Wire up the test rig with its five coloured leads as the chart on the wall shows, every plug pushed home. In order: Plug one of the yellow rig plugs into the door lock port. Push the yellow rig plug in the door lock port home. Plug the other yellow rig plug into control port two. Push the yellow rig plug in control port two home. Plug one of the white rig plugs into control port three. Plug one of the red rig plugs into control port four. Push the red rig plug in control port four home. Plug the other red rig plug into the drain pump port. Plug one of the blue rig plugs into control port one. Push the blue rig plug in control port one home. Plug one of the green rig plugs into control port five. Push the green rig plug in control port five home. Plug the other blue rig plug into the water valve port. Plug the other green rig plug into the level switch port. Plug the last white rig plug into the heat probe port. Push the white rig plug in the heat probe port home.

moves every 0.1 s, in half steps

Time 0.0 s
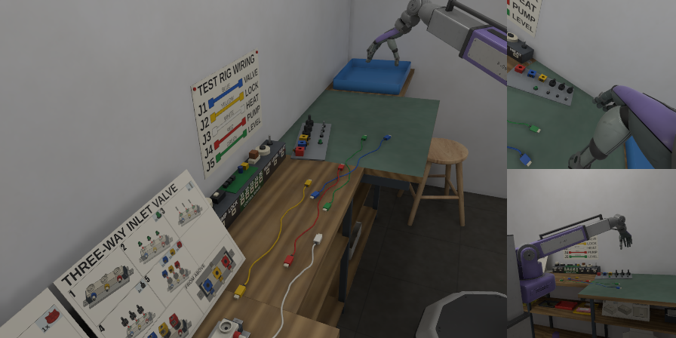C530 R622614634500600500418500557093t515490622i521603619m504605623r487605619l472601598e656570598

R500498498
hold
Ri501500500r500493502l500498501
Ri502500500m501500500r500464501l501481507
Rm502500500r501442485l504457503
Rm502500500r503439464l509440482
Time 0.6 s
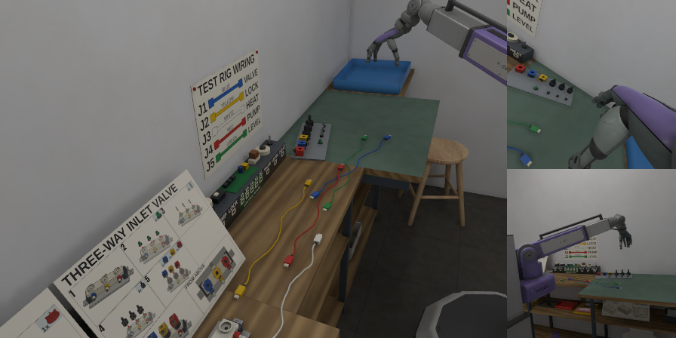C530 R622614634500600500418500557093t515490622i523603619m505605623r487571621l473582605e656570598

Ri501500500r504461462l509451468
Rr503484472l507474470
Rr501497489l503492483
Rr500499494
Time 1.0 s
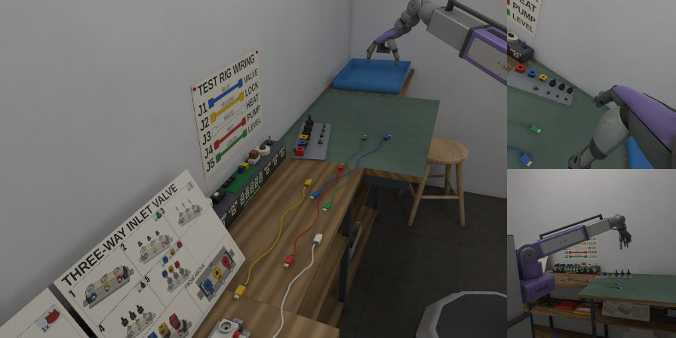C530 R622614634500600500418500557093t515490622i524603619m506605623r491532581l481533573e656570598

R495502489t500504500i500497501m500496500
R484506471t500507500i500494502m500493500
R471512449t500510500i500491503m500490500
R461514434500498500500t500511500i500492502m500489500
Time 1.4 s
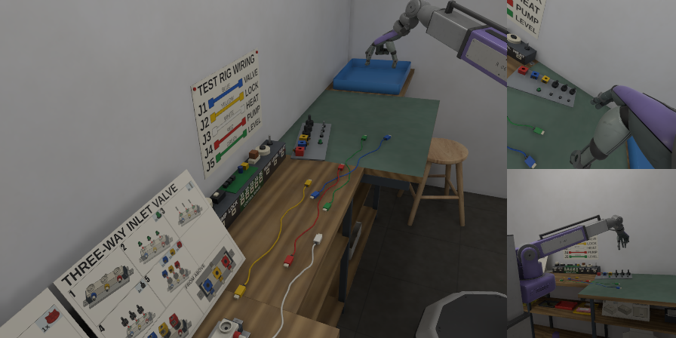C530 R619615629500600500418500557086t515497622i524598621m506598623r491532579l481532571e653571593

R451518418t500511500i500491502m500489500
R446522410500498500500t500511500i500491501m500489500
R443524405500496502500t500510500i500490501m500489500
R441524403t500507500i500489500m500489500
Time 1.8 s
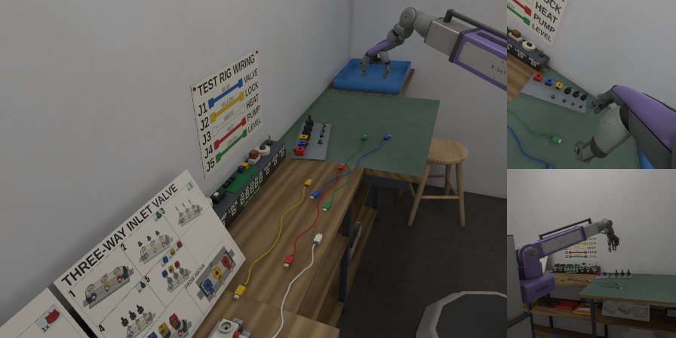C530 R608620611500600500417500556061t515510622i524586623m506585623r491532579l481532571e645575578

R439526399t500506500i500489500m500489500
R439526399498496500500t500505500i500489500m500489500
R437528398t500506500i500495500m500495500
R439528401498496502500t500507500i500495500m500496500
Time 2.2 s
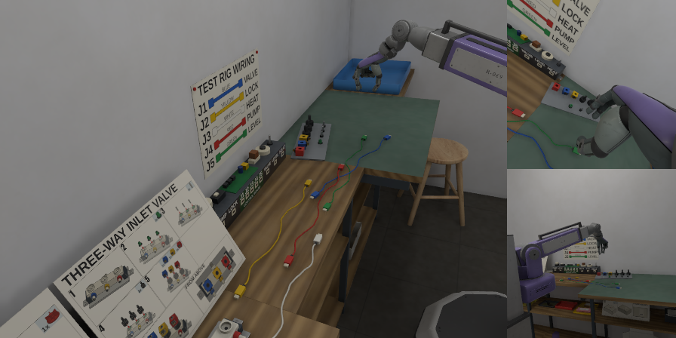C530 R595626591500600500416500554041t515517622i524574623m506572623r491532579l481532571e636580560

R439528401498496502500t500507500i500497500
R439528401498496502500t500499499m500497499r500499498l501500499
R439530403500496502500t501509497i499492499m500493498r501499496l501500497
R441532403500496502500t500502500i500499500m501500500r500499499l501500500
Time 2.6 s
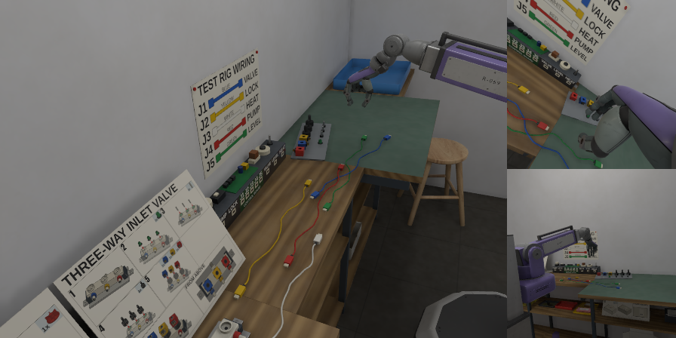C530 R583632571500600499415500552032t515522621i524569623m506568622r491531578l482532570e627586543

R441532401498496502500t500506500i500498500m500499500r500500499
R443534401498496502500t501512497i500495499m500496499r500499497l501500498
R443534403498496502500t499499500i500502500m500502500r500500501l500501501
R443536401498496502500t499496501m500503501r500500501
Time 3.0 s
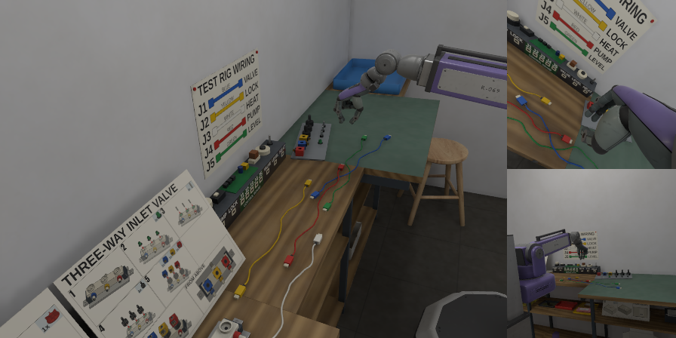C530 R571639550499600499413500550018t516532620i523565622m506566622r491531577l482532568e619592528

R443536401498494502500
R445538401
R445538403498496500500
R445540401498496500500
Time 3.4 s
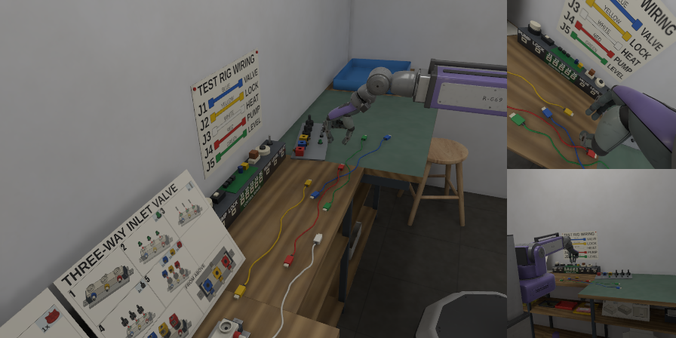C530 R559647530499600498412500547030t515525622i523570623m506570623r491531579l482533570e609598513

R447540402500496502500
R447542400500496502500
R449540402498496502500
R449542404
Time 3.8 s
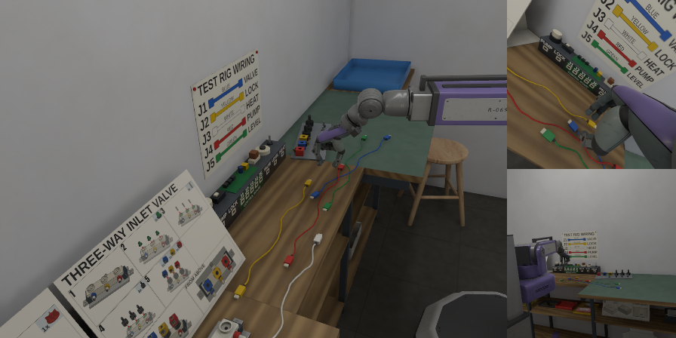C530 R548656510499600498411500545030t515525622i523570623m506570623r491531579l482533570e600605497

R449542404498496502500
R447544404
R449542404498496502500
R451542406
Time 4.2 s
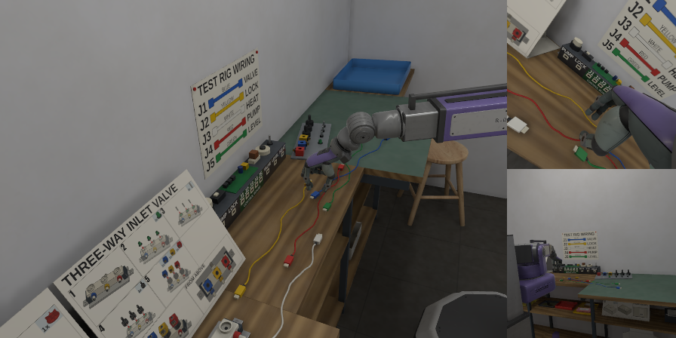C530 R537665490499600498410500543030t515525622i523570623m506570623r491531579l482533570e590613482

R454540411
R457538419500498500500
R465530433
R471524445498498502500
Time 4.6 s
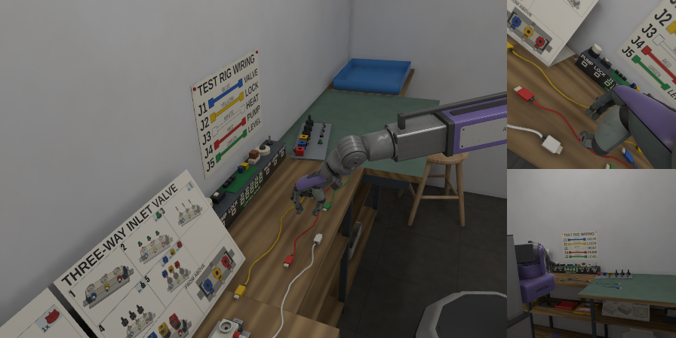C530 R528673473499600498409500542030t515525622i523570623m506570623r491531579l482533570e580619469

R483514465498498502500
R494506485
hold
hold
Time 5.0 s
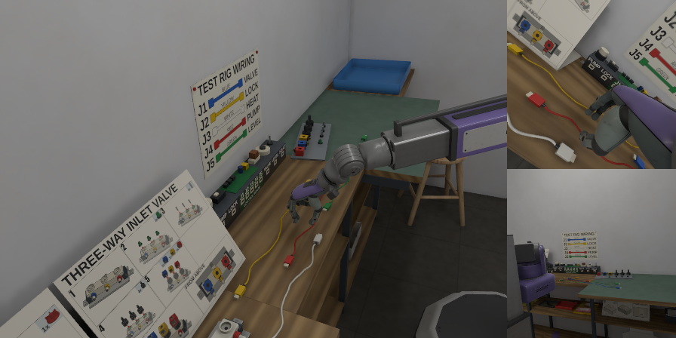C530 R526675469498600497409500541030t515525622i523570623m506570623r491531579l482533570e578621465

hold
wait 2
R502494502
hold
R504496503
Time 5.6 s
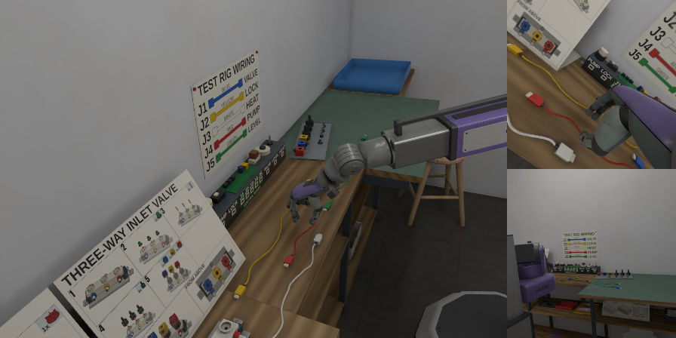C530 R526675469498600497409500541030t515525622i523570623m506570623r491531579l482533570e578621465

hold
hold
hold
B500503500
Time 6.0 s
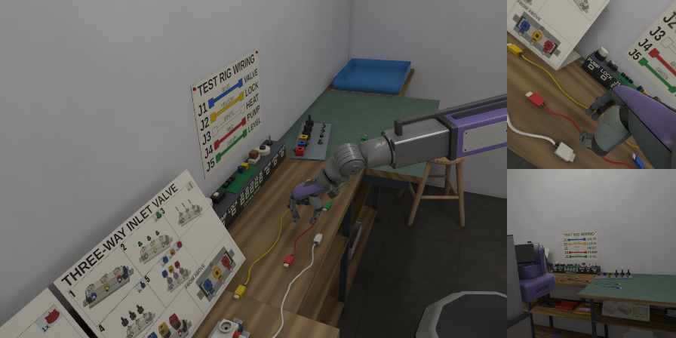C530 R526675469498600497409500541030t515525622i523570623m506570623r491531579l482533570e578621465

B501513500
B501525500
B502537500
B503546500
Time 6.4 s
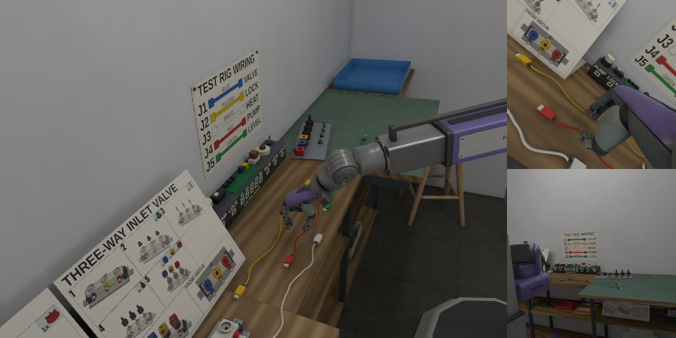C530 R518675459498600497409500541030t515525622i523570623m506570623r491531579l482533570e572621457

B503554499
B503560499
B503562500
B503563500
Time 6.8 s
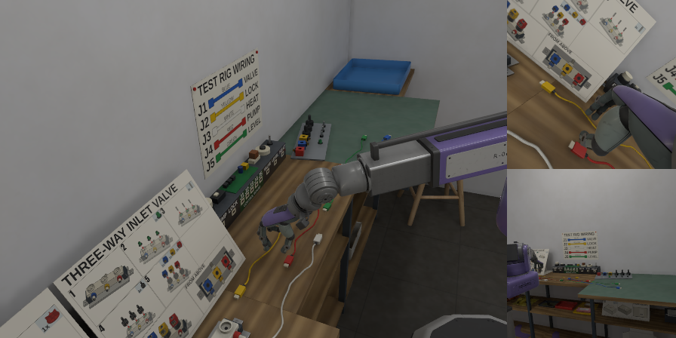C530 R502675438498600497409500541030t515525622i523570623m506570623r491531579l482533570e556621437

B503560499
B503556499
B503549500
B502539500
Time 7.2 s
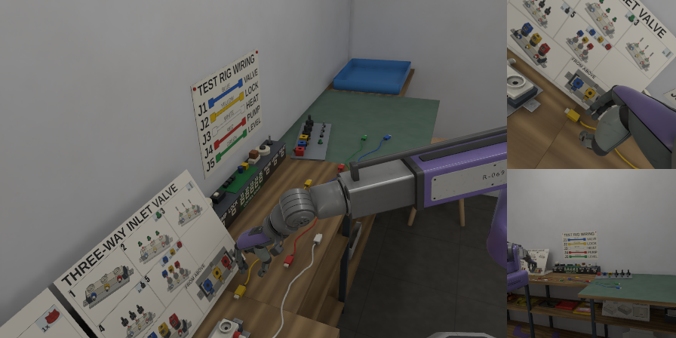C530 R487675420498600497409500541030t515525622i523570623m506570623r491531579l482533570e541621418

B502528500
B501516500
hold
hold
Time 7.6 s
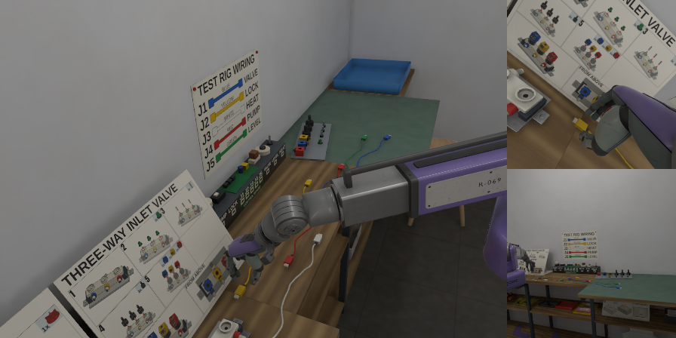C530 R484675416498600497409500541030t515525622i523570623m506570623r491531579l482533570e536621412

hold
hold
R495500505500502500500
R490498513
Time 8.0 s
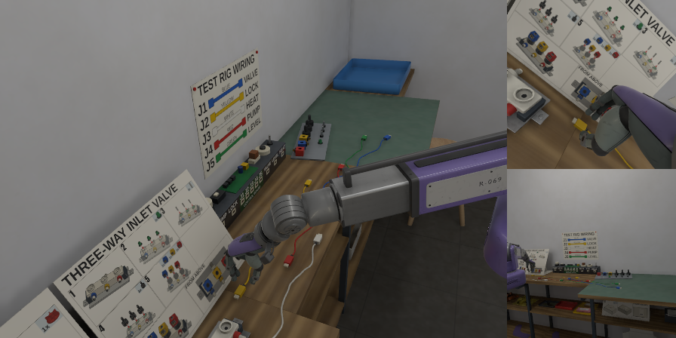C530 R483675416498600497409500542030t515525622i523570623m506570623r491531579l482533570e536621412

R487500518500504500500
R485506518500504500500
R488522514500504500500
R490536511
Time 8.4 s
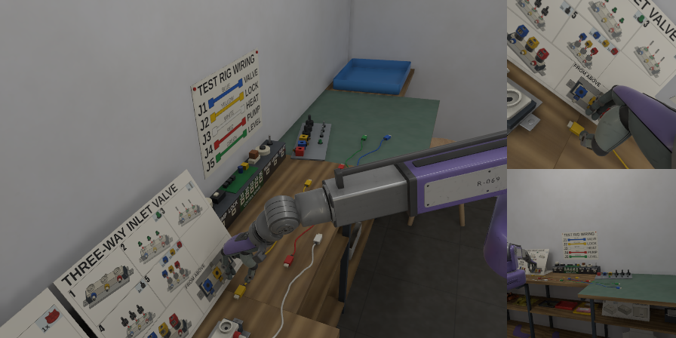C530 R480678419499600497410500544030t515525622i523570623m506570623r491531579l482533570e533623414

R495546507
R499546504
R502538502
R502526500
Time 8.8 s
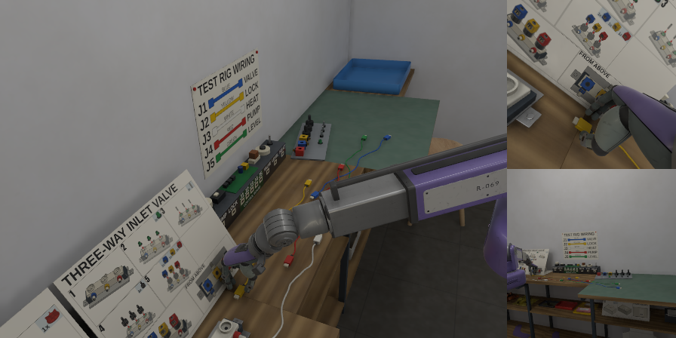C530 R479687420498600497410500544030t515525622i523570623m506570623r491531579l482533570e531631415

R502516500
R504512501
hold
hold
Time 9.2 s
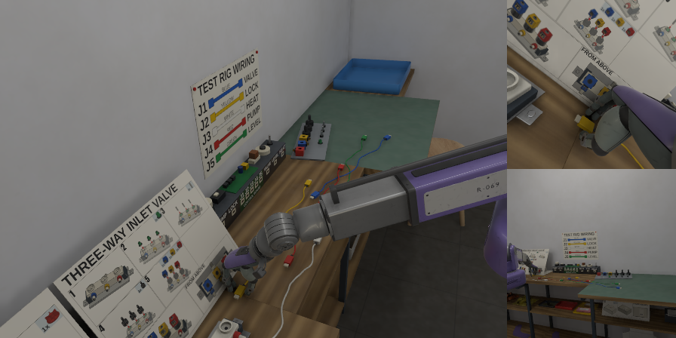C530 R480689420498600497410500544030t515525622i523570623m506570623r491531579l482533570e532633415

hold
R502502500
Rt500502500i500499500m500499500
R502500500t500505500i500496500m500495500
Rt500509500i500492500m500491500
Rt500505500i500491499m500490500
Rt500504500i500495500m500495500
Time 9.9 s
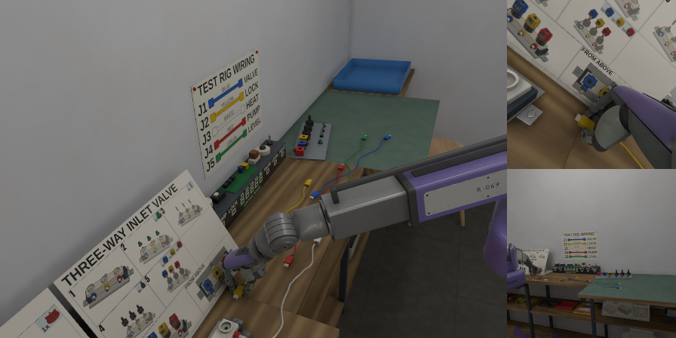C530 R480688420498600497410500544016t515531622i524562623m506562623r491531579l482533570e532633415

Rt500500499i500499500m500500499
Rt501510497i499497500m500496498r500500497l501499499
Rt502519493i499492498m499491496r500499496l501499496
Rt503524490i498488497m499488495r500499496l502499496
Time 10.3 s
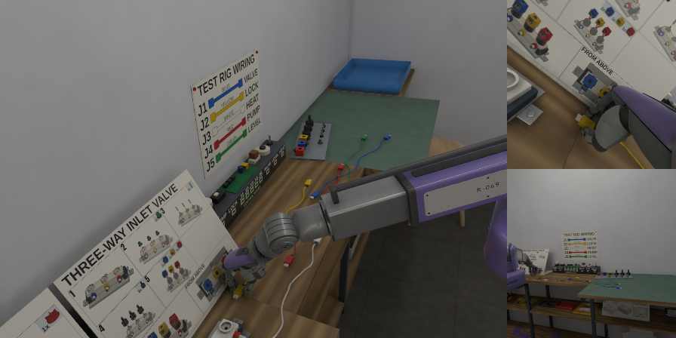C530 R480689420498600497410500544013t515534621i524562623m506562622r491531576l482532568e532633415

R502492500r500499496l502499496
R502484502t503523490i498487496m499487495r500499496l502500496
R505474509500506500500r500499496l501499496
R509468519500516500500m500488495r500499496l501499496
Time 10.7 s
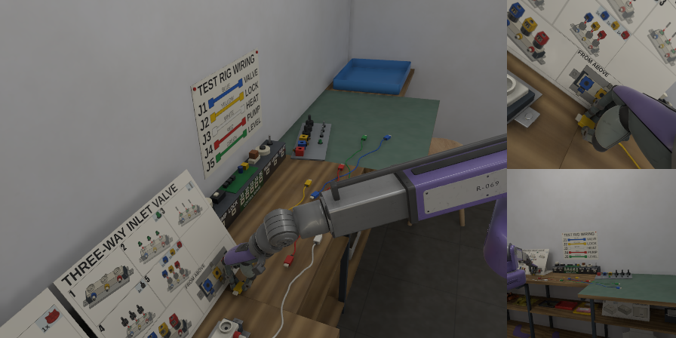C530 R480685421498600497412500547013t515534621i523561623m505561622r492530572l484531562e532631415

R512464530500524500500r500499496l500499496
R515464538500530500500
R518468547500534500500r500499496l500500498
R521472553500538500500i498488497r500499496l500501498
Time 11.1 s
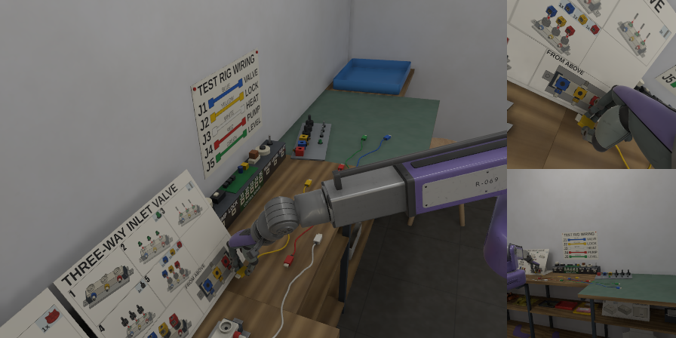C530 R483679429498600497424500565013t515534621i523561622m507561622r492528568l483530559e533625417

R522474560502540500500
R523478564502542500500r500500496
R523482566502542500500
R525486566500542500500
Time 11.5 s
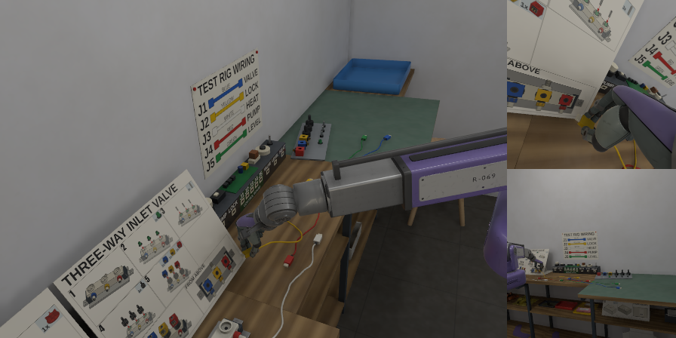C530 R487675442497600498446500584013t515534621i523561623m507561622r492528565l483531557e532622421

R525488568502542500500
R525490568502542500500
R523492568502542500500
R523496564500542500500
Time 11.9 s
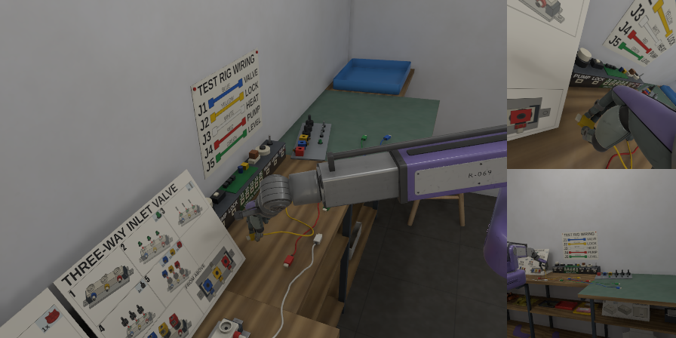C530 R492674456496600500473499596013t515534621i523561623m507561622r492528565l483531557e531620428

R524496560500542498500
R523496556502540498500
R519498551502536500500
R516500545500532500500
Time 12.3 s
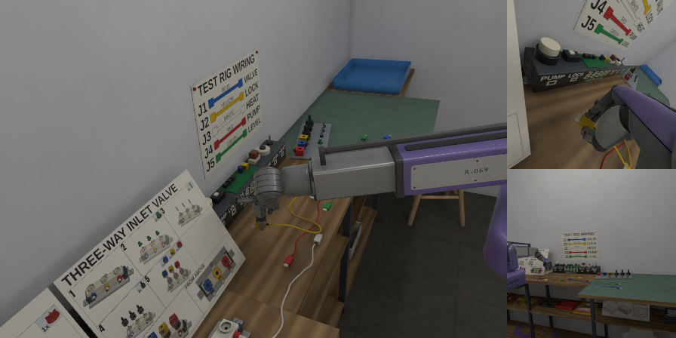C530 R496674467496600501499499600013t515534621i523561623m507561622r492528565l483531557e527620435

R513500534500526500500
R511498526500522498500
R508498515
R503498505500504500500
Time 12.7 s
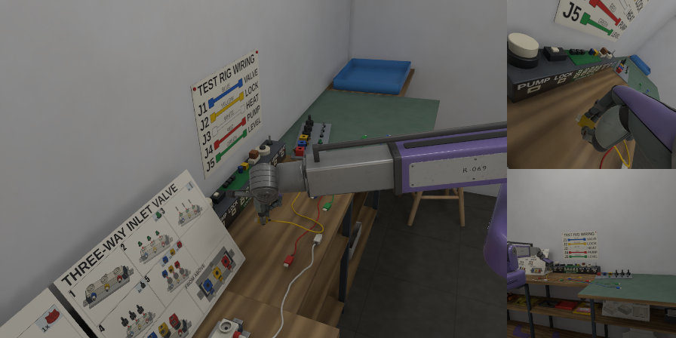C530 R497674471497600501512499599013t515534621i523561623m507561622r492528565l483531557e524620440

hold
hold
hold
hold
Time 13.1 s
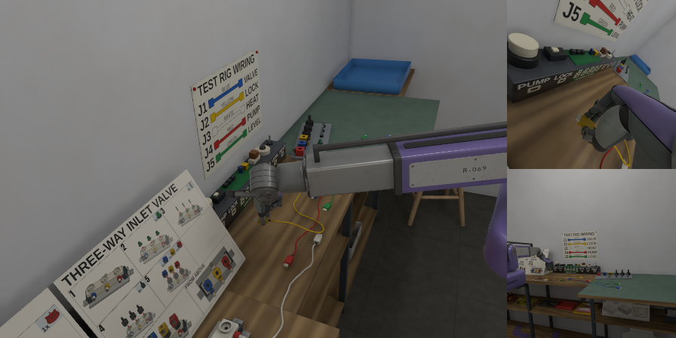C530 R497674471497600501512499599013t515534621i523561623m507561622r492528565l483531557e524620440

hold
hold
hold
hold
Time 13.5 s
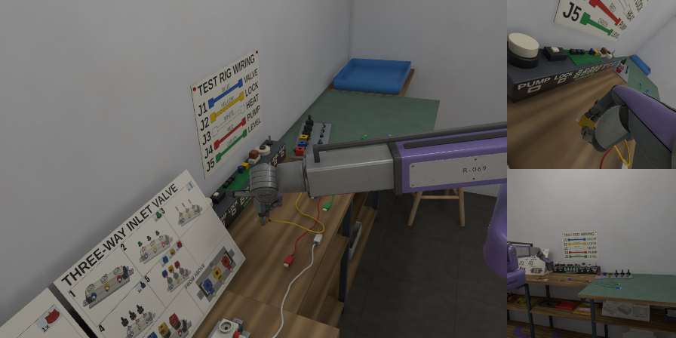C530 R497674471497600501512499599013t515534621i523561623m507561622r492528565l483531557e524620440

hold
hold
hold
hold
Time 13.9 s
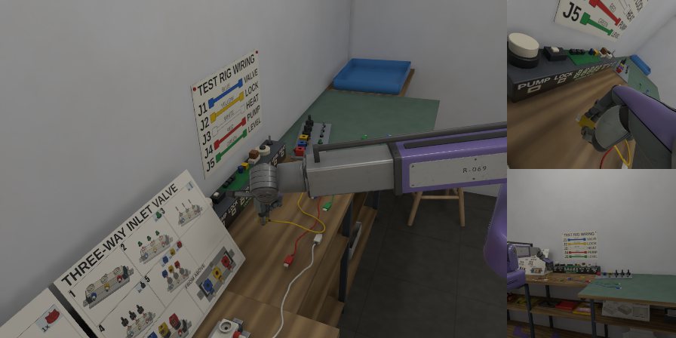C530 R497674471497600501512499599013t515534621i523561623m507561622r492528565l483531557e524620439

hold
hold
hold
hold
hold
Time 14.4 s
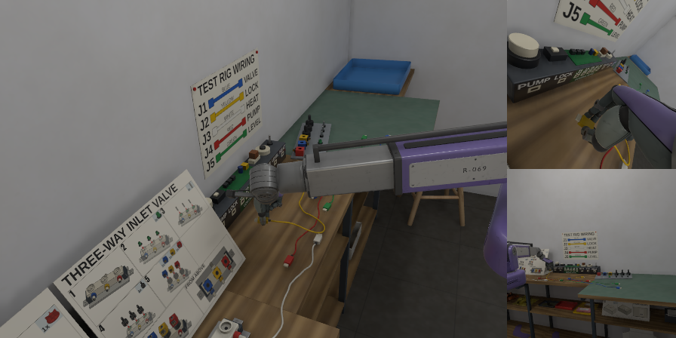C530 R497674471497600501512499599013t515534621i523561623m507561622r492528565l483531557e524620439

R500500512500508500500
R499502524500516500500
R493506533500524500500
R486510540500528500500
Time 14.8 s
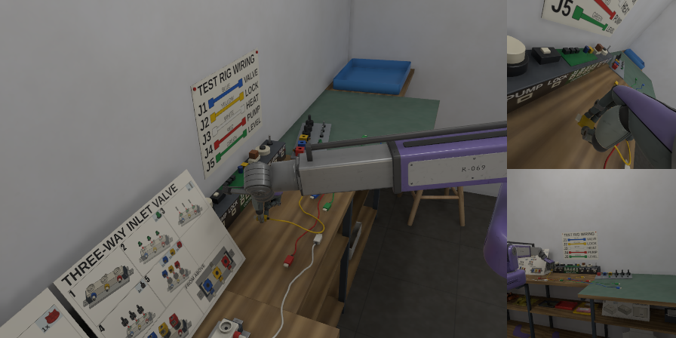C530 R496675476497600502524499597013t515534621i523561623m507561622r492528565l483531557e521621443

R475518549500530500500
R464522554502530500500
R454524552502528500500
R451522546500524500500
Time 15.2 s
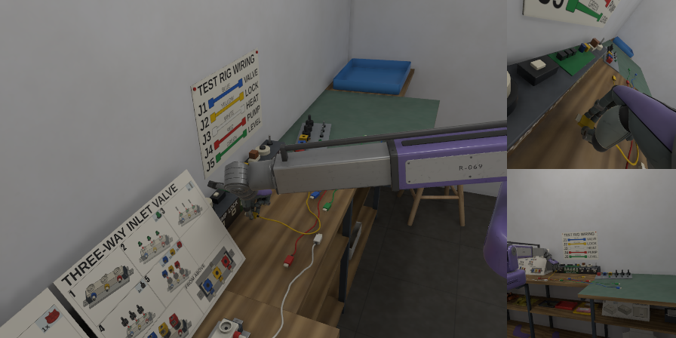C530 R488680486497600503543498590013t515534621i523561623m507561622r492528565l483531557e507626452

R459514533500514500500
R473504520
R489498509
R497496504
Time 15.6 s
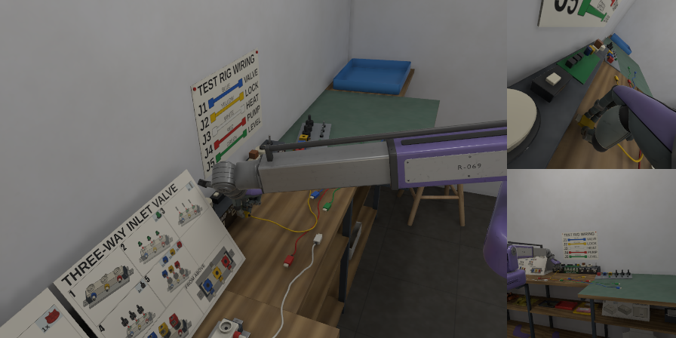C530 R482681490498600503547498588013t515534621i523561623m507561622r492528565l483531557e499628457

hold
Rt502523490i499489497r500501498
hold
hold
hold
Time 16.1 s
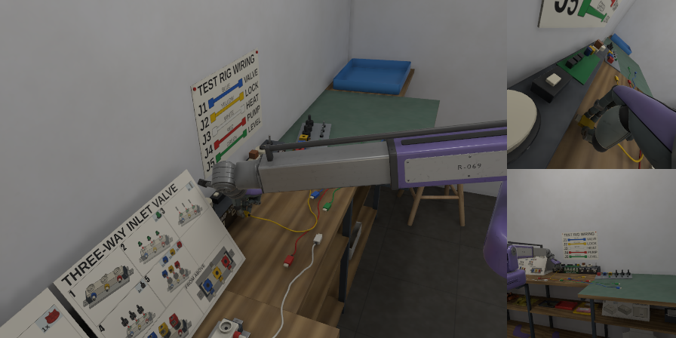C530 R482681490498600503546498589013t515533621i524561623m507561622r492529565l483531557e499628457

R504498499
hold
hold
hold
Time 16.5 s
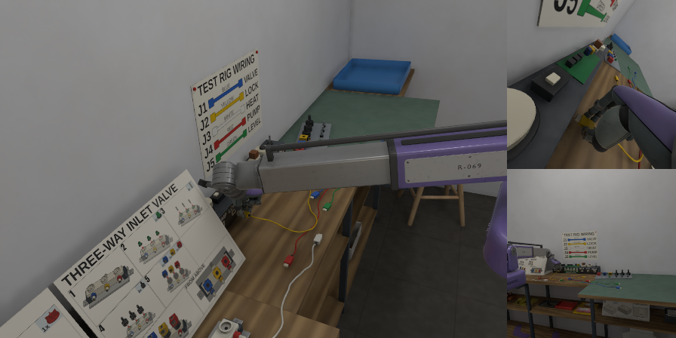C530 R483681489498600503546498589013t515533621i524561623m507561622r492529565l483531557e499628457

R496498501500508500500
R491498505500516500500
R487498506498514500500
R491498505498508500500
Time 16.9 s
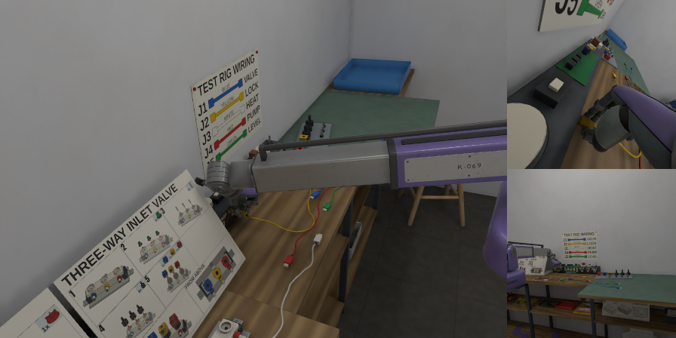C530 R480681490498600503553499585013t515533621i524561623m507561622r492529565l483531557e495628458

R494496503500504502500
R496496501
R498498502500498500500
R498498502500494500500
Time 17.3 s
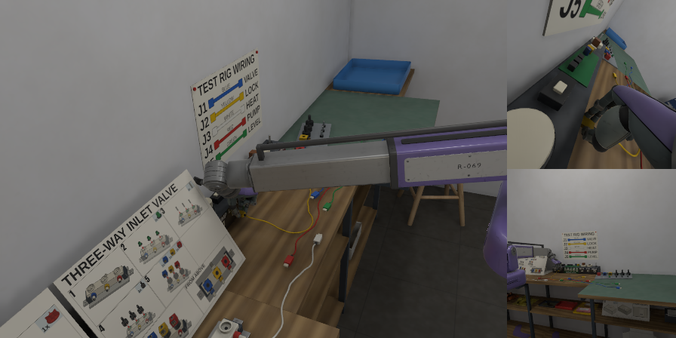C530 R479681490498600503554499584013t515534621i524561623m507561622r492529565l483531557e493628459

R498498502500494500500
R495498503500494500500
R495498505
R495498505
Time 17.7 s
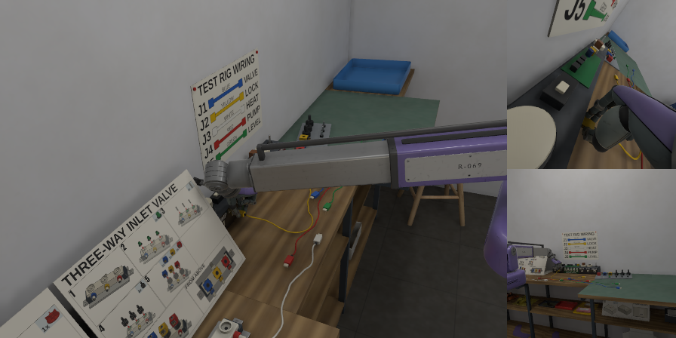C530 R479681491498600503551498586012t513534621i524560622m507562623r492529565l483531557e493628459

Rt505523490r500500498l501500500
hold
hold
R495498503t508534482i497484495m498481491l500500501
R493500505500502502500t510540475i496480492m498477488
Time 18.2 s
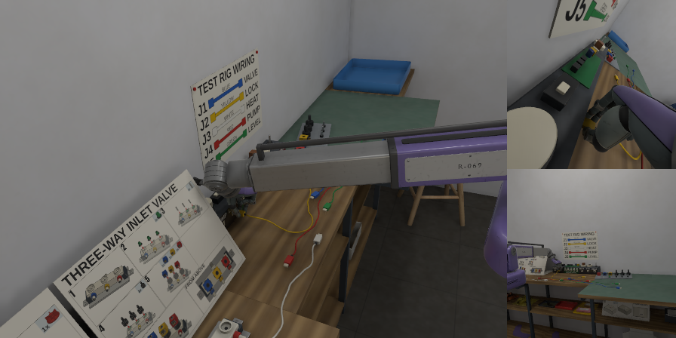C530 R479681491498600503551499586012t512534621i523560622m505562623r492529564l483531556e493628459

R491500507500504502500t510542473i496478491m499476487
R491500507500506502500i498477491m501476488
R489498507500506500500t512541474
R487498506500504500500i492481493m499474486
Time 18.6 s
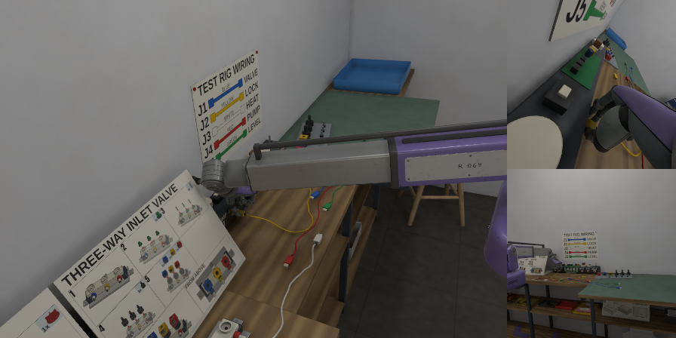C530 R478681492499600503555499584011t509535621i526559622m505563624r492529564l483531557e491628460

hold
Rt516541473i495478491m500473485
hold
hold
R496500501t510523490i499488496m500486493r500500499
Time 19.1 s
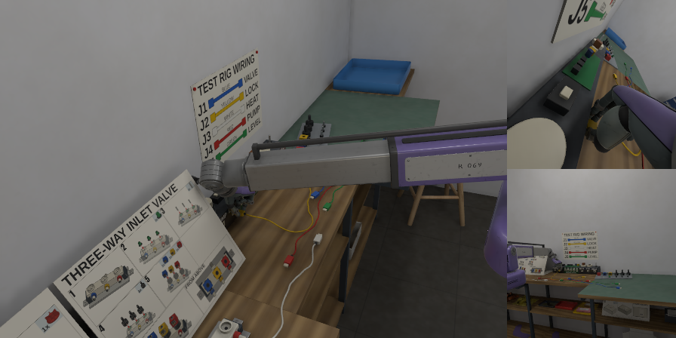C530 R477681492499600503555498584011t508535621i523559622m505563623r492529564l483531557e490628460

R500500500t500499500i499501500m501500500r500499500l501500500
R500498500500502502500m501501500r499500500l500500499
R500498500t500499500i499501500m500501500r500501500l499500500
Rm500501500r500501500l500500501
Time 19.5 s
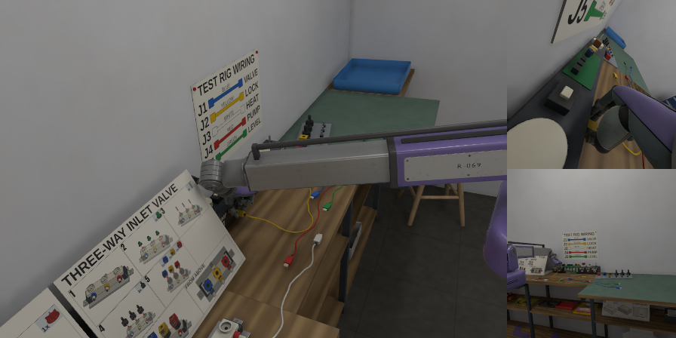C530 R477681492498600503556499583016t508533621i522562623m506565624r492529564l482531556e490628460

Rt501500499i500501500l500500501
Rt501495499i500505500m500505499r500500501l501500502
Rt505492500i500508500r499501504l500501504
Rt506494501i501506500r499501506l500501506
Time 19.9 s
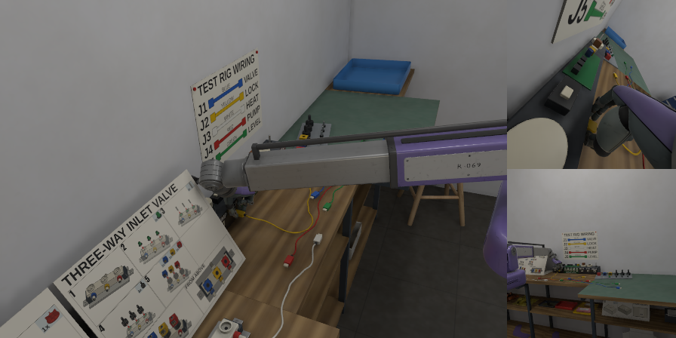C530 R477681492498600503556499583026t511527620i522568623m506569623r492530567l482531559e490628460

R504496501500498500500t505498502i501502501m500500499r499501506l500501510
R506490501500492500500i501499500m500499500r500501505l500500506
R508484499500486502500
R508484499500484502500t501501500r500501503l500501502
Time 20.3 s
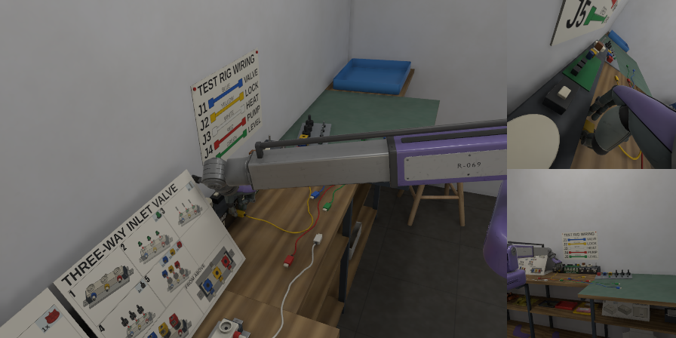C530 R478680492497600502550499587027t514527622i523568623m506569623r492531573l482531566e492626460

R508488499498484502500i501500500l500501502
Rt501500500r500500502l500501502
R504496501r500500502l500501502
hold
Rr500500502l500500503
hold
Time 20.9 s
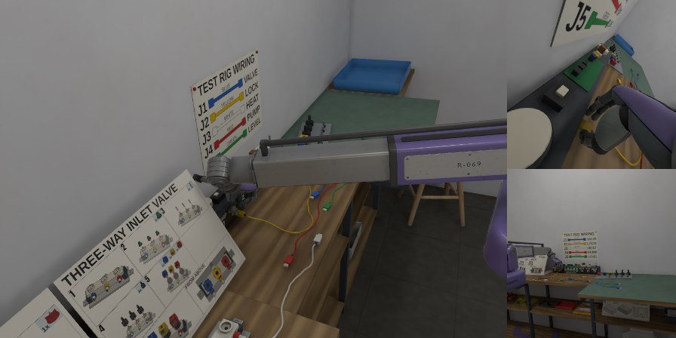C530 R478679491497600501545500589027t515527622i524568623m506569623r492531577l482533569e495625459

R512498498500494500500
R528498490500482500500
R539498483500474500500
R543498482500472500500
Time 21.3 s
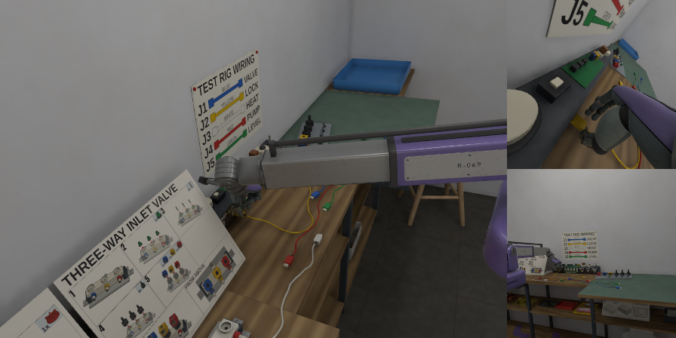C530 R483679490497600501536500593027t515527622i524568623m506569623r492531578l482532570e502625457

R535504483500478500500
R520514485500488500500
R504516486
R493512489
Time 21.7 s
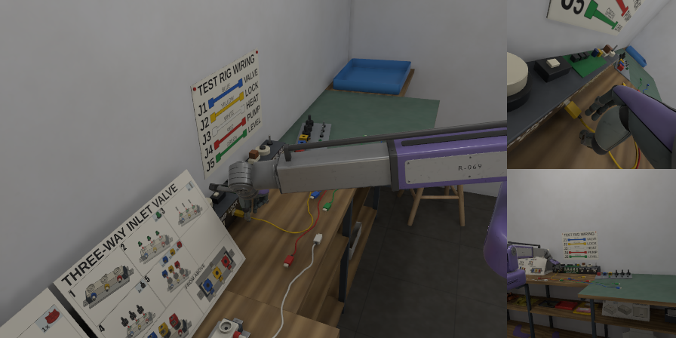C530 R487681486497600501526500597027t515527622i524568623m506569623r492531578l482532570e509627454

R487504494
R486500500
R486498502
R485498504
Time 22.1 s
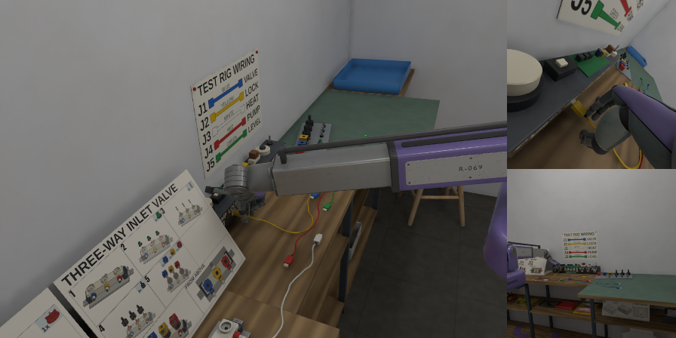C530 R484682486497600501526500596026t515527622i523568623m506569623r492531578l482532570e506628453

R481498505
R475498505
R475498505
Ri504500500
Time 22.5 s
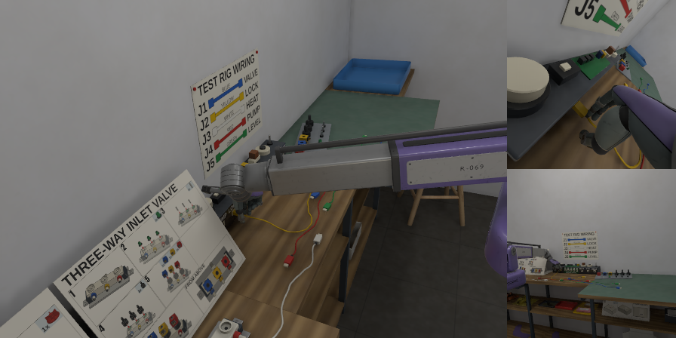C530 R482682486498600501528500596027t515527622i521568623m506569623r492531578l482532570e503628453

Ri505500500
R485502504500496502500
hold
R487502504i506500501
R501500504
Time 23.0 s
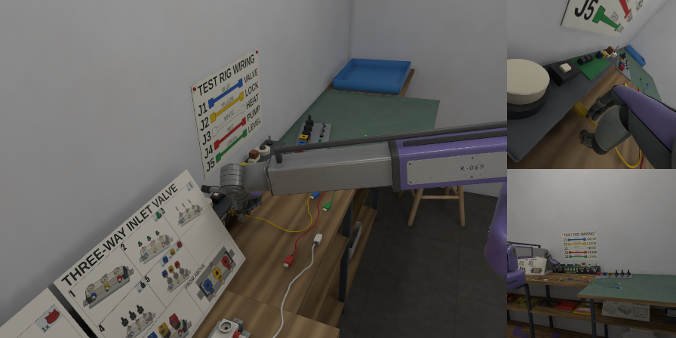C530 R482681486497600501528500596027t515527622i521568623m506569623r492531578l482532570e503628453

R514496504t500498500i505502500m500501500
R518486501i506502500
R523472497500496500500
R528462500500490500500i503503500m500501500
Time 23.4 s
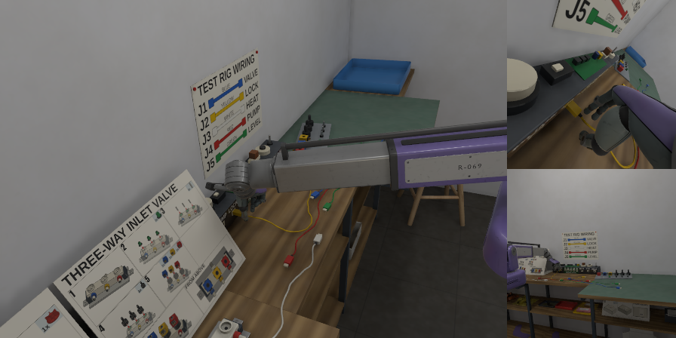C530 R486678485497600501525500597030t515525622i528570623m506570623r492531578l482532570e508625453

R533464507500484500500i498501500
R538468517500476500500i496500500
R541472528500470498500
R544476534500466498500
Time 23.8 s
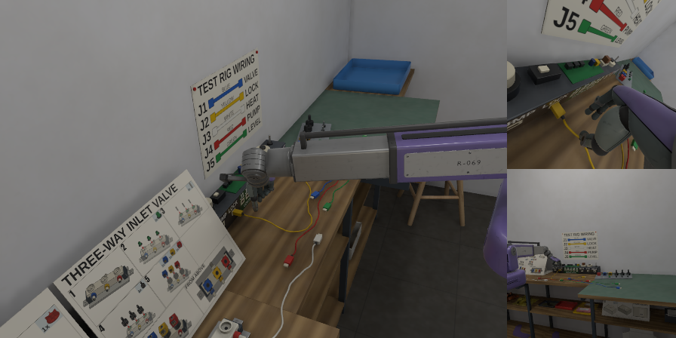C530 R493672489498600500508500600030t515525622i524570623m506570623r492531578l482532570e519619455

R547478541500462498500
R550480549501460496500
R551482554501460496500
R552486558501458496500
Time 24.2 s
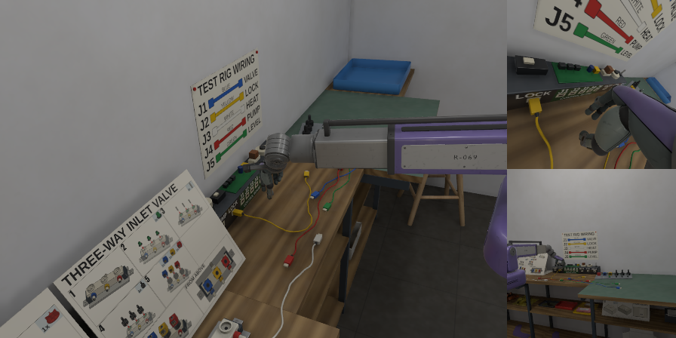C530 R503669499500600500480500598030t515525622i524570623m506570623r492531578l482532570e534616464

R554488562503458496500
R555492566503458496500
R555496566503460494500
R555498566503460494500
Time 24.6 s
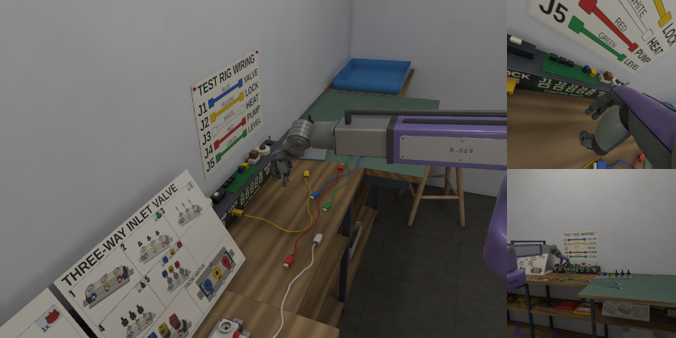C530 R513668513504600502452500588030t515525622i524570623m506570623r492531578l482532570e549615477

R553500568503460496500
R555504570505458497500
R553508570505458497500
R551510568505458497500
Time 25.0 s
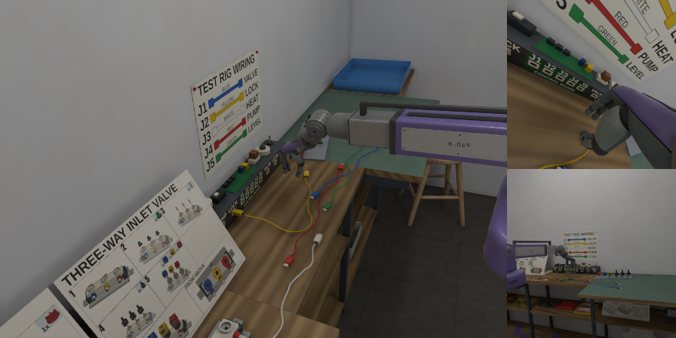C530 R524669527505600505429500570030t515525622i524570623m506570623r492531578l482532570e562616491

R549512565505458497500
R548516563505458497500
R544520559505458497500
R541524554504460499500
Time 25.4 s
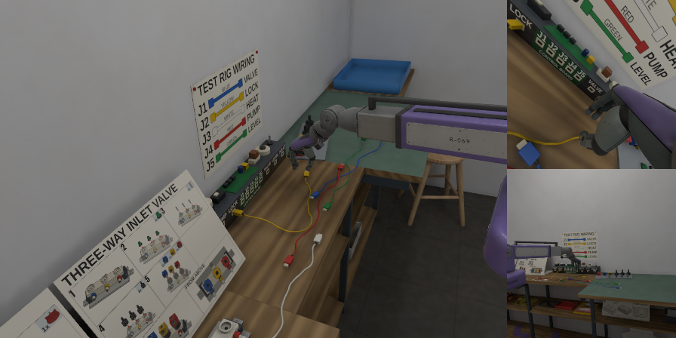C530 R533673540505599510411500547030t515525622i524570623m506570623r492531578l482532570e573618506

R537528550504460499500
R532530543504464499500
R529534538504466499500
R524534530502472500500
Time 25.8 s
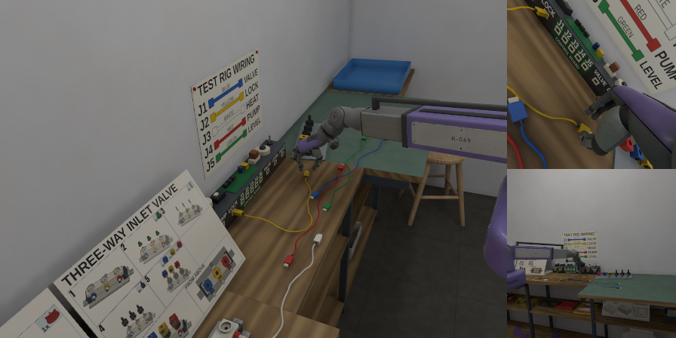C530 R539680548503599513403500523030t515525622i524570623m506570623r492531578l482532570e580624518

R517526523500478500500
R510514512500488500500
hold
hold
hold
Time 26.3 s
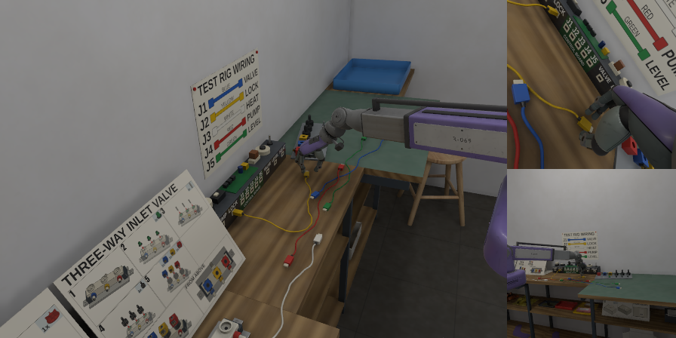C530 R540682551502599514401500516030t515525622i524570623m506570623r492531578l482532570e583627524

R495502505
R488506510
R486512512
R489516509500502498500
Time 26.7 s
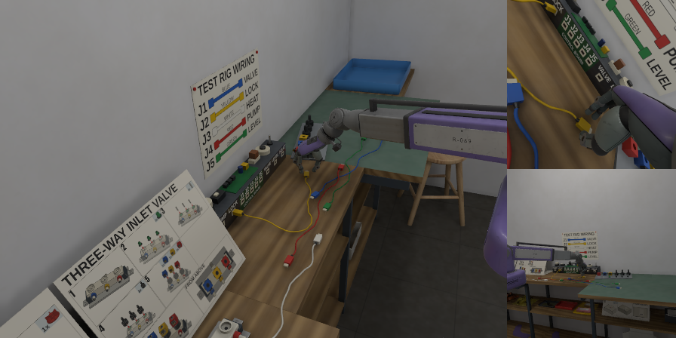C530 R538684552502599514401500516030t515525622i524570623m506570623r492531578l482532570e581629525

R493518505
R498520502
R500516500
R502512498
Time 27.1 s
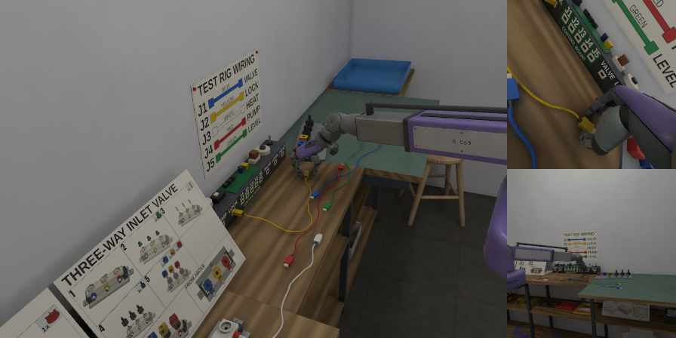C530 R537688553503599514401501517030t515525622i524570623m506570623r492531578l482532570e579632526

hold
hold
Ri500500499
Rt500504500i500493500m500496500
Rt500507500m500493500
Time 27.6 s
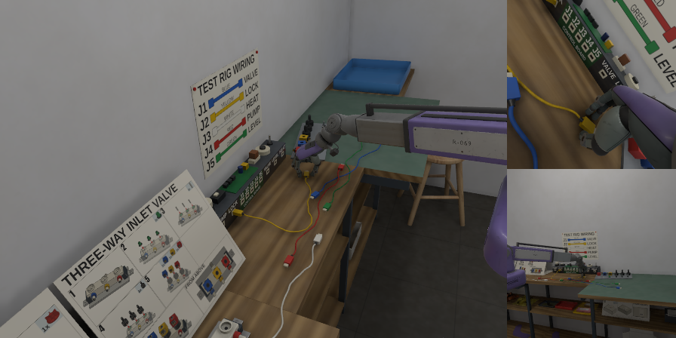C530 R537688553502599514401500517030t515526622i524570623m506570623r492531578l482532570e579632526

Rt500510500i500492500m500490500
Rt500504500i500492499m500495500
Rt500504500i500494499m500495500
Rt501505498i499497499m500497498r500500499
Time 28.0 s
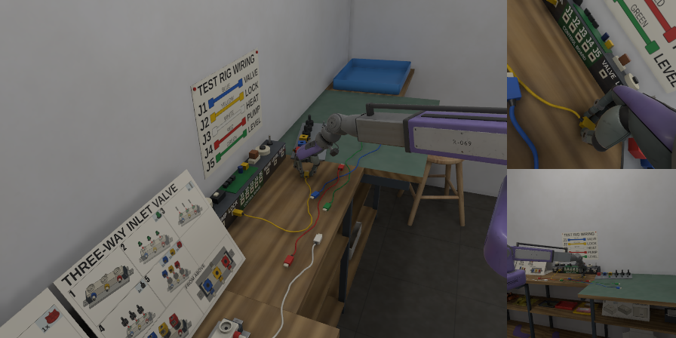C530 R537688553503599514401501517016t515531622i524562623m506562623r492531578l482532570e579632526

Rt502515495i498494499m500493497r500499496l501499497
Rt503524489i498489497m499489494l502499496
R500498500t503525489i498488497m499488495r500499496
R500490500i498487496m499487494r500499496l502500496
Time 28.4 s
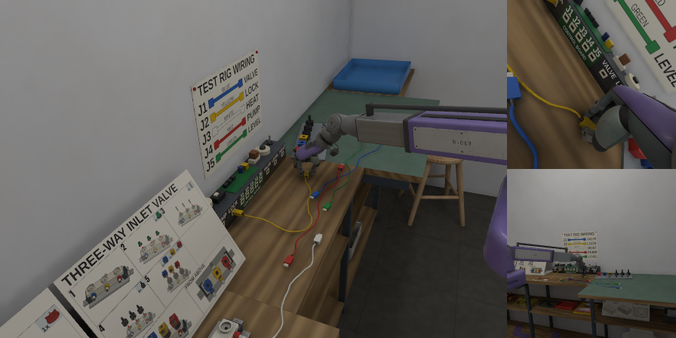C530 R537688553503599514401501517013t515534621i524561623m506561622r492530575l483531567e579632526

R499480496500494502500r500499496l501499496
R494470487500486502500r500499496
R485464476500478500500r500499496l501499496
R476460468500470500500t502520491i498489497m499489495r500499496l501500496
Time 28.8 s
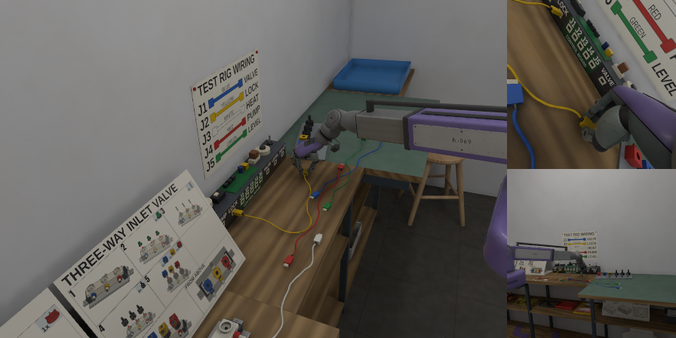C530 R536684550501599514400500508013t515534621i523561622m506561622r492529571l483530562e578628526

R471460462500464500500t502516494i499491498m499491497r500499496
R468460455500460502500t502518493m499490496r500499496l500500498
R465462449500460502500t502520492i499489497m500489495r500500496l500500498
R459468446500458500500t503523490i498488496m500488494
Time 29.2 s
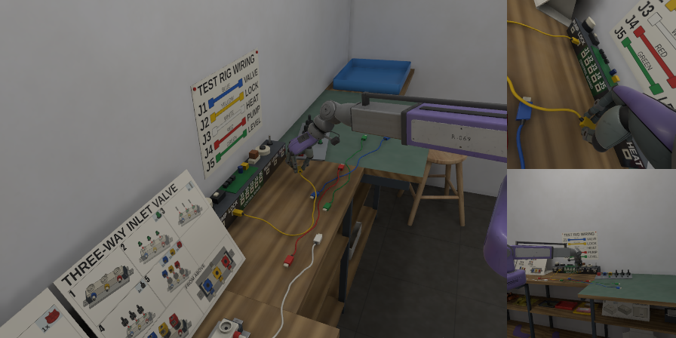C530 R529676542497599514402500482013t515533621i524561623m506561623r492528567l483530558e573622524

R455474443498458500500t503524489m500487494r500500497l500501499
R454478441498458500500r500500497
R452486439498458502500i498488497
R450492440498458502500
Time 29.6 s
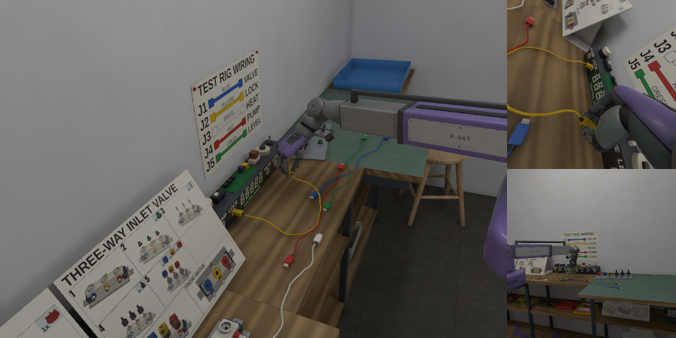C530 R519672530494599513411500454013t515534621i524561622m507561623r492528564l483531557e563618522

R449496442498458502500
R449502444500458500500
R451508449500458500500
R452516453498460502500t504523490i498490497
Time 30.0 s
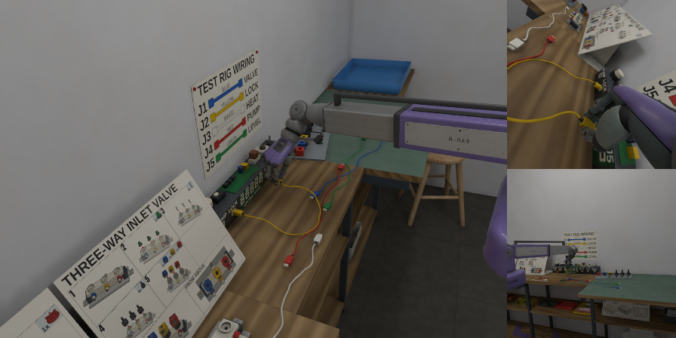C530 R508672518490599510429500430012t514533621i524560622m507561623r492528564l483531557e550619519

R455522459498460502500
R457530464498462500500
R461532472498466500500
R464530481498474500500
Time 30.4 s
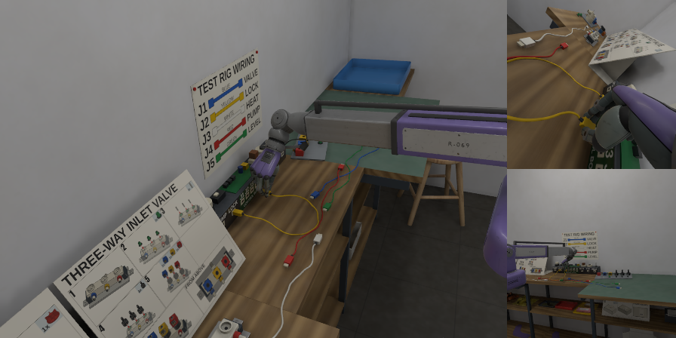C530 R499678511488599506450499413013t514533621i524560622m507561623r492528564l483531557e536625518

R469520492500482502500
R473510502
R483502508500498500500
Rt503516494i499494498m498491496l501500500
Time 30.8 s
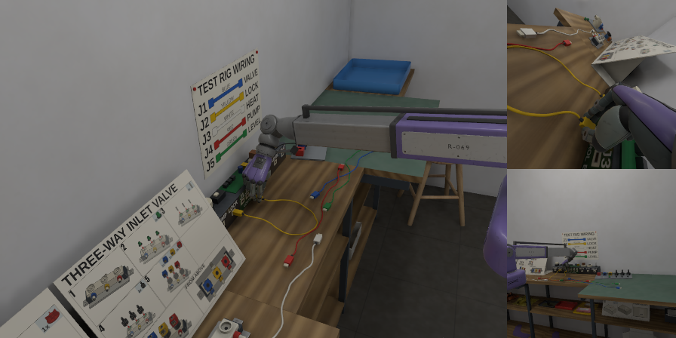C530 R493682510487599505457499410013t514533621i524560622m507561623r492528564l483531557e528628520

R500496502
hold
Rt503517494
hold
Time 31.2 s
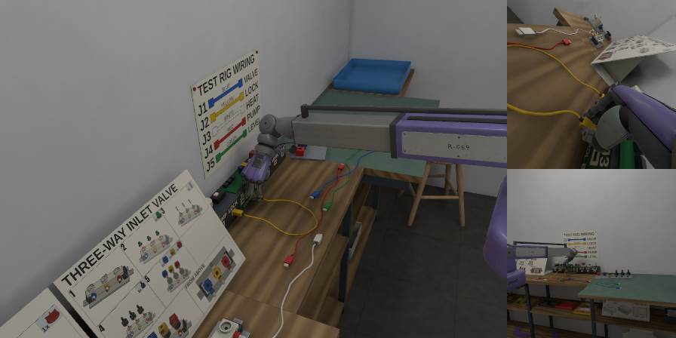C530 R493681510487599505457499410013t515533622i524560622m506561623r492528564l483531556e528627520

R497496504500494502500
R493496505500488502500
R491496507500488500500
R491498505500492500500
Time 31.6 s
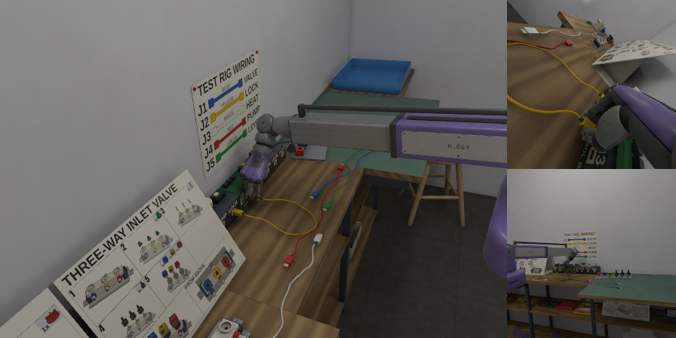C530 R491681511486599504463499407013t515532622i524560622m506561622r492528564l483531556e525627522

R493498505
hold
R499496504500502500500
R497498504500506500500
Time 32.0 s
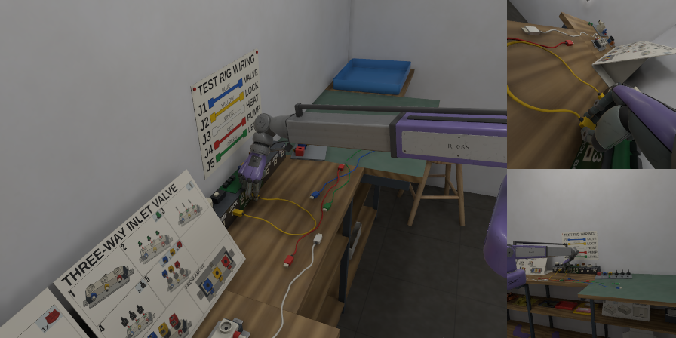C530 R490681512486599504464498407013t515532622i524560622m506561622r492528564l483531556e524628523

R497498504500508500500t502519493i499492498
R495498503500506500500t502521491i498491497m500489495
R495498503t502523490i498489497m499488495
R494498501t502524490m499487494
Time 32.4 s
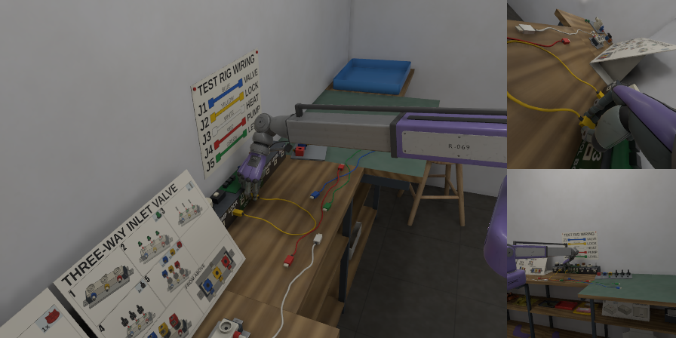C530 R490681512487599504461498408013t516534621i524561623m507561623r492528564l483531556e524627523

Rt502523490i498487496
hold
R497500504
hold
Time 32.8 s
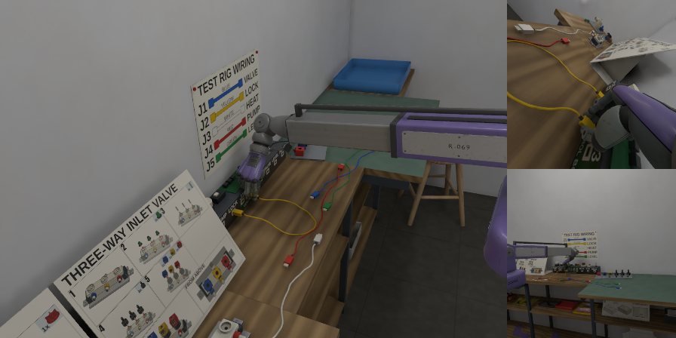C530 R489681512487599504460498408013t517534621i525562623m506561623r492528564l483531556e524627523

hold
Rt500522490
Rt502533482i496480493m499481490r499501499l501500502
R495498505t503539476i495476491m499478487
R493498507502496502500t503540476m500477487l500500501
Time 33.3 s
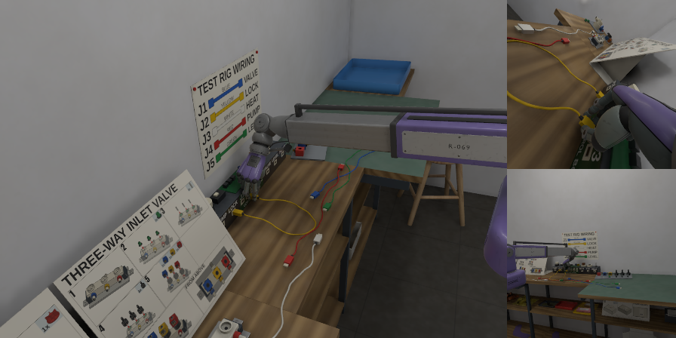C530 R489681512487599504461498408012t517534621i525562623m502560622r492529564l483531557e523628523

R491500509502494502500
R489500509500494500500
R487500508500494500500
hold
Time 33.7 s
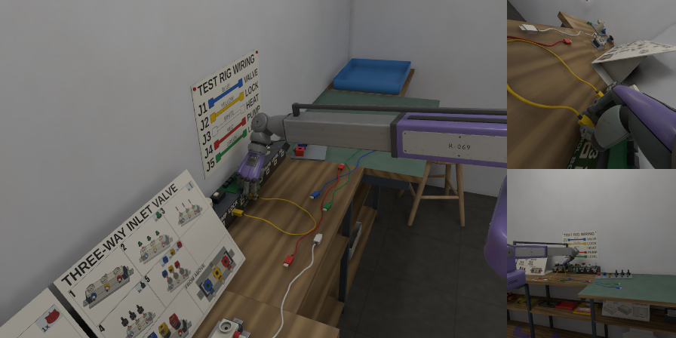C530 R488681513487599503465498406012t519534621i528561623m506560622r492529564l483531557e521628524

R489500507502498502500
Rt503540474m499478488
hold
hold
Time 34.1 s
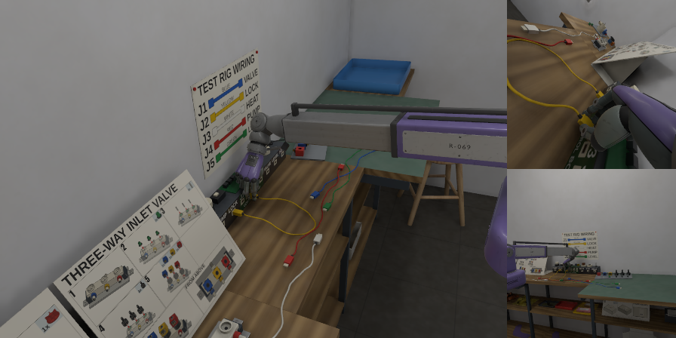C530 R488681513487599503466499406011t520535621i528562623m506561622r492529564l483531557e521628524

R498500502t500522490i495487497m500488495r500500499
R502500498t499500500i500499500m501500500r500500499
R502500498t499499500i500499500m500501500r499500500
Rt499499500i501500500r499500500
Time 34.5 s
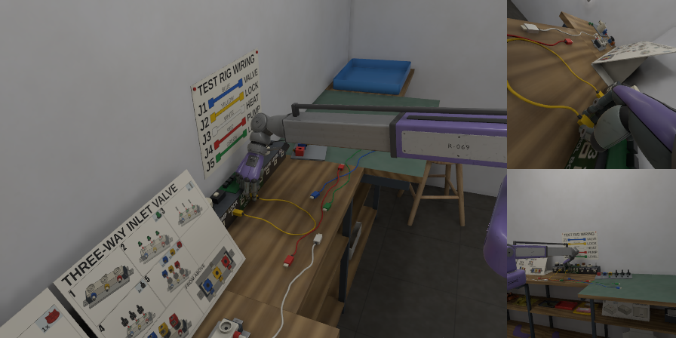C530 R488681513486599504466499406015t520532621i528563623m507562623r492529564l483531557e521627524

R502498500i500501500m499501499r500500499
Rt499500499i500501500r500500499
Rt499497500i499505501m500505500r500500501l500500501
Rt497493500i498508500m500507500r500500505l500501504
Rt496494501i497505500m500506501r500501510l500500506
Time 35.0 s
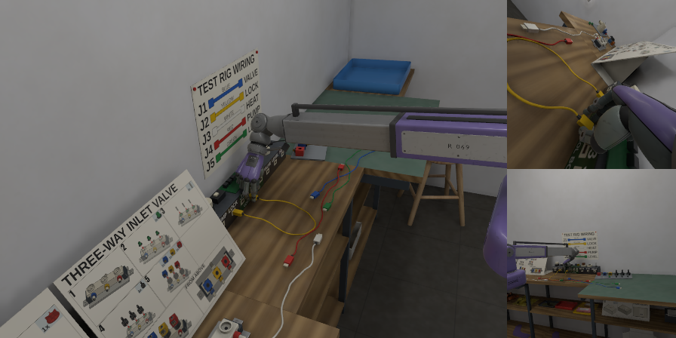C530 R488681513486599504465499406023t519529621i528568624m506566622r492529566l482531558e521627524

Rt497497500i497501499m500502500l500501510
Rt498500500r499502508l500501507
Rt499501500i498499500l500501506
R504492499500506500500i499499500
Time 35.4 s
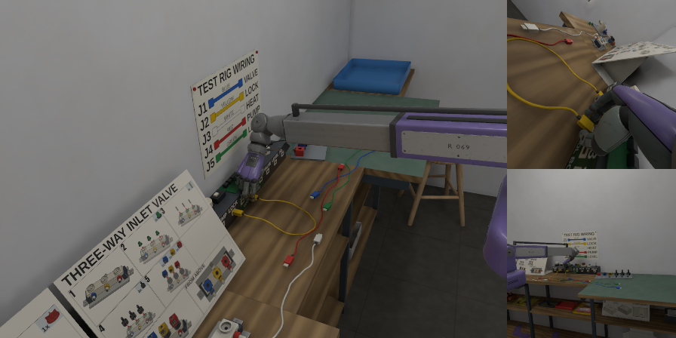C530 R488681513486599504465499406028t516526622i524569623m506569623r491531576l482532567e522627524

R506486497500512500500r500501501
R508484497502516500500l500500502
R506488497502514500500
R504492499502510500500
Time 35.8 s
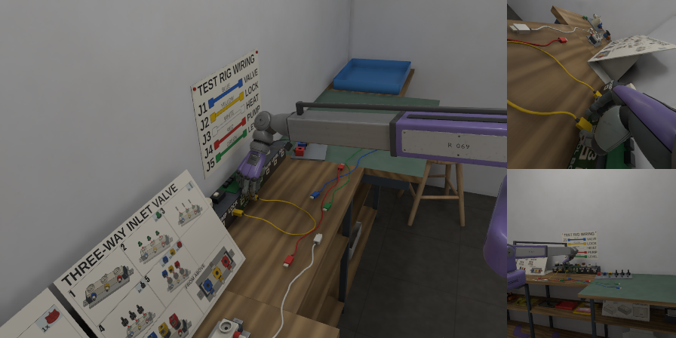C530 R489679512487599506457500410027t516527622i524568623m506569622r491532578l482532569e525625521

Rl500500501
hold
hold
R518498490500510500500
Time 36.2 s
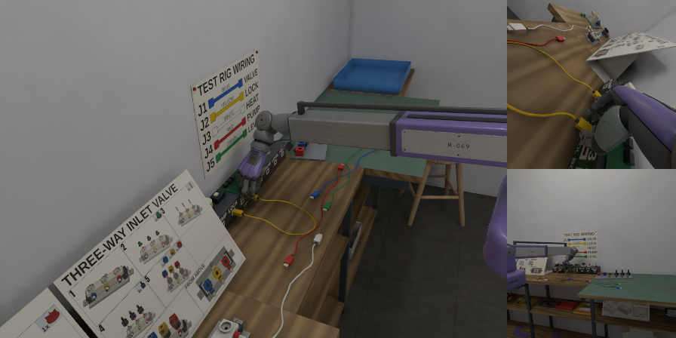C530 R489679512487599507455500411027t516527622i524568623m506569622r491532578l482532570e525625521

R533500482498522500500
R542500478498528500500
R539500479500526500500
R530508490500516500500
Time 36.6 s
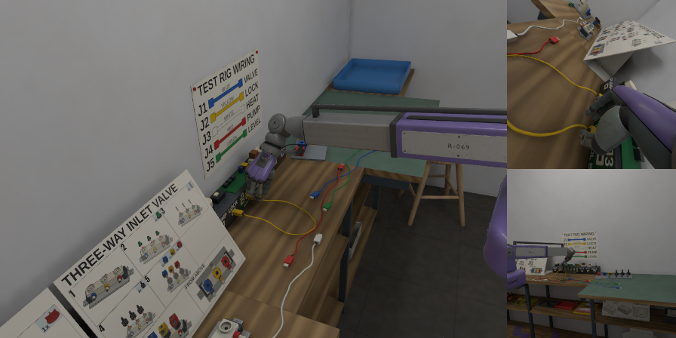C530 R497679508489599508440500420027t516527622i524568623m506569622r491532578l482532570e535625515

R520518501
R510518512
R504510517
R496502516
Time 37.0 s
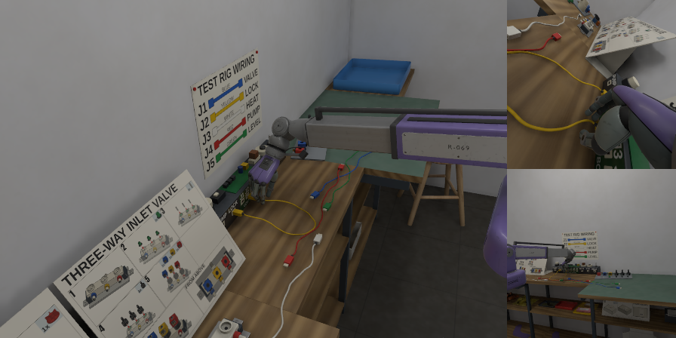C530 R498682510489599508439499421027t516527622i524568623m506569622r491532578l482532570e538628515

R492498513
R490496511
R488496512
R484496516
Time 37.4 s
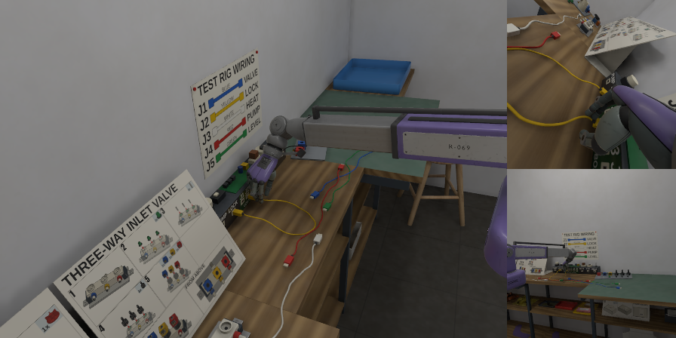C530 R497682512489599507440499420027t516527622i524568623m508569622r491532578l482532570e536628517

R481498518502502500500m499499501
R484500516m497498500
Rm496497500
Rm495496500
R490500511m495495500
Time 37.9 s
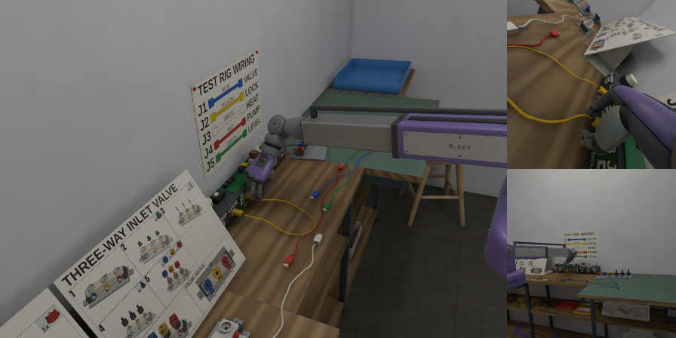C530 R496682513490599508440500420028t516527622i524569623m509571624r491532578l482532570e534628519

Ri499498500m495495499
R495500505m495494499
R503500494
R510490489t499498500i500499500m495496498
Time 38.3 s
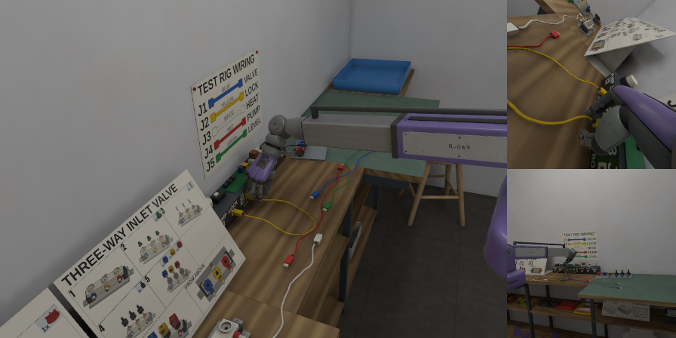C530 R496682511489599508440500420027t515527622i523568623m506569624r491532578l482532570e535628518

R516476488i500501500m496497498
R521466483500506500500
R523464469500512500500i500502500m500500499
R523466453500520500500m502503501
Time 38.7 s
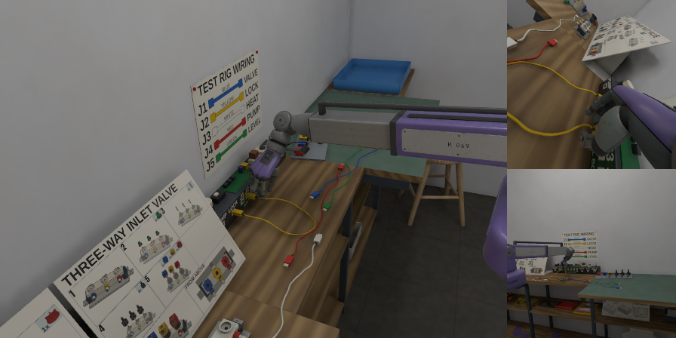C530 R500676507490599509435500424029t515525622i523570623m503567622r491532578l482532570e539623513

R521470438500528500500m503503501
R520474426500532500500
R518478416500536500500
R517482409500538502500m501501500
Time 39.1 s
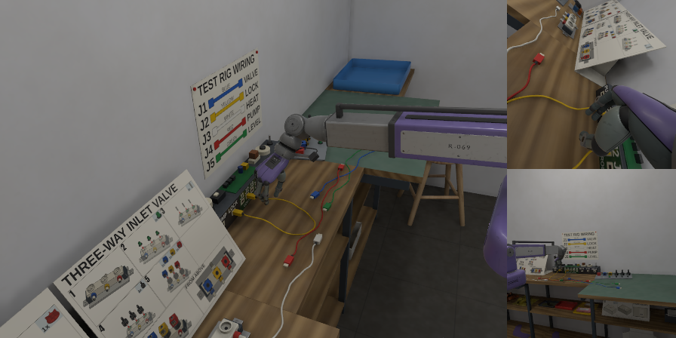C530 R503671492493599511419501441030t515525622i523570623m506569623r491532578l482532570e548618495

R516484401500540502500
R517486393500542500500
R518490389500542500500
R516494387500542500500
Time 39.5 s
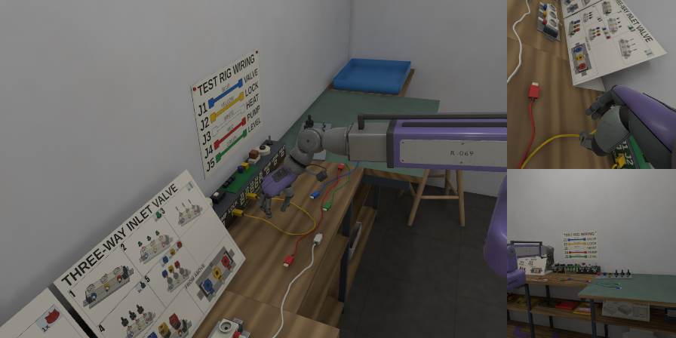C530 R507669470496599513406501467031t515525622i523570623m507570623r491532578l482532570e556616470

R516496387498542502500
R516500387498542502500
R518504389500542500500
R517508391500542500500
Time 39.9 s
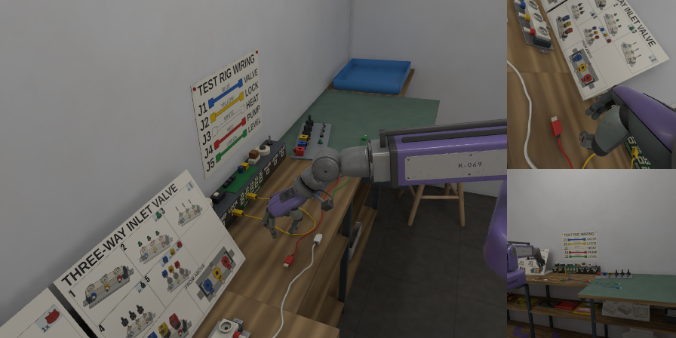C530 R510670447500599514400501496031t515525622i523570623m507570623r491532578l482532570e562616444

R517510395498542500500
R518514403498542500500
R518516412500540500500
R519522420500538500500
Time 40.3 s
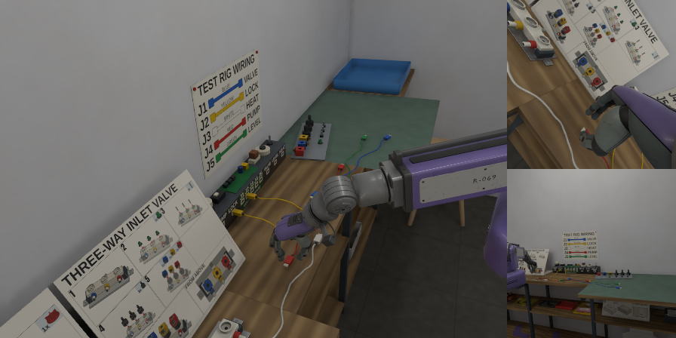C530 R513673428504599514403500524031t515525622i523570623m507570623r491532578l482532570e564618422

R520526428500536500500
R518528442498530502500
R515528454498524500500
R510522471498516500500
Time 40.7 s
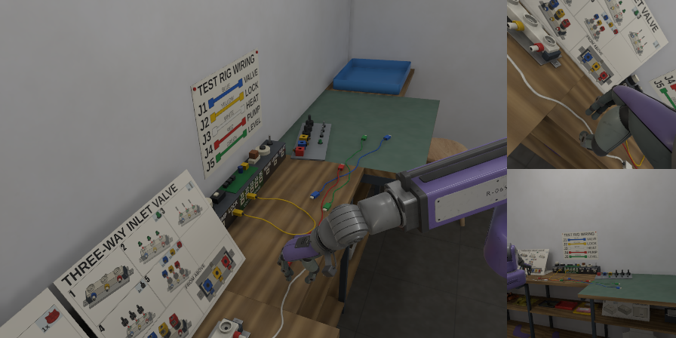C530 R517679416506599513410500543031t515525622i523570623m507570623r491532578l482532570e565623407

R506510487500508500500
hold
hold
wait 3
R500500502
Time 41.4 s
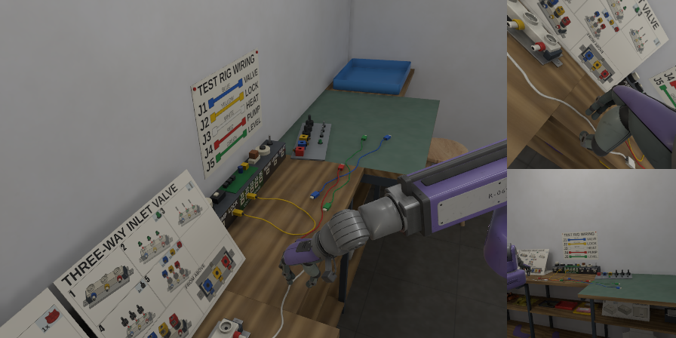C530 R517680415506599512411500545031t515525622i523570623m507570623r491532578l482532570e565624405

hold
hold
hold
B501496500
B502486500
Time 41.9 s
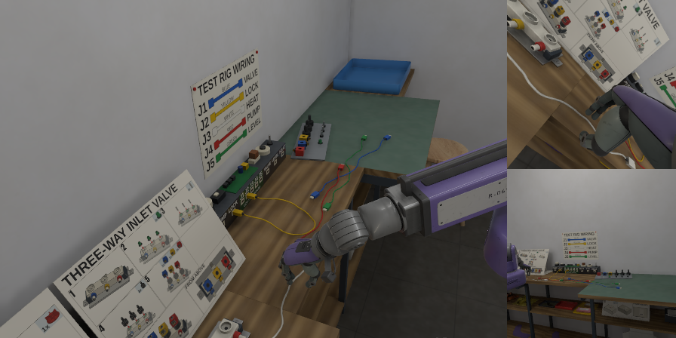C530 R517680416506599513411500545031t515525622i523570623m507570623r491532578l482532570e565624406

B504473500
B507459500
B509449500
B509445500
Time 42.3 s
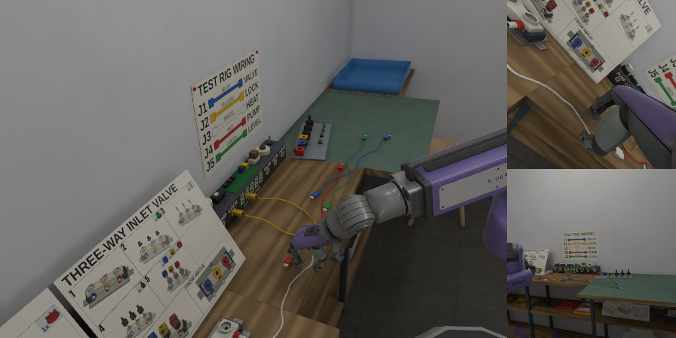C530 R525680431506599512411500545031t515525622i523570623m507570623r491532578l482532570e572624421

B510442500
B509445500
B508451500
B506463500
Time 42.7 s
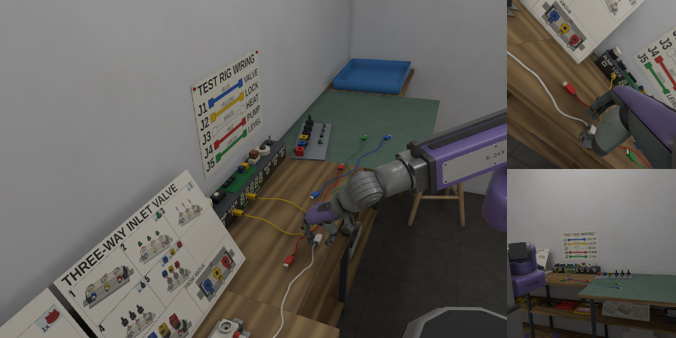C530 R535680453506599512411500545031t515525622i523570623m507570623r491532578l482532570e582624443

B505475500
B502489500
hold
hold
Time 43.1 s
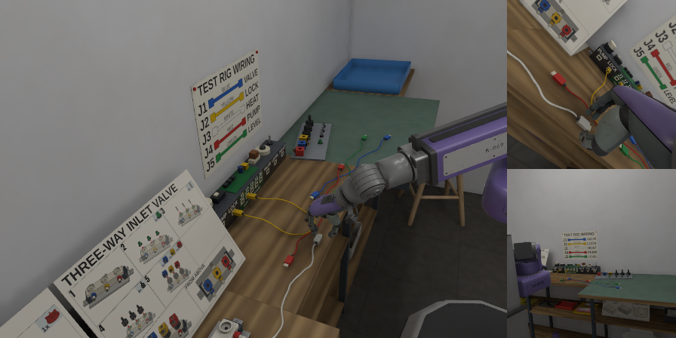C530 R538680459506599512410500545031t515525622i523570623m507570623r491532578l482532570e585624449

hold
hold
R496500514
R489506523
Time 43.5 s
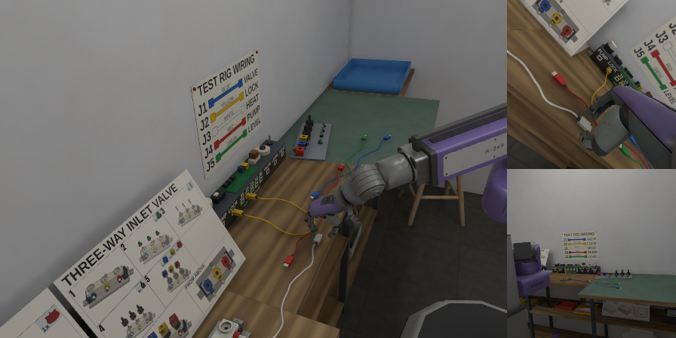C530 R537680460506599512410500545031t515525622i523570623m507570623r491532578l482532570e585624449

R486520526
R487532522
R492534513
R497528506
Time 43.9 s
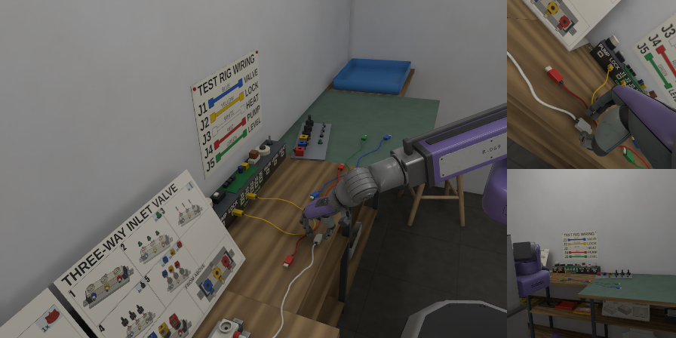C530 R534686464506599512410500545031t515525622i523570623m507570623r491532578l482532570e582629452

R502518502
R502510500
R502504500
R502502500500498500500
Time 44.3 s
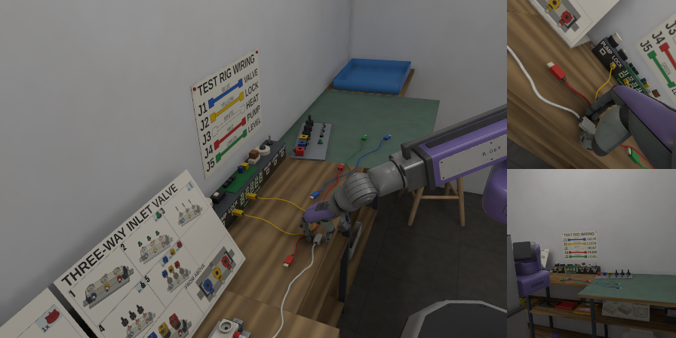C530 R534688464506599513410500545031t515525622i523570623m507570623r491532578l482532570e582631452

Rt500501500i501497500m500499500
Rt500505500i501494500m500495500
Rt500508500m500492500
Rt500510500i500492499m500493500
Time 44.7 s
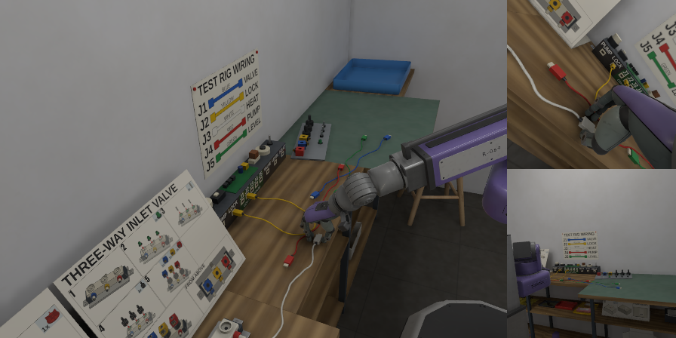C530 R534688464506599513410500544023t515529622i524568624m507566623r491532578l482532570e582631452

Rt500504500i500491499m500495500
Rt500504500m500496500
Rt501507497i499497499m499495498r500499499
Rt503517493i498493498m499491496r500499496l501500497
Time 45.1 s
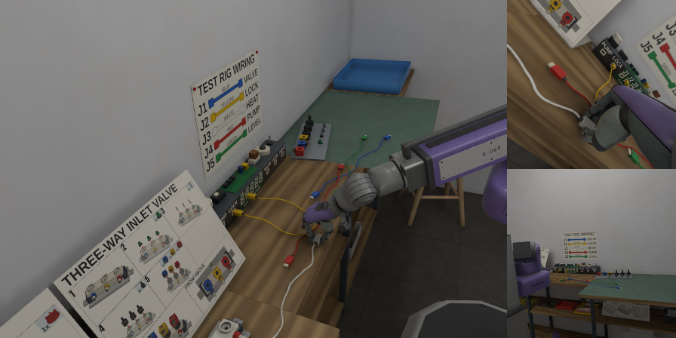C530 R535688464506599513410500544015t514532622i524562623m507562623r491532578l482532570e582631452

R502500502t504524489i498489497m499488494l502499496
R502494502r500499496
R501484504t503523490i498487496m499487494r500499496l502500496
R499472518500496500500t502515494i498491498m499491496r500499496l501499496
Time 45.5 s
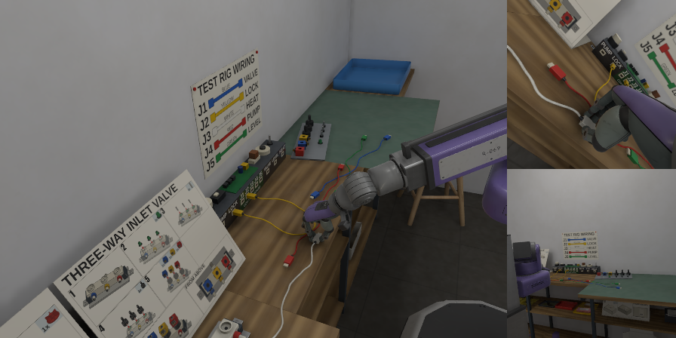C530 R535687464506599513410500544013t515534621i524562623m506561623r491530574l483531565e582630453

R497466536500490500500r500499496l501499496
R494460558500484502500r500499496l501499496
R494460572500480502500t502517493m500491496r500499496
R496460584500476500500t502520492i499490498m500490496r500499496l500500498
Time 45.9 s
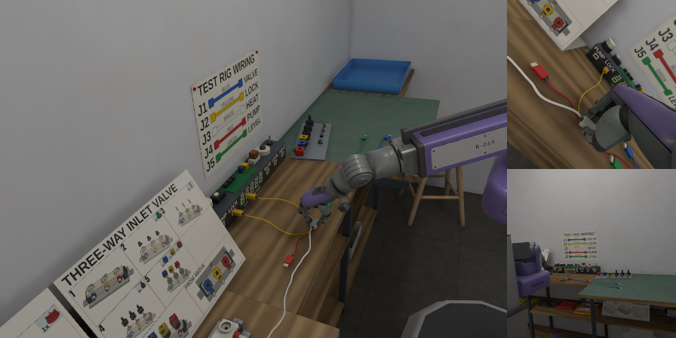C530 R533680474504599513406500535013t515533621i523561623m506561622r492529570l484530560e583624463

R501464591500474500500t502522491i499489497m500489495r500499496l500501498
R507468598500470500500t503523490i498488497m500488495r500500496
R512474603500466502500r500500496l500501499
R518484601502462502500
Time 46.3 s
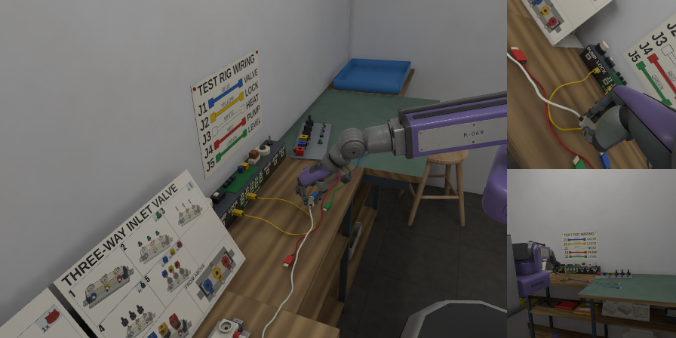C530 R534674493502599513401500515013t514533621i523561623m507561622r492528566l483531557e585619483

R527492599502462502500
R538498592502460500500i499489497r500500497
R544502587502458500500
R548504575502458500500
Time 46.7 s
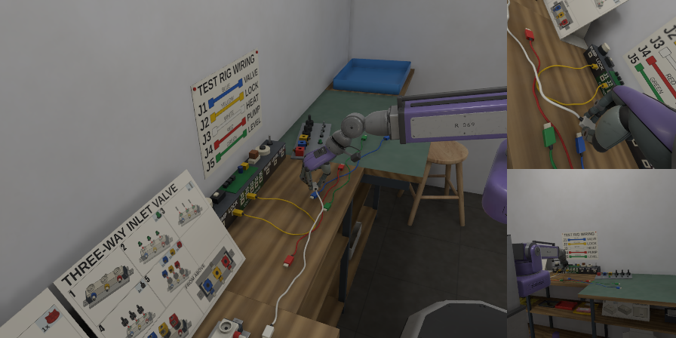C530 R540673512498599513401499487013t514533621i524561622m507561623r492528564l483531557e591619503

R549504565500458500500
R543504554500458500500
R530504545500458500500
R510500532500460500500
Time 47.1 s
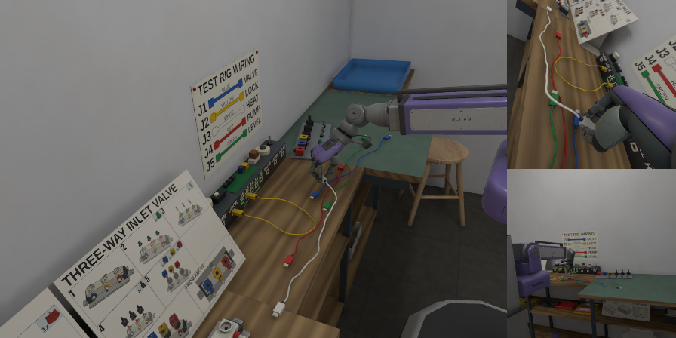C530 R548675523493599512409499459013t514533621i524560622m507561623r492528564l483531557e596620519

R489496521500460500500
R468492510500462500500
R451490501500462500500t503520492i498492498m499490496l501500500
R436492493500464500500t503523491i498490498m499489495
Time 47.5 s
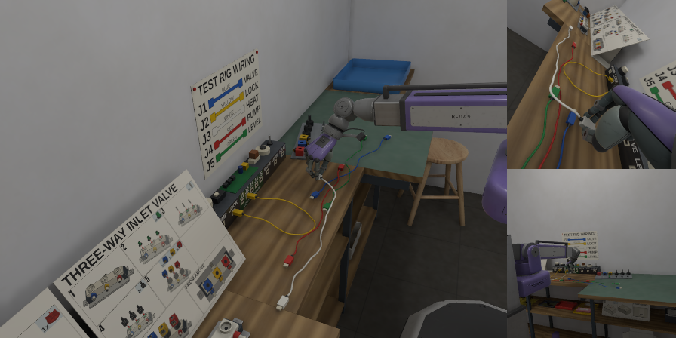C530 R542673526490599510423499436013t514533621i524561623m507561623r492528564l483531556e587620528

R425494487500466500500t503524490m499488494
R415496484500468500500
R412498480500470500500
R410504479500474500500
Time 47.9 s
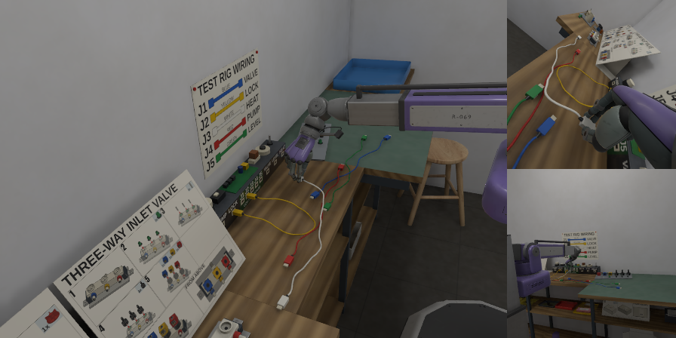C530 R526673523488599508440499420013t514533621i524561622m507561622r492528564l483531556e567620531

R410512479500476502500
R414522482498480502500
R420528483498482502500
R429530488500486502500
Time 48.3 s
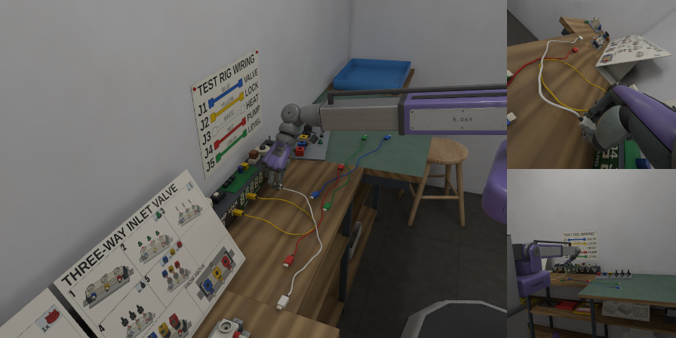C530 R507677518487599505453499412013t514533621i524561622m507561622r492528564l483531556e546624531

R440526494500490502500
R457516502
R473504508
R489498507t503517494i499494499m499491497
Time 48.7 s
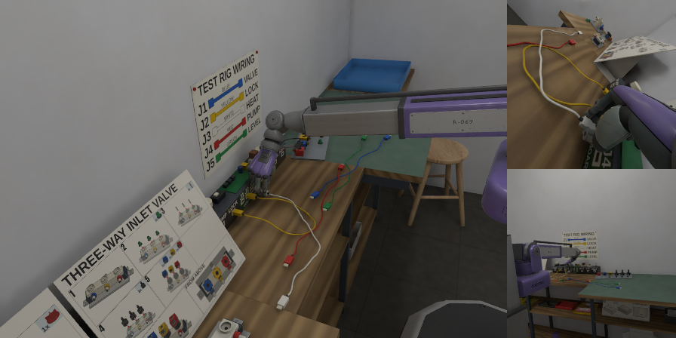C530 R497681518487599504457498410013t514533621i524561622m507561622r492528564l483531556e535627533

hold
hold
Rm499491496
hold
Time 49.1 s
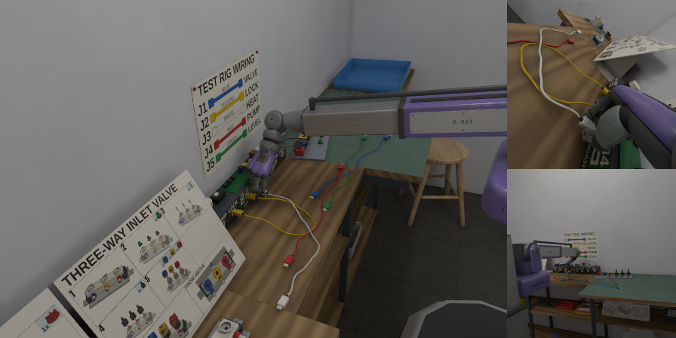C530 R497681518487599504457498410013t515533622i524561623m507561623r492528564l483531556e535628533

R504496501
hold
hold
hold
R495496503500490500500
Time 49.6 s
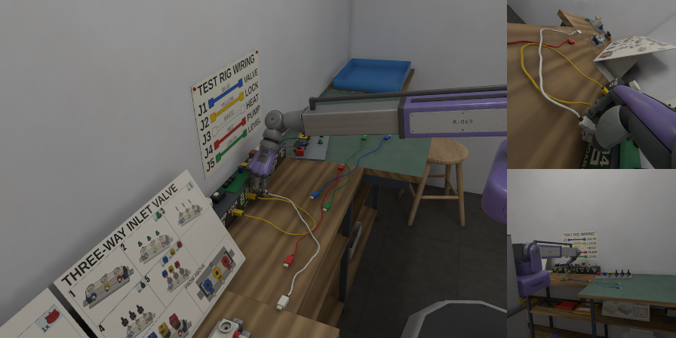C530 R497681518487599504457498410013t515533622i524561623m506561623r492528564l483531556e535627533

R491496505500484500500
R489496507500486500500
R491496507500492500500
R493496505
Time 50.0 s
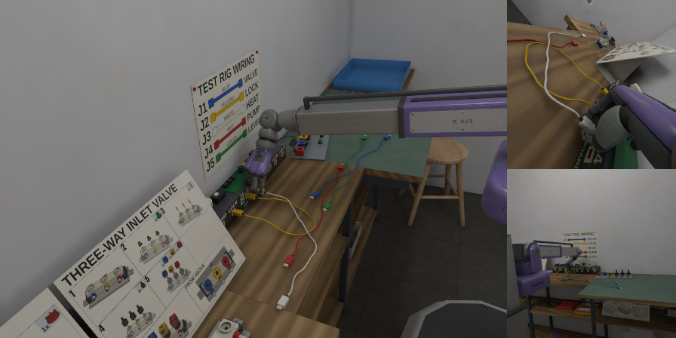C530 R495681519486599503465498406013t515533622i524561623m506561623r492528564l483531556e531627535

R495498503500498500500
R499498504500502500500
R499498504500506500500
R497498504500508500500
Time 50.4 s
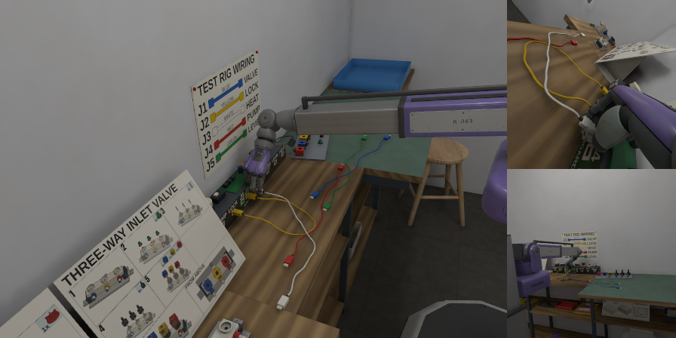C530 R494681520487599503464498407013t515533622i524561623m507561623r492528564l483531556e530627536

R496498501t501518493i499493498
R496498501t501520492i498491498m499489495
R495498503t501522490i498489497m499488494
Rt501523490i498487497m499487494
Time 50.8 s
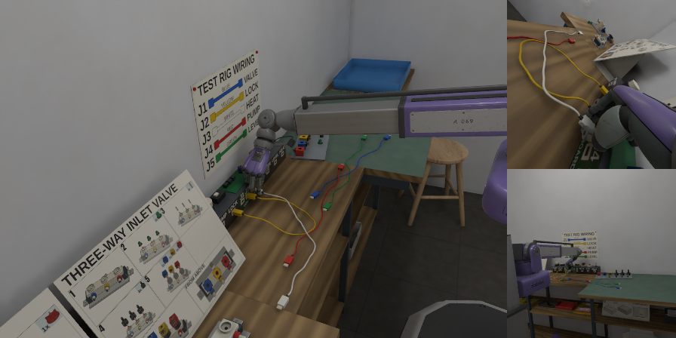C530 R493681520487599504462498407013t516534621i524562623m506561623r492528564l483531556e529627535

hold
Rt500522490
hold
hold
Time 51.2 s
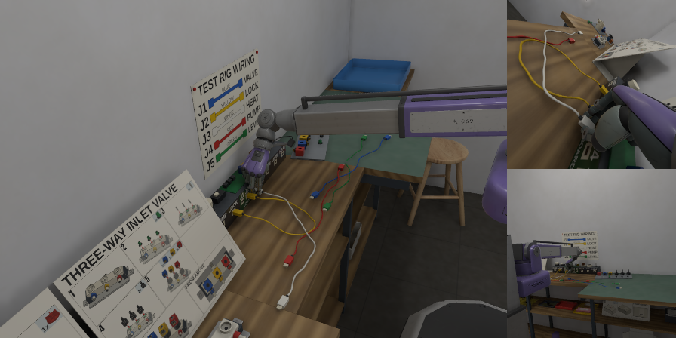C530 R493681520487599504462498407013t516534621i524561623m507561623r492528564l483531556e529627535

R497498504t502533482i496482494m498482490r500501499l500500502
R495498503500498500500t504540476i496478492m498478488
R491498505502496500500t504541475i496476491m500476487l501500501
R491498507502494502500i495475491
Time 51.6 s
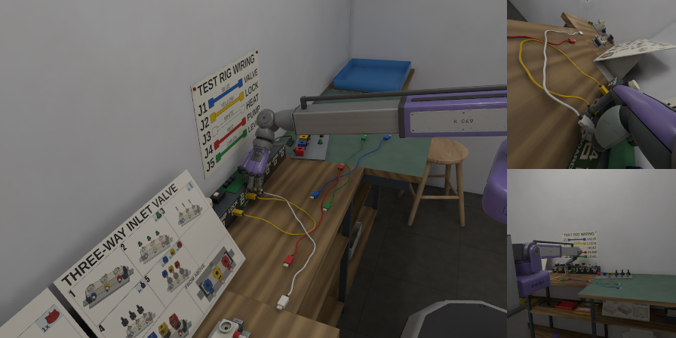C530 R492681520487599504463499407012t517534621i525562623m505560622r492529564l483531557e528627536

R491500507500494502500t503541474l501500500
R491500509t501539475i500473490
R493500509500498500500
hold
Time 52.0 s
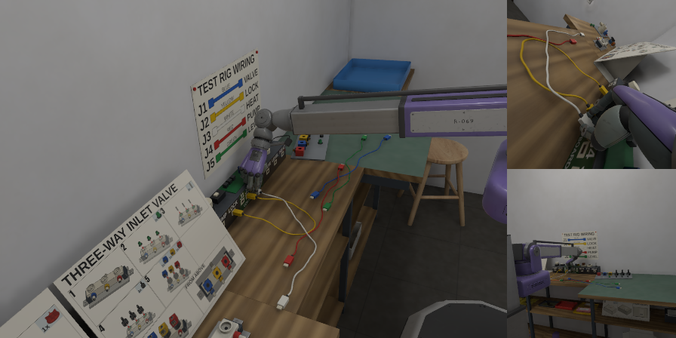C530 R491681520487599503466498406011t519536621i521563623m505560622r492529564l483531556e526627537

Rt498539475
R495500505
hold
hold
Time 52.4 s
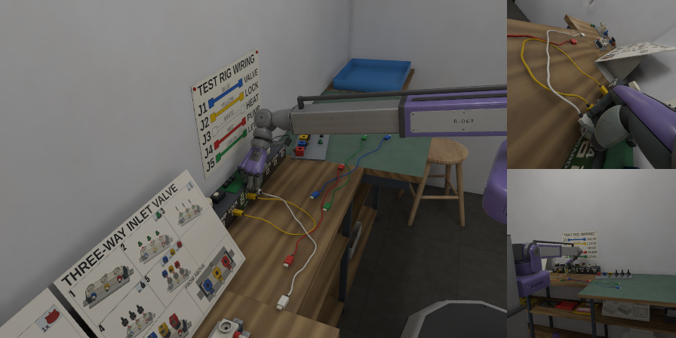C530 R491681521487599503467499406011t519536621i521563623m505560622r492529564l483531556e526627537

R500500502t497522490i500486496m500488494
R502498500t501500500i499500500m500499500r500500499
R502498500t500499500i500501500m500501500r500500501
Ri499501500r499500500
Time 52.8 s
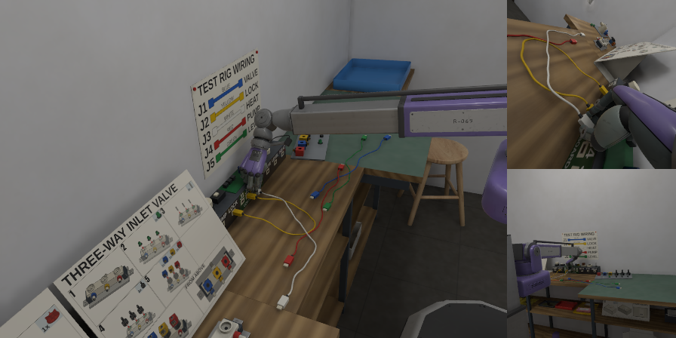C530 R491681521487599503466499406015t519533622i521565623m505561623r493529564l483531557e527627536

Rt499500500m500501500r500500499
Ri500501500r500500499
Rt499496500i500505500m500505500r500500501l500500501
Rt497494500i501506500m500507500r500500505l500500502
Rt497494500i502504500m501508500r499501510l500500508
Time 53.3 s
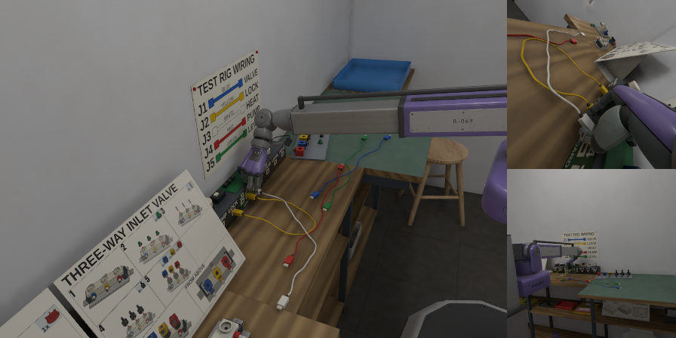C530 R491681521487599503466499406023t518529622i522568623m505564622r493529567l483531558e527627536

R502498498t497497500i502503499m501508500l500499508
Rt498500500i502503499r499502508l500501509
Ri502503499m501507501l499502507
R505492497500506500500i502503500m501508502
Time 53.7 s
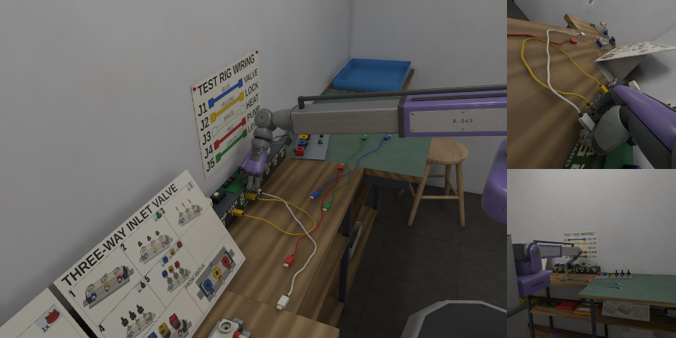C530 R491681521487599503466499406025t515527622i524569622m506566621r491531577l482532568e527627537

R507486495502512500500m501508503
R509484493502516500500i501503501l500500502
R509484493502516500500i500506501m500505502
R513478492t500498500i499500501m500501501l500500501
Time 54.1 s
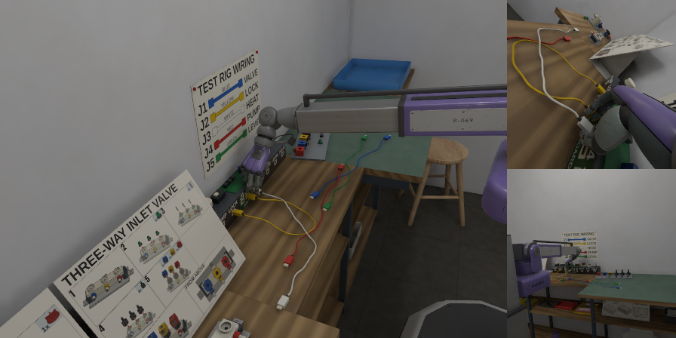C530 R493678520487599506456500410029t515527622i524571623m507572623r491531578l482532570e530625534

R520468489500506500500i499500501m499500500
R525464481500510500500t500498500m499498499
R526466471500518500500
R524470459498528498500m500499500
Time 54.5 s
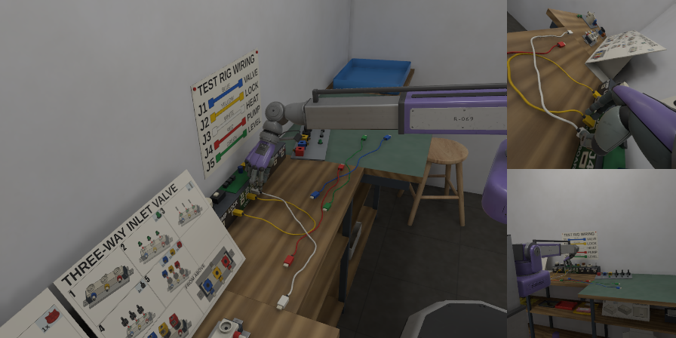C530 R497672515488599507448500414030t515526622i524570623m506570623r491531578l482532570e536620529

R523474451498534498500
R522478443498538498500
R523480437498540498500
R524484431496542497500
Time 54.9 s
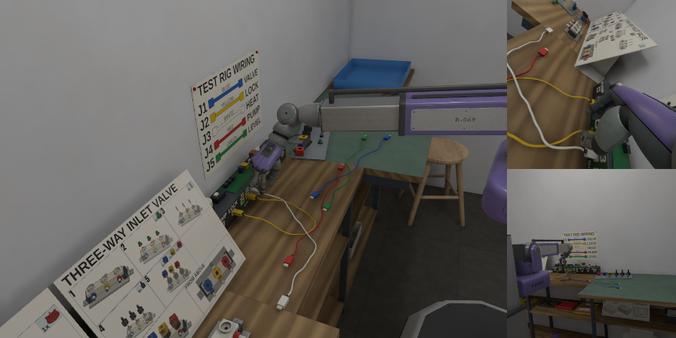C530 R501668504493599508427500431030t515526622i524570623m506570623r491531578l482532570e545616515

R522488426496542497500
R521492420494540497500
R522494418494540497500
R522498418494540497500
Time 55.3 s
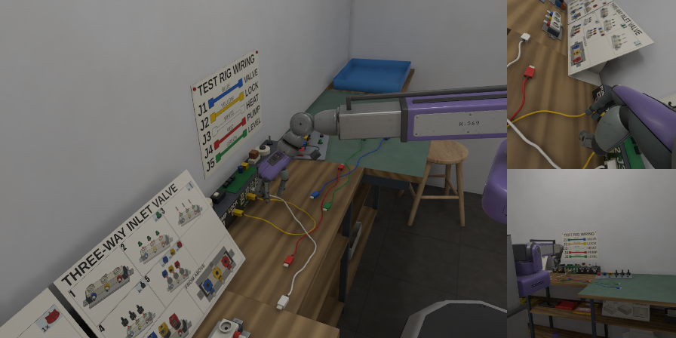C530 R505667487497600507411500455030t515526622i524570623m506570623r491531578l482532570e554614497

R522500416494542499500
R520504416494542499500
R520506416494542499500
R518510418494542499500
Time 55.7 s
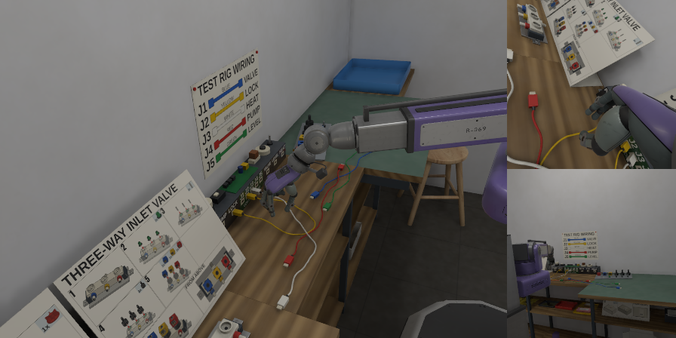C530 R509668470500600503401500483030t515526622i524570623m506570623r491531578l482532570e561615478

R517514420494542499500
R514516425494540501500
R514520429494540501500
R513524433494542501500
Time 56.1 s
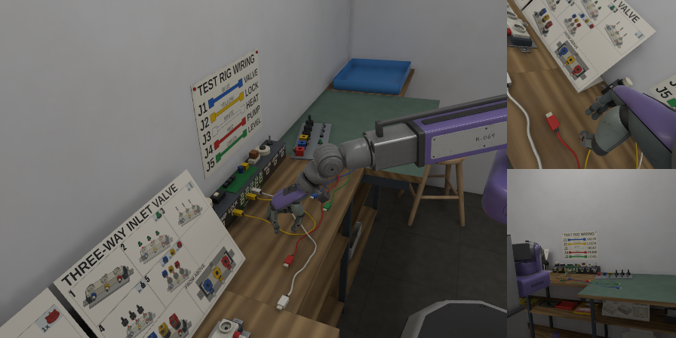C530 R512673455500600500401500512030t515526622i524570623m506570623r491531578l482532570e565618460

R513528439496542501500
R511530447496540501500
R510534455496538501500
R509532463498532500500
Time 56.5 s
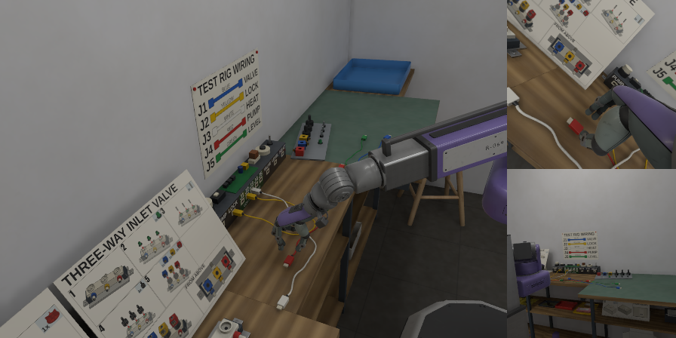C530 R514679444499600497408500538030t515526622i524570623m506570623r491531578l482532570e566624445

R506528473498526500500
R504516486498516500500
hold
hold
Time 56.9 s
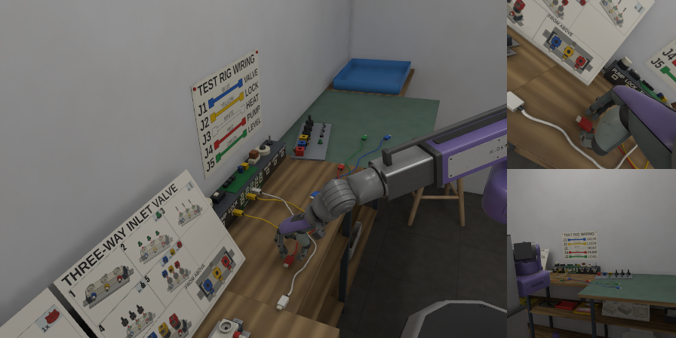C530 R514682441498600497412500547030t515526622i524570623m506570623r491531578l482532570e566627439

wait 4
R500500502
hold
hold
R502498500
hold
R499498504
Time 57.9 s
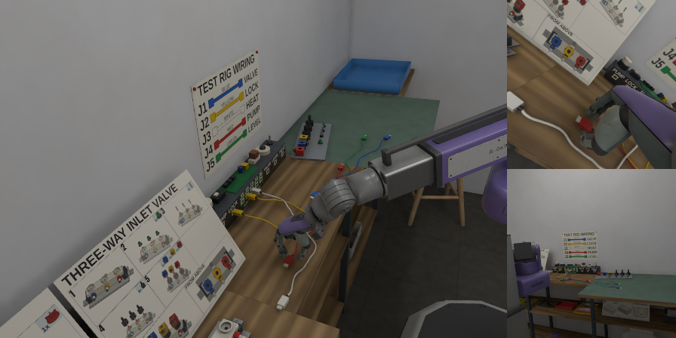C530 R514683442499600497412500547030t515526622i524570623m506570623r491531578l482532570e565627440

R496502512500502500500
R494506515500504500500
R494512515
R496516512500502500500
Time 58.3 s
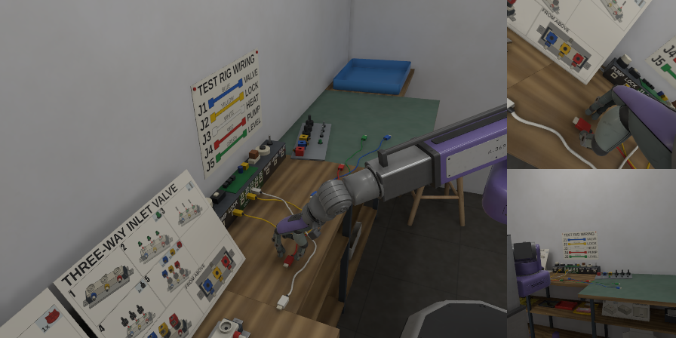C530 R513685444499600497412500548030t515526622i524570623m506570623r491531578l482532570e564628441

R499520508
R501520504
R502516502
R502508500
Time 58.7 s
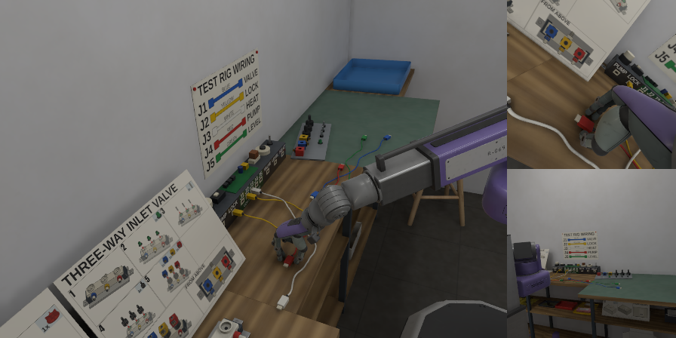C530 R513688445499600497413500549030t515526622i524570623m506570623r491531578l482532570e563632442

hold
hold
Rt500501500i500495500m500498500
Rt500505500i500492499m500495500
Rt500508500i500491499m500491500
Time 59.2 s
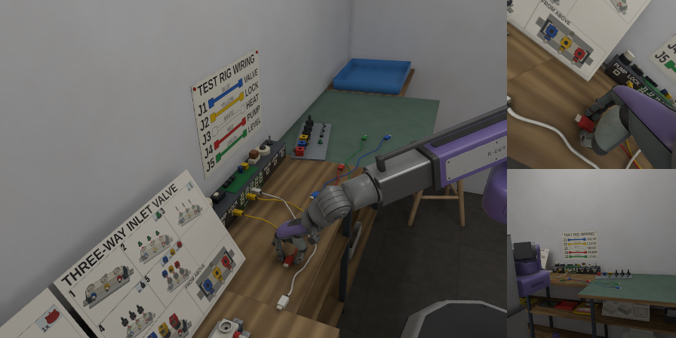C530 R513688445498600497413500549026t515527622i524566623m506569623r491531578l482532570e563632442

Rt500505500i500497500m500494500
Rt501506498i499495499m500497498r500500499l501500500
Rt502514495i498490498m500495497r500499496l501500497
Rt503522490i498486496m500490495l502499496
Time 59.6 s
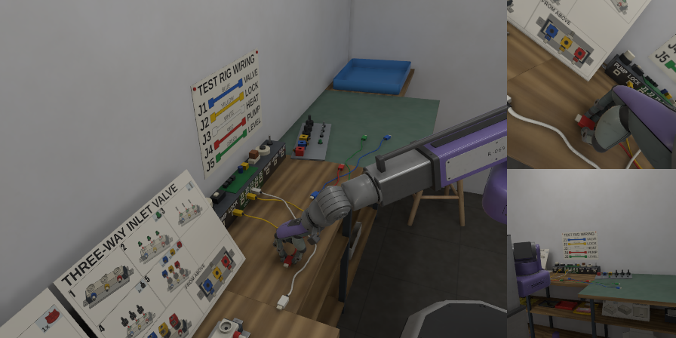C530 R513689445499600497413500549015t515533621i523562623m506563622r491531577l482532569e564632441

Rr500499496
Rt503521491i498485495m499490496r500499496l502500496
R502490502i498485496r500499496l502500496
R500482502500502500500r500499496
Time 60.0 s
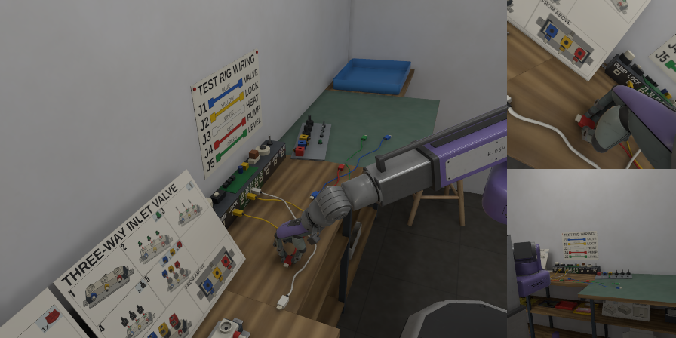C530 R513688445499600497413500549013t515534621i524561623m506562621r492530573l483531564e564632442

R495472509500506500500r500499496l501499496
R486468516500512500500
R478462525500518502500t503522490i497488496r500499496l500500497
R473460533500522502500r500499496l500500498
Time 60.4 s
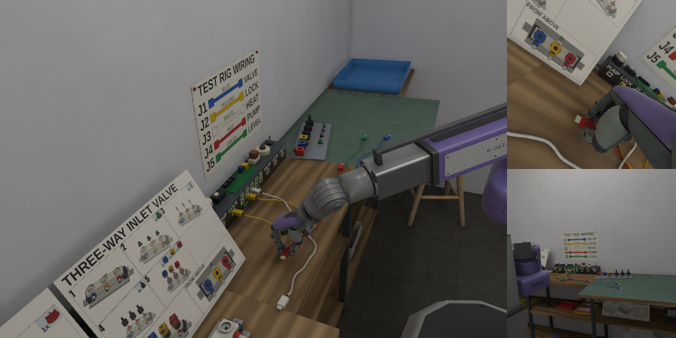C530 R510682447498600497417500555013t514533621i524559622m506561621r492528569l484530560e560627442

R470458540502528500500
R467462546502532500500t504522491r500500496l500501498
R466462554500536500500
R467466560500538500500
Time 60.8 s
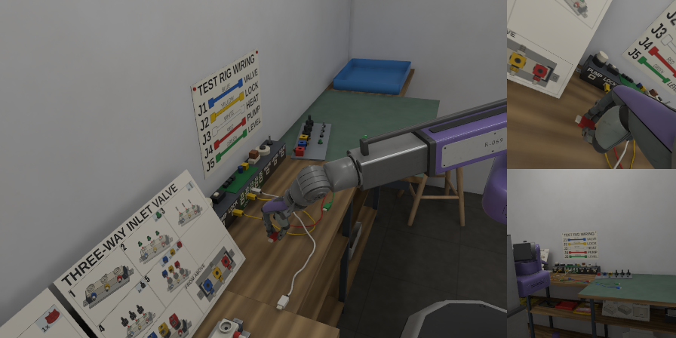C530 R503675457497600497431500572013t514533621i523560622m506561621r492528565l483531557e551621445

R469468566502540500500
R474474571502542500500r500501498
R479478576502542500500
R485480581502542500500
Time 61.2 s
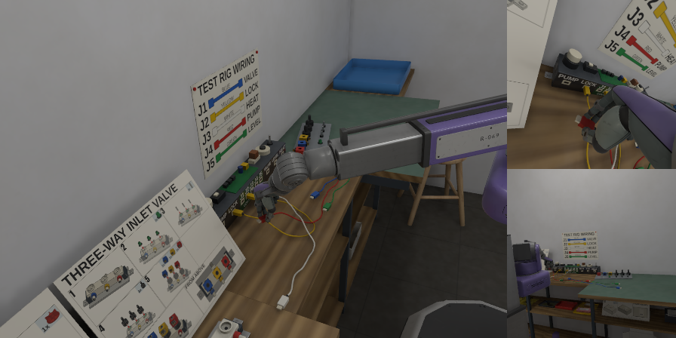C530 R497669471497600499454500589013t514533621i523560622m506561621r492529564l483531556e540617451

R494486584500542500500
R504492587500542500500
R514496589502542500500
R518500591502542500500
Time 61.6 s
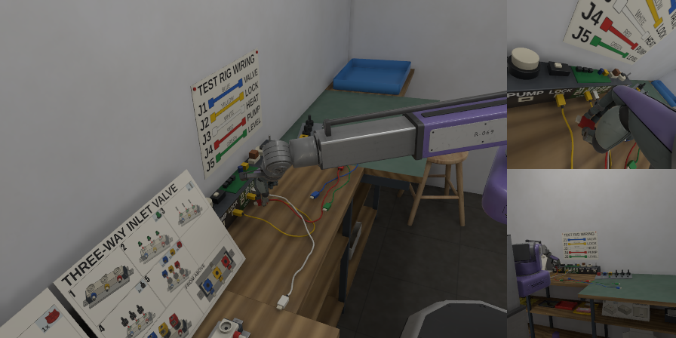C530 R497668488496600500482500598013t514533621i523560622m506561621r492529564l483531556e533615463

R522504590502542500500
R524508586502540500500
R527512584502540500500
R527518581500540500500
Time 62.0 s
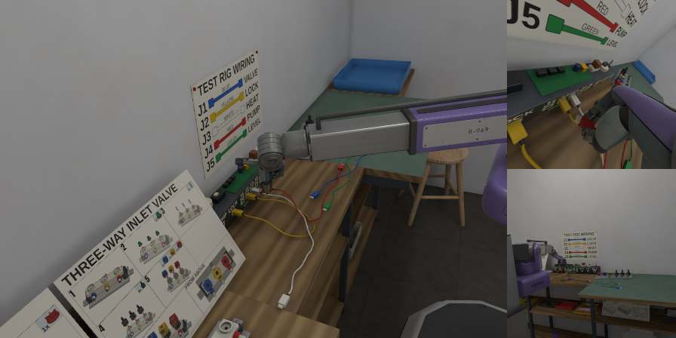C530 R501670506496600502511499599013t514533621i523560622m506561621r492529564l483531556e529617476

R524522574500538498500t505523490m500492497
R519524567500534498500
R512528558502530500500
R506530547502526500500
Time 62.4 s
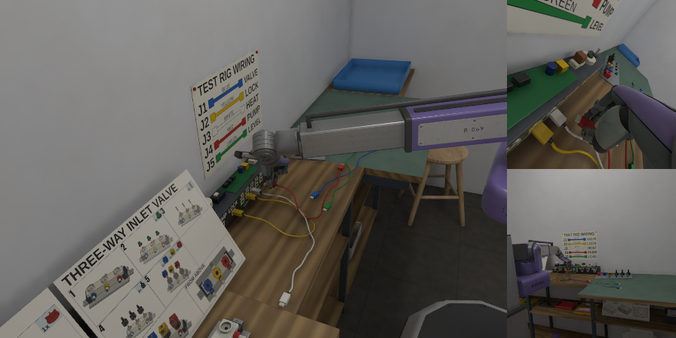C530 R505675520497600502535499594013t515533621i523560622m506561622r492529564l483531556e525622488

R495532536500522500500
R487528522500516500500
R482516516
R480504511
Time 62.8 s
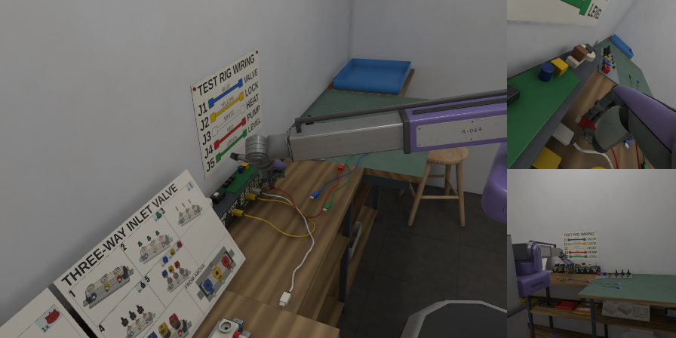C530 R502681525497600503545499589013t515533621i523560622m506561622r492529564l483531556e519627493

R487498508500500500500
hold
hold
hold
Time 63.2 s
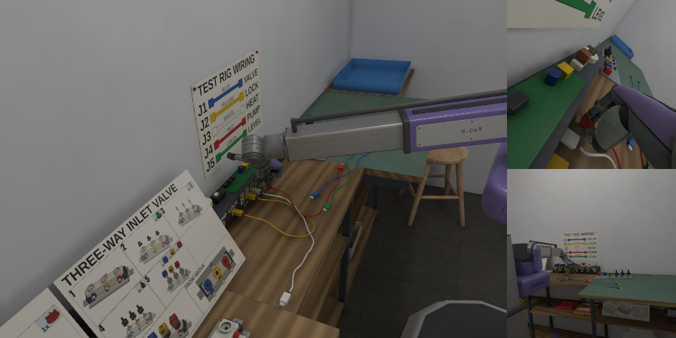C530 R500681526498600503545499589013t515533621i523560622m506561622r492529564l483531556e517627494

hold
hold
R504496499
hold
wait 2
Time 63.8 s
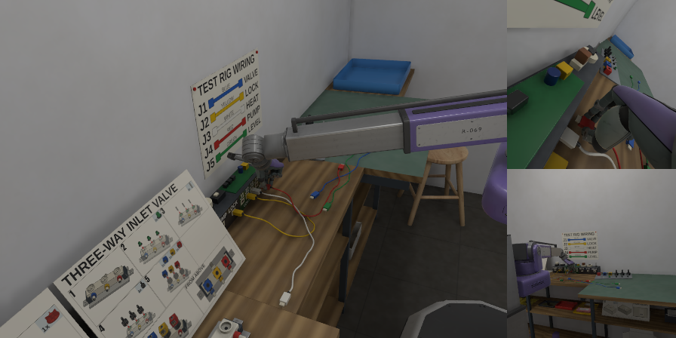C530 R501681526498600503545499589013t515533621i523560622m506561622r492529564l483531556e517627494

R495498503500512500500
R491498507500522500500
R489498509500520500500
R491498507500510500500
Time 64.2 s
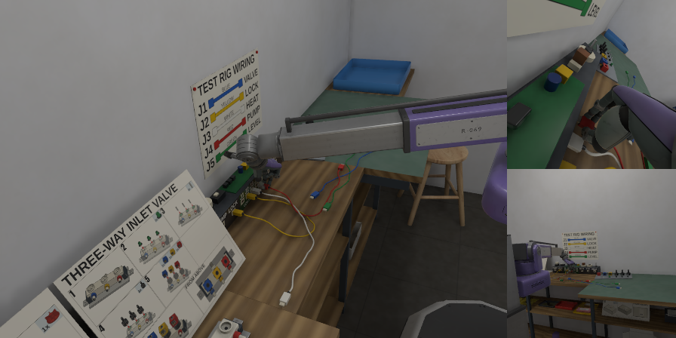C530 R499681527498600503554498584013t515533621i523560622m506561622r492529564l483531556e513628496

R493498505500506500500
R496498501
R498496502500498500500
R498496502500492500500
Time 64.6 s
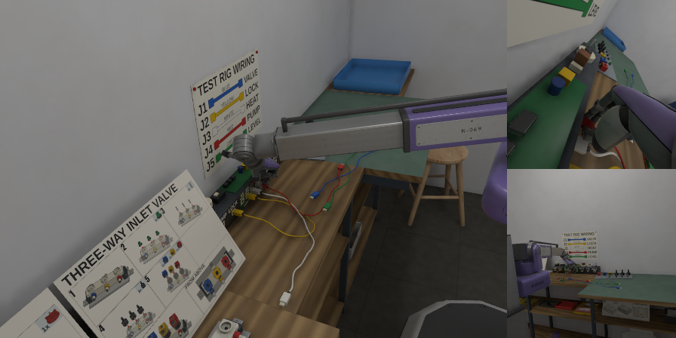C530 R498681527498600503556498583013t514533621i523560622m506561622r492529564l483531556e511628497

R496498501500492500500
R495498503500494502500
R495498503500496502500
R495498505
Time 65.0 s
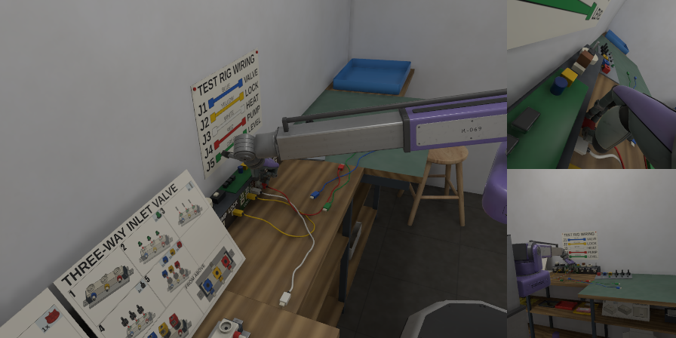C530 R497681528498600503553499585013t514533621i523560622m506561622r492529564l483531556e511628497

Rt506522491m499491496
hold
hold
R495500503500502500500t509533483i497481493m500485493l501500502
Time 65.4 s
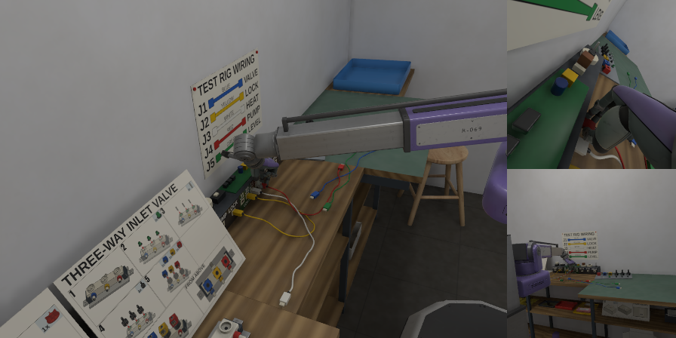C530 R497681528498600503553498585013t513533621i523560622m505562622r492529564l483531556e511628497

R493500505t510539477i497477491m500481490
R491498505500504502500t511541475i497475489m500479489l501500501
R489498507500506502500i498474489
R487500508500506502500
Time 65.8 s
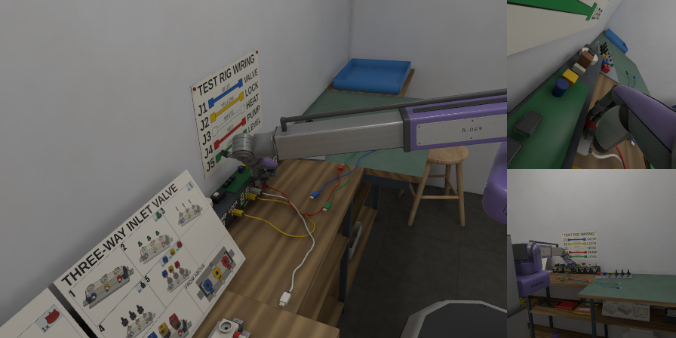C530 R496681528498600503555499583012t512534621i522559622m504561622r492529564l483531556e509628498

R487500508500506500500
Rt510541475i496475490
hold
hold
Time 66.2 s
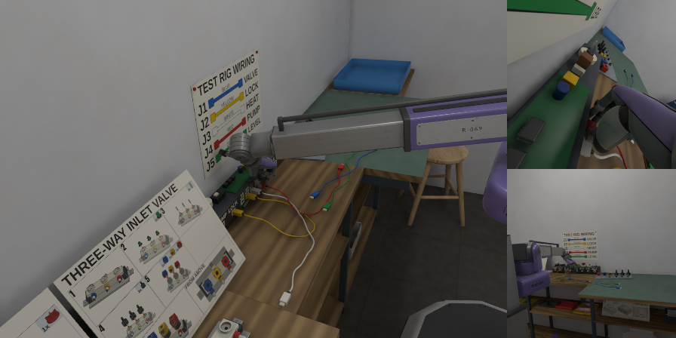C530 R496681529499600503558498582011t510534621i524558622m504562622r492529564l483531556e508628498

hold
hold
R496500501t510533483i496483493m501483492
R500500500t503512496i499494498m501494498r500500499
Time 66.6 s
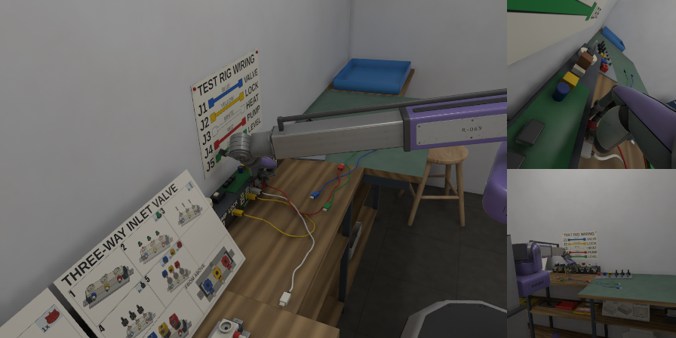C530 R496681529499600503558498582011t509534621i524558622m504562622r492529564l483531556e508628499

R500500500t500499500i500501500m499500500r500499500
Rm499500500r499500500
R500498500t500499500m499500499r500500499
Ri499500500m500501499r500500499
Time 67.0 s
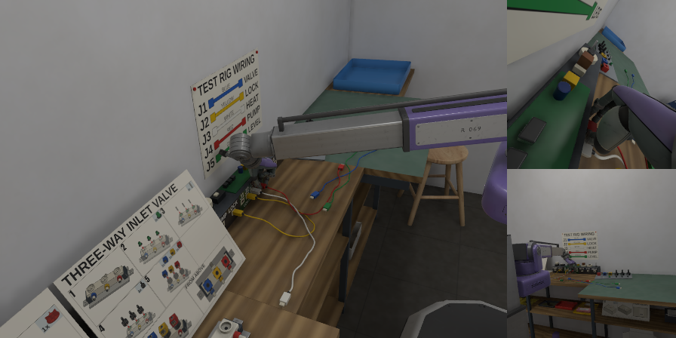C530 R496681529499600503557498582015t508531621i525560622m504563623r492529565l483531557e508628498

Rt501498499i500502500m500503499
Rt503494500i500507501m501507500r500500503l500499503
Rt506494501i499509501m502506501l499500505
R502496500t507495502i499506501r499502509l499501510
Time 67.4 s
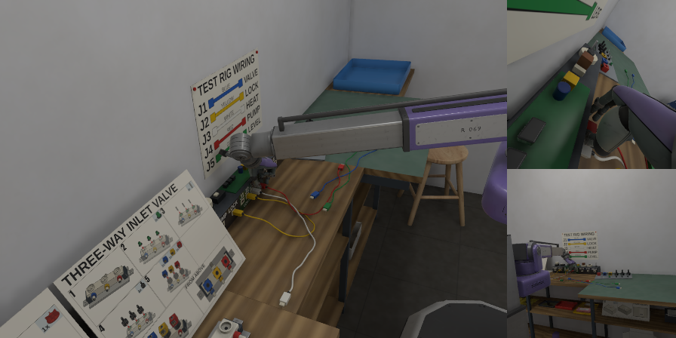C530 R496681529498600503557499582024t510529620i524566623m505569622r493529567l483531559e508628498

R504492499500492502500t507495502i500502500m501500501
R506486497500484502500t506496502i500499500r499501504l500500504
R506486497500480502500m501498500r500501503l500501502
R506488497500480502500m501498500r500501503l500501502
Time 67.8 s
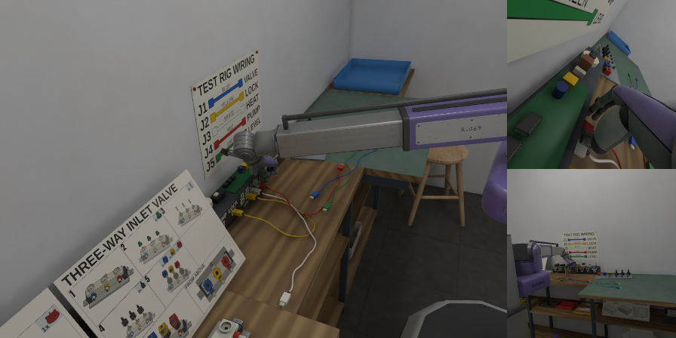C530 R496679528497600502550499587027t518526622i524568623m506569623r492530574l482531566e512626497

R506492499498486502500
Rt498500500r500501502l500500504
R502498500t497502500
Rt497502499l500500502
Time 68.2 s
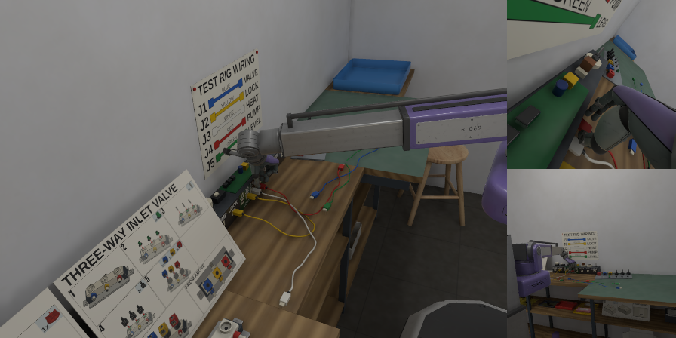C530 R497679528497600501544501590027t516526623i524567623m506568623r492532578l482532570e514625497

Rt498502499l500500501
R512498498502494500500
R528498490502484500500
R539498483500476500500
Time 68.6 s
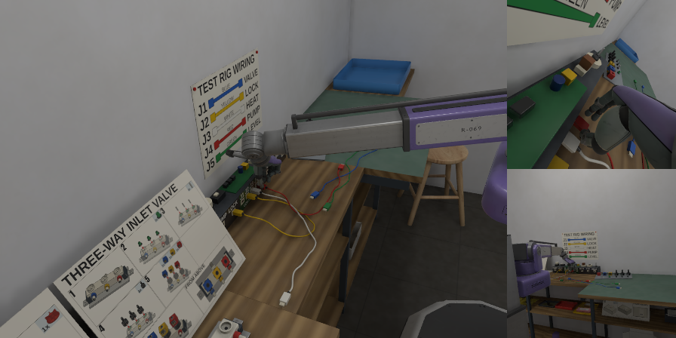C530 R500679527497600502538500592025t515528622i524567623m506568623r492532578l482532570e517625495

R543498482500472500500
R536504485500476500500
R522512485
R504516486
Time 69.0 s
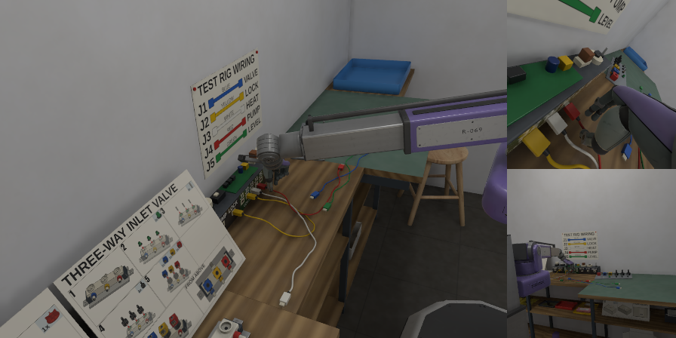C530 R505681523497600501526500597025t515528622i524567623m506568623r492532578l482532570e528626492

R492512487
R485506490
R484502496
R485498504500500500500
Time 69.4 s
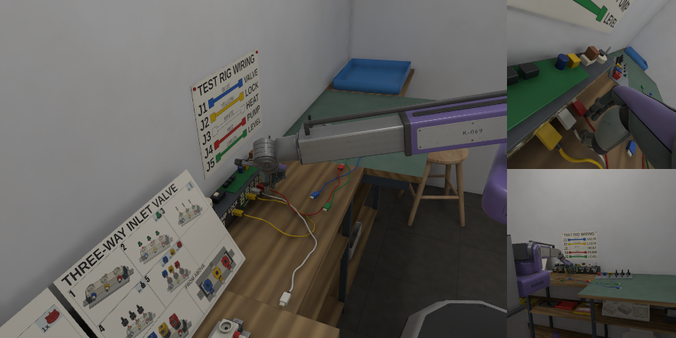C530 R502682522497600501526500597025t515528622i523567623m506568623r492532578l482532570e525628490

R487496508
R483496508
R477498507i502503500
R477498507i503505500
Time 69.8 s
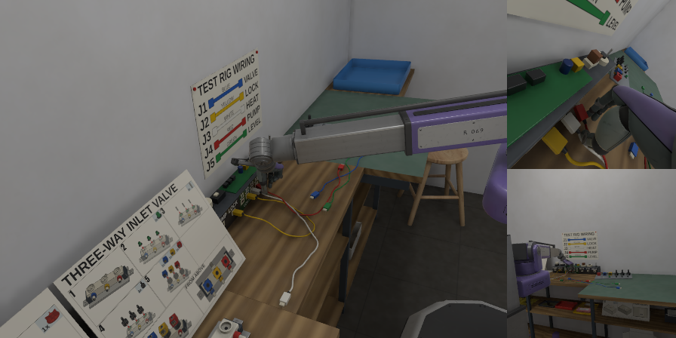C530 R499682523497600501526500597025t512527621i523567623m506568623r492532578l482532570e522628491

R487498504i502503500
Rt506501501i502501500
Rt508501501
Rt509501501i501499500
Rt510501501i500498500
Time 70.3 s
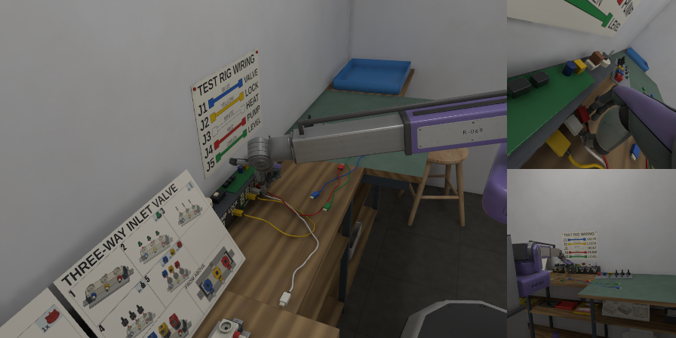C530 R499682523497600501526500597027t510527622i525570623m506568623r492532578l482532570e521628491

Rt511502500i500497500
R498498502500498500500t511502500
R500500502500492500500t512502499i499497499
R504500503500484502500t512502499i499496499
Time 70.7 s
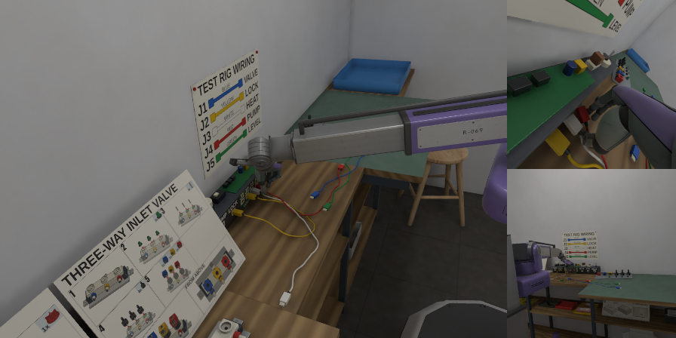C530 R499682523498600501523500597027t512527622i525569623m506568623r492532578l482532570e522628491

R506500503500478502500t512503499
R506498503500480500500t507503500i499499500m500498500
R501498504500498500500t501502500m500499500
R499500506500516502500t500507498i499497499m500497499r500499498l501500499
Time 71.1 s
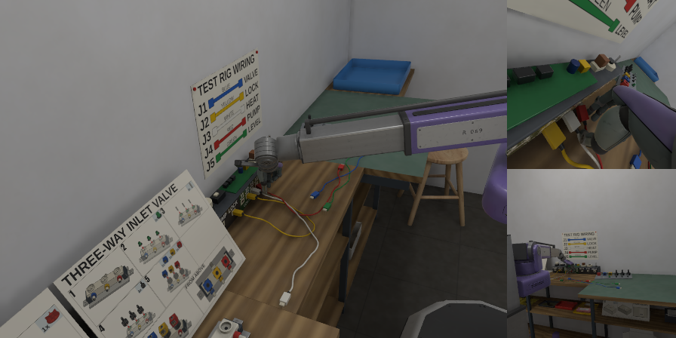C530 R500682523497600501513500599026t516527622i524569623m506567623r492532578l482532570e526628491

R499500506500528502500t500510497i500494499m500496498r500499496l502499496
R501500508500528500500
R503498508r500499496l502499496
R505496509r500499496l502499496
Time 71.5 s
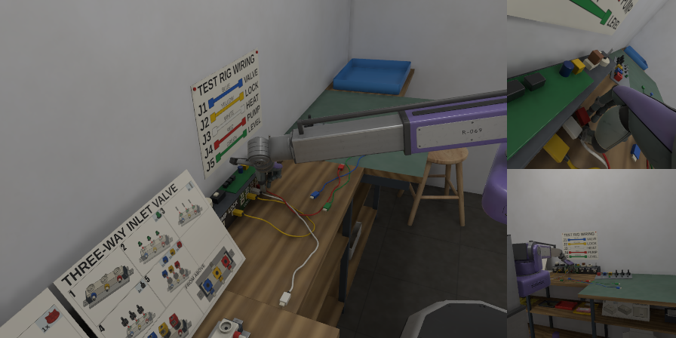C530 R499682524497600501528500596016t516533620i524565622m506563621r492531574l483531566e521628492

R505496509500496500500m500499500r500499496l501499496
R503496508500494500500t500501500i499500500m500500501r500499496l501499496
Rt500499500i500501500m500501501r500499496l500500498
Rt501500500r500500496l500501500
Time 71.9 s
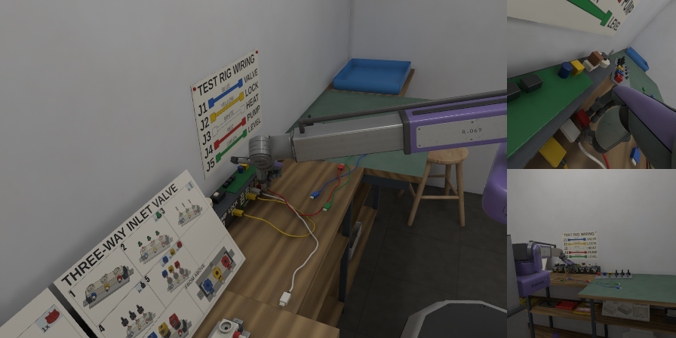C530 R500682525497600501526500597017t514532621i523565622m506563622r492529570l484530561e522628493

R502498502t502503500i500499500m500499500
Rl500501501
Rt502506499i500498500m500498500r499500497l501501500
Rt502507498i500497500m500498500r499500496l501500498
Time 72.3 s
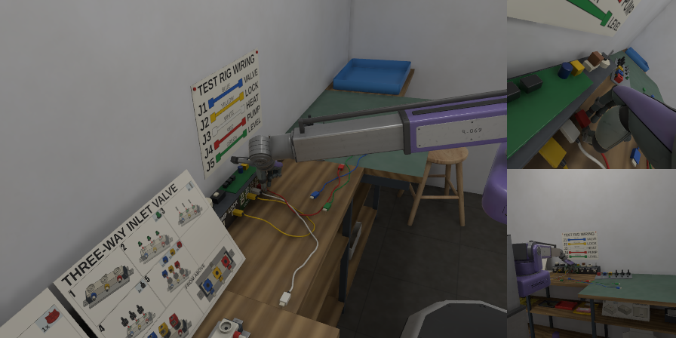C530 R500682526497600501526500597016t514532621i523564622m506562622r492530568l483531561e522628494

Rt502507498l501500498
R502498500t502508498i500497499m500498499r500500496l500500498
R502498500500498500500t503513496i499494498m499495498
R502498498500496502500t503514495i499493498m499495498
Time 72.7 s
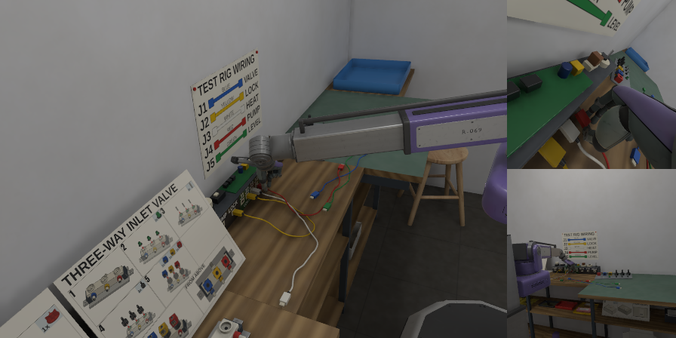C530 R500682526497600501525500597012t513535621i523564622m506559621r492530565l482531558e522628493

R500498500500496502500l501500500
R500496500500496500500i499492499r500499498
R498496502500496500500l501500500
R497498504500494500500t504512496i499491498m500498500
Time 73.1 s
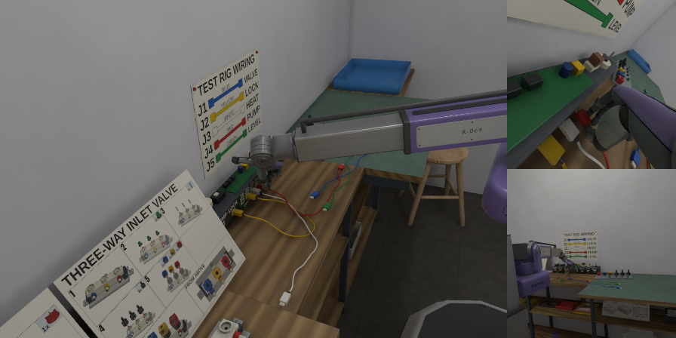C530 R500682525497600501523500597009t513537620i523565623m505556620r492529564l483531557e523628493

Ri499490498
hold
R498498502500498502500t504512496
Rt504509497i500492498m501500500
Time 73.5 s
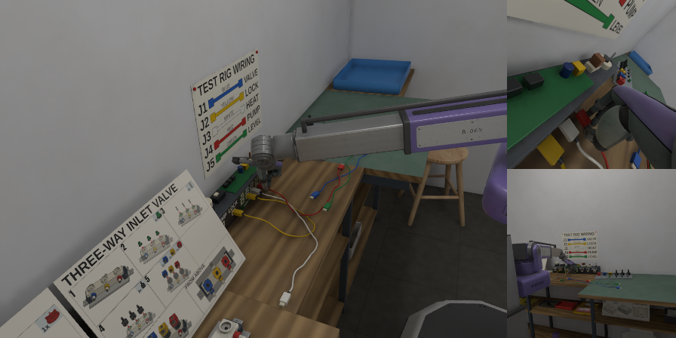C530 R500682526497600501521500598009t512536621i523564623m505555620r492529564l483531557e524628493

Rt503506499i500494499m501501501
R498498500500498500500t503503499i500495499m501503501l501500501
R500498500500490500500t503503500i500496500r499501501l501500503
R502498498500484500500t502502499m500503501r499501503l501501505
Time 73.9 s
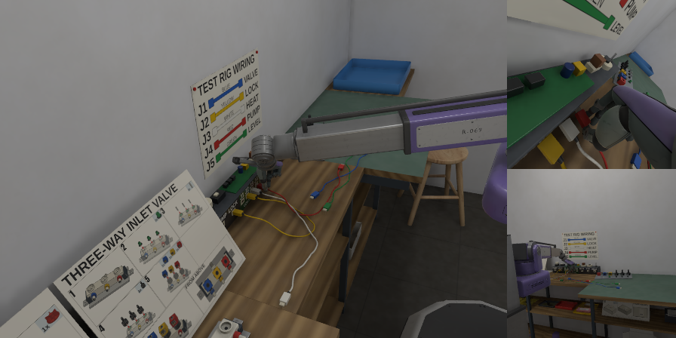C530 R500682526497600501518500598012t514534621i523564623m506557621r492529564l483530557e525628493

R502498498500480500500t502503499r499501505l501501506
R500498498500480500500t501503499m500501501r500500505l500501506
R498498500500486502500t500503500i500497500r500500504l500500505
Rr500500503l500501505
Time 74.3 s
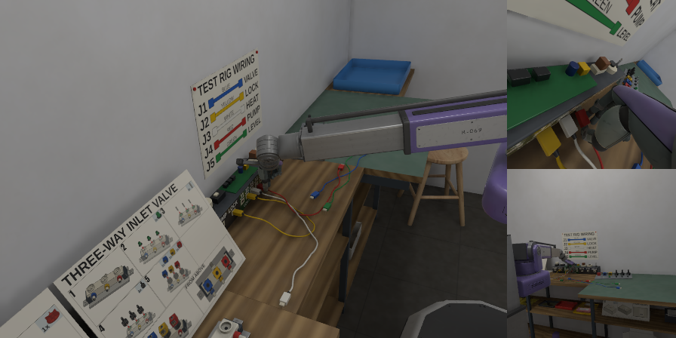C530 R500682526497600501507499600014t515533622i523564623m506559622r492530571l482531563e528628493

R496498501t500503499r500501502
Rt500503499r500501502l501501503
R496498501
Rl500500502
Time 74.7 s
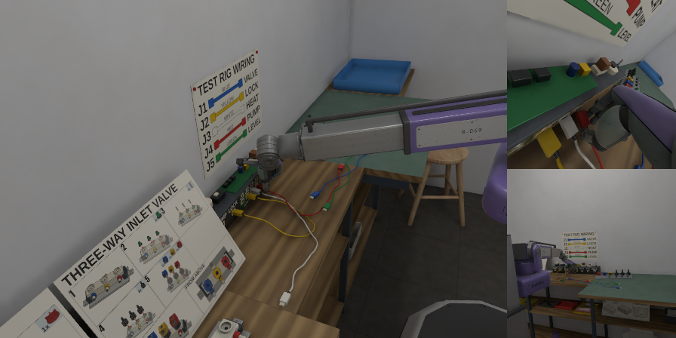C530 R500682526497600501506500600015t515531623i523564623m506559622r492531575l483532567e528628494

hold
Rr499500500
hold
R500498500500506500500t501510497i500495499m500498499
R502498498500518500500t502516495i499492498m499495498r500499497l501500498
R504498499500522500500t503521492i499489497m499492497r500499496l502500496
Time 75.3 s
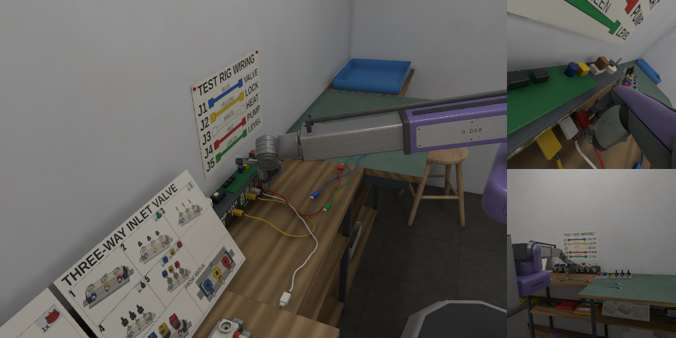C530 R500682526497600501512499599012t514533622i523564623m506557622r491531575l482531567e526628493

R504496501500520500500
R504496503498514500500r500499496l502500496
R501496504498510500500r500499496l501500496
R499498506500506502500t505514494r500499496
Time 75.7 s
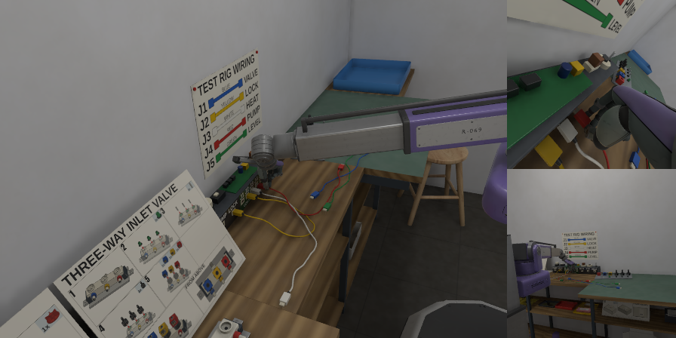C530 R500682526497600501523500597004t512539620i524563623m506552620r491529571l483531562e524627494

R497498506500504502500r500499496l501500496
R497498504500502500500i498489497r500500496
R495498503r500500496
R495498503r500500496l500500499
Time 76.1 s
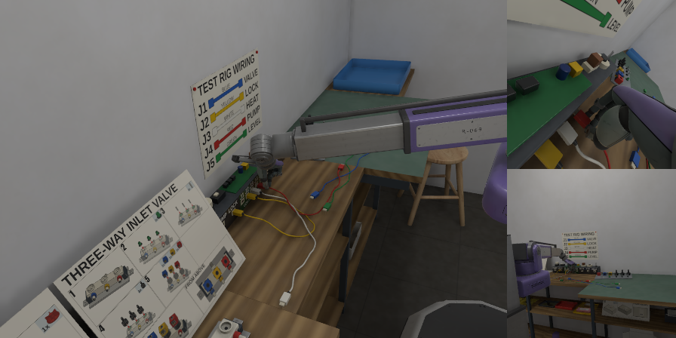C530 R500682527497600501524500597003t511539620i523562623m505552620r492529567l483531558e523627494

Rt506514494r500500496
hold
hold
hold
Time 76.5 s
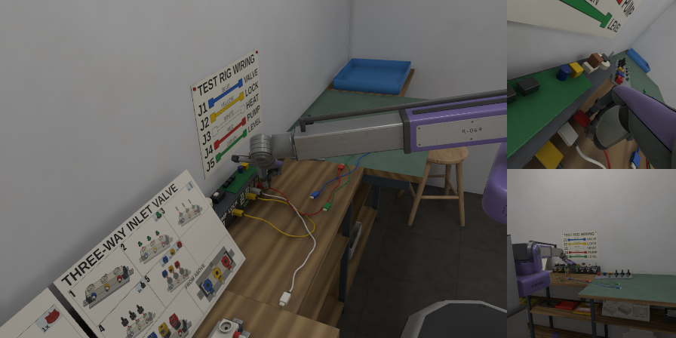C530 R500682527497600501524500597003t511539620i523562623m505552620r492529564l483531557e523627495

hold
hold
hold
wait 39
Ri499490498
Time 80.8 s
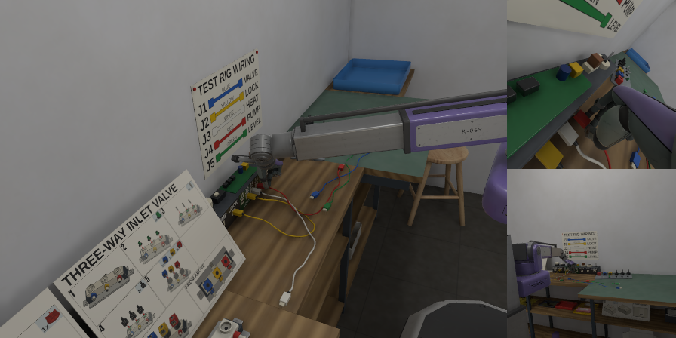C530 R500681527497600501524500597003t511539620i523562622m505552620r492529564l483531557e523627495

hold
hold
Rt506515494i499489497m500498499
hold
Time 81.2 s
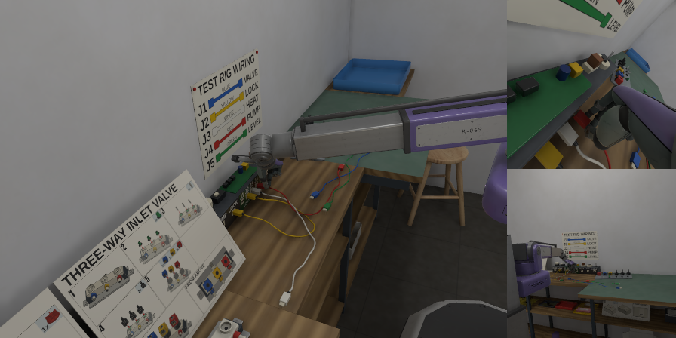C530 R500681527497600501524500597003t511539620i524561623m505552620r492529564l483531557e523627495

hold
hold
hold
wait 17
R495498503
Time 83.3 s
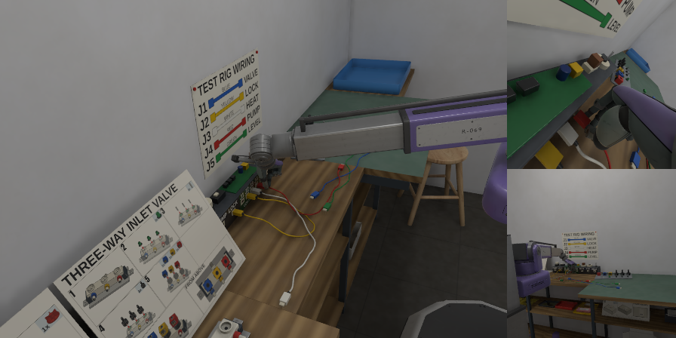C530 R500681527497600501524500597003t511539620i524562623m506552620r492529564l483531557e523627495

R492500503
R489500505
R487500506
R485498506
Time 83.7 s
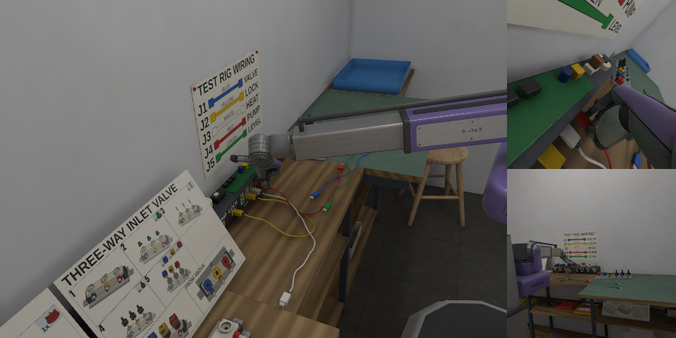C530 R499682528497600501525500597003t510539620i524561623m506552620r492529564l483531557e522628495

R485498504
R490498503
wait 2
R496498501t507514495i498491498m500499500r500501500l500500502
R502498502t506506498i499495499m501504502r500500503
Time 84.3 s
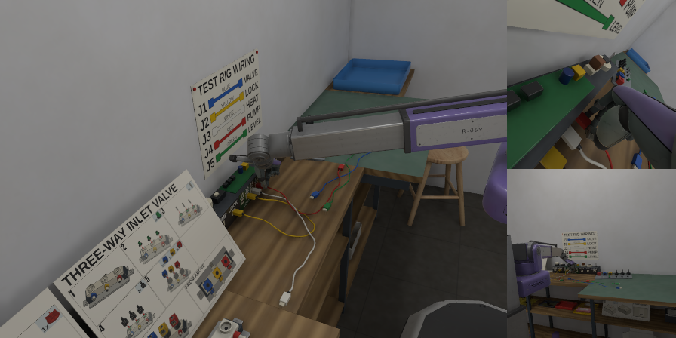C530 R498682528497600501525500597003t510538620i524561623m505551619r492529564l483531557e521628495

R504498503t506498501i500499500m501509503r500501509l500499509
R506496501t505495501i500501500m501510503r500501507l500501512
R513488496t506495501m500509502
R520482487t506495501m500504501r499501503
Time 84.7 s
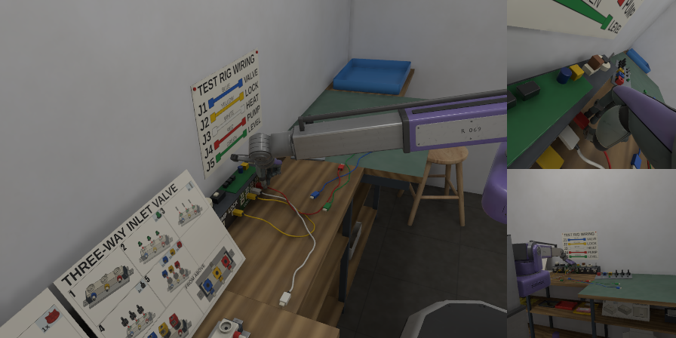C530 R500681528497600501524500597012t513535621i524562623m506561623r492530573l482531567e523627495

R516480470t504496501m500501500r499501503
R508484457t501499500r499501503l500501502
R497492449500502500500t499501500r500501503l501501502
R491500450
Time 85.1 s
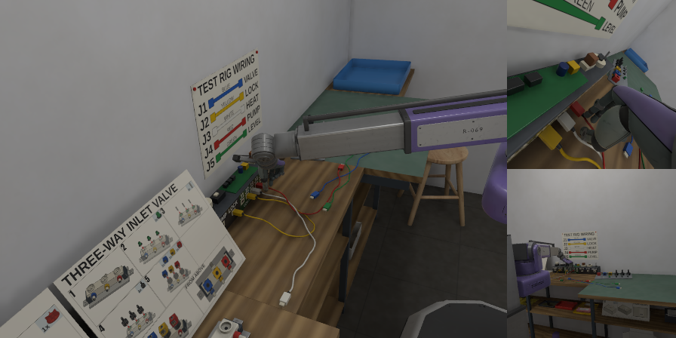C530 R501678520497600501525500597016t516532622i524563623m506562623r491531577l481532570e524625488

R490510468r500500501
R492516487
R490512499
R489506505t499500500
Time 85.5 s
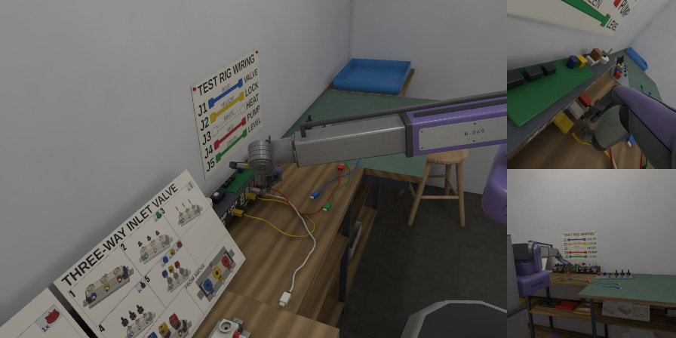C530 R499681516497600501525500597015t516533622i524562623m506562623r491532578l482532570e522627485

R487500506
R483500508
R485500506
R487500504
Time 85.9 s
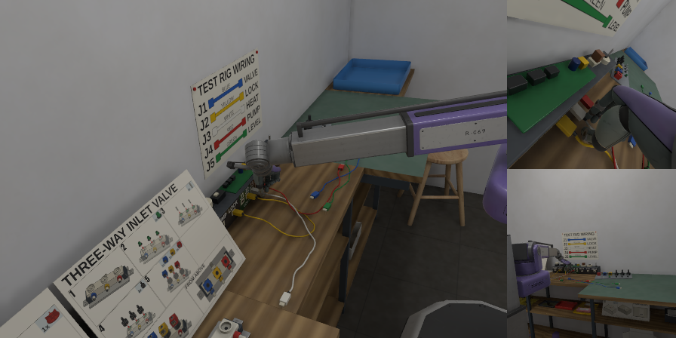C530 R497681517497600501526500597014t515533622i522561622m506562623r491532578l482532570e520627486

Ri502502500
hold
R490502503500498502500i503502500
R495502503
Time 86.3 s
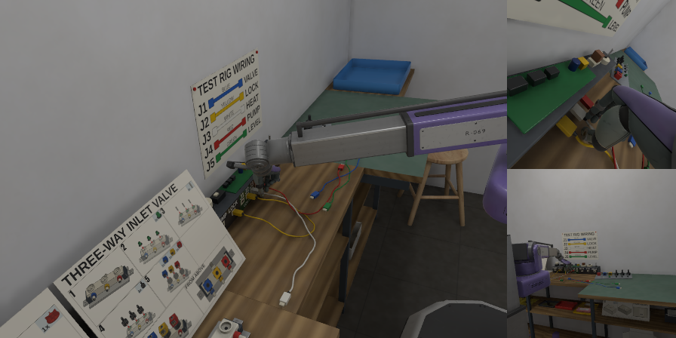C530 R497681516497600501526500596014t515533622i522561623m506562623r491532578l482532570e519627486

R507500505i504502500
R516490502t500498500i504505501m500502500
R523476497i504506501
R529466498500494500500t500496500i503508501m500504500
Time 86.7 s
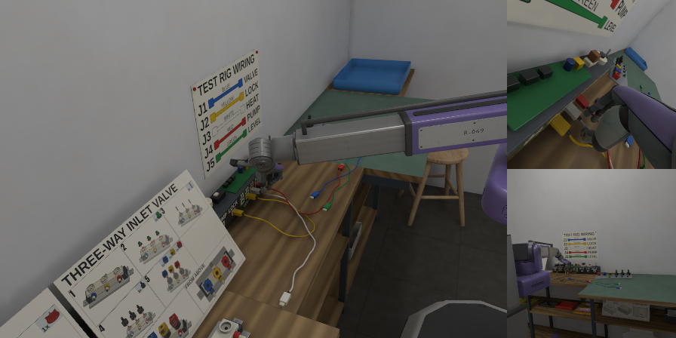C530 R500678516497600501525500597019t515531622i526566623m506564623r491532578l482532570e523625485

R538464501498488500500t500494500i499506500m500506500
R547466511498480500500i497504499
R556470520496472497500t500496500i497501499
R565474527496466497500
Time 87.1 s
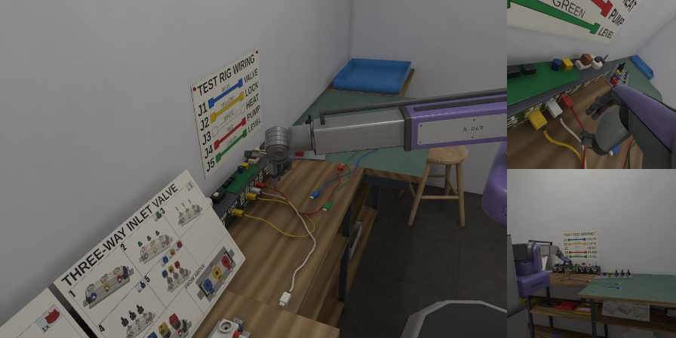C530 R510672519498600499510501600029t515526622i524570623m507570623r491532578l482532570e535619487

R570478534494462497500
R573480539495460495500
R577484543495460493500
R580488546495460493500
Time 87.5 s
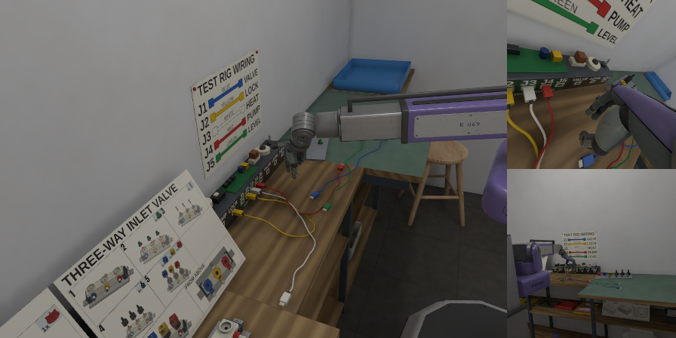C530 R525669526502600495482506598030t515525622i524570623m507570623r491532578l482532570e554615496

R586492550495460493500
R586494552495460491500
R586498552495460491500
R583502554497460492500
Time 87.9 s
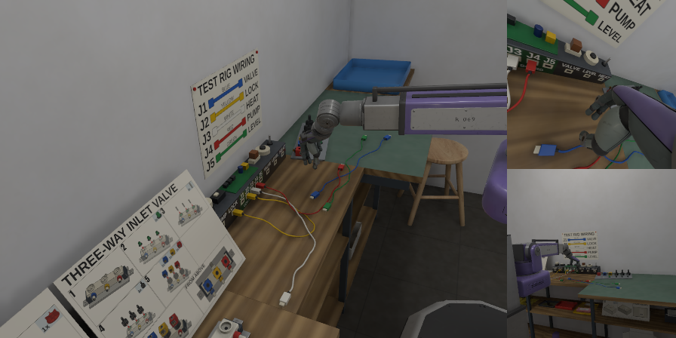C530 R542668537510599493455511589030t515525622i524570623m506570623r491532578l482532570e574613507

R583506554497460490500
R580508552497460490500
R576512549499460492500
R572518546499460492500
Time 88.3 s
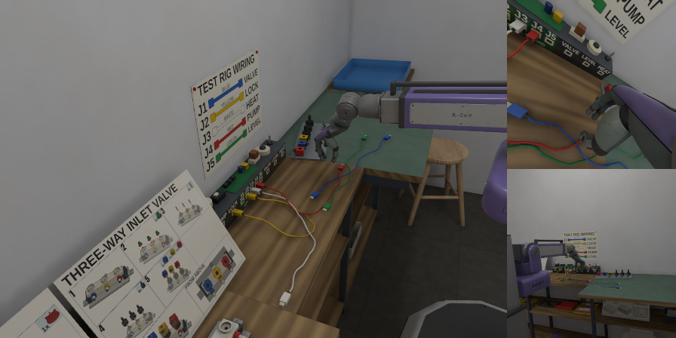C530 R558671547518598495433515573030t515525622i524570623m506570623r491532578l482532570e590614518

R567522544501460492500
R561526541501460492500
R554530534501464494500
R544530528501468496500
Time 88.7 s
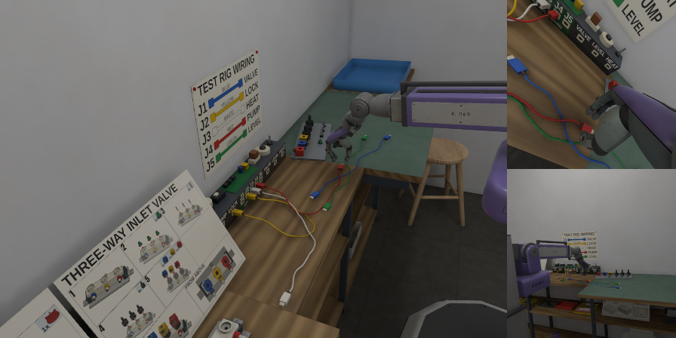C530 R569676555523597501417519553030t515525622i524570623m506570623r491532578l482532570e601617527

R535528521501474496500
R524522515500482498500
hold
hold
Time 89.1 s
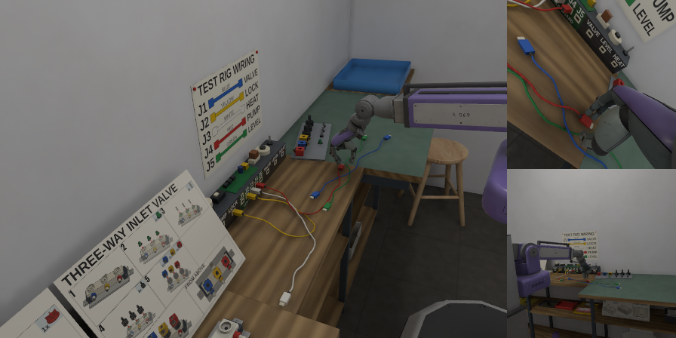C530 R573680558523597504412519544030t515525622i524570623m506570623r491532578l482532570e606621531

hold
hold
hold
R500500500
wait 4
R504498503
R503498505 B500502500
R503500505 B499503500
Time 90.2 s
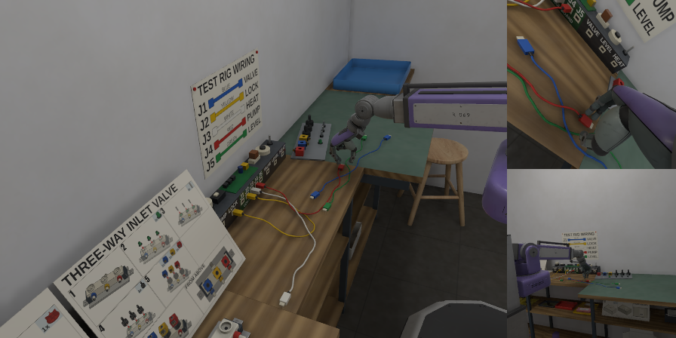C530 R573680558523597504412519544030t515525622i524570623m506570623r491532578l482532570e606621531

R503500505 B499503500
R505498509 B499504500
R507498511 B499505500
R507498511 B499505500
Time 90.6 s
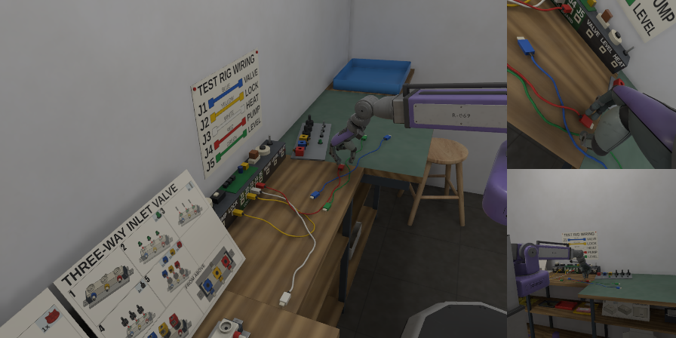C530 R573680558523597504412520544030t515525622i524570623m506570623r491532578l482532570e606621531

R508498513 B499506500
R508500515 B499507500
R508500515 B498508500
R508498517 B498508500
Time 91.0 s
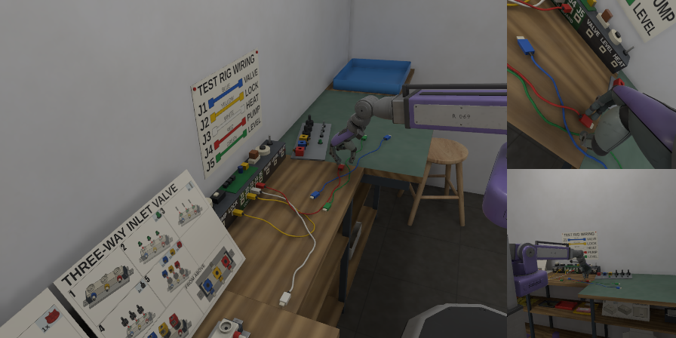C530 R573680558523597504412520544030t515525622i524570623m506570623r491532578l482532570e605621531

R510498518 B498509500
R509498519 B498510500
R509498519 B498510500
R511498522 B498511500
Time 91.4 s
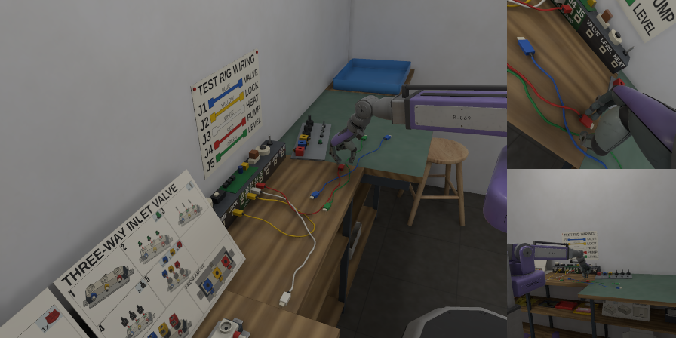C530 R573680558523597503412519544030t515525622i524570623m506570623r491532578l482532570e605621530

R513500524 B497512500
R511500526 B497512500
R513498526 B497512500
R512498528 B497513500
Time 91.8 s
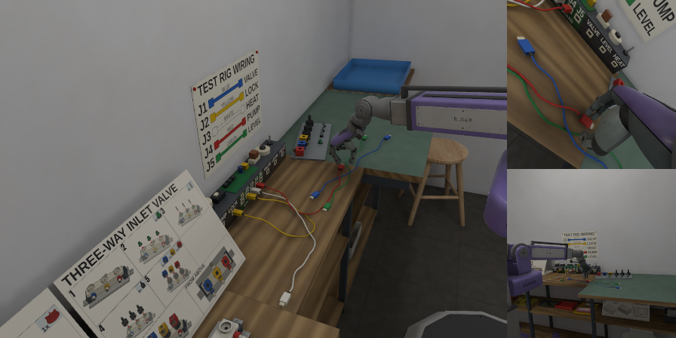C530 R573680558523597503412520544030t515525622i524570623m506570623r491532578l482532570e604621529

R514498528 B497514500
R512498528 B497515500
R514498528 B497515500
R514498530 B497515500
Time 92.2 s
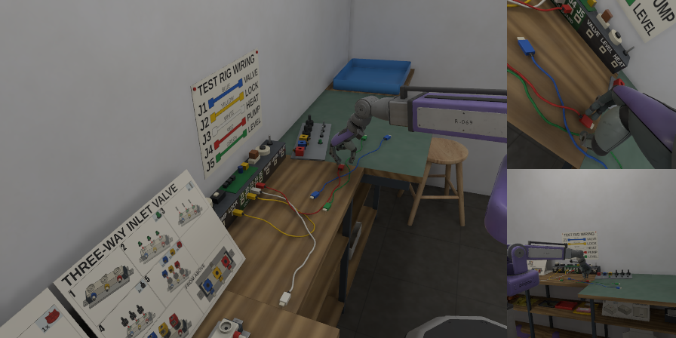C530 R573680558523597503412520544030t515525622i524570623m506570623r491532578l482532570e603621528

R516498531 B497515500
R516500532 B497515500
R516500532 B497516500
R514498532 B496516500
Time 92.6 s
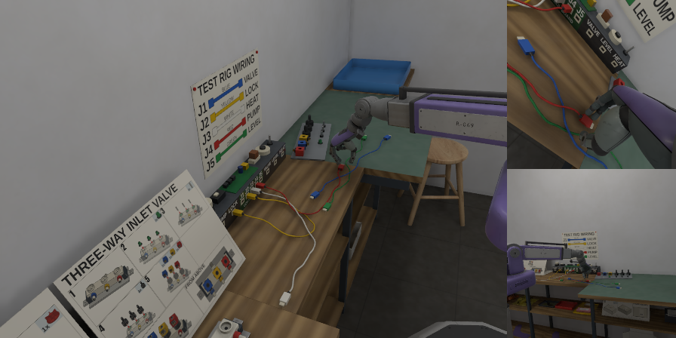C530 R573680558523597503412520544030t515525622i524570623m506570623r491532578l482532570e602621528

R516498532 B496516500
R516498532 B497516500
R515500534 B497517500
R515500534 B496517500
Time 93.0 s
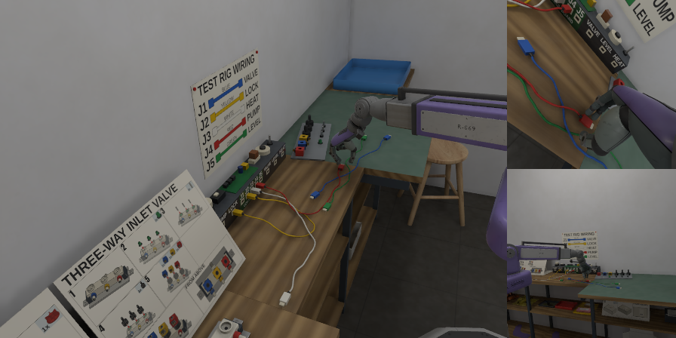C530 R573680558523597503412519544030t515525622i524570623m506570623r491532578l482532570e601621527

R516498532 B496517500
R518498533 B496516500
R515498534 B497517500
R515498534 B497517500
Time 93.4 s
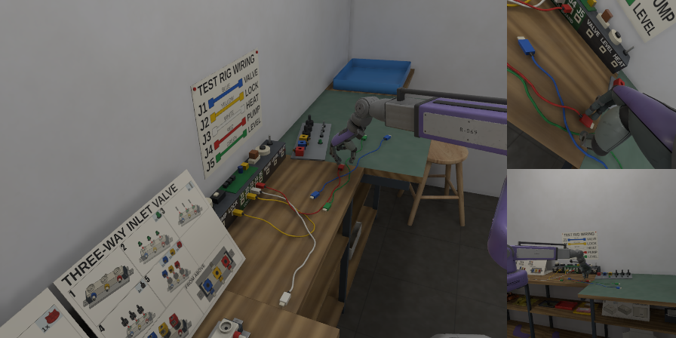C530 R573680558523597503412519544030t515525622i524570623m506570623r491532578l482532570e600621526

R516498532 B496516500
R518500533 B496516500
R518498533 B497516500
R514498532 B497516500
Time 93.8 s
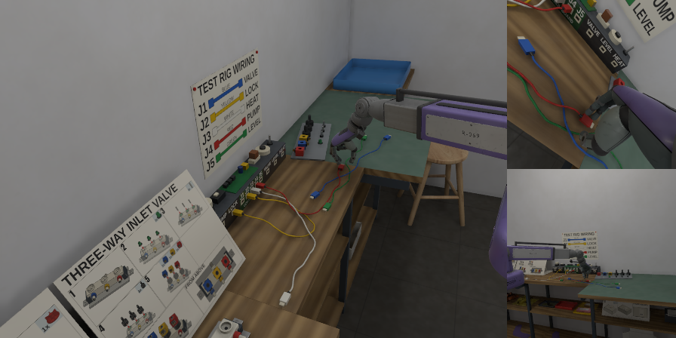C530 R573680558523597503412520544030t515525622i524570623m506570623r491532578l482532570e600622526

R514498532 B496516500
R514500532 B496516500
R516498531 B497516500
R514498530 B497515500
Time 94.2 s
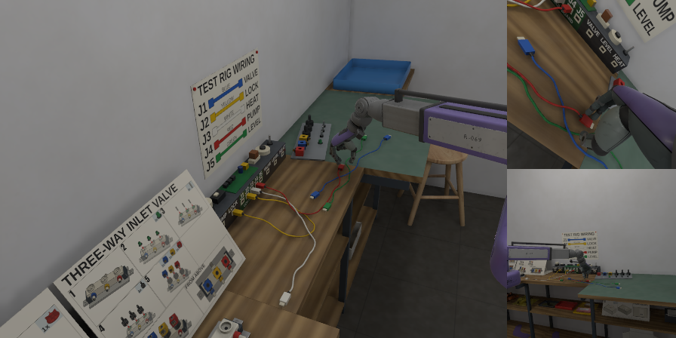C530 R573680558523597503412519544030t515525622i524570623m506570623r491532578l482532570e599622525

R514498528 B497514500
R514498528 B497514500
R514498528 B497514500
R513498526 B497513500
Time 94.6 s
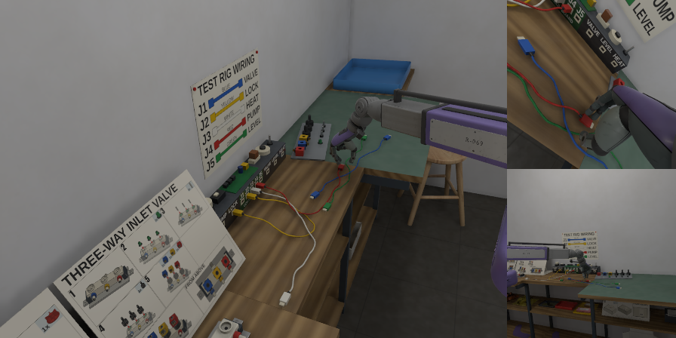C530 R573680558523597503412520544030t515525622i524570623m506570623r491532578l482532570e598622525

R513500526 B497513500
R511500526 B498513500
R511498524 B498512500
R511498522 B498511500
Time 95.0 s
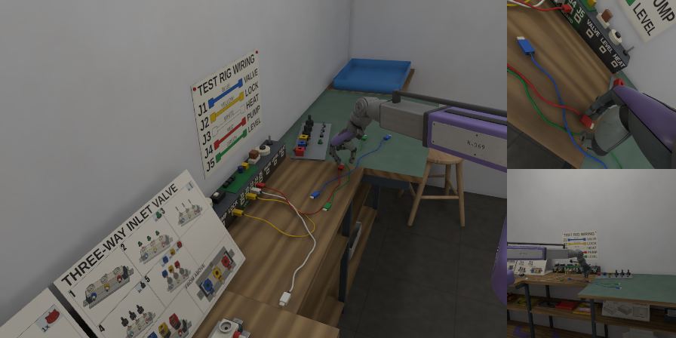C530 R573680558523597503412520544030t515525622i524570623m506570623r491532578l482532570e597622525

R511498520 B497510500
R509498519 B498510500
R510498518 B498509500
R508498517 B498508500
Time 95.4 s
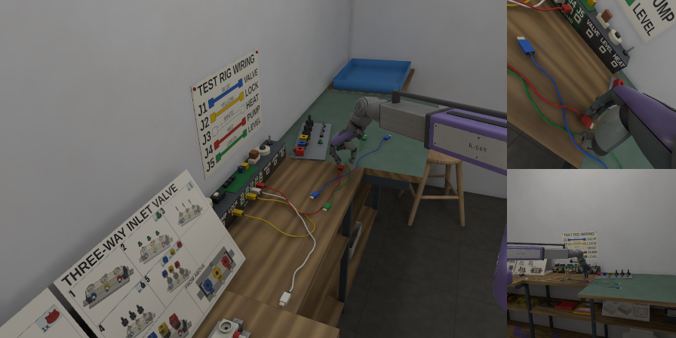C530 R573680558523597503412520544030t515525622i524570623m506570623r491532578l482532570e597622525

R508498515 B498508500
R506498513 B499507500
R507498511 B499506500
R507498511 B499506500
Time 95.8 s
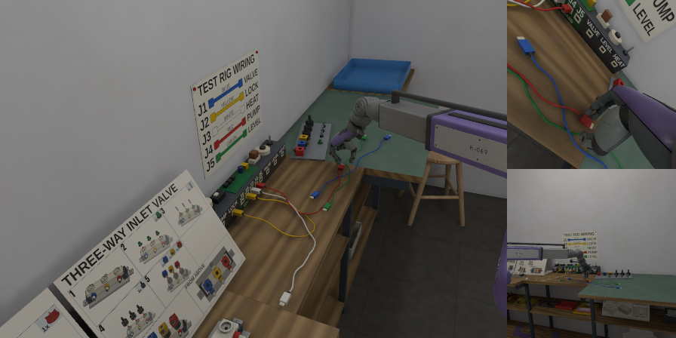C530 R573680558523597504412520544030t515525622i524570623m506570623r491532578l482532570e597622524

R505498509 B499505500
R503498506 B499504500
R505500507 B499503500
R503500505 B499503500
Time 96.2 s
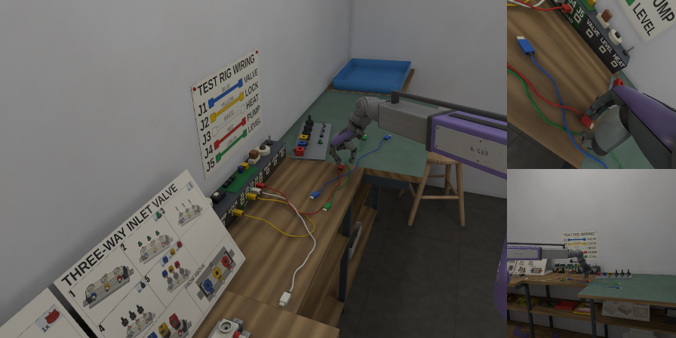C530 R573680558523597503412520544030t515525622i524570623m506570623r491532578l482532570e597622524

R502498502
hold
R502498500
hold
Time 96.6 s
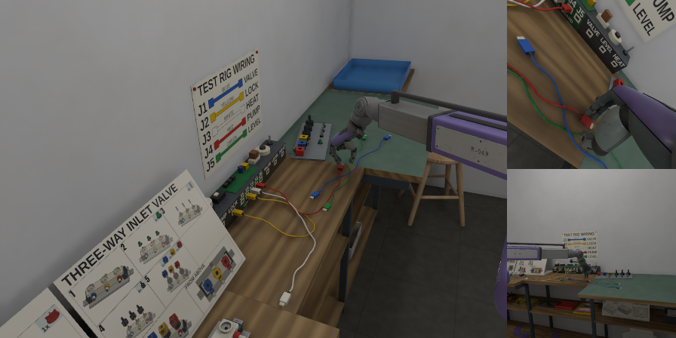C530 R573680558523597503412520544030t515525622i524570623m506570623r491532578l482532570e597622524

hold
R497500506507498511500
R492506513511498522500
R492518517513498526500
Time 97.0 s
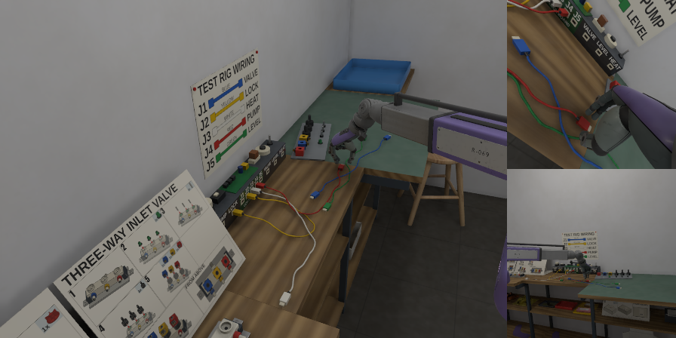C530 R572681560514599508411509544030t515525622i524570623m506570623r491532578l482532570e599624524

R494530515511498522500
R497532508508498513500
R500526502
R500520498
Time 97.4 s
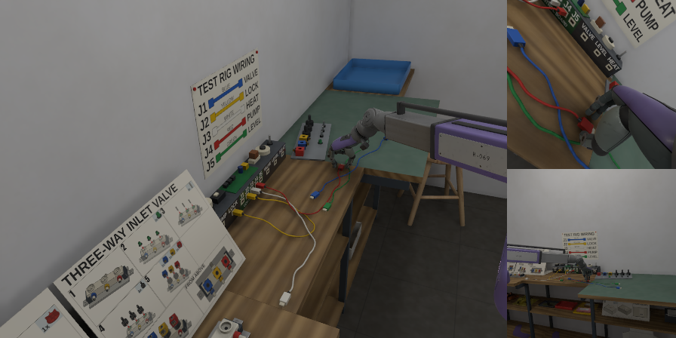C530 R571687562506599513410500543030t515525622i524570623m506570623r491532578l482532570e602631524

R500512498
hold
hold
Rt501504500i500499500m500497500
Rt501508500i500495500m500494500
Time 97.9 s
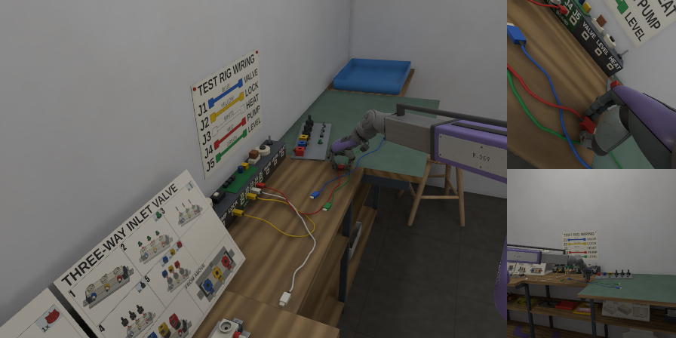C530 R571688562506599513410500543029t514525622i523570623m506569623r491532578l482532570e602633524

Rt501511500i500492500m500491500
R500502500t500505500i500491499m500495500
Rt500505500i500496500m500495500
Rt500500499m500501500
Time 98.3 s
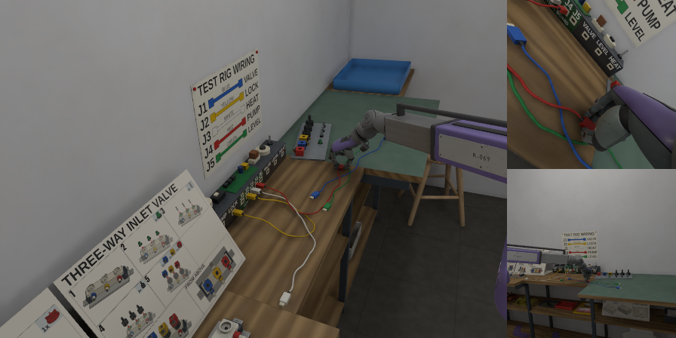C530 R571688562506599513410500543016t515531622i524562623m507562623r491532578l482532570e602633524

Rt501510496i499498499m499496498r500499498l501500499
Rt503519492i499493498m499491496r500499496l501499496
Rt504526489i498489497m499487494l502499496
Rt503524490r500499496l502499496
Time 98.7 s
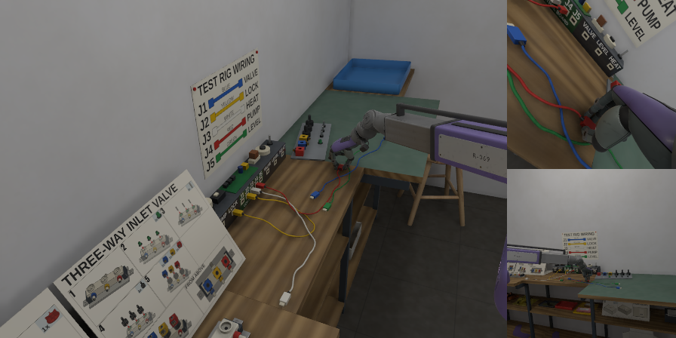C530 R570689562506599513410500543013t515534621i523562622m506562623r491531576l482531567e602633524

R502496500t503523491i498488497r500499496l502500496
R502490500r500499496l501499496
R495478493500498500500r500499496l501499496
R482468481500492500500r500499496l501499496
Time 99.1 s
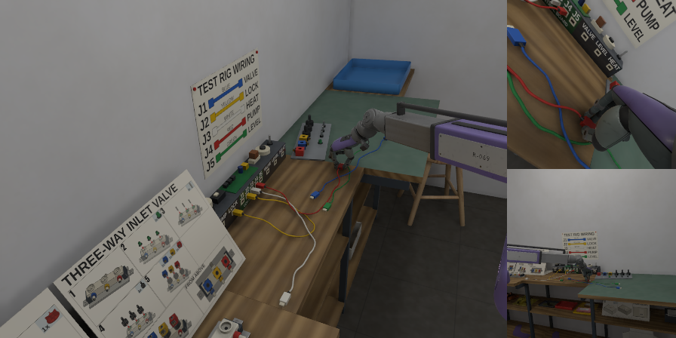C530 R570687561506599513409500542013t515534621i523562623m506562622r492529572l483530562e602631523

R466458469500488500500
R453454457500482500500t502522490r500499496l500500498
R443450448500478502500
R436446441500474502500r500500496l500501499
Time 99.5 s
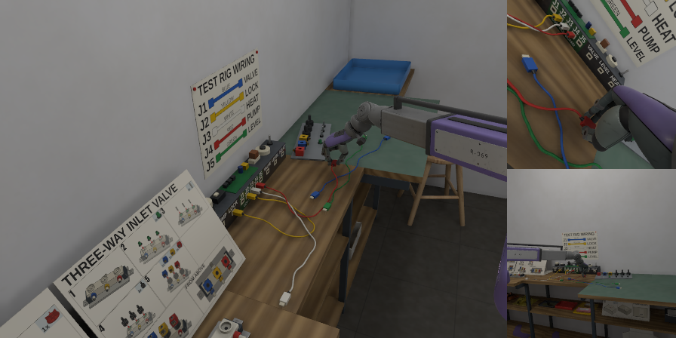C530 R563679555505599513406500534013t515534621i523562623m506562622r492528568l483530559e596624519

R429446433500470500500
R423446429500466500500r500500496l500501499
R422450424498464502500
R420452422498462502500
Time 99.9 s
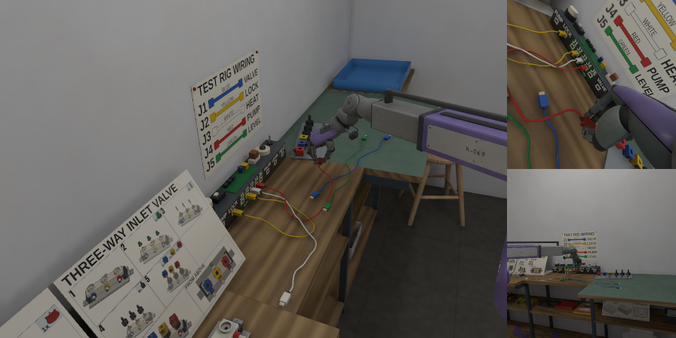C530 R546667539501599514400500509013t515534621i523562623m506562622r492528565l483531557e585615511

R418458422500460502500
R416462420500458502500
R418472420498458502500
R417478418498458502500
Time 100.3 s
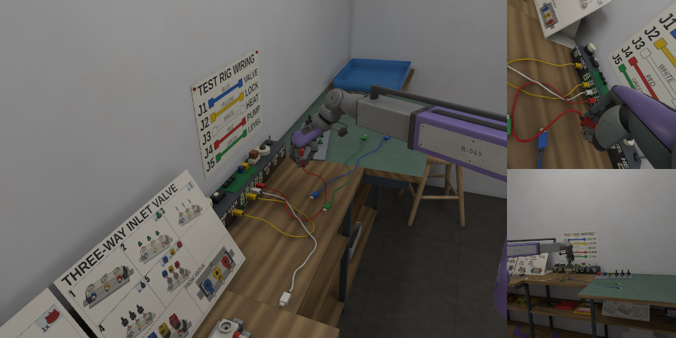C530 R529660523497599514402500481013t515534621i523562623m506562622r492528565l483531557e572609505

R419486416500458502500
R419496414500458502500
R423508416498458500500
R425518417498458500500
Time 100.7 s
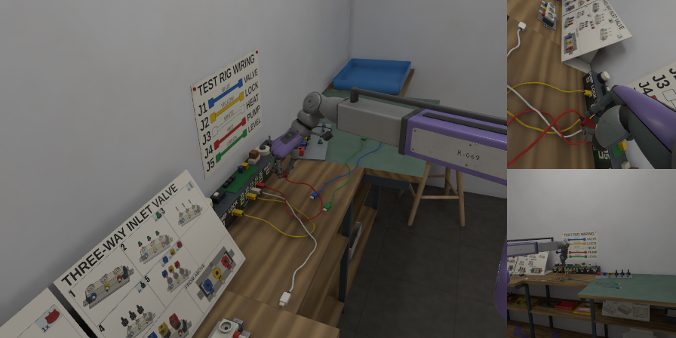C530 R512659506493599513412500453013t515534621i523562623m506562622r492528565l483531557e556608497

R428526419498460502500
R430530422498460502500
R434534426498462502500
R435538430500462502500
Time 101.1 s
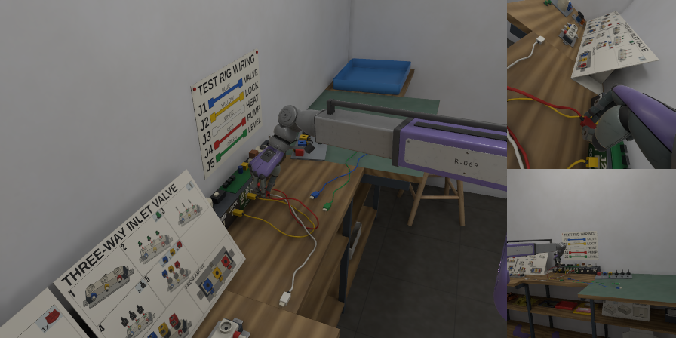C530 R498666489490599509429499430013t515534621i523562623m506562622r492528565l483531557e539613490

R440540437500466502500
R444542442500468500500t502521491i499488496r500501498l501500500
R449542448498472500500
R453540457498474500500
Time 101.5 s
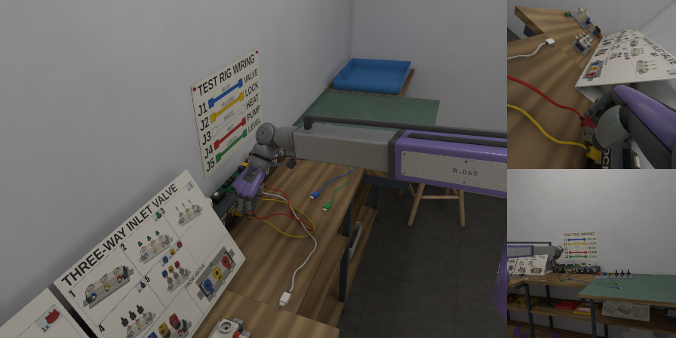C530 R487673479488599507444499417013t515534621i523562623m506562622r492529564l483531556e524621485

R458534468500480502500
R463528479500484502500
R467518489500490500500
R473508502
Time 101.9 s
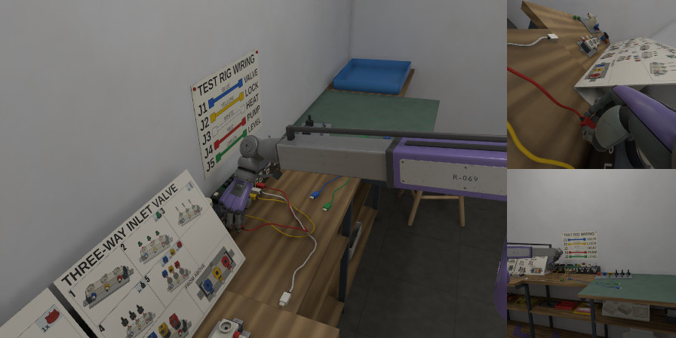C530 R477681472487599505457499410013t515534621i524562622m506562622r492529564l483531556e513627483

R483500506
R493496505500500502500
hold
hold
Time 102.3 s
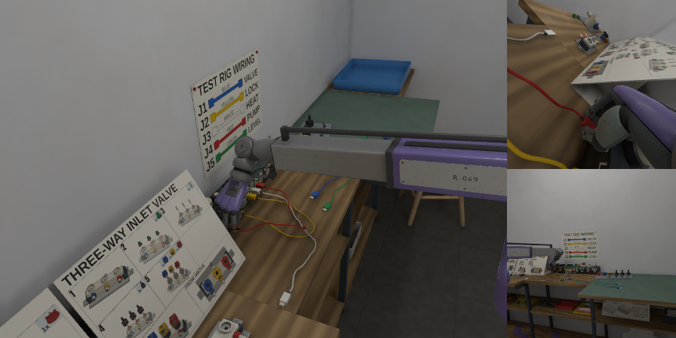C530 R474681473487599505457499410013t514534621i524562622m506562622r492529564l483531556e511627484

hold
hold
hold
R504498501
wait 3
R499496504500492500500
R495496507500484500500
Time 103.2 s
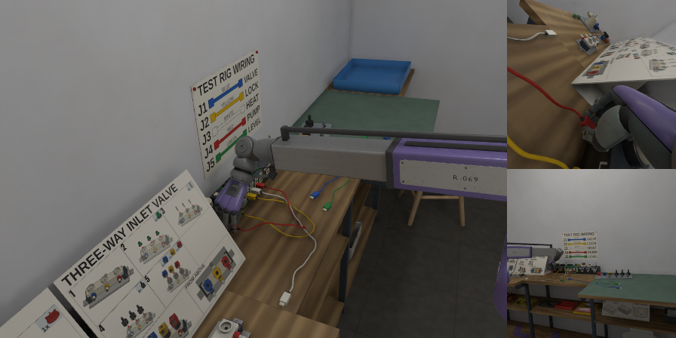C530 R474681473487599505459499409013t514534621i524562622m506562622r492529564l483531556e510627485

R493496507500486500500
R493496505500492500500
R495496505500496500500
R495498503
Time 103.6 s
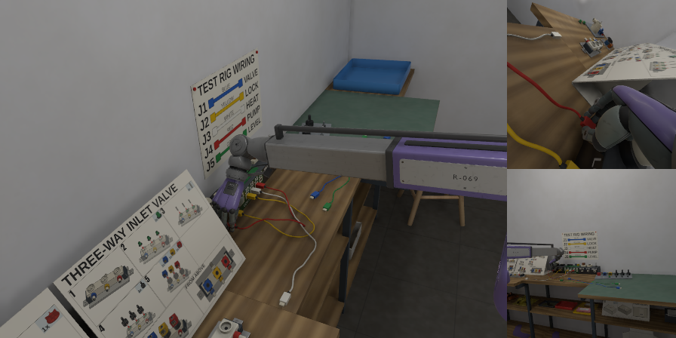C530 R473681475487599504466499406013t514534621i524562622m506562622r492529564l483531556e507627487

R497498504500502500500
R500498502500506500500
R499498504500508500500
R497498504
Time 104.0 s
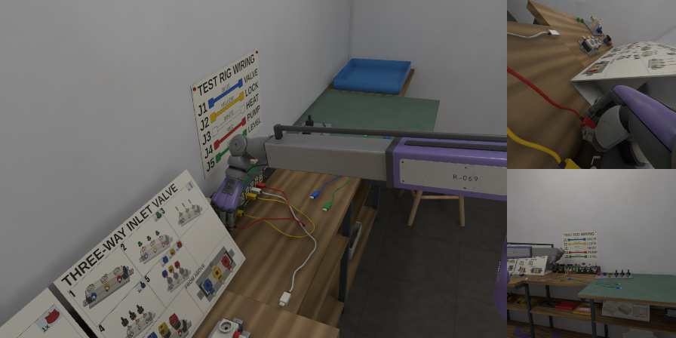C530 R472681475487599504463499407013t514534621i524562622m506562623r492529564l483531556e506627487

R496498501
R496498499500502502500
hold
hold
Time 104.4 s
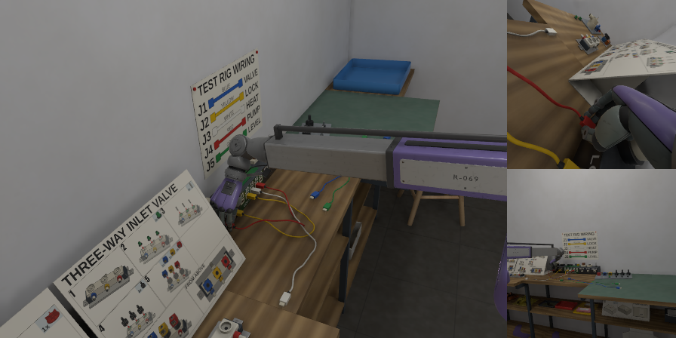C530 R471681475487599504462499408013t515534621i524562622m506562622r492529564l483531556e506627487

R500498502500500500500
Rt501525488i497485495m499485493
R498498502500498500500t504537479i496478492m499478489l501500501
R494498503500496500500t505538477i496477491m499477488
R491498505500494500500t505539477i497475491m499477487
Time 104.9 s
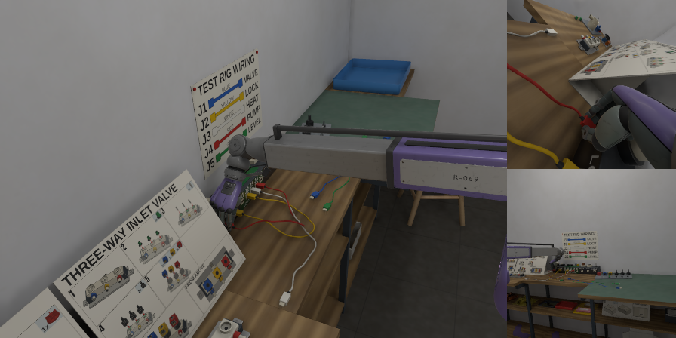C530 R471681475487599504463499407012t515535621i521562622m505561622r492529564l483531556e505627487

R491498509500494502500l500500501
R490500511500494502500
R491500509
R491500505502496500500t501538477i497475490m497478488
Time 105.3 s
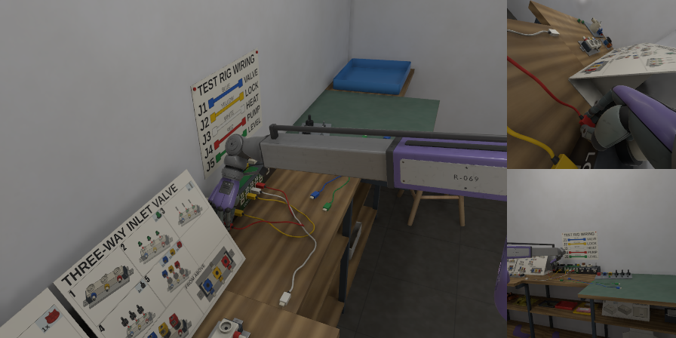C530 R470681476487599503466498406012t518535621i523562623m507561622r492529564l483531556e503628489

hold
R495498505
hold
hold
R500498502t499521491i499487496m498489495r500500499
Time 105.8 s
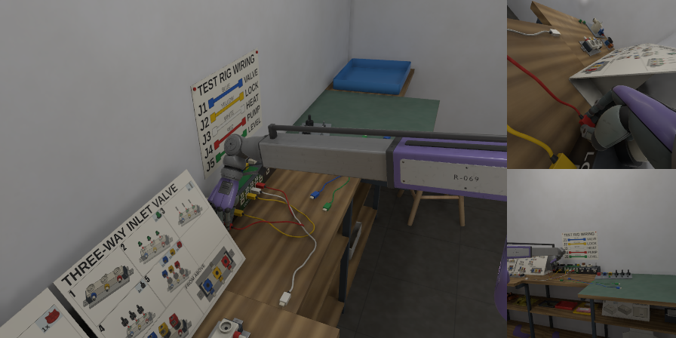C530 R469681476487599503468499405012t518535621i523562623m508561622r492529564l483531556e502628489

R502498500t500499500i500499500m499500500r500500499l500500499
R502498500i500501500m500501500r499500500l500500499
Rr499500500l500500501
R502498500t500500499i499500500m501500500r500500501l500500501
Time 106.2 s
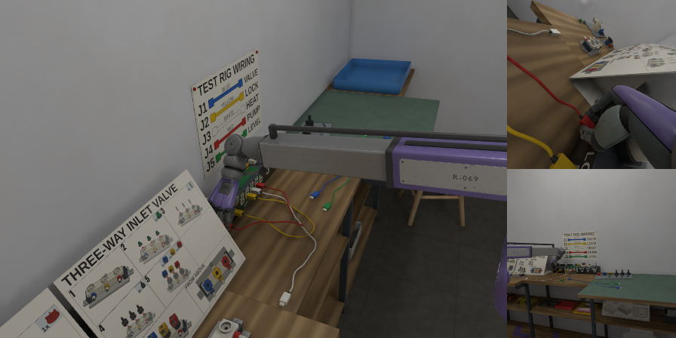C530 R469681476486599503468499405016t518533622i523565623m508563623r492529564l482531556e503627488

Ri500501500m500501500r501500500
Rt499495500i500505500m500505500r501500500
Rt498493500i500506499m499507499r500500505l500500506
Rt497494501i501505500m499504500r499501510l500500509
Rt498498500i501501500l500501510
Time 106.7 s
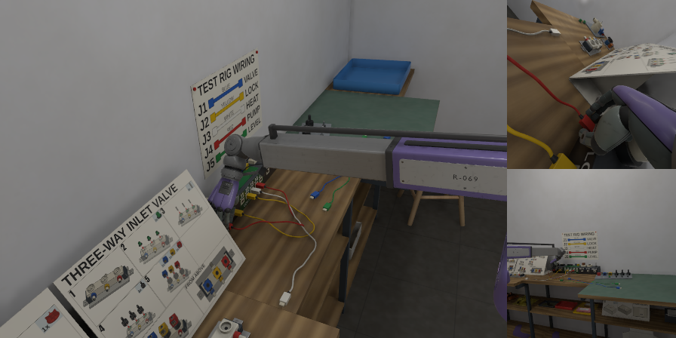C530 R469681476486599503468499405028t517527622i523570623m507569622r492529569l482531561e503627488

R504490499500508500500i501499500r499501506l500501505
R506486497500514500500t499501500i500498500r500501503l500502504
R509484495500518500500i500498500r500501503l500501502
R509486495502518500500t499498500i500501500m499502500l500501502
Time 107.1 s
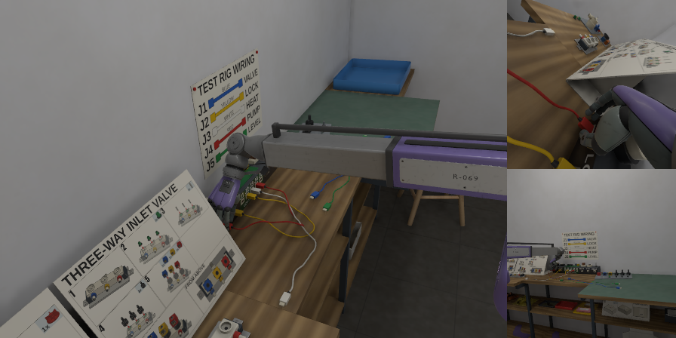C530 R470679475487599505460499408027t515527622i524569623m507568623r492531576l482532568e506626487

R513478494t500498500l500500502
R519470493500506500500l500500503
R529464494500508500500
R535466499500516500500
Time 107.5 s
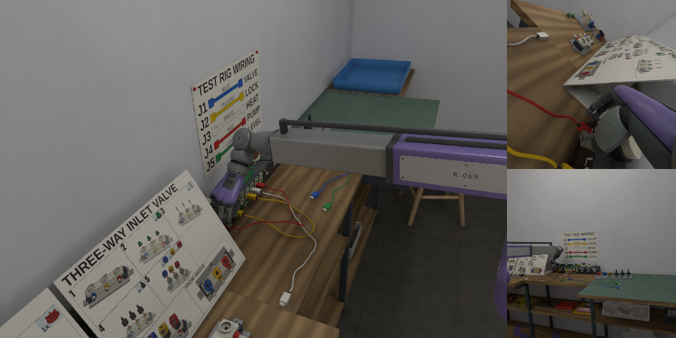C530 R474674474487599506454500411030t515525622i524570623m506570623r492531578l482532570e511621484

R540470506500524498500
R543474512498530498500
R548476519498534498500
R551478523498538498500
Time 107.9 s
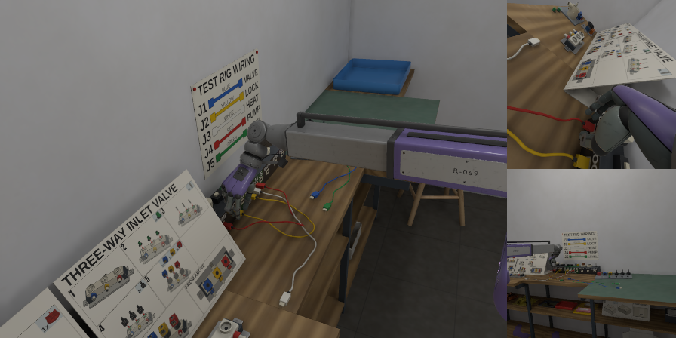C530 R482669477490599508437500422030t515525622i524570623m506570623r492531578l482532570e522616482

R555480526498540498500
R559484528496540497500
R562488535496542497500
R561490537496542497500
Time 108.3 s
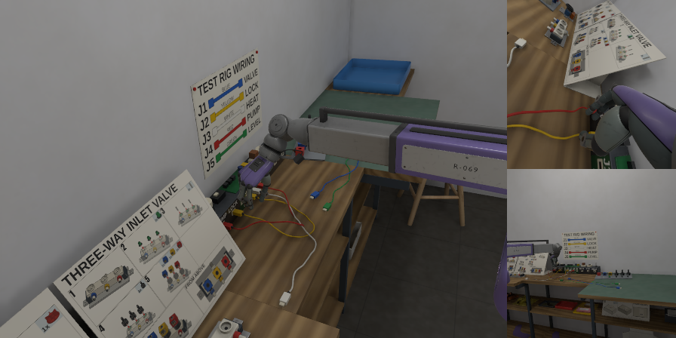C530 R493666482494600508418500443030t515525622i524570623m506570623r492531578l482532570e537614482

R563492539496542497500
R565494541496542497500
R567498544496542497500
R567500544496540499500
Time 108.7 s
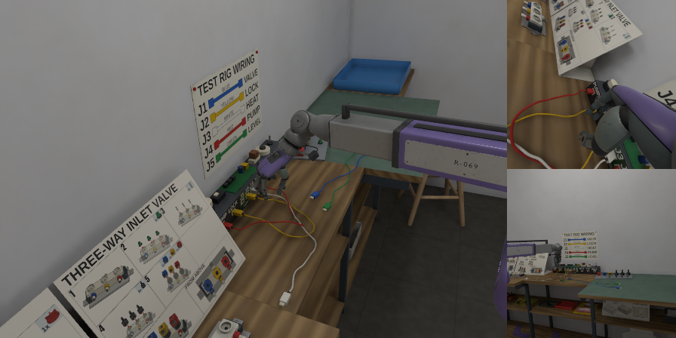C530 R506665491498600506405500470030t515525622i524570623m506570623r492531578l482532570e551613483

R565504543496540499500
R564506545496542499500
R563508543496542497500
R563512543496542499500
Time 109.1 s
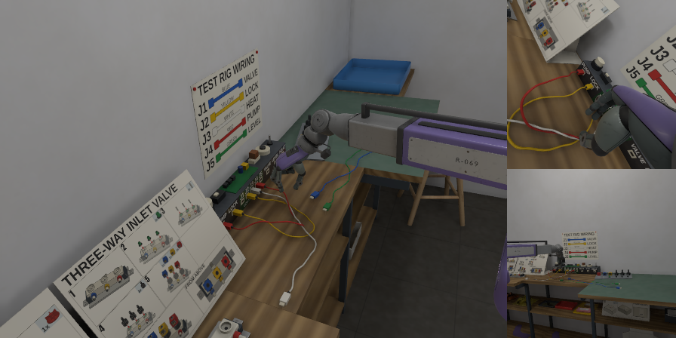C530 R519667500500600503400500499030t515525622i524570623m506570623r492531578l482532570e564614484

R561516543496540499500
R557518540496540499500
R555520540496542499500
R550522535498542502500
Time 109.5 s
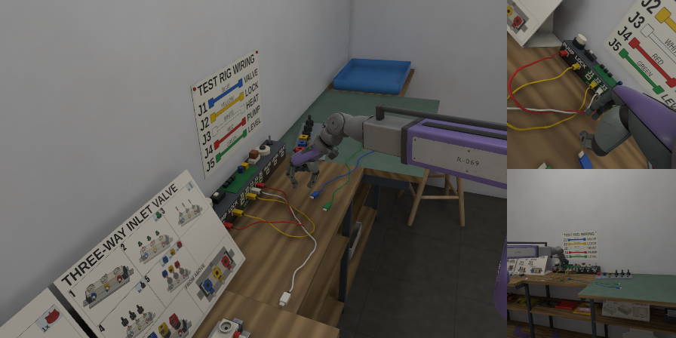C530 R530671508500600499404500528030t515525622i524570623m506570623r492531578l482532570e574617485

R548526535498542502500
R542528530498540500500
R537532527498536500500
R531536523500534500500
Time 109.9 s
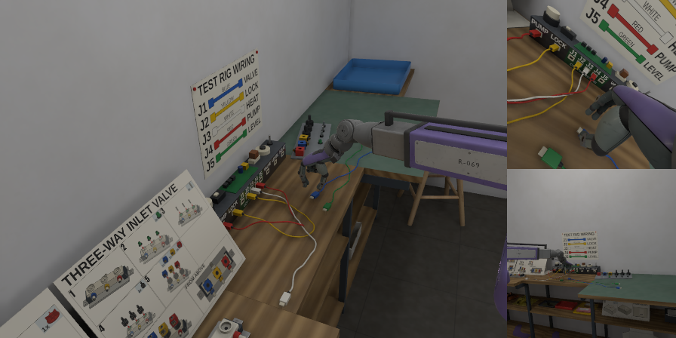C530 R539677515498600497415500553030t515525622i524570623m506570623r492531578l482532570e580622485

R526534518500528500500
R520526513500522500500
R511514506
R504504503
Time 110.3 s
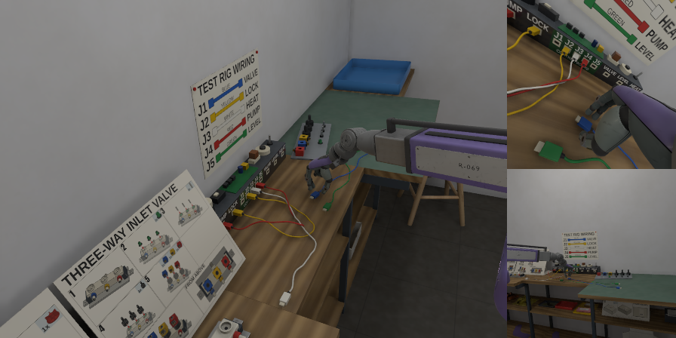C530 R543682518497600497425500566030t515525622i524570623m506570623r492531578l482532570e582627484

hold
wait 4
R500500498
hold
hold
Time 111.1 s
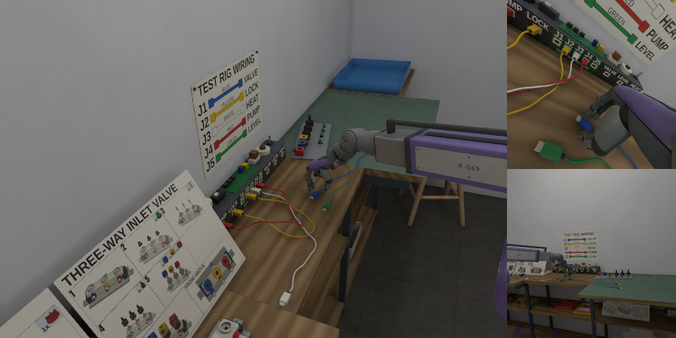C530 R542683518498600497424500566030t515525622i524570623m506570623r492531578l482532570e582627484

hold
R499500508500502500500
R496504514500504500500
R496510518500504500500
R496516514500504500500
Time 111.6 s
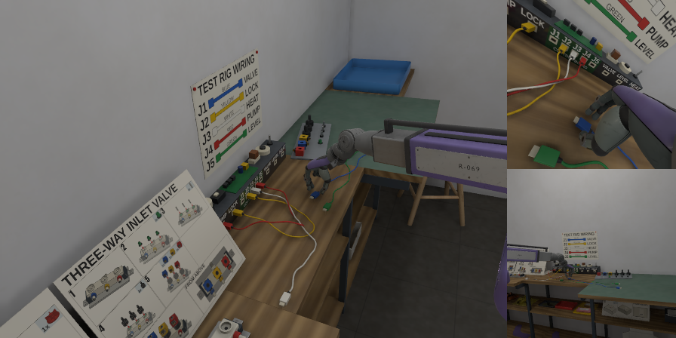C530 R542684520498600497426500567030t515525622i524570623m506570623r492531578l482532570e580628486

R499520508
R500520502
R500516500
R500512500
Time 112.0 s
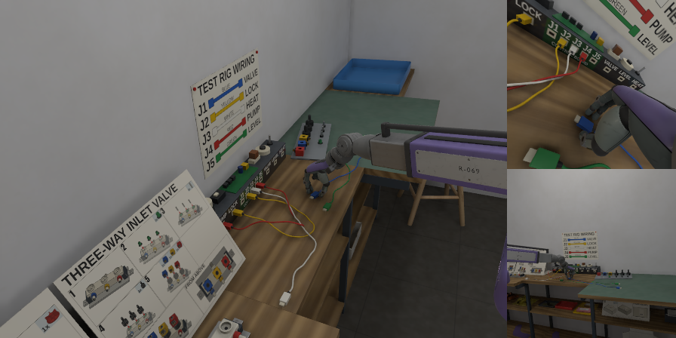C530 R541688521498600497426500568030t515525622i524570623m506570623r492531578l482532570e580632487

hold
hold
Rt500502500m500499500
Rt500505500i500496500m500495500
Rt500508500i500493500m500492500
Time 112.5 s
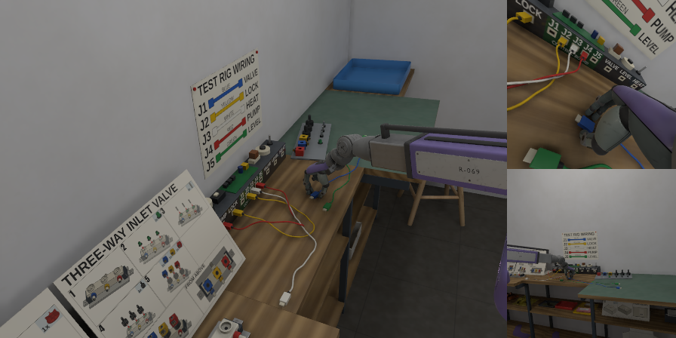C530 R541689521498600497426500568025t515528622i524568623m506568623r492531578l482532570e580632487

Rt500509500i500490499m500490500
Rt500504500i500496500m500496500
Rt500499500i500497500m500498500
Rt501508497m500496498r500500499l501500499
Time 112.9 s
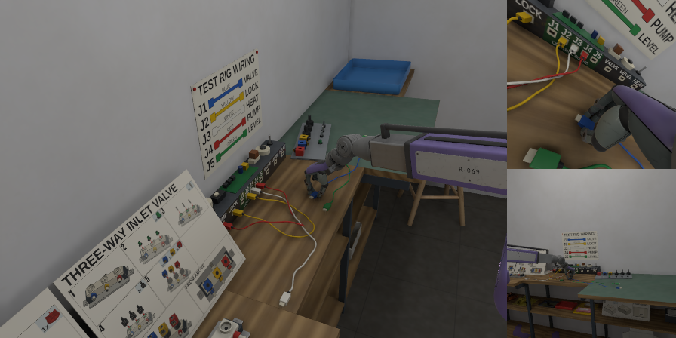C530 R541688521498600497426500568017t515531622i524562623m506563623r492531578l482532570e580632487

Rt502518493i499493498m500492496r500499496l501499496
Rt503525489i498490497m500488495l502499496
R502492500i498489497r500499496l502499496
R500484498500502500500i498488497m499487495r500499496l502500496
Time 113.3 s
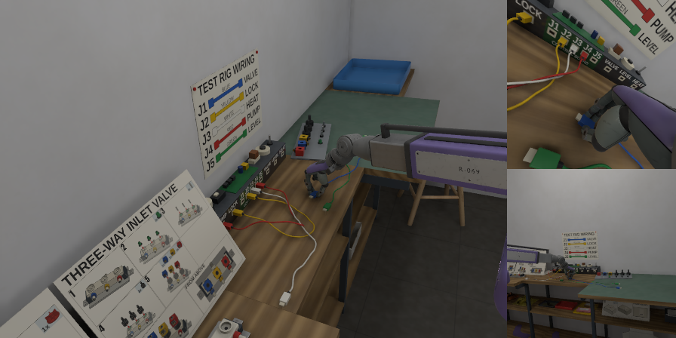C530 R541688521498600497427500568013t516535621i524563623m507562623r492530574l483531566e580632487

R493474495500510500500t502522491r500499496l501499496
R485466490500518500500r500499496l501499496
R474462484500526500500r500499496l500499496
R469460479500532500500r500499496
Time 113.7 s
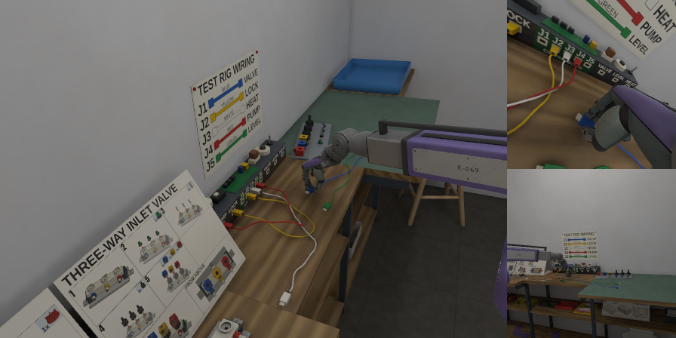C530 R537681518498600497437501578013t516534621i524562623m506561623r492529570l484530560e576627483

R459460476502538502500r500499496l500500498
R453460473502540502500r500499496l501501498
R450466469500542500500
R444470468500542500500
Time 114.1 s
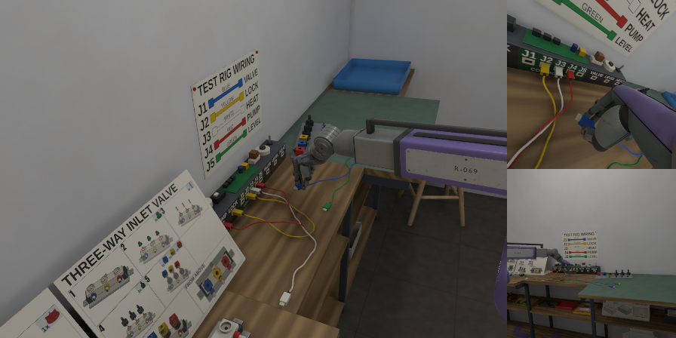C530 R528674513497600499461500592013t516534621i524562623m506561623r492528566l484531557e564621474

R442478468500542500500r500501498l500500499
R440482467502542500500
R438488469502542500500
R436494469500542500500r499501498
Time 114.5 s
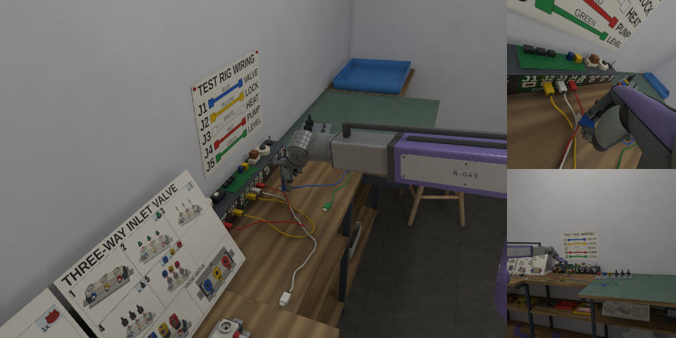C530 R515671507497600501489499599013t516534621i524562623m506561623r492529565l483531556e547618466

R437500473500544500500
R439506475500542500500
R440512480500542500500
R446518482500542500500
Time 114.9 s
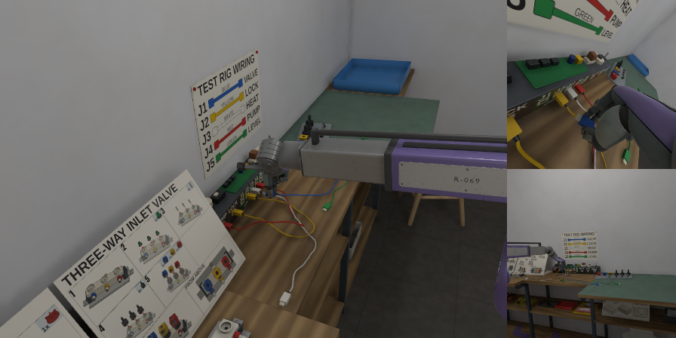C530 R502673502497600502519499598013t516534621i524562623m506561623r492529564l483531556e527620461

R449526487500540500500
R454532494500536500500
R459532502500530502500
R467526507500524502500
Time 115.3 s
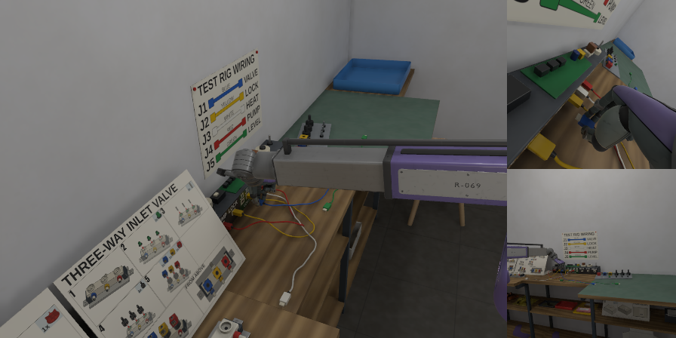C530 R493680501497600503542498591013t516534621i524562623m506561623r492529564l483531556e510625461

R472516510500514500500
R478504511
R489498509
hold
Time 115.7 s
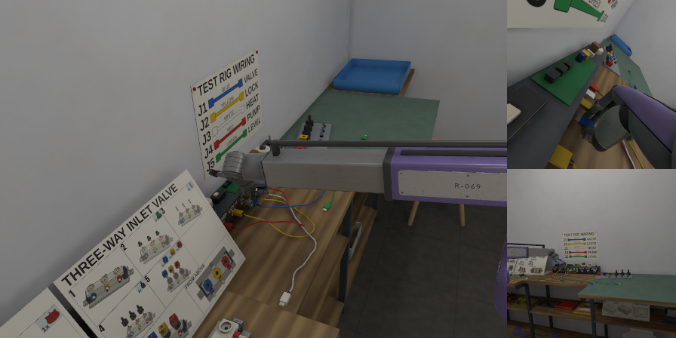C530 R489681503498600503546498589013t516534621i524562623m506561623r492529564l483531556e503627464

Rt501522491r500500498
R502498500
hold
R500498500500504502500
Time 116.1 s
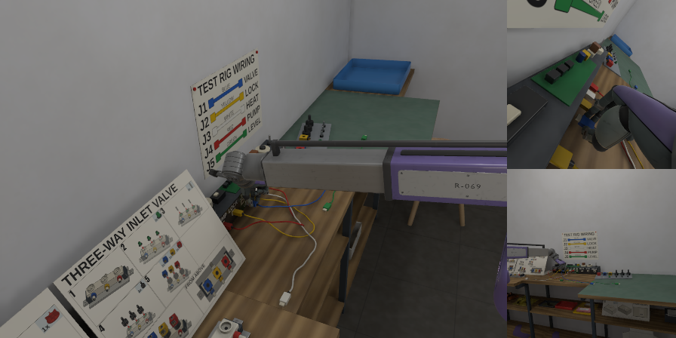C530 R489681503498600503546498589013t515534621i523562623m506562623r492529564l483531556e503627464

R494498501498508502500
R490498503498510500500
R490498503
R494498503500504500500
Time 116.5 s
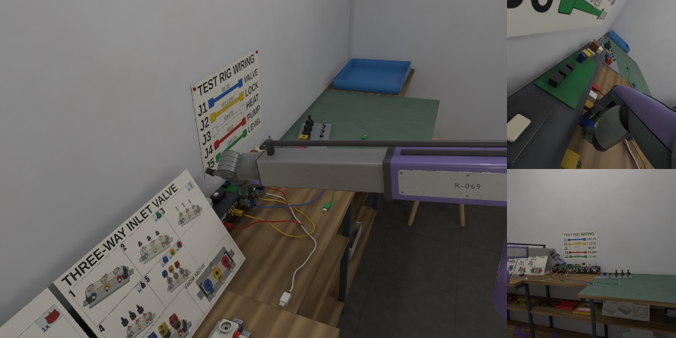C530 R487681503498600502551499586013t515534621i523562623m506562623r492529564l483531556e500627465

R495496503
R498496502
R498498502500496500500
R498498502500492500500
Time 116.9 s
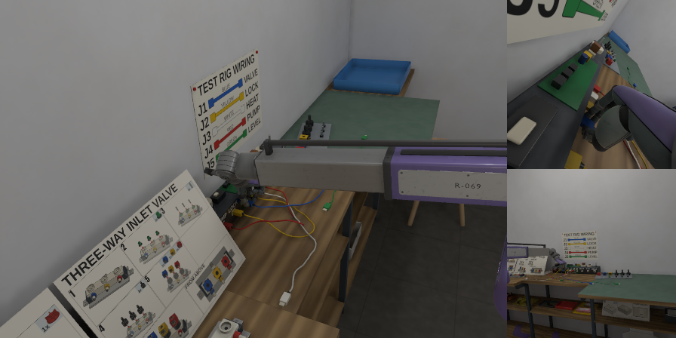C530 R486681503498600502550499587013t515534621i523562623m506562623r492529564l483531556e499627466

R498498502500492500500
R497498504
R497498504500498502500
R497498504
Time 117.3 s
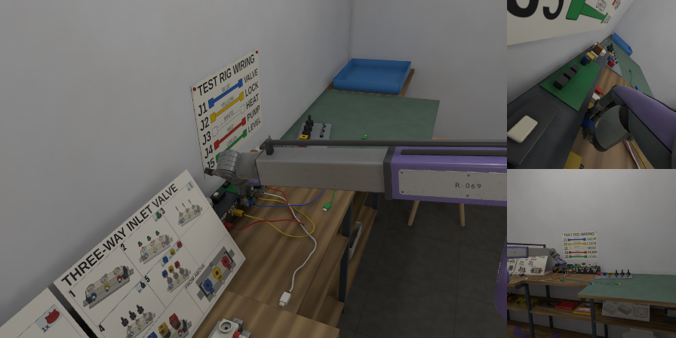C530 R485681504498600502547499588013t513534621i523562623m506562623r492529564l483531556e499627466

hold
Rt505521491m500486494
hold
hold
R496500501t506532483i498483494m498480490r500500499l501500502
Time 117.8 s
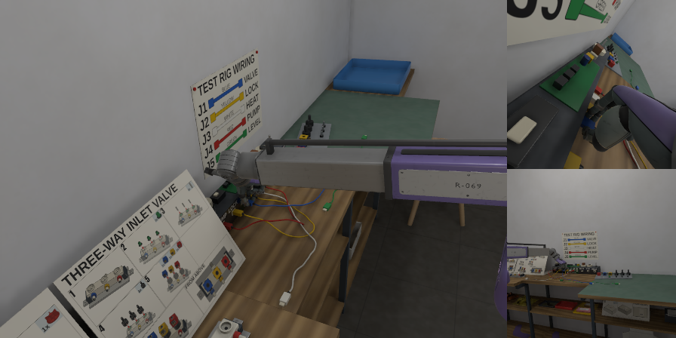C530 R485681504497600502547499588013t514534621i523561623m507562623r492529564l483531556e499627466

R492500503500502500500t508539477i497479492m498477487
R489500505500504500500t508541475i496477491m497474485l500500501
R487498504502506502500t509541475
R487498504502506502500
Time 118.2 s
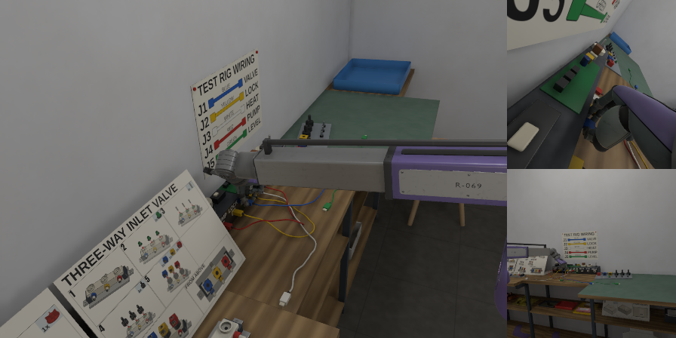C530 R485681505498600503550499587011t512534621i528559622m507562623r492529564l483531556e498628467

R486498502500504502500t511541474i492480492
hold
R486500502500500502500t511542473m497475487
hold
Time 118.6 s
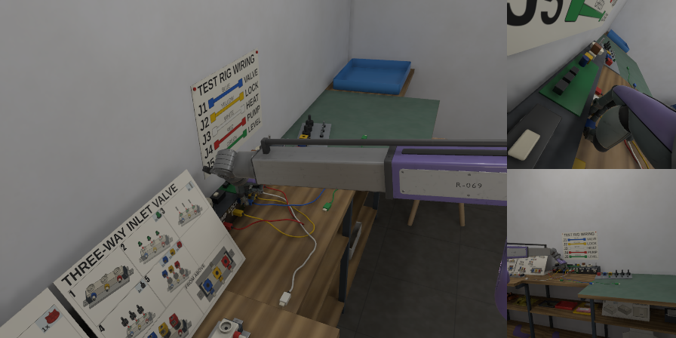C530 R485681505498600503552499585011t511535621i528558622m507562623r492529564l483531556e496628468

hold
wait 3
R486500502
R483500504
hold
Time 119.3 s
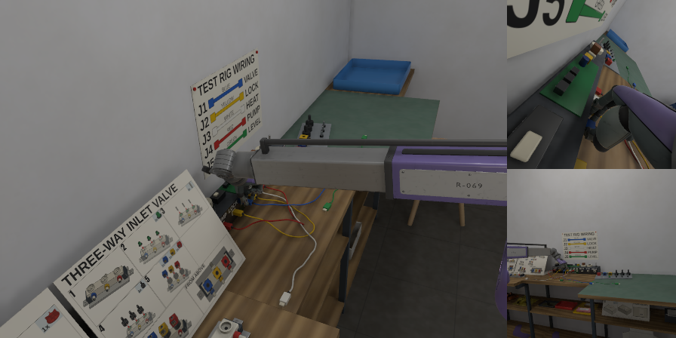C530 R484681505498600503553499585011t511535621i527558622m507562623r492529564l483531556e496628468

hold
R492500501t505523490i496490497m498487494
R498498498t501500500i501500500m501500500r500499500
Rt500499500i500501500m500501500r500499500
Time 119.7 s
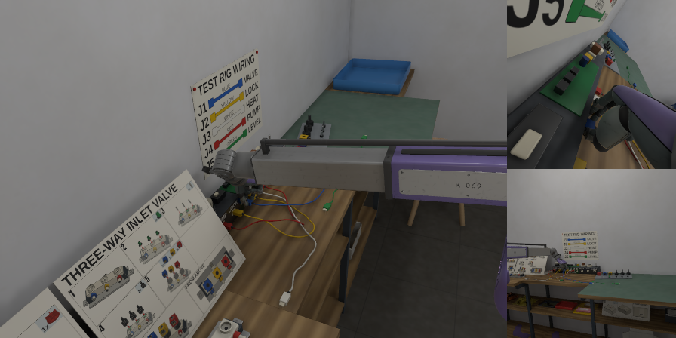C530 R484681505498600503552499585014t511533622i528560622m507564624r492528564l483531557e496628467

Rr500501500
R498500500t499500500m500501500r500501500
Rt500500499i500501500
Rt500496499i500504501m500505500
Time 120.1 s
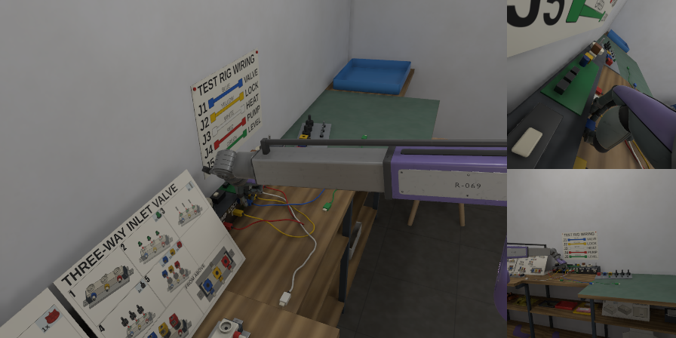C530 R484681505497600503552499585016t511532621i527561622m507564623r493529565l483531557e497628467

Rt502493499i499509501m500509499r499501506l500500502
R500498502t503494500i497510500m499510499r499501507l500501509
Rt503498501i497508500m499510500r499500505l500500507
Rt502501501i497505500m499509501r500501503l500501506
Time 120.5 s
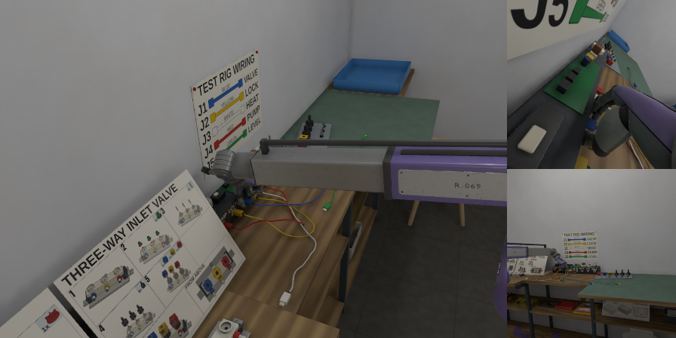C530 R483681505497600503552499585028t514526621i524568623m506569621r492530572l483531563e496627467

Ri497504501m499509502r500501503
Ri498503501r500501503
Rr500501503l500501502
Rt501500500i499502500m500509502r500501503l500501502
Rr500501503l500501505
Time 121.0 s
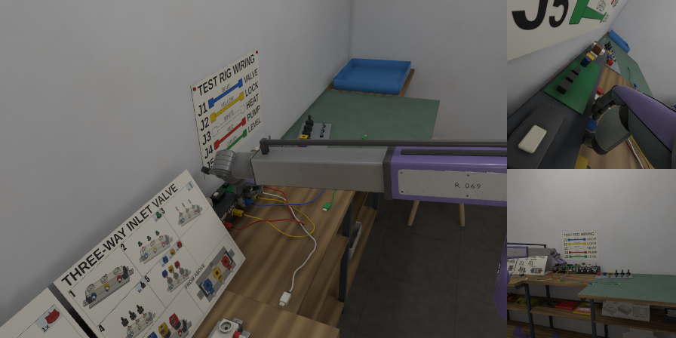C530 R483681505497600503552499586027t515527622i521569623m505569621r492531576l482532567e496627467

R508492503500496500500i501501500m501510503
R510486501498492500500i502501500
R512484502498488502500
R510488501498488502500i502499500m501509502
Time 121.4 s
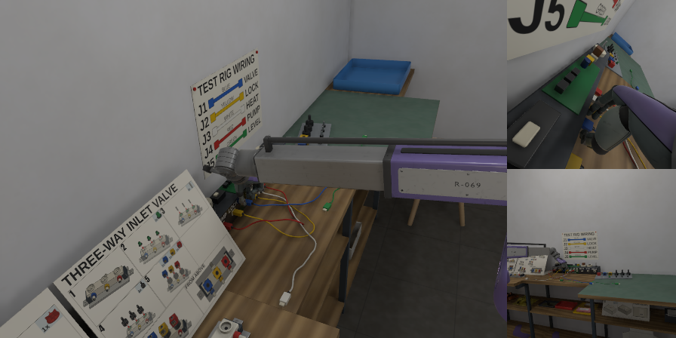C530 R485679504497600501547500588028t515527622i523570623m506571623r492532578l482532570e499626467

Ri501498500
R506496503
Rm500506502
hold
Rm500505502
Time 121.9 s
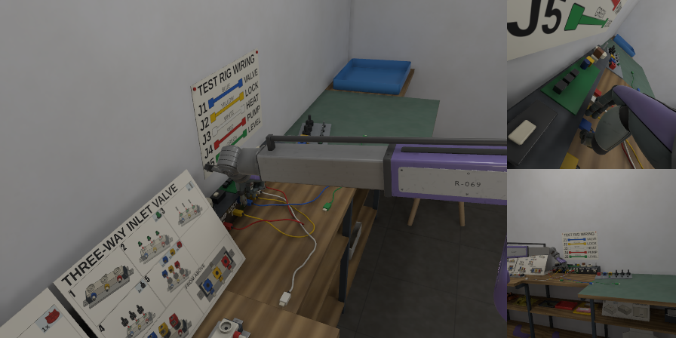C530 R485678504497600501545501589028t515528622i524568623m506573624r492532578l482532570e500625467

R512500498500494500500
R525498491500482500500m500505501
R538498487500474500500m500504500
R543496484500472500500
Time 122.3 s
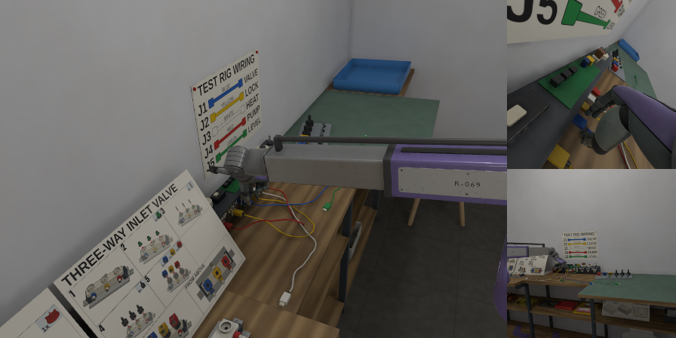C530 R489679503497600501536500593030t515528622i524568623m506576624r492532578l482532570e506625464

R534502485500478500500m500496499
R518512484m500493499
R504516488m500493499
R491510491m500494499
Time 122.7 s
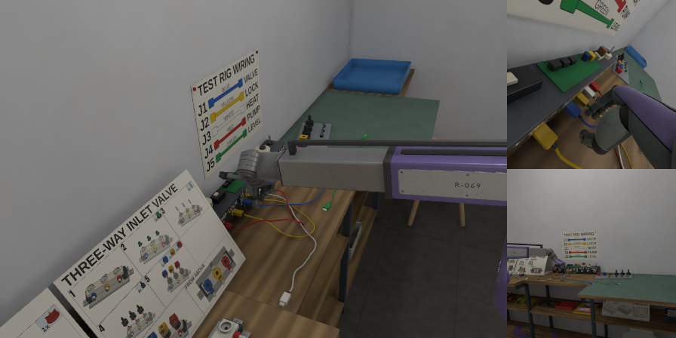C530 R493681500497600500526500596027t515527622i524568623m506571623r492532578l482532570e513626461

R487502494
R486500498
R490498501
R490498503500498502500
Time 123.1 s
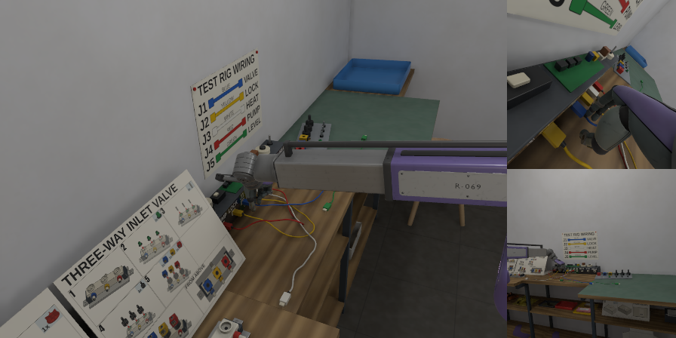C530 R490681499497600500527500596025t515527622i523567623m506567623r492532578l482532570e510627461

R488498502i501500500
R485500504
R485500504i502500500
hold
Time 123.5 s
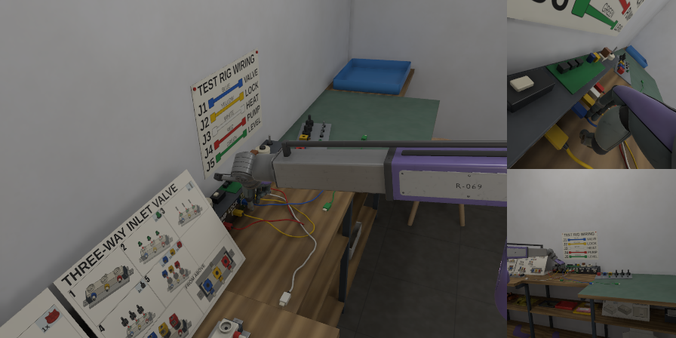C530 R489681500497600500527501596024t515528622i521566623m506567623r492532578l482532570e509627461

hold
R502498502
R514494502t500498500i505504500m500502500
R520482499
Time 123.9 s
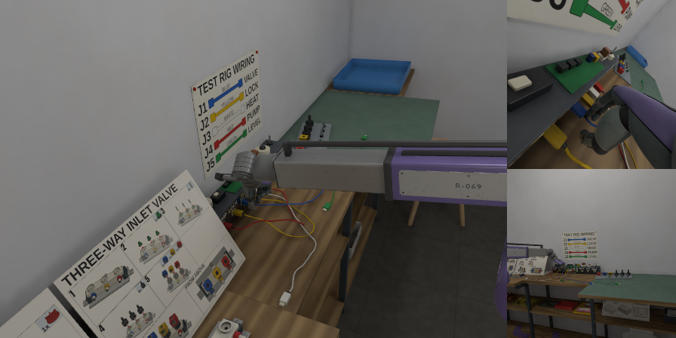C530 R490681500496600500526501596025t515527622i523566623m506568623r492532578l482532570e511627461

R525468495i503505500m500502500
R533464493500492500500t500499500
R542466492500484500500i498501500m500501500
R549472493500476500500i498499500
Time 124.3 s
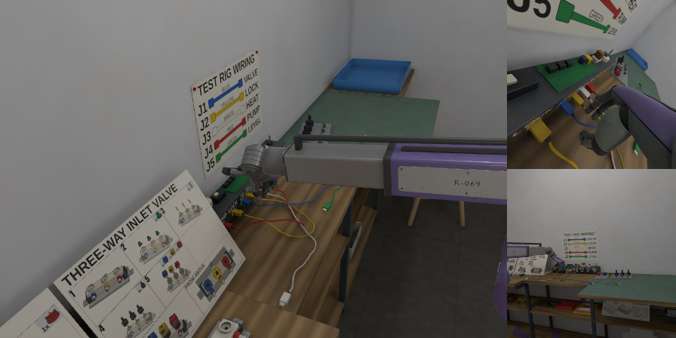C530 R496675498496600500521501598030t515526622i526571623m507570623r492532578l482532570e518621459

R555476496500468500500i498499500
R561480498500464500500
R565482499500462500500
R571486500500460500500
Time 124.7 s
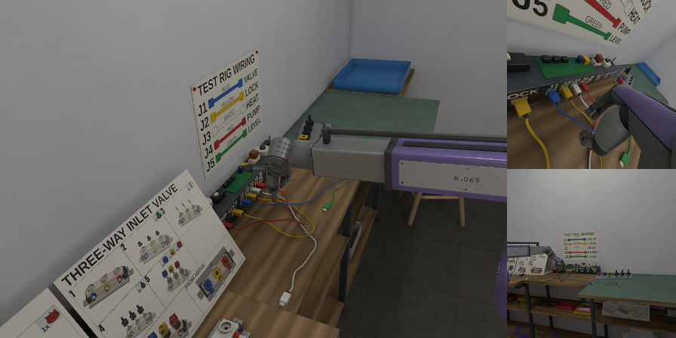C530 R507671498497600499497501600030t515525622i524570623m507570623r492532578l482532570e536618458

R572490502502458502500
R574496502500458502500
R574500502500458500500
R574504502500458500500
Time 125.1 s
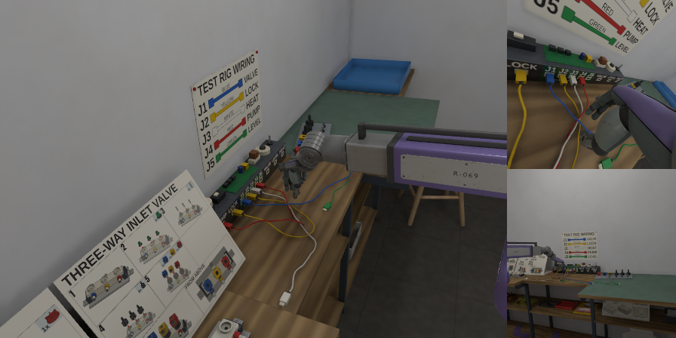C530 R522670498496600498468500595030t515525622i524570623m507570623r492532578l482532570e557617459

R574506504500458500500
R572512504500458500500
R568516503500458500500
R562520505500460500500
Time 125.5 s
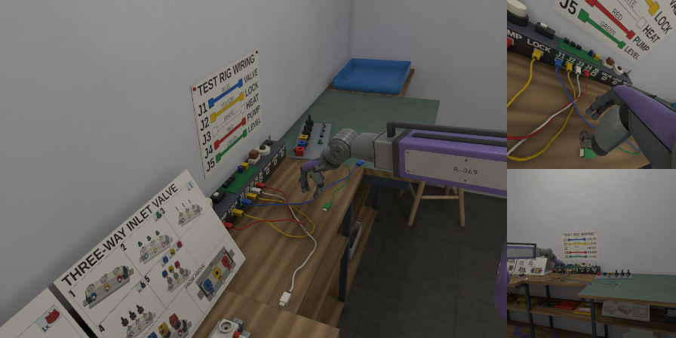C530 R536673499497600497442500581030t515525622i524570623m507570623r492532578l482532570e575619463

R558526504500460500500
R552530503500462500500
R546532502500466500500
R536532503500470500500
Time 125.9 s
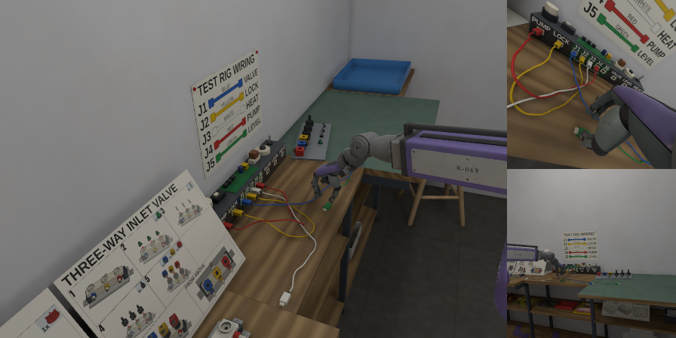C530 R547679499497600497423500563030t515525622i524570623m507570623r492532578l482532570e587623468

R526528502500476500500
R514518500
R508506501500496500500
hold
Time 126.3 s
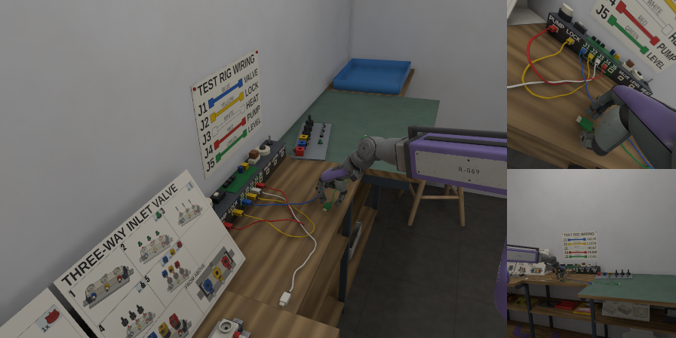C530 R550683500497600497416500555030t515525622i524570623m507570623r492532578l482532570e591627470

hold
hold
R497502508
R494506515500500498500
R492512517
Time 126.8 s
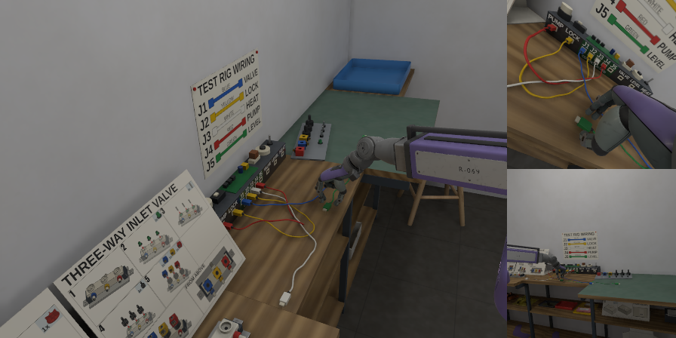C530 R549683501498600497416500555030t515525622i524570623m507570623r492532578l482532570e590627472

R494514513
R497518508
R499520504
R500518502
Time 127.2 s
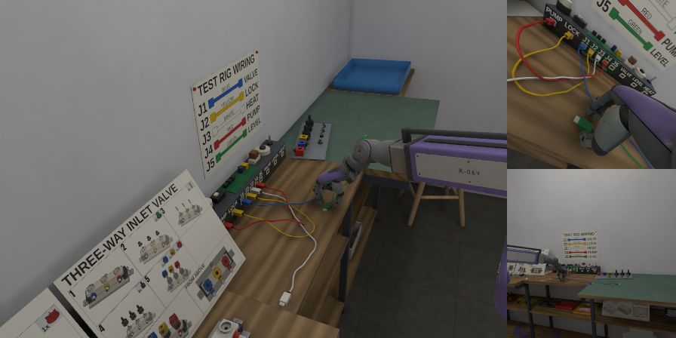C530 R548687503498600497416501555030t515525622i524570623m507570623r492532578l482532570e589630474

R502512500
R502506500
hold
Rt500501500m500499500
Rt500505500i500496500m500496500
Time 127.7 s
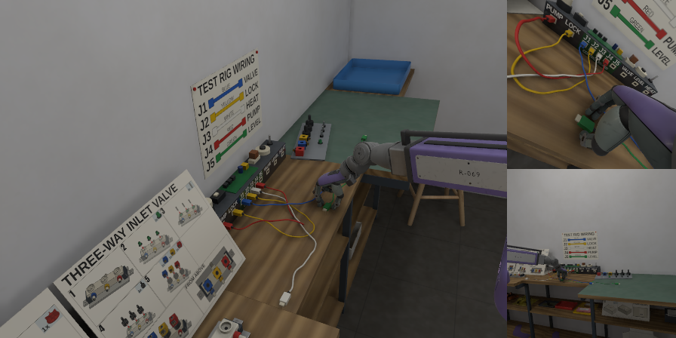C530 R548689503498600497416500555029t515526622i524570623m507570623r492532578l482532570e589632474

Rt500508500i500493500m500492500
Rt500509500i500490499m500490500
Rt500504500i500496500m500496500
Rt500501500i500497500m500496500
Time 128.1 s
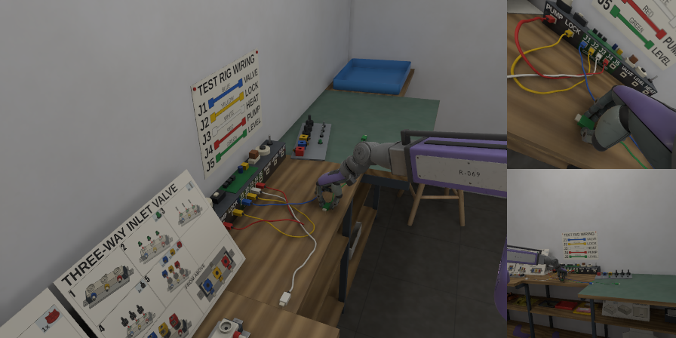C530 R548688503498600497416500555016t515532622i524563623m507563623r492532578l482532570e589631474

Rt501508497i499499500m499497499r500499498
Rt502517493i498493498m499492496r500499496l501499497
Rt503525489i498489497m499488495l501499496
R502494498t502522490i498488496m499488494r500499496
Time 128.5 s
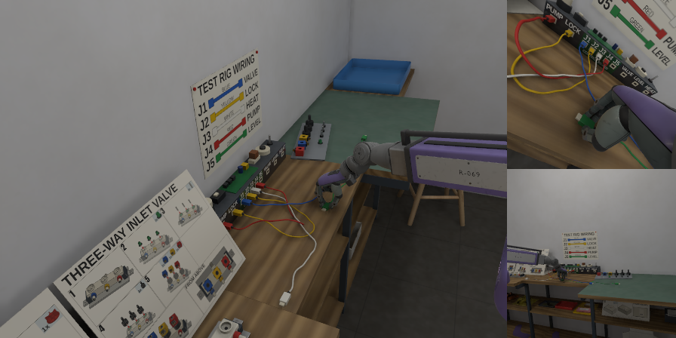C530 R548689503498600497416500555013t515535621i523563623m506562622r492531575l483532567e589632474

R500484500500502500500t502522491i499487497m499487495r500499496l501499496
R495474503500510500500r500499496l501499496
R491468509500520500500r500499496
R484462512500528500500t503523490i498489497r500499496l501500496
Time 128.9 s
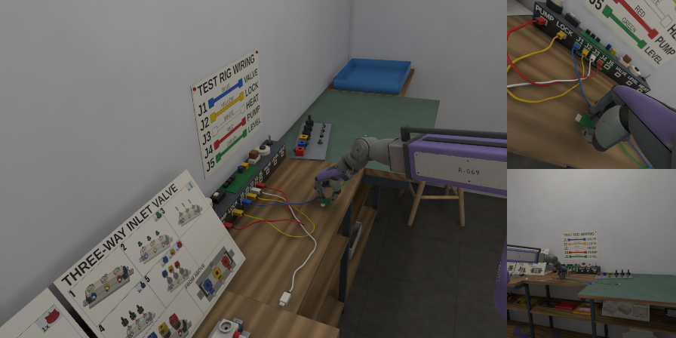C530 R547684504498600497422500562013t515534622i524561623m506561623r492530571l483530562e588628473

R479460517500534500500i498490497r500499496
R473460520502538500500
R470462524502542500500r500499496l500500497
R466464526502542500500
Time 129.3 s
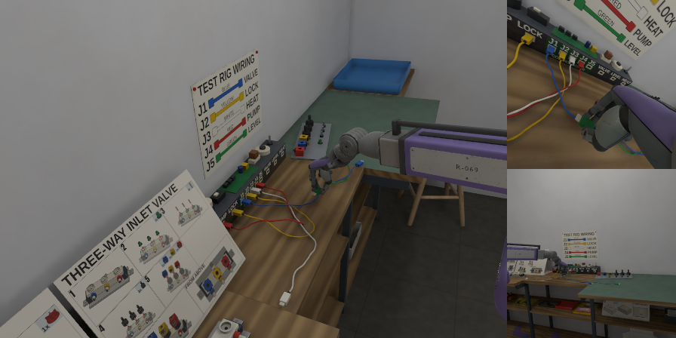C530 R541676509497600498441500581013t515534622i523561623m506561623r492529567l483531558e580622471

R464470527500542500500r500500496
R460474529502542500500
R459480531502542500500
R457484532502542500500r499500497
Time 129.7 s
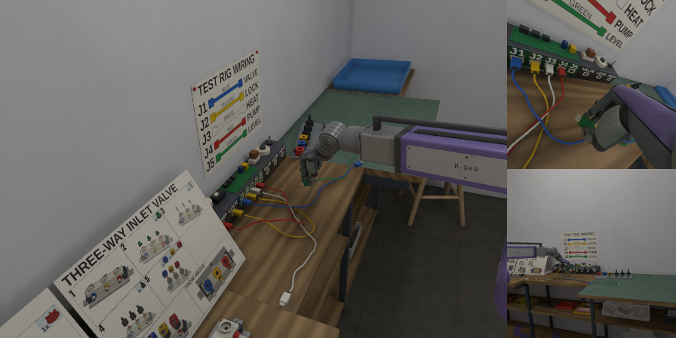C530 R533671515497600499467500594013t515534622i523561623m506561623r492529565l483531557e567618473

R455490534500542500500
R453496534500542500500
R453500534502542502500
R455504532502542500500
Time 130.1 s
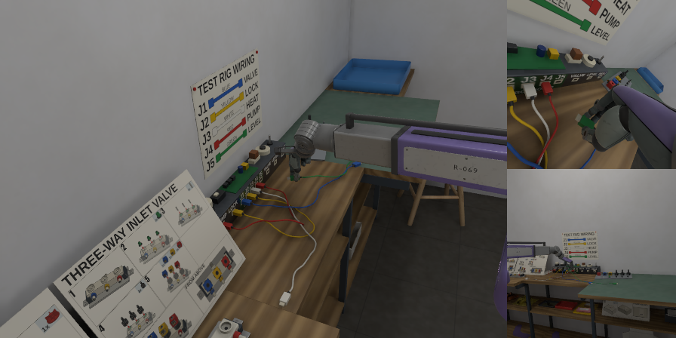C530 R524671522497600501496499600013t515534622i523561623m506561623r492528564l483531556e551618477

R455510530502542500500
R455516530500542500500
R457522530500542500500
R460528529500540500500
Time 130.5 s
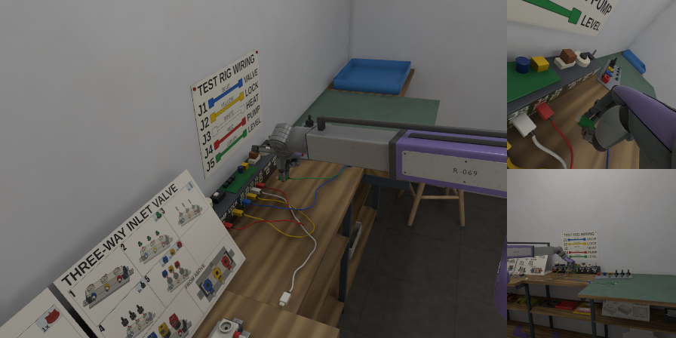C530 R514675528497600502526499597013t515534622i523561623m506561623r492528564l483531556e534621483

R462532525502538500500
R467532522502532500500
R469526520500526500500
R471516516
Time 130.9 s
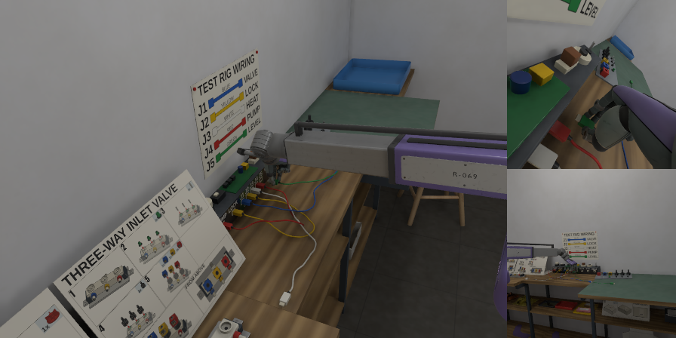C530 R507681533498600503545499589013t515534622i523561623m506561623r492528564l483531556e520627489

R476504513
R487498506500500500500
hold
R502498500
Rt502523490i498489497
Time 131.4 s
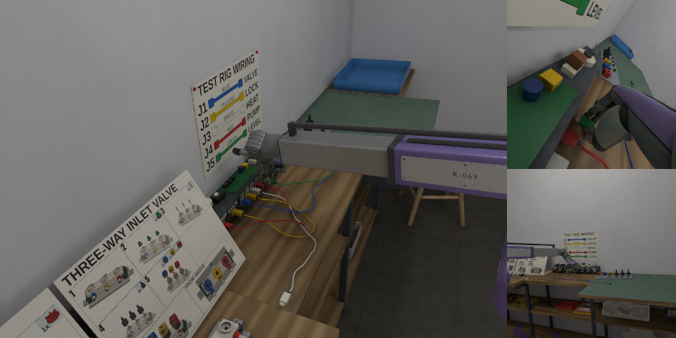C530 R504681534498600503546499589013t515534622i523561623m506561623r492528564l483531556e516628491

hold
hold
R498498502500508500500
R492496503500514500500
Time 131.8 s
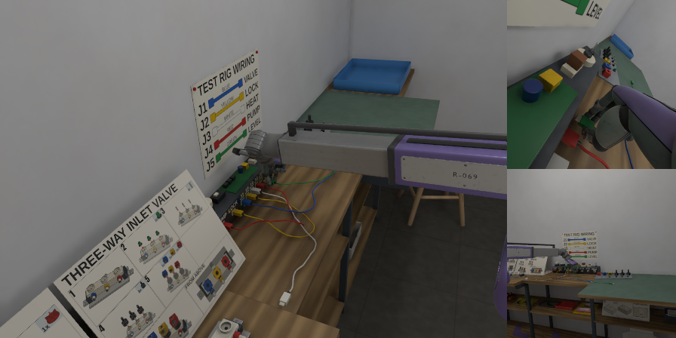C530 R504681534498600503547499588013t514534621i523561623m506561623r492528564l483531556e516628492

R489496505500514500500
R491496505
R495498503
R496498501500502502500
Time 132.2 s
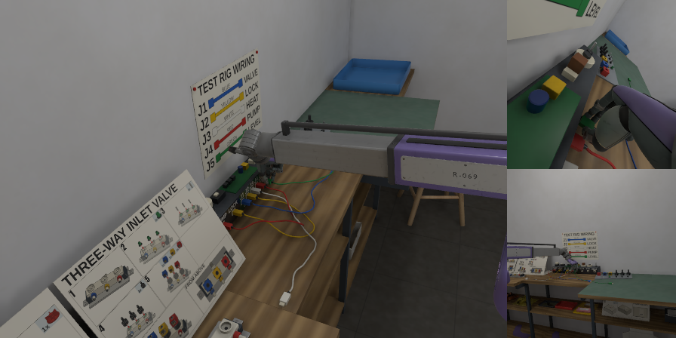C530 R502681535498600503553499585013t514534621i523561623m506561623r492528564l483531556e512628493

R498498500500498502500
R498498500502494500500
R498498502502494500500
R497498504500494500500
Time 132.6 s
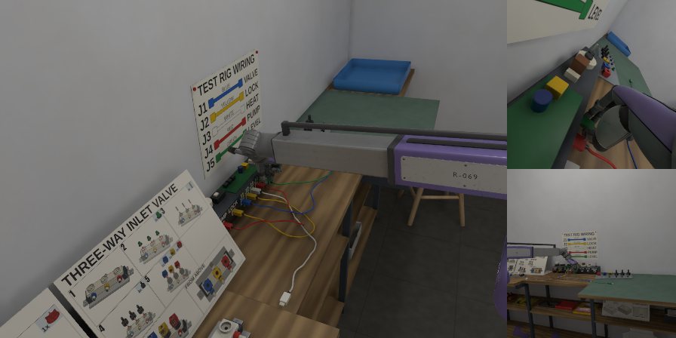C530 R501681535498600503551498586013t514534621i523561623m505561623r492528564l483531556e512628493

R497498504
R497498504
hold
hold
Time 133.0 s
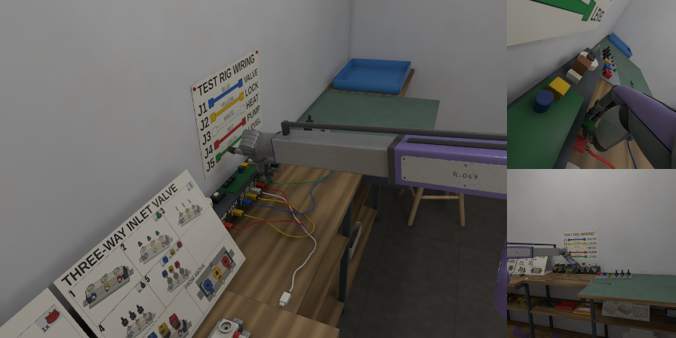C530 R501681535498600503549499587013t513534621i523561623m505562623r492528564l483531556e512628493

hold
R497498504t507533482i498483494m500481490r500501499
R495498503500502500500t509539476i497479492m499477487
R491498505500504500500t509541474i497477491m497475486
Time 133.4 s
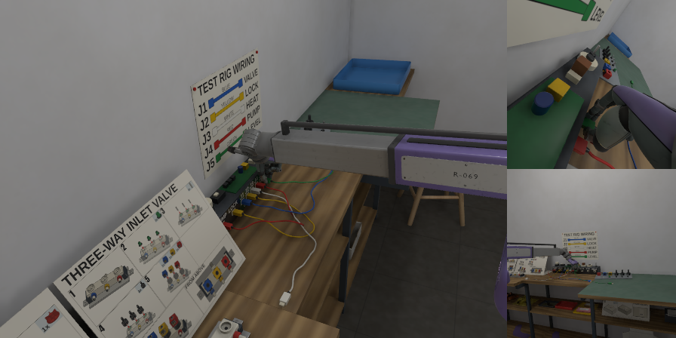C530 R501681536498600503550499587011t512535621i522560622m510562623r492529564l483531556e511628494

R487500504500504502500t510541475
R487500504500504502500
R488500502500504502500
R488498502500504500500t514541475m496473485
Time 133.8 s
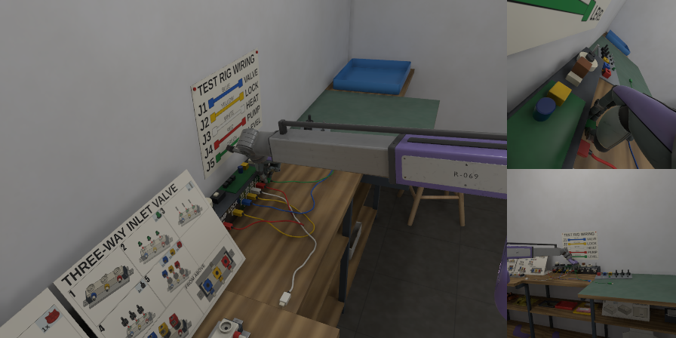C530 R500681537498600503553499585011t509535621i523559622m508563623r492529564l483531557e510628495

hold
Rt516541474
hold
R490500501
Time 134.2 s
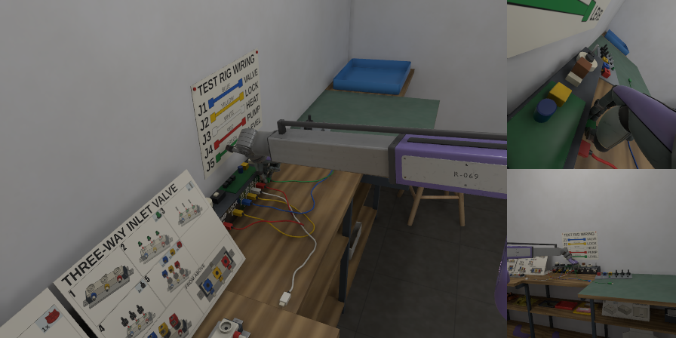C530 R500681537499600503554498584011t509535621i523559622m508563623r492529564l483531557e509628496

Rt516541474m497472484
hold
R492500499t509523490i498489496m498485493r500500499
R498500498t500501500i501500500m501500500r500500499l499500500
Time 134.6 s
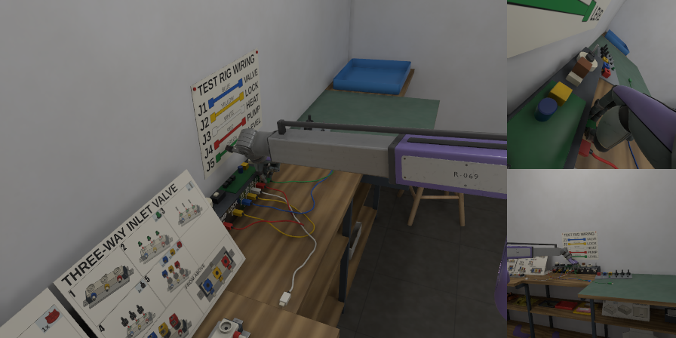C530 R500681536499600503553499585012t509535621i523560622m506563623r492529564l483531557e509628495

R500500498t500499500i500501500m502501500r499500500l499500500
Rr499500500l501500500
Rm501500500r500500501l501500500
Rt500499500i500500499m500501500r501500500
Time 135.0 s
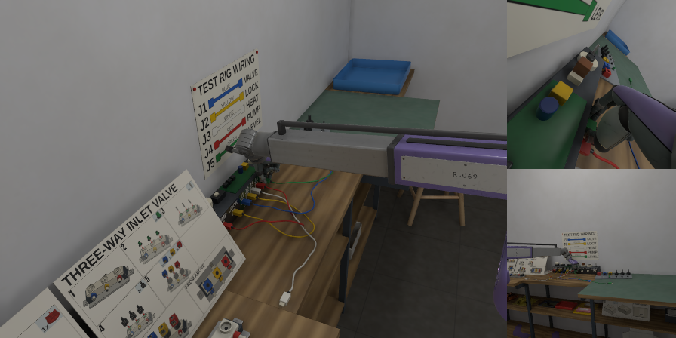C530 R500681536498600503553499585016t509533621i523562622m508565624r492529565l482530556e509628495

Rt501495499i500504499m500504499r500500501l500500501
Rt504492500i500508500m499505499r500500505l500500506
Rt506492501i500508501m499503499r500499506l501499507
Rt507492502i501504501m499499500r499501509l500501507
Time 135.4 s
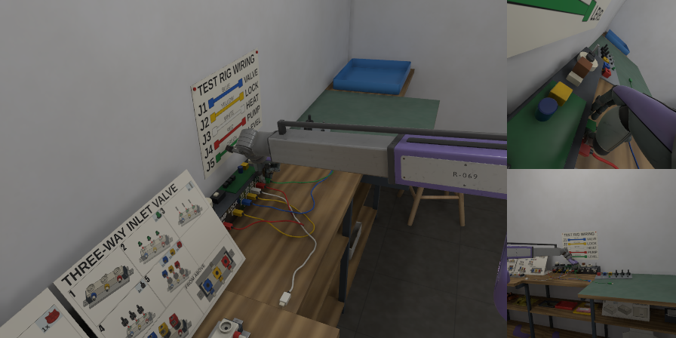C530 R500681537498600503553499585024t512530620i523570623m507569623r492529570l483530562e509628495

R503494496500498502500t506492502i501500501
R505488497500492502500t505492502i500498500r499502505l500501503
R506486497500488502500i500497500r500502504l500502506
R509486495500486500500
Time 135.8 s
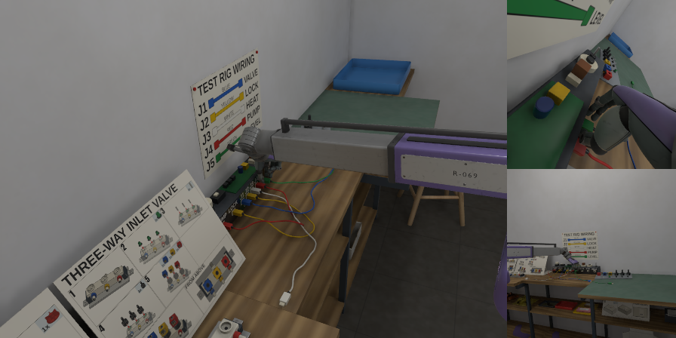C530 R500680536497600502548500588026t519527622i524568623m507567623r491531577l482532568e512626494

R506490497500488500500l500501502
Rt499496501l500500502
Rt498498501
Rt497499501
hold
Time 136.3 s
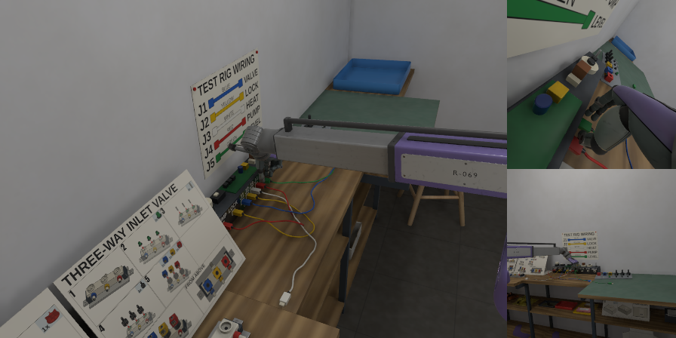C530 R501679536497600502545500589027t517525623i524567623m507567623r491532578l482532570e513625494

R506498499500498500500t497501500i500498500m500498500
R519496495498488500500t498505500i500495500m500495500
R533496493498478502500t499507500
R544494492500472502500
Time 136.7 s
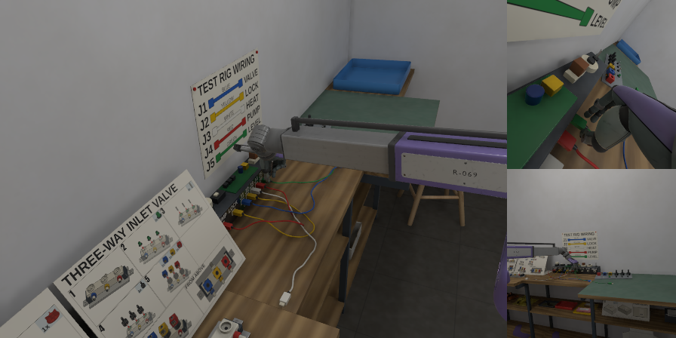C530 R505679535497600501535501594018t515530623i524563623m507563623r491532578l482532570e518625493

R544496490500474500500t501512496i499494499m499494498r500499498l500500499
R528506488500484500500t500502499i500499500m500499500r500500499l500500501
R512518490i500501500
R495516489
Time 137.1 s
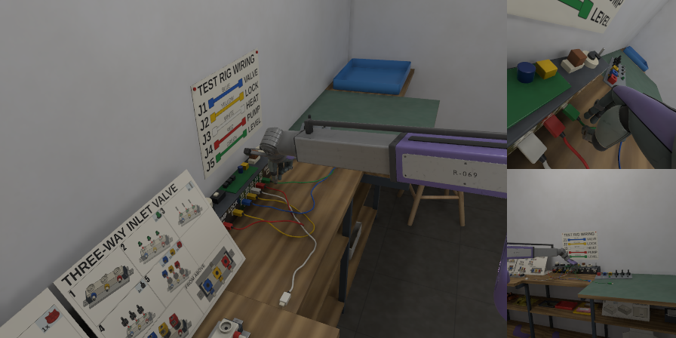C530 R509681533496600500526501597012t515534621i524561623m507561623r491532578l482532570e527626490

R487508492500500500500m500501500
R484502496
R488500498
R488498500
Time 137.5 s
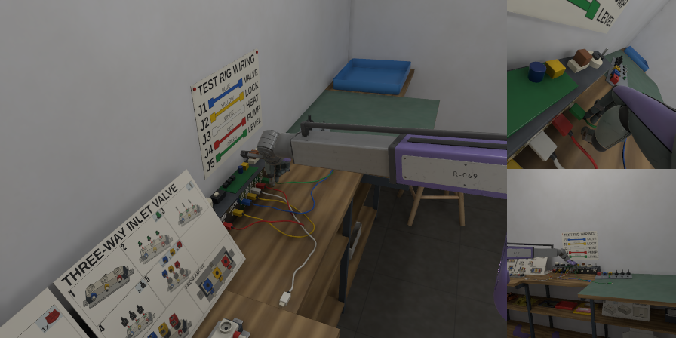C530 R507681532497600500526500597014t515533622i523562623m507562623r491532578l482532571e525627489

R486498500
R482498499
R480498501
hold
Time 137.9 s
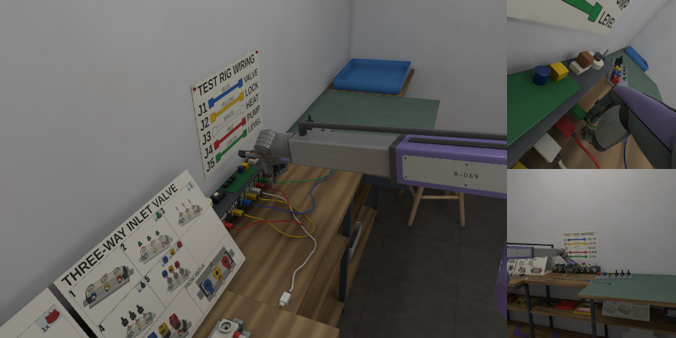C530 R505681532497600500527500596013t515533622i522560622m507562623r491532578l482532571e523627489

Ri502501500
Ri503503500
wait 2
R500498502i503504500
R510494501t500498500i504506501m500502500
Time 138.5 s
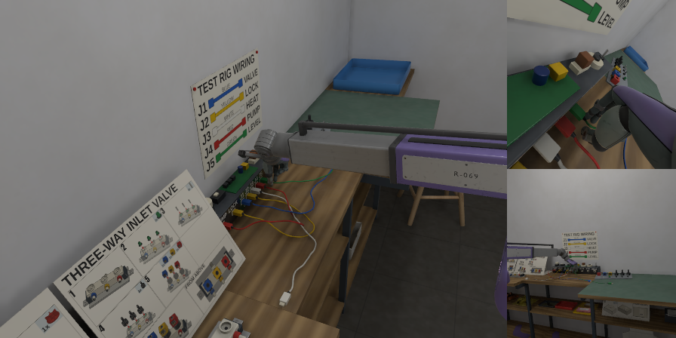C530 R506681532497600500526500596013t515533622i523561622m507562623r491532578l482532571e523627489

R516482498i504507501
R523470491500498500500
R531464478500492500500t500496500i502507500m500504500
R541468465500484498500t500494500i498505499m500507500
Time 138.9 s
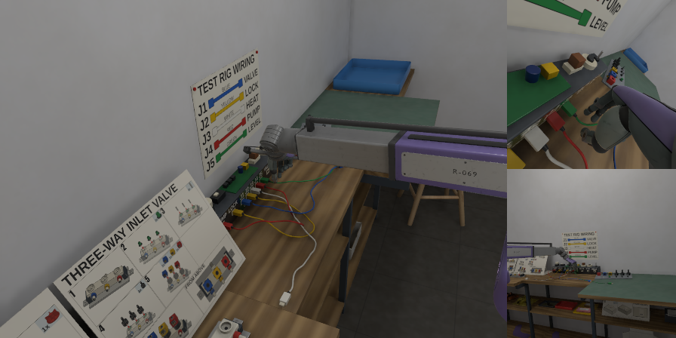C530 R510676529497600500523500597022t515530622i527569624m507565623r491532578l482532571e528623487

R547474452499474496500i497503499
R552480443497470494500
R556484435497466494500i499500500
R558490429497462492500
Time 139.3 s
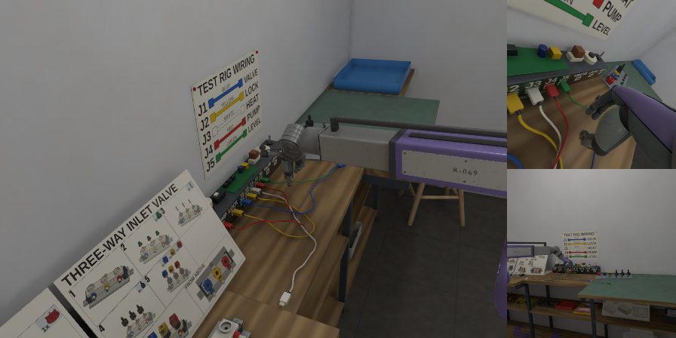C530 R521672518501600499501501600030t515526622i524571623m507570623r491532578l482532571e542619477

R559496425497460490500
R559500423497460490500
R557506425497460490500
R554514429497460490500
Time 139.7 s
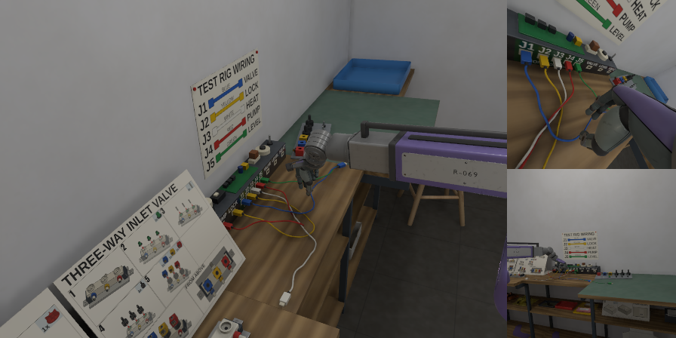C530 R533673503509600499473503596030t515526622i524570623m507570623r491532578l482532571e557618464

R548522434499462492500
R543526439501466492500
R535528450501474494500
R527526463499480496500
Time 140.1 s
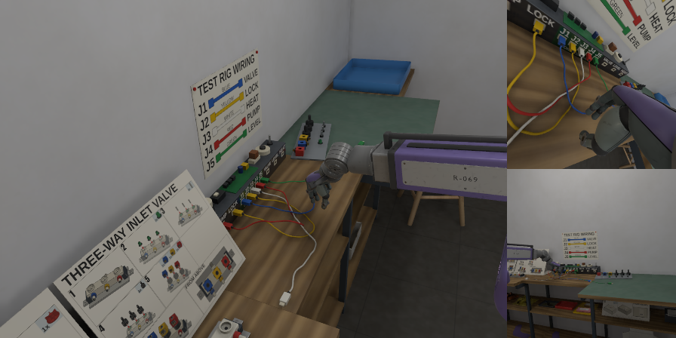C530 R541678491514599503453504588030t515526622i524570623m507570623r491532578l482532571e569622453

R517516480498488498500
hold
hold
hold
hold
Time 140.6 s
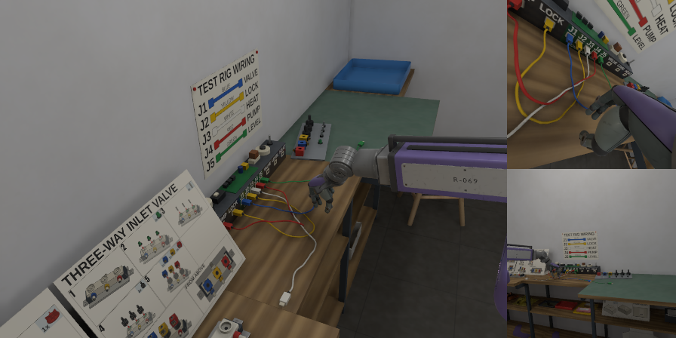C530 R542680490515599502450505586030t515526622i524570623m507570623r491532578l482532571e572623452

hold
B501494500
B504484500
B506473500
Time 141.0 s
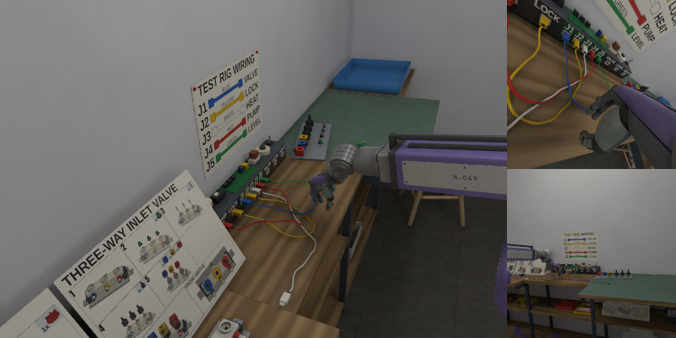C530 R544680494515599503450505586030t515526622i524570623m507570623r491532578l482532571e573623455

B508463500
B511453500
B513446500
B513441500
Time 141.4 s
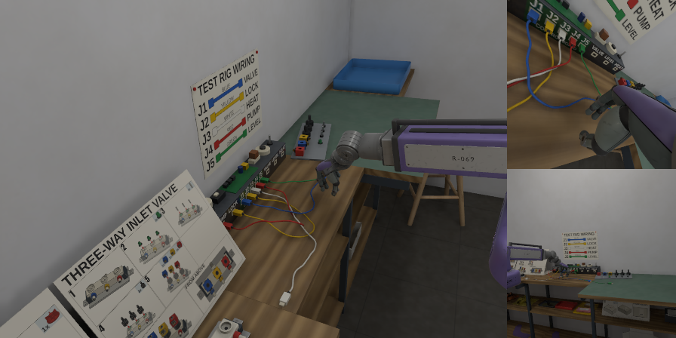C530 R552680514515599502450505586030t515526622i524570623m507570623r491532578l482532571e581623473

B514438499
B515436499
B514438500
B513442500
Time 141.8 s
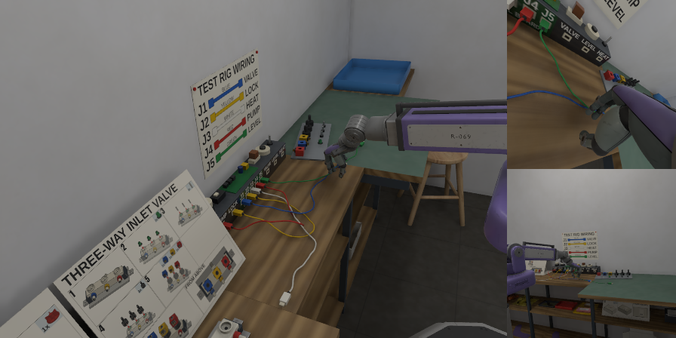C530 R563680541515599502450505586030t515526622i524570623m507570623r491532578l482532571e591623499

B512446500
B511454500
B509462500
B506471500
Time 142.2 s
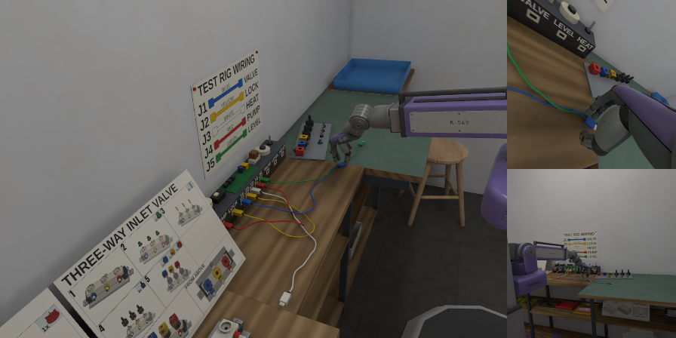C530 R571680559515599502450505586030t515526622i524570623m507570623r491532578l482532571e599623519

B503483500
B501494500
hold
hold
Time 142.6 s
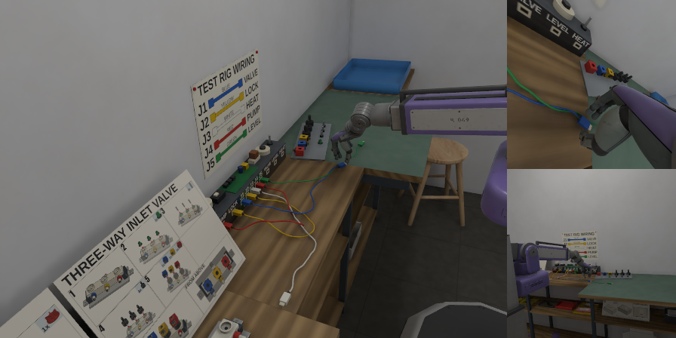C530 R572680561515599502450505586030t515526622i524570623m507570623r491532578l482532571e601623524

hold
hold
R502510514495500507500
R504520527490498515500
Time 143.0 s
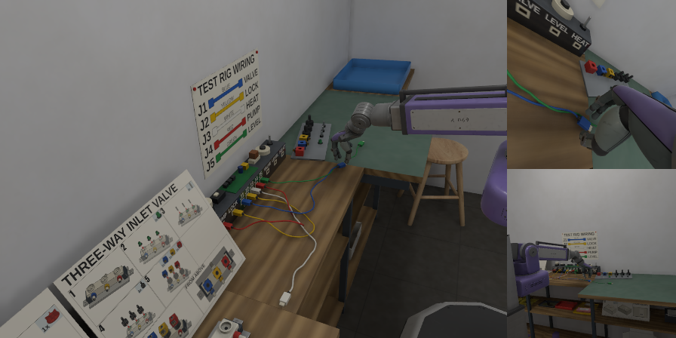C530 R572681563512599500450506586030t515526622i524570623m507570623r491532578l482532571e602623525

R504528529490498517500
R503530521492498513500
R503524508
R504516499
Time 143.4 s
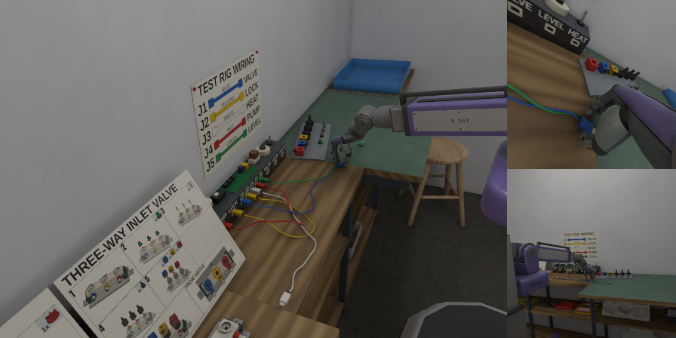C530 R572687566505600496448506585030t515526622i524570623m507570623r491532578l482532571e605628531

R508506489
R512500484
R513498482
R510500483
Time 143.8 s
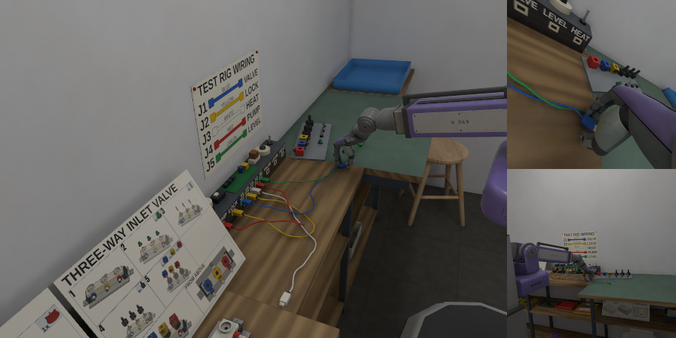C530 R574687563504600496448506585030t515526622i524570623m507570623r491532578l482532571e607629528

R508500489
hold
R502498500
hold
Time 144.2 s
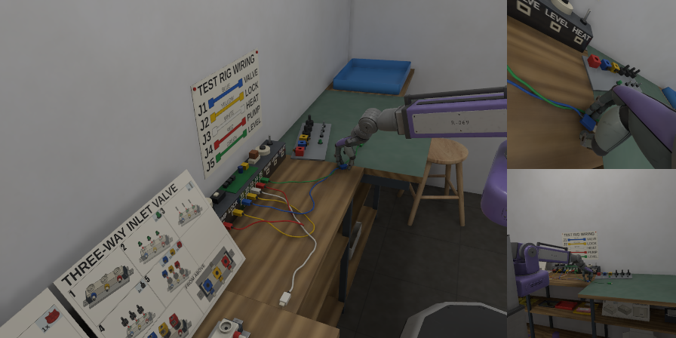C530 R574687562505600496448506585030t515526622i524570623m507570623r491532578l482532571e608629527

hold
hold
R503498492500516500500
R504498486500532500500
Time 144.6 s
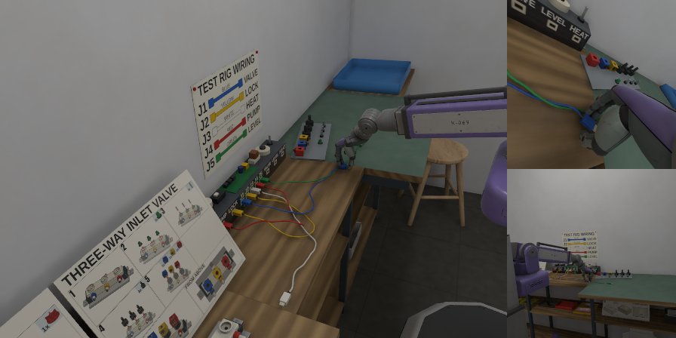C530 R574687561504600495454506589030t515526622i524570623m507570623r491532578l482532571e607629526

R502498482500538500500
R502500484500536500500
R502502486507524495500
R501506492512510488500
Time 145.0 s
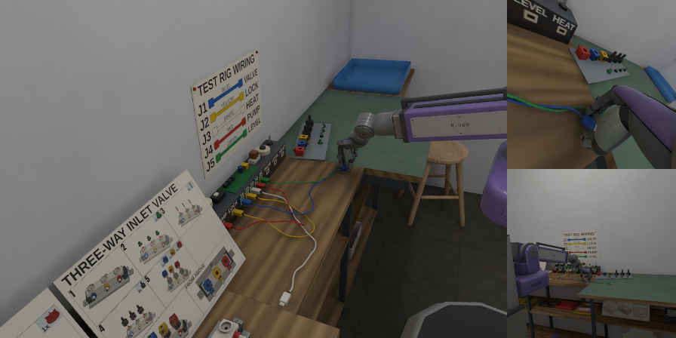C530 R575688558506600497473504596030t515526622i524570623m507571623r491532578l482532571e603629521

R499506494512500484500
R499506496510498487500
R500504498507500493500
R502502498503500496500
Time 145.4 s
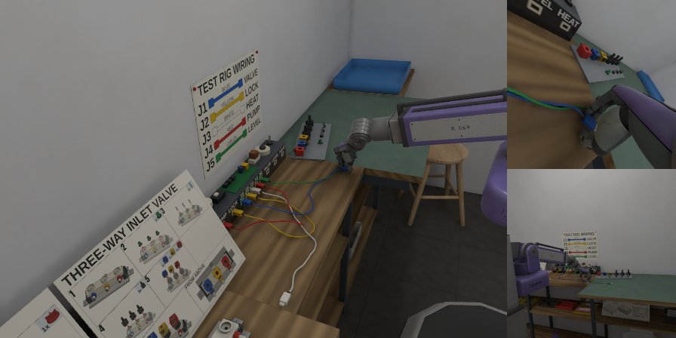C530 R575688558513599504474499596030t515526622i524571623m507571623r491532578l482532571e599631517

hold
R502502500i500499500
hold
R502502502t500503500i500496500m500497500
R501502504t500506500i500493500m500493500
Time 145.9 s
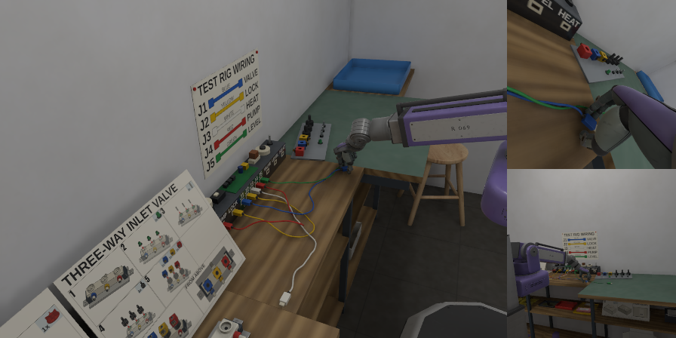C530 R575688558513599504473500596029t515526622i524570623m507570623r491532578l482532571e599631517

R501498504t500509500i500492499m500490500
R502490502t500503500i500492499m500495500
R498480500498496500500t500503500i500494499m500495500
R492470501500488500500t501503499i499500500m500498499
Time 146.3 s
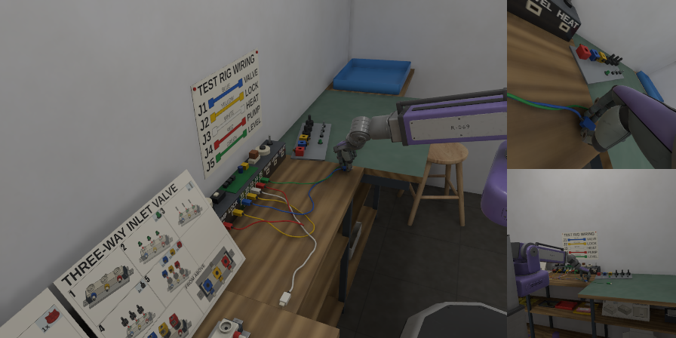C530 R574687558513599504473500596017t515531622i524563623m507562623r491532578l482532571e599629518

R484466502500480500500t502514495i499496499m499494497r500499497l501500498
R479462503500474500500t503523491i498492498m499490496r500499496l502499496
R475460503500468502500t503524490i498488497m499488495r500499496
R471458502500462502500i498487497m499487495r500499496l502499496
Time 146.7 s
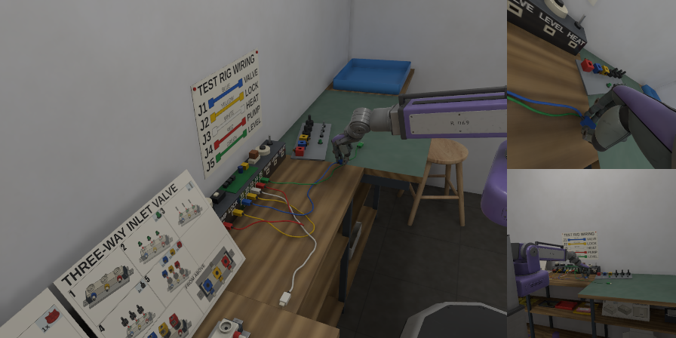C530 R570679559513599506456500590013t516535621i523563623m506562623r492531575l483531567e600624519

R470462500500460500500t502522490i498486496m499486494r500499496l502499496
R468464498500458500500r500499496l501499496
R468466496500458502500m500487494r500499496l501499496
R466468495500458502500r500499496
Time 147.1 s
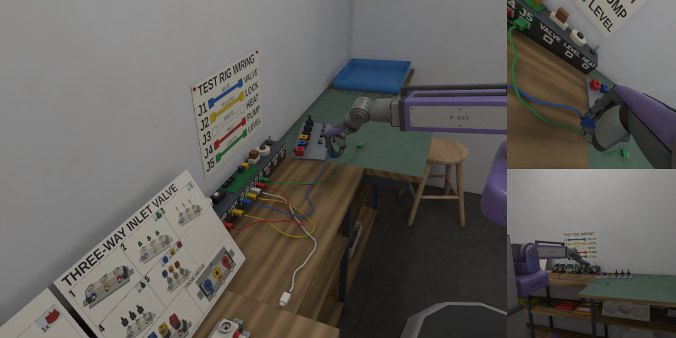C530 R563672558511599509433500574013t515534621i523562623m506561623r492530571l484530562e600618521

R467472493500458502500r500499496l501500498
R467476491500458502500i499488497r500499496
R467478491500458502500
R465482489500458500500t502523490r500500496l500501499
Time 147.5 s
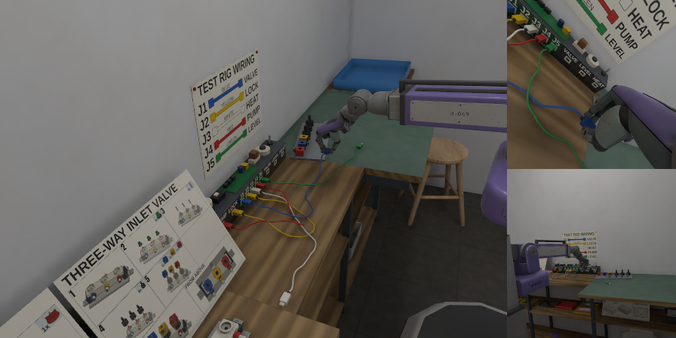C530 R556667557507599512414500551013t515534621i523562623m507561623r492528568l484529559e599614525

R465484489500458500500
R465486487500458502500
R465488487500458502500r500500497l500501499
R463490487500458502500
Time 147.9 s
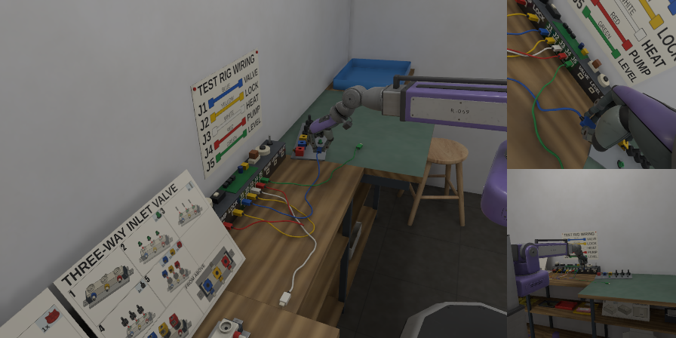C530 R548664554503599514403499524013t515534621i523562623m507561623r492529566l483530558e595612529

R465494487500458502500
R465496487500458502500
R466498485498458500500
R465500487498458500500
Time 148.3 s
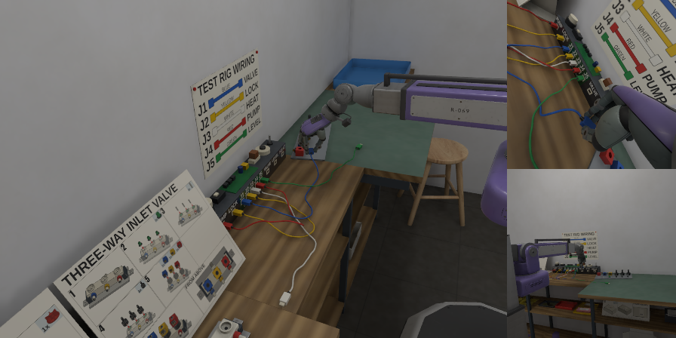C530 R541664551499599514400499494013t515534621i523562623m507561623r492529564l483531557e589612534

R465502487500458502500
R465506487500458502500
R465508487500458500500
R467510489498458500500
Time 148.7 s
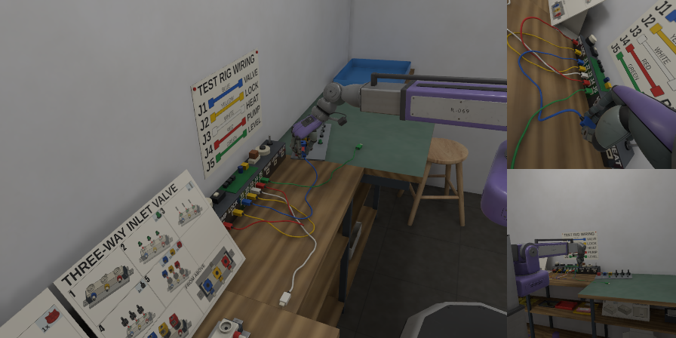C530 R533665549494599513406499465013t515534621i523562623m507561623r492529564l483531557e581613540

R467512489498458502500
R467516491498458502500
R469520492500460500500
R469522494500460500500t501522490r499500498
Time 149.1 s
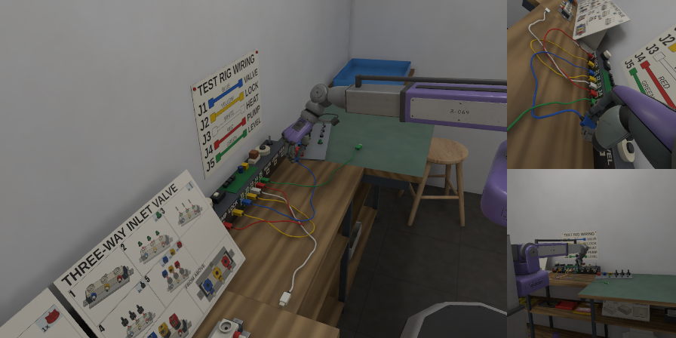C530 R526669547491599510420499440013t515534621i523562623m507561623r492529564l483531557e571616546

R469524494500458500500
R470526498500458500500
R472530500498462500500
R472534500498464502500
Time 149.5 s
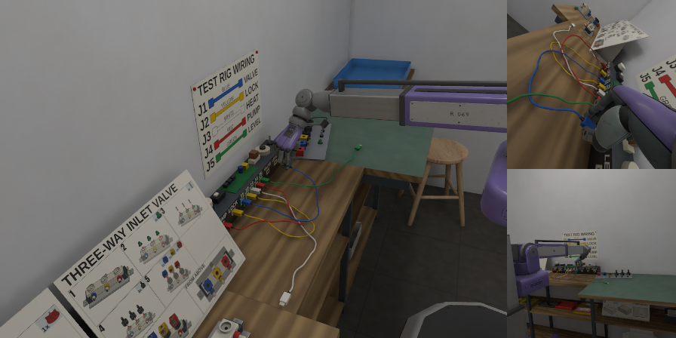C530 R519674546488599507441499419013t514534621i523562623m507561623r492529564l483531556e559621552

R473534502500470502500
R475530505500476500500
R477520507500484500500
R477508509500492500500
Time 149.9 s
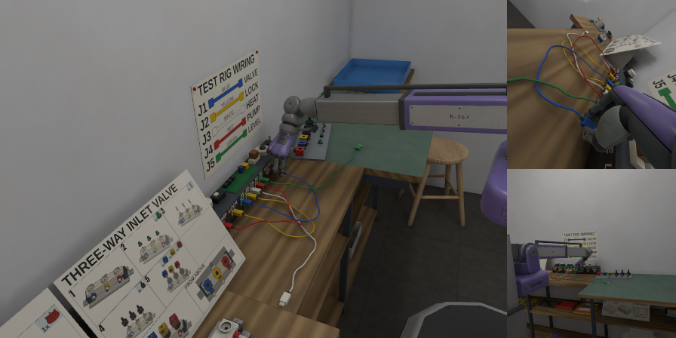C530 R514681546487599505456498410013t514534621i523562623m507561623r492529564l483531556e550627556

R482500510
hold
hold
hold
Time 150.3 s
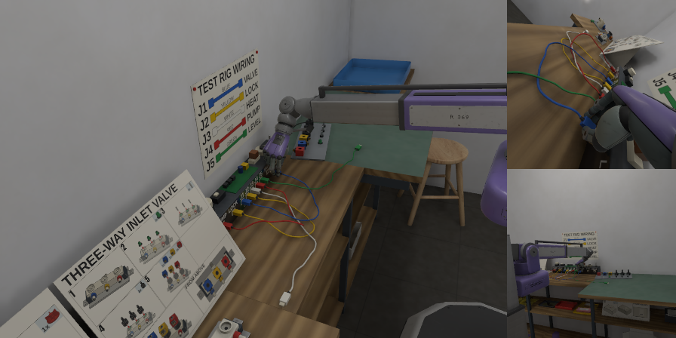C530 R511681548487599504457498410013t514534621i523562623m507561623r492529564l483531556e547627558

hold
hold
R498496502500488500500
R493496505500480500500
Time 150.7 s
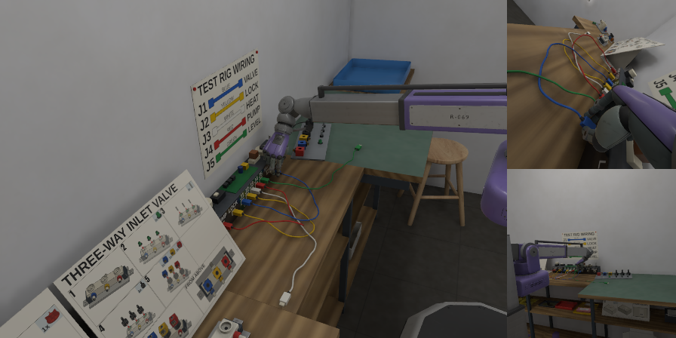C530 R511681548487599504462498408013t514534621i523562623m507561623r492529564l483531556e546627558

R491498507500482500500
R493498505500490500500
R495496503500494500500
R497496504
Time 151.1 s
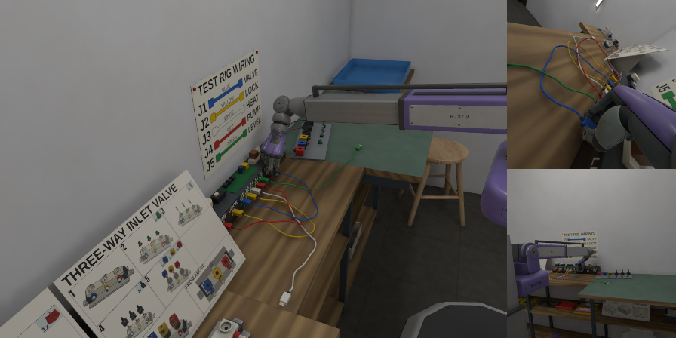C530 R509681549486599503468498405013t514534621i523562623m507561623r492529564l483531556e542627561

R497498504500502500500
R499498504500506500500
R497498504500508500500
R495498503
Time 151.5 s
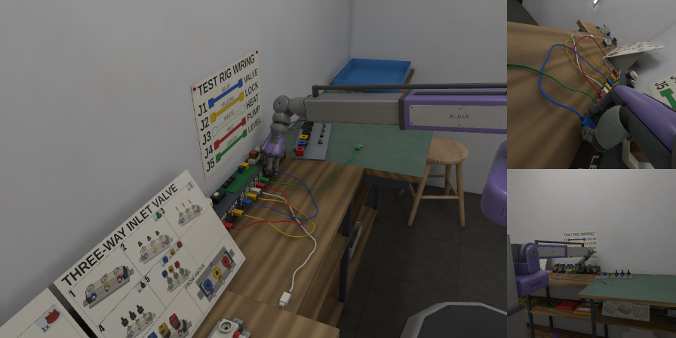C530 R508681549487599503465498406013t514534621i524562623m507561623r492529564l483531556e542627561

R496498501500504502500
R496498501
R496500501
hold
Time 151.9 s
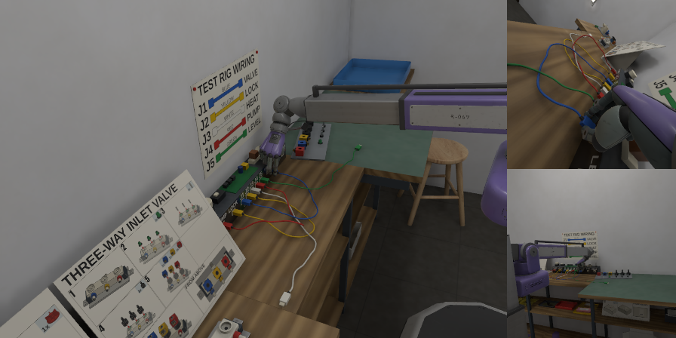C530 R508681549486599503464498407013t515534621i524562623m507561623r492529564l483531556e542628561

hold
R495498503502500500500t502526488i498485496m498484493
R493500505502498500500t505538478i497478492m498478488l501500501
R489500507500496500500t505539476i496477491m498477487
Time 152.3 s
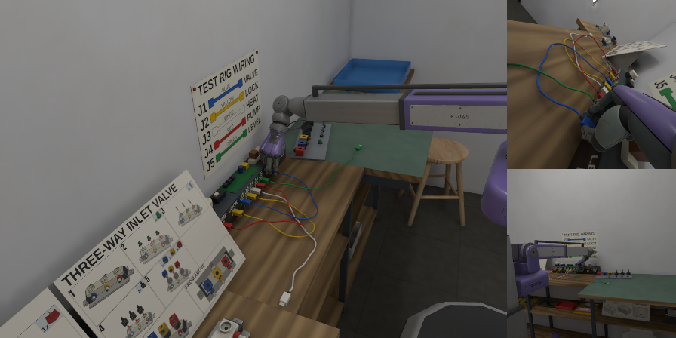C530 R508681549487599504465499406012t517534621i527561623m506561623r492529564l483531556e541627561

R487500508500494500500t504541475i494476491m499475487
R487500506500494500500
R489500507500496502500
R489500507
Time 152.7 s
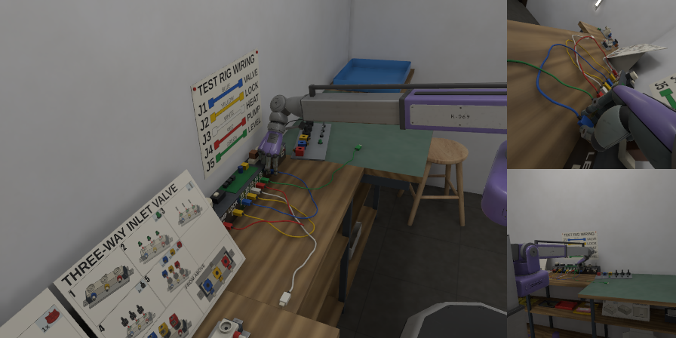C530 R507681550487599503469498405011t519534622i531560622m506560623r492528564l483531556e539627562

R491502505500498502500i489479492
hold
Rt504543473i490478492
Rt503541473i494474490
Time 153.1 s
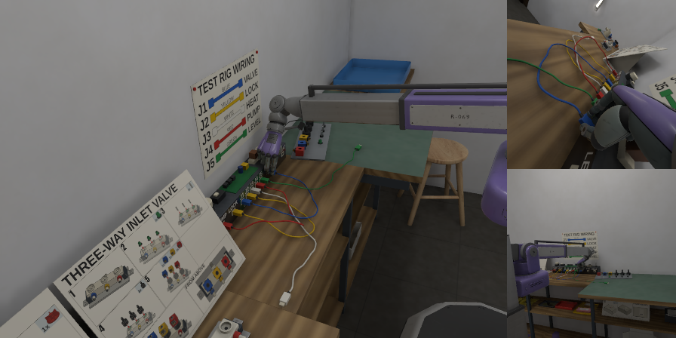C530 R506681550486599502470498405010t521537621i518563623m505560623r492529564l483531556e538628562

Rt502539474i498472489
hold
R500500502t498522490i498485496m500487494r500500499
R502500500t499501500i495499500m499500500r500500501l501500500
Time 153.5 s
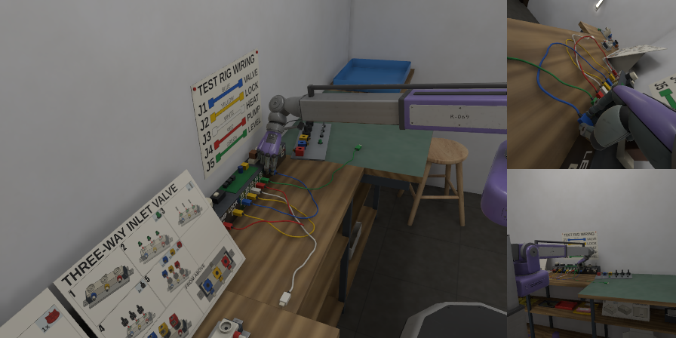C530 R505681550486599502470498405011t522536621i522563623m506560623r492528564l483531556e538628563

R504500499t499500500i495501500m499501500r499500500l500500499
Ri498501500m499501500r500500499l499500500
Rt500501499i499501500m500501500r500500499l500500501
Rt500500499i499501500m500501500l500500501
Rt499496499i499505499m500505499r500500501l501500501
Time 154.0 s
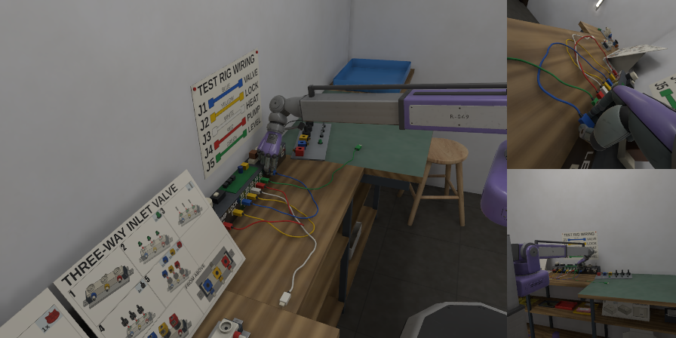C530 R506681550486599502469498405016t521534621i518566623m505563624r492528564l482531556e538628562

Rt496492500i501508500m500508499r500501506l501500505
Rt495492501i502505500m501508499l500501509
Rt496496501i504500500m501503500l500500506
R504494499502504500500t497499501i503497500m501499500r499502507l500500506
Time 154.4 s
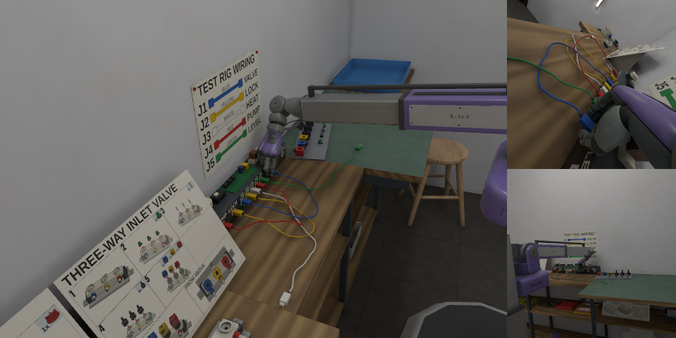C530 R506681550486599503469498405029t517526622i521570623m506570623r492529571l482531563e538628562

R506486497502512500500i503497500r499502507l501500505
R506484497502518498500t499501500
R506486497502522498500m500499500
R505490497502518500500r500500501l500501502
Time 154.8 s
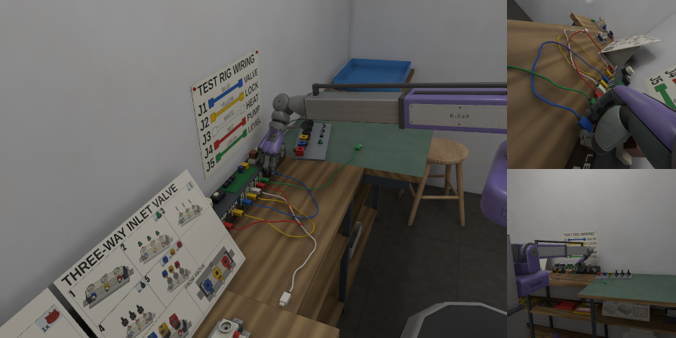C530 R507679549488599506458500409027t515527622i523568623m506568623r491531577l483531568e541625560

hold
Rl500501502
Rl500501502
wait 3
R504498501
hold
hold
R504496499
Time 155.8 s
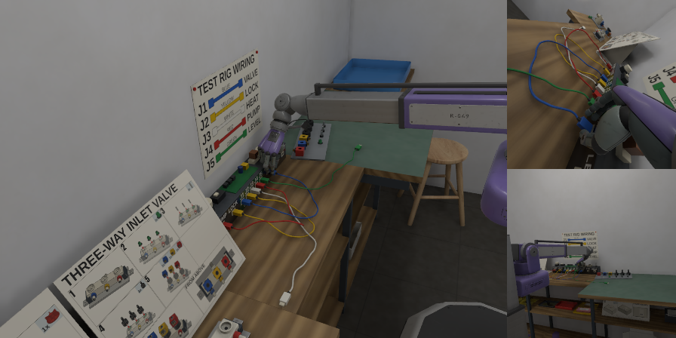C530 R507679549487599506456500410026t515527622i523568623m506568623r491531578l482532570e543625559

hold
hold
R515498492500512500500
R531500484498522500500
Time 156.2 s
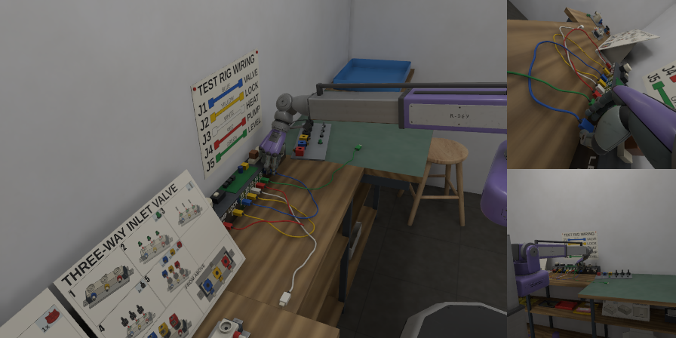C530 R509679548488599507451500413026t515527622i523568623m506568623r491531578l482532570e544625558

R540500477498528500500
R537500479500526500500
R530506488500518500500
R520512501
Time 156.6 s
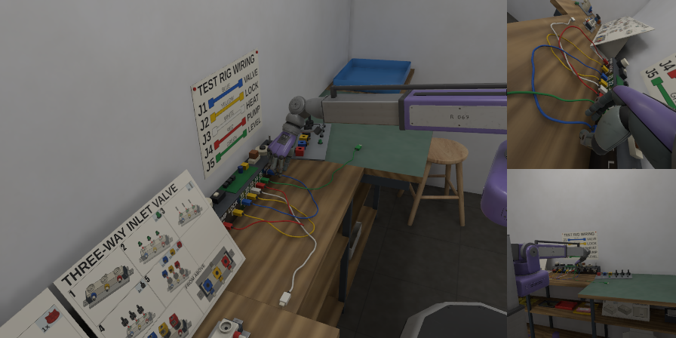C530 R515680545489599508439500421026t515527622i523568623m506568623r491531578l482532570e555625551

R509512511
R500506516
R494502515
R494500511
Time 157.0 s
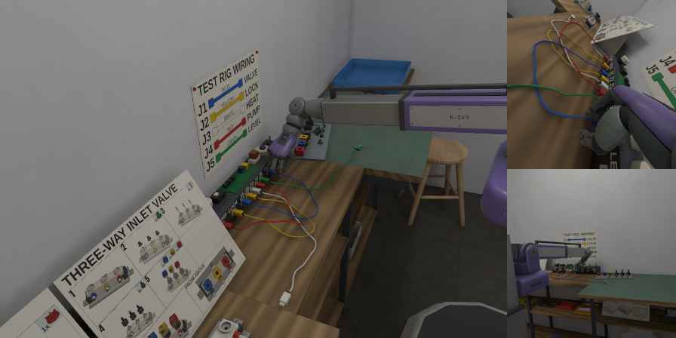C530 R515682548489599508439499421026t515527622i523568623m506568623r491531578l482532570e555627554

R495498509
R495498509
R492498511
R490498513
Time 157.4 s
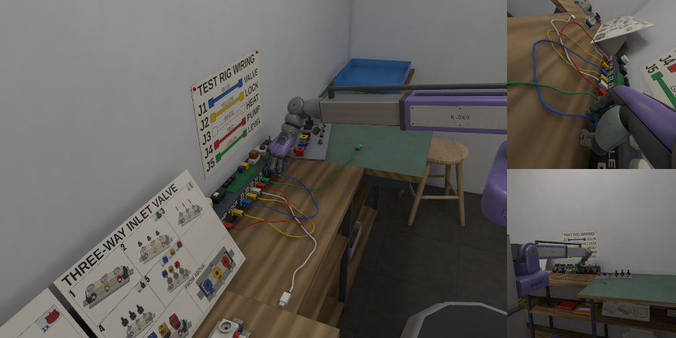C530 R514681549490599507439500421027t515527622i523568623m508569623r491531578l482532570e553627555

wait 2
Rm497499500
hold
Ri501499499m496498500
R497498504
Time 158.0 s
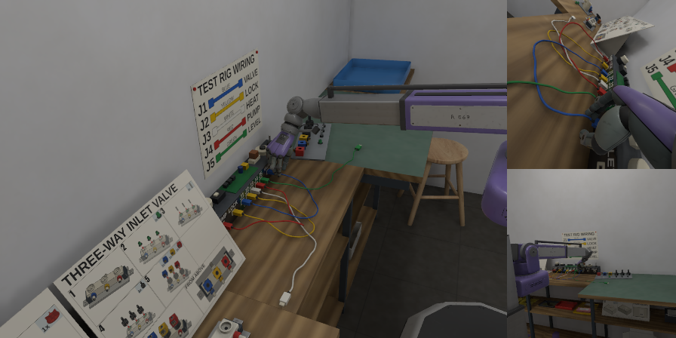C530 R514681549490599507440500420027t515527622i524568623m508569623r491531578l482532570e553627556

R503496494
R510488489t500498500i500501500m496500500
R516474488i500502500m496501500
R525466491502506500500i499502501
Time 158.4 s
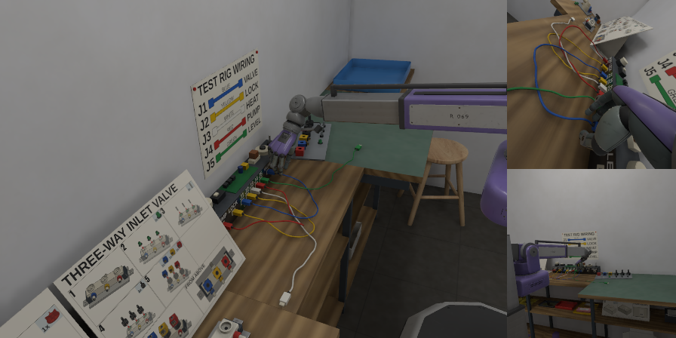C530 R516678547489599508439500421029t515526622i524569622m504569623r491531578l482532570e555625553

R536466499500512500500m501502500
R545468508500520500500m503501500
R554472518500526500500
R561476525500532500500
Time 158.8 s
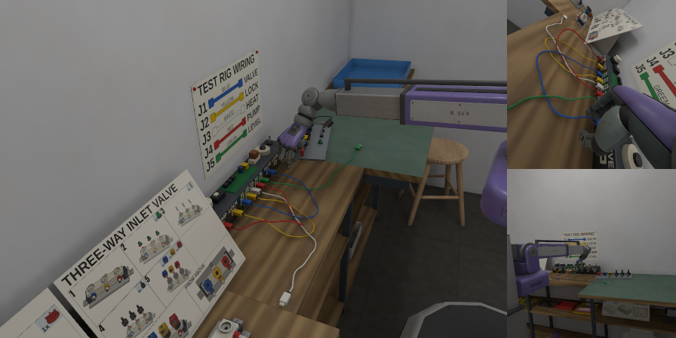C530 R524673549491599510429500429030t515525622i523570623m506570623r491531578l482532570e565620551

R568480532500536500500
R573484539500540500500
R577488541500540500500
R580490546500542500500
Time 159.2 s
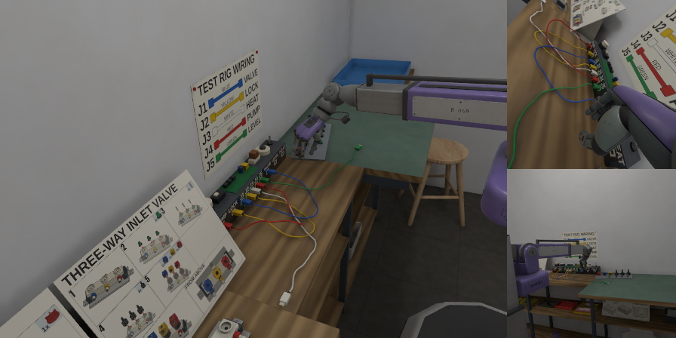C530 R540670557494599511411500454030t515525622i523570623m506570623r491531578l482532570e582617551

R582492550502542500500
R586494552502542500500
R587498555500542498500
R587500555500542498500
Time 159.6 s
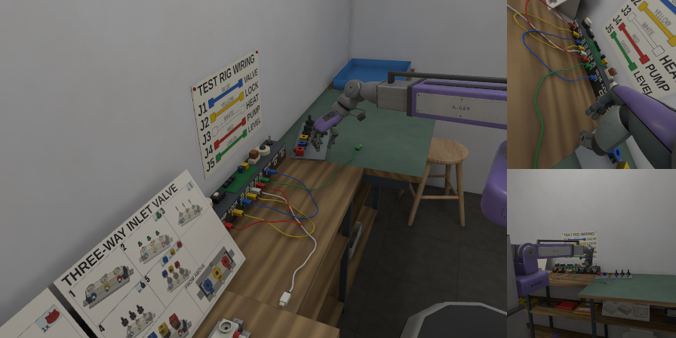C530 R557669568497599513402500482030t515525622i523570623m506570623r491531578l482532570e600616552

R587504557500542498500
R585506554502540500500
R583510554502540500500
R579512554500542498500
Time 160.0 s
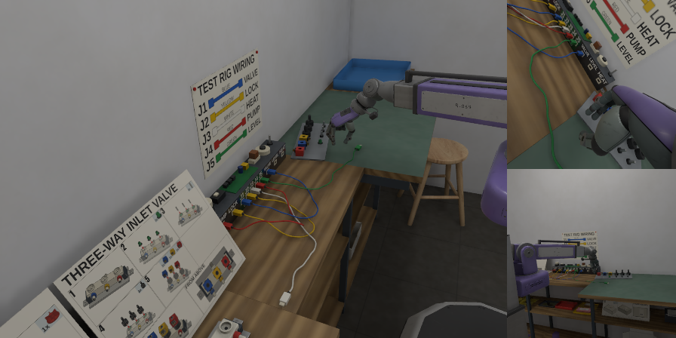C530 R574671580501599513401499511030t515525622i523570623m506570623r491531578l482532570e615617553

R575516553500542498500
R570518548502542498500
R566522546502540498500
R559528541500538498500
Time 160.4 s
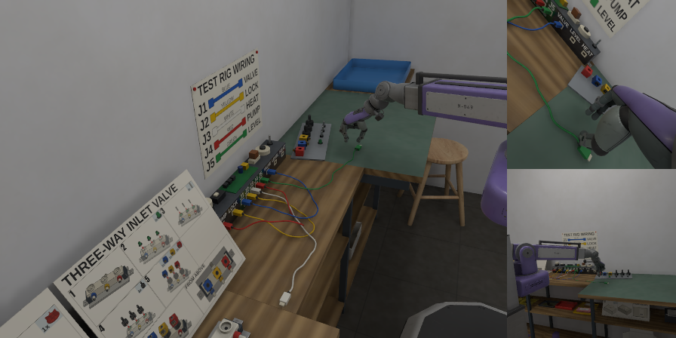C530 R588675589505599512408500539030t515525622i523570623m506570623r491531578l482532570e625620554

R551534537500536498500
R542534530500530498500
R533532523502524498500
R522524515502516500500
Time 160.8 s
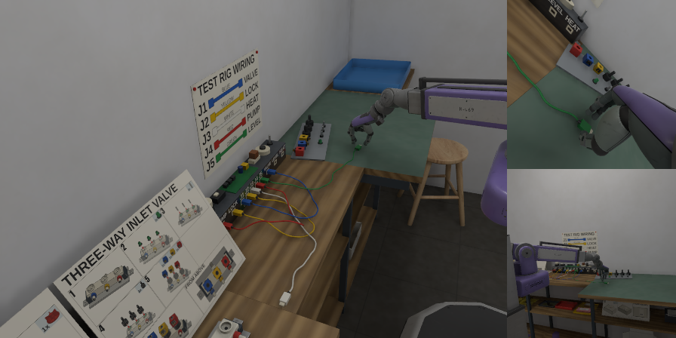C530 R596682595508599511417500556030t515525622i523570623m506570623r491531578l482532570e629625556

R511512508500508500500
hold
hold
hold
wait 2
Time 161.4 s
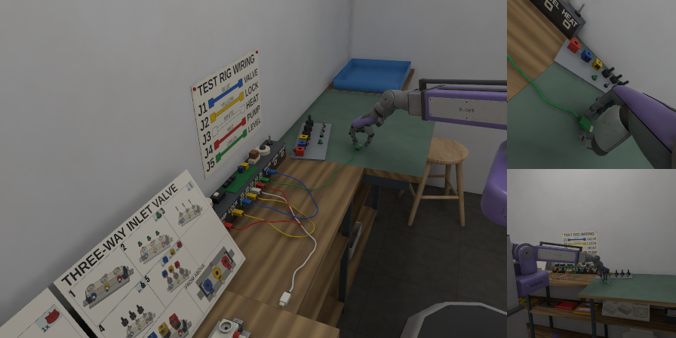C530 R597683596508599511418500558030t515525622i523570623m506570623r491531578l482532570e629627556

R498500500
hold
hold
hold
R497502506
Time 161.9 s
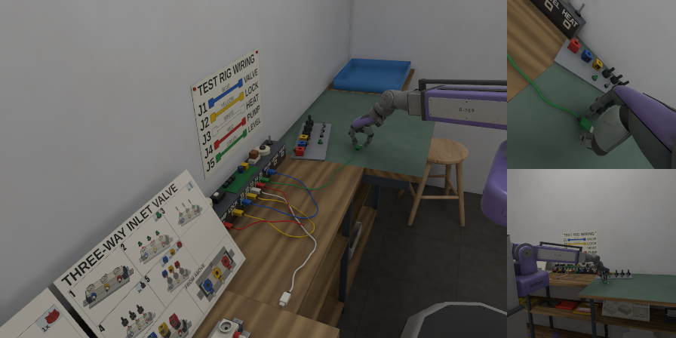C530 R596683596508599511418500558030t515525622i523570623m506570623r491531578l482532570e629627556

R494504511
R494510515502498500500
R494514513
R497518508
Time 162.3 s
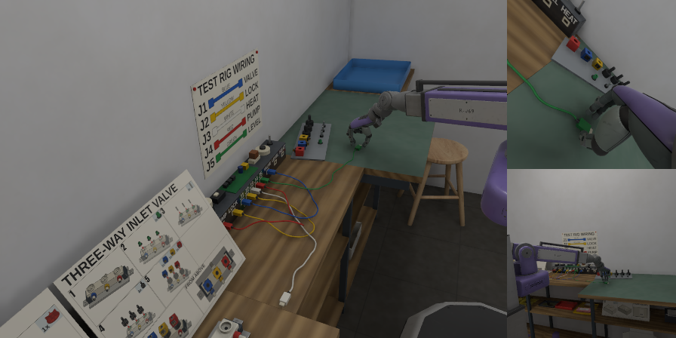C530 R595685598508599512418500557030t515525622i523570623m506570623r491531578l482532570e628629558

R500520502
R502518500
R502514500
hold
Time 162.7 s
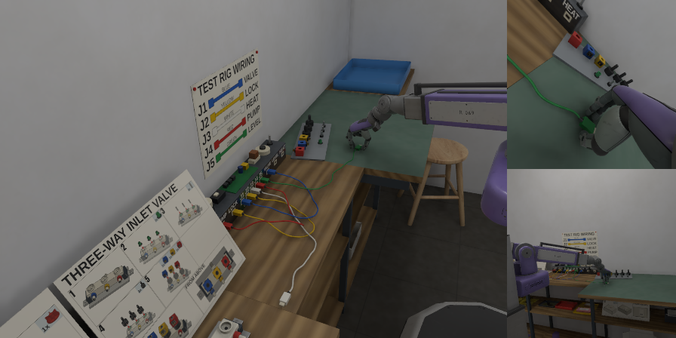C530 R595688599508599512418500557030t515525622i523570623m506570623r491531578l482532570e628632559

R500502498
Rt500501500i500496500m500498500
Rt500505500i500492499m500494499
Rt500508500i501491499m500491500
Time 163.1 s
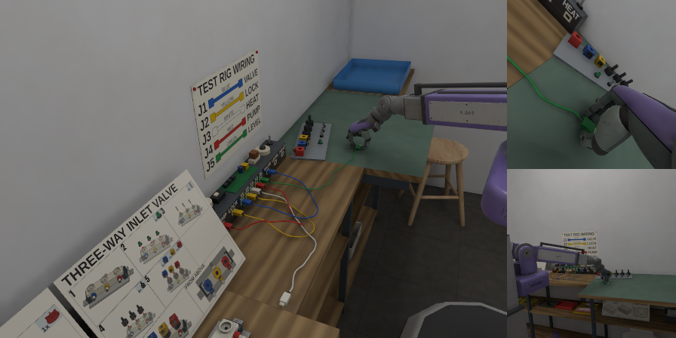C530 R595688599508599512418500557025t515527622i523566623m506566623r491531578l482532570e628632559

Rt500510500i500492499m500495500
Rt500505500m500496500
Rt501505500i500498500m500497500
Rt502509497i499498499m500495498r500500498l501500500
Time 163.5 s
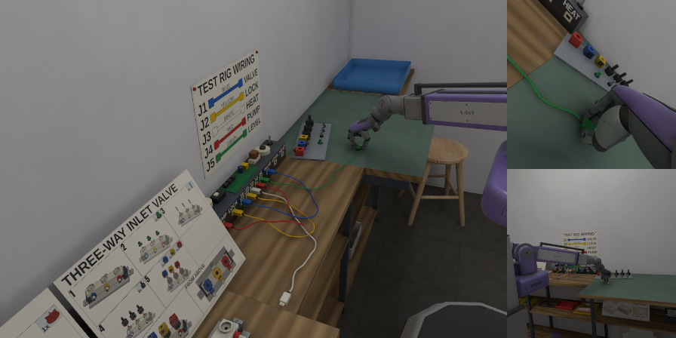C530 R595688598508599512418500557016t514530623i524561623m506562623r491531578l482532570e628632559

Rt503518493i499493498m500492496r500499496l501500497
Rt504526488i498489497m499488494l501499496
R500494500t503524489r500499496l502499496
R500484500500498500500i498487497m499487495r500499496l502499496
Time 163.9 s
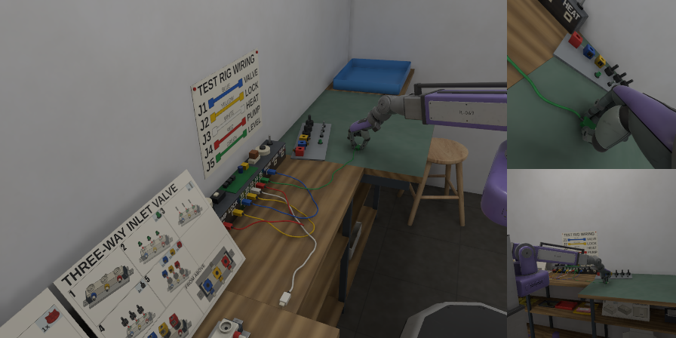C530 R595688599508599512418500557013t515534621i523561623m506561622r491530575l483531565e628631559

R495474493500494500500t502519493i498488497m500489496r500499496l501500496
R488468486500488500500t502515495i499491498m500491497r500499496l501499496
R479464479500480500500t502516494r500499496l501499496
R473460474500474500500i499493498r500499496l500500497
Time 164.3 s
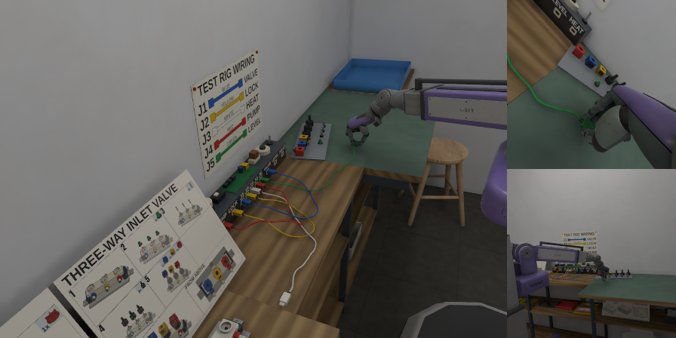C530 R592681596507599512412500548013t514532622i524560622m506560623r491529570l484530560e627627558

R466460467500470500500r500499496
R461462462500466502500t502518493m500491496r500499496l500501499
R455466459500462502500t503521491i499491497m499490495r500500496l500501498
R451470459500460502500t503523490i499490497m499489494r500500496
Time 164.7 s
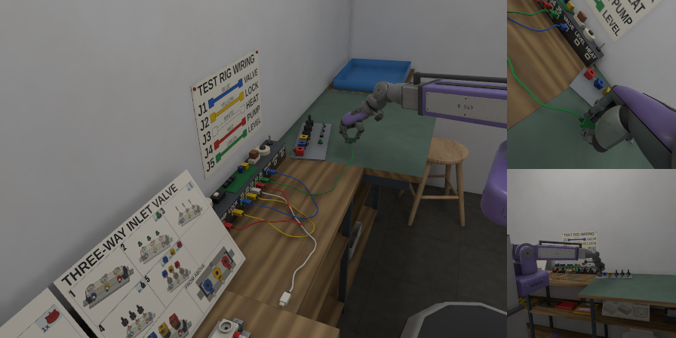C530 R583674588503599514403500525013t514533621i524560622m506560623r492528567l483531557e623621556

R448476456500458500500t503524489i498488496m499488494
R444482454498458500500t503523490r500500497
R442486455498458500500
R440488455498458502500
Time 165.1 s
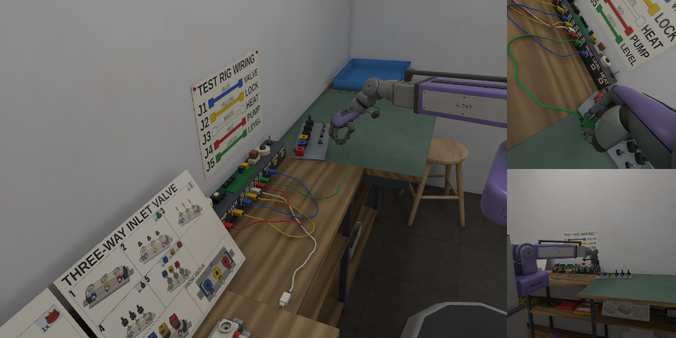C530 R572671579500599514400500496013t514533621i523560622m506560622r492528565l483531556e615617556

R437490457500458502500
R435492459500458502500
R435494461498458502500
R434496465498458502500
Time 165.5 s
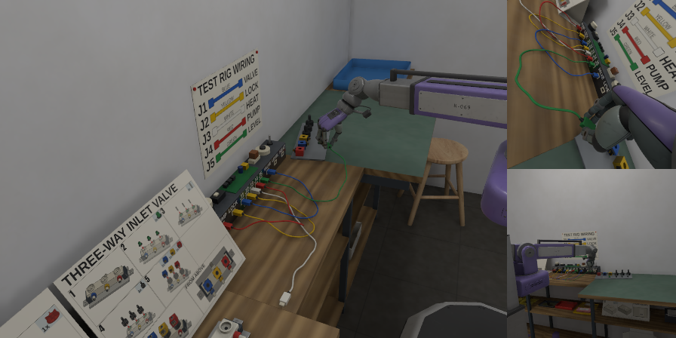C530 R558669570495599513406500467013t514533621i523560622m506561622r492528565l483531556e604616557

R434498469498458502500
R435500473500458500500
R437502477500458500500
R438504479498458502500
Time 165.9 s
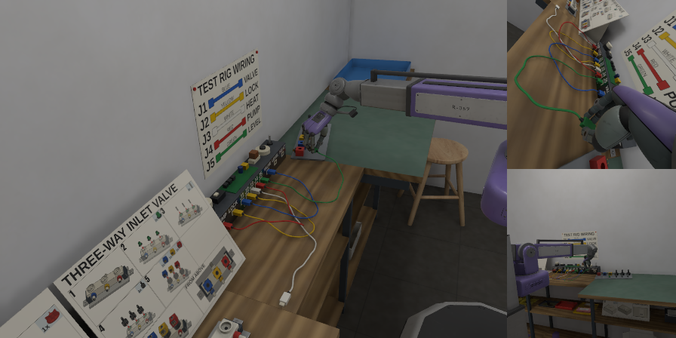C530 R545670565492599511419500441013t514533621i523560622m506561622r492528565l483531556e589617560

R440508482498460502500
R442512484498460502500
R445518488500462500500
R449522493500464500500
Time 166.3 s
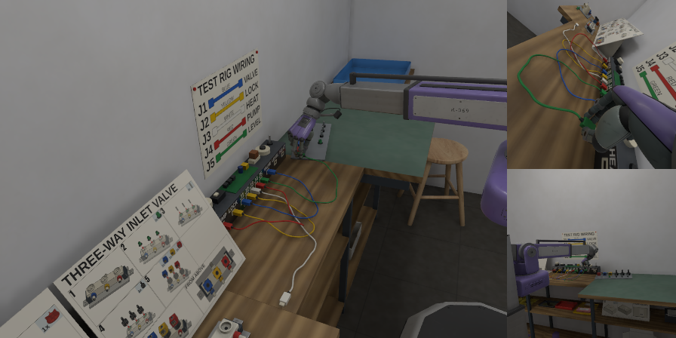C530 R533673562489599508439499421013t514533621i523560622m506561622r492528565l483531556e573620565

R452528495500468500500
R454532498500472502500
R460532500500478502500
R465526503498482500500
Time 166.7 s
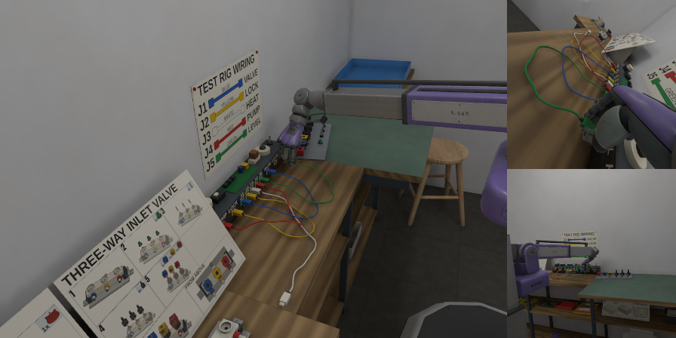C530 R523680561487599505454499411013t514533621i523560622m506560622r492528565l483531556e559625569

R471514508t501520492i499490497m500490495
R477504509500496500500t501516494i499492498m500492496
R489498507
Rm499491496
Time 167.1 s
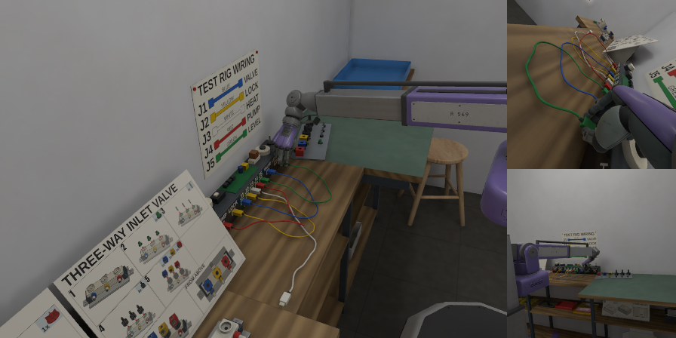C530 R519681563487599505457499410013t514533621i524561622m507561622r492528565l483531556e553627571

hold
R502498500
hold
R500498502500498500500
R495498505500490500500
R493498507500488502500
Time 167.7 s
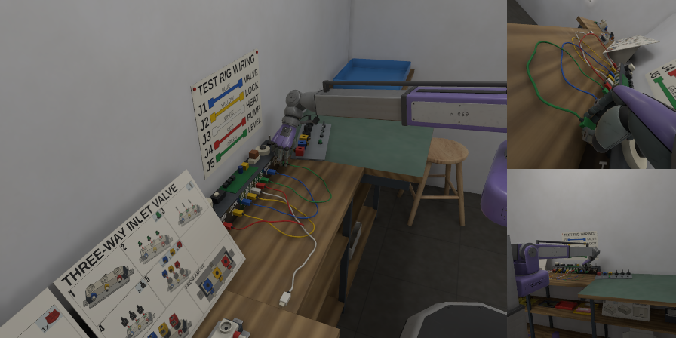C530 R518681563487599504460499408013t514533621i524561622m507561622r492528565l483531556e552628572

R493498507500492502500
R495496505500496500500
R495496503
R495498503
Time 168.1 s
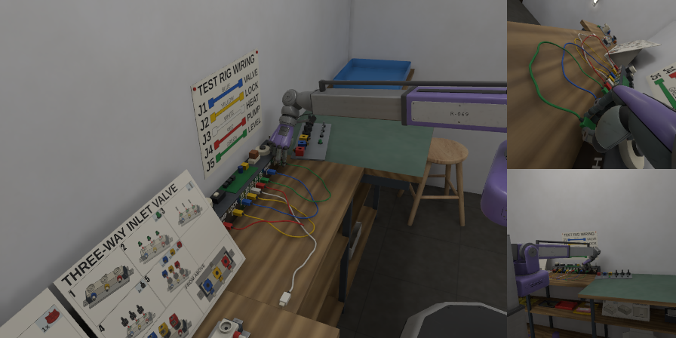C530 R517681564487599504464498407013t514533621i524561622m507561622r492528565l483531556e549628574

R497498504500504500500
R498498502500508500500
R498498502t502518494i498490498m499489496
R495500503500504502500t502520492i498489497m499488495
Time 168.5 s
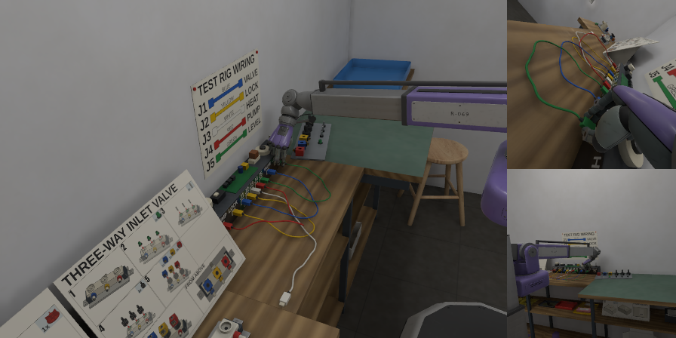C530 R516681565487599504461498408013t514533621i524561623m507561622r492528565l483531556e549628574

R494500503t502522490i498488496m499486494
R495500503502502500500
Rt502522491
hold
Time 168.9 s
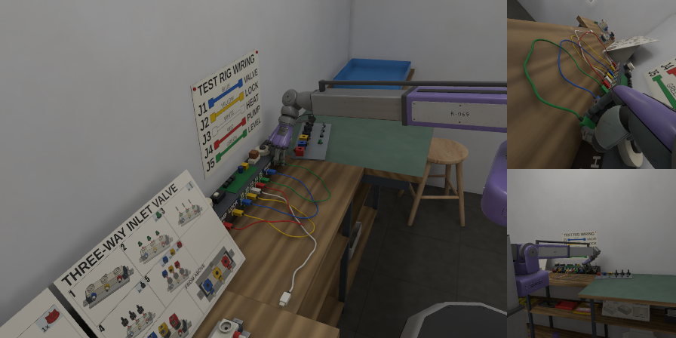C530 R516681565487599505460499408013t515533621i524561622m507561623r492528565l483531556e549628574

hold
R495498503t503533483i497481493m498481490l501500502
R491500505500498500500t505539477i496477492m498477488r500501498l501500501
R489500507500496500500t505540476i495477491m498476487
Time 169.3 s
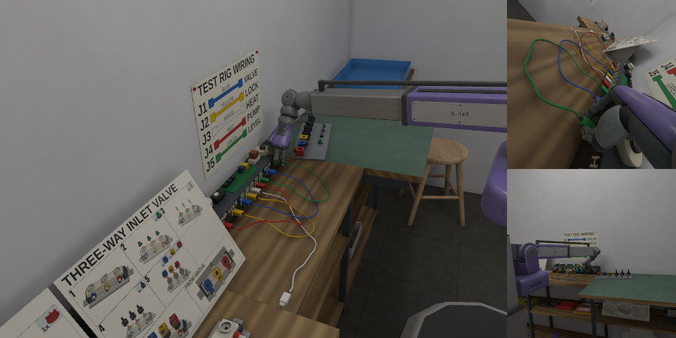C530 R515681565487599504461499408012t516535621i522562623m506561622r492529565l483531556e548628574

R487500506500496502500i495476491
R486500510500496502500t503538477i497473489r500500498
R488500510500496502500i495474490
R489500509
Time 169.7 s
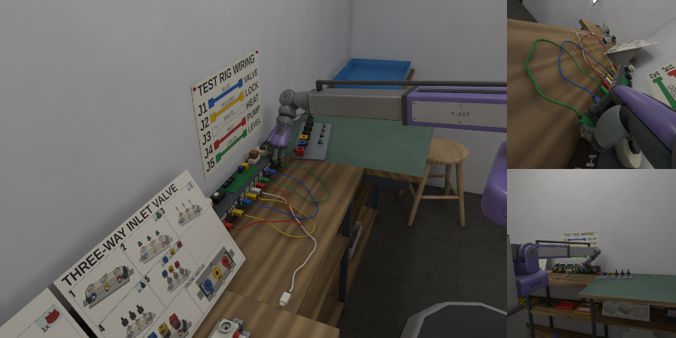C530 R514681565487599503464498407011t519535621i525562623m505560622r492529564l484531556e546628575

R489502509502498500500t503540474i494476491
hold
hold
hold
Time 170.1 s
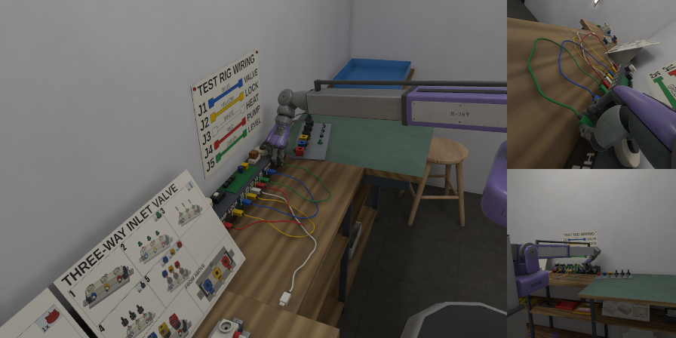C530 R513681566487599504465499406011t520534621i528561623m505560622r492529564l484531556e545628575

hold
R500500502t501533482i493481493m500483491r500500499
R502500500t500512496i497494499m500494498l500500501
Rt500500499i500501500m499500500r500500499l500500499
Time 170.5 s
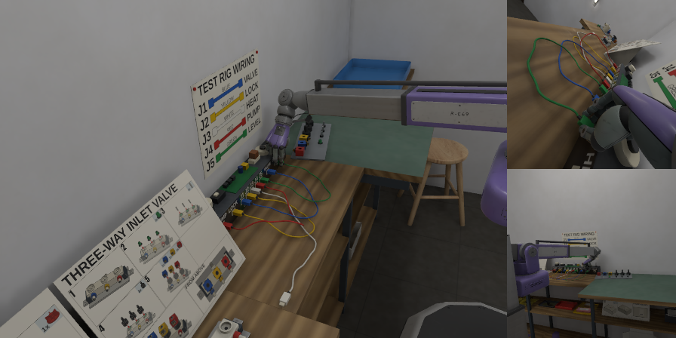C530 R513681566487599504465499406013t520533622i528562623m508560623r492529564l483531556e546627575

Rt500500499m497501500r500500499l501500500
Rt500500499i500501500r500500499l501500500
Rt499500500i500501500m499501499r499500500l500500501
Rt500498500i500503500m499503499r499500500
Rt498495500i499506501m499507500r500500503l499500504
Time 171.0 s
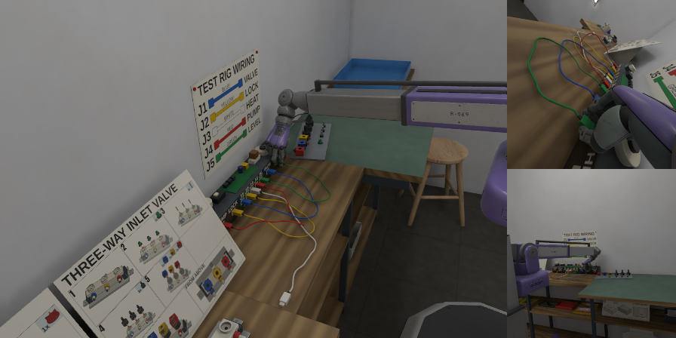C530 R513681566487599504465499406017t520531621i528564623m505562622r492529565l483531556e546628575

Rt497493500i497508500m500511500l500500508
Rt496496501i497504500m501512501r500502509l500500510
Rt497500501i497500500m501509501l500500505
Ri498498499r499501504l500500505
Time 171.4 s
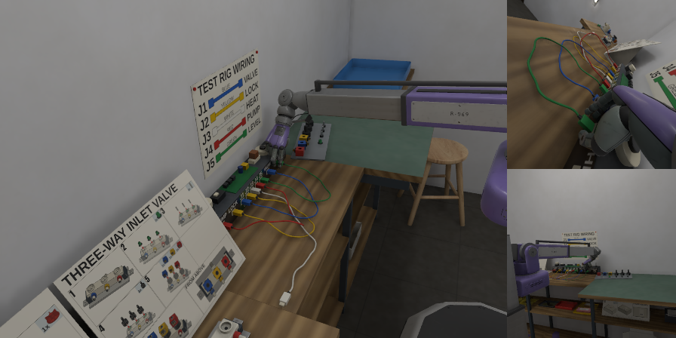C530 R513682566487599504465499407032t516526622i525570624m506575623r492530573l483531564e546628575

R504490499500506500500m501498500r499501503l500500504
R506484497500512500500m500495500r500501503l500500504
R509484495502514500500m500494500r500501503
R511488495502514500500m500495500l500501502
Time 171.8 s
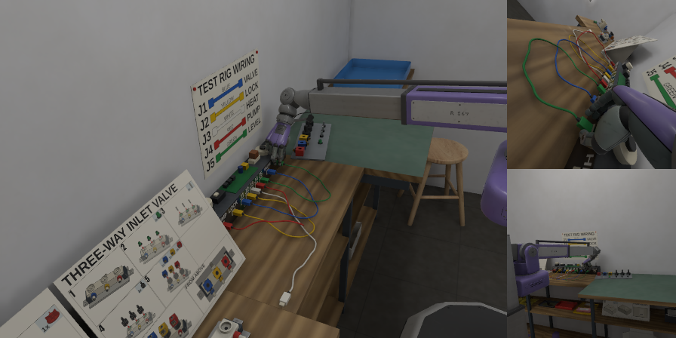C530 R514680565487599505459499409028t516527622i524568623m506571623r492531577l482531568e548626574

R519494491502520500500l500501502
R532498484500526500500
R539500481500528500500l500501502
R539500483500526500500l500501501
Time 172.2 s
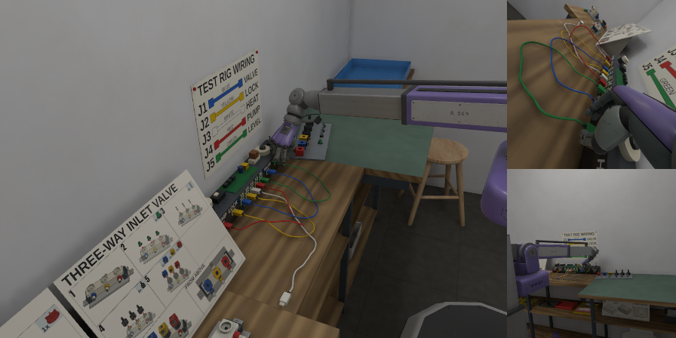C530 R519679563488599508444500417026t516527622i524568623m506568623r491531578l482532570e557625568

R530506490500516500500
R520512501
R509512511
R502506516500500500500
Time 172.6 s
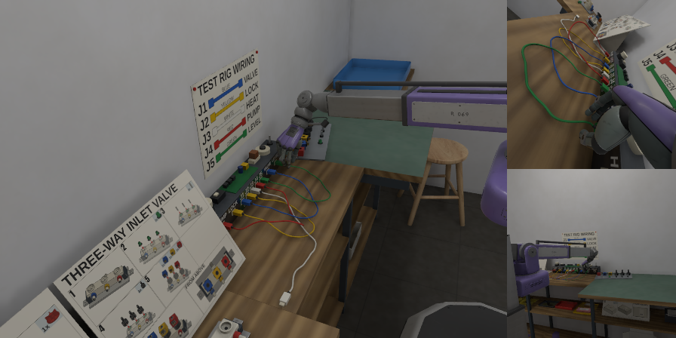C530 R523681563489599508439500421026t516527622i524568623m506568623r491531578l482532570e562627566

R496502514
R493498509
R491498507
R491498505
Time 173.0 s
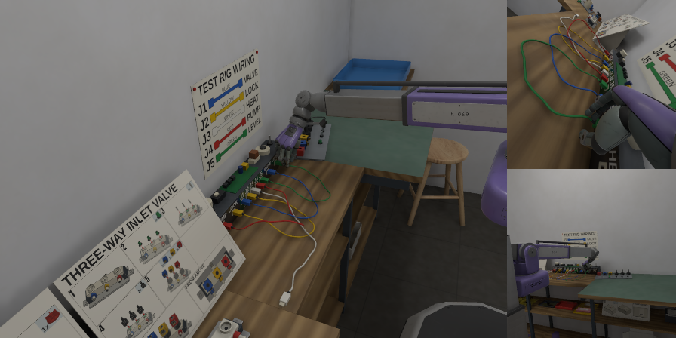C530 R522682564489599508439500421026t516527622i524568623m507568623r491531578l482532570e560627568

R491498507
R489498509
hold
hold
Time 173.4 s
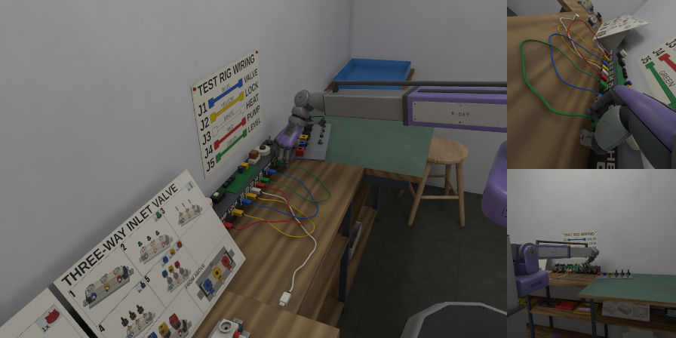C530 R522681565489599508439500420027t516527622i524569623m509568623r491531578l482532570e559627569

Ri500499500m497499500
hold
Rm496499501
R496500501
R503498494
R508490489t499498500i500502500m496502500
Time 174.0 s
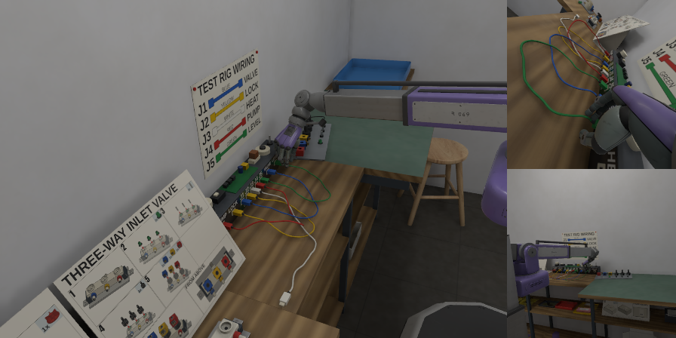C530 R522681564489599508439500421026t516527622i524568623m507567623r491531578l482532570e560627568

R516476488m496503500
R519466478500504500500
R517464464500506500500m500502500
R512468445500510500500m503501500
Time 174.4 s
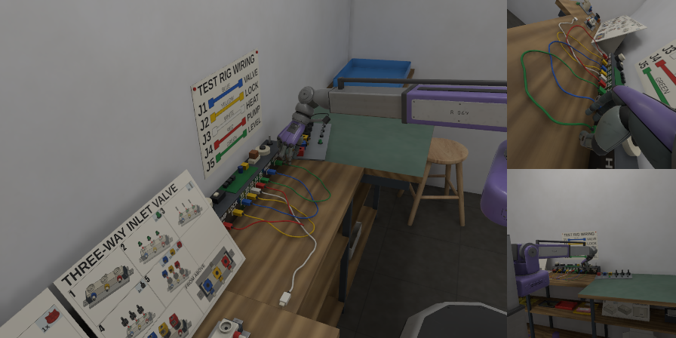C530 R525676560489599509437500422030t515525622i524570623m503570623r491531578l482532570e564622563

R508474430500512500500m503500500
R503476418498516500500
R501478407498520500500
R498482399498524498500
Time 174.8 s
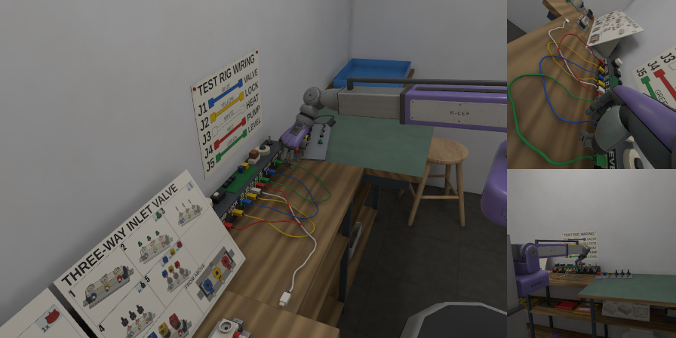C530 R525671544491599509429500430030t515525622i524570623m506570623r491531578l482532570e567618547

R495486392496526497500
R491488388496528499500
R490488383496530499500
R490490383496532499500
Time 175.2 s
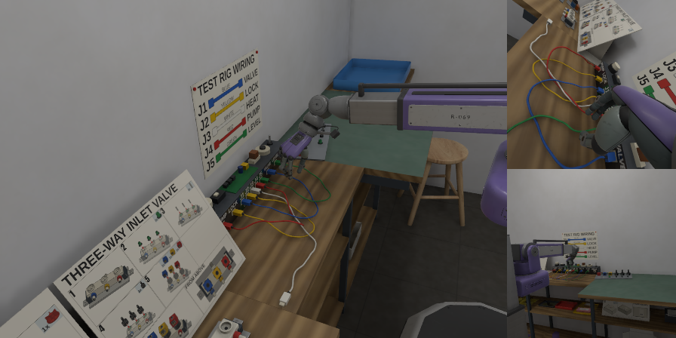C530 R524669521494599509417500445030t515525622i524570623m506570623r491531578l482532570e570616524

R488492381496532499500
R488496381494534499500
R487498379494536499500
R486498381494536499500
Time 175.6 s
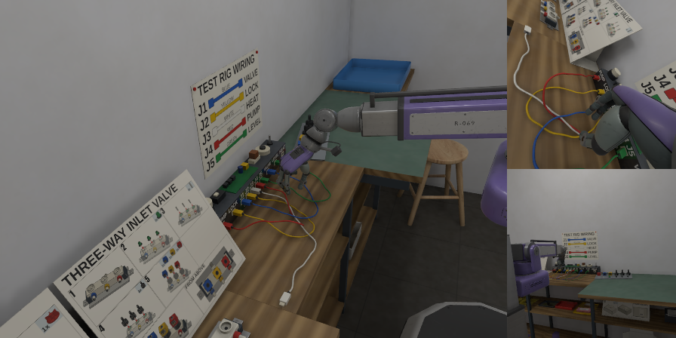C530 R521669497498600507406500467030t515525622i524570623m506570623r491531578l482532570e571615499

R486498383494536499500
R484500381494536499500
R484502381494536501500
R486504383494536501500
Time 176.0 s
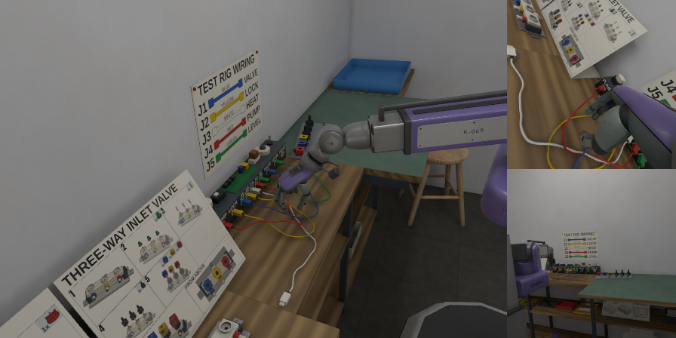C530 R518669472500600504400500491030t515525622i524570623m506570623r491531578l482532570e570616475

R486506383494536501500
R484508381494536501500
R484510383494534501500
R486512387494532501500
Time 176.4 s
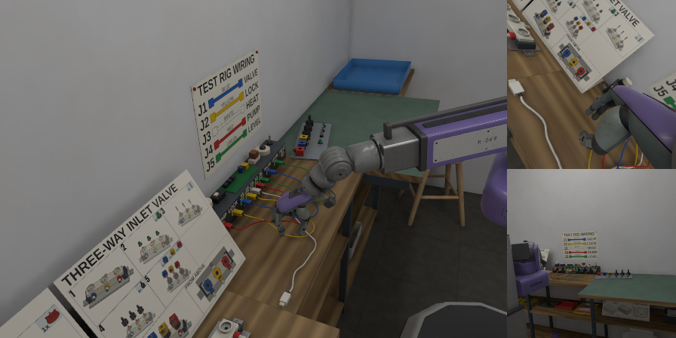C530 R514671448500600501401500516030t515525622i524570623m506570623r491531578l482532570e567617451

R485514389496530501500
R486516395496526501500
R488520401496524501500
R488524410496522501500
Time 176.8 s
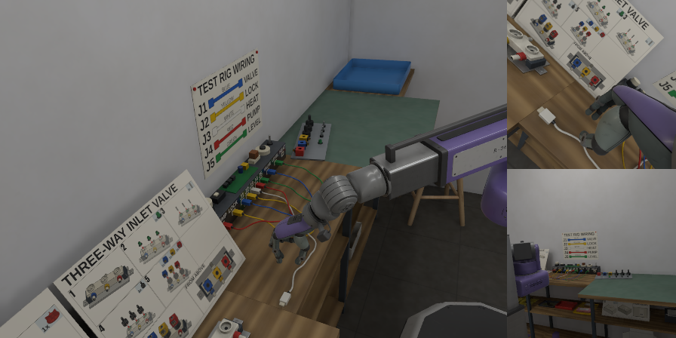C530 R511675426499600499406500534030t515525622i524570623m506570623r491531578l482532570e563621429

R489530418496520501500
R492534430498516500500
R494532445498512500500
R495520463
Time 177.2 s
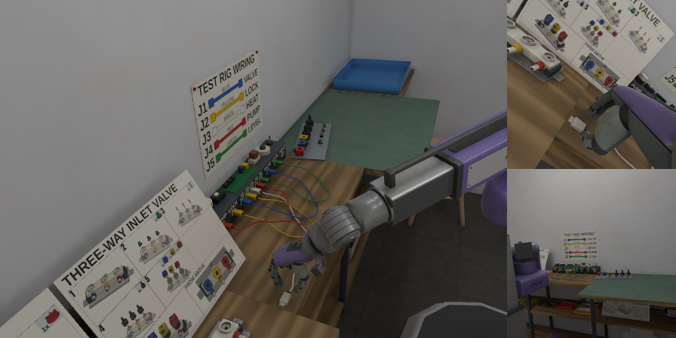C530 R509681411498600497411500545030t515525622i524570623m506570623r491531578l482532570e559626414

R498508484
R503502496500500500500
hold
R502498502
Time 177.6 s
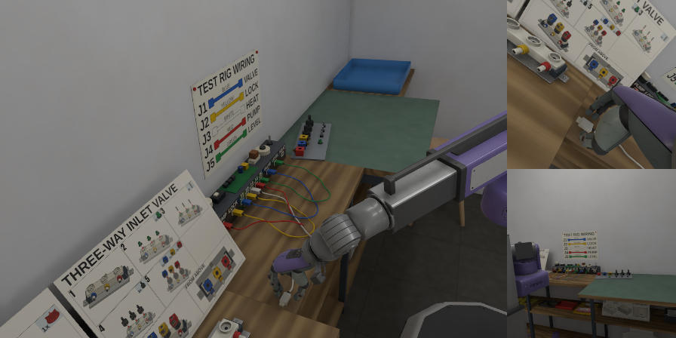C530 R509683409498600497411500546030t515525622i524570623m506570623r491531578l482532570e559628412

hold
hold
hold
R501498504
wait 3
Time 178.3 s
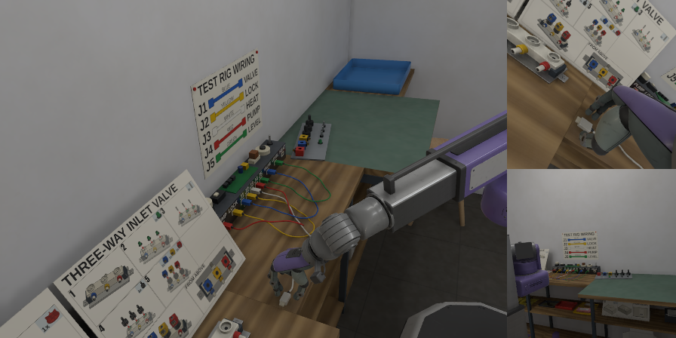C530 R509683410498600497411500546030t515525622i524570623m506570623r491531578l482532570e559628412

R497500508500502500500
R494504513
R494510515
R496514514
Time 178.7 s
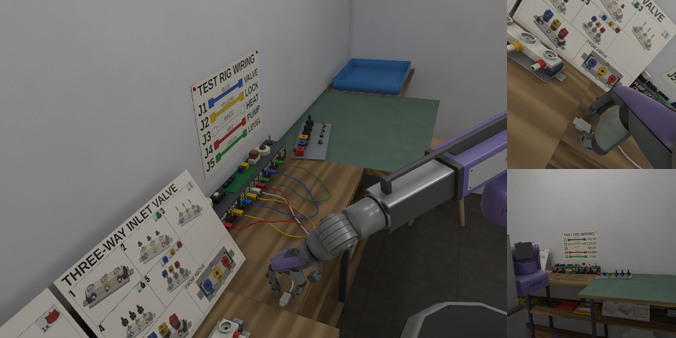C530 R508684412498600497412500547030t515525622i524570623m506570623r491531578l482532570e558629413

R499518510
R499518506
R500516502
R502512502
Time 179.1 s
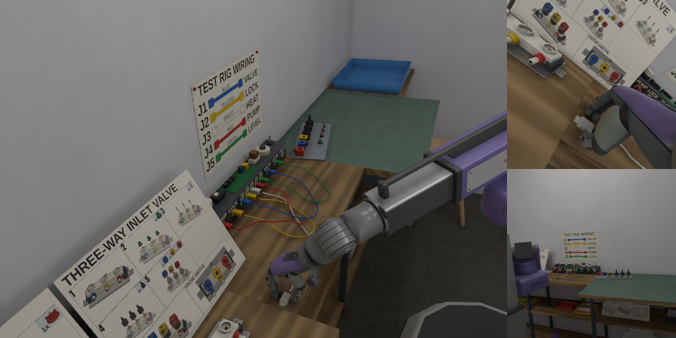C530 R508688413498600497412500547030t515525622i524570623m506570623r491531578l482532570e557632414

hold
hold
Rt500502500i500499500m500497500
Rt500506500i500496500m500494500
Ri500492500
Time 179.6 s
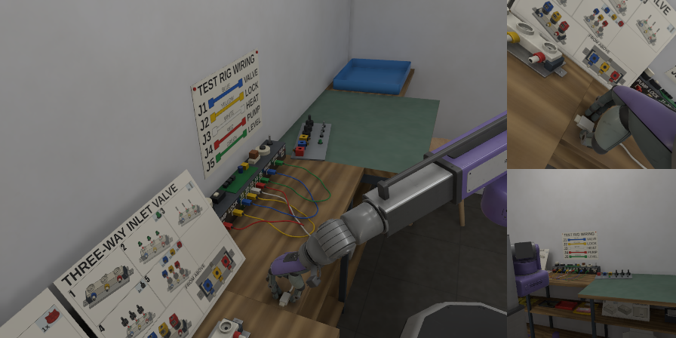C530 R508688413498600497412500547024t515528622i524568623m506567623r491531578l482532570e557633414

Rt500505500i500491500m500494500
Rt500505500i500495500m500494500
Rt500505500i500496500m500494500
Rt501505498i499498500m500498499
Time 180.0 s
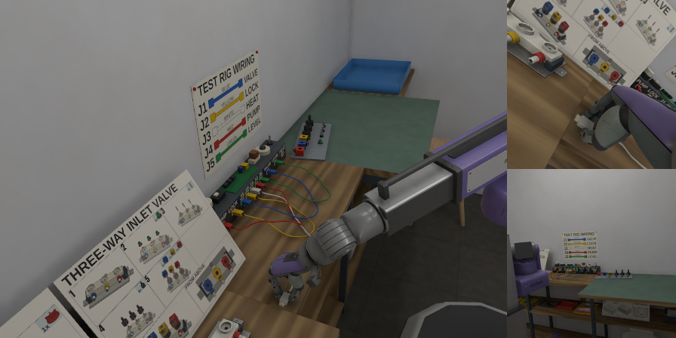C530 R508688413498600497412500547016t515531623i524561623m506562624r491531578l482532570e557633414

R500502500t502515494i499493498m500494496r500499496l501499498
Rt503523489i498489497m499490494l501499496
Rt503524489i498487496m499489495r500499496l502499496
R502498502m499488495r500499496l502500496
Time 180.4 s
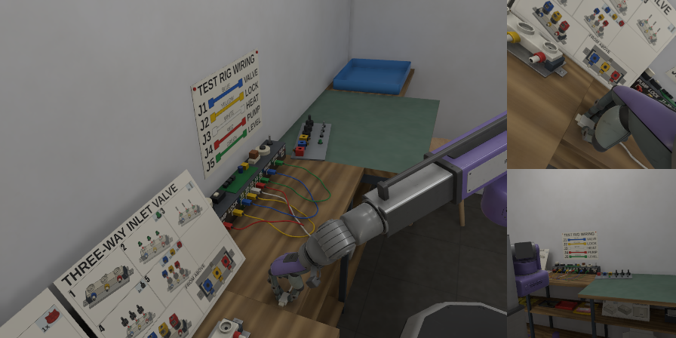C530 R508689412498600497412500547013t515534621i524561623m506561622r492531575l483531566e557633414

R502492502r500499496l502500496
R501482504i498487496r500499496l501499496
R504474515498504500500r500499496l501499496
R506468527498508500500r500499496l500499496
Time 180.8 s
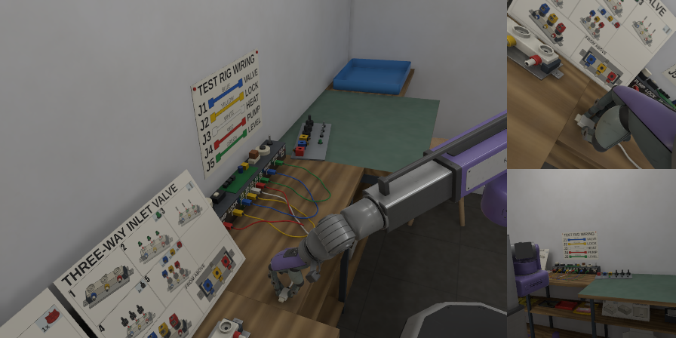C530 R508685414499600497413500549013t515534621i524561622m505561622r492529570l484530561e558630415

R508464542500512500500
R511460554500516500500m500489495r500499496l500500498
R515458569500518500500
R515456579500522500500t502523490r500500496l500501499
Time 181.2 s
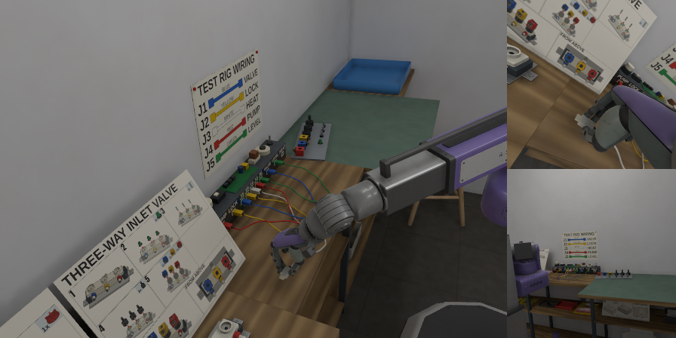C530 R510677426498600496418501558013t515534621i524561622m506561622r492528567l483530558e559624422

R516456585502524500500
R517456593502526500500
R518454600502528500500r500500497l501500500
R520456604500530500500
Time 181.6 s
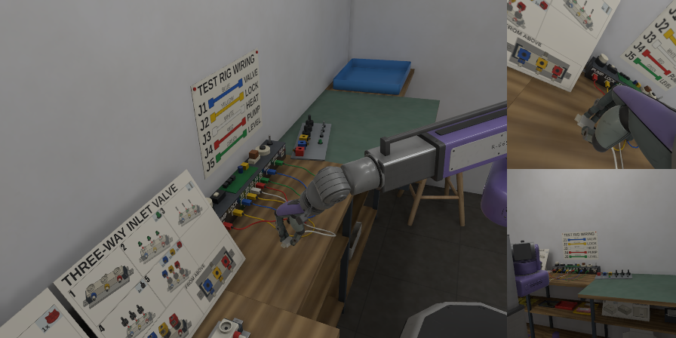C530 R513669445497600497431500572013t515534621i524561622m506561622r492528565l483531557e561617434

R519460608500530500500
R521462612502532500500
R520466614502534500500
R520468616502534500500
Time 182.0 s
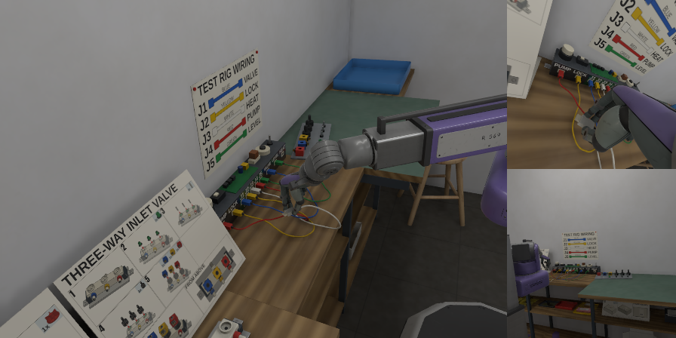C530 R517661467496600498449500586013t515534621i524561622m506561622r492528564l483531556e561610448

R522474618502534500500
R522478618502534500500
R522484618502534500500
R520488620502534500500
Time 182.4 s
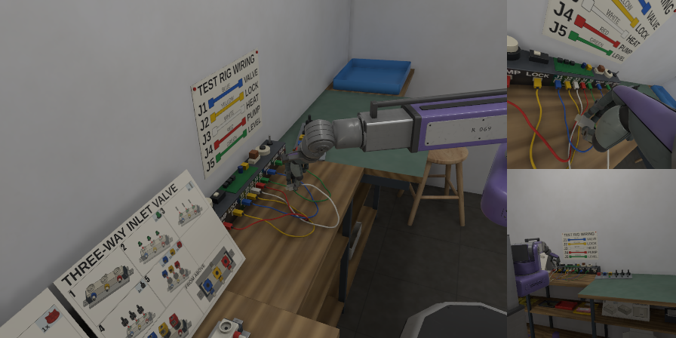C530 R521658492496600499471500596013t515534621i524561622m506561622r492528564l483531556e560607465

R522496618502534498500
R522504618502534498500
R522512618502534500500
R522516620502534500500
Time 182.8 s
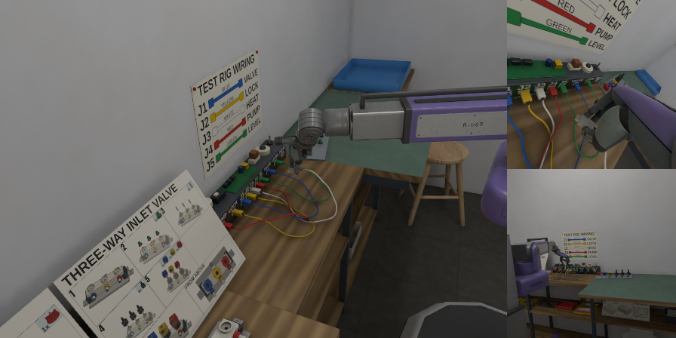C530 R525659516496600500494500600013t515534621i524561622m506561622r492528564l483531556e558607482

R520522620502532500500
R518524618502532500500
R518528616502530500500
R518532614500530498500
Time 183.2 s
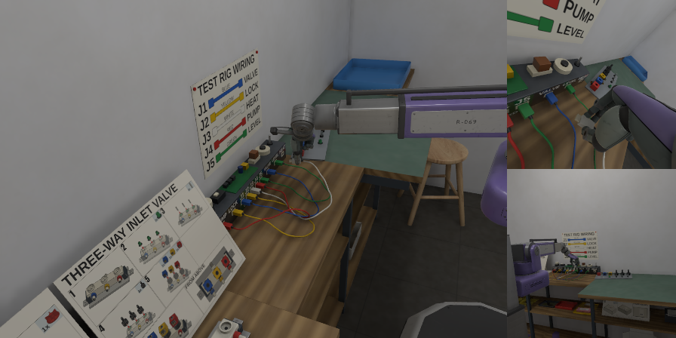C530 R528664536496600501514499599013t515534621i524561622m506561622r492528564l483531556e554612501

R517536611500528498500
R515538607502528500500
R512538601502526500500
R509538594502524500500
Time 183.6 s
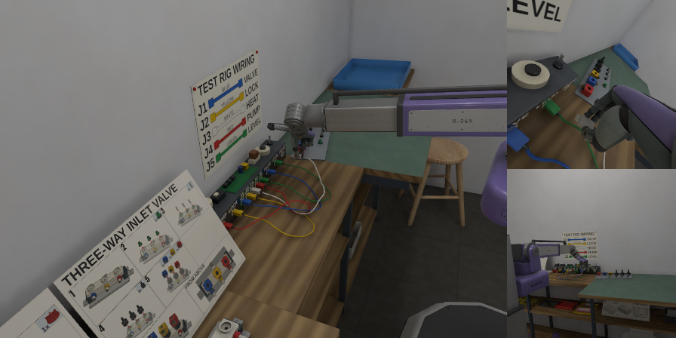C530 R531673561497600502535499594013t515534621i524561622m506561622r492528564l483531556e550619520

R504538585502520500500
R502538575502516500500
R497532562500512500500t503522491i497486496
R493524550500510500500
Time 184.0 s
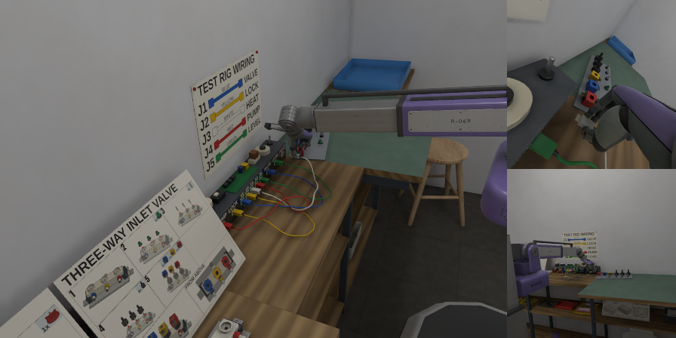C530 R530680575498600502545499589013t515534621i523561623m506561622r492528564l483531556e545626535

R487514533
R481504518
hold
hold
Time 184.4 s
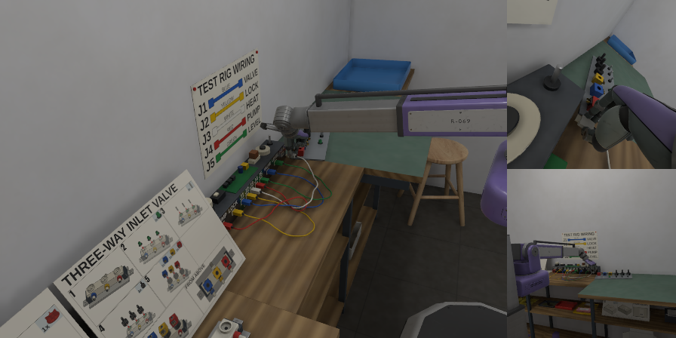C530 R527681579498600502546499589013t515533622i523560622m506561622r492528564l483531556e541628540

hold
R502498500
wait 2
R502498498
hold
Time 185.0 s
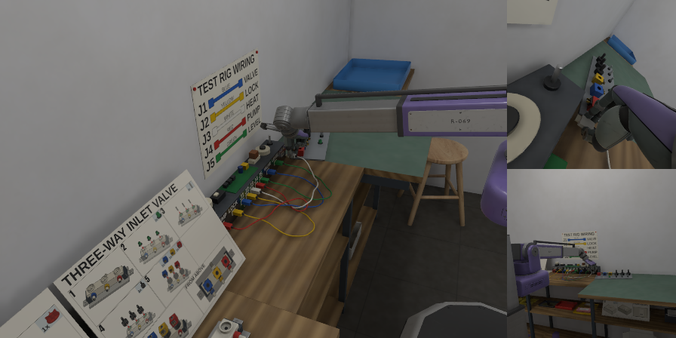C530 R527682579498600502546499589013t515533622i523560622m506561622r492528564l483531556e541628539

Rt503523490i499487496m500490496
hold
hold
R498496502500512500500
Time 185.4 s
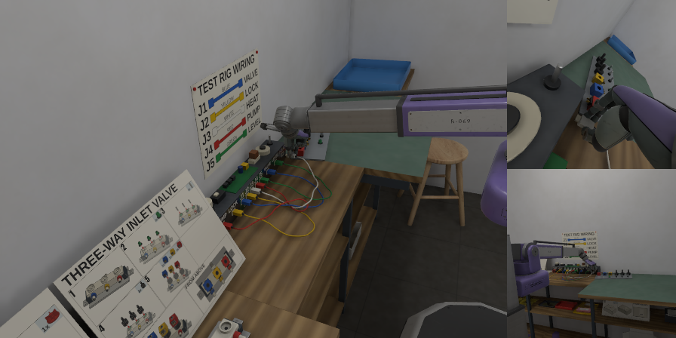C530 R527682579498600502546499589013t515533622i524560622m507561623r492528564l483531556e541628539

R491496505502520500500
R487496506502518500500
R489496507
R494496503500504500500
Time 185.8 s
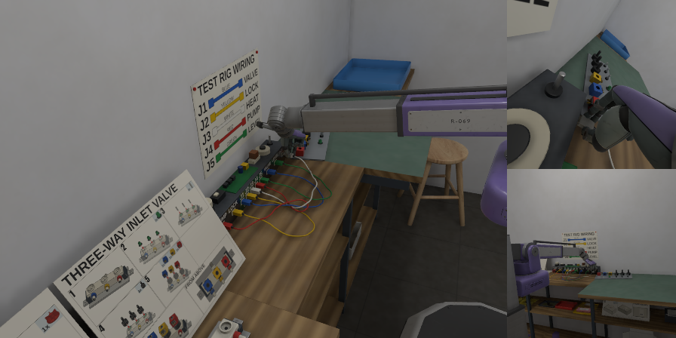C530 R525681580498600504555498583013t514533622i524560622m507561623r492528564l483531556e536628541

R496498501
R496498501500498502500
R498498502500494502500
R498498502500492500500
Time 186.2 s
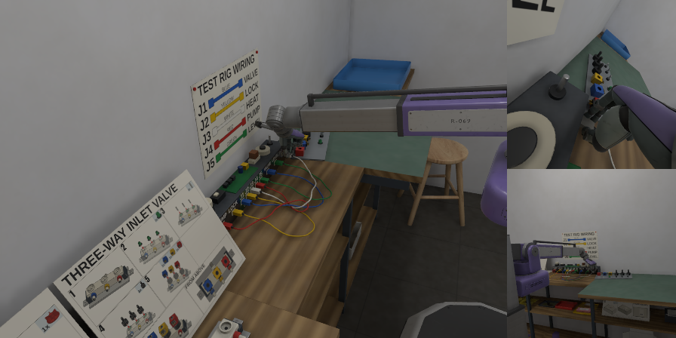C530 R524681580497600503554499584013t514533621i524560622m507561623r492528564l483531556e535628541

R497498504500494500500
R497498504
R497498506t505523490
hold
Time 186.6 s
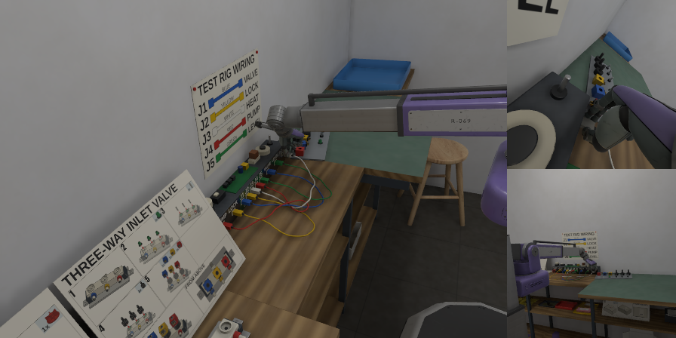C530 R523681580498600503552498585013t513533621i524560622m507562623r492528564l483531556e535628542

hold
hold
R496498501500502500500t509534482i496481493m498482491
R494498503500504500500t510540476i496477491m498478489
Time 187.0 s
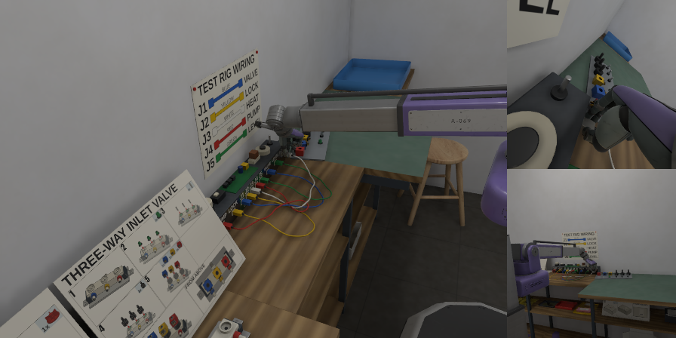C530 R523681581498600503553498585012t513534621i522560622m505562623r492528564l483531556e535628542

R491500505500506500500t511541475i496475490m499477488
R489500505500508502500t511542474
R489500505500508502500
R489500507
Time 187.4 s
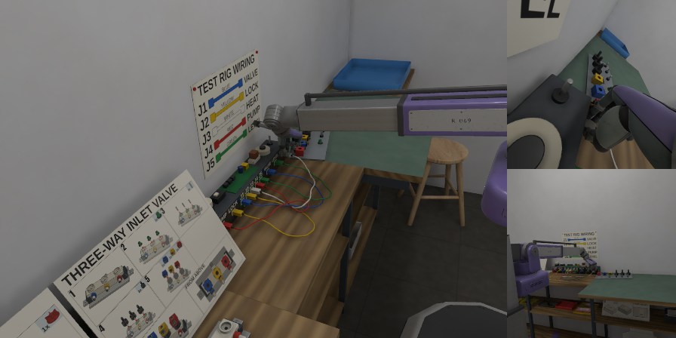C530 R522681581498600503557499582011t511534621i522559622m504561623r492528564l483531556e533628543

R489500505500502500500
R489500505
Rt514542474
hold
hold
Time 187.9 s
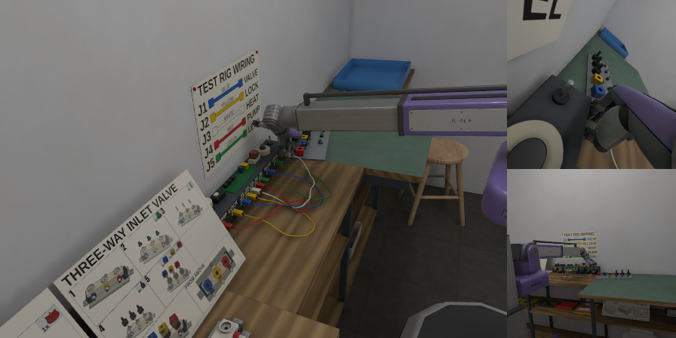C530 R522681581499600503558498582011t510534621i522559622m504562623r492528564l483531556e532628543

R496500501t508524490i499488496m501488495r500500499
R502500500t499500500i500499500m500501500r500500501l501500500
R502500500t499500500i500501500r499500500l499500500
Rt499499500r500500499l499500500
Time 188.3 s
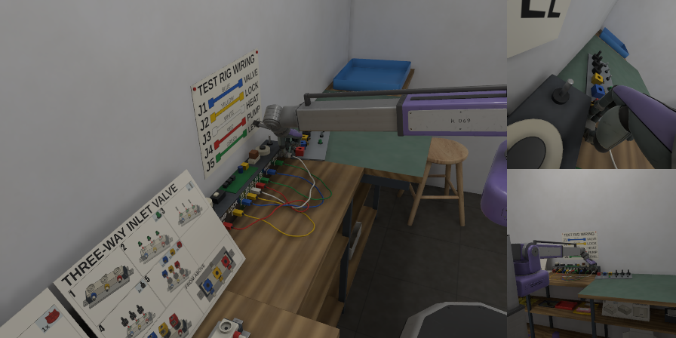C530 R522681581498600503557499582016t509532622i523561622m505564623r492528565l483531556e532628543

Ri499500500m500500499r500500499l500500501
Rt501499499i500501500m500501499l501500500
Rt501496499i500505500m500505500r500500501l501500501
Rt504493500i501508500m500506500r499501505l500499505
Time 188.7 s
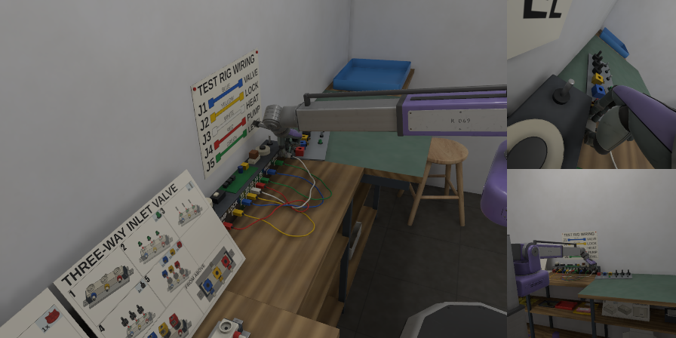C530 R522681581498600503557499582021t510529621i522564623m504567623r492528565l483531556e532628543

Rt504495500i501506500m501504500r499501506l500500509
Rt504498501i501503500r499503507l500500507
Rt502501501m501499500r500502507l500502509
R504496501m501499500r500501506
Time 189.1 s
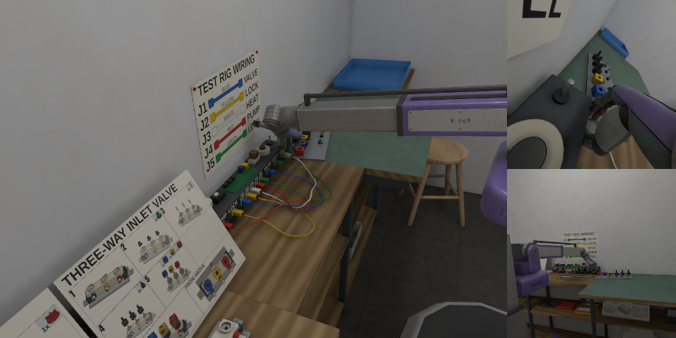C530 R522681581498600503558499582028t514526622i523568623m506569623r492531575l483531566e532628543

R504490499500492502500t501501500
R506484499500484502500r500500502
R508484497498480502500l500501502
R508488499498480502500
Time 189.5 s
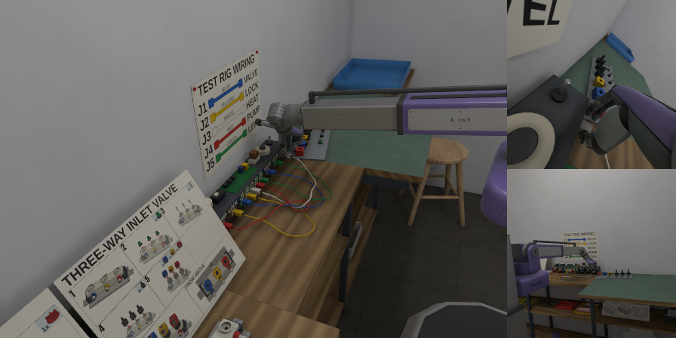C530 R523679581497600502549500587027t515527622i523568623m506568623r492531578l482532570e536626542

R506492499500486502500
hold
hold
hold
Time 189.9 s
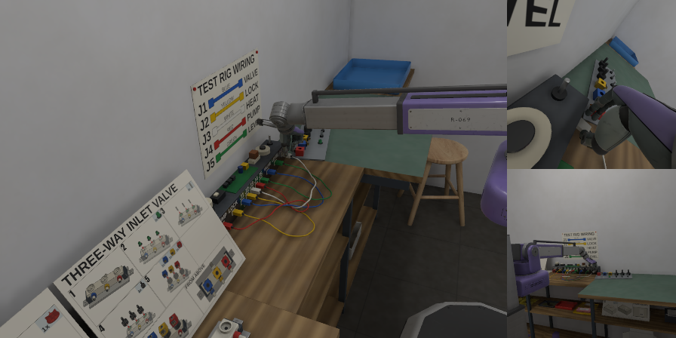C530 R523679581496600502545500589027t515527622i523568623m506568623r492531578l482532570e538625541

R517498492500490500500
R531498484500478498500
R542496478500472500500
R538498477500474500500
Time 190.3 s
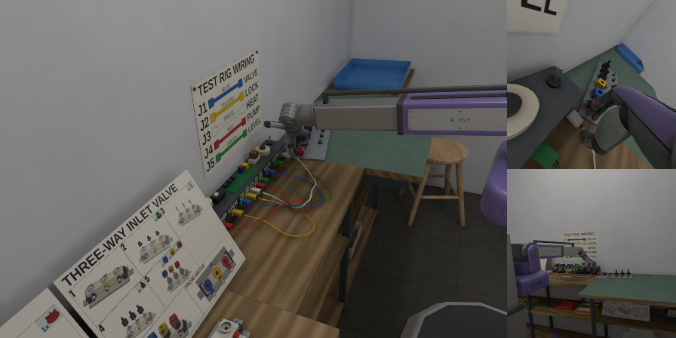C530 R529679577497600501531500595027t515527622i523568623m506568623r492531578l482532570e546625538

R525506479500482500500
R509514481
R496514485
R490508488
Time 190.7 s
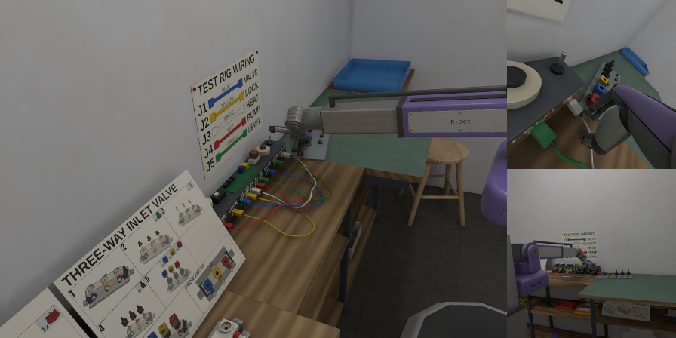C530 R530681574497600501526500597027t515527622i523568623m506568623r492531578l482532570e550627534

R486500496
R488498500
R493498505
R497498506i501501500
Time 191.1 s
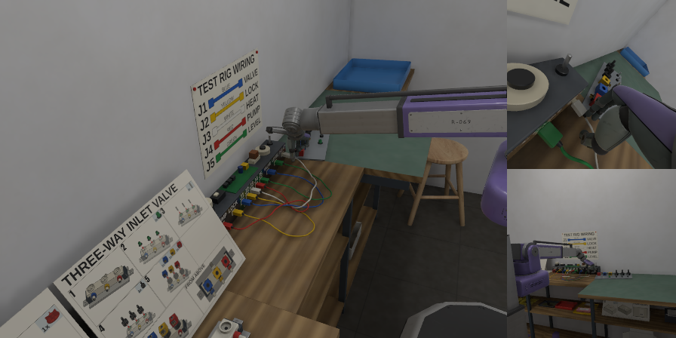C530 R528681574497600501526500596026t515527622i522566623m506568623r492531578l482532570e548627534

R497498508
R497498508
Ri502504500
Ri503504501
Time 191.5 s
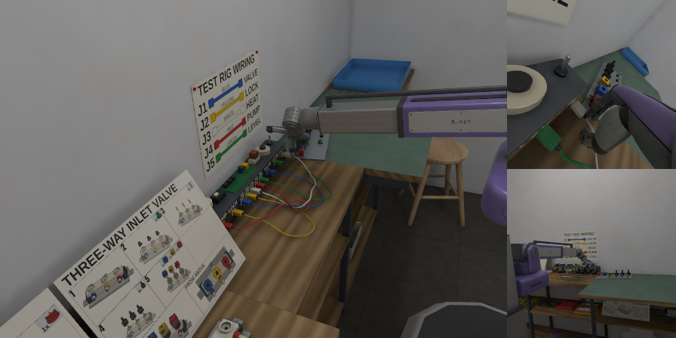C530 R528681575497600501527500596025t515527622i522566622m506568623r492531578l482532570e548627535

Ri503505501
Ri503505501
Ri503505501
hold
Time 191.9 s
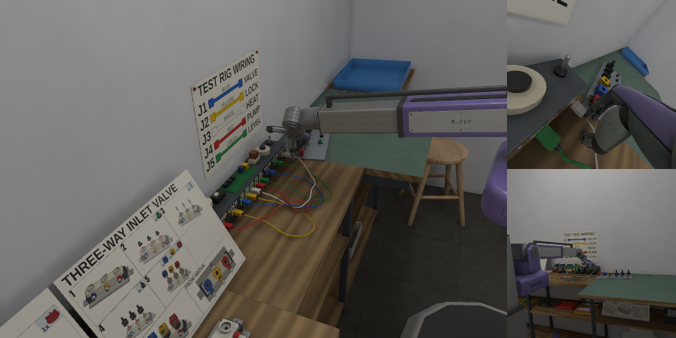C530 R528681575497600501527500596026t515527622i523568623m506568623r492531578l482532570e548627535

Ri504504500
hold
R492500503
R489500505
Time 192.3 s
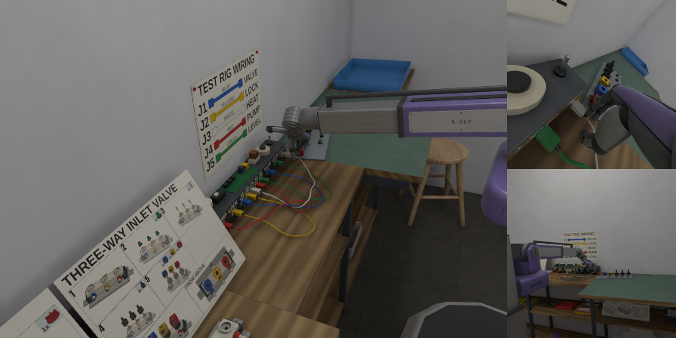C530 R528681575497600501527500596026t515527622i524567622m506568623r492531578l482532570e548627535

R485500506i503504501
R481500507
R479500507i504505501
R479500507
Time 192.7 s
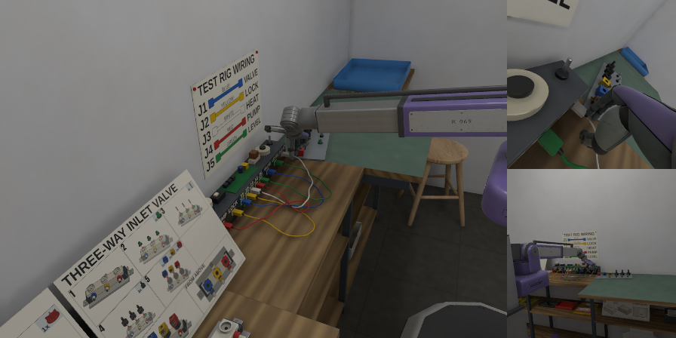C530 R527681576498600501528500596027t515527622i523568623m506568623r492531578l482532570e546627536

R483500506
hold
hold
R499500506i506506500
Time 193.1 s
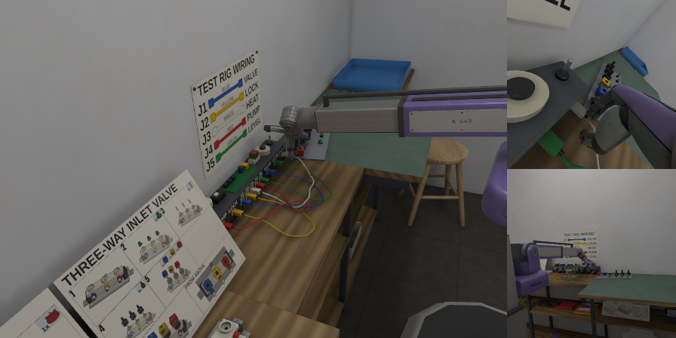C530 R527681576498600501528500596026t515527622i522567623m506568623r492531578l482532570e546627536

R514496504t500498500i506508500m500502500
R520484501i506509500
R525468495t500498500i504510501
R532452486t500495500i501508500m500504500
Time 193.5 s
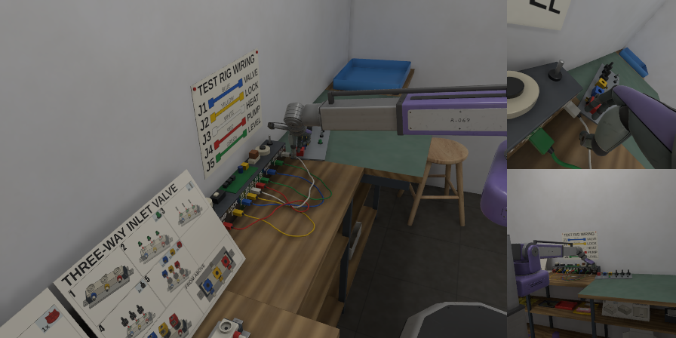C530 R531677575497600501526500596033t515525622i529576623m506570623r492531578l482532570e550624535

R542440478t500492500i497504500m500507500
R550432473t500490500i496505500m500510500
R555428469t500489500i496506500m500511500
R557426468t500492500i498506500m500508500
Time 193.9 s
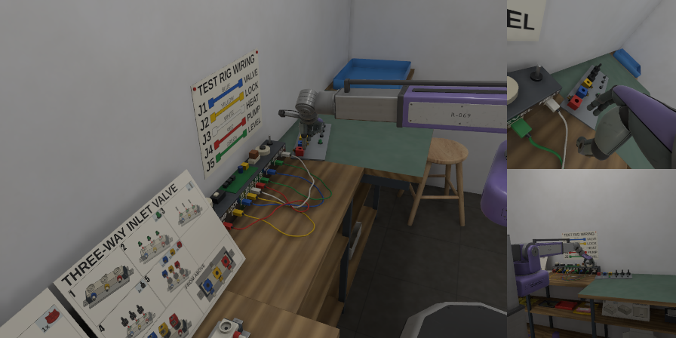C530 R539665570496600501526500597051t515515622i525581623m506580623r492531578l482532570e559613530

R557428468m500505500
R553432469
R548436472
R542448478
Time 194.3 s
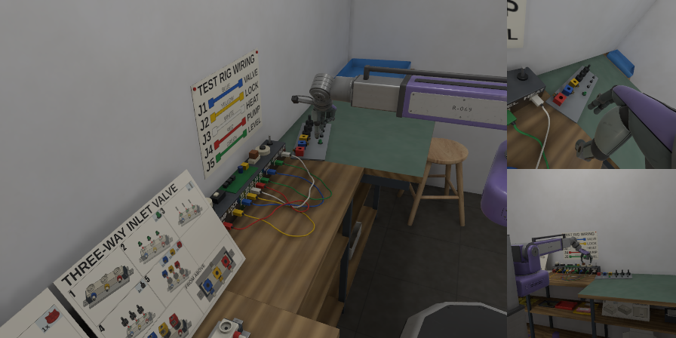C530 R551650564496600501526500597060t515511622i524585623m506585623r492531578l482532570e570602524

R533460482
R520476489
hold
hold
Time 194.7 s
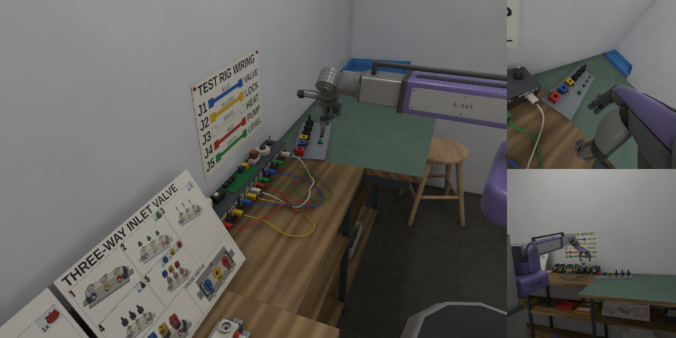C530 R554646562497600501526500597060t515511622i524585623m506585623r492531578l482532570e574597521

hold
hold
hold
hold
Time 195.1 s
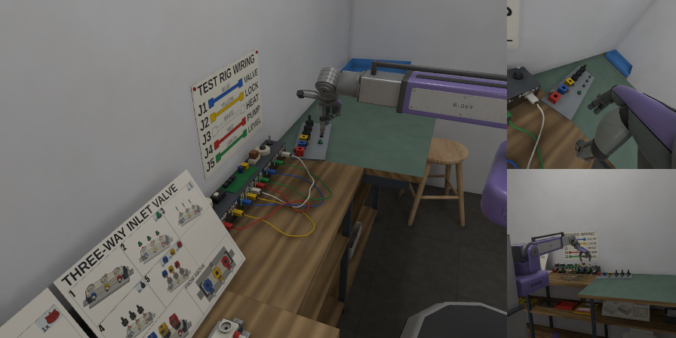C530 R554646562497600501526500597060t515511622i524585623m506585623r492531578l482532570e574597521

hold
hold
hold
hold
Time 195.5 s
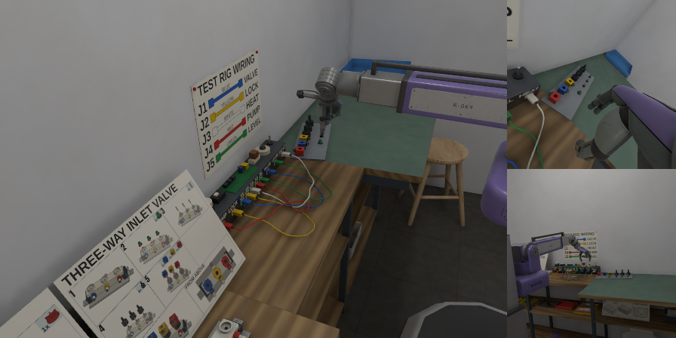C530 R554646562497600501526500597060t515511622i524585623m506585623r492531578l482532570e574597521

done
